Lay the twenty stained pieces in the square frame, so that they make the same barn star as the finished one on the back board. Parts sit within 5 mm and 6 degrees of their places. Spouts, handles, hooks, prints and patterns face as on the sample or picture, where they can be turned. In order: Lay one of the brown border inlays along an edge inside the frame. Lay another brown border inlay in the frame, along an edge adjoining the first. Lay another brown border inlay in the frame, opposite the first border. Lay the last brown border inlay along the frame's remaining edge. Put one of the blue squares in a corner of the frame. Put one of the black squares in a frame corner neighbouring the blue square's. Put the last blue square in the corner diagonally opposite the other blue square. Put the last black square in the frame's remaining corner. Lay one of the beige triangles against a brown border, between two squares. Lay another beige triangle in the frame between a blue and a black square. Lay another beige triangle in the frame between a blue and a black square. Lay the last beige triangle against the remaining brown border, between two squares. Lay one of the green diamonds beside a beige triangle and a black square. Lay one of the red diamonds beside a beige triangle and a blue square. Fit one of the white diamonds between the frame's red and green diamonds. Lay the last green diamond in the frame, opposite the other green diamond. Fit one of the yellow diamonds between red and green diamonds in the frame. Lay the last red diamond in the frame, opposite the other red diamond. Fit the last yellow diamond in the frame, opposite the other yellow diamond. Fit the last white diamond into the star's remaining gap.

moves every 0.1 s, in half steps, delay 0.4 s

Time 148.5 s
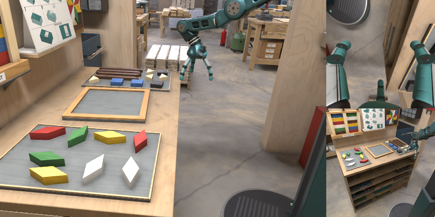C525 R543600559500600500410500543148t500416653i573542653m427542653e576518530

hold
R498500500
R488498503502506504500
R471492509505516512500
R451486513508526519500
R434478519511536525500
R420468520511548529500
R410458523507558533500
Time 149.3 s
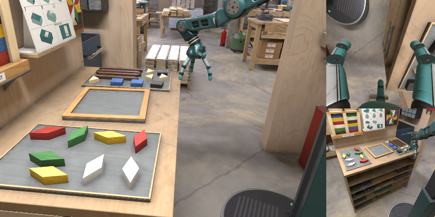C525 R541600560498600501411498546148t500416653i573542653m427542653e575517530

R402444524502566538500
R398432522494574539500
R401422516486576538500
R407414511478576536500
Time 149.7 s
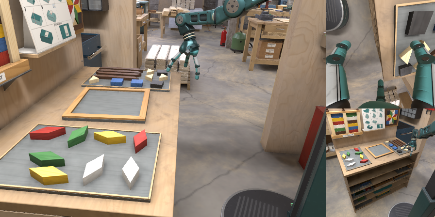C525 R526595564482598511430479568148t500416653i573542653m427542653e575516531

R416408504469574535500
R425406495461568532500
R435408488457558528500
R444412485456548524500
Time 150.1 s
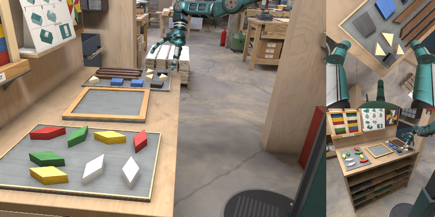C525 R505580568466592520480472594148t500416653i573542653m427542653e574513533

R456422482458540520500
R466434483463530516500
R477452486473520511500
R485470491484510506500
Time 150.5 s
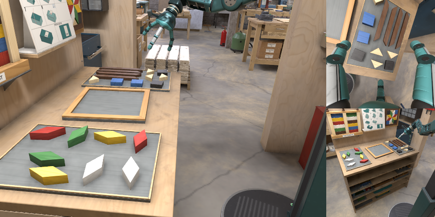C525 R490561566455588514528499596148t500416653i573542653m427542653e573510534

hold
hold
hold
hold
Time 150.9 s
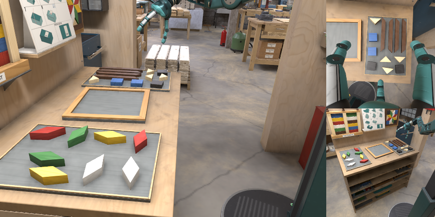C525 R483549563448586503545524586148t500416653i573542653m427542653e573509535

hold
hold
hold
hold
hold
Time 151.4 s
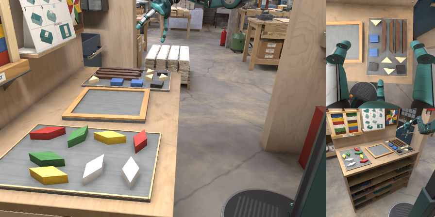C525 R483548563448585502545525585148t500416653i573542653m427542653e572508536

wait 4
R508504501498502498500t500502500i498499500m502499500
R516510502495506494500t500508500i493496500m507496500
R529520505493510493500t500512500i490494500m510494500
R537530508493512489500t500510500i491495500m509495500
R549544511490516485500t500508500i491495500m509495500
R558550512490520481500t500505500i491495500m509495500
R566558514490524479500t500505500i491495500m509495500
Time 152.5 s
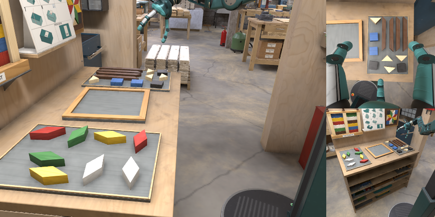C525 R485549563450587502548526584140t500422653i568539653m432539653e573510535

R568562513490524479500t500506500i491495500m509495500
R570566513490524479500t500507500i490495500m509495500
R570566513492524477500t500508500i490494500m510494500
R570564515494526477500t500508500i490494500m510494500
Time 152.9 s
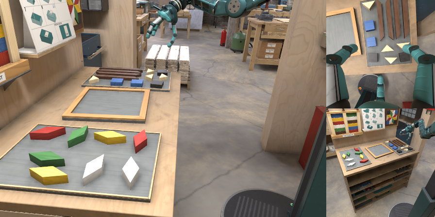C525 R496559565460592501561525575115t500432653i556532653m444532653e578517535

R570564515494526479500t500508500i490494496m510494497
R570568513494526479500t500508500i490494491m510494491
R568566513496526478500t500508500i490494487m510494487
R561562512498524480500t500511496i496498493m505497492
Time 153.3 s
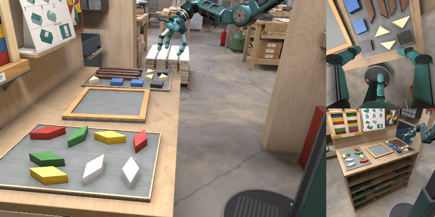C525 R511572568475597501576519562091t500441653i544526653m455526653e585525533

R555556511498520482500t500512491i497498493m503498493
R543546508499516486500t500512488i498499495m502499495
R529534507501512490500t500509490i499499499m501500499
R514520503501506494500t500509498i492495496m508495496
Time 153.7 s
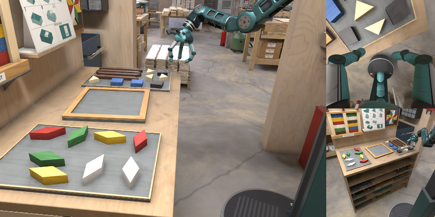C525 R525586571490600500589509546063t500452653i531518642m469518642e591531531

Rt500497503i499500499m501500499
R500500500t500499499
Rt500499496
hold
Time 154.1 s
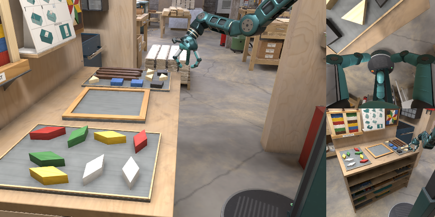C525 R534595573499600500593501536050t500467640i529517638m471517638e595534530

Rt500501497 B500500503
B501500508
B501500515
B501500522
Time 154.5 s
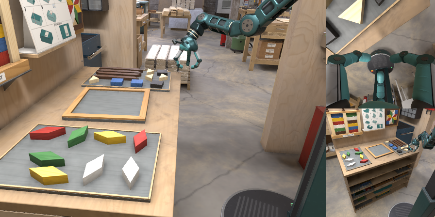C525 R534595573500600500593500536048t500467639i528516636m473516636e595534530

R498500498 B502500529
B503500534
B503500540
B503500545
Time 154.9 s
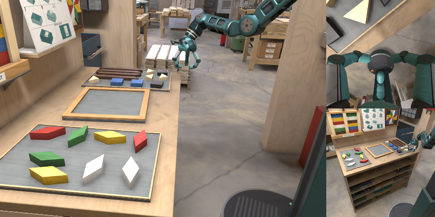C525 R531595570500600500592500538048t500468637i528516636m472516636e593534529

R500500498 B503500551
B504500556
B504500561
B504500566
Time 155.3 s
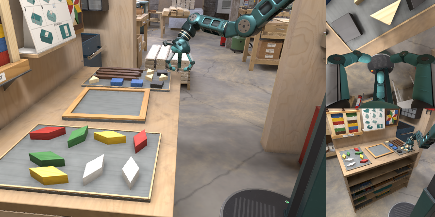C525 R521595557500600500588500548048t500468637i528516636m472516636e588534524

R498500498 B504500570
B505500573
B506500577
B506500581
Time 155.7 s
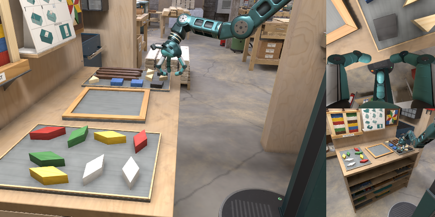C525 R509595535500600500579500561048t500468637i528516636m472516636e581534514

B506500584
B506501586
B506501588
B506501590
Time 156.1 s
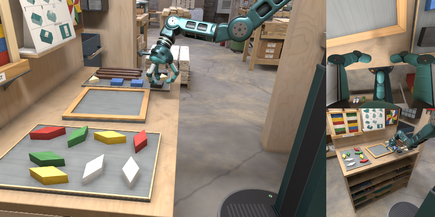C525 R498595505500600500564500577048t500468637i528516636m472516636e573534499

B506501590
B506501591
B506501591
B506501591
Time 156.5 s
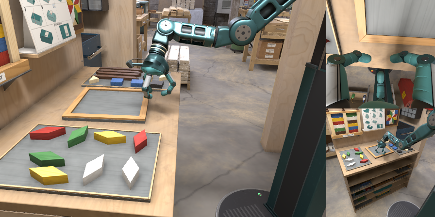C525 R494595467500600500543500590048t500468637i528516636m472516636e568534481

B506501589
B506501588
B506501587
B506501585
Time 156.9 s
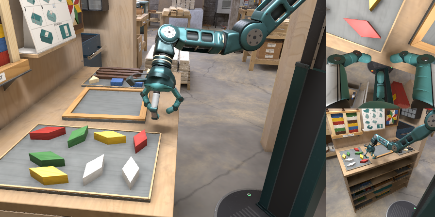C525 R500595428500600500519500598048t500468637i528516636m472516636e568534460

B505501581
B505501578
B505501575
B505501572
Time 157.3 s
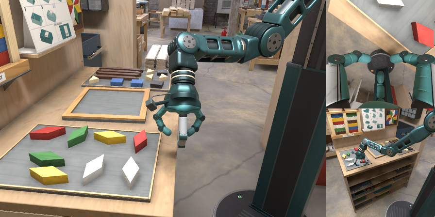C525 R516595393500600500494500600048t500468637i528516636m472516636e574534441

B504501567
B504501563
B504501557
B504500553
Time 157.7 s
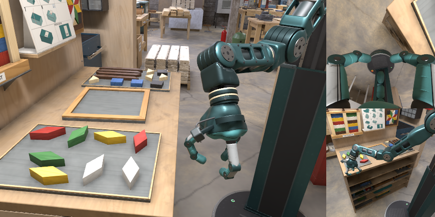C525 R536595366500600500472500596048t500468637i528516636m472516636e582534425

R498500500 B503500547
B502500542
B502500537
R500498502 B502500531
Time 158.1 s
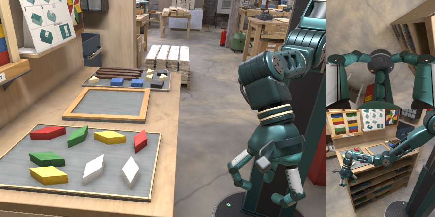C525 R556595348500600500455500589048t500468637i528516636m472516636e591534414

B502500524
R498500502 B501500517
B500500511
B500500506
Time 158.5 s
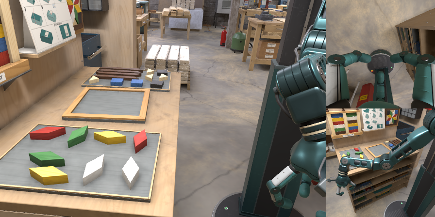C525 R571595339500600500445500584048t500468637i528516636m472516636e599534408

B497500502
B491500500
B483500500
B476500501
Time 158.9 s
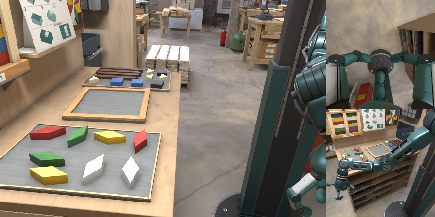C525 R576595336500600500441500581048t500468637i528516636m472516636e602534406

B469500502
B462500502
B455500502
B449500502
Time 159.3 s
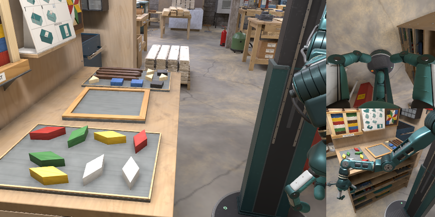C525 R577595340500600500441500581048t500468637i528516636m472516636e603534409

B444500502
B440500501
B435500501
B432500501
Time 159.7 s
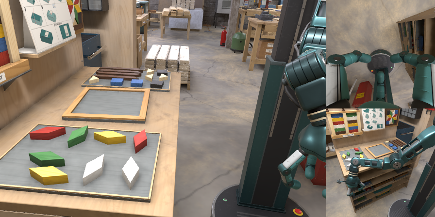C525 R580595356500600500441500581048t500468637i528516636m472516636e605534423

B428500501
B426500501
B424500500
B423500500
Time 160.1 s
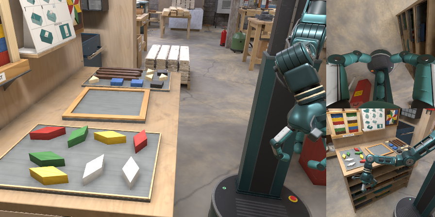C525 R585595381500600500441500581048t500468637i528516636m472516636e610534447

B423500500
B424500501
B425500501
B427500501
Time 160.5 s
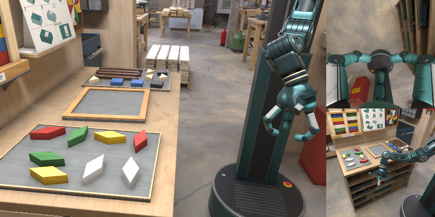C525 R591595411500600500441500581048t500468637i528516636m472516636e616534477

B430500501
B433500500
B438500500
B442500500
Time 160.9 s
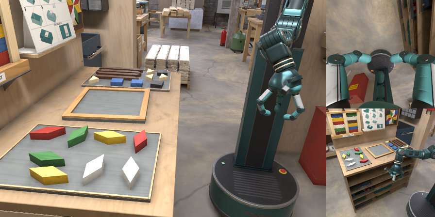C525 R597595442500600500441500581048t500468637i528516636m472516636e622534508

B448500501
B452500501
B459500500
B466500500
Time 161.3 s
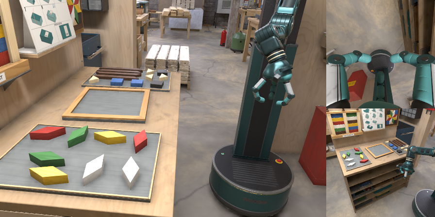C525 R602595468500600499441500581048t500468637i528516636m472516636e627534535

B473500500
B480500500
B488500500
hold
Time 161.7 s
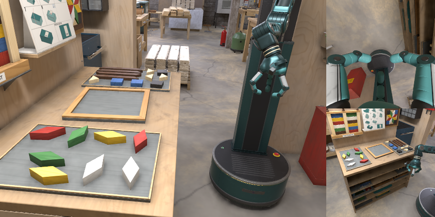C525 R606595487500600499441500581048t500468637i528516636m472516636e630534555

hold
hold
hold
hold
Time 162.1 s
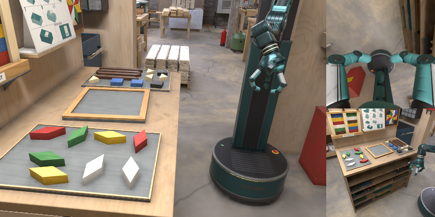C525 R607594494500600499440500580048t500468637i528516636m472516636e632534564

hold
hold
hold
hold
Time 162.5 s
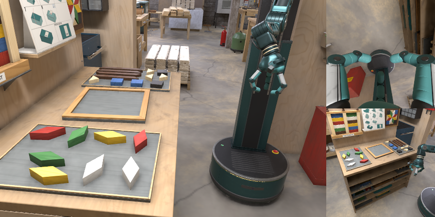C525 R607595493500600500441500580048t500468637i528516636m472516636e632534564

B501500499
B503500494
B506500486
B510500477
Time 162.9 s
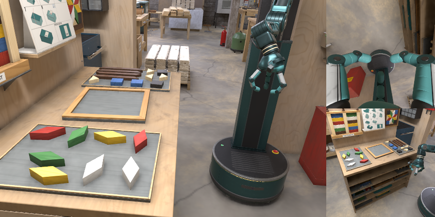C525 R607595494500600500441500581048t500468637i528516636m472516636e632534564

B514500470
R496502497 B518499462
B521499455
B524499448
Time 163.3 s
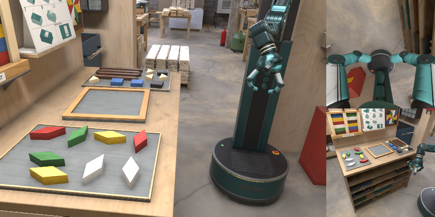C525 R604595494500600500443500582048t500468637i528516636m472516636e631534563

B526499444
R498500502 B529498437
B531498432
B534498426
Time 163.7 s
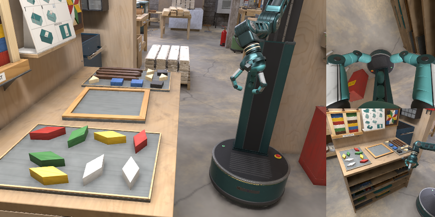C525 R587595494500600500452500588048t500468637i528516636m472516636e622534560

B536497423
B538497418
B539497417
B540497416
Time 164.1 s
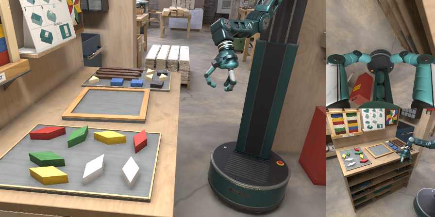C525 R560595499499600500469500595048t500468637i528516636m472516636e608534558

B541496413
B541496411
R499500503 B541496411
B541496413
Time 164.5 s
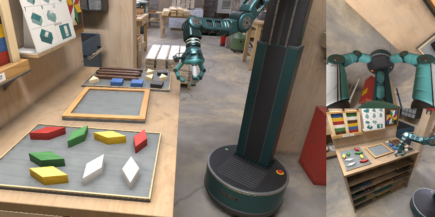C525 R528595512500600500491500600048t500468637i528516636m472516636e588534558

B541496413
B540496416
B539496418
B538496422
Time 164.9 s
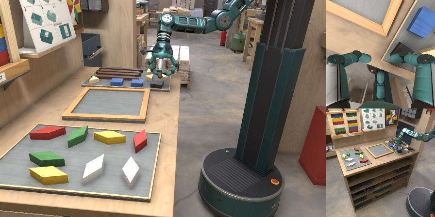C525 R497595535500600500517500599048t500468637i528516636m472516636e568534564

B536497425
B534497430
B531497434
R501498498 B529497438
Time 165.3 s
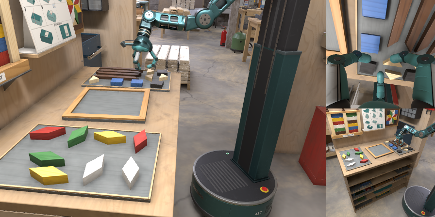C525 R474595563500600500541500591048t500468637i528516636m472516636e549534574

B527498445
B524498452
B521498458
B517498464
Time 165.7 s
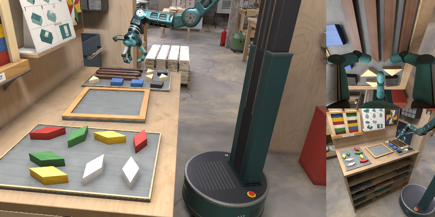C525 R460595591500600500559500581048t500468637i528516636m472516636e536534587

B514499471
B510499478
B507499484
R501498496 B503499491
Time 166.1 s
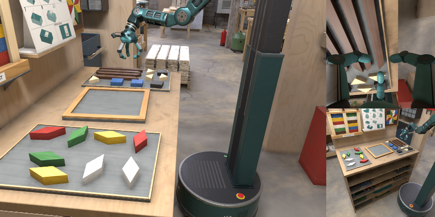C525 R454595611500600500569500572048t500468637i528516636m472516636e528534597

hold
hold
hold
hold
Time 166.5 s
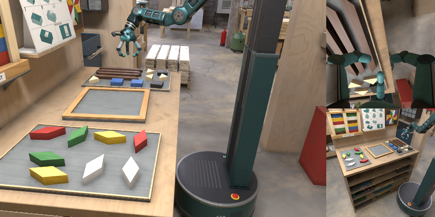C525 R452595619500600500573500568048t500468637i528516636m472516636e525534601

hold
hold
hold
hold
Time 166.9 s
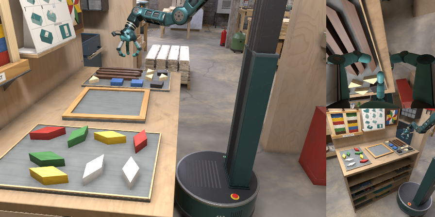C525 R453595618500600500573500568048t500468637i528516636m472516636e525534601

R496502493500504500500 B500500500
R490506485500510500500
R481516474500516500500
R474526468500520500500
R468538458500526500500
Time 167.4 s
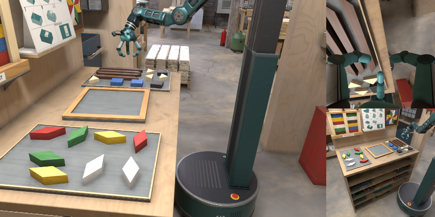C525 R452595619500600500573500568048t500468637i528516636m472516636e525534602

R467544455500528500500
R472542461500524500500
R479536471500518500500
R488522484499510502500
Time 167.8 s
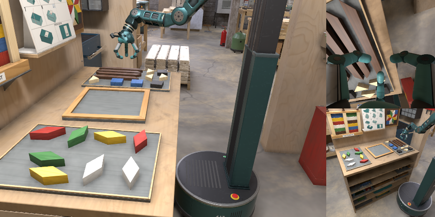C525 R449598614500600500580500560048t500468637i528516636m472516636e524534599

hold
hold
hold
R503508503
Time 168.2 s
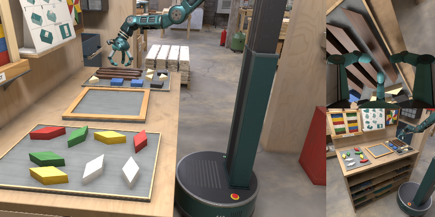C525 R443606606501600500589499546048t500468637i528516636m472516636e519532595

R503518505
R501524502
R499522502
R500514500
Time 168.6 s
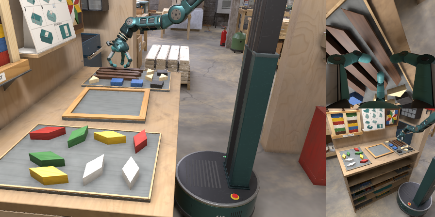C525 R443607606500600500590500544048t500468637i528516636m472516636e519532594

hold
hold
R500500500
hold
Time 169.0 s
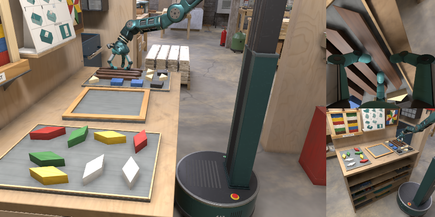C525 R443611606500600500590500544048t500468637i528516636m472516636e518530595

hold
Rt500502500i498499500m502499500
Rt500504500i496498500m504498500
hold
Rt500504500i496498500m504498500
Rt500501500i499500500m501500500
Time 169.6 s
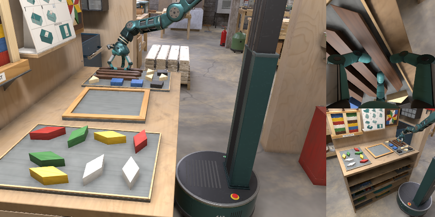C525 R443612606500600500590500544048t500468637i528516636m472516636e517530596

Rt500503498i497498498m503498498
Rt500504498i495497497m505497497
hold
Rt500503499i495497498
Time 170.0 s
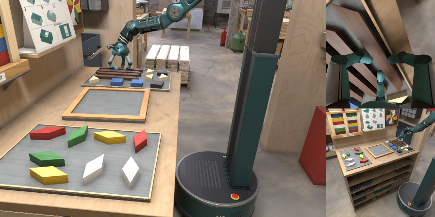C525 R443612606500600500590500544039t500472637i524514637m476514636e517530596

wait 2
R500488500
R500474500
R501458498
R503448490500496500500
R512452464501484498500
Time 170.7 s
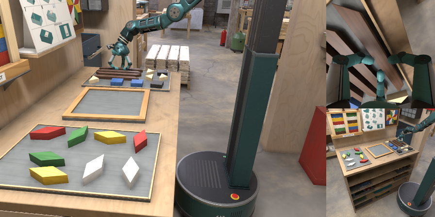C525 R443612606500600500590500544035t500475636i524514636m479512635e517530596

R520464437501474498500
R526480418501466498500
R528490410500464500500
R530496409500462500500
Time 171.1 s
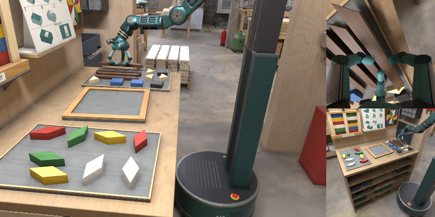C525 R443603605499600500589501546035t500475636i524514636m479512635e521533594

R530500409500462500500
R528500408498462499500
R528500408499464498500
R528500410499464498500
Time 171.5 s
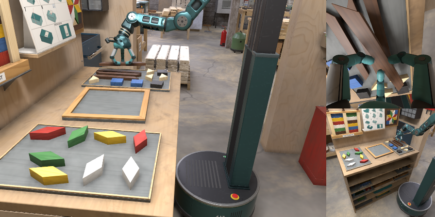C525 R449599588500600500575500566035t500475636i524514636m479512635e526539588

R528500408498462499500
R530500409498462499500
R530502409500462500500
R530500411500462500500
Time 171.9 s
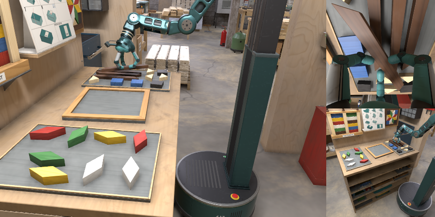C525 R455599570500600501555499583035t500475636i524514636m479512635e530542581

R530500411498464499500
R528500410498464499500
R528500410499462498500
R528500408499462498500
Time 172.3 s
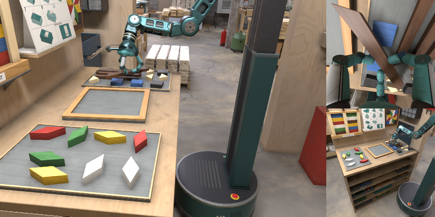C525 R461599551500600501531499595035t500475636i524514636m479512635e532543574

R530500409498464499500
R530500411500464500500
R530500411500462500500
R528502410498462499500
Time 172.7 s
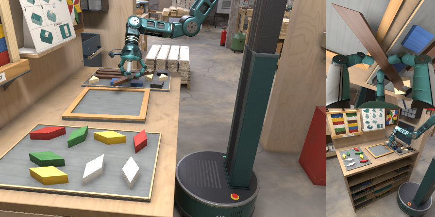C525 R467600532501600500504500600035t500475636i524514636m479512635e531542567

R527506412498464499500
R526510418498466499500
R523514426498470499500
R518514443498478499500
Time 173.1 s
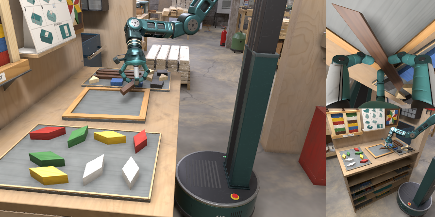C525 R473600513501600501477500597035t500475636i524514636m479512635e529539558

R512512464498484499500
R507508483
hold
hold
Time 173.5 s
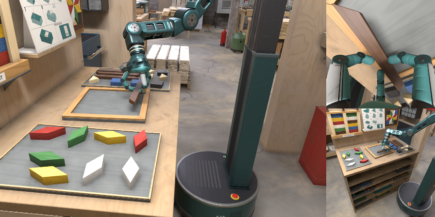C525 R478602497501600500456500590035t500475636i524514636m479512635e525533547

hold
hold
hold
hold
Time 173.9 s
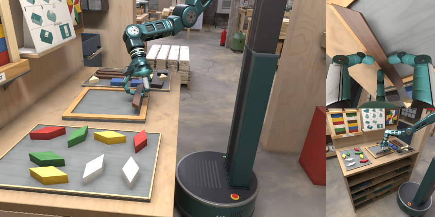C525 R479604493501600500451501587035t500475636i524514636m479512635e524529544

R500498500e502510501
Re504520501
Re505530504
Re505534504
Re505538504
Re504540501
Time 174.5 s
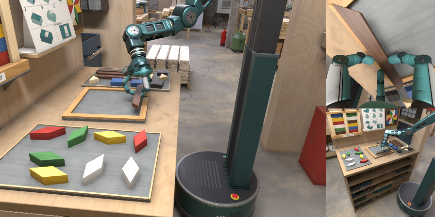C525 R479604494501600500451501587035t500475636i524514636m479512635e524530544

Re502542501
Re502542501
R500498500e500542500
Re498542499
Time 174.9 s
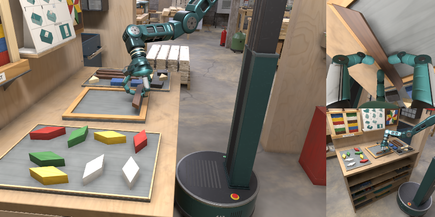C525 R479604494501600499451501587035t500475636i524514636m479512635e525537545

Re499540498
Re497538497
Re497536497
R500500500e495536496
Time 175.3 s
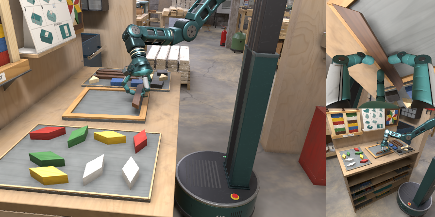C525 R479604494501600499451501587034t500475636i524514636m479512635e526545545

Re495536496
Re493534496
Re493528496
R500500500e495520496
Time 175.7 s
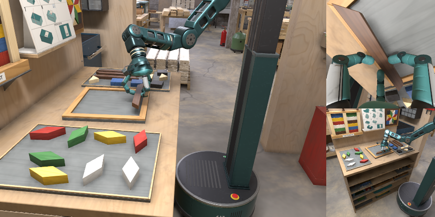C525 R479603494501600499451501587034t500475636i524514636m479512635e525554545

Re497512497
R499502502
hold
hold
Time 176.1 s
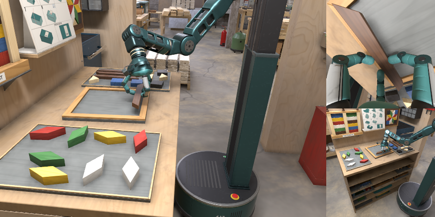C525 R479603494501600499451501587034t500475636i524514636m479512635e524561544

hold
R501520498
R502536499501500498500
R502536499
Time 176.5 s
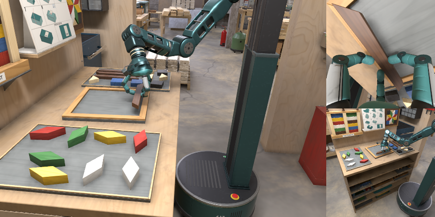C525 R479603494501600500451501587034t500475636i524514636m479512635e524562544

R500522500
R500512500
R500510500
R504506499
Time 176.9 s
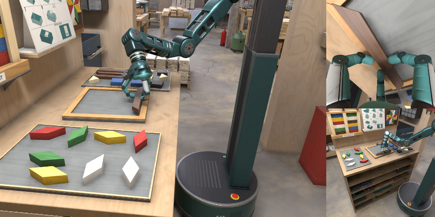C525 R479608493502600500451501587034t500475636i524514636m479512635e524562544

R506504500
R506502500
hold
hold
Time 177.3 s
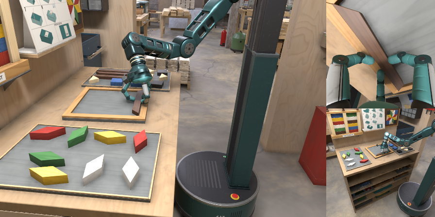C525 R479611493502600500451501587034t500475636i524514636m479512635e524563544

hold
Rt500499500i497498499m501500500
Rt500495501i501500500m496502501
Rt500492502i504502501m493504502
Rt500494501
Ri503502500
R500498500
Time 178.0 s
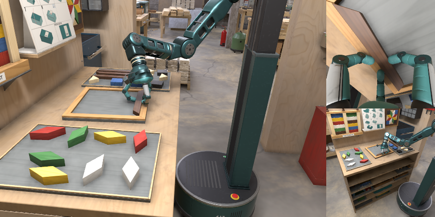C525 R480611493502600500451501587034t500476635i524514636m479512635e525564544

R498488499t500499500
R497476503
R493470517500504500500
R487472538502506501500i499500500
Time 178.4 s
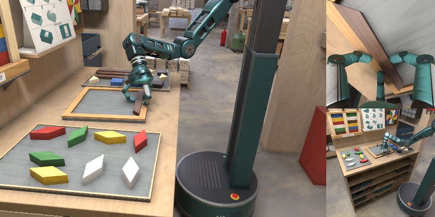C525 R480611493502600500451501587047t500468637i528516637m473516636e525564544

R475482564502510501500
R468490584500514500500
R463496600500516500500
R461498605500516500500
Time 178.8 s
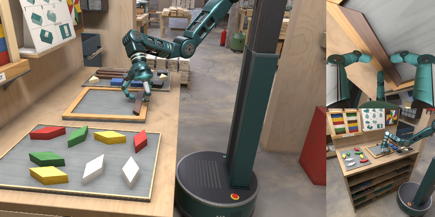C525 R480608494502600500452501588048t500468637i529517636m472516637e525563545

R463500608502516501500
R463500608502516501500
R461500605501516502500
R460502605502518501500
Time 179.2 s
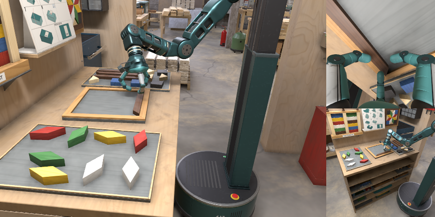C525 R474605510502600500460501592048t500467637i528516636m472516637e523566553

R459502607502518501500
R461500607502516501500
R461498607499516502500
R461500607500516500500
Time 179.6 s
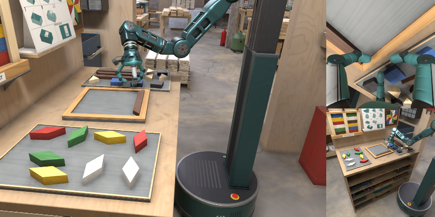C525 R466605532501600500471501596048t500467637i528516636m472516637e521567564

R461500607502516501500
R461500607502518501500
R461500605501518502500
R462502604501516502500
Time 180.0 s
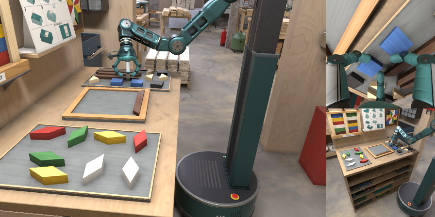C525 R458605554501600500483500599048t500467637i528516636m472516637e518566574

R464502598501514502500
R467504586502514501500
R476510564500510500500
R484514541500506500500
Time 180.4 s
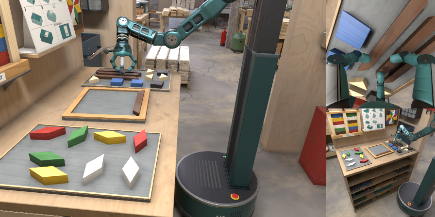C525 R450605576501600500495500600048t500467637i528516636m472516637e513560585

R494510521
R498502508501502502500
R500500500
hold
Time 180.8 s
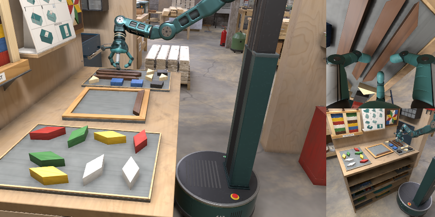C525 R443606594500600500504500600048t500467637i528516636m472516637e508551595

hold
hold
R499502504
R500506508501500498500
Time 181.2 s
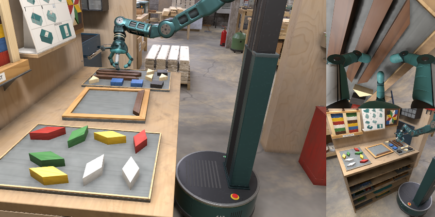C525 R442607597500600500506500600048t500467637i528516636m472516637e507550596

R500510508
R499514504
R498514499
R500514500
R499508502
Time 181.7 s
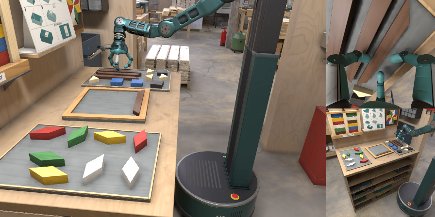C525 R442608598500600500506500600048t500467637i528516636m472516637e507550597

R500504508
R501502513
R500500515
R502500515
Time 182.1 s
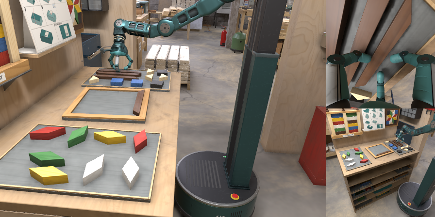C525 R442611598500600500506499600048t500467637i528516636m472516637e506549597

R502500515
R501500517t500501500
R501500517
R501500513
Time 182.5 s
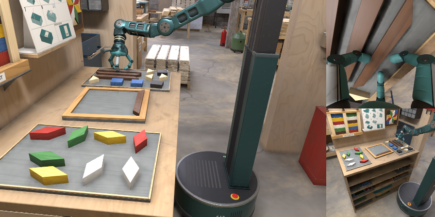C525 R442611600500600500506500600048t500467636i528516636m472516637e506548598

hold
hold
hold
R500506494499502502500
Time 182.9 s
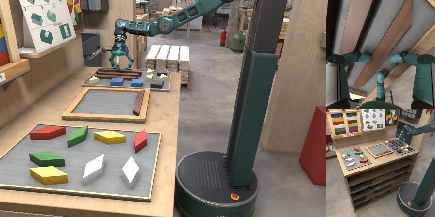C525 R443611603500600500506500600048t500468636i528516636m472516637e506546600

R500510492499504502500
R500510492
R499504496498502499500
hold
hold
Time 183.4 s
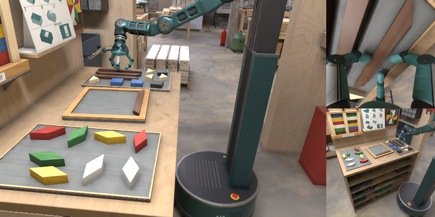C525 R442611604500600500507500600047t500468636i528516636m472516637e506547600

Rt500502500i498499500m502499500
Rt500504500i496498500m504497500
Ri496498500
Rt500505500i496498500m504497500
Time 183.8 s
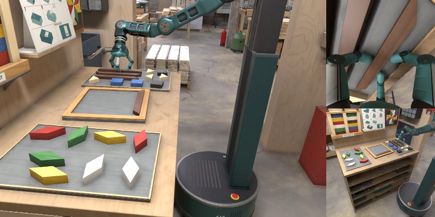C525 R442613603500600500508500600047t500468636i528516636m472516637e506547600

Rt500501500i499500500m501500500
Rt500502499i497499498m503498498
Rt500503498i495497497m505497497
hold
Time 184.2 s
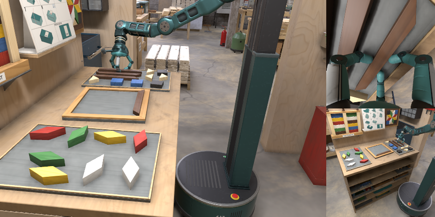C525 R442613603500600499508501600039t500472637i524514636m476514637e506547600

Rt500505498
Ri497498499
hold
R500498500i498498499
R500488500
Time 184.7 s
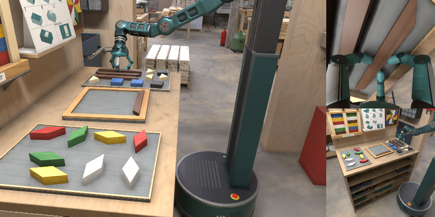C525 R442613603500600499508501600035t500472636i522513635m478513635e506547600

R500476500
R501462496
R503454488
R505460462500498500500
R507472433
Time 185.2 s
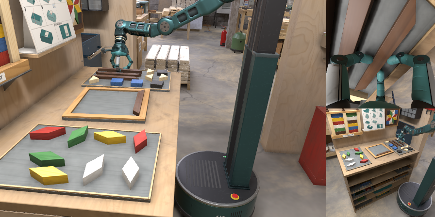C525 R442611603500600499508501600035t500472637i522513635m479512635e506547600

R508482413501496498500
R510482407501496498500i498498499m502497499
R509484403500494500500t500505497i498498499m502497499
R511486403i498498499m502497499
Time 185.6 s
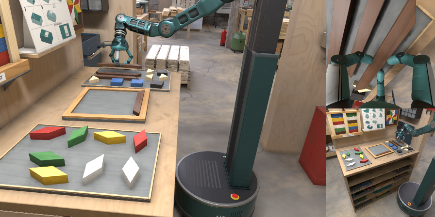C525 R443603598499600499508501600035t500472637i522513635m479512635e507550598

R511486405500496500500i498497499m502497499
R511488405500496500500i499497499m502497499
R507490410500496500500i499497499m502497499
R508492421500496500500i499497499m502497499
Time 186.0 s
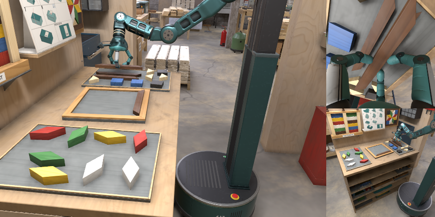C525 R445600578500600500504500600035t500473636i522513635m479512636e509556588

R507496438498496499500i499497499m502497499
R504500455i499497499m502497498
R503502476i499497499m502497498
Ri499497499m501497498
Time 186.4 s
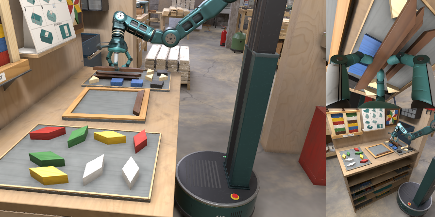C525 R447598560500600500502500600035t500473636i522513635m479512636e510558578

Ri499497499m501497499
Ri499497499m501497499
Ri499497499m501497499
Ri499497499m501497499 B500500504
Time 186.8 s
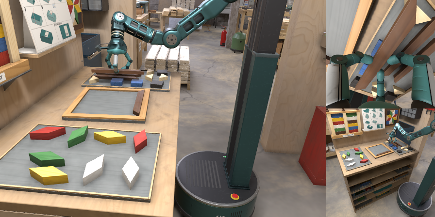C525 R448597551500600500500500600035t500473636i522513636m479512636e511558573

Ri499497499m501497499 B499500510
Ri499497499m501497499 B498500519
Ri499497500m501497499 B497500526
R501498498i499497500m501497499 B496500534
Ri499497499m501497499 B496500540
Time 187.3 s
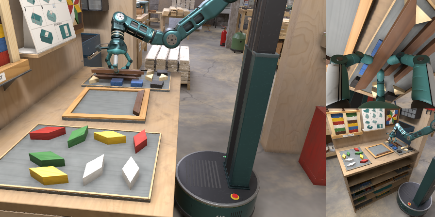C525 R448597551500600500500500600035t500473636i522513636m479512636e511559573

R501498498i499497499m501497499 B495500547
R501500498i499497499m501496499 B495500554
R501500498i499497499m501496499 B494500560
Ri499497499m501496499 B493500565
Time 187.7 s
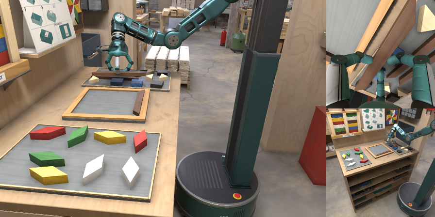C525 R451597541500600499493501600035t500473636i522513636m479512636e512559567

Ri500497499m501496499 B492500570
Ri500497499m501496499 B492499575
R503498499i499497499m501496499 B492499579
R501500498500498500500i499497499m501497499 B492499582
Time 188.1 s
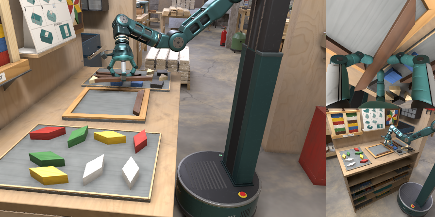C525 R459597520500600499479501598035t500473636i522513636m479512636e517558555

Ri499497499m501497499 B491499584
Ri499497499m501497499 B491499587
Ri499497499m501497499 B490499589
Ri499496499m501496499 B491499589
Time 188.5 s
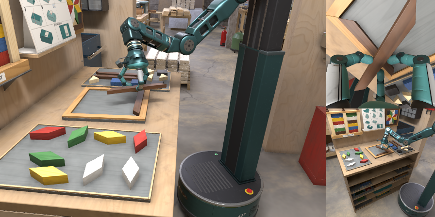C525 R478597493500600500459500591035t500473636i522513636m479512636e526559539

Ri499496499m501496499 B491499589
Ri499496499m501496499 B491499589
Ri499497499m501496499 B490499588
Ri499497499m501496499 B491499585
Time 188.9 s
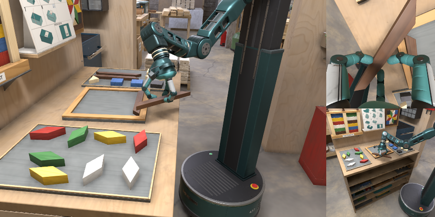C525 R505598466500600500437500578035t500473636i522513636m479512636e541558523

Ri499496499m501496499 B492499582
Ri499496499m501496499 B492499579
Ri499496498m501496498 B492499576
Ri499496498m501496498 B492499572
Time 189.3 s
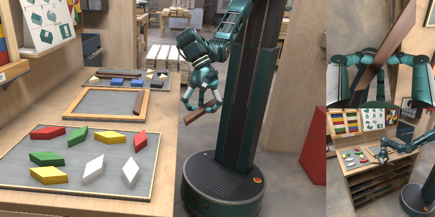C525 R539598447500600500419500559035t500473636i522513636m479512636e560558511

Ri499496498m501496498 B493499567
Ri499497499m501496499 B494499561
Ri499497499m501496499 B495499555
R498500500i499497499m501496499 B495499548
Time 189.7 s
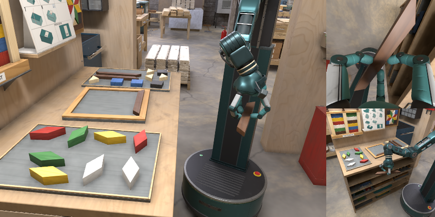C525 R574598438500600500408500539035t500473636i522513636m479512636e579558505

R496500500i499497499m501496499 B495500542
Ri499497499m501496499 B496500535
Ri499497499m501496499 B497500528
Ri499497499m501496499 B498500521
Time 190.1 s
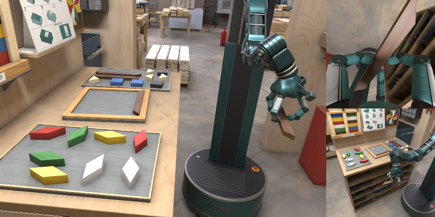C525 R602597437500600500402500522035t500473636i522513636m479512636e594558503

R498500500500502500500i499497499m501496499 B499500514
R496500499i499497499m501496499 B501500506
Ri499497499m501496499 B508500501
Ri499497499m501496499 B521500499
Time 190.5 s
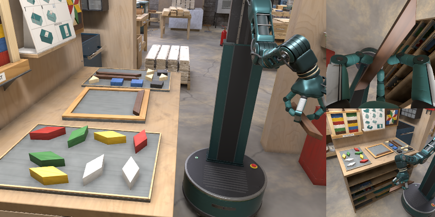C525 R617597438500600500401500512035t500473636i522513636m479512636e603558504

Ri499497499m501496499 B536500500
Ri499497499m501496498 B549500502
Ri499497499m501496498 B558500502
Ri499497499m501496499 B563500502
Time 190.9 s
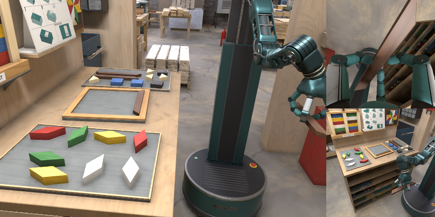C525 R620597438500600500401500510035t500473636i522513636m479512636e605559503

R500500498i499497499m501496499 B563500501
Ri499497499m501496499 B559500501
Ri499497499m501496499 B551500501
Ri499497499m501496499 B539500501
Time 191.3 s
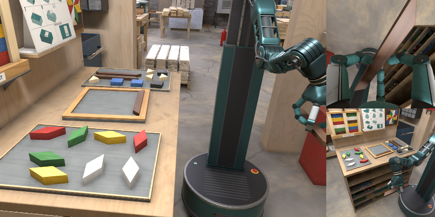C525 R617597420500600500401500510035t500473636i522513636m479512636e602559485

Ri499497499m501496499 B525500500
Ri499497499m501496498 B511500500
Ri499497499m501496498
Ri499497499m501496499
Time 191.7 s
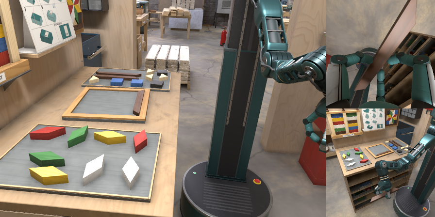C525 R613598395500600500401500510035t500473636i522513636m479512636e598558461

Ri499497499m501496499
Ri499497499m501496499
Ri499497499m501496499
Ri499497499m501496499
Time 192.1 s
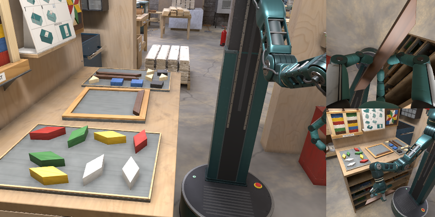C525 R613598389500600500400500510035t500473636i522513636m479512636e597558454

Ri499497499m501496499
Ri499497499m501496499
Ri499497499m501496498
Ri499497499m501496498
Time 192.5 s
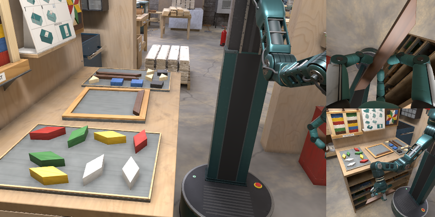C525 R612598389500600500400500510035t500473636i522513636m479512636e597558455

Ri499497499m501496498 B500500498
Ri499497499m501496499 B501500493
Ri499497499m501496499 B501500486
Ri499497499m501496499 B501500478
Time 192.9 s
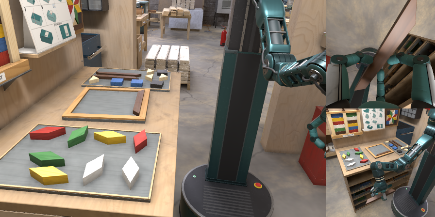C525 R612597390500600500401500510035t500473636i522513636m479512636e597558455

R498500500i499497499m501496499 B502500470
Ri499497499m501496499 B503500463
R498500500i499497499m501496499 B503500456
R498500500i499497499m501496499 B503500450
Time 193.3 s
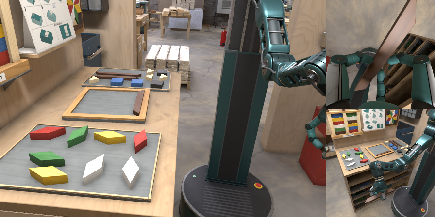C525 R610597389500600500401500512035t500473636i522513636m479512636e595558454

Ri499497499m501496499 B504500444
R498498502i499497499m501496499 B505500439
R498500500i499497499m501496499 B505500433
Ri499497499m501496498 B505500428
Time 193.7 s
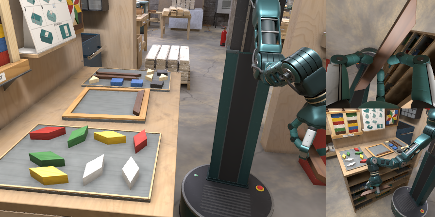C525 R594597388500600500402500522035t500473636i522513636m479512636e587558455

R498500500i499497499m501496498 B505500424
Ri499497499m501496498 B505500420
Ri499497499m501496499 B506499417
Ri499497499m501496499 B506499415
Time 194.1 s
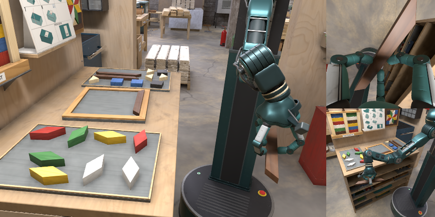C525 R568597390500600500408500538035t500473636i522513636m479512636e572558457

Ri499497499m501496499 B506499413
Ri499497499m501496499 B506499412
Ri499497499m501496499 B507499410
Ri499497499m501496499 B506499411
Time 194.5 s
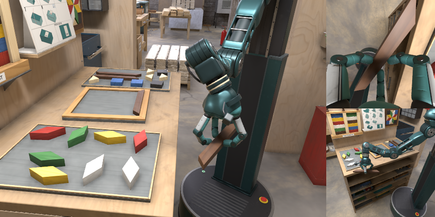C525 R535597400500600500418500558035t500473636i522513636m479512636e554558464

Ri499497499m501496499 B506499412
Ri499497499m501496499 B506499413
Ri499497499m501496499 B506499414
Ri499497499m501496499 B506499416
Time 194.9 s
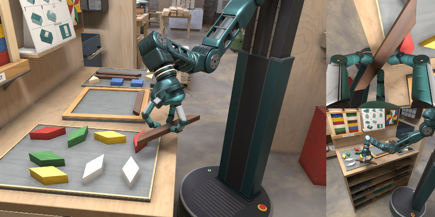C525 R501597419500600500436500576035t500473636i522513636m479512636e536558476

Ri499497499m501496498 B506499420
Ri499497499m501496498 B505499424
Ri499497499m501496498 B504499427
Ri499497499m501496499 B504499432
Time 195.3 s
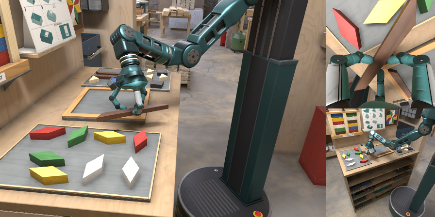C525 R474597446500600500457500590035t500473636i522513636m479512636e521558492

Ri499497499m501496499 B505499437
Ri499497499m501496499 B504499443
Ri499497499m501496499 B503499450
R501500498i499497499m501496499 B503499456
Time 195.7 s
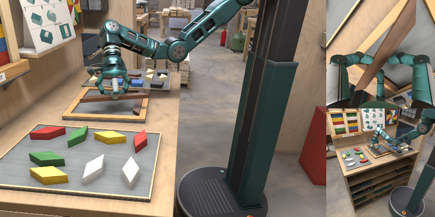C525 R456598474500600500478500597035t500473636i522513636m479512636e513558509

Ri499497499m501496499 B503499462
Ri499497499m501496499 B502499469
R501500498i499497499m501496499 B501499477
Ri499497499m501496499 B501499483
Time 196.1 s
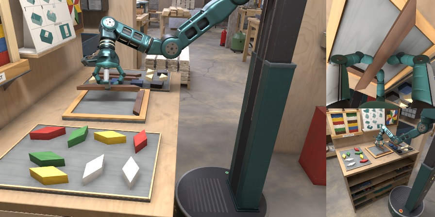C525 R446598498500600500494500600035t500473636i522513636m479512636e508558523

R501498496i499497499m501496498 B500499491
Ri499497499m501496498
Ri499497499m501496499
R500500500i499497499m501496499
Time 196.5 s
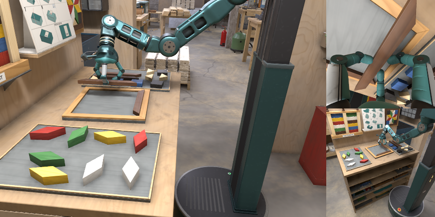C525 R443598512500600500504500600035t500473636i522513636m479512636e507558531

Ri499497499m501496499
Ri499497499m501496499
Ri499497499m501496499
Ri499497499m501496499
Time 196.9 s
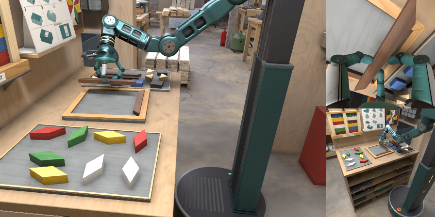C525 R443597514500600500505500600035t500473636i522513636m479512636e507558532

Ri499497499m501496499
Ri499497499m501496498
Ri499497499m501496498
R500498498i499497499m501496499 B500500500
R502492492i499497499m501496499
R502486482i499497499m501496499
R504486466i499497499m501496499
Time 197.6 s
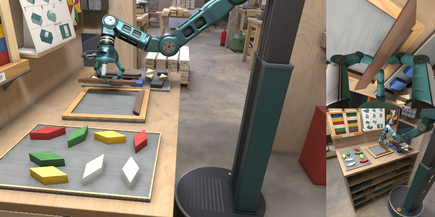C525 R443597514500600500505500600035t500473636i522513636m479512636e507558532

R506490448i499497499m501496499
R510496430502500500500i499497499m501496499
R511502418i499497499m501496498
R514508407502498500500i499497499m501496498
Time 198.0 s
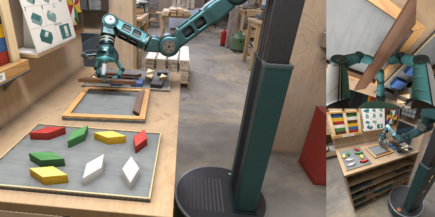C525 R443596512500600500505500600035t500473636i522513636m479512636e507558531

R513512402i499497499m501496499
R513516400i499497499m501496499
R512522404500500500500i499497499m501496499
R512528413i499497499m501496499
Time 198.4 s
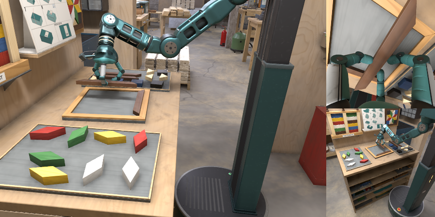C525 R445595499500600501505499600035t500473636i522513636m479512636e508559524

R511530429502498500500i499497499m501496499
R507534452i499497499m501496499
R502534476i499497499m501496499
R499522494i499497499m501496498
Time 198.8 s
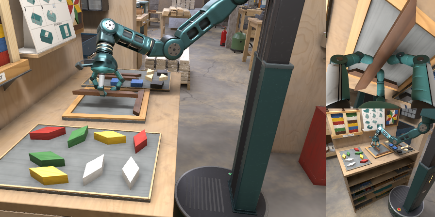C525 R447599479500600502504498600035t500473636i522513636m479512636e509558514

R500508500i499497499m501496498
Ri499497499m501496498
Ri499497499m501496499
Ri499497499m501496499
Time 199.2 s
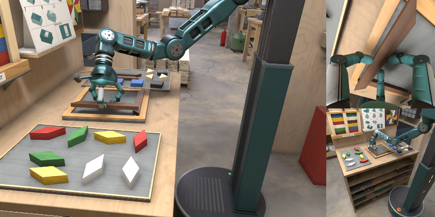C525 R449606468500600503503497600035t500473636i522513636m479512636e510556508

R500500500i499497499m501496499
R500502500500502502500i499497499m501496499
R500508500i499497499m501496499
R500512498500500500500i499497499m501496499
R500512500500496500500i499497499m501496499
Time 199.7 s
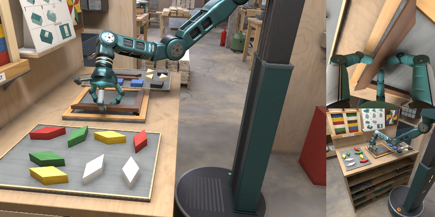C525 R449607468500600503503497600035t500473636i522513636m479512636e511557508

R500508500500494500500i499497499m501496499
Ri499497499m501496499
R500502500i499497499m501496499
R500506500i499497499m501496498
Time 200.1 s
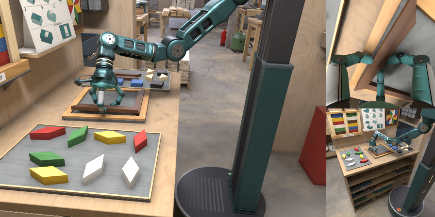C525 R449608468499600502504498600035t500473636i522513636m479512636e511557508

R500508500i499497499m501496498
R500508498i499497499m501496498
R499506496i499497499m501496499
Ri499497499m501496499
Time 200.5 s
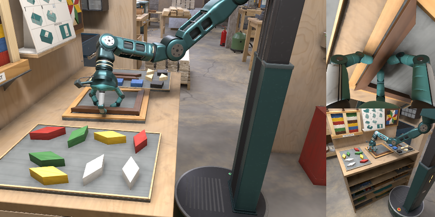C525 R449610468499600502501498600035t500473636i522513636m479512636e511557508

Ri499497499m501496499
Ri499497499m501496499
Ri499497499m501496499
Rt500504498i500497499m501497499
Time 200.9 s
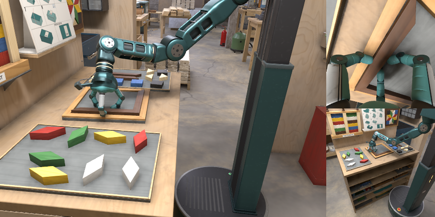C525 R449611467499600503501498600035t500473636i522513636m479512636e511557508

Rt500501500i500499500m500499500
Rt500499500i501500500m499500500
Rt500499500i501501500m499501500
Rt500498500i502501500m498501500
Rt500498500i503502500m497502500
Rt500496501i505503500m495503500
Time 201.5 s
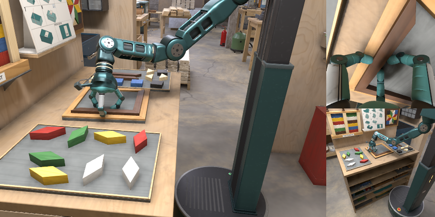C525 R449611467499600502501498600035t500472636i522513636m479512636e511557508

Rt500498500
R500498500
R500488500
R500476502
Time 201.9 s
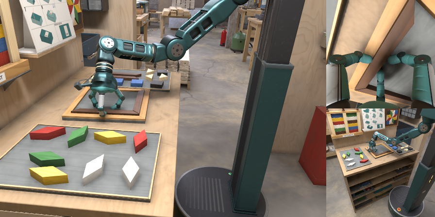C525 R449611467499600502501498600040t500470636i524514636m476514636e511557508

R494470515499496504500
R486470532499492506500
R474478558500486510500
R463484578501480515500
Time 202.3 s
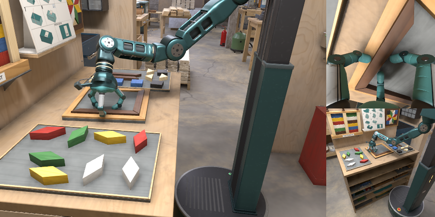C525 R449610467499600502501498600047t500468636i528516636m472516636e511557508

R460490591500474518500
R457490597499472520500
R456492599502470519500
R454494598506470520500
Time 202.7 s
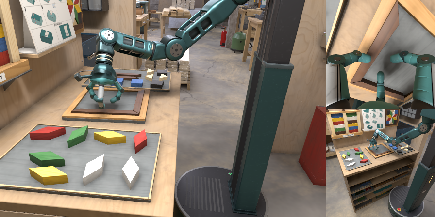C525 R446605473495600502496498600048t500468636i528516636m472516636e510557511

R456496592506468520500
R459498587508468518500
R463498580508466516500
R469498573511466515500
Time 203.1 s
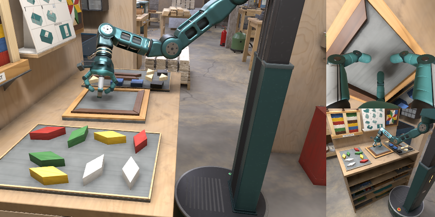C525 R437603492481598499477496597048t500468636i528516636m472516636e508558521

R471496561511466513500
R476496550514466511500
R484496535514464510500
R488496526515464506500
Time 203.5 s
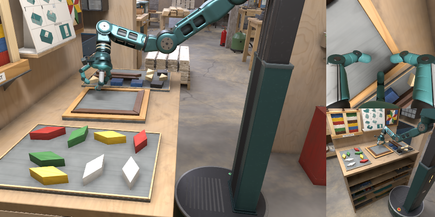C525 R428602510469595498456487589048t500468636i528516636m472516636e504554530

R495498513518458504500
R497498503522450503500
R500500498528438503500
R499498498533428501500
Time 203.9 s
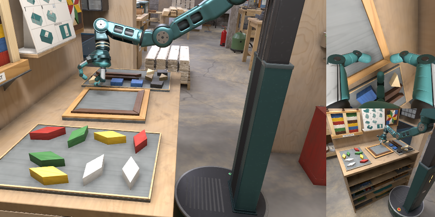C525 R423601521461592497438476574048t500468636i528516636m472516636e500549534

R500498498536418502500
R500498498538414503500
R502500499539412501500
R500500500537416500500
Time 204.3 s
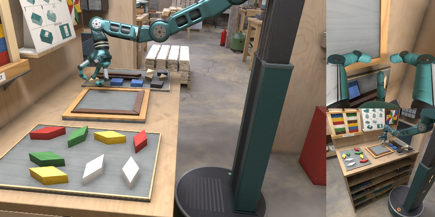C525 R422601523460592497417465544048t500468636i528516636m472516636e497543532

R500500500533428501500
R501502502526442502500
R504502509520454501500
R506504518517460498500
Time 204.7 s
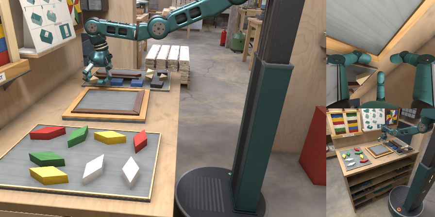C525 R422601523460592497410460480048t500468636i528516636m472516636e495540526

R511504533516464493500
R515506549516464492500
R518504562515466489500
R522506571513466487500
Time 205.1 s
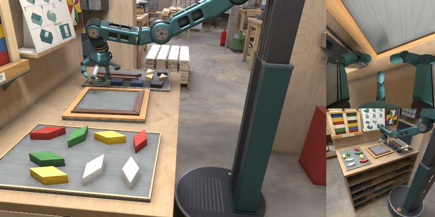C525 R422601524461592497430468436048t500468636i528516636m472516636e498545523

R526504582512466484500
R530504589510468482500
R530502598510468482500
R532504602508468481500
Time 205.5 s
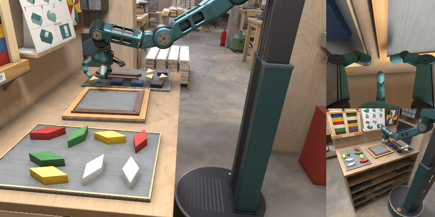C525 R425602533467594498447480417048t500468636i528516636m472516636e501550526

R533506604507468479500
R533506602505472479500
R532508598505474481500
R527510586504478484500
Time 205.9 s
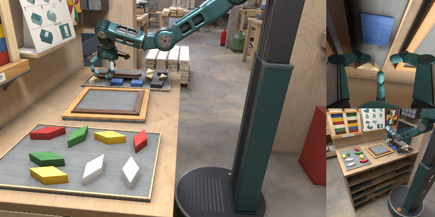C525 R431603551479598499467491406048t500468636i528516636m472516636e503553534

R520516562503484488500
R513516540502490492500
R508512520
R503504507
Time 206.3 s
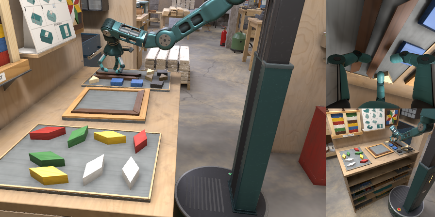C525 R438604572493600499486498401048t500468636i528516636m472516636e505554544

R500500500500500500500
hold
hold
R500510500
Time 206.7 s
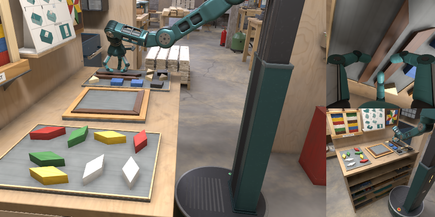C525 R442607582500600500495500400048t500468636i528516636m472516636e505554549

R500520500
R500526500
R500524500
R500516500
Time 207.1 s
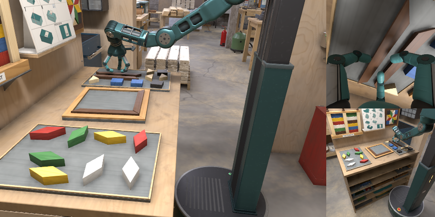C525 R442607582500600500495500400048t500468636i528516636m472516636e505553549

hold
hold
hold
Rt500505500i496498500m504498500
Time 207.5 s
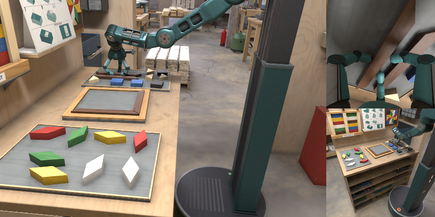C525 R442612582500600500495500400048t500468636i528516636m472516636e505554549

hold
Rt500503500m504498500
Rt500504500i496498500m504498500
Rt500501500i499500500m501499500
Rt500502498i497498498m503498498
Rt500503498i496498498m505497497
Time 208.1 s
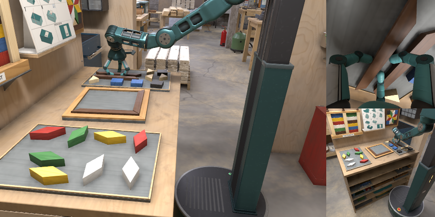C525 R442612582500600500495500400041t500472636i525515636m475515636e505554549

Ri496498498m504498497
Rt500505498m504498498
Ri497498499m503498499
hold
hold
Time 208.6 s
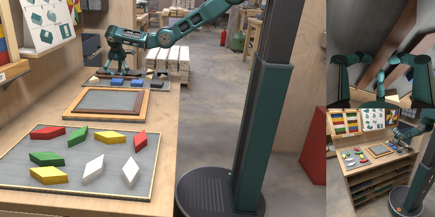C525 R442613582500600500495500400037t500472636i523513635m478513636e505554549

R500488500
R500474500
R499458498
R498448491500496498500
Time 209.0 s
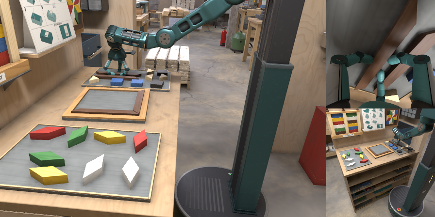C525 R442613582500600500495500400035t500473636i522513636m478512635e505554549

R494452472500486498500
R489466450500474500500
R487480433500466500500
R486490429500464500500
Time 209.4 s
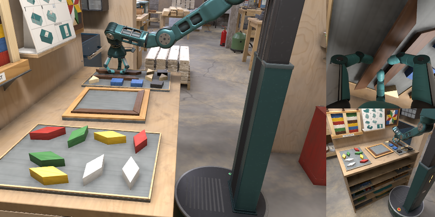C525 R442608582500600500495500400035t500473636i522513636m478512636e505554549

R486496429500464500500i497497498m502498499
R486500429500464500500i497497498m502498499
R486500429500462500500i497497498m502497499
R483500430500462500500i498497498m502497498
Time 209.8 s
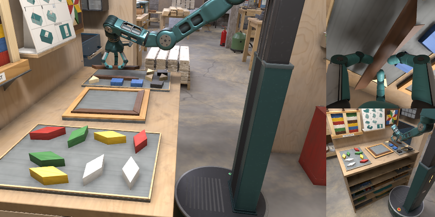C525 R440600573500600500510500401035t500473636i522513636m478512636e506555544

R484500428498462500500i498497498m502497498
R486500429498464501500i498497498m502497498
R486500429500464502500i498497499m502497499
R485502431500464500500i498497499m502497499
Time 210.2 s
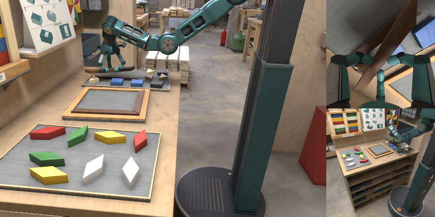C525 R437600558500600501536501407035t500473636i522513636m478512636e507558537

R484500428500464500500i498497499m502497499
R484500428500464500500i498497498m502497499
R484500428498462501500i498497498m502497499
R486500429498462501500i498497498m501497498
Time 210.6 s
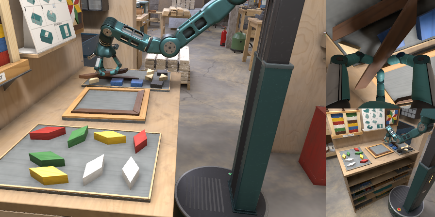C525 R434600544500600500559500419035t500473636i522513635m479512636e508560531

R486500429500464500500i498497499m501497499
R486500429500464500500i498497499m501497499
R486500429500462500500i498497499m501497499
R486500429500462502500i498496499m501497499
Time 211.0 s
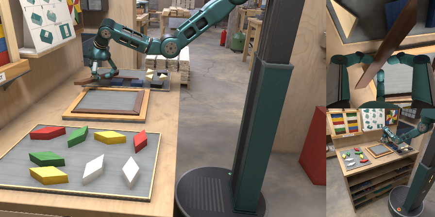C525 R431600529500600500578500438035t500473636i522513635m479512636e508559525

R484502428500464502500i498496498m501497499
R485506431498464500500i498496498m501497499
R486510435498466500500i499496498m501497499
R489516444500470502500i499496498m501497499
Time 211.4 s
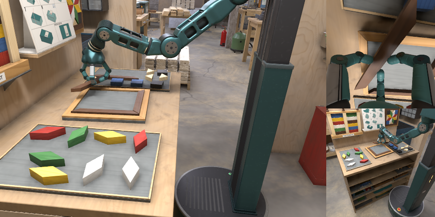C525 R428600514500600501592500461035t500473636i522513636m479512636e507557520

R491524459500478502500i499496498m501497499
R494526474500486500500i499496499m501497499
R497518487i499496499m501497499
Ri499496499m501497499
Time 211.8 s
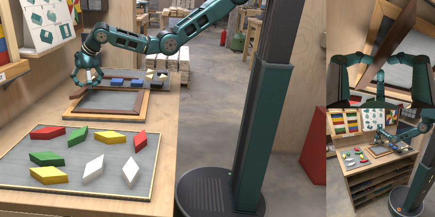C525 R425602500500600500599500485035t500473636i522513636m478512636e505553515

Ri499496499m501497499
Ri499496498m501497499
R502500500i499496498m501497499
R502502500499500498500i499496499m501497499
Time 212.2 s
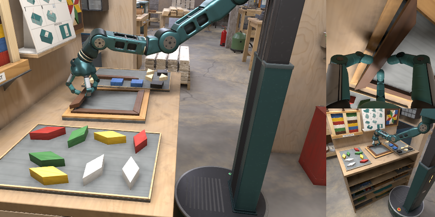C525 R423606494500600501600500497035t500473636i522513636m479512636e504551512

R500504502i499496499m501497499
R498508501499500498500i499496499m501497499
R500512500i499496499m501497499
R502512500500496500500i499496499m501497499
R504508501500494500500i499496499m501497499
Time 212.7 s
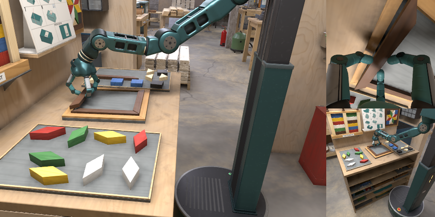C525 R424607494500600500600500497035t500473636i522513636m479512636e504551512

R502504500i499496498m501497499
R500502500i499496498m501497499
R500506500i499496498m501497499
R500510500i499496499m501497499
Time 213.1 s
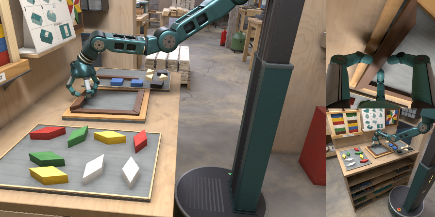C525 R423609494501600500600499498035t500473636i522513636m479512636e504550512

R498510500i499496499m501497499
R496506499i499496499m501497499
Ri499496499m501497499
Ri499496499m501497499
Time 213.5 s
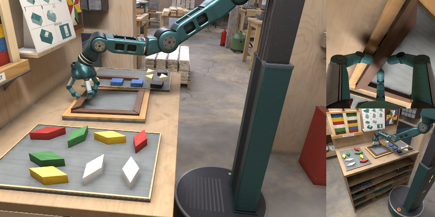C525 R424610494501600499600499499035t500473636i522513635m479512636e504550513

Ri499496499m501497499
Ri499496499m501497499
Rt500504498i499497499m500497499
Rt500501500i500499500m500499500
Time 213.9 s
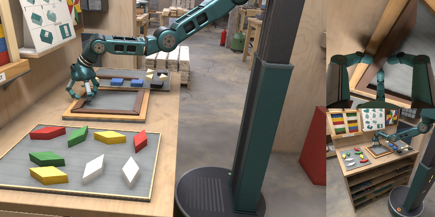C525 R423611494501600499600499499035t500473636i522513636m479512636e503549512

Rt500499500i501500500m499500500
Rt500499500i501501500m499501500
Rt500498500i502501500m498501500
Rt500498500i503502500m497502500
Rt500496500i504502500m496502500
Rt500497500m496502500
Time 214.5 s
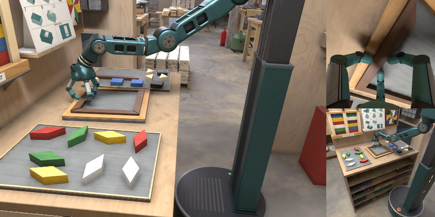C525 R423611494501600499600499499036t500472637i522513636m478513636e503549512

Ri502501500
R500488500i502501500m498501500
R500474502
R502462511500506500500t500501500
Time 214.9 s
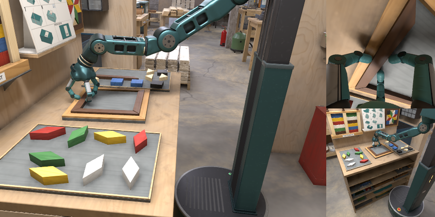C525 R423611494501600499600499499043t500469637i525515636m475514636e503549512

R505458522502512500500
R510466537502522500500
R511476548500530500500
R513488559500538498500
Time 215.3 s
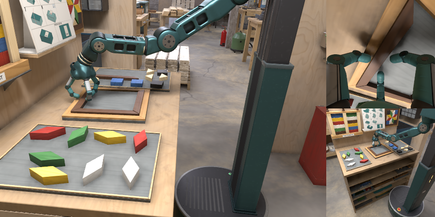C525 R423609494501600499600499499048t500467637i528516636m472516636e503550513

R514494563500540498500
R515498565502540500500
R515500565502540500500
R516500563502540500500
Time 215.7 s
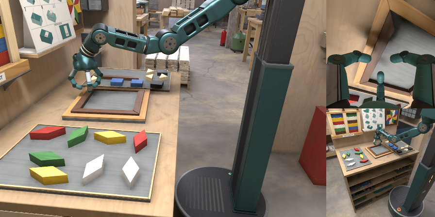C525 R425602500501600500599499485048t500468637i528516636m472516636e505553515

R516500563500540500500
R514502563500538500500
R514500565502538499500
R514500563502540499500
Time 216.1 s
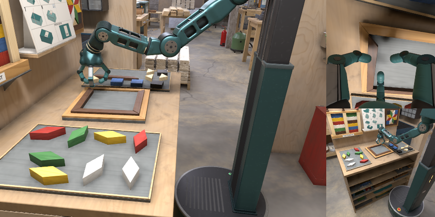C525 R428601513501600500591499458048t500468637i528516636m472516636e507556519

R516500563502540500500
R516500563500540500500
R515500565500540500500
R514500565500540500500
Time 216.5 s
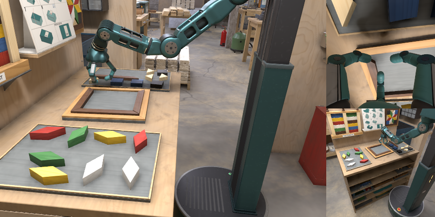C525 R431601527500600500576499434048t500468637i528516636m472516636e508558524

R514502563502540500500
R516500563502540500500
R516500563500540500500
R516500563500540498500
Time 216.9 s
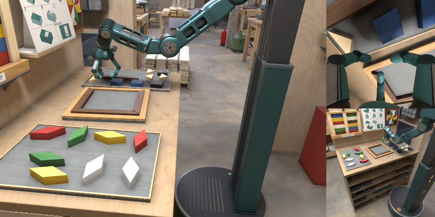C525 R434601540500600500554500416048t500468637i528516636m472516636e507558529

R514504563500538498500
R513508559502536500500
R513514550500532500500
R509520539500524500500
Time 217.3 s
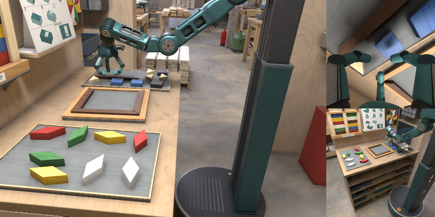C525 R437601553500600500527500404048t500468637i528516636m472516636e507558534

R506524528500518500500
R503516513
R501506504
hold
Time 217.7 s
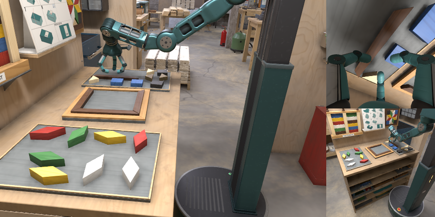C525 R440603565500600500502500400048t500468637i528516636m472516636e505555540

hold
R501512502
R501526504
R501528504
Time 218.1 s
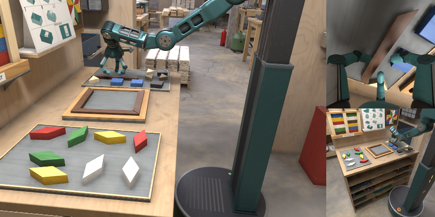C525 R441606569500600500494500400048t500468637i528516636m472516636e505555542

R500518502
R499508504
R501502506
R500498508
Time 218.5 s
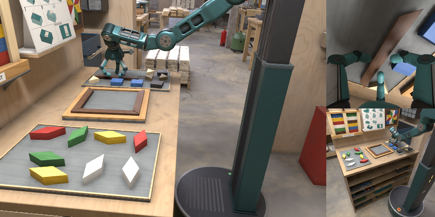C525 R441610569500600500494500400048t500468637i528516636m472516636e505555542

R501500506
R500506500
R499510494
R500508492
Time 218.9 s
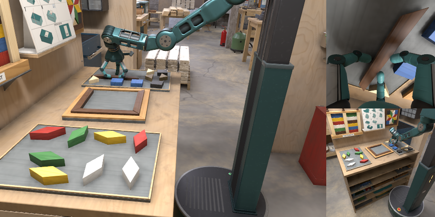C525 R441611570500600500494500400048t500468637i528516636m472516636e505555543

hold
hold
hold
Rt500504499i496497500m504498500
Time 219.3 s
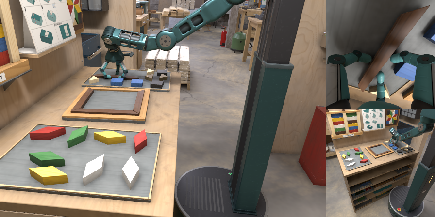C525 R441612570500600500494500400048t500468637i528516636m472516636e505555543

hold
Rt500503500m504498500
Rt500505500i496498500m504498500
Rt500502499i498499499m501499499
Rt500503499i496498498m504498498
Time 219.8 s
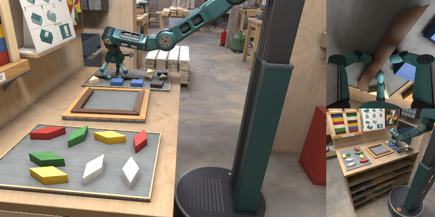C525 R441613570500600500494500400044t500470636i526515636m474515636e505555542

Rt500503498i496498497m504498497
Rt500504498i495497498m505497498
hold
hold
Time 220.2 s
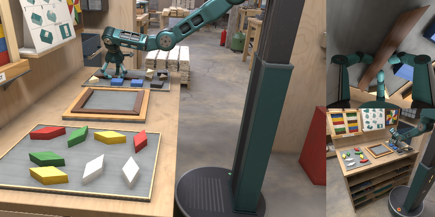C525 R441613570500600500494500400038t500472636i523513636m477514636e505555542

Ri497498499m503498499
R500494500
R500484500
R499468498
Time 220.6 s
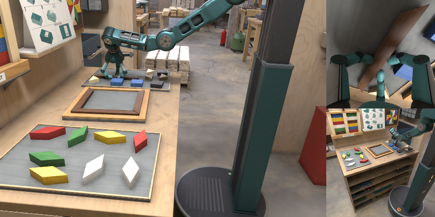C525 R441613570500600500494500400035t500472636i521512635m479512635e505555542

R497454495500502502500
R490450479501506504500
R480458452500514510500
R470466427498520516500
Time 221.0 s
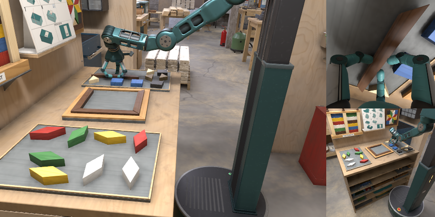C525 R441611570500600500494500400035t500472636i521512636m479512636e505555542

R464470416495524519500
R463470411495526519500
R463472413493528519500
R464476416493528519500
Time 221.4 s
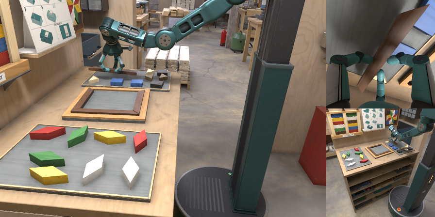C525 R438601563495600500487499401035t500472636i521512636m479512636e504554540

R467480420492528519500
R470484425490530516500
R473488432489530514500i498497498m502498498
R474492443489530514500i498497498m502497498
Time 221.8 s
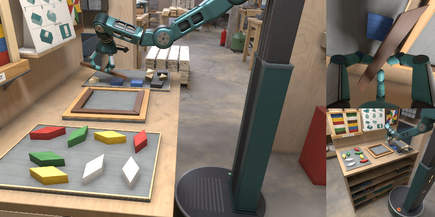C525 R430596545481598499469493405035t500472636i521512636m479512636e501550532

R477496449489532512500i498497498m502497498
R482496461488532509500i498497499m502497499
R488500471486532505500
R493502484485538503500
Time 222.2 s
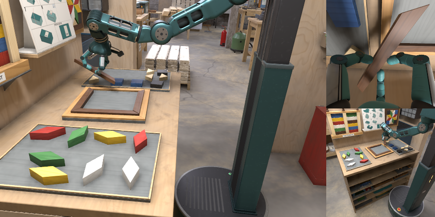C525 R423593530469595498452483414035t500472636i521512635m479512635e498545525

R496500493481546502500
R500500500475558500500
R500500502469570499500
R500498502466582498500
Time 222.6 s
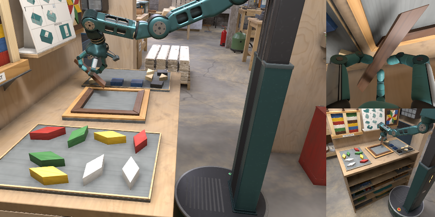C525 R420592523464593498434473430034t500472636i521512636m479512636e495539521

R500498502464590496500
R501500502462592495500
R500498502462592497500
R501500502464590498500
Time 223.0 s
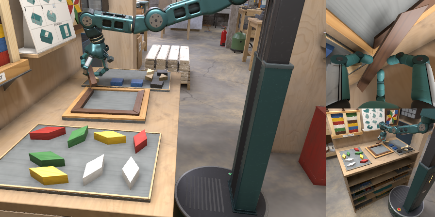C525 R420593522462593497412463470034t500472636i521512636m479512636e492532524

R502500500464590498500
R502502500466582498500
R502500500469570499500
R504500499478556497500
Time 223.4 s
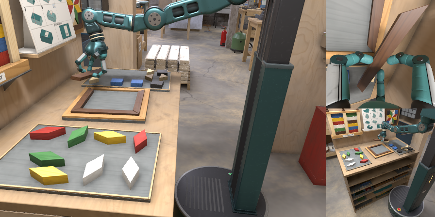C525 R419592522463593498414467539034t500472636i521512636m479512636e491531531

R514502501483544494500
R524504502488536491500
R538510503489532485500
R547514503492530482500
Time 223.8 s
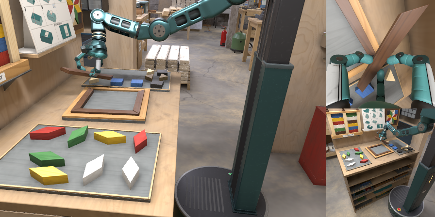C525 R420592522463593497448482584034t500472636i521512636m479512636e497543536

R556520505493528478500
R563526504495526476500
R567530505496526474500
R565532505498526475500
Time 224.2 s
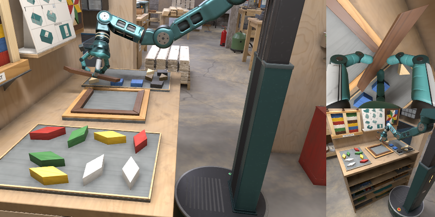C525 R426594523470595498471493595034t500472636i521512636m479512636e502551537

R563532504500522475500
R553532502501518480500
R538530503499512485500
R524524502500506490500
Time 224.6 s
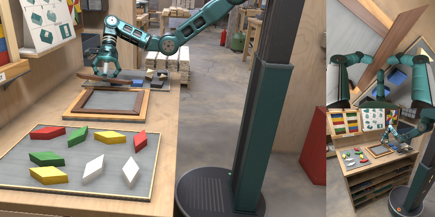C525 R439599524486599499489500599034t500472636i521512636m479512636e508559537

hold
hold
hold
R498500500502500500500
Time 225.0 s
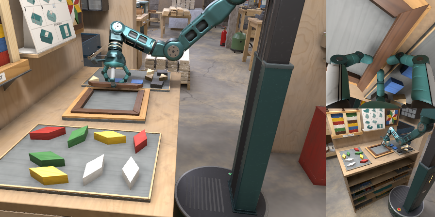C525 R449606524499600499501501600034t500472636i521512636m479512636e513565537

R498502500506502501500
R498506500
R500512500
R500512498
R501510496
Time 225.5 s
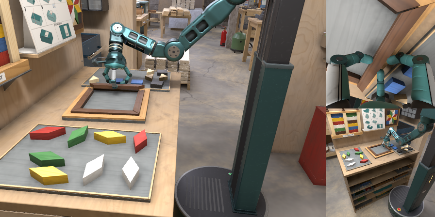C525 R450607524500600500501500600034t500472636i521512636m479512636e514565537

R499504496
R500504498
R500506498
R500512500
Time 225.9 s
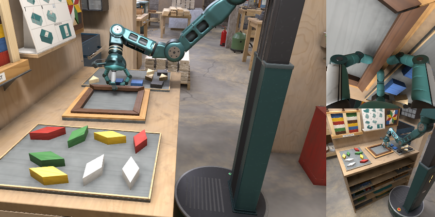C525 R450608524500600502502498600034t500472636i521512636m479512636e514565536

R500512502
R501508504
hold
hold
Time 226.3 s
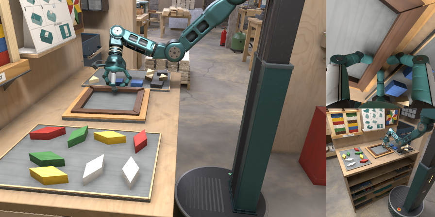C525 R450610524500600502502498600034t500472636i521512636m479512636e514566536

hold
Rt500502499i499499499m501499499
Rt500499500i499500500m501500500
Ri501501500m499501500
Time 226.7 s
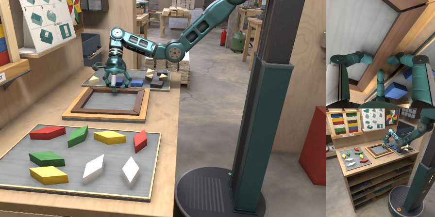C525 R450611524500600502502498600034t500472636i521512636m479512636e515566536

Rt500499500i502501500m498501500
Rt500498500i503502500m497502500
Rt500497500i503502500m497502500
Rt500496501i505503500m495503500
Rt500499500i504502501
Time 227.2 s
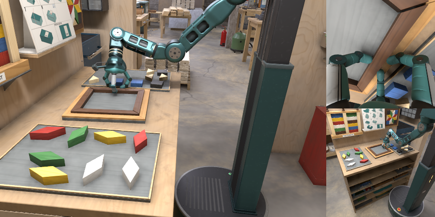C525 R450611524500600502502498600035t500471637i521512636m479512636e515566536

R500494502i503502501m497502501
R500484500
R499470504
R498458510500504500500
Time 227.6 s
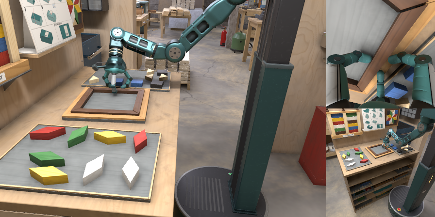C525 R450611524500600502502498600043t500467637i525514636m475514636e515566536

R493454529500512500500
R490458553498522501500
R487468575498528501500
R486480585498532500500
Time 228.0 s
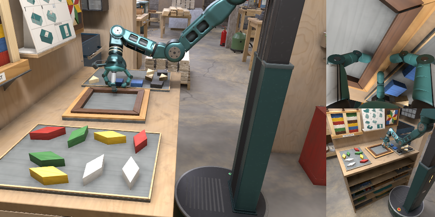C525 R450608524500600502502498600047t500468637i527516637m472516637e514566536

R484490585498534500500
R486500577498532500500
R488510561500526500500
R491518545500518500500
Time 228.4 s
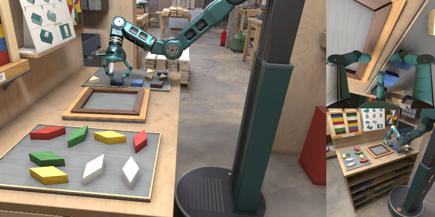C525 R448600534499600501515499599047t500468636i528516637m472516637e513564541

R496518526500510500500
R497510512
R500502502
hold
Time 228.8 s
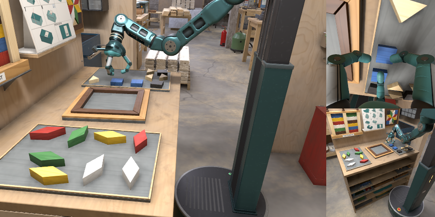C525 R445600549500600500536500593047t500468636i528516637m472516637e512561549

hold
hold
Rt500498503i503502504m497502504
R500502500t500495508i508504511m493504511
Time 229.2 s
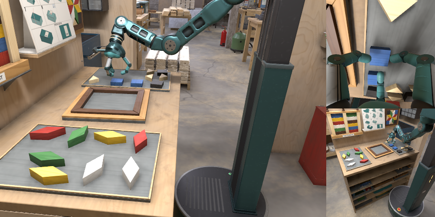C525 R444602553500600500540500591047t500468636i528516637m472516637e512561551

R500510500500498502500t500488515i510506515m490506515
R500520500
R500532500500500500500
R500538500
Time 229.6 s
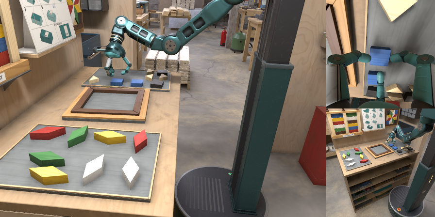C525 R444602553500600500540500592052t500466639i530517639m470517639e513561551

R500528500
hold
hold
hold
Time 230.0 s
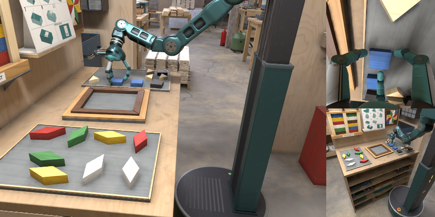C525 R444607553500600500540500592073t500456653i539522652m461522652e513562550

Rt500506494i496497494m504497494
hold
Rt500505493i496498493m504498493
Rt500501501i498499501m502499501
Rt500504502i494496502m506497502
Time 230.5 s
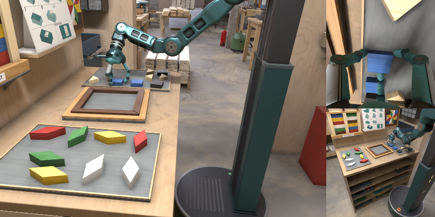C525 R444609553500600500540500592072t500456652i538522652m462522652e514563550

Rt500507502i490494501m510494501
Rt500508499i489494498
Rt500509497m508495497
Rt500510497i492495497m506497498
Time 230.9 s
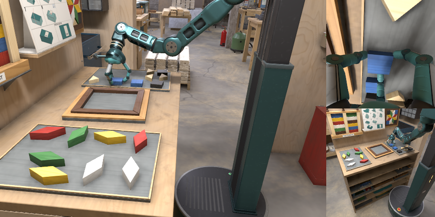C525 R444609553500600500540500592066t500459648i536521648m464521648e514563550

hold
Ri492495497
R500494500
R500482500i492494498
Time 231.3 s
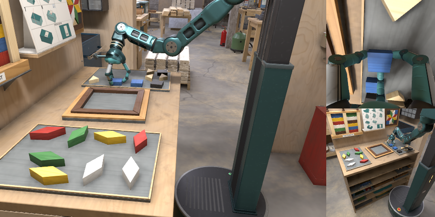C525 R444609553500600500540500592061t500459649i533519649m468518649e514563550

R499466496i493494498
R499454487i493494498
R494454464500502500500i493494498
R489466434500504500500i493493498m505496499
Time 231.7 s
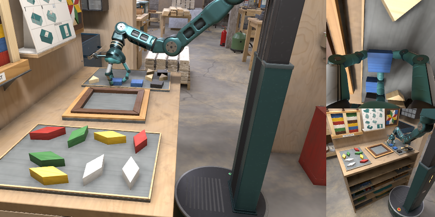C525 R444608553500600500540500592061t500459649i533519649m468519649e514563550

R485478408500504502500i493493498m505496499
R483488395500504502500i493493498m505496499
R481496391500504502500i493493498m505495498
R481502391500506502500i493493498m505495498
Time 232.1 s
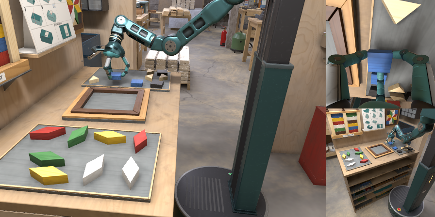C525 R443600548499600500541500591061t500459649i534519649m468519649e512562549

R483508397i493492498m505495498
R485514406500504502500i494492497m504495498
R487520425500504502500i494492497m504495498
R490524448i494492498m504495499
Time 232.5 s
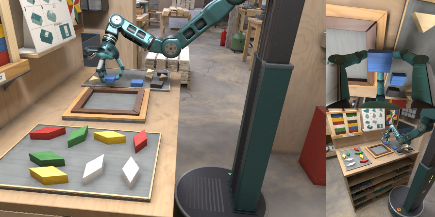C525 R440598527498600500543501590061t500459649i534519649m468519649e511562539

R494522474i494492498m504495499
R498512491i494492498m504495499
Ri494492498m504495499
Ri494492498m504495499
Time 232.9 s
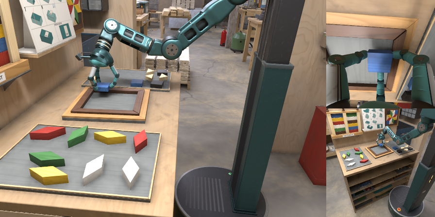C525 R437601509497600500546501589061t500459649i534519649m468519649e510561529

Ri494492498m504495498
Ri494491498m504495498
R500504500500500498500i494491498m503495498
R502512500i494491498m503495499
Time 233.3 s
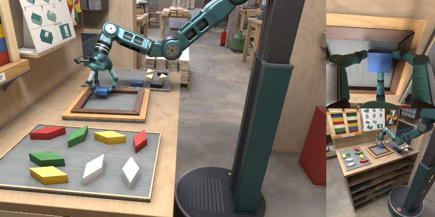C525 R436603507497600500546501589061t500459649i534519649m468519649e510561528

R500522500i494491498m503495499
R500526500i494491498m503495499
R500518500i494491498m503495499
R502510500i494491498m503495499
Ri494491498m503495499
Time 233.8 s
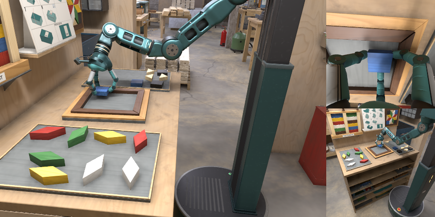C525 R436604507498600500546501589061t500459649i534519649m468519649e510561528

Ri494491498m503495499
Ri494491498m503495499
Rt500510497i494491498m502495499
Rt500505499i497495499m501497500
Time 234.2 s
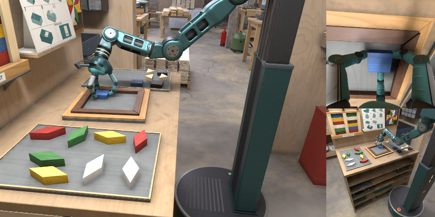C525 R436608507498600500546501589062t500459649i534519649m468519649e511562528

Rt500499500i499500500m501500500
Rt500499502i501500502m499500502
Rt500499503i501501503m499501503
Rt500499503
hold
Rm500500501
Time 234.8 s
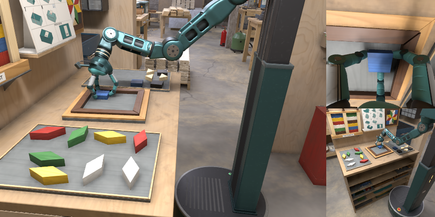C525 R436609507498600500546501589063t500458649i534520649m467519649e511562528

R500496500
R500492500502494500500
R498490501505484503500
R500490500509474504500
R500490500509472504500
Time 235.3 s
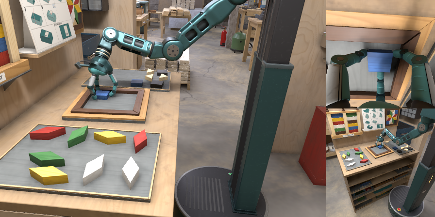C525 R436608507498600500546501589066t500456653i536521652m466520652e511562528

R495492505507478504500
R486496515503488503500i501501501m499501500
R478498524
R475500527
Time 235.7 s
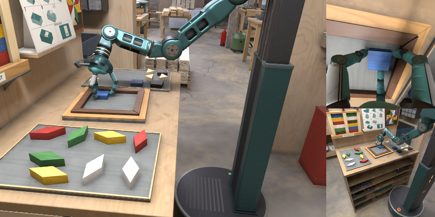C525 R436607507495600504535498594066t500456653i536521652m466520652e510561527

R477500521
R484500517
R492500508
R498500501
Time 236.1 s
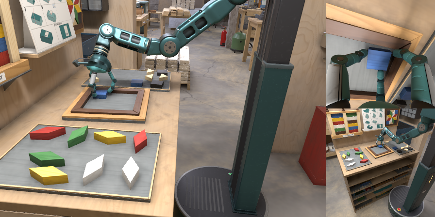C525 R433606511493600506527496596068t500456653i537521653m465520652e507558528

R503496497
R506490493
R506490493m503499499
Rm501500500
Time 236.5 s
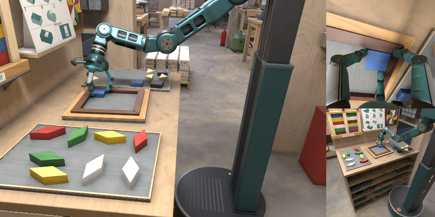C525 R430606513494600506528496596070t500455653i537521653m463522653e504555530

Ri501500500m498501500
hold
Rm498501500
R500494500t500499500i501501500m498501500
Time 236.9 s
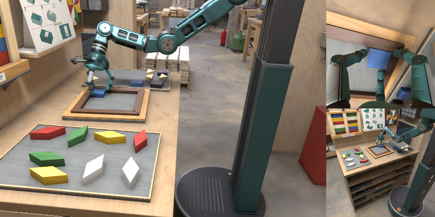C525 R431604512493600506528496596068t500456653i537521653m465520652e505556529

R500480500
R509470506500504500500
R525466514500510500500
R549472528498518500500
R569478539496526499500
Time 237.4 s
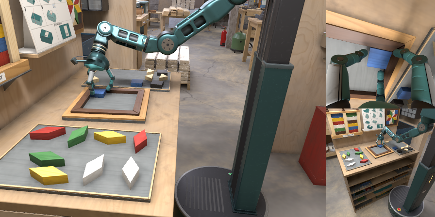C525 R431604512493600506528496596070t500456653i538522653m463522652e505556529

R585486549497532497500
R592494554497534497500
R596498555497536497500
R598502556497538497500
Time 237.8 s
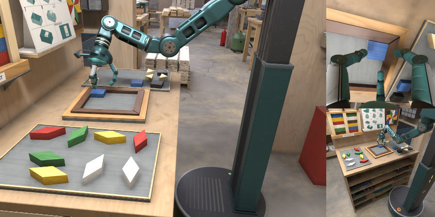C525 R436598515493600506534497594072t500455653i538522653m462522652e509560530

R598502556497538497500
R596502555497536497500
R596502555497536497500
R596504555497536495500
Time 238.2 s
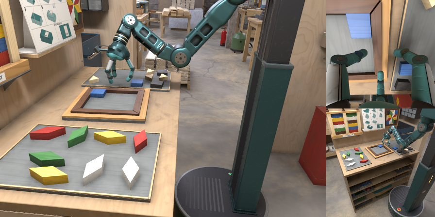C525 R454596525495600504555499584072t500455653i538522653m462522652e523573535

R592510553497536495500
R583516548499532496500
R567522538499526498500
R545526527500518498500
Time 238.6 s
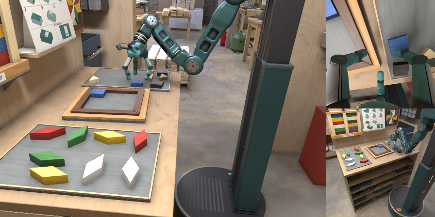C525 R474596537497600502575501566072t500455653i538522653m462522652e539581538

R525524514500510498500
R509514506
hold
hold
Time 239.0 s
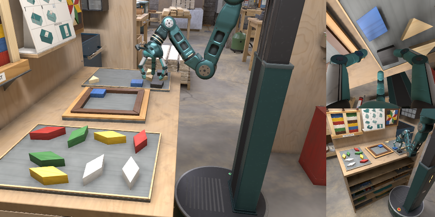C525 R492599546499600500588501548072t500455653i538522653m462522652e554586539

hold
R500510500
R500522500500498500500
R500534498
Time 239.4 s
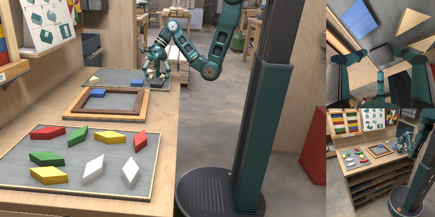C525 R495602548499600500590500544072t500455653i538522653m462522652e558587538

R498538500
R498526500
R500512500500500500500
hold
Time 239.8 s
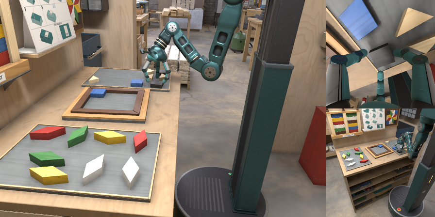C525 R495604548500600500590500544072t500455653i538522653m462522652e560587537

hold
Rt500503496i498499496m502499496
Rt500505493i496498493m504497493
Rt500505493i496498493m504498493
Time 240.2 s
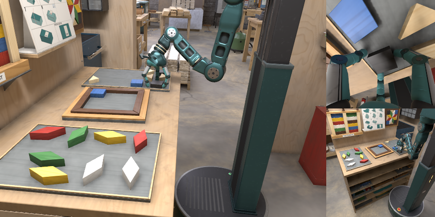C525 R495609548500600500589500545072t500455653i538522653m462522652e563587536

Rt500502498i499500500m501500500
Rt500503502i496498502m504497502
Rt500506502i492496501m509495501
Rt500508500i490494498m512493498
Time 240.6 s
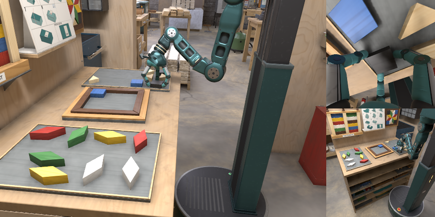C525 R495609548500600500589500545066t500458648i535520648m464521647e563587536

hold
hold
R500486500
R500472500
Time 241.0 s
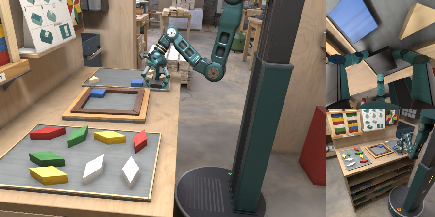C525 R495609548500600500589500545063t500460649i534520649m465520649e563587536

R495458495i492496498
R489452487
R469456466500498500500
R450468443500496498500
R435482425500496498500
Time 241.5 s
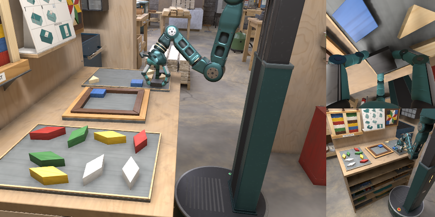C525 R495607548500600500589500545063t500460649i533519649m465520649e561587537

R429490418500496500500
R429496416500496500500
R429498416500494502500
R427498417500494502500
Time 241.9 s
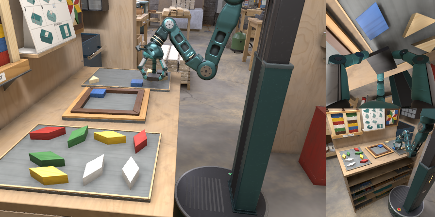C525 R489598542500600501589500546063t500460649i533519649m465520649e552585538

R427498417500494502500
R427500417
R427500417500496502500
R427500417500494502500
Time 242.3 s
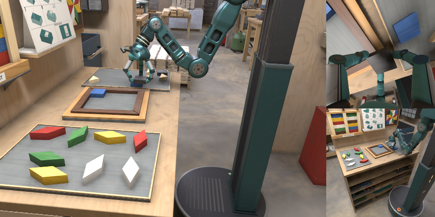C525 R474597524501600501587499549063t500460649i533519649m465520649e540582533

R427500417
R429502418500496502500
R429506418500496502500i492497498m511493496
R435512425500494502500i492497498
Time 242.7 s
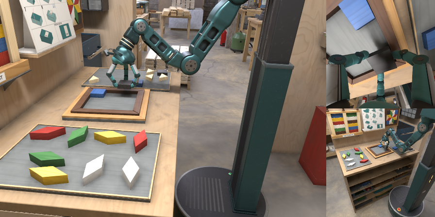C525 R459597507501600501586499552063t500460649i533519649m465520649e528576525

R443518435i492497498
R461526458i492497498m510493497
R477530476498498501500i492497498m510493497
R489522493i492497498m510493497
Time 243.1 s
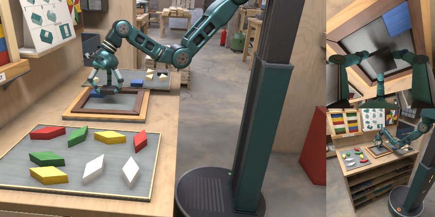C525 R445598490501600502584499555063t500460649i533519649m465520649e517566516

R496508499i492497498m510493497
Ri492497498m510493497
Ri492497498m510493497
Ri492497498m510493497
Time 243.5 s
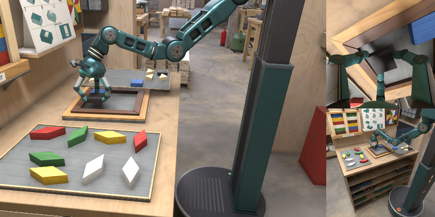C525 R436602480501600502583498556062t500460649i533519649m465520648e511558511

R501504502i492497498m510493497
R503510503502500500500i492497498m510493497
R501520502i492497499m510493497
R502526500i492497499m510493497
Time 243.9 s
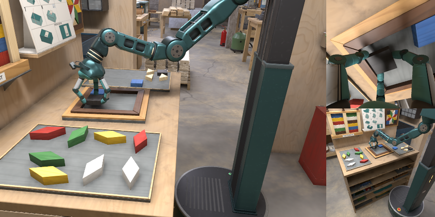C525 R436603480500600501582499557062t500460649i533519649m465520648e511558511

R500524500i492497499m510492497
R500514500i492497498m511492497
R500506500i492497498m511492497
Ri492497498m510493497
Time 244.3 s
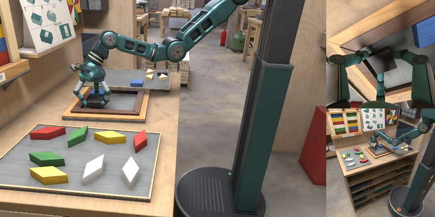C525 R436606480500600502582499557062t500460649i533519649m465520648e512559511

Ri492497498m510492497
Ri492497498m511492497
Ri492498498m511492497
Ri492498498m510492497
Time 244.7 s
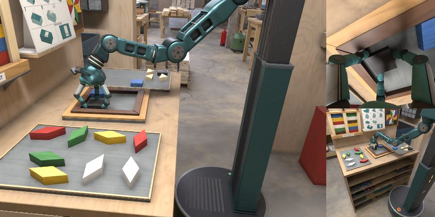C525 R436609480500600502582499557062t500460649i533519649m465520649e512560511

Rt500504499i496499499m505496499
Rt500501500i500500501m501500500
Rt500499502i501500502m499500502
Rt500498503i501501503m499501503
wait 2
R500498500
R500494500m500500501
R498492500498496501500
R498490501495488505500
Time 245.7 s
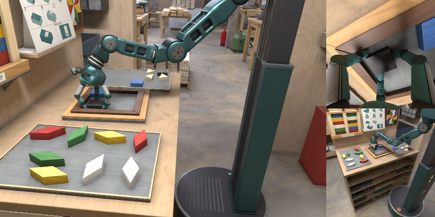C525 R436609480500600502582499557067t500458652i535520652m463521651e512560511

R499490504492480508500
R499488504489476510500
R494490499490480508500
R487494487
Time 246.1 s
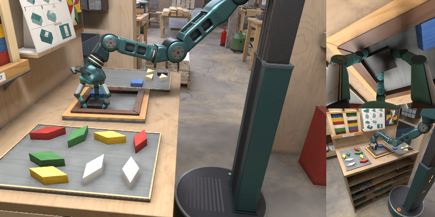C525 R436608480499600501581500559067t500458652i535520653m463522652e512560511

R478500478
R475500474
R478500478
R483498484
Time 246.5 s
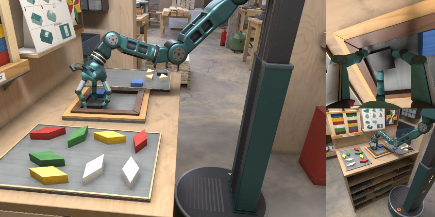C525 R435606480493600494572509569067t500458652i535520653m463522652e514562514

R492500492
R499500498
R503496503m501499499
R507490506i498499499
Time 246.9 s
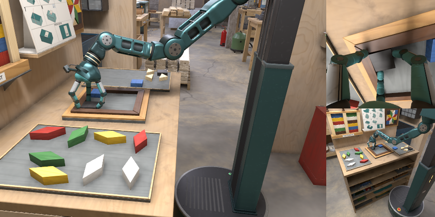C525 R430606475494600494572509569068t500458652i535520653m463522652e509557512

R507490506
Rt500499501i501500500m499500501
Ri502501501
Rt500499500i503502500
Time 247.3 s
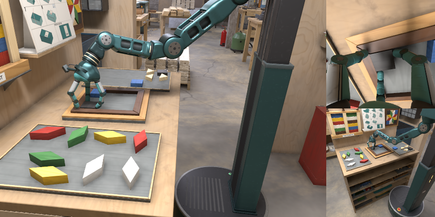C525 R430605475493600494572509569068t500458652i536521653m463522652e509556511

R500500500t500499500
R500492500i502501500m499501500
R500480500t500499500
R504470509
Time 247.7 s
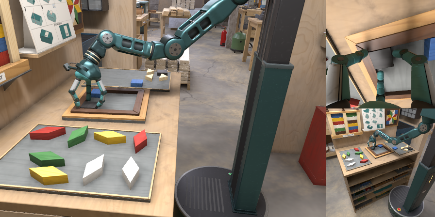C525 R431604475493600494572509569070t500457653i537521653m462522653e509557512

R514466526500502500500
R525472549502504499500
R535478570503504497500
R543486586503504497500
R550494594501504496500
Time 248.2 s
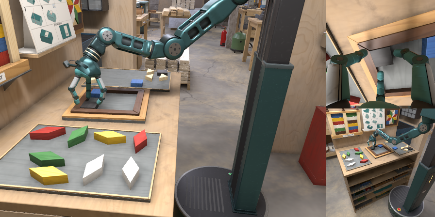C525 R431601476493600494572509569072t500456653i538522653m461522653e509557512

R551500596501506496500
R553500599503506497500
R551500598503506497500
R551502598503506495500
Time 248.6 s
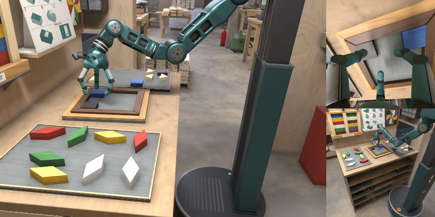C525 R438596489494600495574508567072t500455653i538522653m461522653e514564518

R551502598503506495500
R551502598503506497500
R551502598503504497500
R551504596503504497500
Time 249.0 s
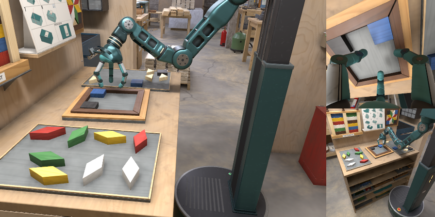C525 R449596509495600496576506564072t500455653i538522653m461522653e522572528

R548508591503506497500
R546516585503506497500
R535522568503504497500
R524528545
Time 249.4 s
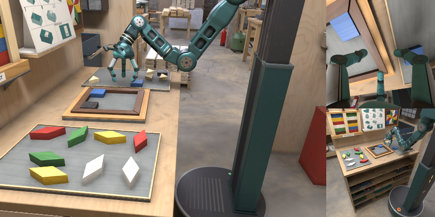C525 R459596529497600498579503561072t500455653i538522653m461522653e529576536

R513524524
R504512509
R500502502
hold
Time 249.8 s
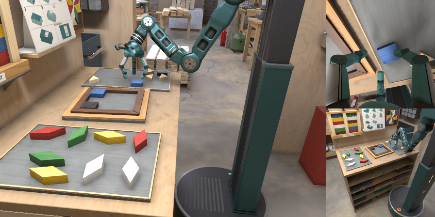C525 R468599546499600499581501559072t500455653i538522653m461522653e536579543

hold
R500510500500502500500
R500520498
R500534498
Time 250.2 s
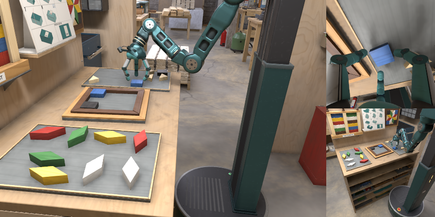C525 R470602550500600500581500558072t500455653i538522653m461522653e538580543

R500540500
R500528500
hold
hold
R500500500
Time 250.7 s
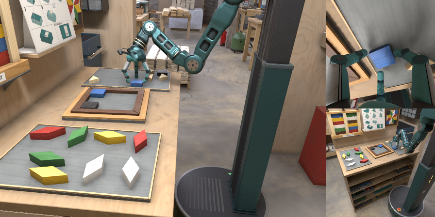C525 R470606549500600500582500558072t500455653i538522653m461522653e539581543

Rt500503496i498499496m503498496
Rt500505493i496498493m505497493
Rt500505493i496498493m504498493
Rt500502498i499500500m501500500
Rt500503502i496498501m504498501
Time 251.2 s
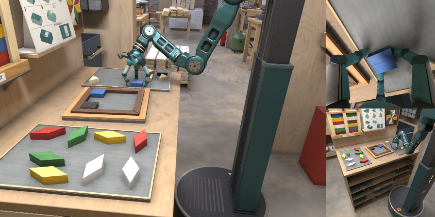C525 R470609549500600500582500558072t500456652i538522652m461522653e541581542

Rt500506502i492495501m509495501
Rt500508500i489494498m512493498
Ri491495498
hold
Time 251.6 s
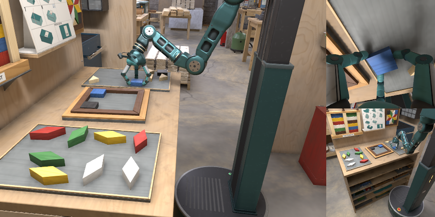C525 R470610550500600500582500558066t500459646i536521647m464521648e541581542

hold
R500488500i494497499
R500476500
R500464500
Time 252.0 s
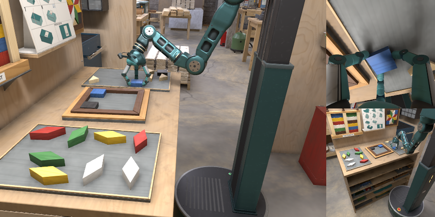C525 R470609550500600500582500558062t500461649i532519648m465520649e541581542

R500462500
R500474500
R500490500500500498500
hold
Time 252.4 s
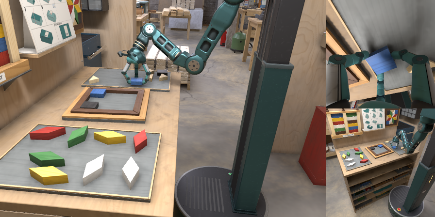C525 R470606550500600500582500558061t500461649i532519648m465520649e540581542

hold
hold
R500502500i494498498m511492497
Ri494498498m510492497e507492497
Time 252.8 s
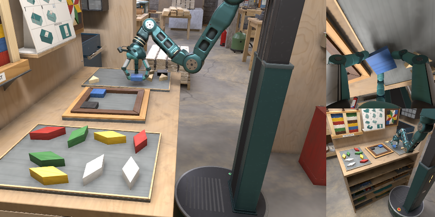C525 R470602550500600500582500558061t500461649i532519649m465520649e538580543

Ri493498499m510492497e511486496
Ri494498499m510492497e514478495
Ri493498499m510492497e515476495
Ri493498498m510492497e518472494
Ri494498498m510492497e518468494
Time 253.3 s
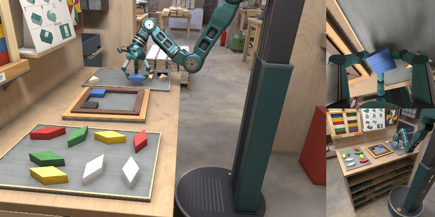C525 R470602550500600500582500558061t500461649i532519648m465520649e538579543

Ri494498499m510492497e518464494
Ri494498499m510491497e518464494
Ri494498499m511491497e515464495
Ri494498498m511491496e514464495
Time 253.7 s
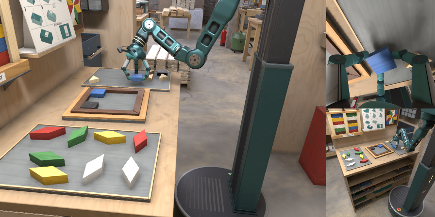C525 R470602549500600500582500558061t500461649i532518649m465520649e541574542

R500500500i494498498m510491496e513466497
Ri494499499m510491497e511470496
R500498500t500507498i494499498m509492497e509476498
Ri494499498m509492497e507482497
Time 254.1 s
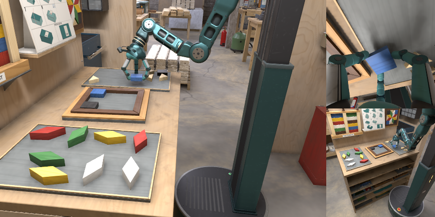C525 R470602549500600500582500558061t500461649i532519649m465520649e544567541

Ri494499498m509492497
Ri494499499m510491497
Ri495499499m510491497
Ri495499499m509491497
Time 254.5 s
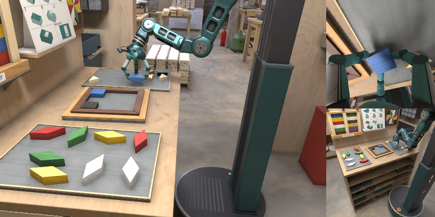C525 R470602550500600500582500558061t500461649i532519648m465520649e545560541

Ri495499499m509491497
Ri495499499m509491497
R500498500i495499499m509491497
R499494494500496500500i495499499m509491497
R499488487500492500500i495499499m509491497
R497484477500484500500i495500499m509491497
R498484467500478500500i495500499m509491497
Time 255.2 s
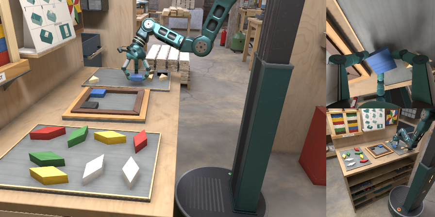C525 R470602549500600500582500558061t500461649i532519648m465520649e546559541

R494486455500472500500i495500499m509491497
R493488449500468500500i495500499m509491497
R493492443500464500500i495500499m509491497
R494498439498462500500i495500499m509490497
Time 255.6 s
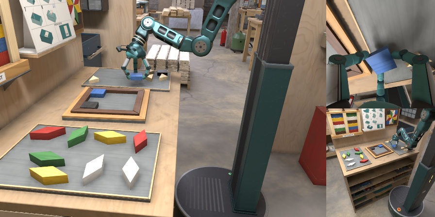C525 R470600546500600500577500564061t500461649i532519648m465520649e545559540

R494500437498460500500i495500499m509490497
R494500439498460500500i495500499m509490497
R494500437500460502500i495500499m509490497
R494500437500460502500i495500499m509490497
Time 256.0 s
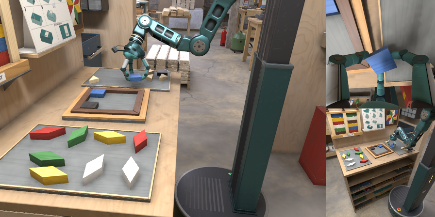C525 R469598535500600501560500580061t500461649i532519648m465520649e542558538

R492498437498460500500i495500499m509490497
R492498439498460500500i495500499m509490497
R492498439500460500500i495500499m509490497
R494500439500462500500i495501499m509490497
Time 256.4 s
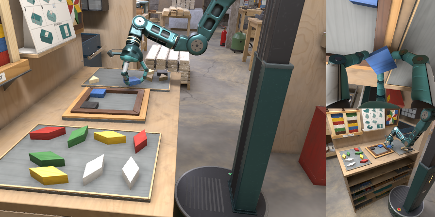C525 R467598522499600500534500594061t500461649i532519648m465520649e538557535

R494500437500462500500i495501499m509490497
R494500437498460500500i495501499m509490497
R494500437498460500500i495501499m509490497
R494498439500460500500i495501499m509490497
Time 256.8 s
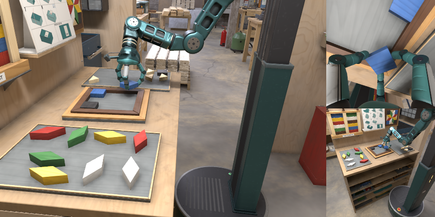C525 R466598510499600500506500600061t500461649i532519648m465520649e533554531

R494500439500460502500i495501499m508490497
R494502439500462502500i495501499m508490497
R495510443498464500500i495501499m509489497
R495514450500468500500i495501500m509489497
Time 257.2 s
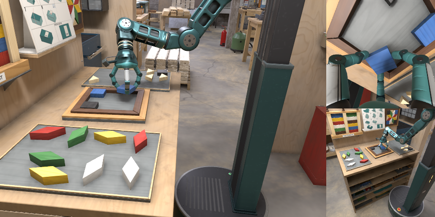C525 R465598497500600499478500598062t500461649i533519648m465520649e526550526

R495522462500476500500i495501499m508489497
R496526474500484500500i495501499m508489497
R499518487i495501499m508489497
Ri495501499m509489497
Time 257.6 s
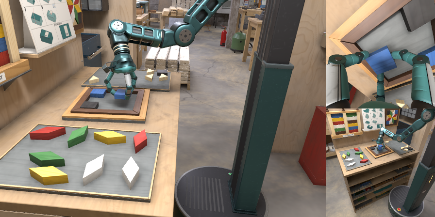C525 R463599485500600499453500588062t500461649i533519648m465520649e520545519

Ri495501499m509489497
Ri495501499m508489497
Ri495501499m508489497
R500504502497502503500i495501499m508489497
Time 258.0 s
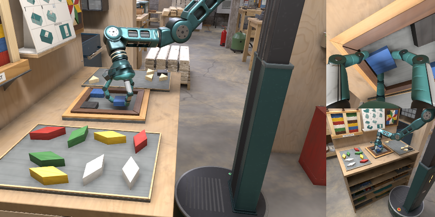C525 R463604480500600500445500583062t500461649i533519648m465520649e516541515

R499510504497504505500i495501499m508489497
R501520504497504503500i495501499m508489497
R501526502i495502499m508489497
R500522500i495502499m508489497
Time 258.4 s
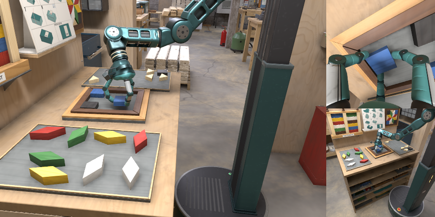C525 R463603480499600499445500583062t500461649i533519648m465520649e516541515

R498514500i495502499m508489497
Ri494502499m508489497
Ri494502500m508489497
Ri494502499m508489497
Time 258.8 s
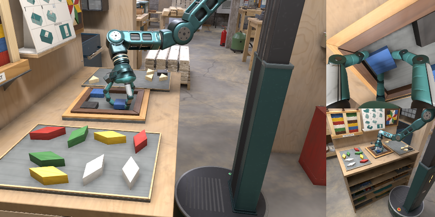C525 R463608480497600498447501584062t500461649i533519648m465520649e518542516

Ri494502499m508489497
Rt500506499i496501500m507492498
Rt500502500i499500500m502497500
Rt500500501i500500501m500500501
Rt500499502i501501502m499501502
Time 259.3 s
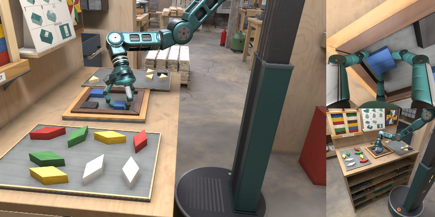C525 R463609480497600498446501584062t500461649i533519649m465520649e517542516

Rt500499503i502501503m499501503
Rt500499502
hold
R500494498497488495500
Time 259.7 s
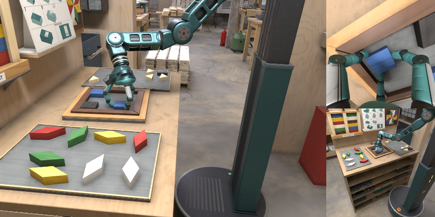C525 R463609480497600498446501584064t500459650i533519649m464521650e517542516

R500490498496478491500
R498486500494472490500
R500486498494472490500
R509488490496482493500
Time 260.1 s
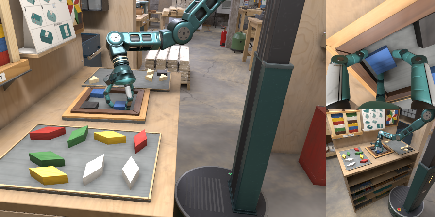C525 R463609480498600498446501584067t500458652i535520652m463521652e517542516

R519494480
R526500475500498500500
R524500475
R520500478
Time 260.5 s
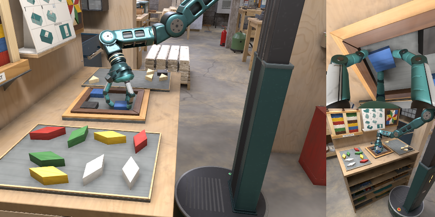C525 R463606480505600494431508572067t500458652i535520652m463521652e510535514

R514500485
R505500495
R500500502i498499500
R495494505i497498500
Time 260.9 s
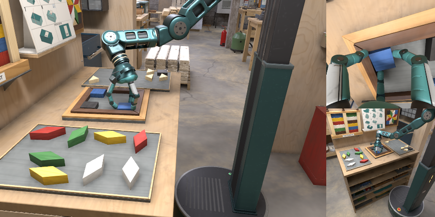C525 R468606475506600494430508571067t500458652i535520652m463521652e513537513

R494490507
R495492505
R497496503t500499500i501501500m499500500
Ri503502500
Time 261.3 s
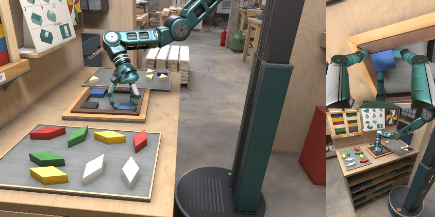C525 R468606474506600494430509571068t500458652i536521652m462522653e514538512

Rt500498500
R500498500i503502500m499501500
R500488500
R499476504500502500500
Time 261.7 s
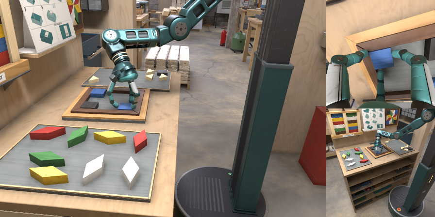C525 R468604475506600494430509571067t500458652i535520652m463522652e514538512

R493468519500508500500
R488468540500514498500t500499500
R483474564502524499500
R478482583502530499500
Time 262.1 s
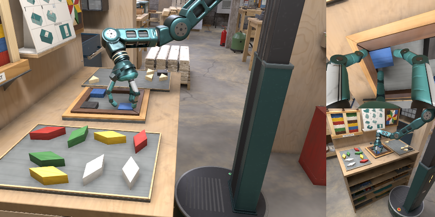C525 R467603475506600493430509571071t500456652i538522652m462522652e514538512

R479490598502536499500
R480494604504538499500
R488498604504538499500
R492500603504538499500
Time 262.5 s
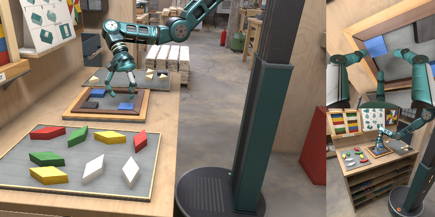C525 R465597484505600494440508580072t500455652i538522652m462522652e515540517

R499502602504540499500
R500500603504540501500
R507500602504538501500
R511500601504538499500
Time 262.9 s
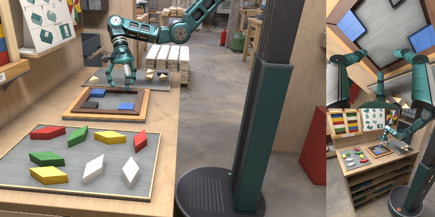C525 R461596506505600494463507593072t500455652i538522652m462522652e517544528

R516500598504538499500
R520502597504538501500
R525502594504538501500
R529500593502540499500
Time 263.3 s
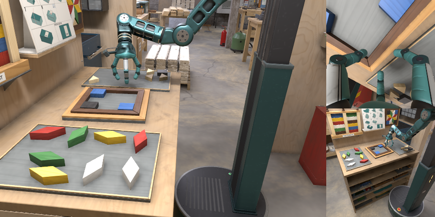C525 R462596527503600495491505599072t500455652i538522652m462522652e523548538

R534500592502540499500
R537500589504540501500
R541500586504538501500
R546500583502538500500
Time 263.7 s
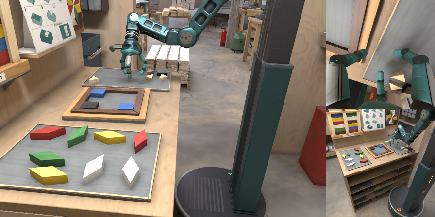C525 R466596547502600497518503598072t500455652i538522652m462522652e529551545

R549502579502538499500
R552500578504538499500
R555500572504538501500
R558500569502540500500
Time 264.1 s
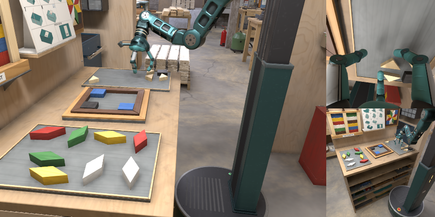C525 R474596565501600497545502589072t500455652i538522652m462522652e537554551

R563504566502540500500
R563506564502538500500
R561512555502534500500
R553516545502532499500
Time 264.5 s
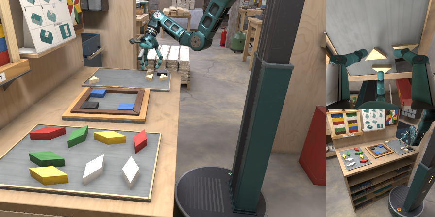C525 R485596581500600499568501574072t500455652i538522652m462522652e545557554

R540524532502524499500
R526526520502514500500
R514520510502506500500
hold
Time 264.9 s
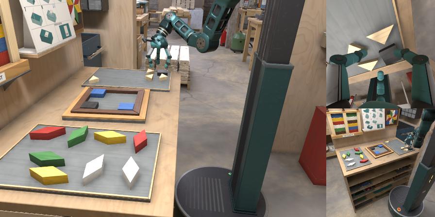C525 R498598593499600499585501553072t500455652i538522652m462522652e553559555

hold
hold
R499510498
R497522497500500498500
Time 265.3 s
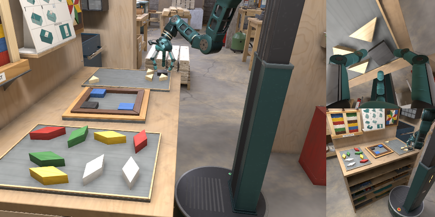C525 R503602597499600500589501545072t500455652i538522652m462522652e557560553

R499534498
R498538500
R500528500
hold
hold
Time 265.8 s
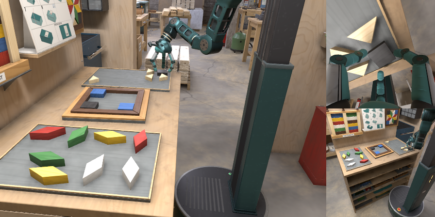C525 R502605597500600501589500545072t500455652i538522652m462522652e557560553

hold
Rt500506493i496498493m504498493
hold
Rt500505493i496498493m504498493
Rt500501502i498499501m503499501
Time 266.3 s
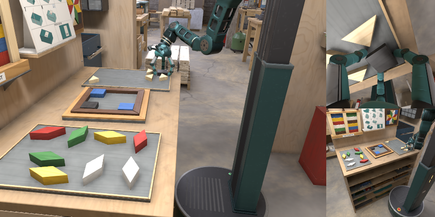C525 R502609597500600501589499545072t500455652i538522652m462522652e557560552

Rt500504503i494497502m506496502
Rt500508502i491495501m510494501
Rt500509499i491495499
Rm509495498
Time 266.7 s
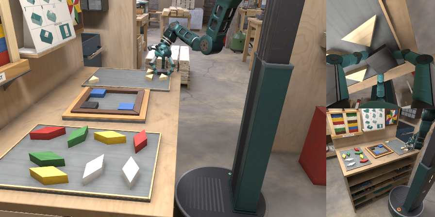C525 R502609597500600501589499545065t500459645i535520645m464521646e557560552

Rt500509497
hold
Rm509494497
R500494500
R500482500
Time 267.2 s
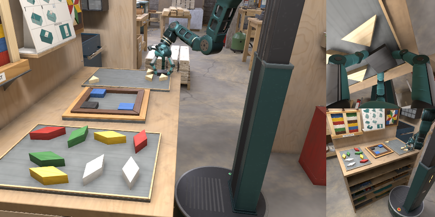C525 R502609597500600501589499545062t500459649i533519648m466520649e557560552

R496466499
R491452494500496500500
R477454482498486500500
R461466466498476500500
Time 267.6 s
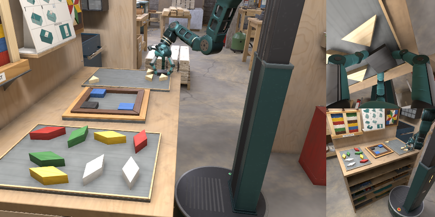C525 R502609597500600501589499545062t500459649i533519648m466520649e557560552

R447478453500468500500i493495498m508494498
R443488446500464500500i493495498m508494498
R442494441500462500500m508494498
R443498437498460500500m508493498
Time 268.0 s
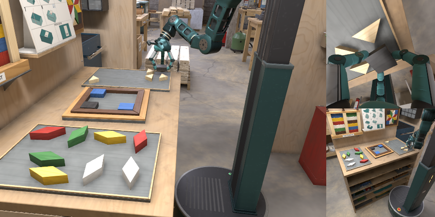C525 R500601595500600500588500548062t500459649i533519648m466520649e555560553

R446500434498460501500m508493498
R449500430500460502500m508493498
R451500427500462502500i493495498m508493497
R456500426500462500500i493495498m508493497
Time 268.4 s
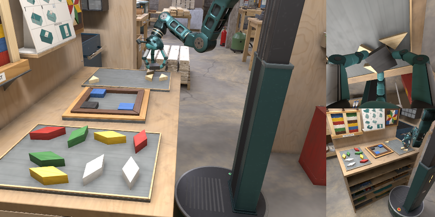C525 R489598585500600501573499568062t500460649i533519648m466520649e549558553

R459500422498462500500i493495498m508493497
R461498421500460500500i493495499m508493498
R465498420500462502500i494495499m508493498
R468498417500462502500i494495499m508493498
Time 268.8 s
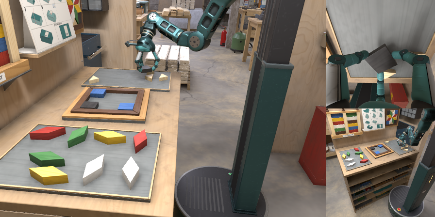C525 R478598570500600501551500586062t500460649i533519648m466520649e542556551

R473500414498462500500i493495498m508493498
R475500412498460500500i493495498m508492498
R479500413498460500500i493494498m508492498
R482500411500462500500i494494498m508492498
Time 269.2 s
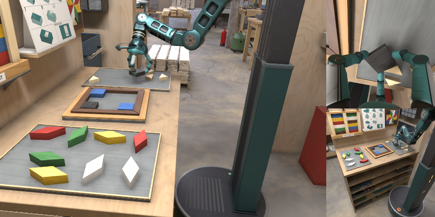C525 R470598554500600501525499597062t500460649i533519649m466520649e535554547

R487500409500462500500i494494498m508492497
R491502406500462502500i494494498m508492497
R496506411498464501500i494494498m507492497
R499512418498466500500i494494498m507492498
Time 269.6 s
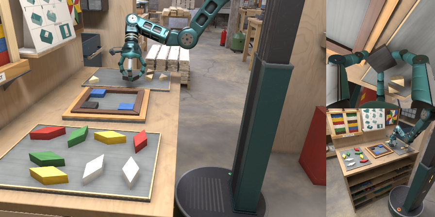C525 R465598536500600500498500600062t500460649i533519649m466520649e528552541

R501520433498472500500i494494498m507492498
R503528453500480500500i494494498m507492498
R502524476i494494498m507492497
R500510490500496500500i494494498m507492497
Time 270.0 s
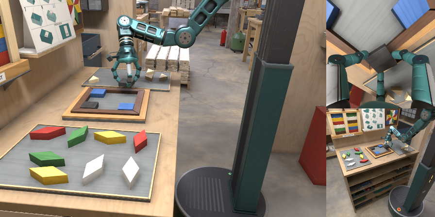C525 R463598517500600500471499596062t500460649i533519649m466520649e524549533

Ri494494498m507492497
Ri494494498m507492498
Ri494494498m507492498
R500504502498500501500i494494498m507492498
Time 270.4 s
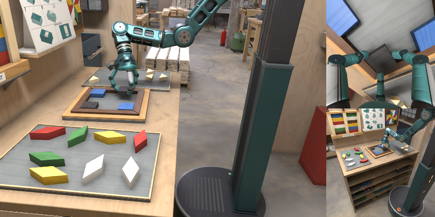C525 R463603507500600501457499590062t500460649i533519649m466520649e522547528

R500506502t500509497i495495498m507492497
R501514502498500501500i495495498m507492497
R502522500i495495498m507492497
R502526500t500509498i495494498m507492498
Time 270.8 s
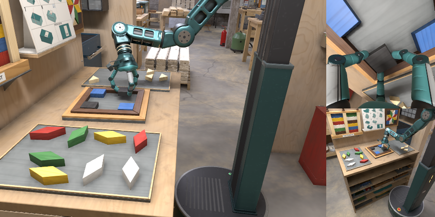C525 R463603506500600500457500590062t500460649i533519649m466520649e521547528

R498518500i495494498m507492498
R498510500i495494498m507491498
Rt500510498i495495499m507491498
Ri495495499m507491498
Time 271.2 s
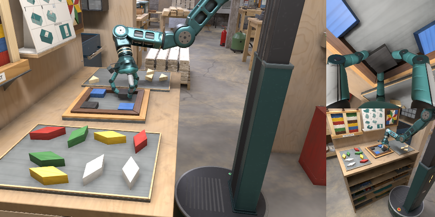C525 R464607507499600499457501590062t500460648i533519649m466520649e522548529

Ri495495499m507491498
Rt500509497i495494498m507491497
Rt500504499i497497499m503496499
Rt500501500i500500501m500500501
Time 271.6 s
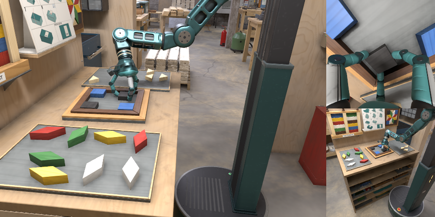C525 R463609507499600499456501590062t500460649i533519649m466520649e522548529

Rt500499502i501501502m499500502
Rt500499503i501501503m499501503
Rt500499503
hold
R500500500i500500501
R500498500m499501501
R500494502502506499500
R500490502505516495500m499501501
R498488501508526492500
R498490500510528492500
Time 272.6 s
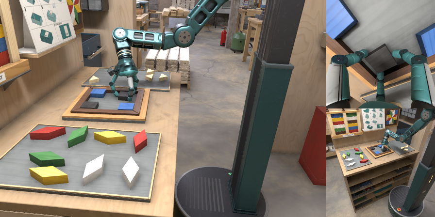C525 R463609507499600499456501590066t500457653i535520652m465520652e522548528

R503492505508522494500
R513496513505512497500i501500500
R524498522i501501500
R527500525
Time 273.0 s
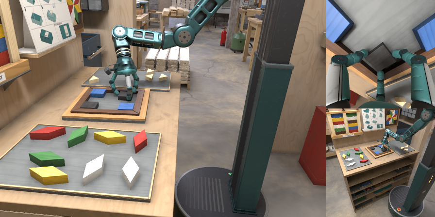C525 R463607507503600503468498595068t500457653i535520653m463521653e522547528

R526500522
R519502517m498501500
hold
hold
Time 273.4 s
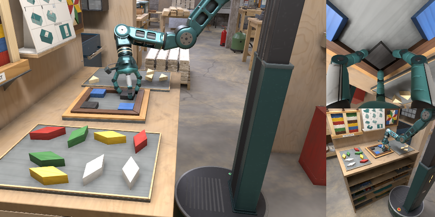C525 R466606510505600506476496597068t500457653i536521653m464521653e524549529

R497498497
R493492494
R493490494
Rt500499500
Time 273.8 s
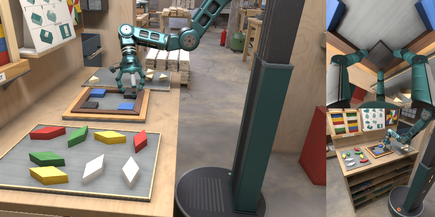C525 R469606513505600506476496597069t500456653i537521653m463521653e528551530

R499496498i501501500
hold
Rm499501500
hold
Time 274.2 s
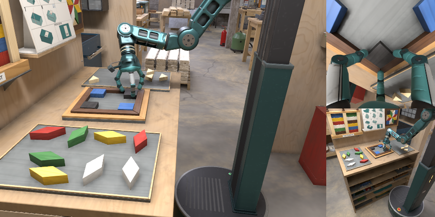C525 R468605512506600506476496597069t500457653i537521653m463522653e526551530

Rt500502496i498499496m502499496
R500490500t500507491i494496489m507496489
R501478504t500511487i491495485m510494485
R504470517500506500500t500511488i491495488m509495488
R510470537500514502500t500506497i500500501m500500501
R517478559500524502500t500501501i498499503m501499503
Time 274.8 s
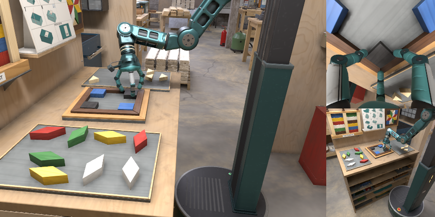C525 R468604512506600506476496597069t500457652i537521652m463521652e526551530

R523488577499530504500t500495502i498499498m502499498
R525496588499534504500t500498496i499499495m501499495
R526502592499536504500t500503496i500500496m500500496
R525504594499536504500t500501499i498499499m502499499
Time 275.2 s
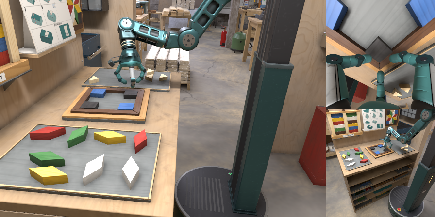C525 R469599515505600505480496598046t500469638i527516639m473516638e527551531

R527506595500536502500t500502500i495497498m505497498
R527506595500536502500t500502499i499500500m501500500
R526508592499536504500t500501498i498499499m502499499
R525510594501536504500t500501499i502501501m498501501
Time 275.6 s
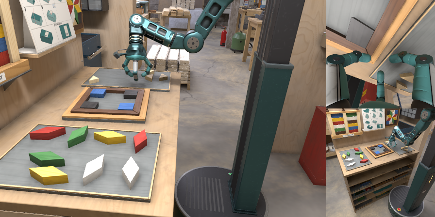C525 R474598532503600503503497600045t500468637i526515637m474515637e535555538

R526514592500536502500
R523518586500532502500
R521522575500528502500
R516528555500520502500
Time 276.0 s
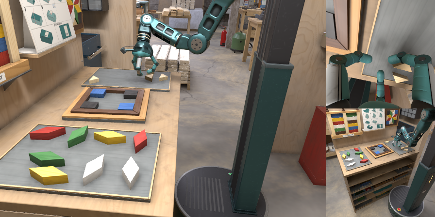C525 R479599551501600501529498596040t500470636i524514636m476514636e542558544

R509528533500512500500
R503518515502506500500
hold
hold
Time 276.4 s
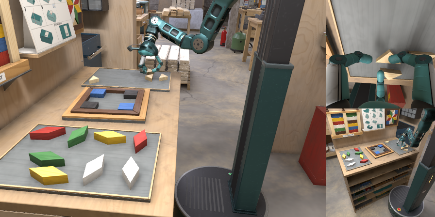C525 R484602569500600500550500586042t500471636i525514637m475514636e547558549

R500500498
hold
hold
R500510500
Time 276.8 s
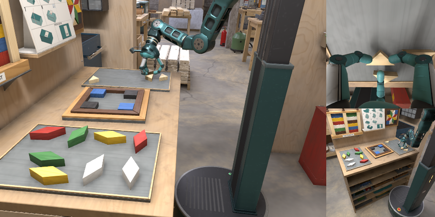C525 R485606574499600500555500583042t500471636i525514637m475514637e548558550

R500520500
R500524500
R500522500498500500500
R500514500
R500506500500500500500
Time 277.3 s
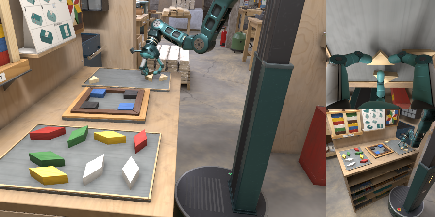C525 R485607574499600500555500583042t500471636i525514637m475514637e548559550

R500500500
hold
Rt500503500i497499500m502499500
Rt500506500i496497500m504497500
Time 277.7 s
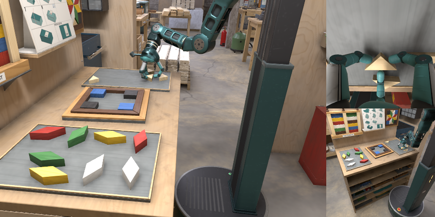C525 R485611574500600499555501583042t500471636i525514637m475514637e548559550

hold
Rt500504500i496497500m504497500
hold
Rt500499500i498499499m502499499
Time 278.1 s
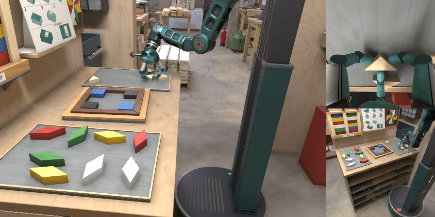C525 R485611574500600500555500583039t500472636i524514637m476514637e548559550

Rt500501498i496498497m504498497
Rt500503497i493496495m507496495
hold
hold
R500486500m505497498
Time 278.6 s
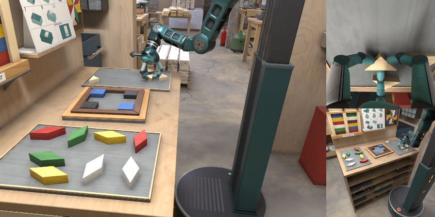C525 R485611574500600500555500583031t500476637i521512637m479512637e548559550

R500472500
R497458493
R496452481m506496497
R491456451
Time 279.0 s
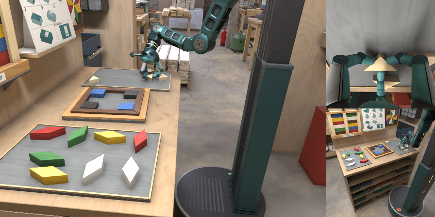C525 R485611574500600500555500583030t500476635i520512636m480512635e548559550

R485468423
R480482401500498500500
R478490392
R479498388498498500500
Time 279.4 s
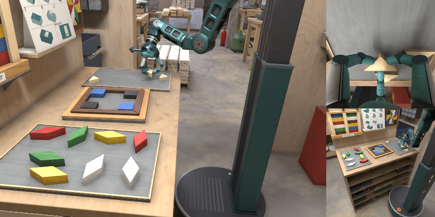C525 R485604572499600500555500583030t500476635i520512636m480512636e548559550

R479500390498498500500
R479500388498496500500
R479500388
R479500388500498502500
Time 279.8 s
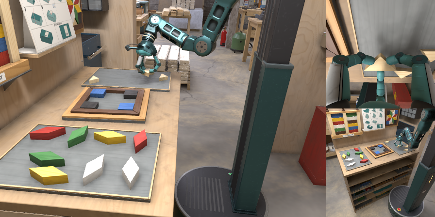C525 R481599554500600500554500584030t500476635i520512636m480512636e549560543

R479500390
R479502390498498501500
R480504393
R480508401498498501500
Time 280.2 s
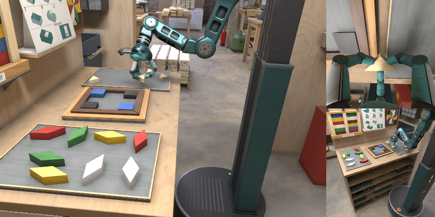C525 R477599531500600500553500585030t500476635i520512636m480512636e548560536

R482514411i494495496m505496497
R486522435500498502500i494495496m505496497
R493526459i494495496m505496497
R498518483i495495496m505496497
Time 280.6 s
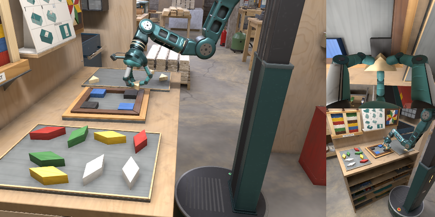C525 R472600508500600500552500586030t500476635i520512636m480512636e545559530

R499506496i495495496m505496497
Ri495495496m505496497
Ri495495496m505496497
R500500500i495495496m505496497
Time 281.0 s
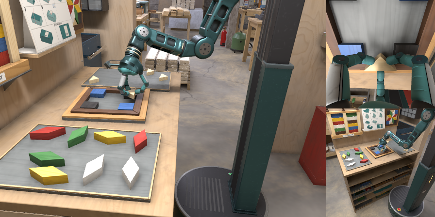C525 R470604494499600500551500586030t500476635i520512636m480512636e542558525

R500506500500500502500i495495496m505496497
R500514500i495495496m505495497
R502522500500500502500i495495496m505495497
R502522500i495495496m505495497
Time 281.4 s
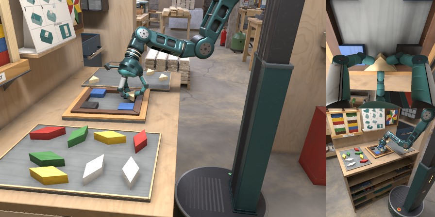C525 R469604493499600500551501586030t500476635i520512636m480512635e542558525

R504516501i495495496m505495497
R506508499i495495497m505495498
Ri495495497m504495498
Ri495495496m505495497
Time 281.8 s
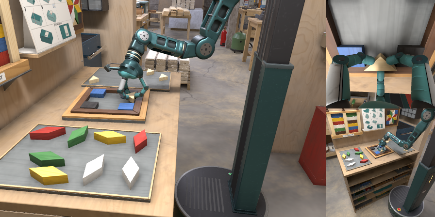C525 R469607493498600499551502586030t500476635i520512636m480512635e543558525

Ri495495496m505495497
Ri495495496m505495497
Rt500502499i496496497m503496498
Rt500501499i499499499m501499499
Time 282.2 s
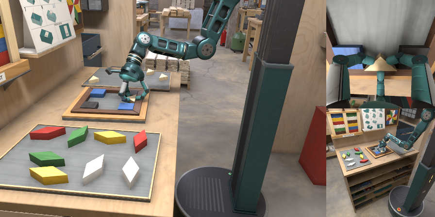C525 R470609493497600499551502586030t500476635i520512636m480512636e544559525

Rt500499500i501500500m499500500
Rt500498500i501501500
Rt500498500i502501500m499501500
Rt500497500i502501500m498501500
Rt500497500i503502500m496502500
Rt500497501
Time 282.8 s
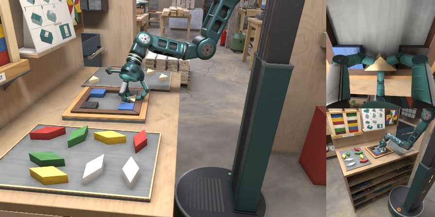C525 R470609493498600499551502586032t500476635i521512636m479512636e544559525

Ri502501500
hold
R500498500
R500490500
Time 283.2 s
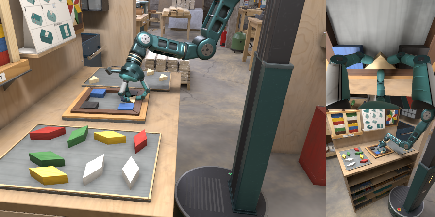C525 R470609493498600499551502586037t500473635i523513636m477513636e544559525

R501478502500502500500
R505468514500506500500
R512464529500512500500
R521470550500520500500
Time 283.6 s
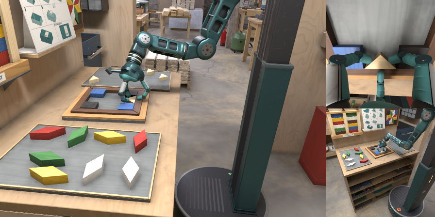C525 R470609493498600499551502586041t500471636i525514636m475514636e544559525

R527480568499528498500
R532490582499532498500
R533494586500536498500
R535498586500536498500
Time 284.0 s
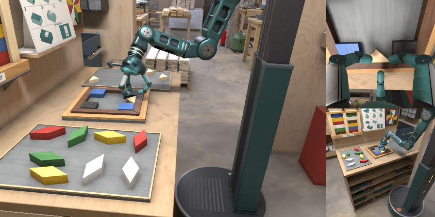C525 R472602497497600499556502583041t500471636i525514636m475514636e545559526

R535500586500536498500
R535500586502536499500
R535500586502536499500
R535502586500536500500
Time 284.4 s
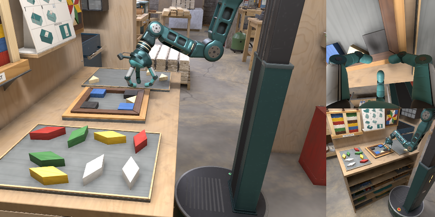C525 R478600514498600499574502567041t500471636i525514636m475514636e554562531

R535502586500536500500
R533500586502536499500
R533500586502536499500
R535500586500536498500
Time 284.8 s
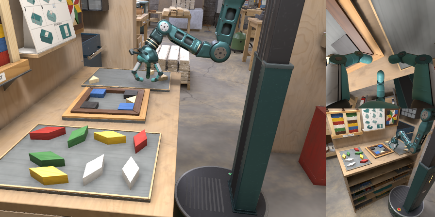C525 R486600531498600499589502546041t500471636i525514636m475514636e563563533

R535502586500534498500
R533502586502534499500
R534506584502534499500
R533512580502534499500
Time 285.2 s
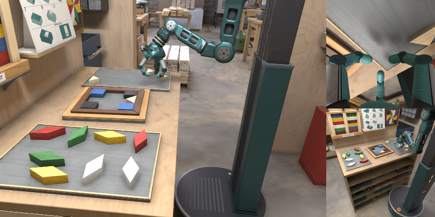C525 R493600549498600499598502522041t500471636i525514636m475514636e570564533

R529518570500530498500
R519524550500522498500
R511526531502512500500
R505518514502506500500
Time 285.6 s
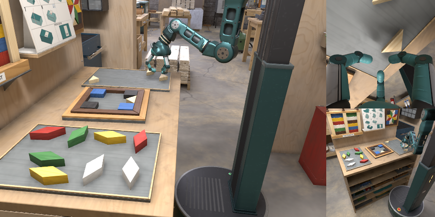C525 R500601567499600499600501497041t500471636i525514636m475514636e571564533

R503506505
hold
hold
R500510500
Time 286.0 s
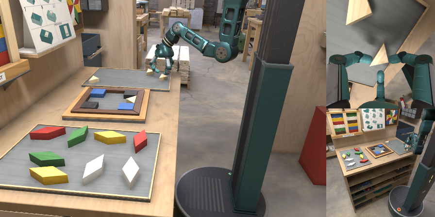C525 R504606576499600500599501484041t500471636i525514636m475514636e571564533

R500520500500498498500
R500524498
R498520500
R500514498
R500506500
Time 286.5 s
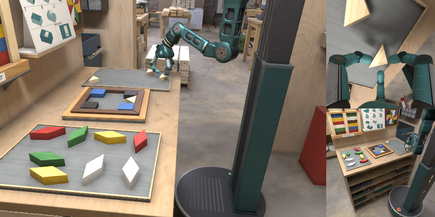C525 R504607577499600500599501483041t500471636i525514636m475514636e571564533

hold
hold
Rt500504500i498499500m502499500
Rt500506500i496498500m504498500
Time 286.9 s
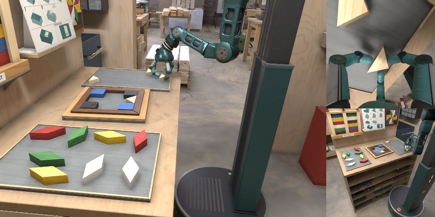C525 R504611576500600500599500484041t500471636i525514636m475514636e572564533

hold
Rt500504500i496498500m504498500
Ri496498500m504498500
Rt500498499i499499499m501499499
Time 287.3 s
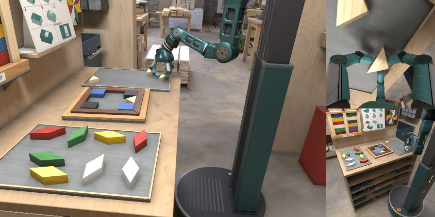C525 R504611576500600500599500484039t500473636i524514636m476514636e572564533

Rt500500498i497498497m504498497
Rt500503497i494497496m506497496
hold
Rt500505499i494497498m506497498
hold
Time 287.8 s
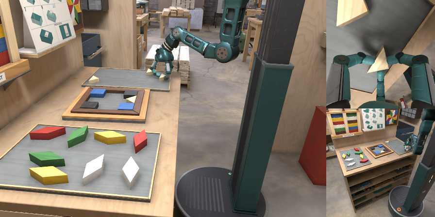C525 R504611576500600500599500484032t500475636i521512636m479512636e572564533

hold
Rt500505498m506496497
R500500500i495496497
R500490500
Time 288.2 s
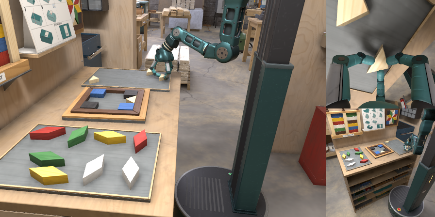C525 R504611576500600500599500484030t500476636i520511635m480511636e572564533

R500476500
R495462497501500502500
R484458490501496502500
R460466476501490504500
R435478462500484508500i495496497m505496496
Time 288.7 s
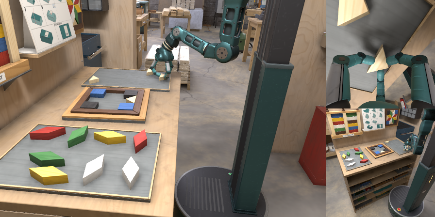C525 R504610576500600500599500484030t500476636i520511636m480511636e572564533

R417488450500478510500i495496497m505495496
R412492444501476513500i495495497m505495496
R410492444501476513500i495495497m505495496
R412492446501474513500i495495497m505495496
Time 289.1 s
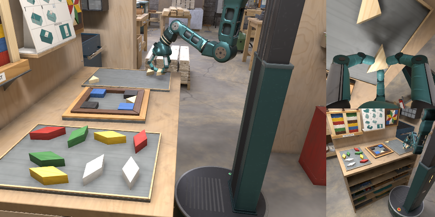C525 R498602573498600501599502488030t500476636i520511636m480511636e570564534

R412494446503472513500i495495496m505495496
R412494446503472513500i495495496m505495496
R410494444505470514500i495495496m505495496
R412496446505468514500i495495496m505495496
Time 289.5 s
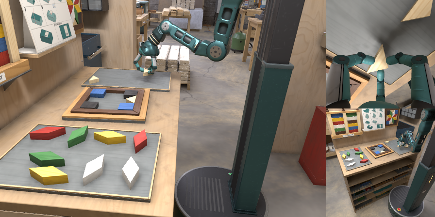C525 R480601562490599501599510505030t500476636i520511636m480511636e563563537

R418496448507466512500i495495497m505495496
R423496453507466512500i496495497m505495496
R432496457508466510500i496495497m505495496
R439498463508466508500t500505497i496495496m505495496
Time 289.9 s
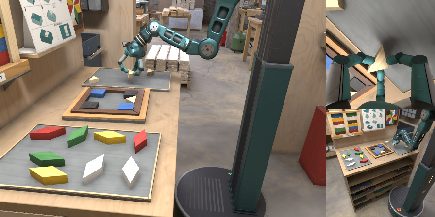C525 R462599551481598501595518526030t500476636i520511636m480511636e553561538

R448498467508464508500i496495497m505495496
R456498475509464506500i496495497m505495496
R470498481509464504500i496495497m505495496
R480498487512464503500i496495497m505495496
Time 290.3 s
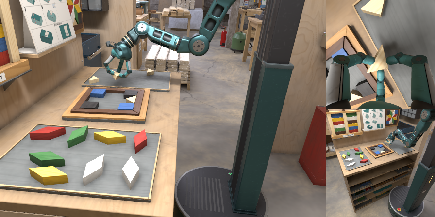C525 R446599541474597501584522549030t500476636i520511636m480511636e541558538

R491500494514456501500i496495497m504495496
R496500499516444502500i496495497m504495496
R500500502520430501500i496495497m504495497
R500498502525418500500i496495497m504495497
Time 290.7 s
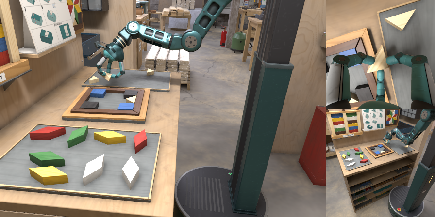C525 R438599536470596501568520571030t500476636i520511636m480511636e532554538

R498498501529410499500i496495497m504495497
R498500500531404499500i496495497m504494497
R500500500531402499500i496495497m504494497
R500498500531400499500i496495497m504494497
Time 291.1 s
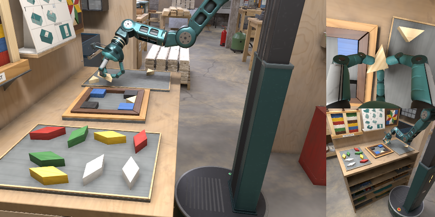C525 R437599536469595501532510594030t500476636i520511636m480511636e526550540

R500498500531400497500i496494497m504494497
R500498498531400497500i496494497m504494497
R500498498531402499500i496494497m504494497
R499500498531402499500i496494497m504494497
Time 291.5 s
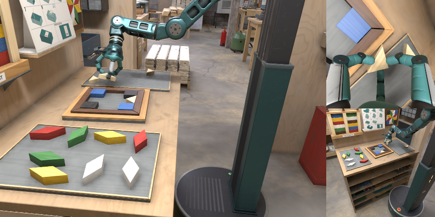C525 R437599536469595501466488593030t500476636i520511636m480511636e515542542

R498500500531402499500i496494497m504494497
R500498500531402499500i496494497m504494497
R500500498531402499500i496494497m504494497
R500500498533402500500i497494497m504494497
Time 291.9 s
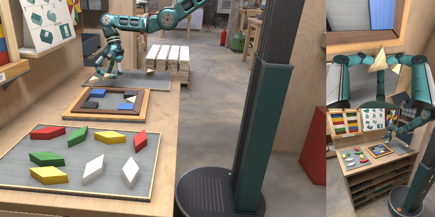C525 R437599536469595500415473544030t500476636i520511636m480511636e506532539

R500500500533402500500i497494497m504494497
R502500500531406499500i497494497m504494497
R500498500527418500500i497494497m504494497
R500500498521434499500i497494497m504494497
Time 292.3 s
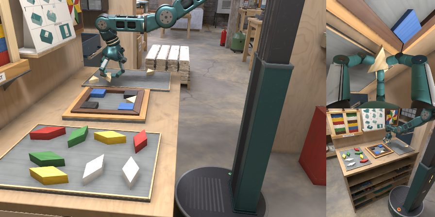C525 R437599536470595500408471473030t500476636i520511636m480511636e503529533

R504502493515452497500i497494497m504494497
R507502487512464495500i497494497m504494497
R514504477508470492500i497494497m504494497
R516504469507472489500i497494497m504494497
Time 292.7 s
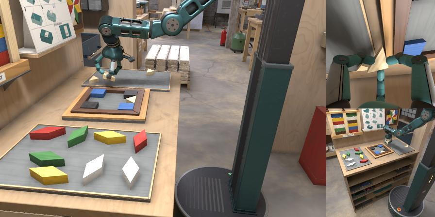C525 R437598536470595500443482420030t500476636i520511636m480511636e509536528

R520504459505472487500i497494497m504494497
R523504456506472483500i497494497m504494496
R526508451505474481500i497494497m504494496
R526510449501476480500i497494497m504494497
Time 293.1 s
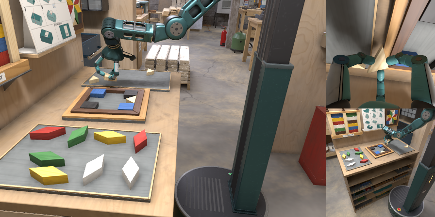C525 R439599532475597500466491406030t500476636i520511636m480511636e512539525

R526510449498478481500t500504498i497494497m504494497
R526512453500480482500i497494497m504494497
R519514461499486485500t500505498i497494497m504494497
R515516473498490489500i497494497m504494497
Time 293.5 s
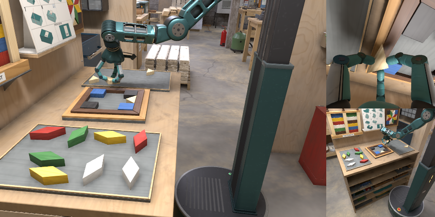C525 R444600523487599500484498401030t500476636i520511636m480511636e513539520

R507510487i497494497m504494497
Ri497494497m504494497
Ri497494497m504494497
R500500500i497494497m504494497
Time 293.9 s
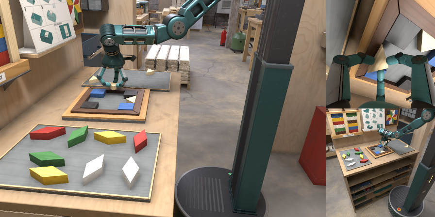C525 R449603514499600498496498400030t500476636i520511636m480511636e512537516

R500502500i497494497m504494497
R500508500496500499500i497494497m504494497
R500514500494500499500i497494497m504494496
R500520502i497494497m504494496
R500522502i497494497m504494497
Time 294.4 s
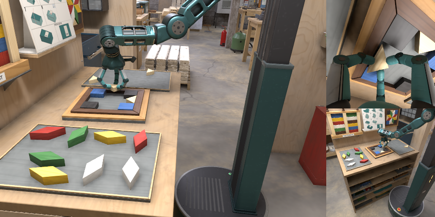C525 R450604513500600498497498400030t500476636i520511636m480511636e512537515

R501518504i497494497m504494497
R501510506i497494497m504494497
Ri497494497m504494497
Ri497494497m504494497
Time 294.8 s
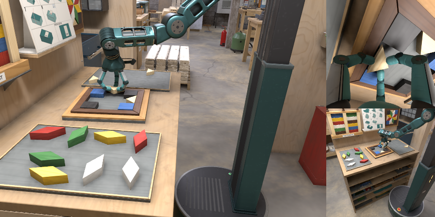C525 R450607513501600495497495400030t500476636i520511636m480511636e511536515

Rt500504498i497494497m504494496
Ri497494497m504494496
Ri497496498m503495497
Rt500501499i499498499m501498499
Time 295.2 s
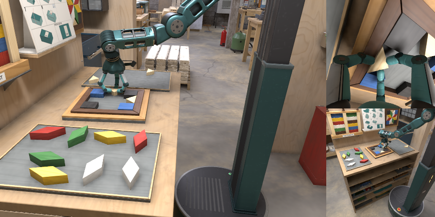C525 R450609514501600495497495400030t500476636i520511636m480511636e511536516

Rt500499500i501500500m499500500
Rt500499500i501501500m499501500
Rt500498500i502501500m498501500
Rt500496500i504502500m496503500
Rt500495500i504502500
Rt500497500i503502500m497502500
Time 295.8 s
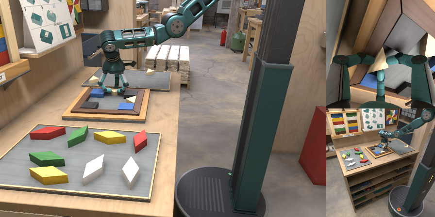C525 R450609514501600495497495400030t500476636i520511636m480512636e511536516

hold
hold
R500498502
R500488502
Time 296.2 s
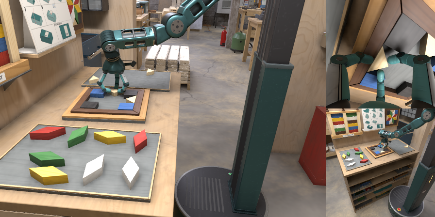C525 R450609514501600495497495400038t500472636i523513636m476514636e511536516

R499478504
R498474518501504502500
R497478540501510504500
R493484564502518509500
R492490585504522511500
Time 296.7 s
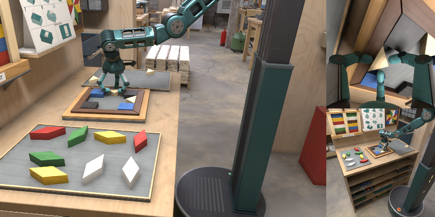C525 R450608514501600495497495400041t500471636i525514636m475514636e511536516

R490492596505526514500
R488492602505530514500
R489494600503532513500
R489494598503534515500
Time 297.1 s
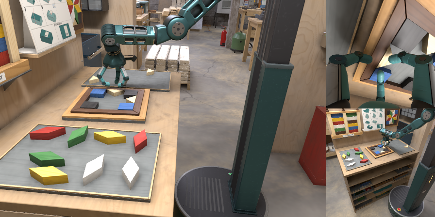C525 R449604521497600496491496401041t500471636i525514636m475514636e513539520

R491496590501534515500i501500500
R491498580499534512500
R492498568498536510500
R493498556498536510500
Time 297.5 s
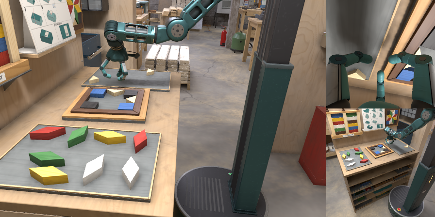C525 R446602542487599501471497404041t500471636i525514636m475514636e514541529

R497500540496536507500
R498500526494538507500
R499498512488548505500
R499500504485560505500
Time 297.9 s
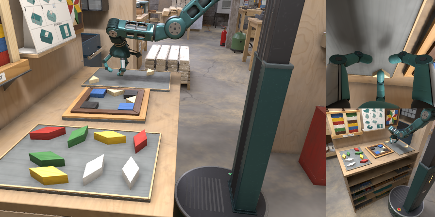C525 R444602559479598504449493414042t500471636i525515636m475514636e513540537

R498500500481576504500
R500500500476590505500
R500500500474600506500
R501500502474606506500
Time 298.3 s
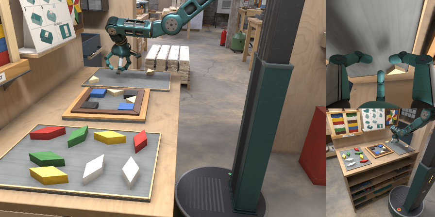C525 R444602565476597506427486433042t500471636i525515636m475514636e510537541

R501498502472608506500
R501498502471610508500
R500498500471610508500
R500500500471610508500
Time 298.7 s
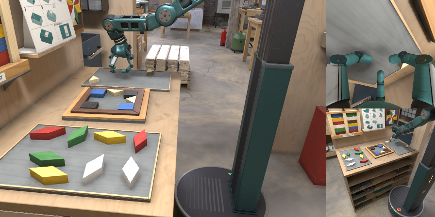C525 R443602565475597506403476489042t500471636i525515636m475514636e504528547

R500500500471608508500
R502502500471608508500
R502502499471610508500
R502500499471610508500
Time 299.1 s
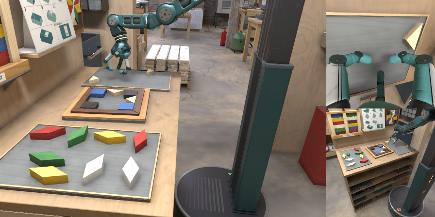C525 R443602565476597506426477564042t500471636i525515636m475514636e506529553

R502500499471606508500
R502500500474602506500
R500502500478590505500
R500500500482574506500
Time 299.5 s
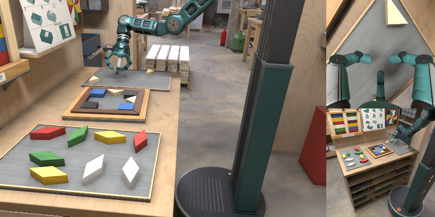C525 R443602565476597506495492600042t500471636i525515636m475514636e518541555

R507500504487556503500
R518502512489544502500
R529502523490540498500
R543504535489538495500
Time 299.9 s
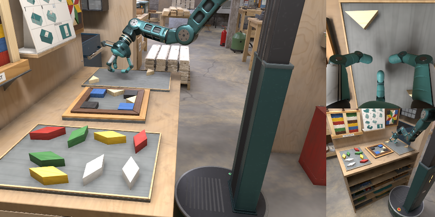C525 R443602565476597506561510578042t500471636i525515636m475514636e529550550

R553502543489536493500
R564504550490536489500
R575504559493536488500
R579504564493536488500
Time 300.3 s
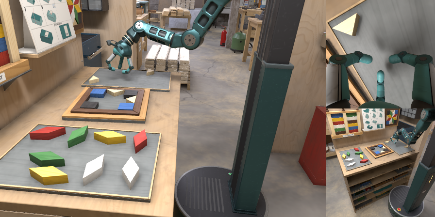C525 R447602568477597506584517551042t500471636i525515636m475514636e535554548

R583506567493534486500
R584506569493532484500
R579508566495528485500
R569510557497522487500
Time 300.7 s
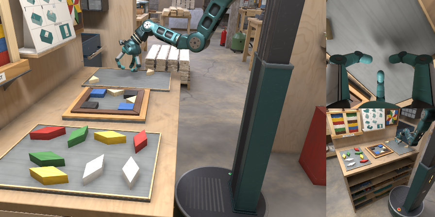C525 R460602578484599504596514526042t500471636i525515636m475514636e543557549

R552514541498516491500
R536514529499512494500
R520510513
hold
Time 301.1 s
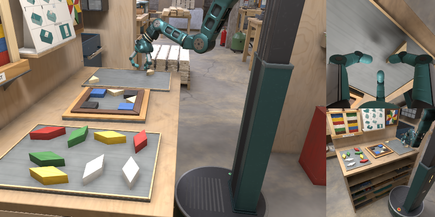C525 R477604592494600501600506503042t500471636i525515636m475514636e549559551

R500500500
hold
R498502500
R498510500499500498500
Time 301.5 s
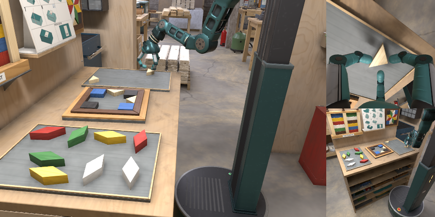C525 R485606598499600500600501494042t500471636i525515636m475514636e551559552

R498518501
R498522501
R500522500
R500514498
hold
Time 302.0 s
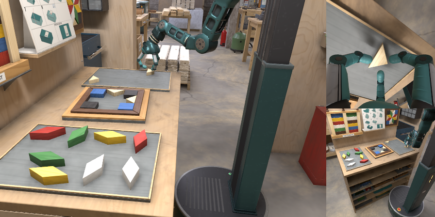C525 R485607598500600500600500494042t500471636i525515636m475514636e551559552

hold
R500500500
Rt500503500i498499500m502499500
Rt500505500i496498500m504498500
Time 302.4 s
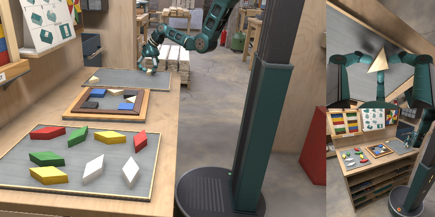C525 R485611598500600500600500494042t500471636i525515636m475514636e551559552

Ri496498500m504498500
Rt500503500i496498500m504498500
Rt500503500i496498500m504498500
Rm501500500
Rt500499500i498499499m502499499
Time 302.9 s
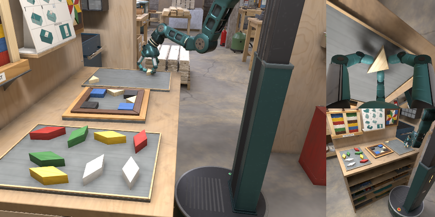C525 R485611598500600500600500494036t500474636i523513636m477513636e551559552

Rt500501498i496497497m505497497
Rt500503497i493496495m507496495
Ri494497496m506496496
Rt500505498i493496497m507496497
hold
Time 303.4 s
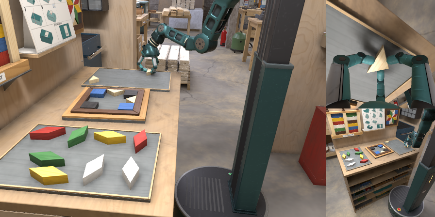C525 R485611598500600500600500494031t500476636i520512637m479512637e551559552

Ri494496497
R500498500
R500488500
R500476500
R499460496500498500500
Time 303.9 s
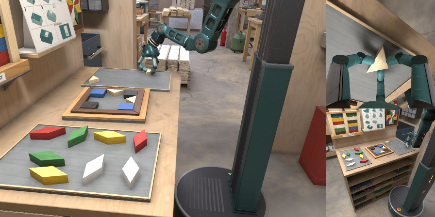C525 R485611598500600500600500494029t500476636i520511636m481511636e551559552

R497450487500494500500
R487454460500484500500
R480468429500474500500
R474482408500468500500
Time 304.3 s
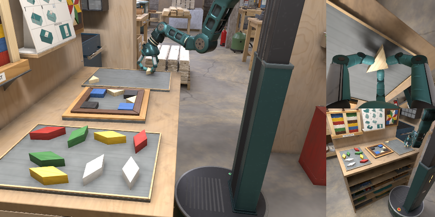C525 R485609598500600500600500494029t500476636i520511636m481511636e551559552

R472490401500464500500
R472496399500462498500i494495496m506495496
R472498401500462500500i494495496m506495496
R470500400498462500500i494495496m506495496
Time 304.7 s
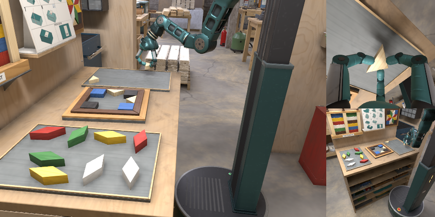C525 R483600591500600500600500504029t500476636i520511636m481511637e550559551

R470500400498462500500i494495496m506495495
R470500400498462500500i494495496m506495495
R472500401500462500500i494495496m506495496
R472500401500464500500i494495496m506495496
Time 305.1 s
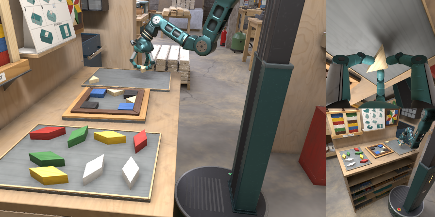C525 R477599570500600501595499530029t500476636i519511636m481511636e549560545

R472500401498464500500i495495496m506495496
R470498400498462500500i495495496m506495496
R470498400498462500500i495495497m506495496
R472500401500462500500i495495497m505494496
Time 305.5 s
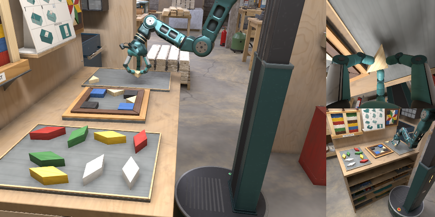C525 R471599550501600501584499555029t500476636i519511636m481511636e546559540

R472500401498462500500i495495497m505494496
R472500401498462501500i495495496m505494496
R472500401498462501500i495495496m505494496
R472500401500464500500i495495497m505494496
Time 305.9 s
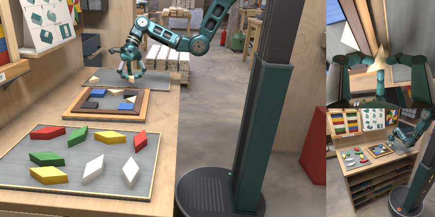C525 R465599529501600502566498575029t500476636i519511636m481511636e540557536

R470498400500464500500i495495497m505494496
R470500400498462500500i495495497m505494496
R472504401498462500500i495494496m505494496
R474510408498466500500i495494496m505494496
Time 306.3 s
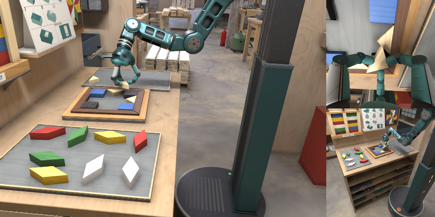C525 R459599509500600501543499590029t500476636i519511636m481511636e531554529

R476514418500470500500i495494496m505494496
R483514441500478500500i495494496m505494496
R489512460498484501500i495494496m505494496
R496508483i495494496m505494496
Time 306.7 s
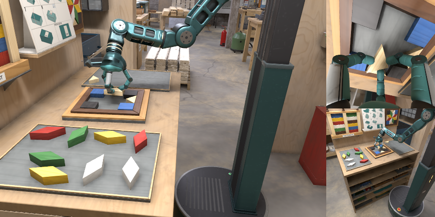C525 R453599488501600502518498598029t500476636i519511636m481511636e520545520

Ri495494496m505494496
Ri496494496m505494496
Ri496494497m505494497
Ri496494497m505494497
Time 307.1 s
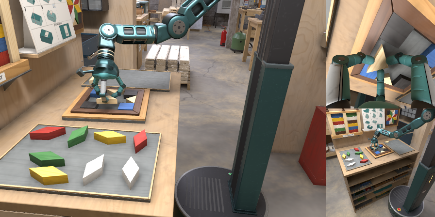C525 R449602475501600502501498600029t500476636i519511636m481511636e511535512

Ri496494497m505494496
Ri496494497m505494496e498508500
R500498500i496494497m505494496e500520500
Ri496494497m504494496e502532500
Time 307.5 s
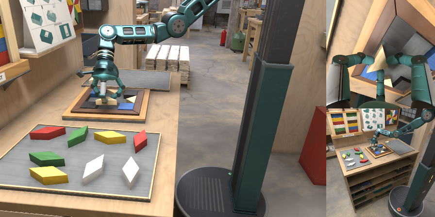C525 R449602474500600501500499600029t500476636i519511636m481511636e511535512

Ri496494497m504494496e502538500
Ri496494497m504494496e500540500
Ri496494497m504494496e498540500
Ri496494497m504494496e496538499
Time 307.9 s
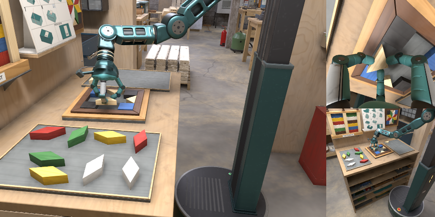C525 R449602474500600501500499600029t500476636i519511636m481511637e511537512

R500500500i496494497m504494496e497536497
Ri496494497m504494496e497528497
Ri496494497m504494496e496520499
R500500500i496494497m504494496
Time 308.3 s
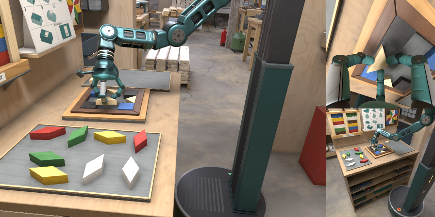C525 R449602474500600501500499600029t500476636i519511636m481511636e512545512

Ri496494497m504494497
Ri496494497m504494497
Ri496494497m504494497
Ri496494497m504494496
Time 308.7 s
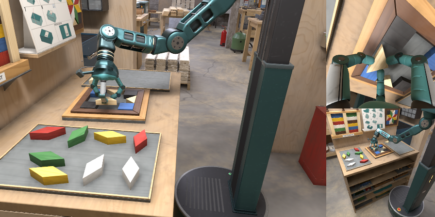C525 R449602474500600501500499600029t500476636i519511636m481511636e511551512

Ri496494497m504494496
R500504500502500500500i496494497m504494497
R500512500508502502500i496494497m504494497
R500522500510504502500i496494497m504494497
R500532498i496494497m504494496
R500532498i496494497m504494496
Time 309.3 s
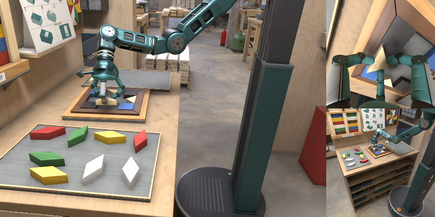C525 R449602474500600501500499600029t500476636i519511636m481511636e511551512

R501520496i496494497m504494497
R499508494i496494497m504494497
Ri496494497m504494497
Ri496494497m504494496
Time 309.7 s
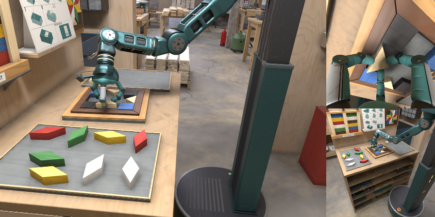C525 R449606474499600506502494600029t500476636i519511636m481511636e512551511

Ri496494497m504494496
Ri496494497m504494496
Rt500503499i498496498m503496498
Rt500501500i500499500m500499500
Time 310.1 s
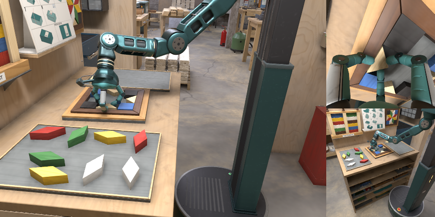C525 R449609473499600506502494600029t500476636i519511636m481511636e512551510

Rt500499500i501500500m499500500
Rt500498500i502501500m498501500
Rt500497500i502501500m498501500
Rt500497500i503502500m497502500
Rt500495501i504503500m495503500
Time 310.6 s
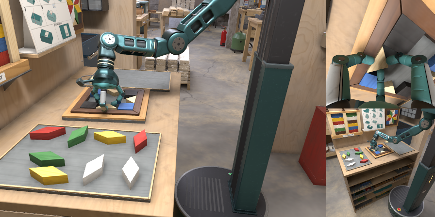C525 R449609473499600506502494600030t500476636i520511637m480511637e512551510

Rt500495501m496502500
Rt500495501
hold
R500496500
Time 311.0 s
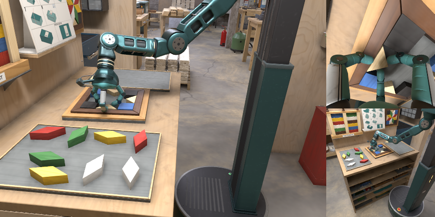C525 R449609473499600506502494600036t500473636i522513637m478513637e512551510

R500486500
R499478506500502502500t500501501
R493476519500510502500t500503500
R487480538500518502500
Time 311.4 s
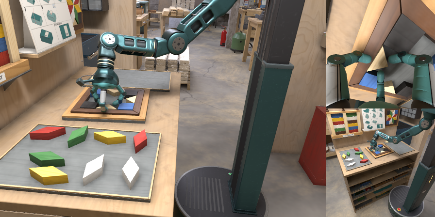C525 R449609473499600506502494600043t500468636i525514637m475515637e512551510

R479488555501526504500
R474496566501530504500
R471498571501534506500
R470500577501536506500
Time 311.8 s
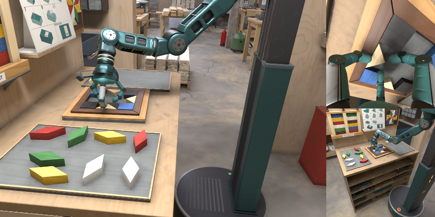C525 R448605475498600505506495600043t500469637i525514637m475515637e512552511

R469500579501538506500
R469500579501538506500
R470500577499538506500
R472502578498536508500
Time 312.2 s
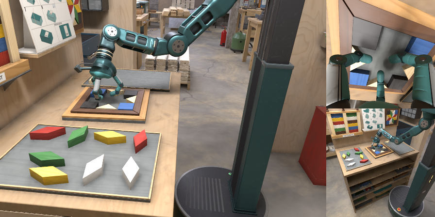C525 R443604489496600506528495596042t500470637i525514637m475515637e513555517

R470500577500536508500
R470500577500536508500
R470500577499538506500
R470500577498538508500
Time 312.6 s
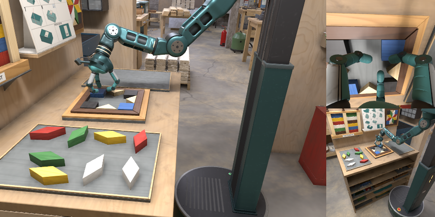C525 R436604505494600507553498585042t500470637i525514637m475515637e514557524

R470500577498538508500
R470500577498536508500
R470500577498536508500
R470500577498536508500
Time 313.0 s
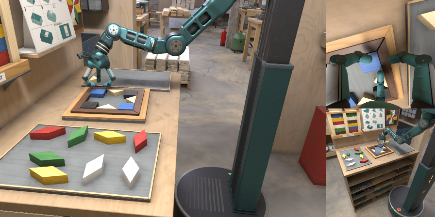C525 R430604521491599508574501568042t500470637i525514637m475515637e514557530

R472502578498536508500
R472502576496536507500
R474504568496534507500
R476504558498528508500
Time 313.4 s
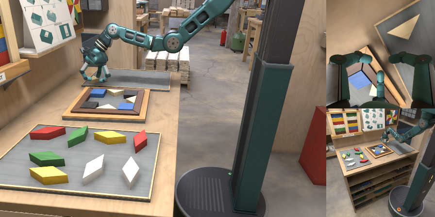C525 R424604537488599509589507546042t500470637i525514637m475515637e512556536

R484508543499520506500
R489510530499514504500
hold
R499502504
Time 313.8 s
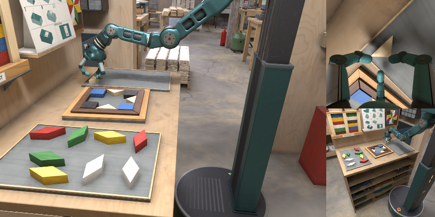C525 R418605552486599509597512523042t500470637i525514637m475515637e509552541

hold
hold
R500506500
R500512500
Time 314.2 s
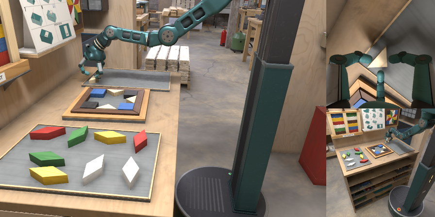C525 R416606557484598510598514514042t500470637i525514637m475515637e508550543

R500524500
R500530500
R500522500
hold
hold
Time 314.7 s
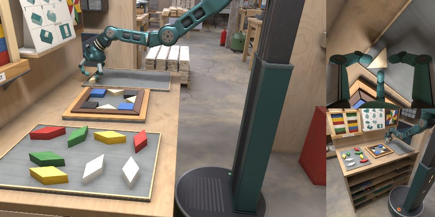C525 R416607557484598510598514515042t500470637i525514637m475515637e508550543

hold
Rt500505500i496497500m505497500
hold
Rt500505500i496497500
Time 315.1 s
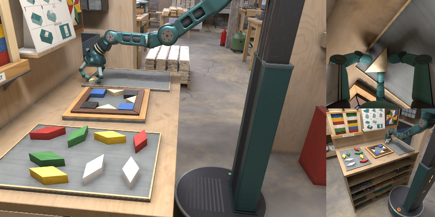C525 R416611557484598510598514515042t500470637i525514637m475515637e507549543

Rt500503500i496498500m504498500
Rt500498499i499500499m501499499
Rt500500499i497498498m504498498
Rt500503497i494497496m506497496
Rt500505497i494496496m506496496
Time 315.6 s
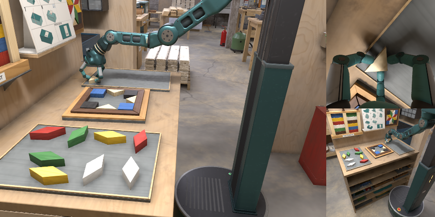C525 R416611557484598510598514515033t500475637i521512637m479512637e507549543

Ri495497497
hold
hold
hold
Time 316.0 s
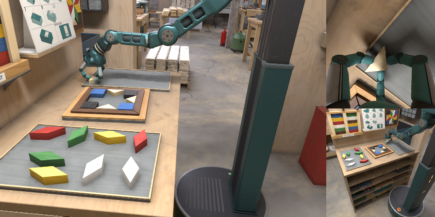C525 R416611557484598510598514515031t500474636i520511636m480511636e507549543

R505500497
R512498493
R522496485
R534498479
R539500474
R539500474
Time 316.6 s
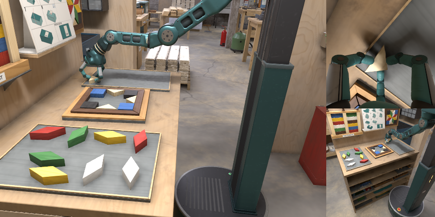C525 R416611557484598510598514515030t500475635i520511636m481511636e507550543

R529500480
R520506486t500504499i495496497m504496498
R511510490i495495496m503497498
Ri495495497m502497499
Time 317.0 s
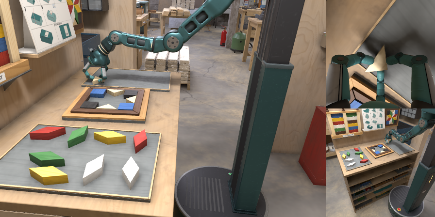C525 R422611554484598510598515515030t500475635i520511636m481511636e514557541

R506510493t500505498i495495497m502497499
Ri495495497m501497499
Ri495495497m501497499
Ri495494497m501497499
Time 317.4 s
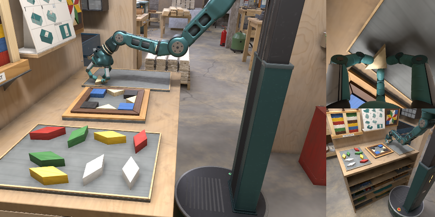C525 R426610552483598511598516514030t500473636i520512636m483510635e518561539

Ri495494497m501497499
Ri496494497m501497499
Ri496494497m501497499
Ri496494497m500497499
Rt500503498i498496498m500498499
Rt500501500i500499500m500499500
Rt500499500i501500500m499501500
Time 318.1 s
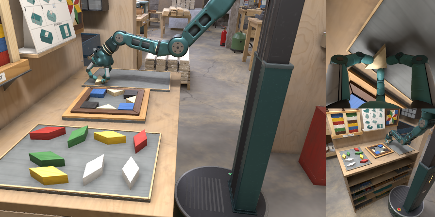C525 R426610552483598511598515514030t500473636i520512636m483510635e518561539

Rt500498500i501501500m498501500
Rt500498500i502501500m497502500
Rt500498500i502501500m497502500
R500502500499500498500t500497500i503502500m497502501
R500500500496500493500
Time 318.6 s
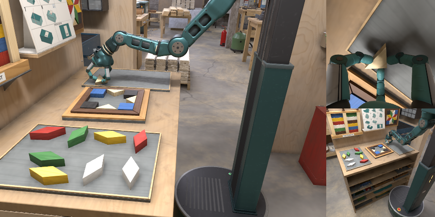C525 R426610551484598510598515514031t500472636i521512636m483510635e519561539

R500498502493500488500i501501500m499501500
R498498501490500483500
R498498500490500483500
R500498500491500486500t500501500
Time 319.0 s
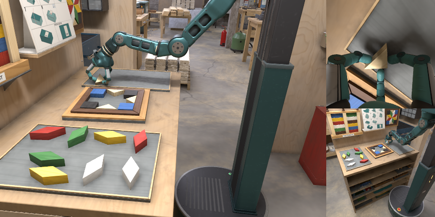C525 R427611550485598510598514515038t500469636i523513636m480512635e518561539

R500500500493500488500m498501500
Rt500502500m497502500
Rt500501500
Rt500502500m498501501
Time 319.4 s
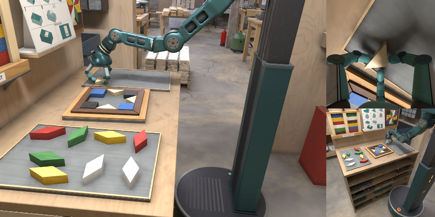C525 R427611550495600504599505514041t500467636i525514636m479512635e513555541

hold
R502494500t500501500
R502484500
R500476500
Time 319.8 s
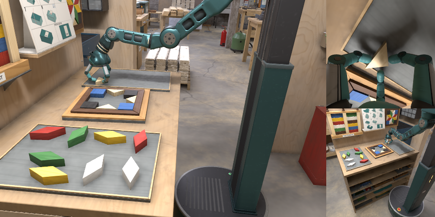C525 R427611550500600500599500514041t500469636i525514636m476514635e509552542

R500472500i501500500
R500474500
hold
hold
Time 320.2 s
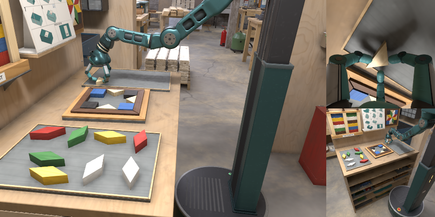C525 R427610550500600500599500514041t500470636i525514636m475514636e510553542

hold
R497498503500498500500
R494496507500494500500
R493502513500490500500
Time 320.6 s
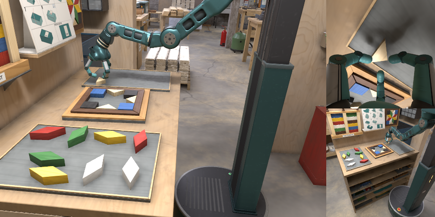C525 R427605550500600500599500514042t500470636i525515636m475514636e510552542

R493508513500490500500
R496508509500494500500
hold
hold
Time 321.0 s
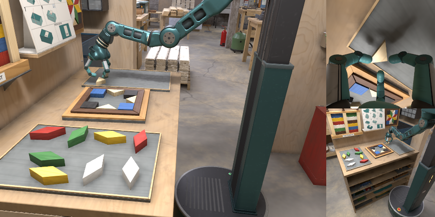C525 R426605551500600500599500517042t500470636i525515636m475514636e509552543

R500500500
hold
R500502500
R500510500
R500520500500498500500
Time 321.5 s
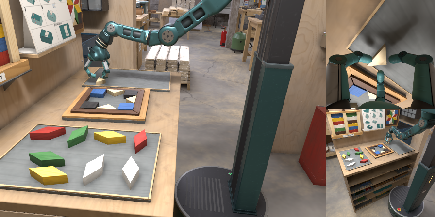C525 R426606553500600500598500520042t500470636i525515636m475514636e508550544

R500524500
R500522500
hold
R500504500
hold
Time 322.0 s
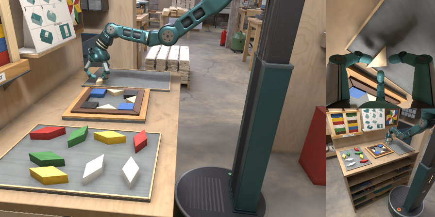C525 R426608553500600500598500521042t500470636i525515636m475514636e508550544

hold
R500500500t500506500i496498500m504498500
hold
Ri496498500m504498500
Rt500503500i496498500m504498500
Rt500499500i499500500m501499500
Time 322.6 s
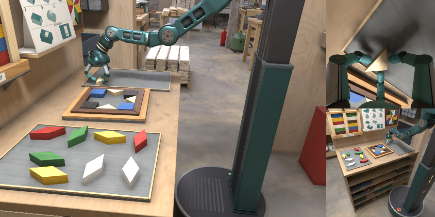C525 R426611553500600500598500521042t500470636i525515636m475514636e508550544

Rt500500499i497498498m503498498
Rt500503497i494497496m506497496
hold
Rt500505498i494496497m506496497
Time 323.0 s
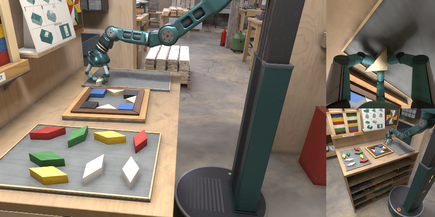C525 R426611553500600500598500521032t500476637i521512637m479512637e508550544

Rt500503499i496498499m503498499
Rm503498499
hold
Rm504497498
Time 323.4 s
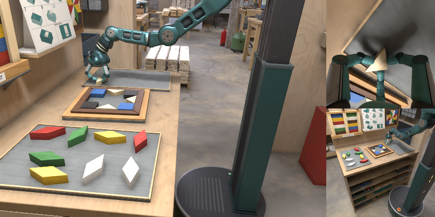C525 R426611553500600500598500521030t500475635i520512635m480511635e508550544

R500494500
R500484500
R500470498
R501458494500498502500
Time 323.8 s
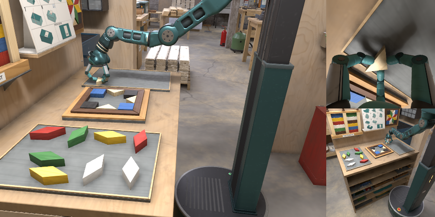C525 R426611553500600500598500521030t500475636i520512636m480511636e508550544

R504458476499494506500
R508468450499486512500i497497498m503497498
R512480433500478516500i497497498m503497498
R513486427502474519500i497497498m503497498
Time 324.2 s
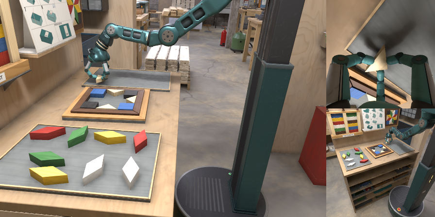C525 R426607553500600500598500521030t500475636i520512636m481511636e508550544

R513490427502472519500t500504499i497496498m503496498
R512494431502470519500i497496498m503496498
R510496441502470517500t500504498i497496497m503496498
R508496448505470515500i497496498m503496498
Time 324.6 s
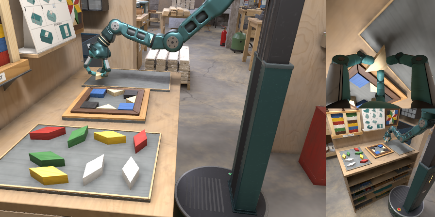C525 R427601543490600500594509532030t500475636i520512636m481511636e513556541

R506496458505470512500i497496498m503496498
R505498470508468508500i497496498m502496498
R502498482511460505500i497496498m502496498
R500500492514448503500i497496498m502496498
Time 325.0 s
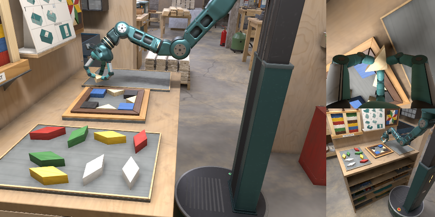C525 R429599529478597499584520551030t500476636i520512636m481511636e520562536

R498500500516434502500i497496497m503496498
R500500502522420501500t500505498i496495497m503496498
R500498502527408500500i496495496m504495497
R500498500529398501500t500505497i495494496m504495497
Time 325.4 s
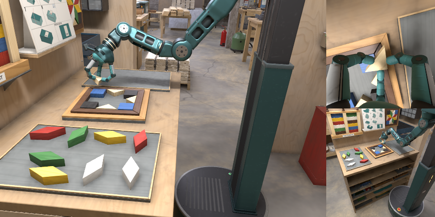C525 R430599523472596499566520572030t500476636i520512636m480511636e522564534

R498498501529394501500i495494497m504495497
R498500501530394503500i496494497m504495497
R500500500530394503500i496494497m504495497
R500500498531394501500i496494496m504495497
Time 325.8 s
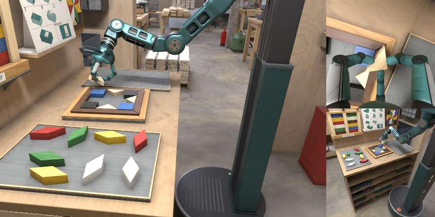C525 R430599523473596499514505599030t500476636i520511636m481511636e514557537

R500496498531394501500i496494496m504495497
R500498498531394501500i496494496m504495497
R500500498531394501500i496494496m504495497
R500498498531394501500i496494496m504495497
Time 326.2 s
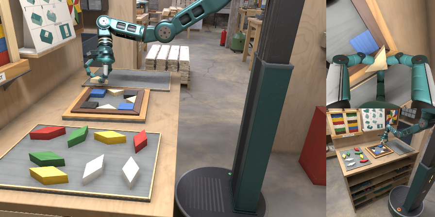C525 R430599524472596498443485581030t500476636i520511636m481511636e503545536

R500498498531394501500i496494497m504495497
R500500498531394501500i496494497m504495497
R500500500530394503500i496494497m504494497
R500500500532394503500i496494497m504494497
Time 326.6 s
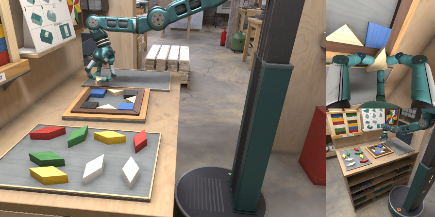C525 R430599524472596498405473515030t500476636i520511636m481511636e495532531

R500500500532394503500i496494497m504494497
R502500499533394501500i496494496m504494497
R502502500531396501500i496494496m503494497
R502500500531396501500i496494497m503494497
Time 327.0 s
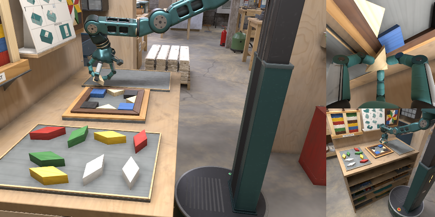C525 R429599523472596497423476441030t500476636i520511636m481511636e496533524

R502500500530394503500i496494497m503494497
R502500500530394503500i496494497m503494497
R502502500530394503500i496494497m503494497
R502502500530396503500i496494497m503494497
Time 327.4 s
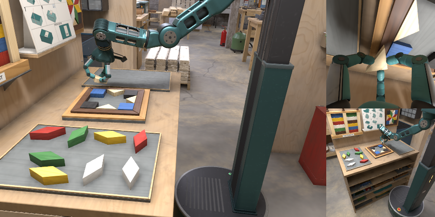C525 R429599523473596498485493401030t500476636i520511636m481511636e505547520

R501502502528406503500i496494497m503494497
R500500502524420504500i496494497m503494497
R499500498518438502500i496494497m503494497
R498500489513454499500i496494497m503494498
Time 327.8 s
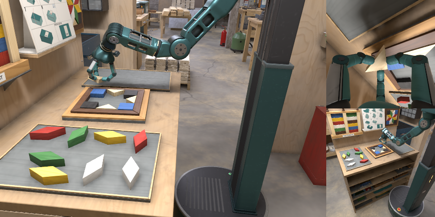C525 R430599523473596498556514418030t500476636i520511636m481511636e517559522

R501502478510464494500i496494497m503494498
R500502465508470492500t500504498i498496498m502496498
R501504453507470487500i498496498m502496498
R498504446506472485500i498496498m502496498
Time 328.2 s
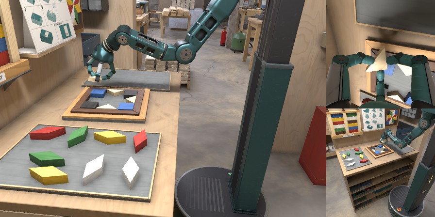C525 R429599523473596499589525461030t500476636i520511636m481511636e524565526

R498506438506472483500i498496498m502496498
R499508434507472481500i498496498m502496498
R500510430505474481500i498496498m502496498
R499510434502478482500i498496498m502496498
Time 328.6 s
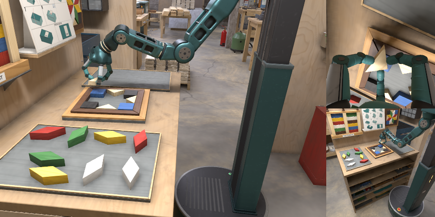C525 R430599515480598499597520483030t500476636i520512636m480511636e522563524

R499514442502482484500i498496498m502496498
R499516459501488488500i498496498m502496498
R500514475499492494500i498496498m502496498
R500506490i498496498m502496498
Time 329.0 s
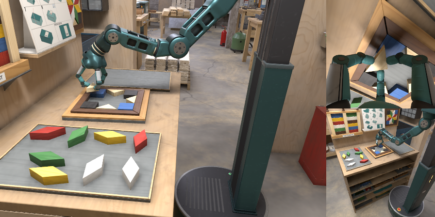C525 R430602502493600500600507502030t500476636i520512636m480511636e515557519

Ri498496498m502496498
Ri498496498m502496498
R500500500i498496498m502496498
R500500500500502498500i498496498m502496498
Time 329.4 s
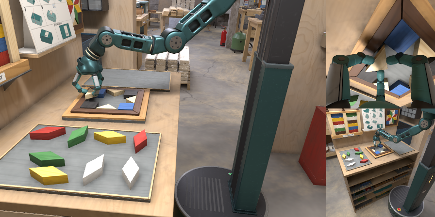C525 R430604494501600501599499511030t500476636i520512636m480511636e510551514

R500502500502504499500i498496498m502496498
R500504500i498496498m502496498
R502510500i498496498m502496498
R502516500502500500500i498496498m502496498
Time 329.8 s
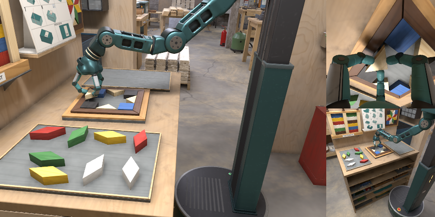C525 R430604494500600501599500511030t500476636i520512636m480511636e510551514

R502524500i498496498m502496498
R498522500i498496498m502496498
R494514501i498496498m502496498
R491504502i498496498m502496498
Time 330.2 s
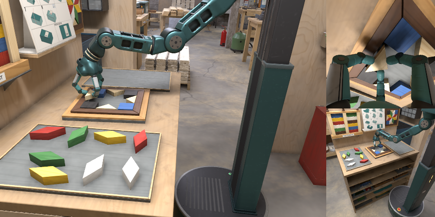C525 R430606494501600502600499509030t500476636i520512636m480511636e510550514

Ri498496498m502496498
Ri498496498m502496498
R500500500i498496498m502496498
Ri498496498m502496498
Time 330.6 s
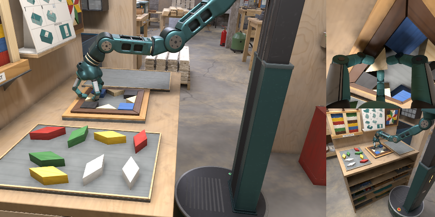C525 R429609494501600503600499509030t500476636i520512636m480511636e510550513

Rt500502499i499498499m501498499
Rt500500501i499500500m501500500
Rt500499500i501500500m499500500
Rt500498500i502501500m498501500
Rt500497500i502501500m498501500
Rt500497500i503502500m497502500
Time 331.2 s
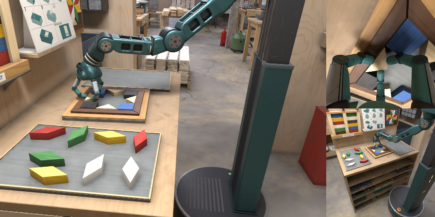C525 R429609494501600502600499509030t500476636i520512636m480511636e509549513

Rt500493501i506504500m494504500
Rt500492501
Rt500493501
Rt500495501m498501500
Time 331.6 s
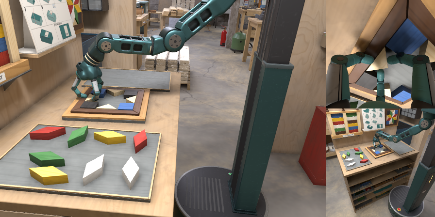C525 R429609494501600502600499509035t500473636i522513636m478512636e509550513

R500496500
R500486500
R504474507500502500500t500501500
R514468520500508500500t500503499
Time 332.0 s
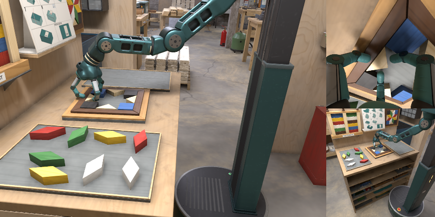C525 R429609494501600502600499509048t500466636i527516636m473516636e509550513

R526470537498516500500t500504499
R539472554498522500500
R545476564498524500500t500501500
R547480564498524500500
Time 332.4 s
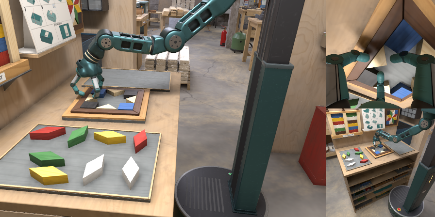C525 R430606495501600502600499508050t500464637i528516636m472516636e510550514

R540486557500522500500
R531494544500518500500
R520500527500512500500
R509502512
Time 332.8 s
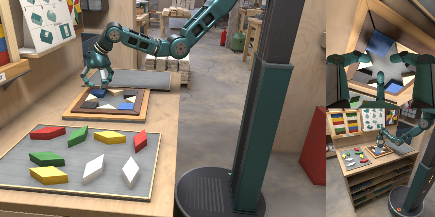C525 R437600506500600501600500493048t500468636i528516636m472516636e516558519

R501500502
hold
hold
B500500498
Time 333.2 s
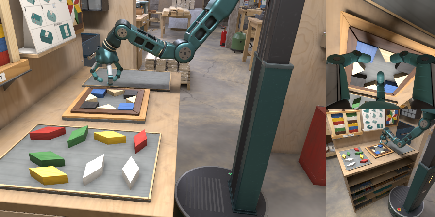C525 R443599514500600500598500482048t500467636i528516636m472516636e522563523

B500500493
B499500486
B498500477
R500500502 B497500469
B497500462
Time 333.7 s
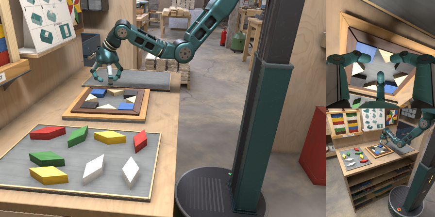C525 R443599514500600500598500482048t500467636i528516636m472516636e522563523

R502500502 B497500455
B497500448
R500500502 B496500442
B495500437
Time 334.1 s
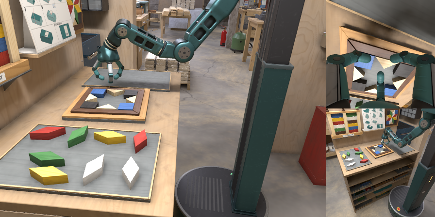C525 R443599522500600500597500476048t500467636i528516636m472516636e522563527

B495500431
B495500426
R502500502 B495500422
B494500419
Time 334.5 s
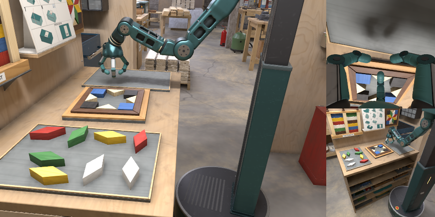C525 R445599544500600500593500462048t500467636i528516636m472516636e524563537

B494501416
B493501413
B493501411
B493501410
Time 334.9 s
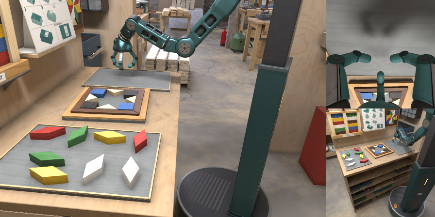C525 R453599573500600500583500444048t500467636i528516636m472516636e528563550

B494501411
B494501411
B494501413
B494501415
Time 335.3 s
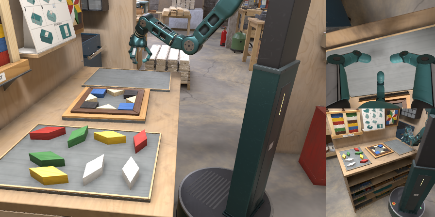C525 R470599605500600500567500426048t500467636i528516636m472516636e538563564

B494501418
B494501421
B495501425
B495501431
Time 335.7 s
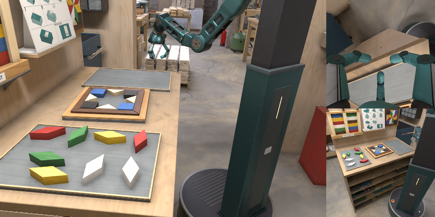C525 R496599633500600500546500411048t500467636i528516636m472516636e551563576

B496501435
B496500442
R498500499 B496500447
B496500453
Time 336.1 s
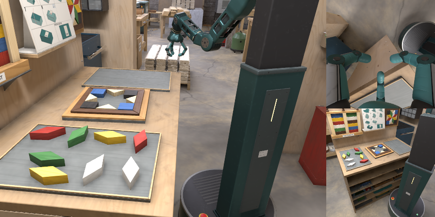C525 R524599651500600500525500403048t500467636i528516636m472516636e564563584

B497500461
R498498499 B498500469
B499500476
R497500501 B499500483
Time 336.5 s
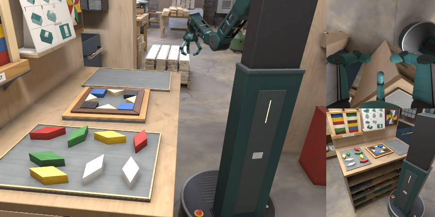C525 R548599661500600500507500400048t500467636i528516636m472516636e576563587

B500500491
R498500499 B498500497
B491500500
B481500501
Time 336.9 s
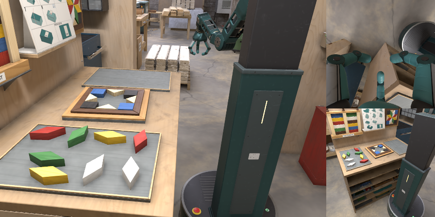C525 R561599664500600500498500400048t500467636i528516636m472516636e582563588

R500498496500500500500 B472500501
B463500502
B455500502
B448500502
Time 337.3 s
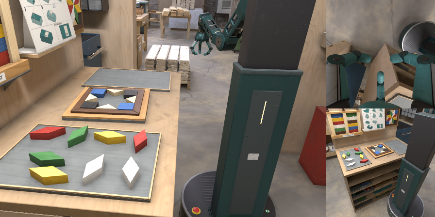C525 R563599664500600500496500400048t500467636i528516636m472516636e583563587

B442500501
B436500501
B431500501
B428500500
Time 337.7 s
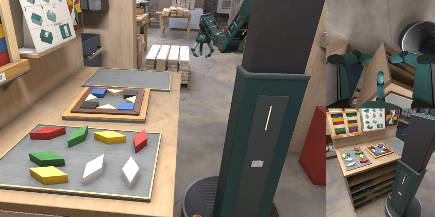C525 R564599650500600500496500400048t500467636i528516636m472516636e584563573

B427500500
B426500500
B427500500
B429500500
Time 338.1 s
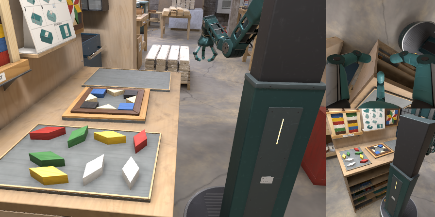C525 R564599624500600500496500400048t500467636i528516636m472516636e584563547

B432500500
B436500500
B442500500
B449500500
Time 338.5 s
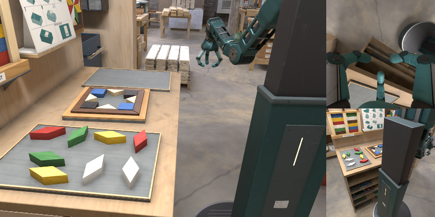C525 R565599593500600500496500400048t500467636i528516636m472516636e585563517

B456500500
B464500500
B473500500
B482500500
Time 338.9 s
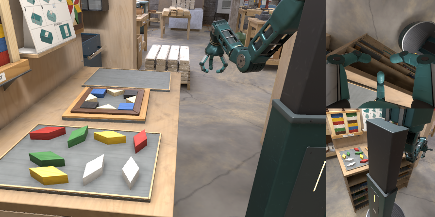C525 R566599566500600500496500400048t500467636i528516636m472516636e586563490

hold
hold
hold
hold
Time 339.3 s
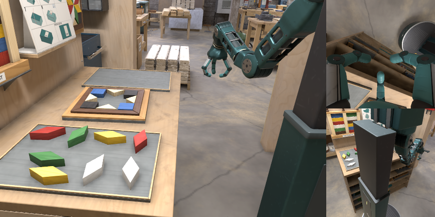C525 R566599551500600500496500400048t500467636i528516636m472516636e586563475

hold
hold
hold
hold
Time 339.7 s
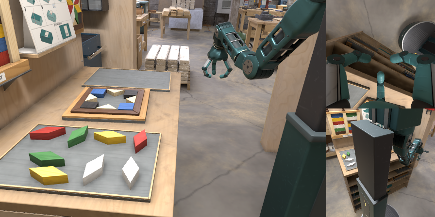C525 R566599549500600500496500400048t500467636i528516636m472516636e586563473

hold
B500500501
B501500505
B502500512
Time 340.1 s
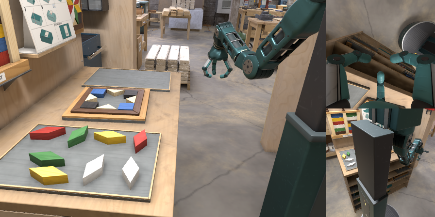C525 R566599549500600500496500400048t500467636i528516636m472516636e587563473

B503500521
B504500529
R497500501 B506500536
B507500543
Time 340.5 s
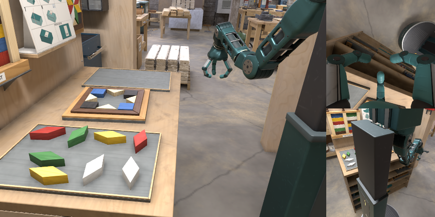C525 R566599549500600500497500400048t500467636i528516636m472516636e586563473

R498500499 B508500549
B508500555
R498500499 B509501561
B510501567
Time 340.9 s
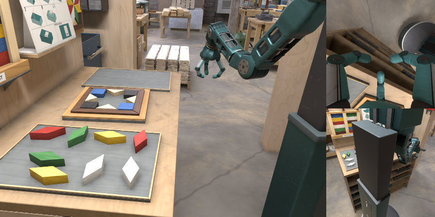C525 R555599548500600500504500400048t500467636i528516636m472516636e581563473

R498500499 B511501572
B512501575
B512501580
B513501582
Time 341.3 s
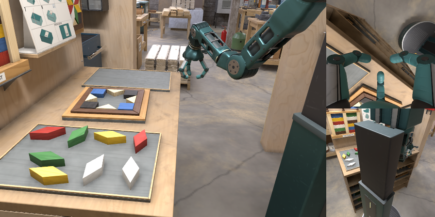C525 R533599542500600500519500402048t500467636i528516636m472516636e570563472

R499500499 B513501585
B514501587
B514501589
B514501590
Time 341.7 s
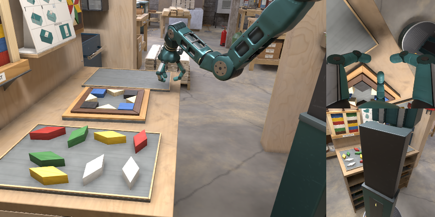C525 R505599528500600500540500408048t500467636i528516636m472516636e556563468

B513501588
B513501589
B513501586
B513501585
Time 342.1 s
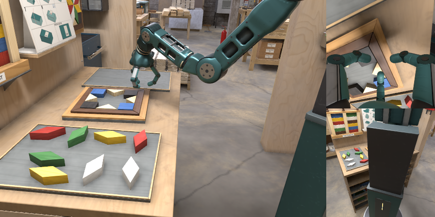C525 R476599505500600500561500421048t500467636i528516636m472516636e541563460

B513501581
B512501578
B512501574
B511501570
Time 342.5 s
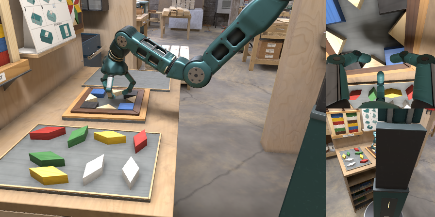C525 R455599475500600500579500439048t500467636i528516636m472516636e529563447

B510501565
R500500502 B509501559
B508501553
B507501546
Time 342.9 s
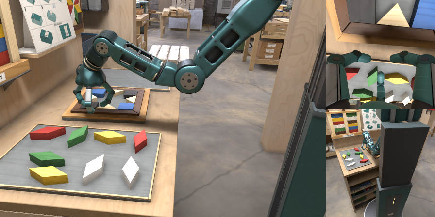C525 R442599445500600500591500458048t500467636i528516636m472516636e520563434

B506501539
B505501532
R502500502 B504501525
B502501518
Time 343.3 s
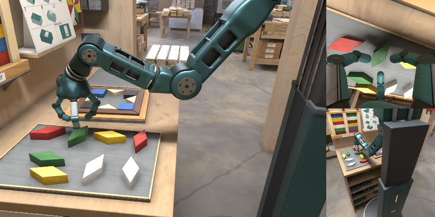C525 R437599420500600500597500475048t500467636i528516636m472516636e516563423

R501500504 B501501510
R499498502
hold
hold
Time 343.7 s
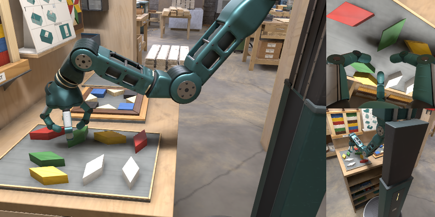C525 R436599406500600500599500484048t500467636i528516636m472516636e514563417

hold
R500496508500502500500t500500501i501501501m499501501 B500500500
R501492519500506500500
R502494536500510500500
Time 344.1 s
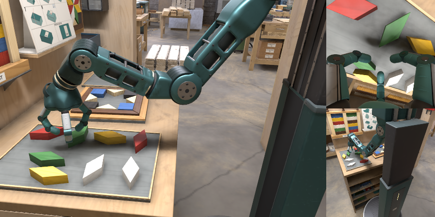C525 R436599404500600500599500486048t500467636i528516636m472516636e514563416

R505502549500514500500
R506516560500518500500
R505524562500520500500
R504528551500516500500
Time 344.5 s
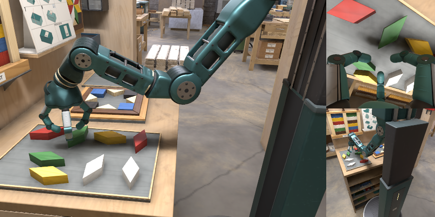C525 R436598406500600500599500483049t500467637i529516637m471516637e514563416

R502526536500512500500
R501518517
hold
hold
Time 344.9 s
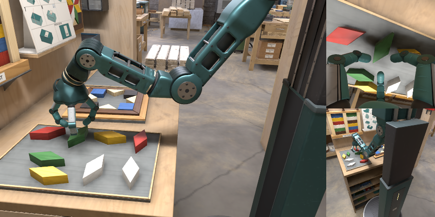C525 R437601418500600500596500471049t500467637i529517637m471517637e516565421

hold
hold
R498506499t500498503i502501503m498501503
R498514499502500501500t500498502
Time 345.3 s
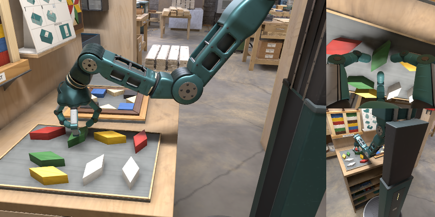C525 R438604421500600500595500468049t500467637i529517637m471517637e517566423

R500522500
R500526500
R500520500
hold
hold
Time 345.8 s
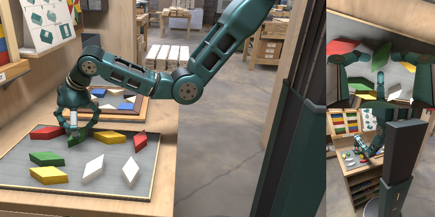C525 R437606421500600500595500468053t500466639i531518640m469518640e517566423

hold
Rt500506497i495497496m505497496
hold
hold
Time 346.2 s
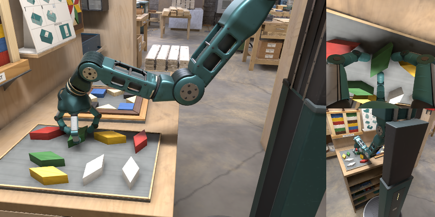C525 R437609421500600501595500468054t500465639i531518640m469518640e518566422

Rt500498501i500500501m500500501
Rt500500501i497498499m503498499
Rt500503499i494497498m506497498
Rt500505498i494496497
Rt500506496i493496496m506496496
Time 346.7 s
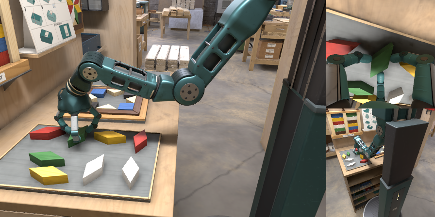C525 R437609421500600501595500468046t500469637i528516637m473516637e518566422

Rt500507495
hold
Rt500506497i495496497m505497497
R500492500i495496497
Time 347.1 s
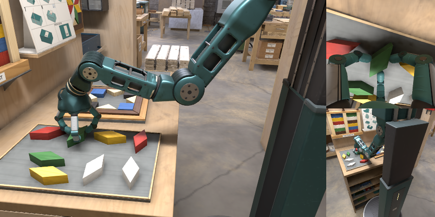C525 R437609421500600501595500468044t500468638i526515637m474515637e518566422

R500480500
R499464502
R500450506500502500500
R500448529500510500500i495496497m504496498
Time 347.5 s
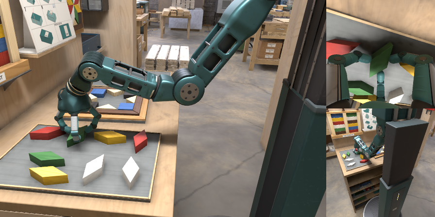C525 R437609421500600501595500468043t500469636i525515636m475514636e518566422

R500458560500522500500i495495497m504496498
R500472589501532498500i495495497m504496498
R502486604501538498500i495495497m504496498
R501492608500540500500i495495497m504496498
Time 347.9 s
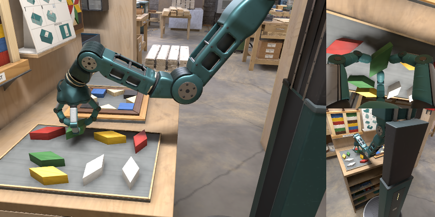C525 R437601422500600501594501467043t500469636i525515636m475514636e517565423

R501498608500540500500i496495497m504495498
R501500606501540498500i496495497m504495497
R501500608501540498500i496495497m504495497
R501500608502540501500i496495497m504495497
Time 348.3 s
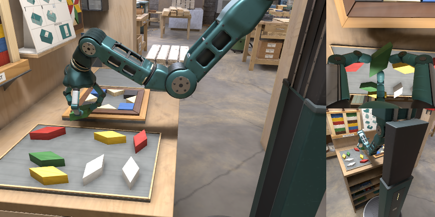C525 R437596440500600500584500446043t500469636i525515636m475514636e514564428

R501502608502538501500i496495497m503495497
R502508604502538499500i496495497m503495497
R501512594502534499500i496494497m503495498
R500522575502528501500i496494497m503495498
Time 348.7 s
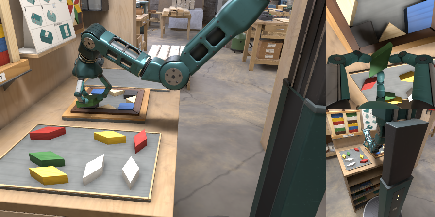C525 R438596462501600500565499424043t500469636i525515636m475514636e510560437

R501528548500518500500i496494497m503495498
R502526523500508500500i496494497m503495498
R500512508i496494497m503495498
R499504502502502501500i496494497m503495498
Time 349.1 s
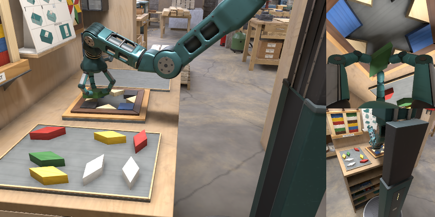C525 R438598483502600500544499410043t500469636i525515636m475514636e506555446

Rt500507497i497494497m503495498
Ri497494497m503495498
Ri497494497m503495498
R500500500498498499500i497494497m502495498
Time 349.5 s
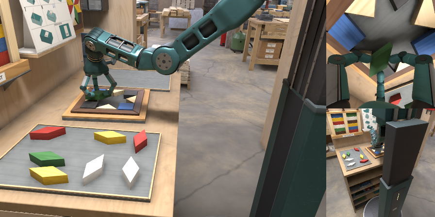C525 R438603488502600500538499408043t500469636i525515636m475514636e505553449

R502500499492498498500i497494497m502495498
R502502501492498498500i497494497m502495498
R502508501i497494497m502495498
R500518500i497494497m502495498
R501526498i497494498m502495498
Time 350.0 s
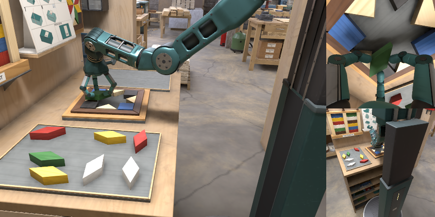C525 R438603488502600500538499408043t500469636i525515636m475514636e505553449

R499524498i497494498m502495498
R495514496i497494498m502495498
R492504498i497494497m502495498
Ri497494497m502495498
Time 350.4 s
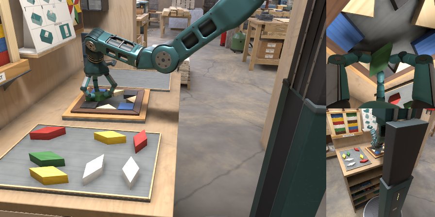C525 R438605488503600497539496408043t500469636i525515636m475514636e505552450

R498500499i497494497m502495498
Ri497494497m502495498
Ri497494497m502495498
Rt500503499i498497499m501497499
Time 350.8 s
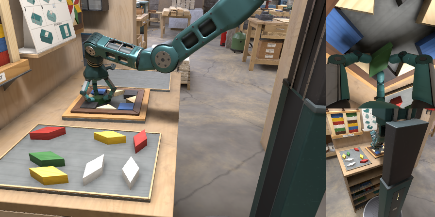C525 R437608487503600496539496408043t500469636i525515636m475514636e504552450

Rt500501500i500500501m501500500
Rt500499501i501501500m499501500
Rt500499502m498501500
Ri501501499
Rt500500501
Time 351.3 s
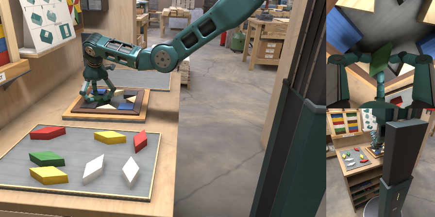C525 R437608487503600497539496408043t500468636i525515636m475514636e504552450

R500496500
R500484500
R497472495498498501500
R494462484499494502500i501501501m499501501
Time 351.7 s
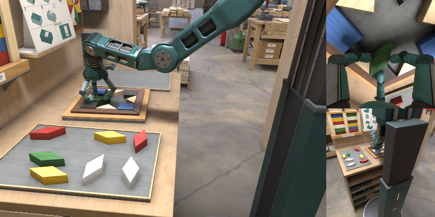C525 R437608487503600497539496408046t500468638i527515636m473515636e504552450

R487462465500486500500t500500499
R478472444500476500500
R472482430499470502500
R470492421501466502500
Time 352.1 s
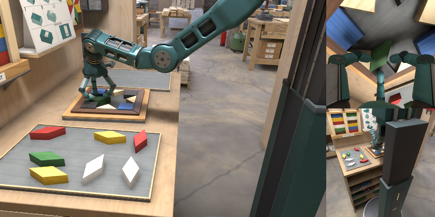C525 R437604487502600496540495408047t500468638i527516636m473516636e504552450

R469496419501466502500
R469498417499466502500
R468500416499464502500
R468500416501464502500
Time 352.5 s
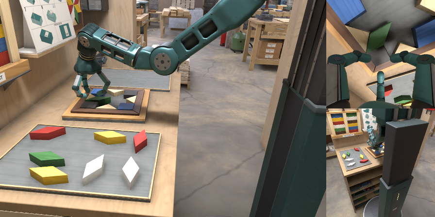C525 R432599475502600497555496417048t500468637i528516637m472516637e503552446

R467500418501464502500
R469500419499466502500
R469502419499466502500
R469504417501466502500
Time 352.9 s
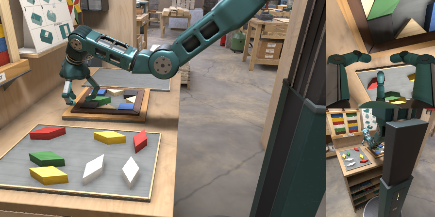C525 R426598458501600498574498433048t500468637i528516637m472516637e502553438

R470508421501466502500
R473514428500468500500
R477520442500474500500
R484526460499484502500
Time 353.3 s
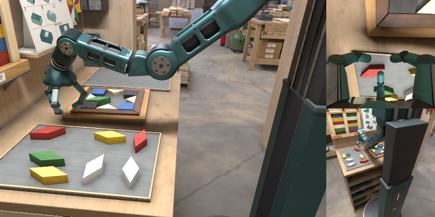C525 R419599441501600499589499453048t500468637i528516637m472516637e500551431

R493524479499492502500
R498512493
hold
hold
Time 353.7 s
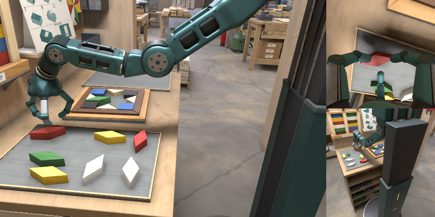C525 R414602427501600500596500473048t500468637i528516637m472516637e497547425

R499506502t500498502i503501503m497502503
R499514502
R499524502i502501503
R500528500
R500520500
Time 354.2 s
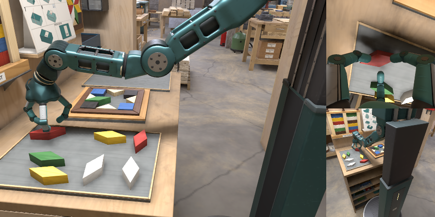C525 R413604425500600500597500475048t500468637i528516637m472516637e496547424

hold
hold
hold
Rt500506497i496498496m505497496
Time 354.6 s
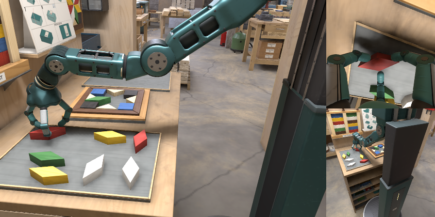C525 R413609426500600500597500475053t500466639i531518640m469518640e496547425

hold
Rt500504498i496498497
Rt500496502i497498499m499501501
Rt500498501i499499499m502499499
Rt500501500i497498499m505497498
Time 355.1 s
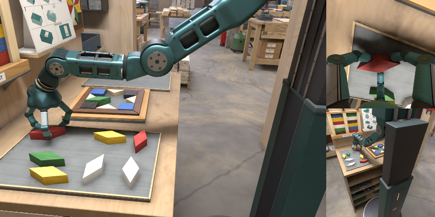C525 R413610426500600500597500475051t500467639i530517640m470517639e496547425

Rt500506496i494496496m509495495
Rm507496496
Rt500506496i494497497m508496496
Ri497498499
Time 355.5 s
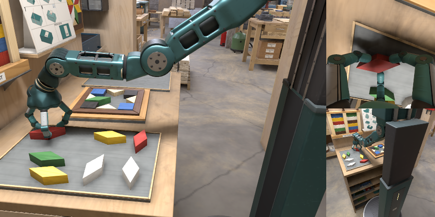C525 R413610426500600500597500475047t500467638i526515637m472516638e496547425

hold
hold
R500488500
R500474500
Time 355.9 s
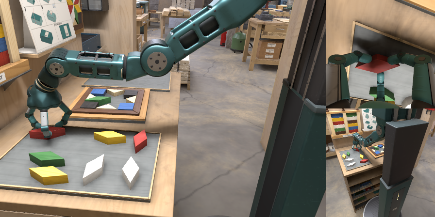C525 R413610426500600500597500475042t500469637i523513634m473515637e496547425

R500456500500502500500
R503446505500504500500
R510446524500514500500
R520460547500526500500
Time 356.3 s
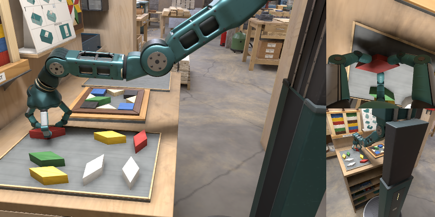C525 R413609426500600500597500475042t500469637i523513635m473516637e496547425

R528476564500534500500
R530488571501538498500
R530494571501538498500t500505498m508494496
R529498568501538498500m508494495
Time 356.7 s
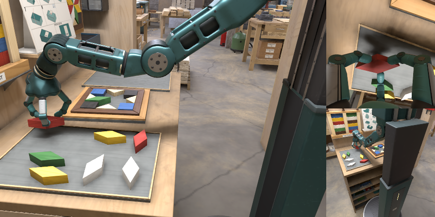C525 R414599427499600500596501471042t500469637i522513635m473516637e497547425

R530502569500538500500m508494495
R529500568500538500500m508494495
R530500569500538500500m508494495
R529500568501538498500i498499499m508493495
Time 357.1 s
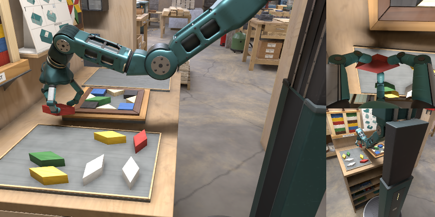C525 R420595441500600500585500447042t500469637i522513635m473516637e500551430

R530500571501538498500m508493496
R528498570502538501500m508493496
R529500568502538501500m508493496
R530500569500538500500m508493495
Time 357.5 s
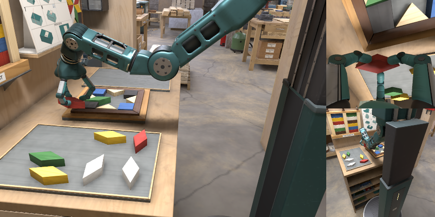C525 R426596455499600500568500426042t500469637i522513635m473516636e502553435

R530498569501538498500m508493495
R530500569501538498500m508493495
R529500568500538500500i498500500m508493496
R529500568500538500500m508493496
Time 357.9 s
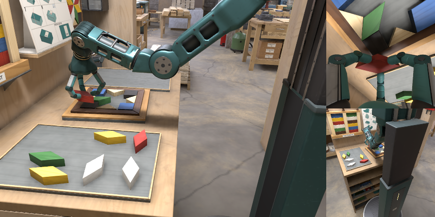C525 R432596469499600500545500411042t500469637i522513635m473516636e503553441

R529500568500538500500m508493495
R529504568502536499500i498500499m508493495
R528510564502534499500i498500499m508493495
R524514557500530500500i498500499m508493495
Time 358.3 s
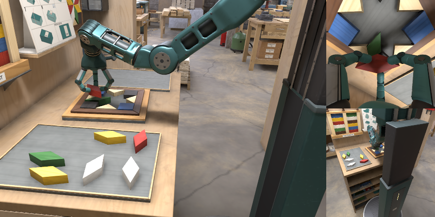C525 R438596484500600500519500402042t500469637i522513635m473516636e503551447

R517522542500524500500i498500499m508493495
R513526529500516500500i498500499m508493495
R507518512i498500499m508493495
Ri499500499m508493495
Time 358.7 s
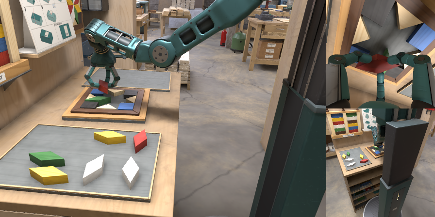C525 R444597498500600501493501400042t500469637i522513635m473516636e503548454

Ri499500499m508492495
Rm508492495
Rm508492495
R500502500496498499500i498500500m507492495
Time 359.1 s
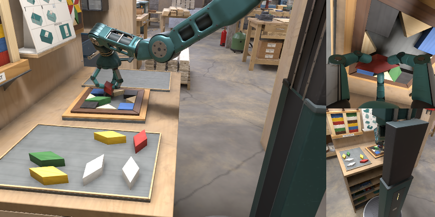C525 R447601504500600500481500402042t500469637i522513635m473515636e503546458

R500504500494496498500i499500500m507492495
R500506500494496498500m507492495
R501512498i498500499m507492495
R500526500i498500499m507492495
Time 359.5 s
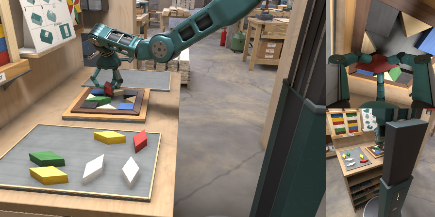C525 R447601504500600500481500402042t500469637i523513635m473515636e503546458

R500538500i498500499m507492495
R499530504i498500499m507492495
R498514508500502500500i498500499m507492495
Ri498500499m507492495
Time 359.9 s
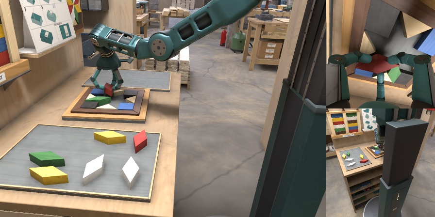C525 R447603504501600497483497401042t500469637i523513635m473515636e502545459

Ri498500500m507492496
Ri498500500m507492496
Ri498500500m507492496
Rt500504498i499500499m506494497
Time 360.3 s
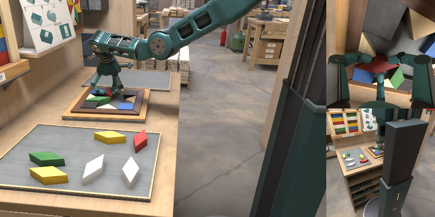C525 R446608505501600497483497402042t500469637i523513635m473515636e501543459

Rt500501499m502498499
Rt500499501i501500500m499500500
Rt500499502i501501500m499501501
R500498500t500498503i502501500
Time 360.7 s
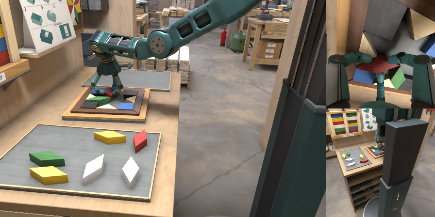C525 R446608505501600497482497402042t500469637i523513636m473515636e501543460

R500490500
R499478498
R492472483501504504500t500500499i502501500
R481474464502508509500t500501498i504502502
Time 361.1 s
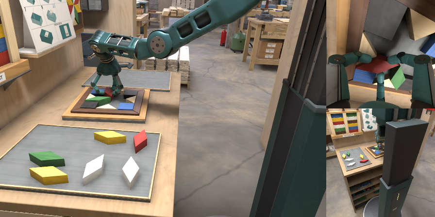C525 R446608505501600497482497402044t500468637i523513635m472516637e501543460

R469482439501514513500
R460486422501520517500t500500499
R455492408501524519500
R452494403500526521500
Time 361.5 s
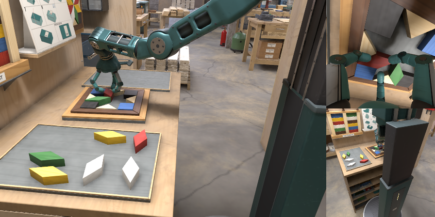C525 R446604504500600497481497402046t500467639i525514635m472516637e502544459

R450494403498528522500
R451496401495530524500
R450496405493530523500
R451496407494530521500
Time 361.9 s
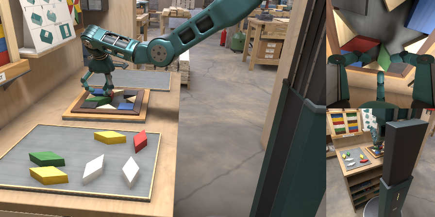C525 R438601489489599499469495405048t500467637i528516637m472516637e501548451

R454494412492532521500m499500500
R459494418490532520500
R463496425488532520500
R465494432487532517500
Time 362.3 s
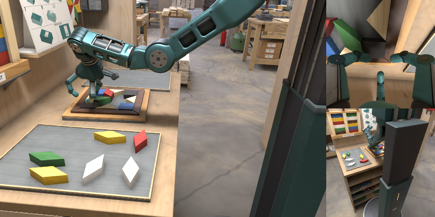C525 R427600469473596501452487413048t500467637i528516637m472516637e499549441

R471494442485534515500
R474494451484534512500
R481496465483534510500
R488496478481534507500
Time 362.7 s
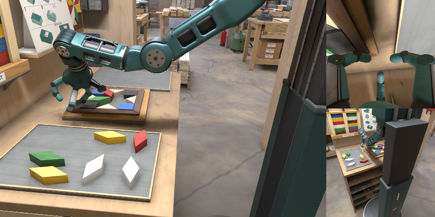C525 R418599452460591503436474427049t500467637i528516637m471517637e496546433

R493496490476542506500
R499498498470552504500
R500498500462566504500
R501500502457574505500
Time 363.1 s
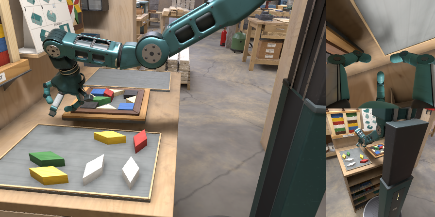C525 R413598442453588505424461448049t500467637i528516637m471517637e493542429

R499500502460570503500
R502500501466560503500
R504500493473548501500
R512502487478536498500
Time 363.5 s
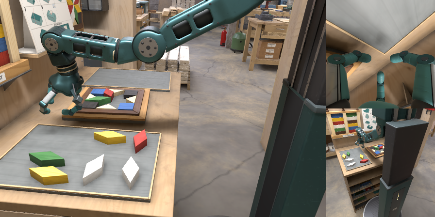C525 R412598440451587504413452488049t500467637i528516637m471517637e491539432

R519504476481532495500
R525504470483530493500
R532504459484530491500
R539504451484530489500
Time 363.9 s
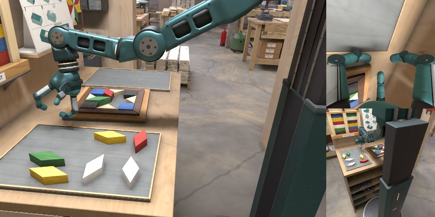C525 R412598440451587505420453537049t500467637i528516637m471517637e492540436

R543506444485530487500
R546506438485530485500
R552506434488530484500
R557506431488530482500
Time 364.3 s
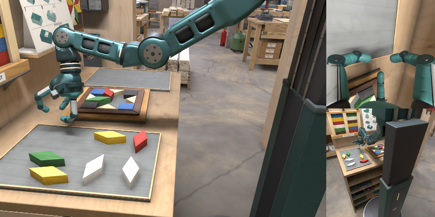C525 R417598434456590504429463560049t500467637i528516637m471517637e495545435

R560506426488528482500
R562506422488528482500
R562506420491528481500
R563504418493528479500
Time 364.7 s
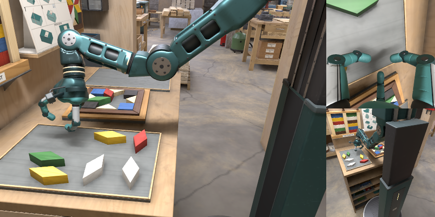C525 R427600421466594503441476577049t500467637i528516637m471517637e501552430

R564504420493526479500
R563506422493524479500
R558508427495522480500
R551510436497518482500
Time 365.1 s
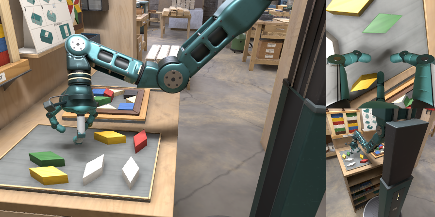C525 R440601405479598502456489589049t500467637i528516637m471517637e508559424

R539512451497514487500
R526514468498508491500
R513508485499504496500
R504504495
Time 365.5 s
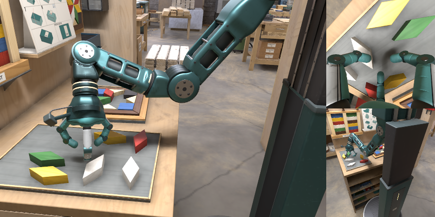C525 R453602389493600501471497596049t500467637i528516637m471517637e514563418

hold
hold
R499508502t500498502i503501503m498501503
R499516504499498502500
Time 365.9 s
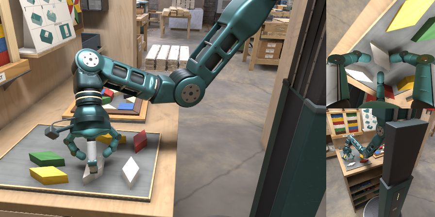C525 R460604381500600500478500597049t500467637i528516637m471517637e517564415

R499524504
R499526502m500500501
R500518500
hold
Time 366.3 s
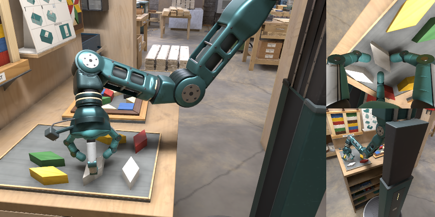C525 R459605381500600500478500597051t500466638i529517639m470517639e517565415

Rt500499501
hold
Rt500502498i497498496m503499496
Rt500506496i495497496m504497496
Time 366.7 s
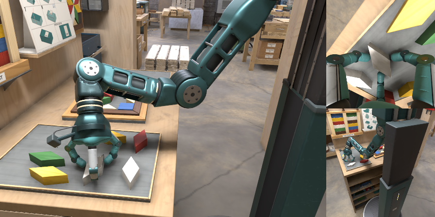C525 R459610382500600500477500597053t500466639i530518640m469518640e518565416

Rt500505497m504498497
Ri497498499m504498499
Rt500498502i498499499m502499499
Rt500501501i495497498m504498498
Rt500504499i493496496m506497497
hold
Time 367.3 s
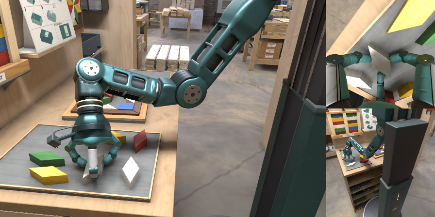C525 R459610382500600500477500597046t500469637i527516637m473516637e518565416

hold
Rm506497497
hold
hold
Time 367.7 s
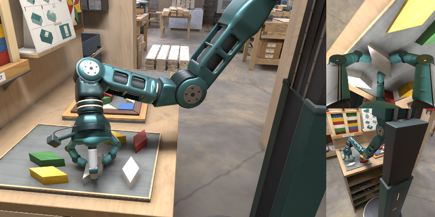C525 R459610382500600500477500597045t500469638i527515636m474515636e518565416

R500486500i494497498
R500472500
R499454502
R497446510500504500500
R494450538500516500500
R488464565500528500500
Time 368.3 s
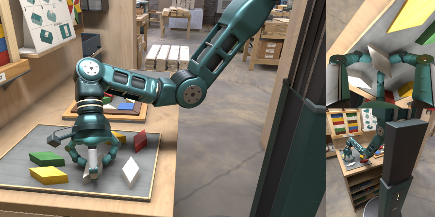C525 R459609382500600500477500597044t500469638i526515636m474515636e518565416

R484478585500536500500
R482488593500538500500
R482496595501538498500
R482498595500540500500
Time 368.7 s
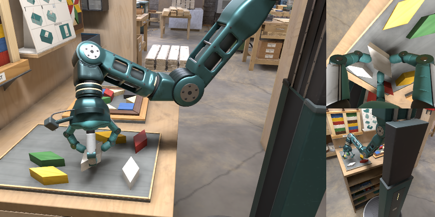C525 R459599384499600499481500598044t500469638i527515636m474515636e516564417

R482500593500540500500
R482500595500540500500
R482500595502538501500
R482500595502538501500
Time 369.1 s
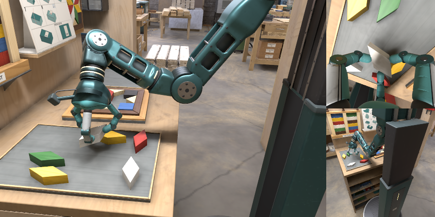C525 R455596403499600499507501600044t500469638i527515636m474515636e517566425

R482500595500540500500
R480500594500540500500
R482500593500540500500
R482500593502540501500
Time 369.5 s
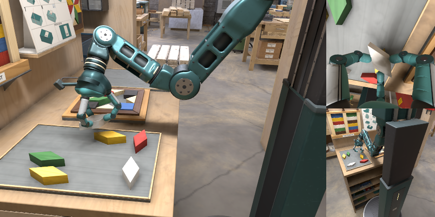C525 R451596422499600499535501594044t500469638i527515636m474515636e518566433

R482500595500540500500
R482498595500538500500
R482498595500538500500i494497498
R482500593502540501500
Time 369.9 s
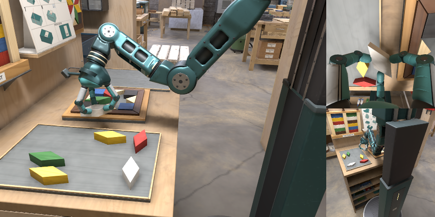C525 R447596441499600499560501580044t500469638i527515636m474515636e517565441

R480500592502540501500
R480500592500540500500
R482500595499540502500
R482504595501538502500
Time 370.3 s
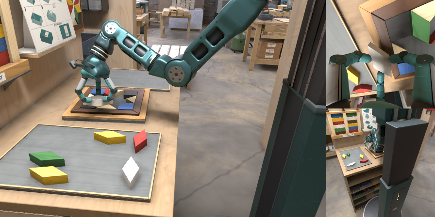C525 R444596461500600498580501560044t500469638i527515636m474515636e515562448

R484510587502536501500
R485514575500532500500
R489522555500524500500
R494526538502516501500
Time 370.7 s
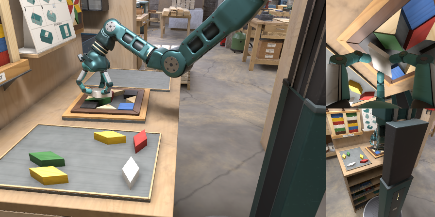C525 R440596480499600498594501535044t500469638i527515636m474515636e512556456

R498518516
Ri494497498m506498497
Ri494497498m506498497
Rm506498497
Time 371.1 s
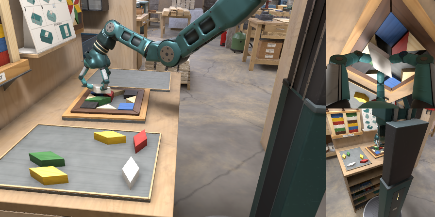C525 R437599496499600498599501513044t500469638i527515636m474515636e510550463

R500500500m506498497
R498502501496500499500m506498497
R498502501494500500500m506498497
R498506501m506498497
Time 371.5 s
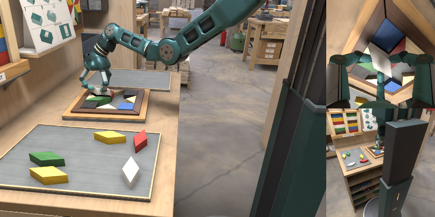C525 R436601498499600499599501510044t500469638i527515636m474515636e510550464

R500512500498500499500m506498497
R505510497m506498497
R512504495m506498497
R509502496m506498497
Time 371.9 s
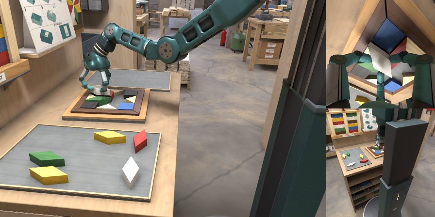C525 R436602498499600496599502510044t500469638i527515636m474515636e509548465

R504502499m506498497
R500506500m506498497
R500512500m506498497
R500514500i493497498m506498498
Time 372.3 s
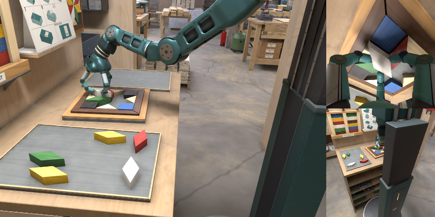C525 R437604498499600496599501510044t500469638i527515636m474515636e510549465

R500514500i493497498m506498498
R500510500i493497497m506498497
Rt500504498i493497497m506498497
Ri494497498m506498497
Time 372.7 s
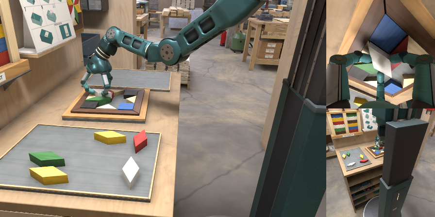C525 R438605498499600496599501510044t500469638i527515636m474515636e510550465

Ri494497498m506498497
Rt500503498i495498498m504499498
Rt500501500i498499500m502500500
Rt500499500i501500500m499500500
Rt500498500m499501500
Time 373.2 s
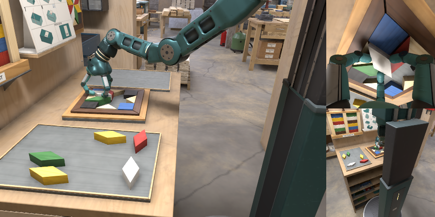C525 R438607498499600496599501510044t500469638i527515636m474515636e510550465

Rt500498500i502501502m498501500
Rt500498500i502501503m498501501
R500498500
R500490500t500499500i503502503
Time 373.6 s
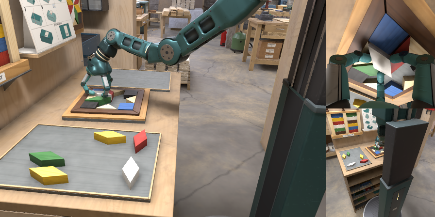C525 R437607498499600496599501510046t500468638i527516636m474515637e510550465

R501478496
R498470479500498500500i501500500
R495468457500496500500i499499498
R493474429500492500500t500501500
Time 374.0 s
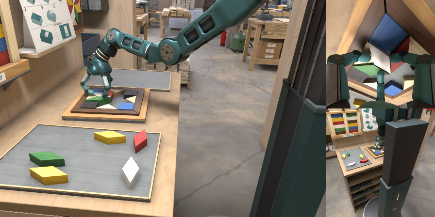C525 R438606498499600496599501510049t500466638i528516638m472516637e510550465

R490482410500490500500
R490492395500490500500
R487496390502490501500
R488498387502488501500
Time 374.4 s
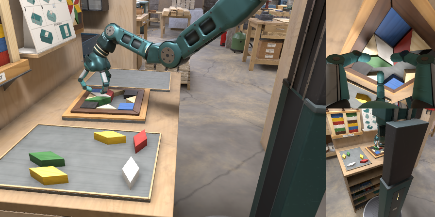C525 R437600492499600496599501512050t500466638i529517638m472516638e510552462

R488500387501488498500t500500499
R488500387501488498500
R488500389500490500500
R488500389500490500500
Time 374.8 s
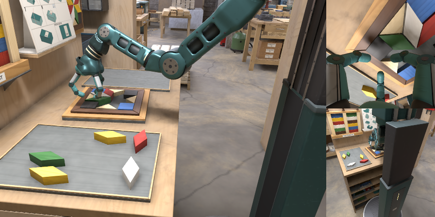C525 R435599471499600497598502519049t500467638i529516638m472516638e511557452

R488500387500488500500
R488500387500488500500
R490502389500488500500
R488500389502490501500
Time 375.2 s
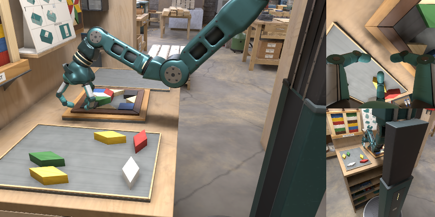C525 R432599447500600498596501527049t500467637i529516638m472516638e511560441

R488500387502490501500
R488502387500488500500
R487506390500488500500
R489510399500490500500
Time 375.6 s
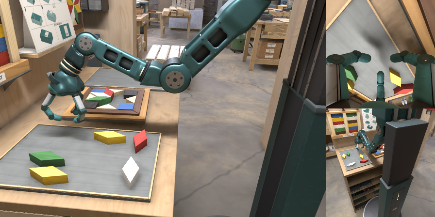C525 R430599424500600499594500535049t500467637i529516638m472516638e510561431

R492516410500492500500
R493522436499494502500
R494526461499496502500
R499518483
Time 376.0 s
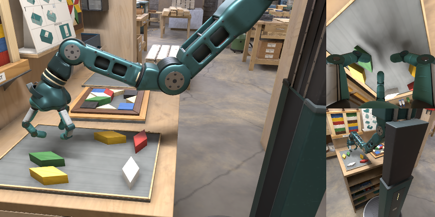C525 R427599401500600500591500542049t500467637i529516638m472516638e507558420

hold
hold
R499500502
hold
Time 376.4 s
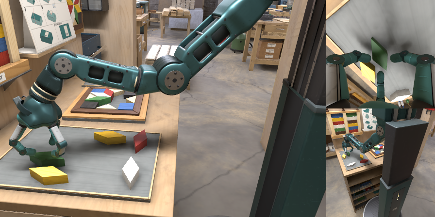C525 R426604389500600500589500546049t500467637i529516637m472516638e506555414

R500502500t500498503i502501503m498501503
R500508500
R502514501
R500522500
R500526500
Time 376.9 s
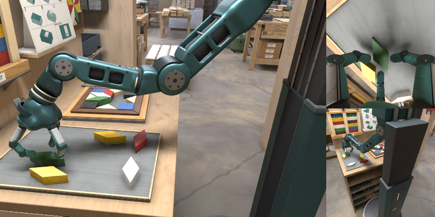C525 R426605389500600500589500546049t500467637i529516637m472516638e506555413

R500520500
hold
hold
hold
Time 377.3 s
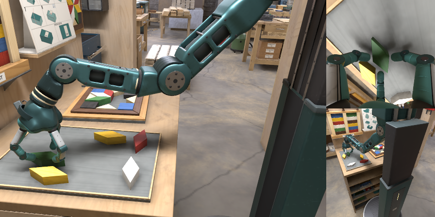C525 R426607389500600500589500546054t500465640i531518640m470517640e506556413

Rt500506496i496497496m504498496
hold
Ri496498497m504498497
Rt500496502i501501500m503498499
Rt500498502i498499499m501499500
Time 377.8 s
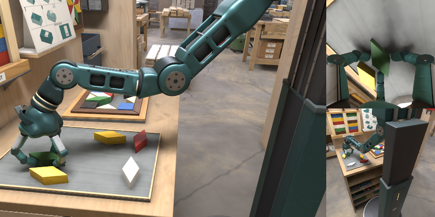C525 R426610389500600500589500546053t500465640i530518640m470517640e506556413

Rt500502500i495497498m503498498
Rt500507496i491495495m506496496
hold
Rt500505496
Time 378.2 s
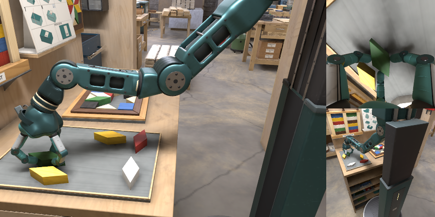C525 R426610389500600500589500546047t500467638i528516637m474515637e506556413

Ri491495496m504498499
hold
hold
R500488500
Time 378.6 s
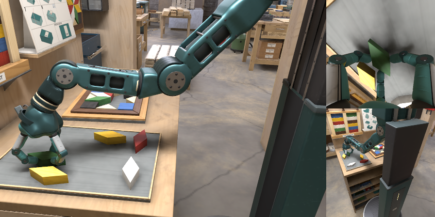C525 R426610389500600500589500546042t500469637i527516637m477513635e506556413

R500474500
R499454502
R504444509500498500500
R514448539500494500500
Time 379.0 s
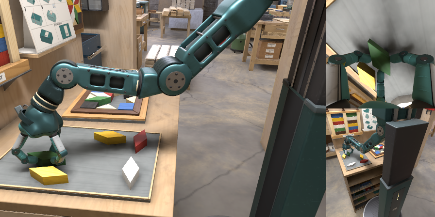C525 R426610389500600500589500546042t500469637i527516637m477513635e506556413

R526462572501490498500
R534478595501490498500
R535488603501488498500
R536496608501488498500
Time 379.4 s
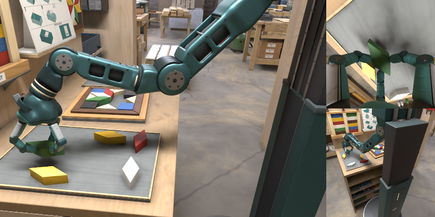C525 R427600390499600500588501547042t500469637i527516637m477513635e506555414

R537498606501488498500
R537500606500488500500
R537502606500486500500t500504498i492494495m503499498
R536502608501486498500
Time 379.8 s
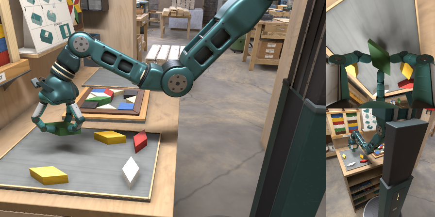C525 R434596410500600500584500554042t500469637i527516637m477513635e510560423

R536500608501488498500i492494495m503499498
R537500606501488498500i492494495
R539500606501488498500i492494496m503499499
R537500606501488498500i492494495m503499499
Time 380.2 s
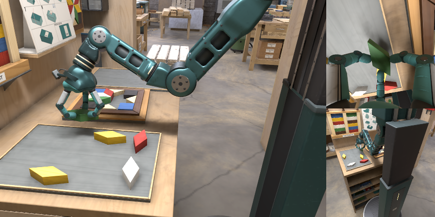C525 R441596432499600500579501561042t500469637i527516636m477513635e515564433

R537500606500488500500i492494495m503499499
R537500606500488500500i492493495m503499498
R537500606500488500500i492493496m503499499
R536500608501488498500i492493496m503500499
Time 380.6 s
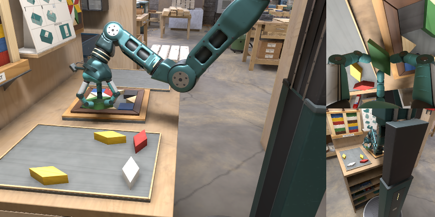C525 R449596454500600500573500568042t500469637i527516636m477513635e518565444

R535504605501488498500i492493495m503500499
R531508596500488500500i492493495m503500499
R530516585500490500500i492493495m503500499
R522522562502492501500i492493495m503500499
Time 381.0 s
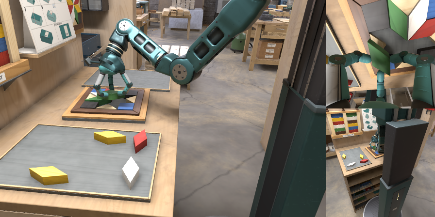C525 R456596476500600499567500574042t500469637i527516636m477513635e520563454

R514524539i492493495m503500499
R506518516i492493495m503500499
R503506505501500498500i492493495m503500499
R500500500i492493495m503500499
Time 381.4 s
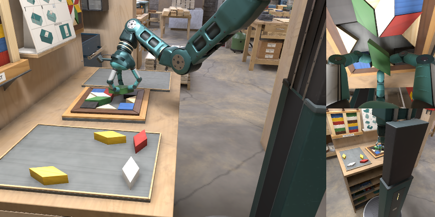C525 R463598495500600499561501579042t500469637i527516636m477513635e521558466

Ri492493495m503500499
Ri492493495m503500499
R495502496501494496500i492493495m503500499
R491504493500490494500i492493495m503500499
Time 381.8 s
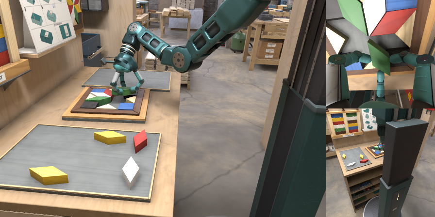C525 R464601498501600500560500580042t500469637i527516636m477513635e522557468

R493506494500492494500i492493495m503500499
R499512498i492493495m503500499
R501526498i492492495m503500499
R502536499i492492495m503500499
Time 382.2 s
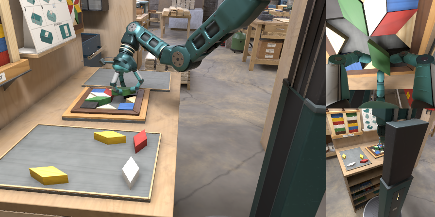C525 R464602498502600500558499581042t500469637i527516636m477513635e521556468

R504528501500504500500i492492495m503500499
R507512504499508502500i492492495m503500499
Ri492492495m503500499
Ri492492495m503501499
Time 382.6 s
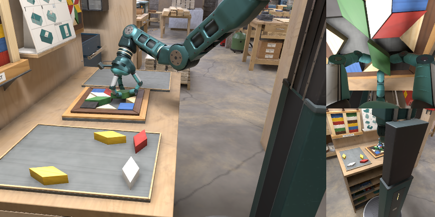C525 R463606497505600500556498583042t500469637i527516636m477513635e519555468

Ri492492495m503501499
Ri492492495m503501499
Rt500503499i494494496m502500499
Rt500501500i498498499m501500500
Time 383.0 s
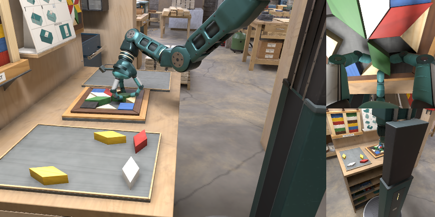C525 R464608498504600499559498581042t500469637i527516636m477513635e521556468

Rt500500501i501500500m499500500
R500490500t500498502i501501501m499501500
R501476498t500499501
R495464488500498500500
R489462472500496500500m496502502
R482468447500492500500t500500499
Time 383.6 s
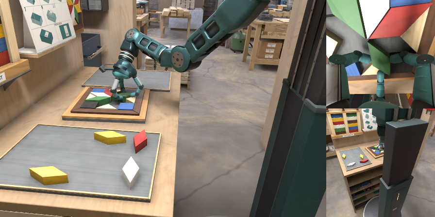C525 R464608498504600499559498581043t500469637i527516636m477513635e521556468

R476478423500486500500m496502502
R474488408500484500500
R476492400499482502500
R481496397498482501500i500500501
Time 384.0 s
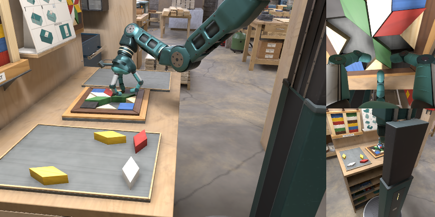C525 R463602496504600500558498581046t500468638i528516637m475514636e520556467

R486498396498482501500
R490500395499480502500
R494502395499480502500
R501502394499480502500
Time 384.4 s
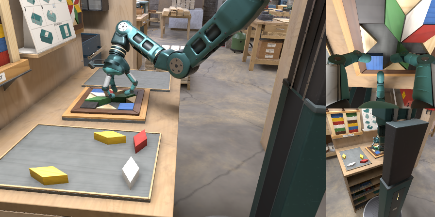C525 R458599478503600500549498587048t500468637i528516637m472516637e518560458

R505502395498482501500
R510502397498482501500
R516504400499482502500
R520510408499482502500
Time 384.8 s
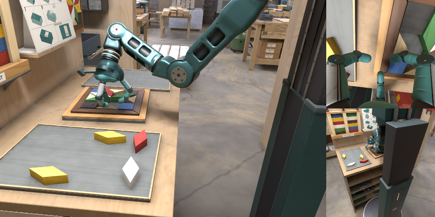C525 R456599456502600500536499593048t500468637i528516638m472516637e518564448

R521516419499484502500
R516516442500488500500
R510514463500492500500
R504508485
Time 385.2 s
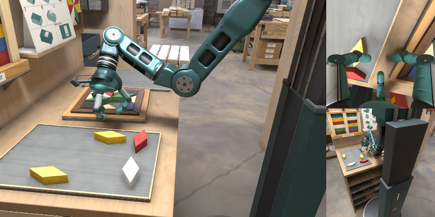C525 R458599435501600500524500597048t500468637i528516638m472516637e521567438

R502504494
R500500500
hold
hold
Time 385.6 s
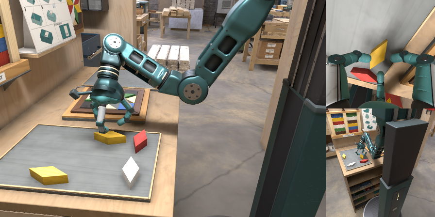C525 R461602422500600501515499599048t500468637i528516638m472516637e524570432

R500502500
Re504488499
Re508478500
Re511470499
Re511470499
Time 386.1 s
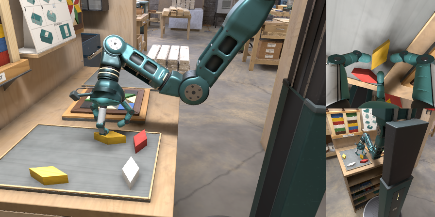C525 R461603421500600500515500599048t500468637i528516638m472516637e525570432

Re511468499
R500500500e511468499
Re508470500
Re506476500
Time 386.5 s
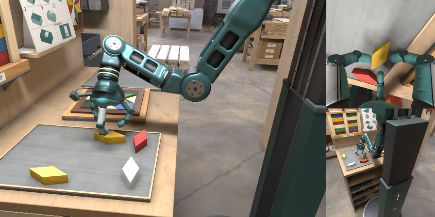C525 R461603421500600500515500599048t500468637i528516638m472516637e526567432

R500498500
hold
hold
hold
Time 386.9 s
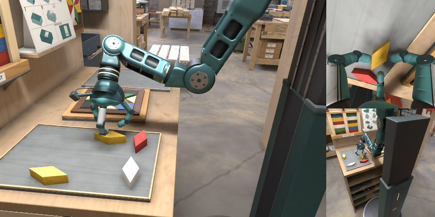C525 R461603421500600500515500599048t500468637i528516638m472516637e528560432

hold
R500514500498498499500t500497503i502501503m498501503
R500528500
R500534500m498501502
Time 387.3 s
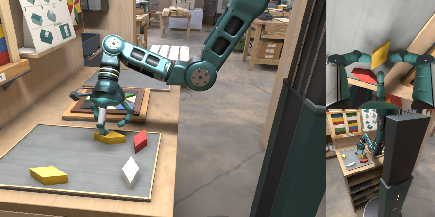C525 R461603421500600500515500599048t500468637i528516638m472516637e528559432

R500530500
R501518498
hold
R500500500
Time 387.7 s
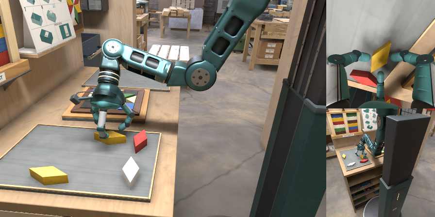C525 R461606421500600500514500599053t500465640i530517640m470517640e528559432

hold
Rt500503497i498499496m502499496
Rt500507496i496498496m504497496
Rt500505497i496498497m504497497
Ri496498499m504498500
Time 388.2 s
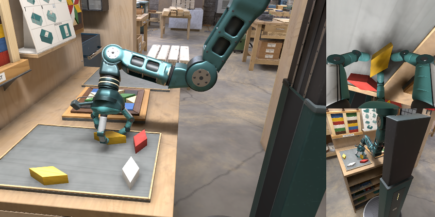C525 R461609421500600500514500599054t500465640i530518641m470518640e529559432

Rt500498501i499499499m502499499
Rt500501501i496498498m504498498
Rt500504499i494497497m506496496
Rm505497498
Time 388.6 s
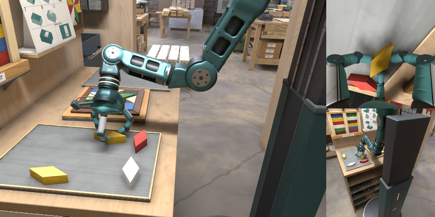C525 R461609421500600500514500599046t500469637i527516637m473516637e529559432

Rt500506495i494496497m506496497
Rt500507495
Ri495496497
Rt500505497i495496497
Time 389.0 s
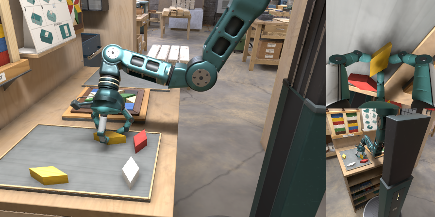C525 R461609421500600500514500599044t500468639i525514636m475515636e529559432

hold
R501498498
R500488500
R500474500
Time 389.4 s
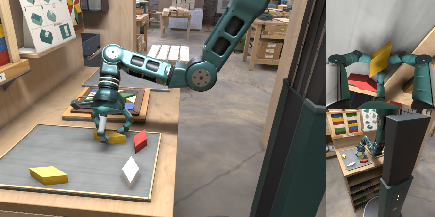C525 R461609421500600500514500599043t500469636i525514636m475515636e529559432

R499456502t500506498i496496498m505496498
R499444504500502500500i496496498m505496498
R498446522500514500500i496495497m505496497
R496460543500528500500i496495497m505495497
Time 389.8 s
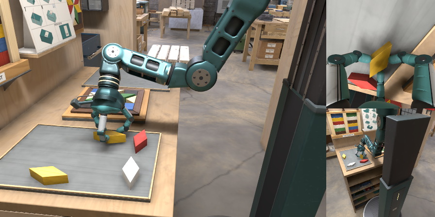C525 R461608421500600500514500599043t500468636i525514636m475514636e529559432

R496476559500536500500i496495497m505495497
R497488563500538500500i496495497m505495497
R497496563501540498500i496495497m505495497
R497500563501540498500i496495497m505495497
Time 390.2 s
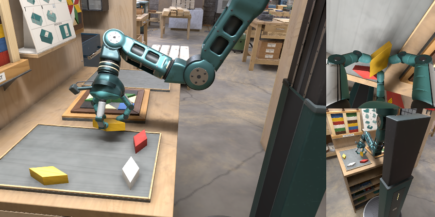C525 R461598424500600500520500598043t500468636i525514636m475514636e528558433

R495500563500540500500i496495497m504495497
R495500563500538500500i496495497m504495497
R497500563500538500500i496495497m504495497
R497498563502540501500i496494497m504495497
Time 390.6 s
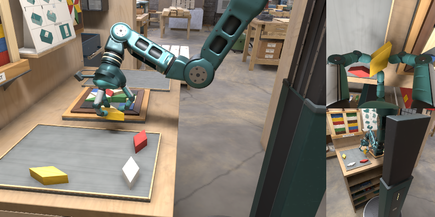C525 R460595437500600499546500589043t500468636i525514636m475514636e529558437

R497500563502540499500i496494497m504495497
R495500563502538499500i496494497m504495497
R495500563500538500500i496494497m504495497
R495500561500540500500i497494497m504495497
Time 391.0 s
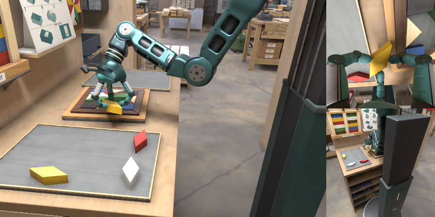C525 R460595450500600499569501573043t500468636i525514636m475514636e530558441

R497500563502540501500i497494497m504495497
R495498563502538501500i497494497m504495497
R495498563502538499500i497494497m504495497
R497500562501540498500i497494497m504495497
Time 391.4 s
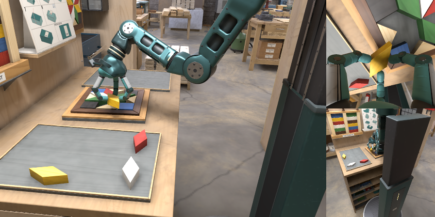C525 R459595463501600499586500551043t500468636i525514636m475514636e530558444

R497500562500540500500i497494497m503495497
R497500563502538501500i497494497m503495497
R495500563502538499500i497494497m503495497
R495500563502540499500i497494497m503494497
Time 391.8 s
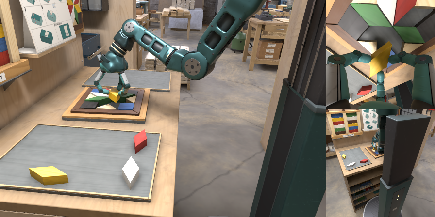C525 R458595476501600499597499525043t500468636i525514636m475514636e529556448

R495500561502540501500i497494497m503494497
R495502561502538501500i497494497m503494497
R496510557500534500500i497494497m503494497
R498514551501532498500i497494497m503494497
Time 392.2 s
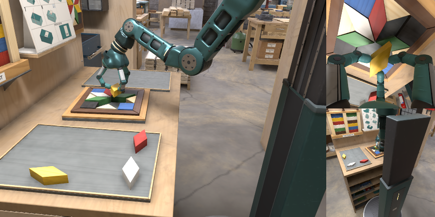C525 R457595489502600499600498497043t500468636i525514636m475514636e527554453

R498522537502524499500i497494497m503494497
R497524524502516501500i497494497m503494497
R499520512i497494497m503494497
Ri497494497m503494497
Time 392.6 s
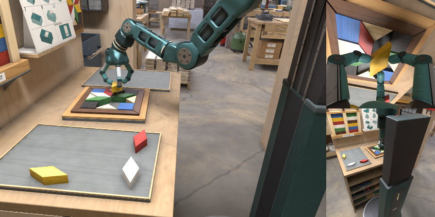C525 R456597501502600498596498471043t500468636i525514636m475514636e524551457

Rt500505498i497494497m503494497
Ri497494497m503494497
R502500501501502498500t500506498i497494497m503494497
R502500501496504491500i497494497m503494497
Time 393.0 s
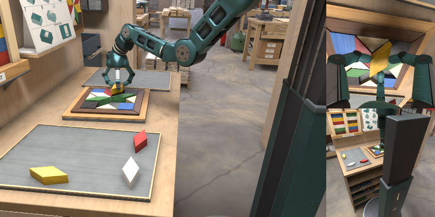C525 R456601506502600499592498461043t500468636i525514636m475514636e523549460

R500502500494504486500t500505498i497494497m503494497
R498508499495502488500i497494498m503494498
R500512500t500506498i497494498m503494498
R499510496i497494498m503494498
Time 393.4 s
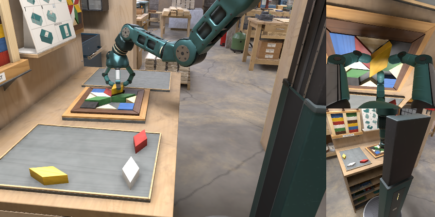C525 R456601506503600499592497460043t500468636i524514636m475514636e523549460

R498504493i497494497m503494498
R500502494i497494497m503494497
R501502496i497494497m503494497
R501506498i497494497m503494497
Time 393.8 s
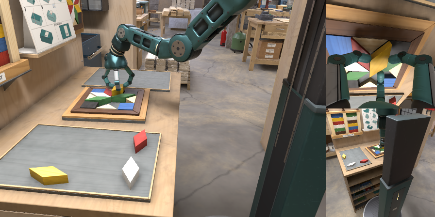C525 R456603506510599496591489459043t500468636i524514636m475514636e519546462

R500510500i497494497m503494497
R500514500i497494497m503494497
R500514500i497494497m503494497
R500510500i497494497m503494497
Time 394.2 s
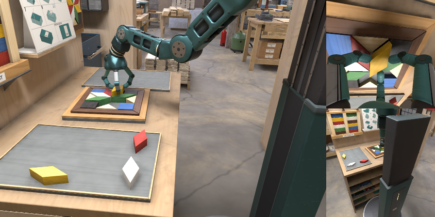C525 R456603505510599496591490459043t500468636i524514636m475514636e519546461

Ri497494497m503494498
Rt500505498i497494497m503494497
Ri497494497m503494497
Rt500504499i498496498m502496498
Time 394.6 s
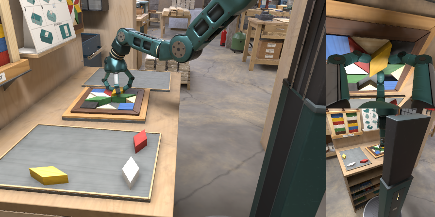C525 R456606505510599496591490459043t500468636i524514636m475514636e519546461

Rt500501500i499499500m501498500
Rt500500501i501500500m499500500
Rt500499502i501501500m499501500
Rt500498503m498501500
Ri501501500
R500500500
R500490500t500498501
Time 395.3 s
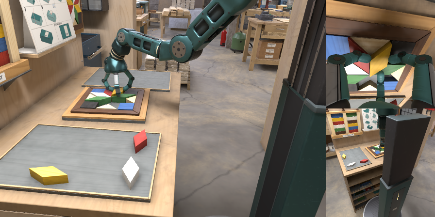C525 R456606505509599496591490459043t500468637i525514636m475515636e520546461

R501480498
R505470483500494500500t500500499i502501501m499501501
R513468462498484501500t500501498
R519474441497476503500
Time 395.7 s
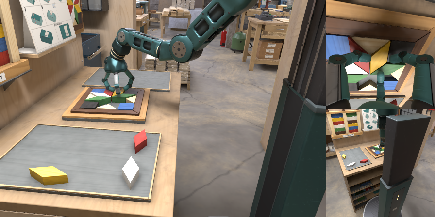C525 R456606505509600496591490459046t500467638i526515636m473516636e520546461

R524482428497470503500
R528490416499466504500
R529496413499464504500
R529500411497462503500
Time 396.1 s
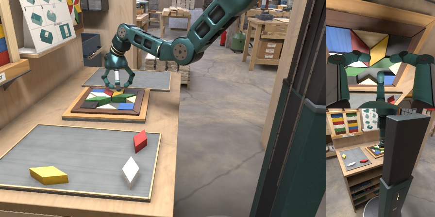C525 R457601502509600496593490464048t500467638i528516637m472516637e521549459

R530502409498462501500
R530502409498462501500
R529502411497462503500
R529500411497462503500
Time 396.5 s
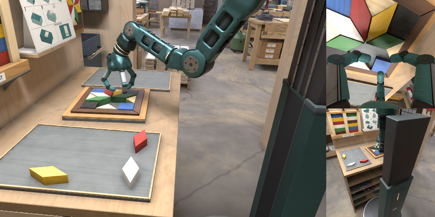C525 R462598485507600498599493486049t500467637i528516637m472516637e530556450

R529502411499462504500
R529502411499462504500
R531502411499464502500
R530500409499464502500
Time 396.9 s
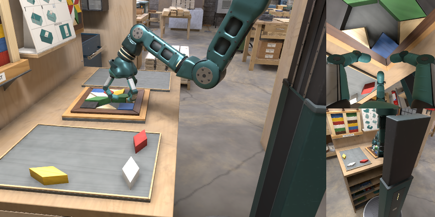C525 R468598467505600498599495514049t500467637i528516637m472516637e538561441

R530502409499462502500
R529504411497462503500
R529506413498462501500
R527510418499466502500
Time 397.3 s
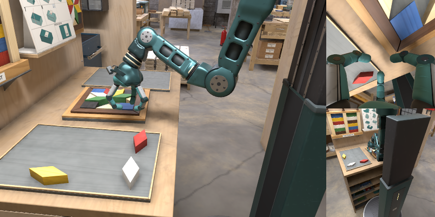C525 R475598448503600499592498540049t500467637i528516637m472516637e547564434

R524518428499470502500
R519524447499478502500
R512528466499486502500
R504520485
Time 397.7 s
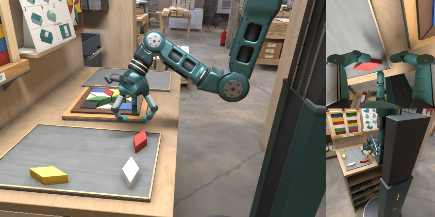C525 R481599430501600500578499563049t500467637i528516637m472516637e554566430

R502508494498498499500
R500500500
hold
Rt500498503i503501503m497501503
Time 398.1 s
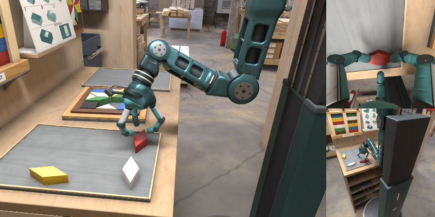C525 R485603418500600501566500575049t500467637i528516637m472516637e559566428

R500506500500498500500
R498514501t500499502
R499522502
R500526500
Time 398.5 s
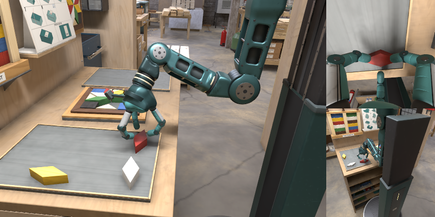C525 R485604417500600500565500576049t500467637i528516637m472516637e560566428

R500520500
hold
hold
hold
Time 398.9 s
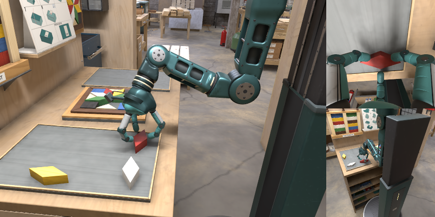C525 R485607418500600500565500576053t500465640i530518640m470518640e560566428

Rt500506496i495497496m504497496
hold
Rm504498497
Rt500496502i501501500m499500500
Rt500498502i499499500m503499499
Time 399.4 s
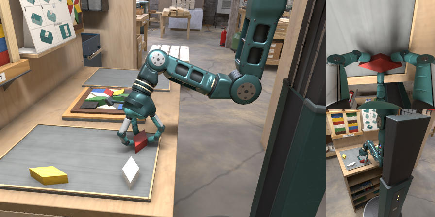C525 R484610418500600500565500576053t500466640i530518640m470518640e560566428

Rt500502500i495497498m506497498
Rt500505498i493496497m507496497
hold
Rt500505496i493496496m508495496
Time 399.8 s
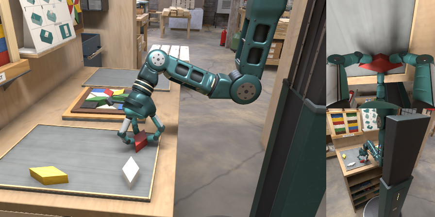C525 R485610418500600500565500576046t500469637i527516637m472516637e560566428

Rm507496496
Rt500503497i494497497
Rt500503498
Ri494497497
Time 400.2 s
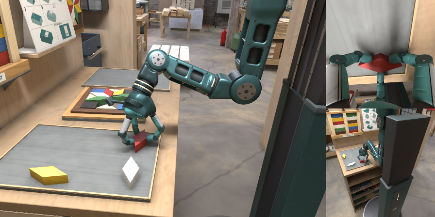C525 R485610418500600500565500576044t500469638i526515637m473515637e560566428

R500494500m508495497
R500482500i494497497
R500468500
R500454500
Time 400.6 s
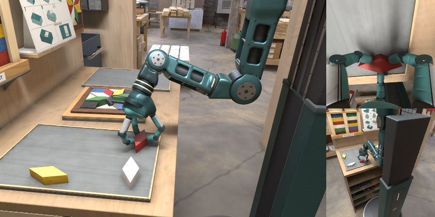C525 R485610418500600500565500576044t500470636i525514636m473516636e560566428

R492448514500496500500
R480452540500490500500
R467466566500484500500
R458480582500480500500
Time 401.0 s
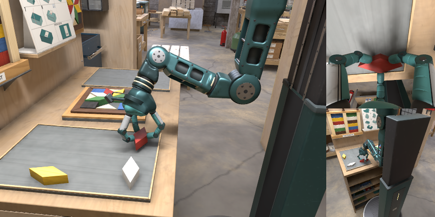C525 R485606418500600500565500576044t500470636i525514636m473516636e560566428

R456490589500478500500
R456494591501478502500t500503499i493497496m508495496
R456498589501478502500i493497496
R456498591501478502500i493498496
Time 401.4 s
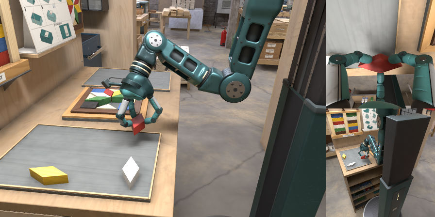C525 R481597425499600500560501580044t500470636i525514636m473516636e552566430

R456500591500478500500i493498496
R454500591500478500500i493498496
R454502589502478501500i493498497
R456504589501478502500i493498497
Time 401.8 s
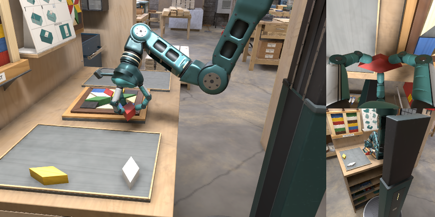C525 R472596443498600500546501589043t500470636i525514636m473516636e539562437

R459508586501478502500i493498496
R464512577501480502500i493498496
R471518560502484501500i493498496
R480524542502490501500i493498496
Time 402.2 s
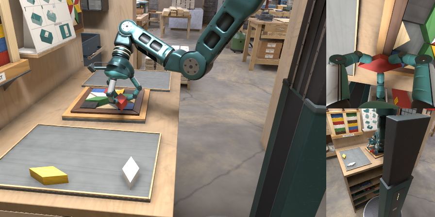C525 R463596462498600499532502595043t500470636i525514636m473516636e526555449

R490520522500494500500i493498496
R496510507i493498496
Ri493498496
Ri493498497
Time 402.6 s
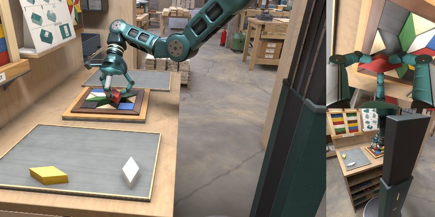C525 R455598478497600499518501598043t500470636i525514636m473516636e515544460

Ri493498497
R500502500i493498497
R500504500499498502500t500502500i493498497
R500508500i493498497
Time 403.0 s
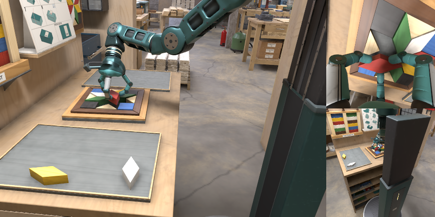C525 R453601481497600499515502599043t500470636i525514636m473516636e513540462

R502512501499498502500i493498496
R502520501t500503499i493498497m509495496
R500532500t500504498i495499498
R501534498i495500498m508495496
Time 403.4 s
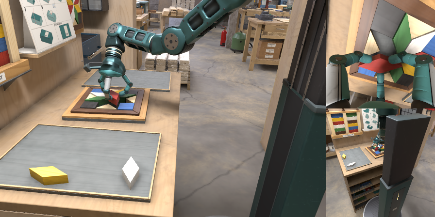C525 R453601481496600499515502599043t500470637i525514636m473516636e513540462

R501520498i495500498
R499506498i495500498
Ri495500498m508495496
R501500498i495500498m508495496
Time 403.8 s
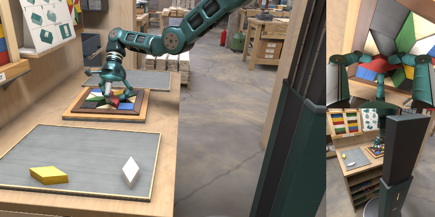C525 R454607481496600498514502599043t500469638i524514635m473516636e513540462

Ri495500498m508495496
Ri495500498m508495496
R501500498498498499500i495500498m508495496
R501500498494496500500i495500498m508494496
R501500498492494500500i495500498m508494496
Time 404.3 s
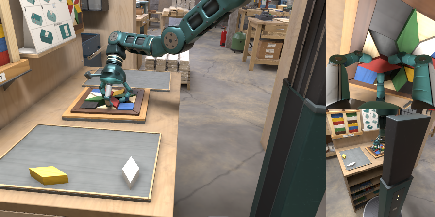C525 R454608481496600499514502599043t500469637i524514635m473516636e512540462

Ri495500498m508494496
Ri495500498m508494496
Ri495500499m508494496
Ri495500499m508494496
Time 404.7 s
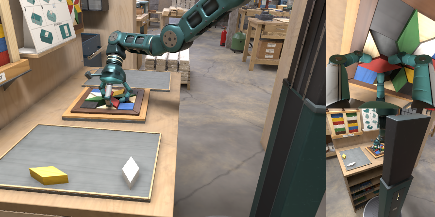C525 R454608480496600496512505599043t500469638i524514635m473516636e512539463

Ri495500499m508494496
Ri495500498m508494496
Ri495500498m508494496
Ri495500498m508494496
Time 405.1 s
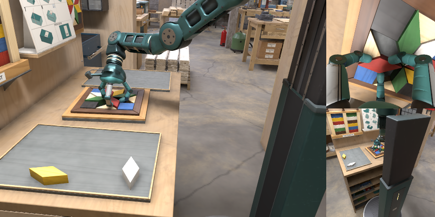C525 R454608480496600495511506599043t500469638i524514635m473516636e511537464

Rt500504497i495500498m508494496
Ri495500498m508494496
Ri495500498m508494496
Ri495500498m508494496
Rt500504498i495500498m508494496
Ri496501498m508494496
Rt500502499i497500499m505496498
Rt500501500i499500500m501499500
Rt500499500i501500500m499500500
Rt500498500i502501500m499501501
Rt500497500i502501500m498501503
Ri502501500m498501503
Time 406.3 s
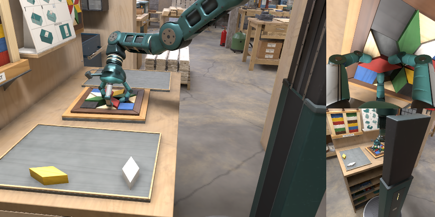C525 R454608480496600494511506599043t500469637i524514635m473516636e511537464

R500498500m498501503
R500486500m497502503
R496476493m497502503
R488470478501494504500t500500501i501501502m499501501
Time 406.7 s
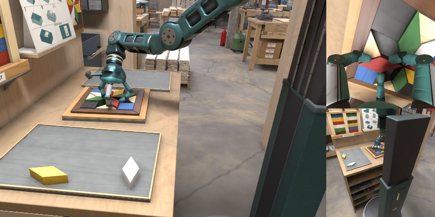C525 R454608480496600494511506599046t500467637i526515636m472516637e511537464

R477472458502488509500i502501502m501499498
R466480436505482512500t500501500
R455486417506478514500
R450492405506472514500
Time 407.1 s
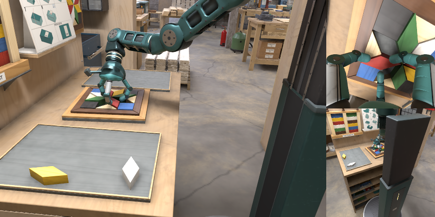C525 R453605479496600494511506599050t500466637i526515636m470517640e511538464

R447494402506470516500
R446496404508466517500
R451496409510466515500
R453498416511464513500
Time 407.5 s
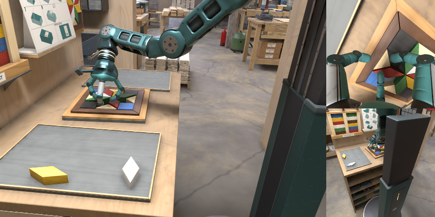C525 R445601465488599497497503600049t500467638i528516637m471517638e511542456

R459498426511464513500
R466498436511462511500
R473498449512464508500
R479498463511462505500
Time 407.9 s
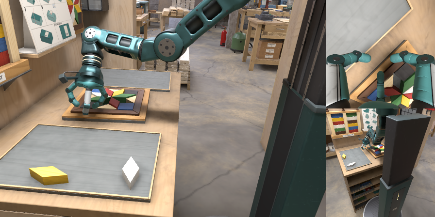C525 R435600446478598499473495596049t500467638i528516637m471517638e506542446

R488498478512460503500
R496498493514452502500
R499498498518440501500
R500500500525424499500
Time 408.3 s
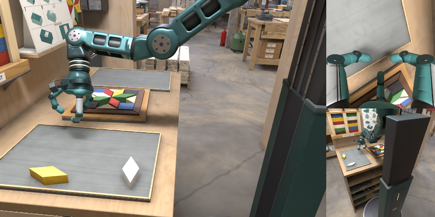C525 R427600434471596501450484585049t500467638i528516637m471517638e501538439

R500500500530414498500
R500498500532404499500
R501498498532402499500
R501498498532400499500
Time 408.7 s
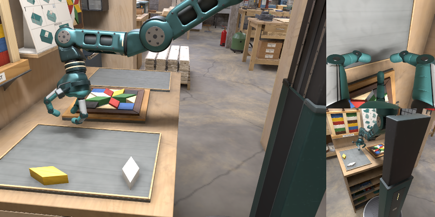C525 R426599432470595500422475558049t500467638i528516637m471517638e496532436

R501500498532400499500
R500500500532398499500
R500502500534400499500
R502500501534400499500
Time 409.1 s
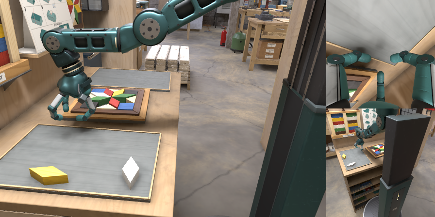C525 R426599432470595501405470491049t500467638i528516637m471517638e492527430

R502500499534400499500
R502500501532398499500
R502502501531400500500
R502502501531400500500
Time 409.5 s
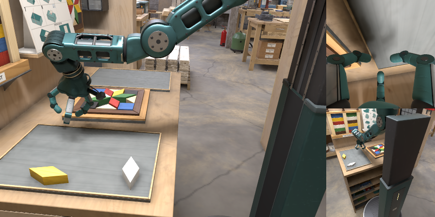C525 R426599432470596501437481425049t500467638i528516637m471517638e496533424

R502500501533400501500
R500500500533402501500
R502500501529406500500
R500500500525420499500
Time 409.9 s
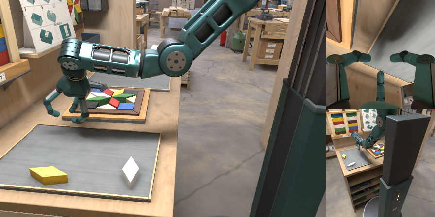C525 R426599432470595501502501400049t500467638i528516637m471517638e508545421

R501500498521438500500
R501502490515452498500
R502504478511462497500
R502504465510466494500
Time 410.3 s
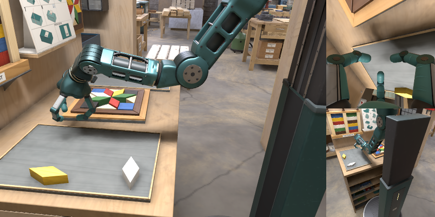C525 R426599432470595501564521426049t500467638i528516637m471517638e519554424

R503504451508466492500
R503502437507466490500
R504502426507466490500
R505504416508466488500
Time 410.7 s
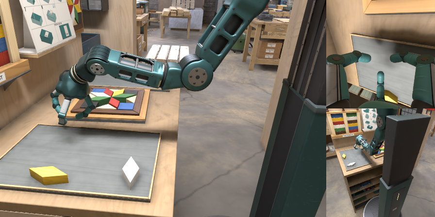C525 R427600429471596502585526454049t500467638i528516637m471517638e523556425

R505506408506466485500
R505504400504468485500
R506504396502470484500
R506504396502472484500
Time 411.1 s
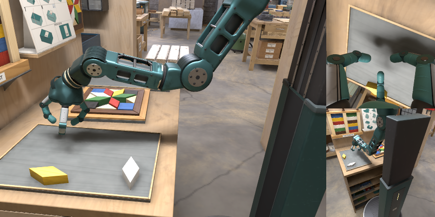C525 R428600415478598501595522478049t500467638i528516637m471517638e522555422

R505506400500474485500
R505506408500476485500
R503508422499480487500
R504512443498486491500
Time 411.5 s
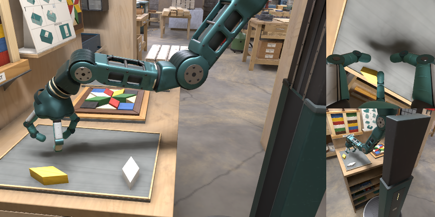C525 R429601395489599501599511500049t500467638i528516637m471517638e517551415

R502514465499492496500
R502508484
hold
hold
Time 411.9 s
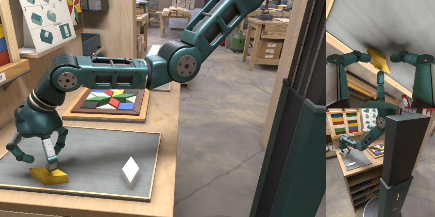C525 R430603377498600501599502516049t500467638i528516637m471517638e510544406

hold
R499506502t500498503i502501503m498501503
R497514503
R497524503i502501502m499501502
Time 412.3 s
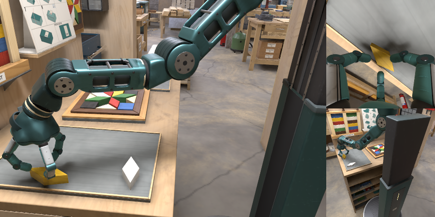C525 R431605374499600500598501518049t500467638i528516637m471517638e508541403

R499526502498500499500
R501518502
hold
R500500500
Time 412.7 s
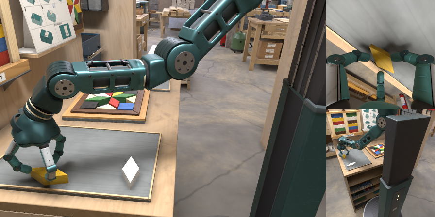C525 R430606374499600500598501518053t500465640i530517640m469518640e508541403

hold
Rt500502497i498499496m502499496
Rt500506496i496497496m504498496
Ri496497497m504498497
Rt500502498i496498499m504498499
Ri499500500m499500500
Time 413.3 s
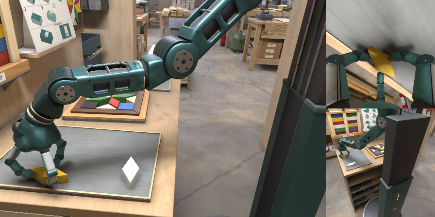C525 R430609374500600500598500518054t500465641i530518640m469518641e508541404

Rt500501500
hold
Rt500498501i497498498m504498498
Rt500500501i494497497m507496497
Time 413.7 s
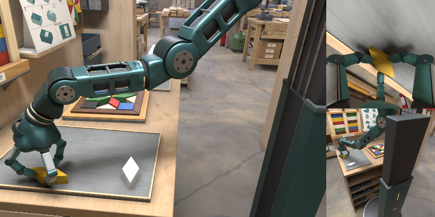C525 R430609374500600500598500518045t500470637i527516637m473516637e508541404

Rt500502499i492496496m509495496
Rt500503499
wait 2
R500488500
R500474500
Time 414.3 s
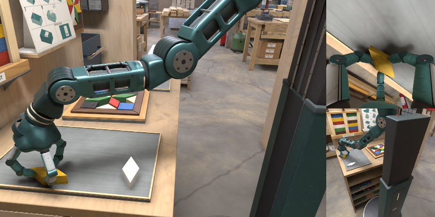C525 R430609374500600500598500518044t500470637i527515636m473515636e508541404

R500456500
R500446506
R503448528500512500500
R508460554501526498500
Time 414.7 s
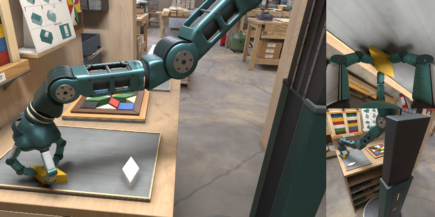C525 R430608374500600499598500518044t500471637i527515636m473515636e508541404

R510476574501534498500
R509486579500536500500m508496496
R510494582500538500500m508496496
R510498582502538499500m508496496
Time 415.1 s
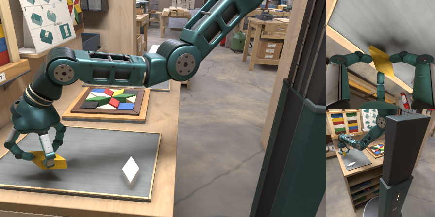C525 R431598378499600499599501513044t500471637i527515636m473515636e509543405

R510500582502538499500m508496496
R509500579502536501500t500501500m508496496
R510500582500538500500m508496496
R511500580501538498500i492496496m508496496
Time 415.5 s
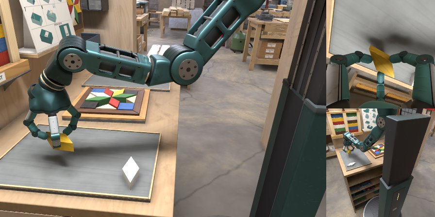C525 R433595394500600499599500487044t500471637i527515636m473515636e513547411

R511500580501538498500m508496496
R509500579502536501500i492496496m508496496
R508500581502536501500i492496496m508496496
R511500580500538500500i492496496m508497496
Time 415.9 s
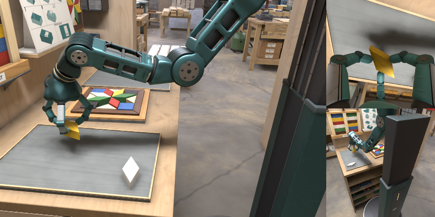C525 R435595411500600499592500461044t500471637i527515636m473515636e515550417

R510500582501538498500i492496496m508497496
R510500582501538498500i492496496m508497496
R510498582500538500500i492496496m508497496
R511500580502538501500i492496496m508497496
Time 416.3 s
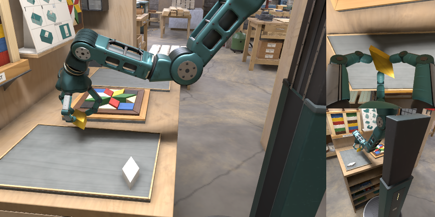C525 R437596427500600500578500438044t500471637i527515636m473515636e515551422

R510498582502536501500i492496496m508497496
R509498579501536498500i492496496m508497496
R511500580501538498500i492496496m508497496
R509500579502538501500i492496496m508497496
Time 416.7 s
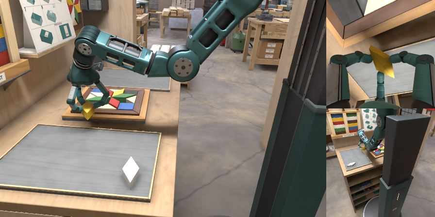C525 R439596444500600499559500419044t500471637i527515636m473515636e514551428

R510502582502538501500i492496496m508497496
R511504580500536500500i492496496m508497496
R510510574500534500500i492496496m508497496
R509516565500530500500i492496496m508497496
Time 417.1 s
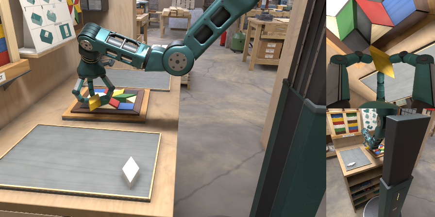C525 R441596461500600500535500406044t500471637i527515636m473515636e512549434

R505522549502522501500i491496496m508497496
R503524532502514499500i491496496m508497496
R502516515500508500500i491496496m508497496
Ri491496496m509497496
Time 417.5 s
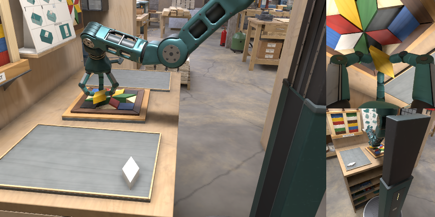C525 R443597476500600500510500401044t500471637i527515636m473515636e509545442

Ri491496496m509497496
R501500498i491496496m509497496
Ri491496496m509497496
R499502498502498499500i491496496m509498496
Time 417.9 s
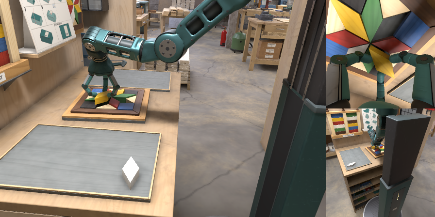C525 R444601483500600500501500400044t500471637i527515636m473515636e507542445

R497504495i491496496m509498496
R499508496i491496496m509498496
R500512500i491496496m509498496
R502510507i491496495m509498496
R503504511i491496495m509498496
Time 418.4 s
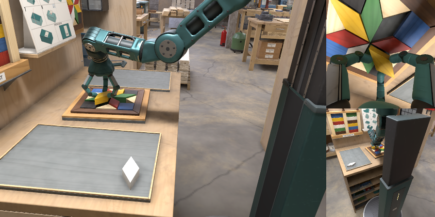C525 R444601482500600501502501400044t500471637i527515636m473515636e507542445

Ri491496495m509498496
R501502502i491497496m509498496
R500506500i491497496m509498496
R500512500i491497496m509498496
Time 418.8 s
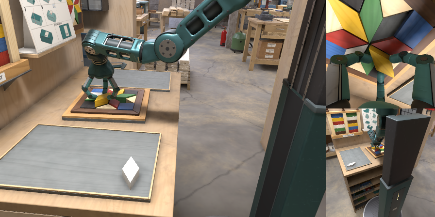C525 R444603483501600501502501400044t500471637i527515636m473515636e507542445

R500516500i491497495m509498496
R500518500i491497495m509498496
R500512500i491497495m509498496
Ri491497496m509498496
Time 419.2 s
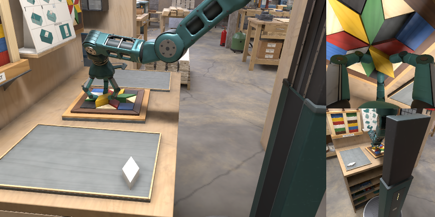C525 R444604483501600501502501400044t500471637i527515636m473515636e507542446

Ri491497496m509498496
Ri491497496m509498496
R500502500i493497497m507498497
Rt500500501i498499499m502499499
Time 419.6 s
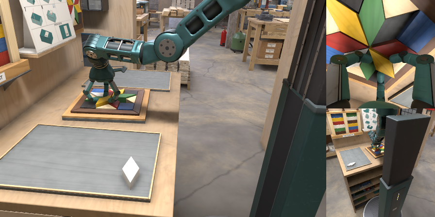C525 R444607483501600501502501400044t500471637i527515636m473515636e507542446

Rt500499500i501500500m499500500
Rt500498500i501501501m499501500
Rt500497500i502501502m498501501
Ri502501503
hold
Ri503502503
R500500500
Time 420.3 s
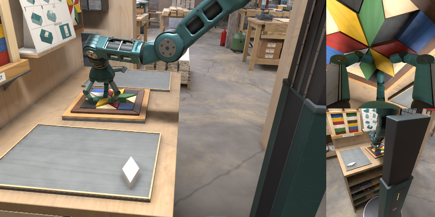C525 R444607483500600501502501400045t500471637i527516636m473516636e507542446

R500492500i504502503
R503480497500498500500
R507470483500492500500t500499501
R511466468500484500500i499499498
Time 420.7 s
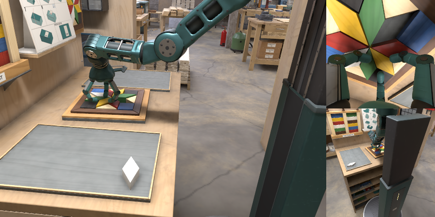C525 R444607483501600501502501400047t500468637i527516637m472516637e507542446

R521472448500476500500
R527482435500470500500
R529492425500466500500
R529496421500464500500
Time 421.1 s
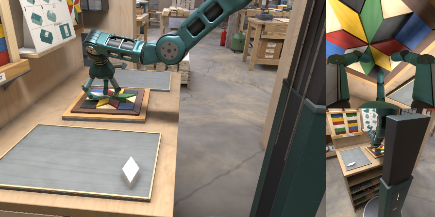C525 R445602481501600501505501400050t500468637i531518640m472516637e508544445

R529498421498464499500
R530500421498464499500
R531500419498462499500
R532502417498462499500
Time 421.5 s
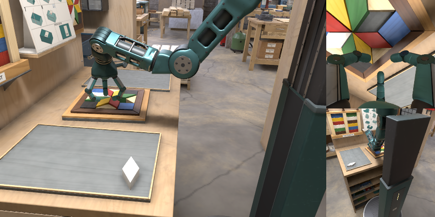C525 R450599468500600501527501404049t500467638i529517638m472516637e517552438

R531500419500462500500
R530500421500464500500
R529500421498464499500
R529502419499462498500
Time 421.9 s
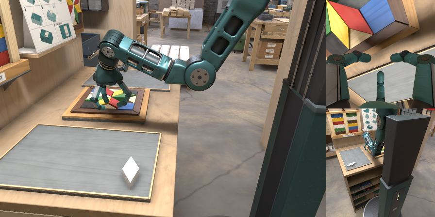C525 R456599451500600501551501414049t500467638i529517638m472516637e528558431

R531500419498462499500
R531500419498462499500
R531500419500464500500
R529500419500464500500
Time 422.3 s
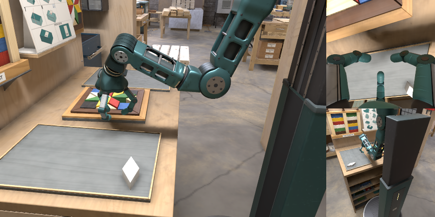C525 R463599435499600501572501430049t500467638i529517638m472516637e537562427

R529500419498462499500
R530502421498462499500
R530500421498462499500
R531500419498464499500
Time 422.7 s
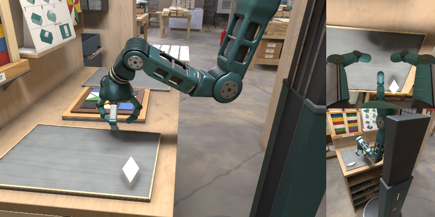C525 R469599418500600501588501452049t500467638i529517638m471516637e544564424

R531502419498464499500
R530506421500464500500
R527510427500466500500
R525516434498470499500
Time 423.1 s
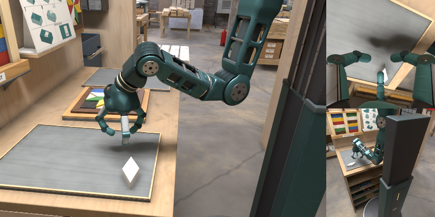C525 R475599401499600501597501477049t500467638i529517638m471516637e549565422

R517524453498478499500
R513528470498486499500
R506518487498492499500
R501508496
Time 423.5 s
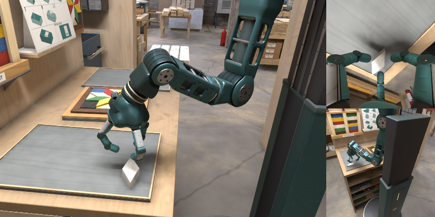C525 R481600386499600501600501502050t500467638i529517638m471516637e551565420

R500500500500500500500
hold
hold
R498506501500502500500t500498502i502501502m498501503
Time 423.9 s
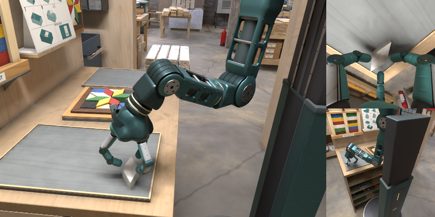C525 R483604380499600500599501512050t500467638i529517638m471516637e552565419

R498514501500504500500i502501503
R498522501500504500500
R500526500i500500501
R500518500
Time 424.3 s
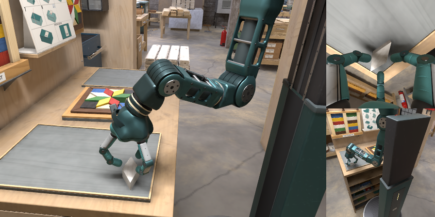C525 R483605380499600500599501511050t500467638i529517638m471517638e552565419

R500508500
Rt500499501
hold
Rt500502498i498499496m503499496
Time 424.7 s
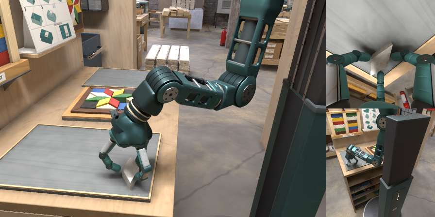C525 R483609380500600500600500509054t500465640i531518641m469518640e553565420

Rt500505496i496498496m504497496
Ri496498497m504498497
Rt500503498i496498499m504498499
Rt500498502i499500499m502499499
Rt500500502i497498499m504498498
Rt500504500i495497498m506497497
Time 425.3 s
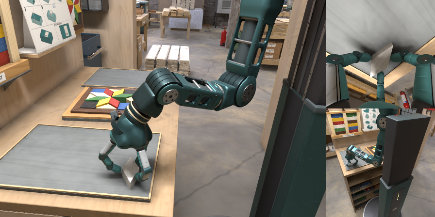C525 R483609380499600500600501509049t500467638i528516638m472516637e553565420

Rt500506498
Rt500506497i494496497m506496498
Rt500507495m506496498
Rm506496498
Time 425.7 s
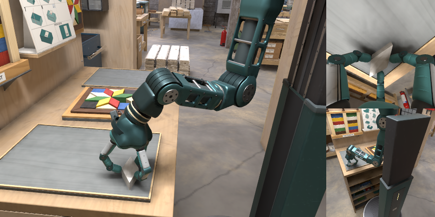C525 R483609380499600500600501509045t500467639i526515636m474515636e553565420

hold
hold
R498490501
R499476502
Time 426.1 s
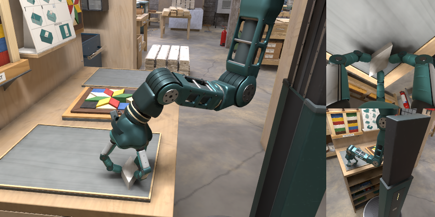C525 R483609380499600500600501509043t500468638i525515636m476514636e553565420

R500456500t500505497i495495497m505495497
R499446504500502500500i495495497m505495497
R495448524500514500500i495495497m505495497
R491460547500526500500i496495498m505495497
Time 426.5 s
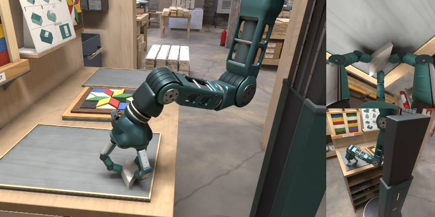C525 R483609380499600500600500509043t500468637i525515636m476514636e553565420

R489474561500534500500i496495498m504495497
R487486567501538498500i496495498m504495497
R487494569501538498500i496495497m504495497
R485498568500538500500i497495497m504495497
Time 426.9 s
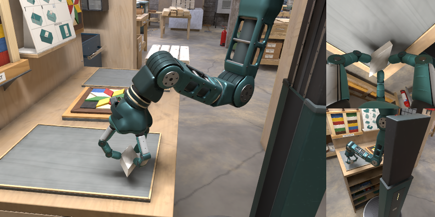C525 R483599382499600500600501506042t500468637i525514636m476514636e551565419

R487500569500538500500i497495497m504495497
R487500569500538500500i497495497m504495497
R487500569500538500500i497495497m504495497
R487500569500538500500i497495497m503495497
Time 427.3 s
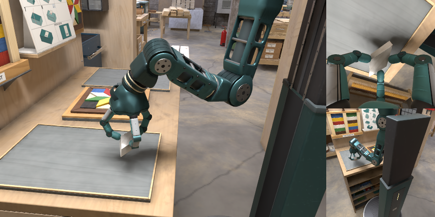C525 R480595395500600500598500480042t500467637i524514637m476514636e550565420

R485500568500538500500i497495497m503495497
R485500568502538501500i497495498m503495498
R487500569502538501500i497494498m503495498
R487500569500538500500i498494498m503495498
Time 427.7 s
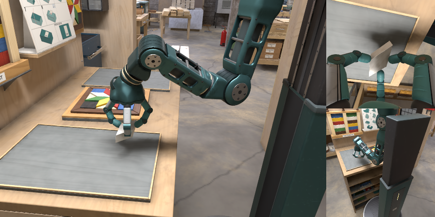C525 R477595409500600499589500455042t500467637i524514636m476514636e550565423

R487500569500538500500i498494498m503494498
R487498569500538500500i498494498m503494498
R487500569500538500500i498494497m503494497
R487500569500538500500i498494498m503494497
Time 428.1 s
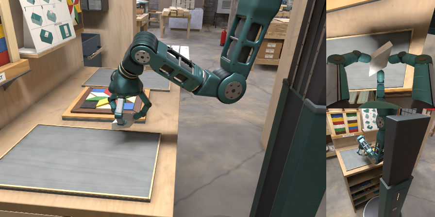C525 R474595424499600499573500432042t500467637i524514636m476514636e547565424

R487500569500538500500i498494498m503494497
R487500569500538500500i498494498m503494497
R487500569501538498500i498494498m503494497
R485498568501538498500i498494498m503494497
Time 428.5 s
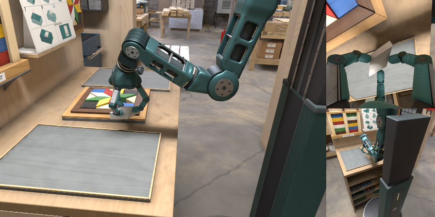C525 R472595438499600498552499415042t500467637i525514636m476514636e542564427

R485498568500538500500t500506498i498494498m503494497
R487500569500538500500i498494498m503494497
R487500567500538500500i498494498m503494497
R487500569501538498500i498494498m503494497
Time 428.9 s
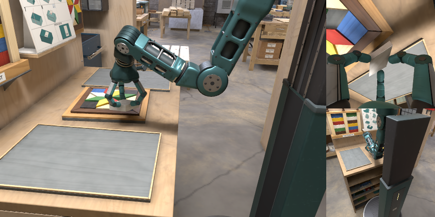C525 R469595452499600498527498404042t500467637i525514636m476514636e536562431

R487500569501538498500i498494498m503494497
R487504567500536500500i498494498m503494497
R488508563500534500500i498494498m503494497
R489514555500530500500i498494498m503494497
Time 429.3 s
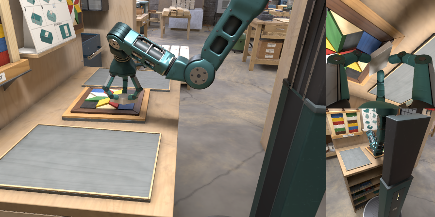C525 R466595466499600497500497400042t500467637i525514636m477514636e528558436

R491520541502524501500i498494498m503494497
R494526527502516501500i498494498m503494497
R498518514i498494498m503494497
R499506504500502500500i498494498m503494497
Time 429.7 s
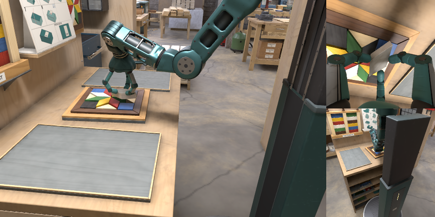C525 R464596480499600497474497403042t500467637i525514636m477514636e520553443

Ri498494498m503494497
Ri498494498m503494497
Ri498494498m502494497
R501500498492500506500i498494498m502494497
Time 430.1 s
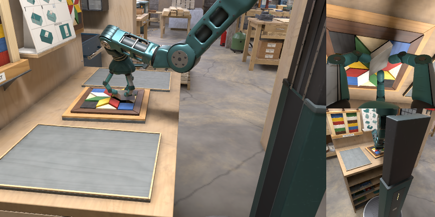C525 R462601487499600498462497407042t500467637i525514636m477514636e517550447

R501502498487500511500i498494497m503494497
R502508499490500507500i498494497m503494497
R502512501495500503500i498494498m503494498
R495510503i498494498m502494498
R491504504i498494498m502494498
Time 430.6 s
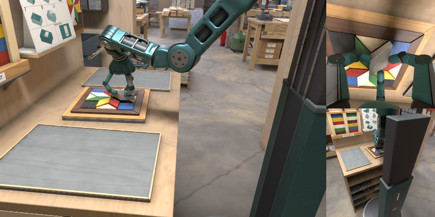C525 R462601486497600496462495407042t500467637i525514636m476514636e517550447

R491502504i497494498m503494497
R496502501i497494498m503494497
R500506500i497494498m503494498
R500510500i497494497m502494497
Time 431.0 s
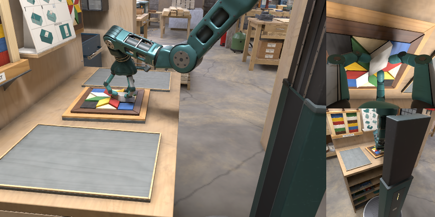C525 R462603486494599491463489408042t500467637i525514636m476514636e519551448

R501514498i497494497m502494497
R500514500i497494497m502494497
R500510500i497494498m502494498
R500504500i497494498m502494498
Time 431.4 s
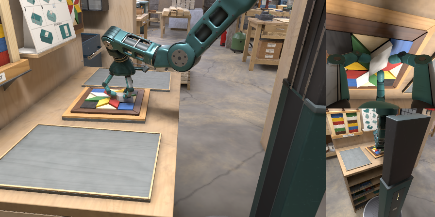C525 R461603487494599491463489408042t500467637i524514636m476514636e518550449

Ri497494497m502494498
Ri497494497m502494498
Rt500505498i498496498m502496498
Rt500502499i499499499m501498499
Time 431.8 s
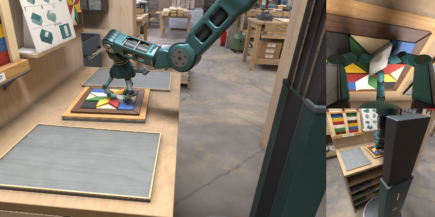C525 R461606487494599491463489408042t500467637i524514636m476514636e518550449

Rt500500501i501500500m499500500
Rt500498502i501501500m499501500
Rt500498503i502501500m498501500
hold
hold
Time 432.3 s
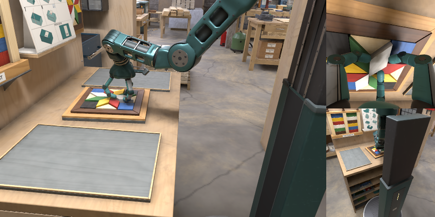C525 R461606487494599491463489408042t500467637i525514636m476514636e518550449

hold
R500502500t500498501
R500494500
R500482500t500497501
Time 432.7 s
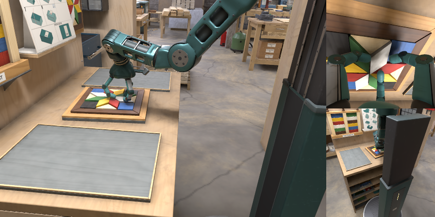C525 R461606487494599491463490408045t500467638i526515636m475515636e518550449

R500464500i502501500m498501500
R500450500t500501499i502501501m497502501
R500436500502500499500t500503498
R500428500505500497500
R498424499508500494500
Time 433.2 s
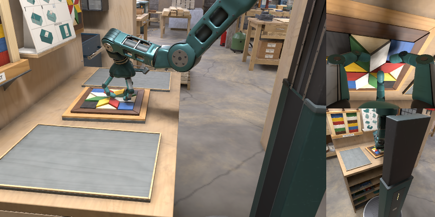C525 R461604486494599491463489408047t500465639i527515637m474515636e518550449

R498428499510500493500
R498442499510500493500
R501458498508500494500
R501476498
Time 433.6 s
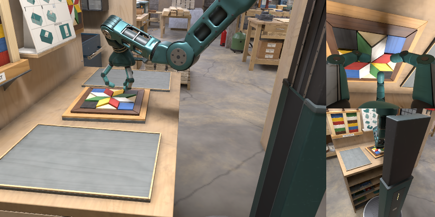C525 R461592487495600493463491408049t500467637i528516637m472516637e516549449

R500492500501500498500
hold
hold
hold
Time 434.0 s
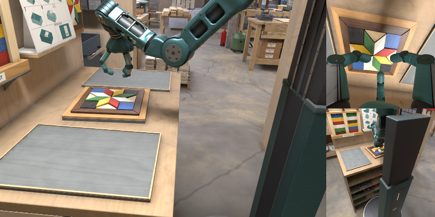C525 R461580487499600500462499407049t500467637i528516637m471516637e512546448

hold
hold
hold
hold
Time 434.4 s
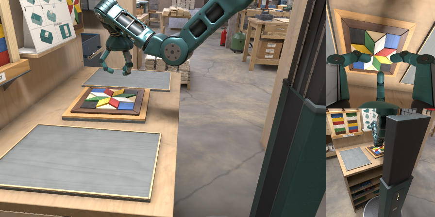C525 R461579487500600500462500407049t500467637i528516637m471516637e511545448

hold
hold
hold
hold
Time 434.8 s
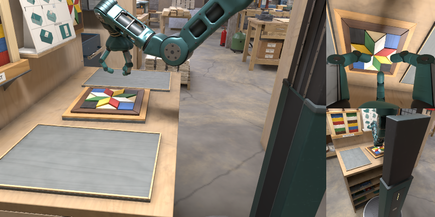C525 R461579487500600500462500407049t500467637i528516637m471516637e511545448

hold
hold
hold
hold
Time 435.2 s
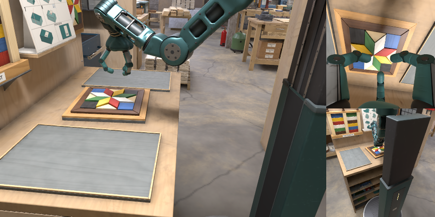C525 R461579487500600500462500407049t500467637i528516637m471516637e511545448

done
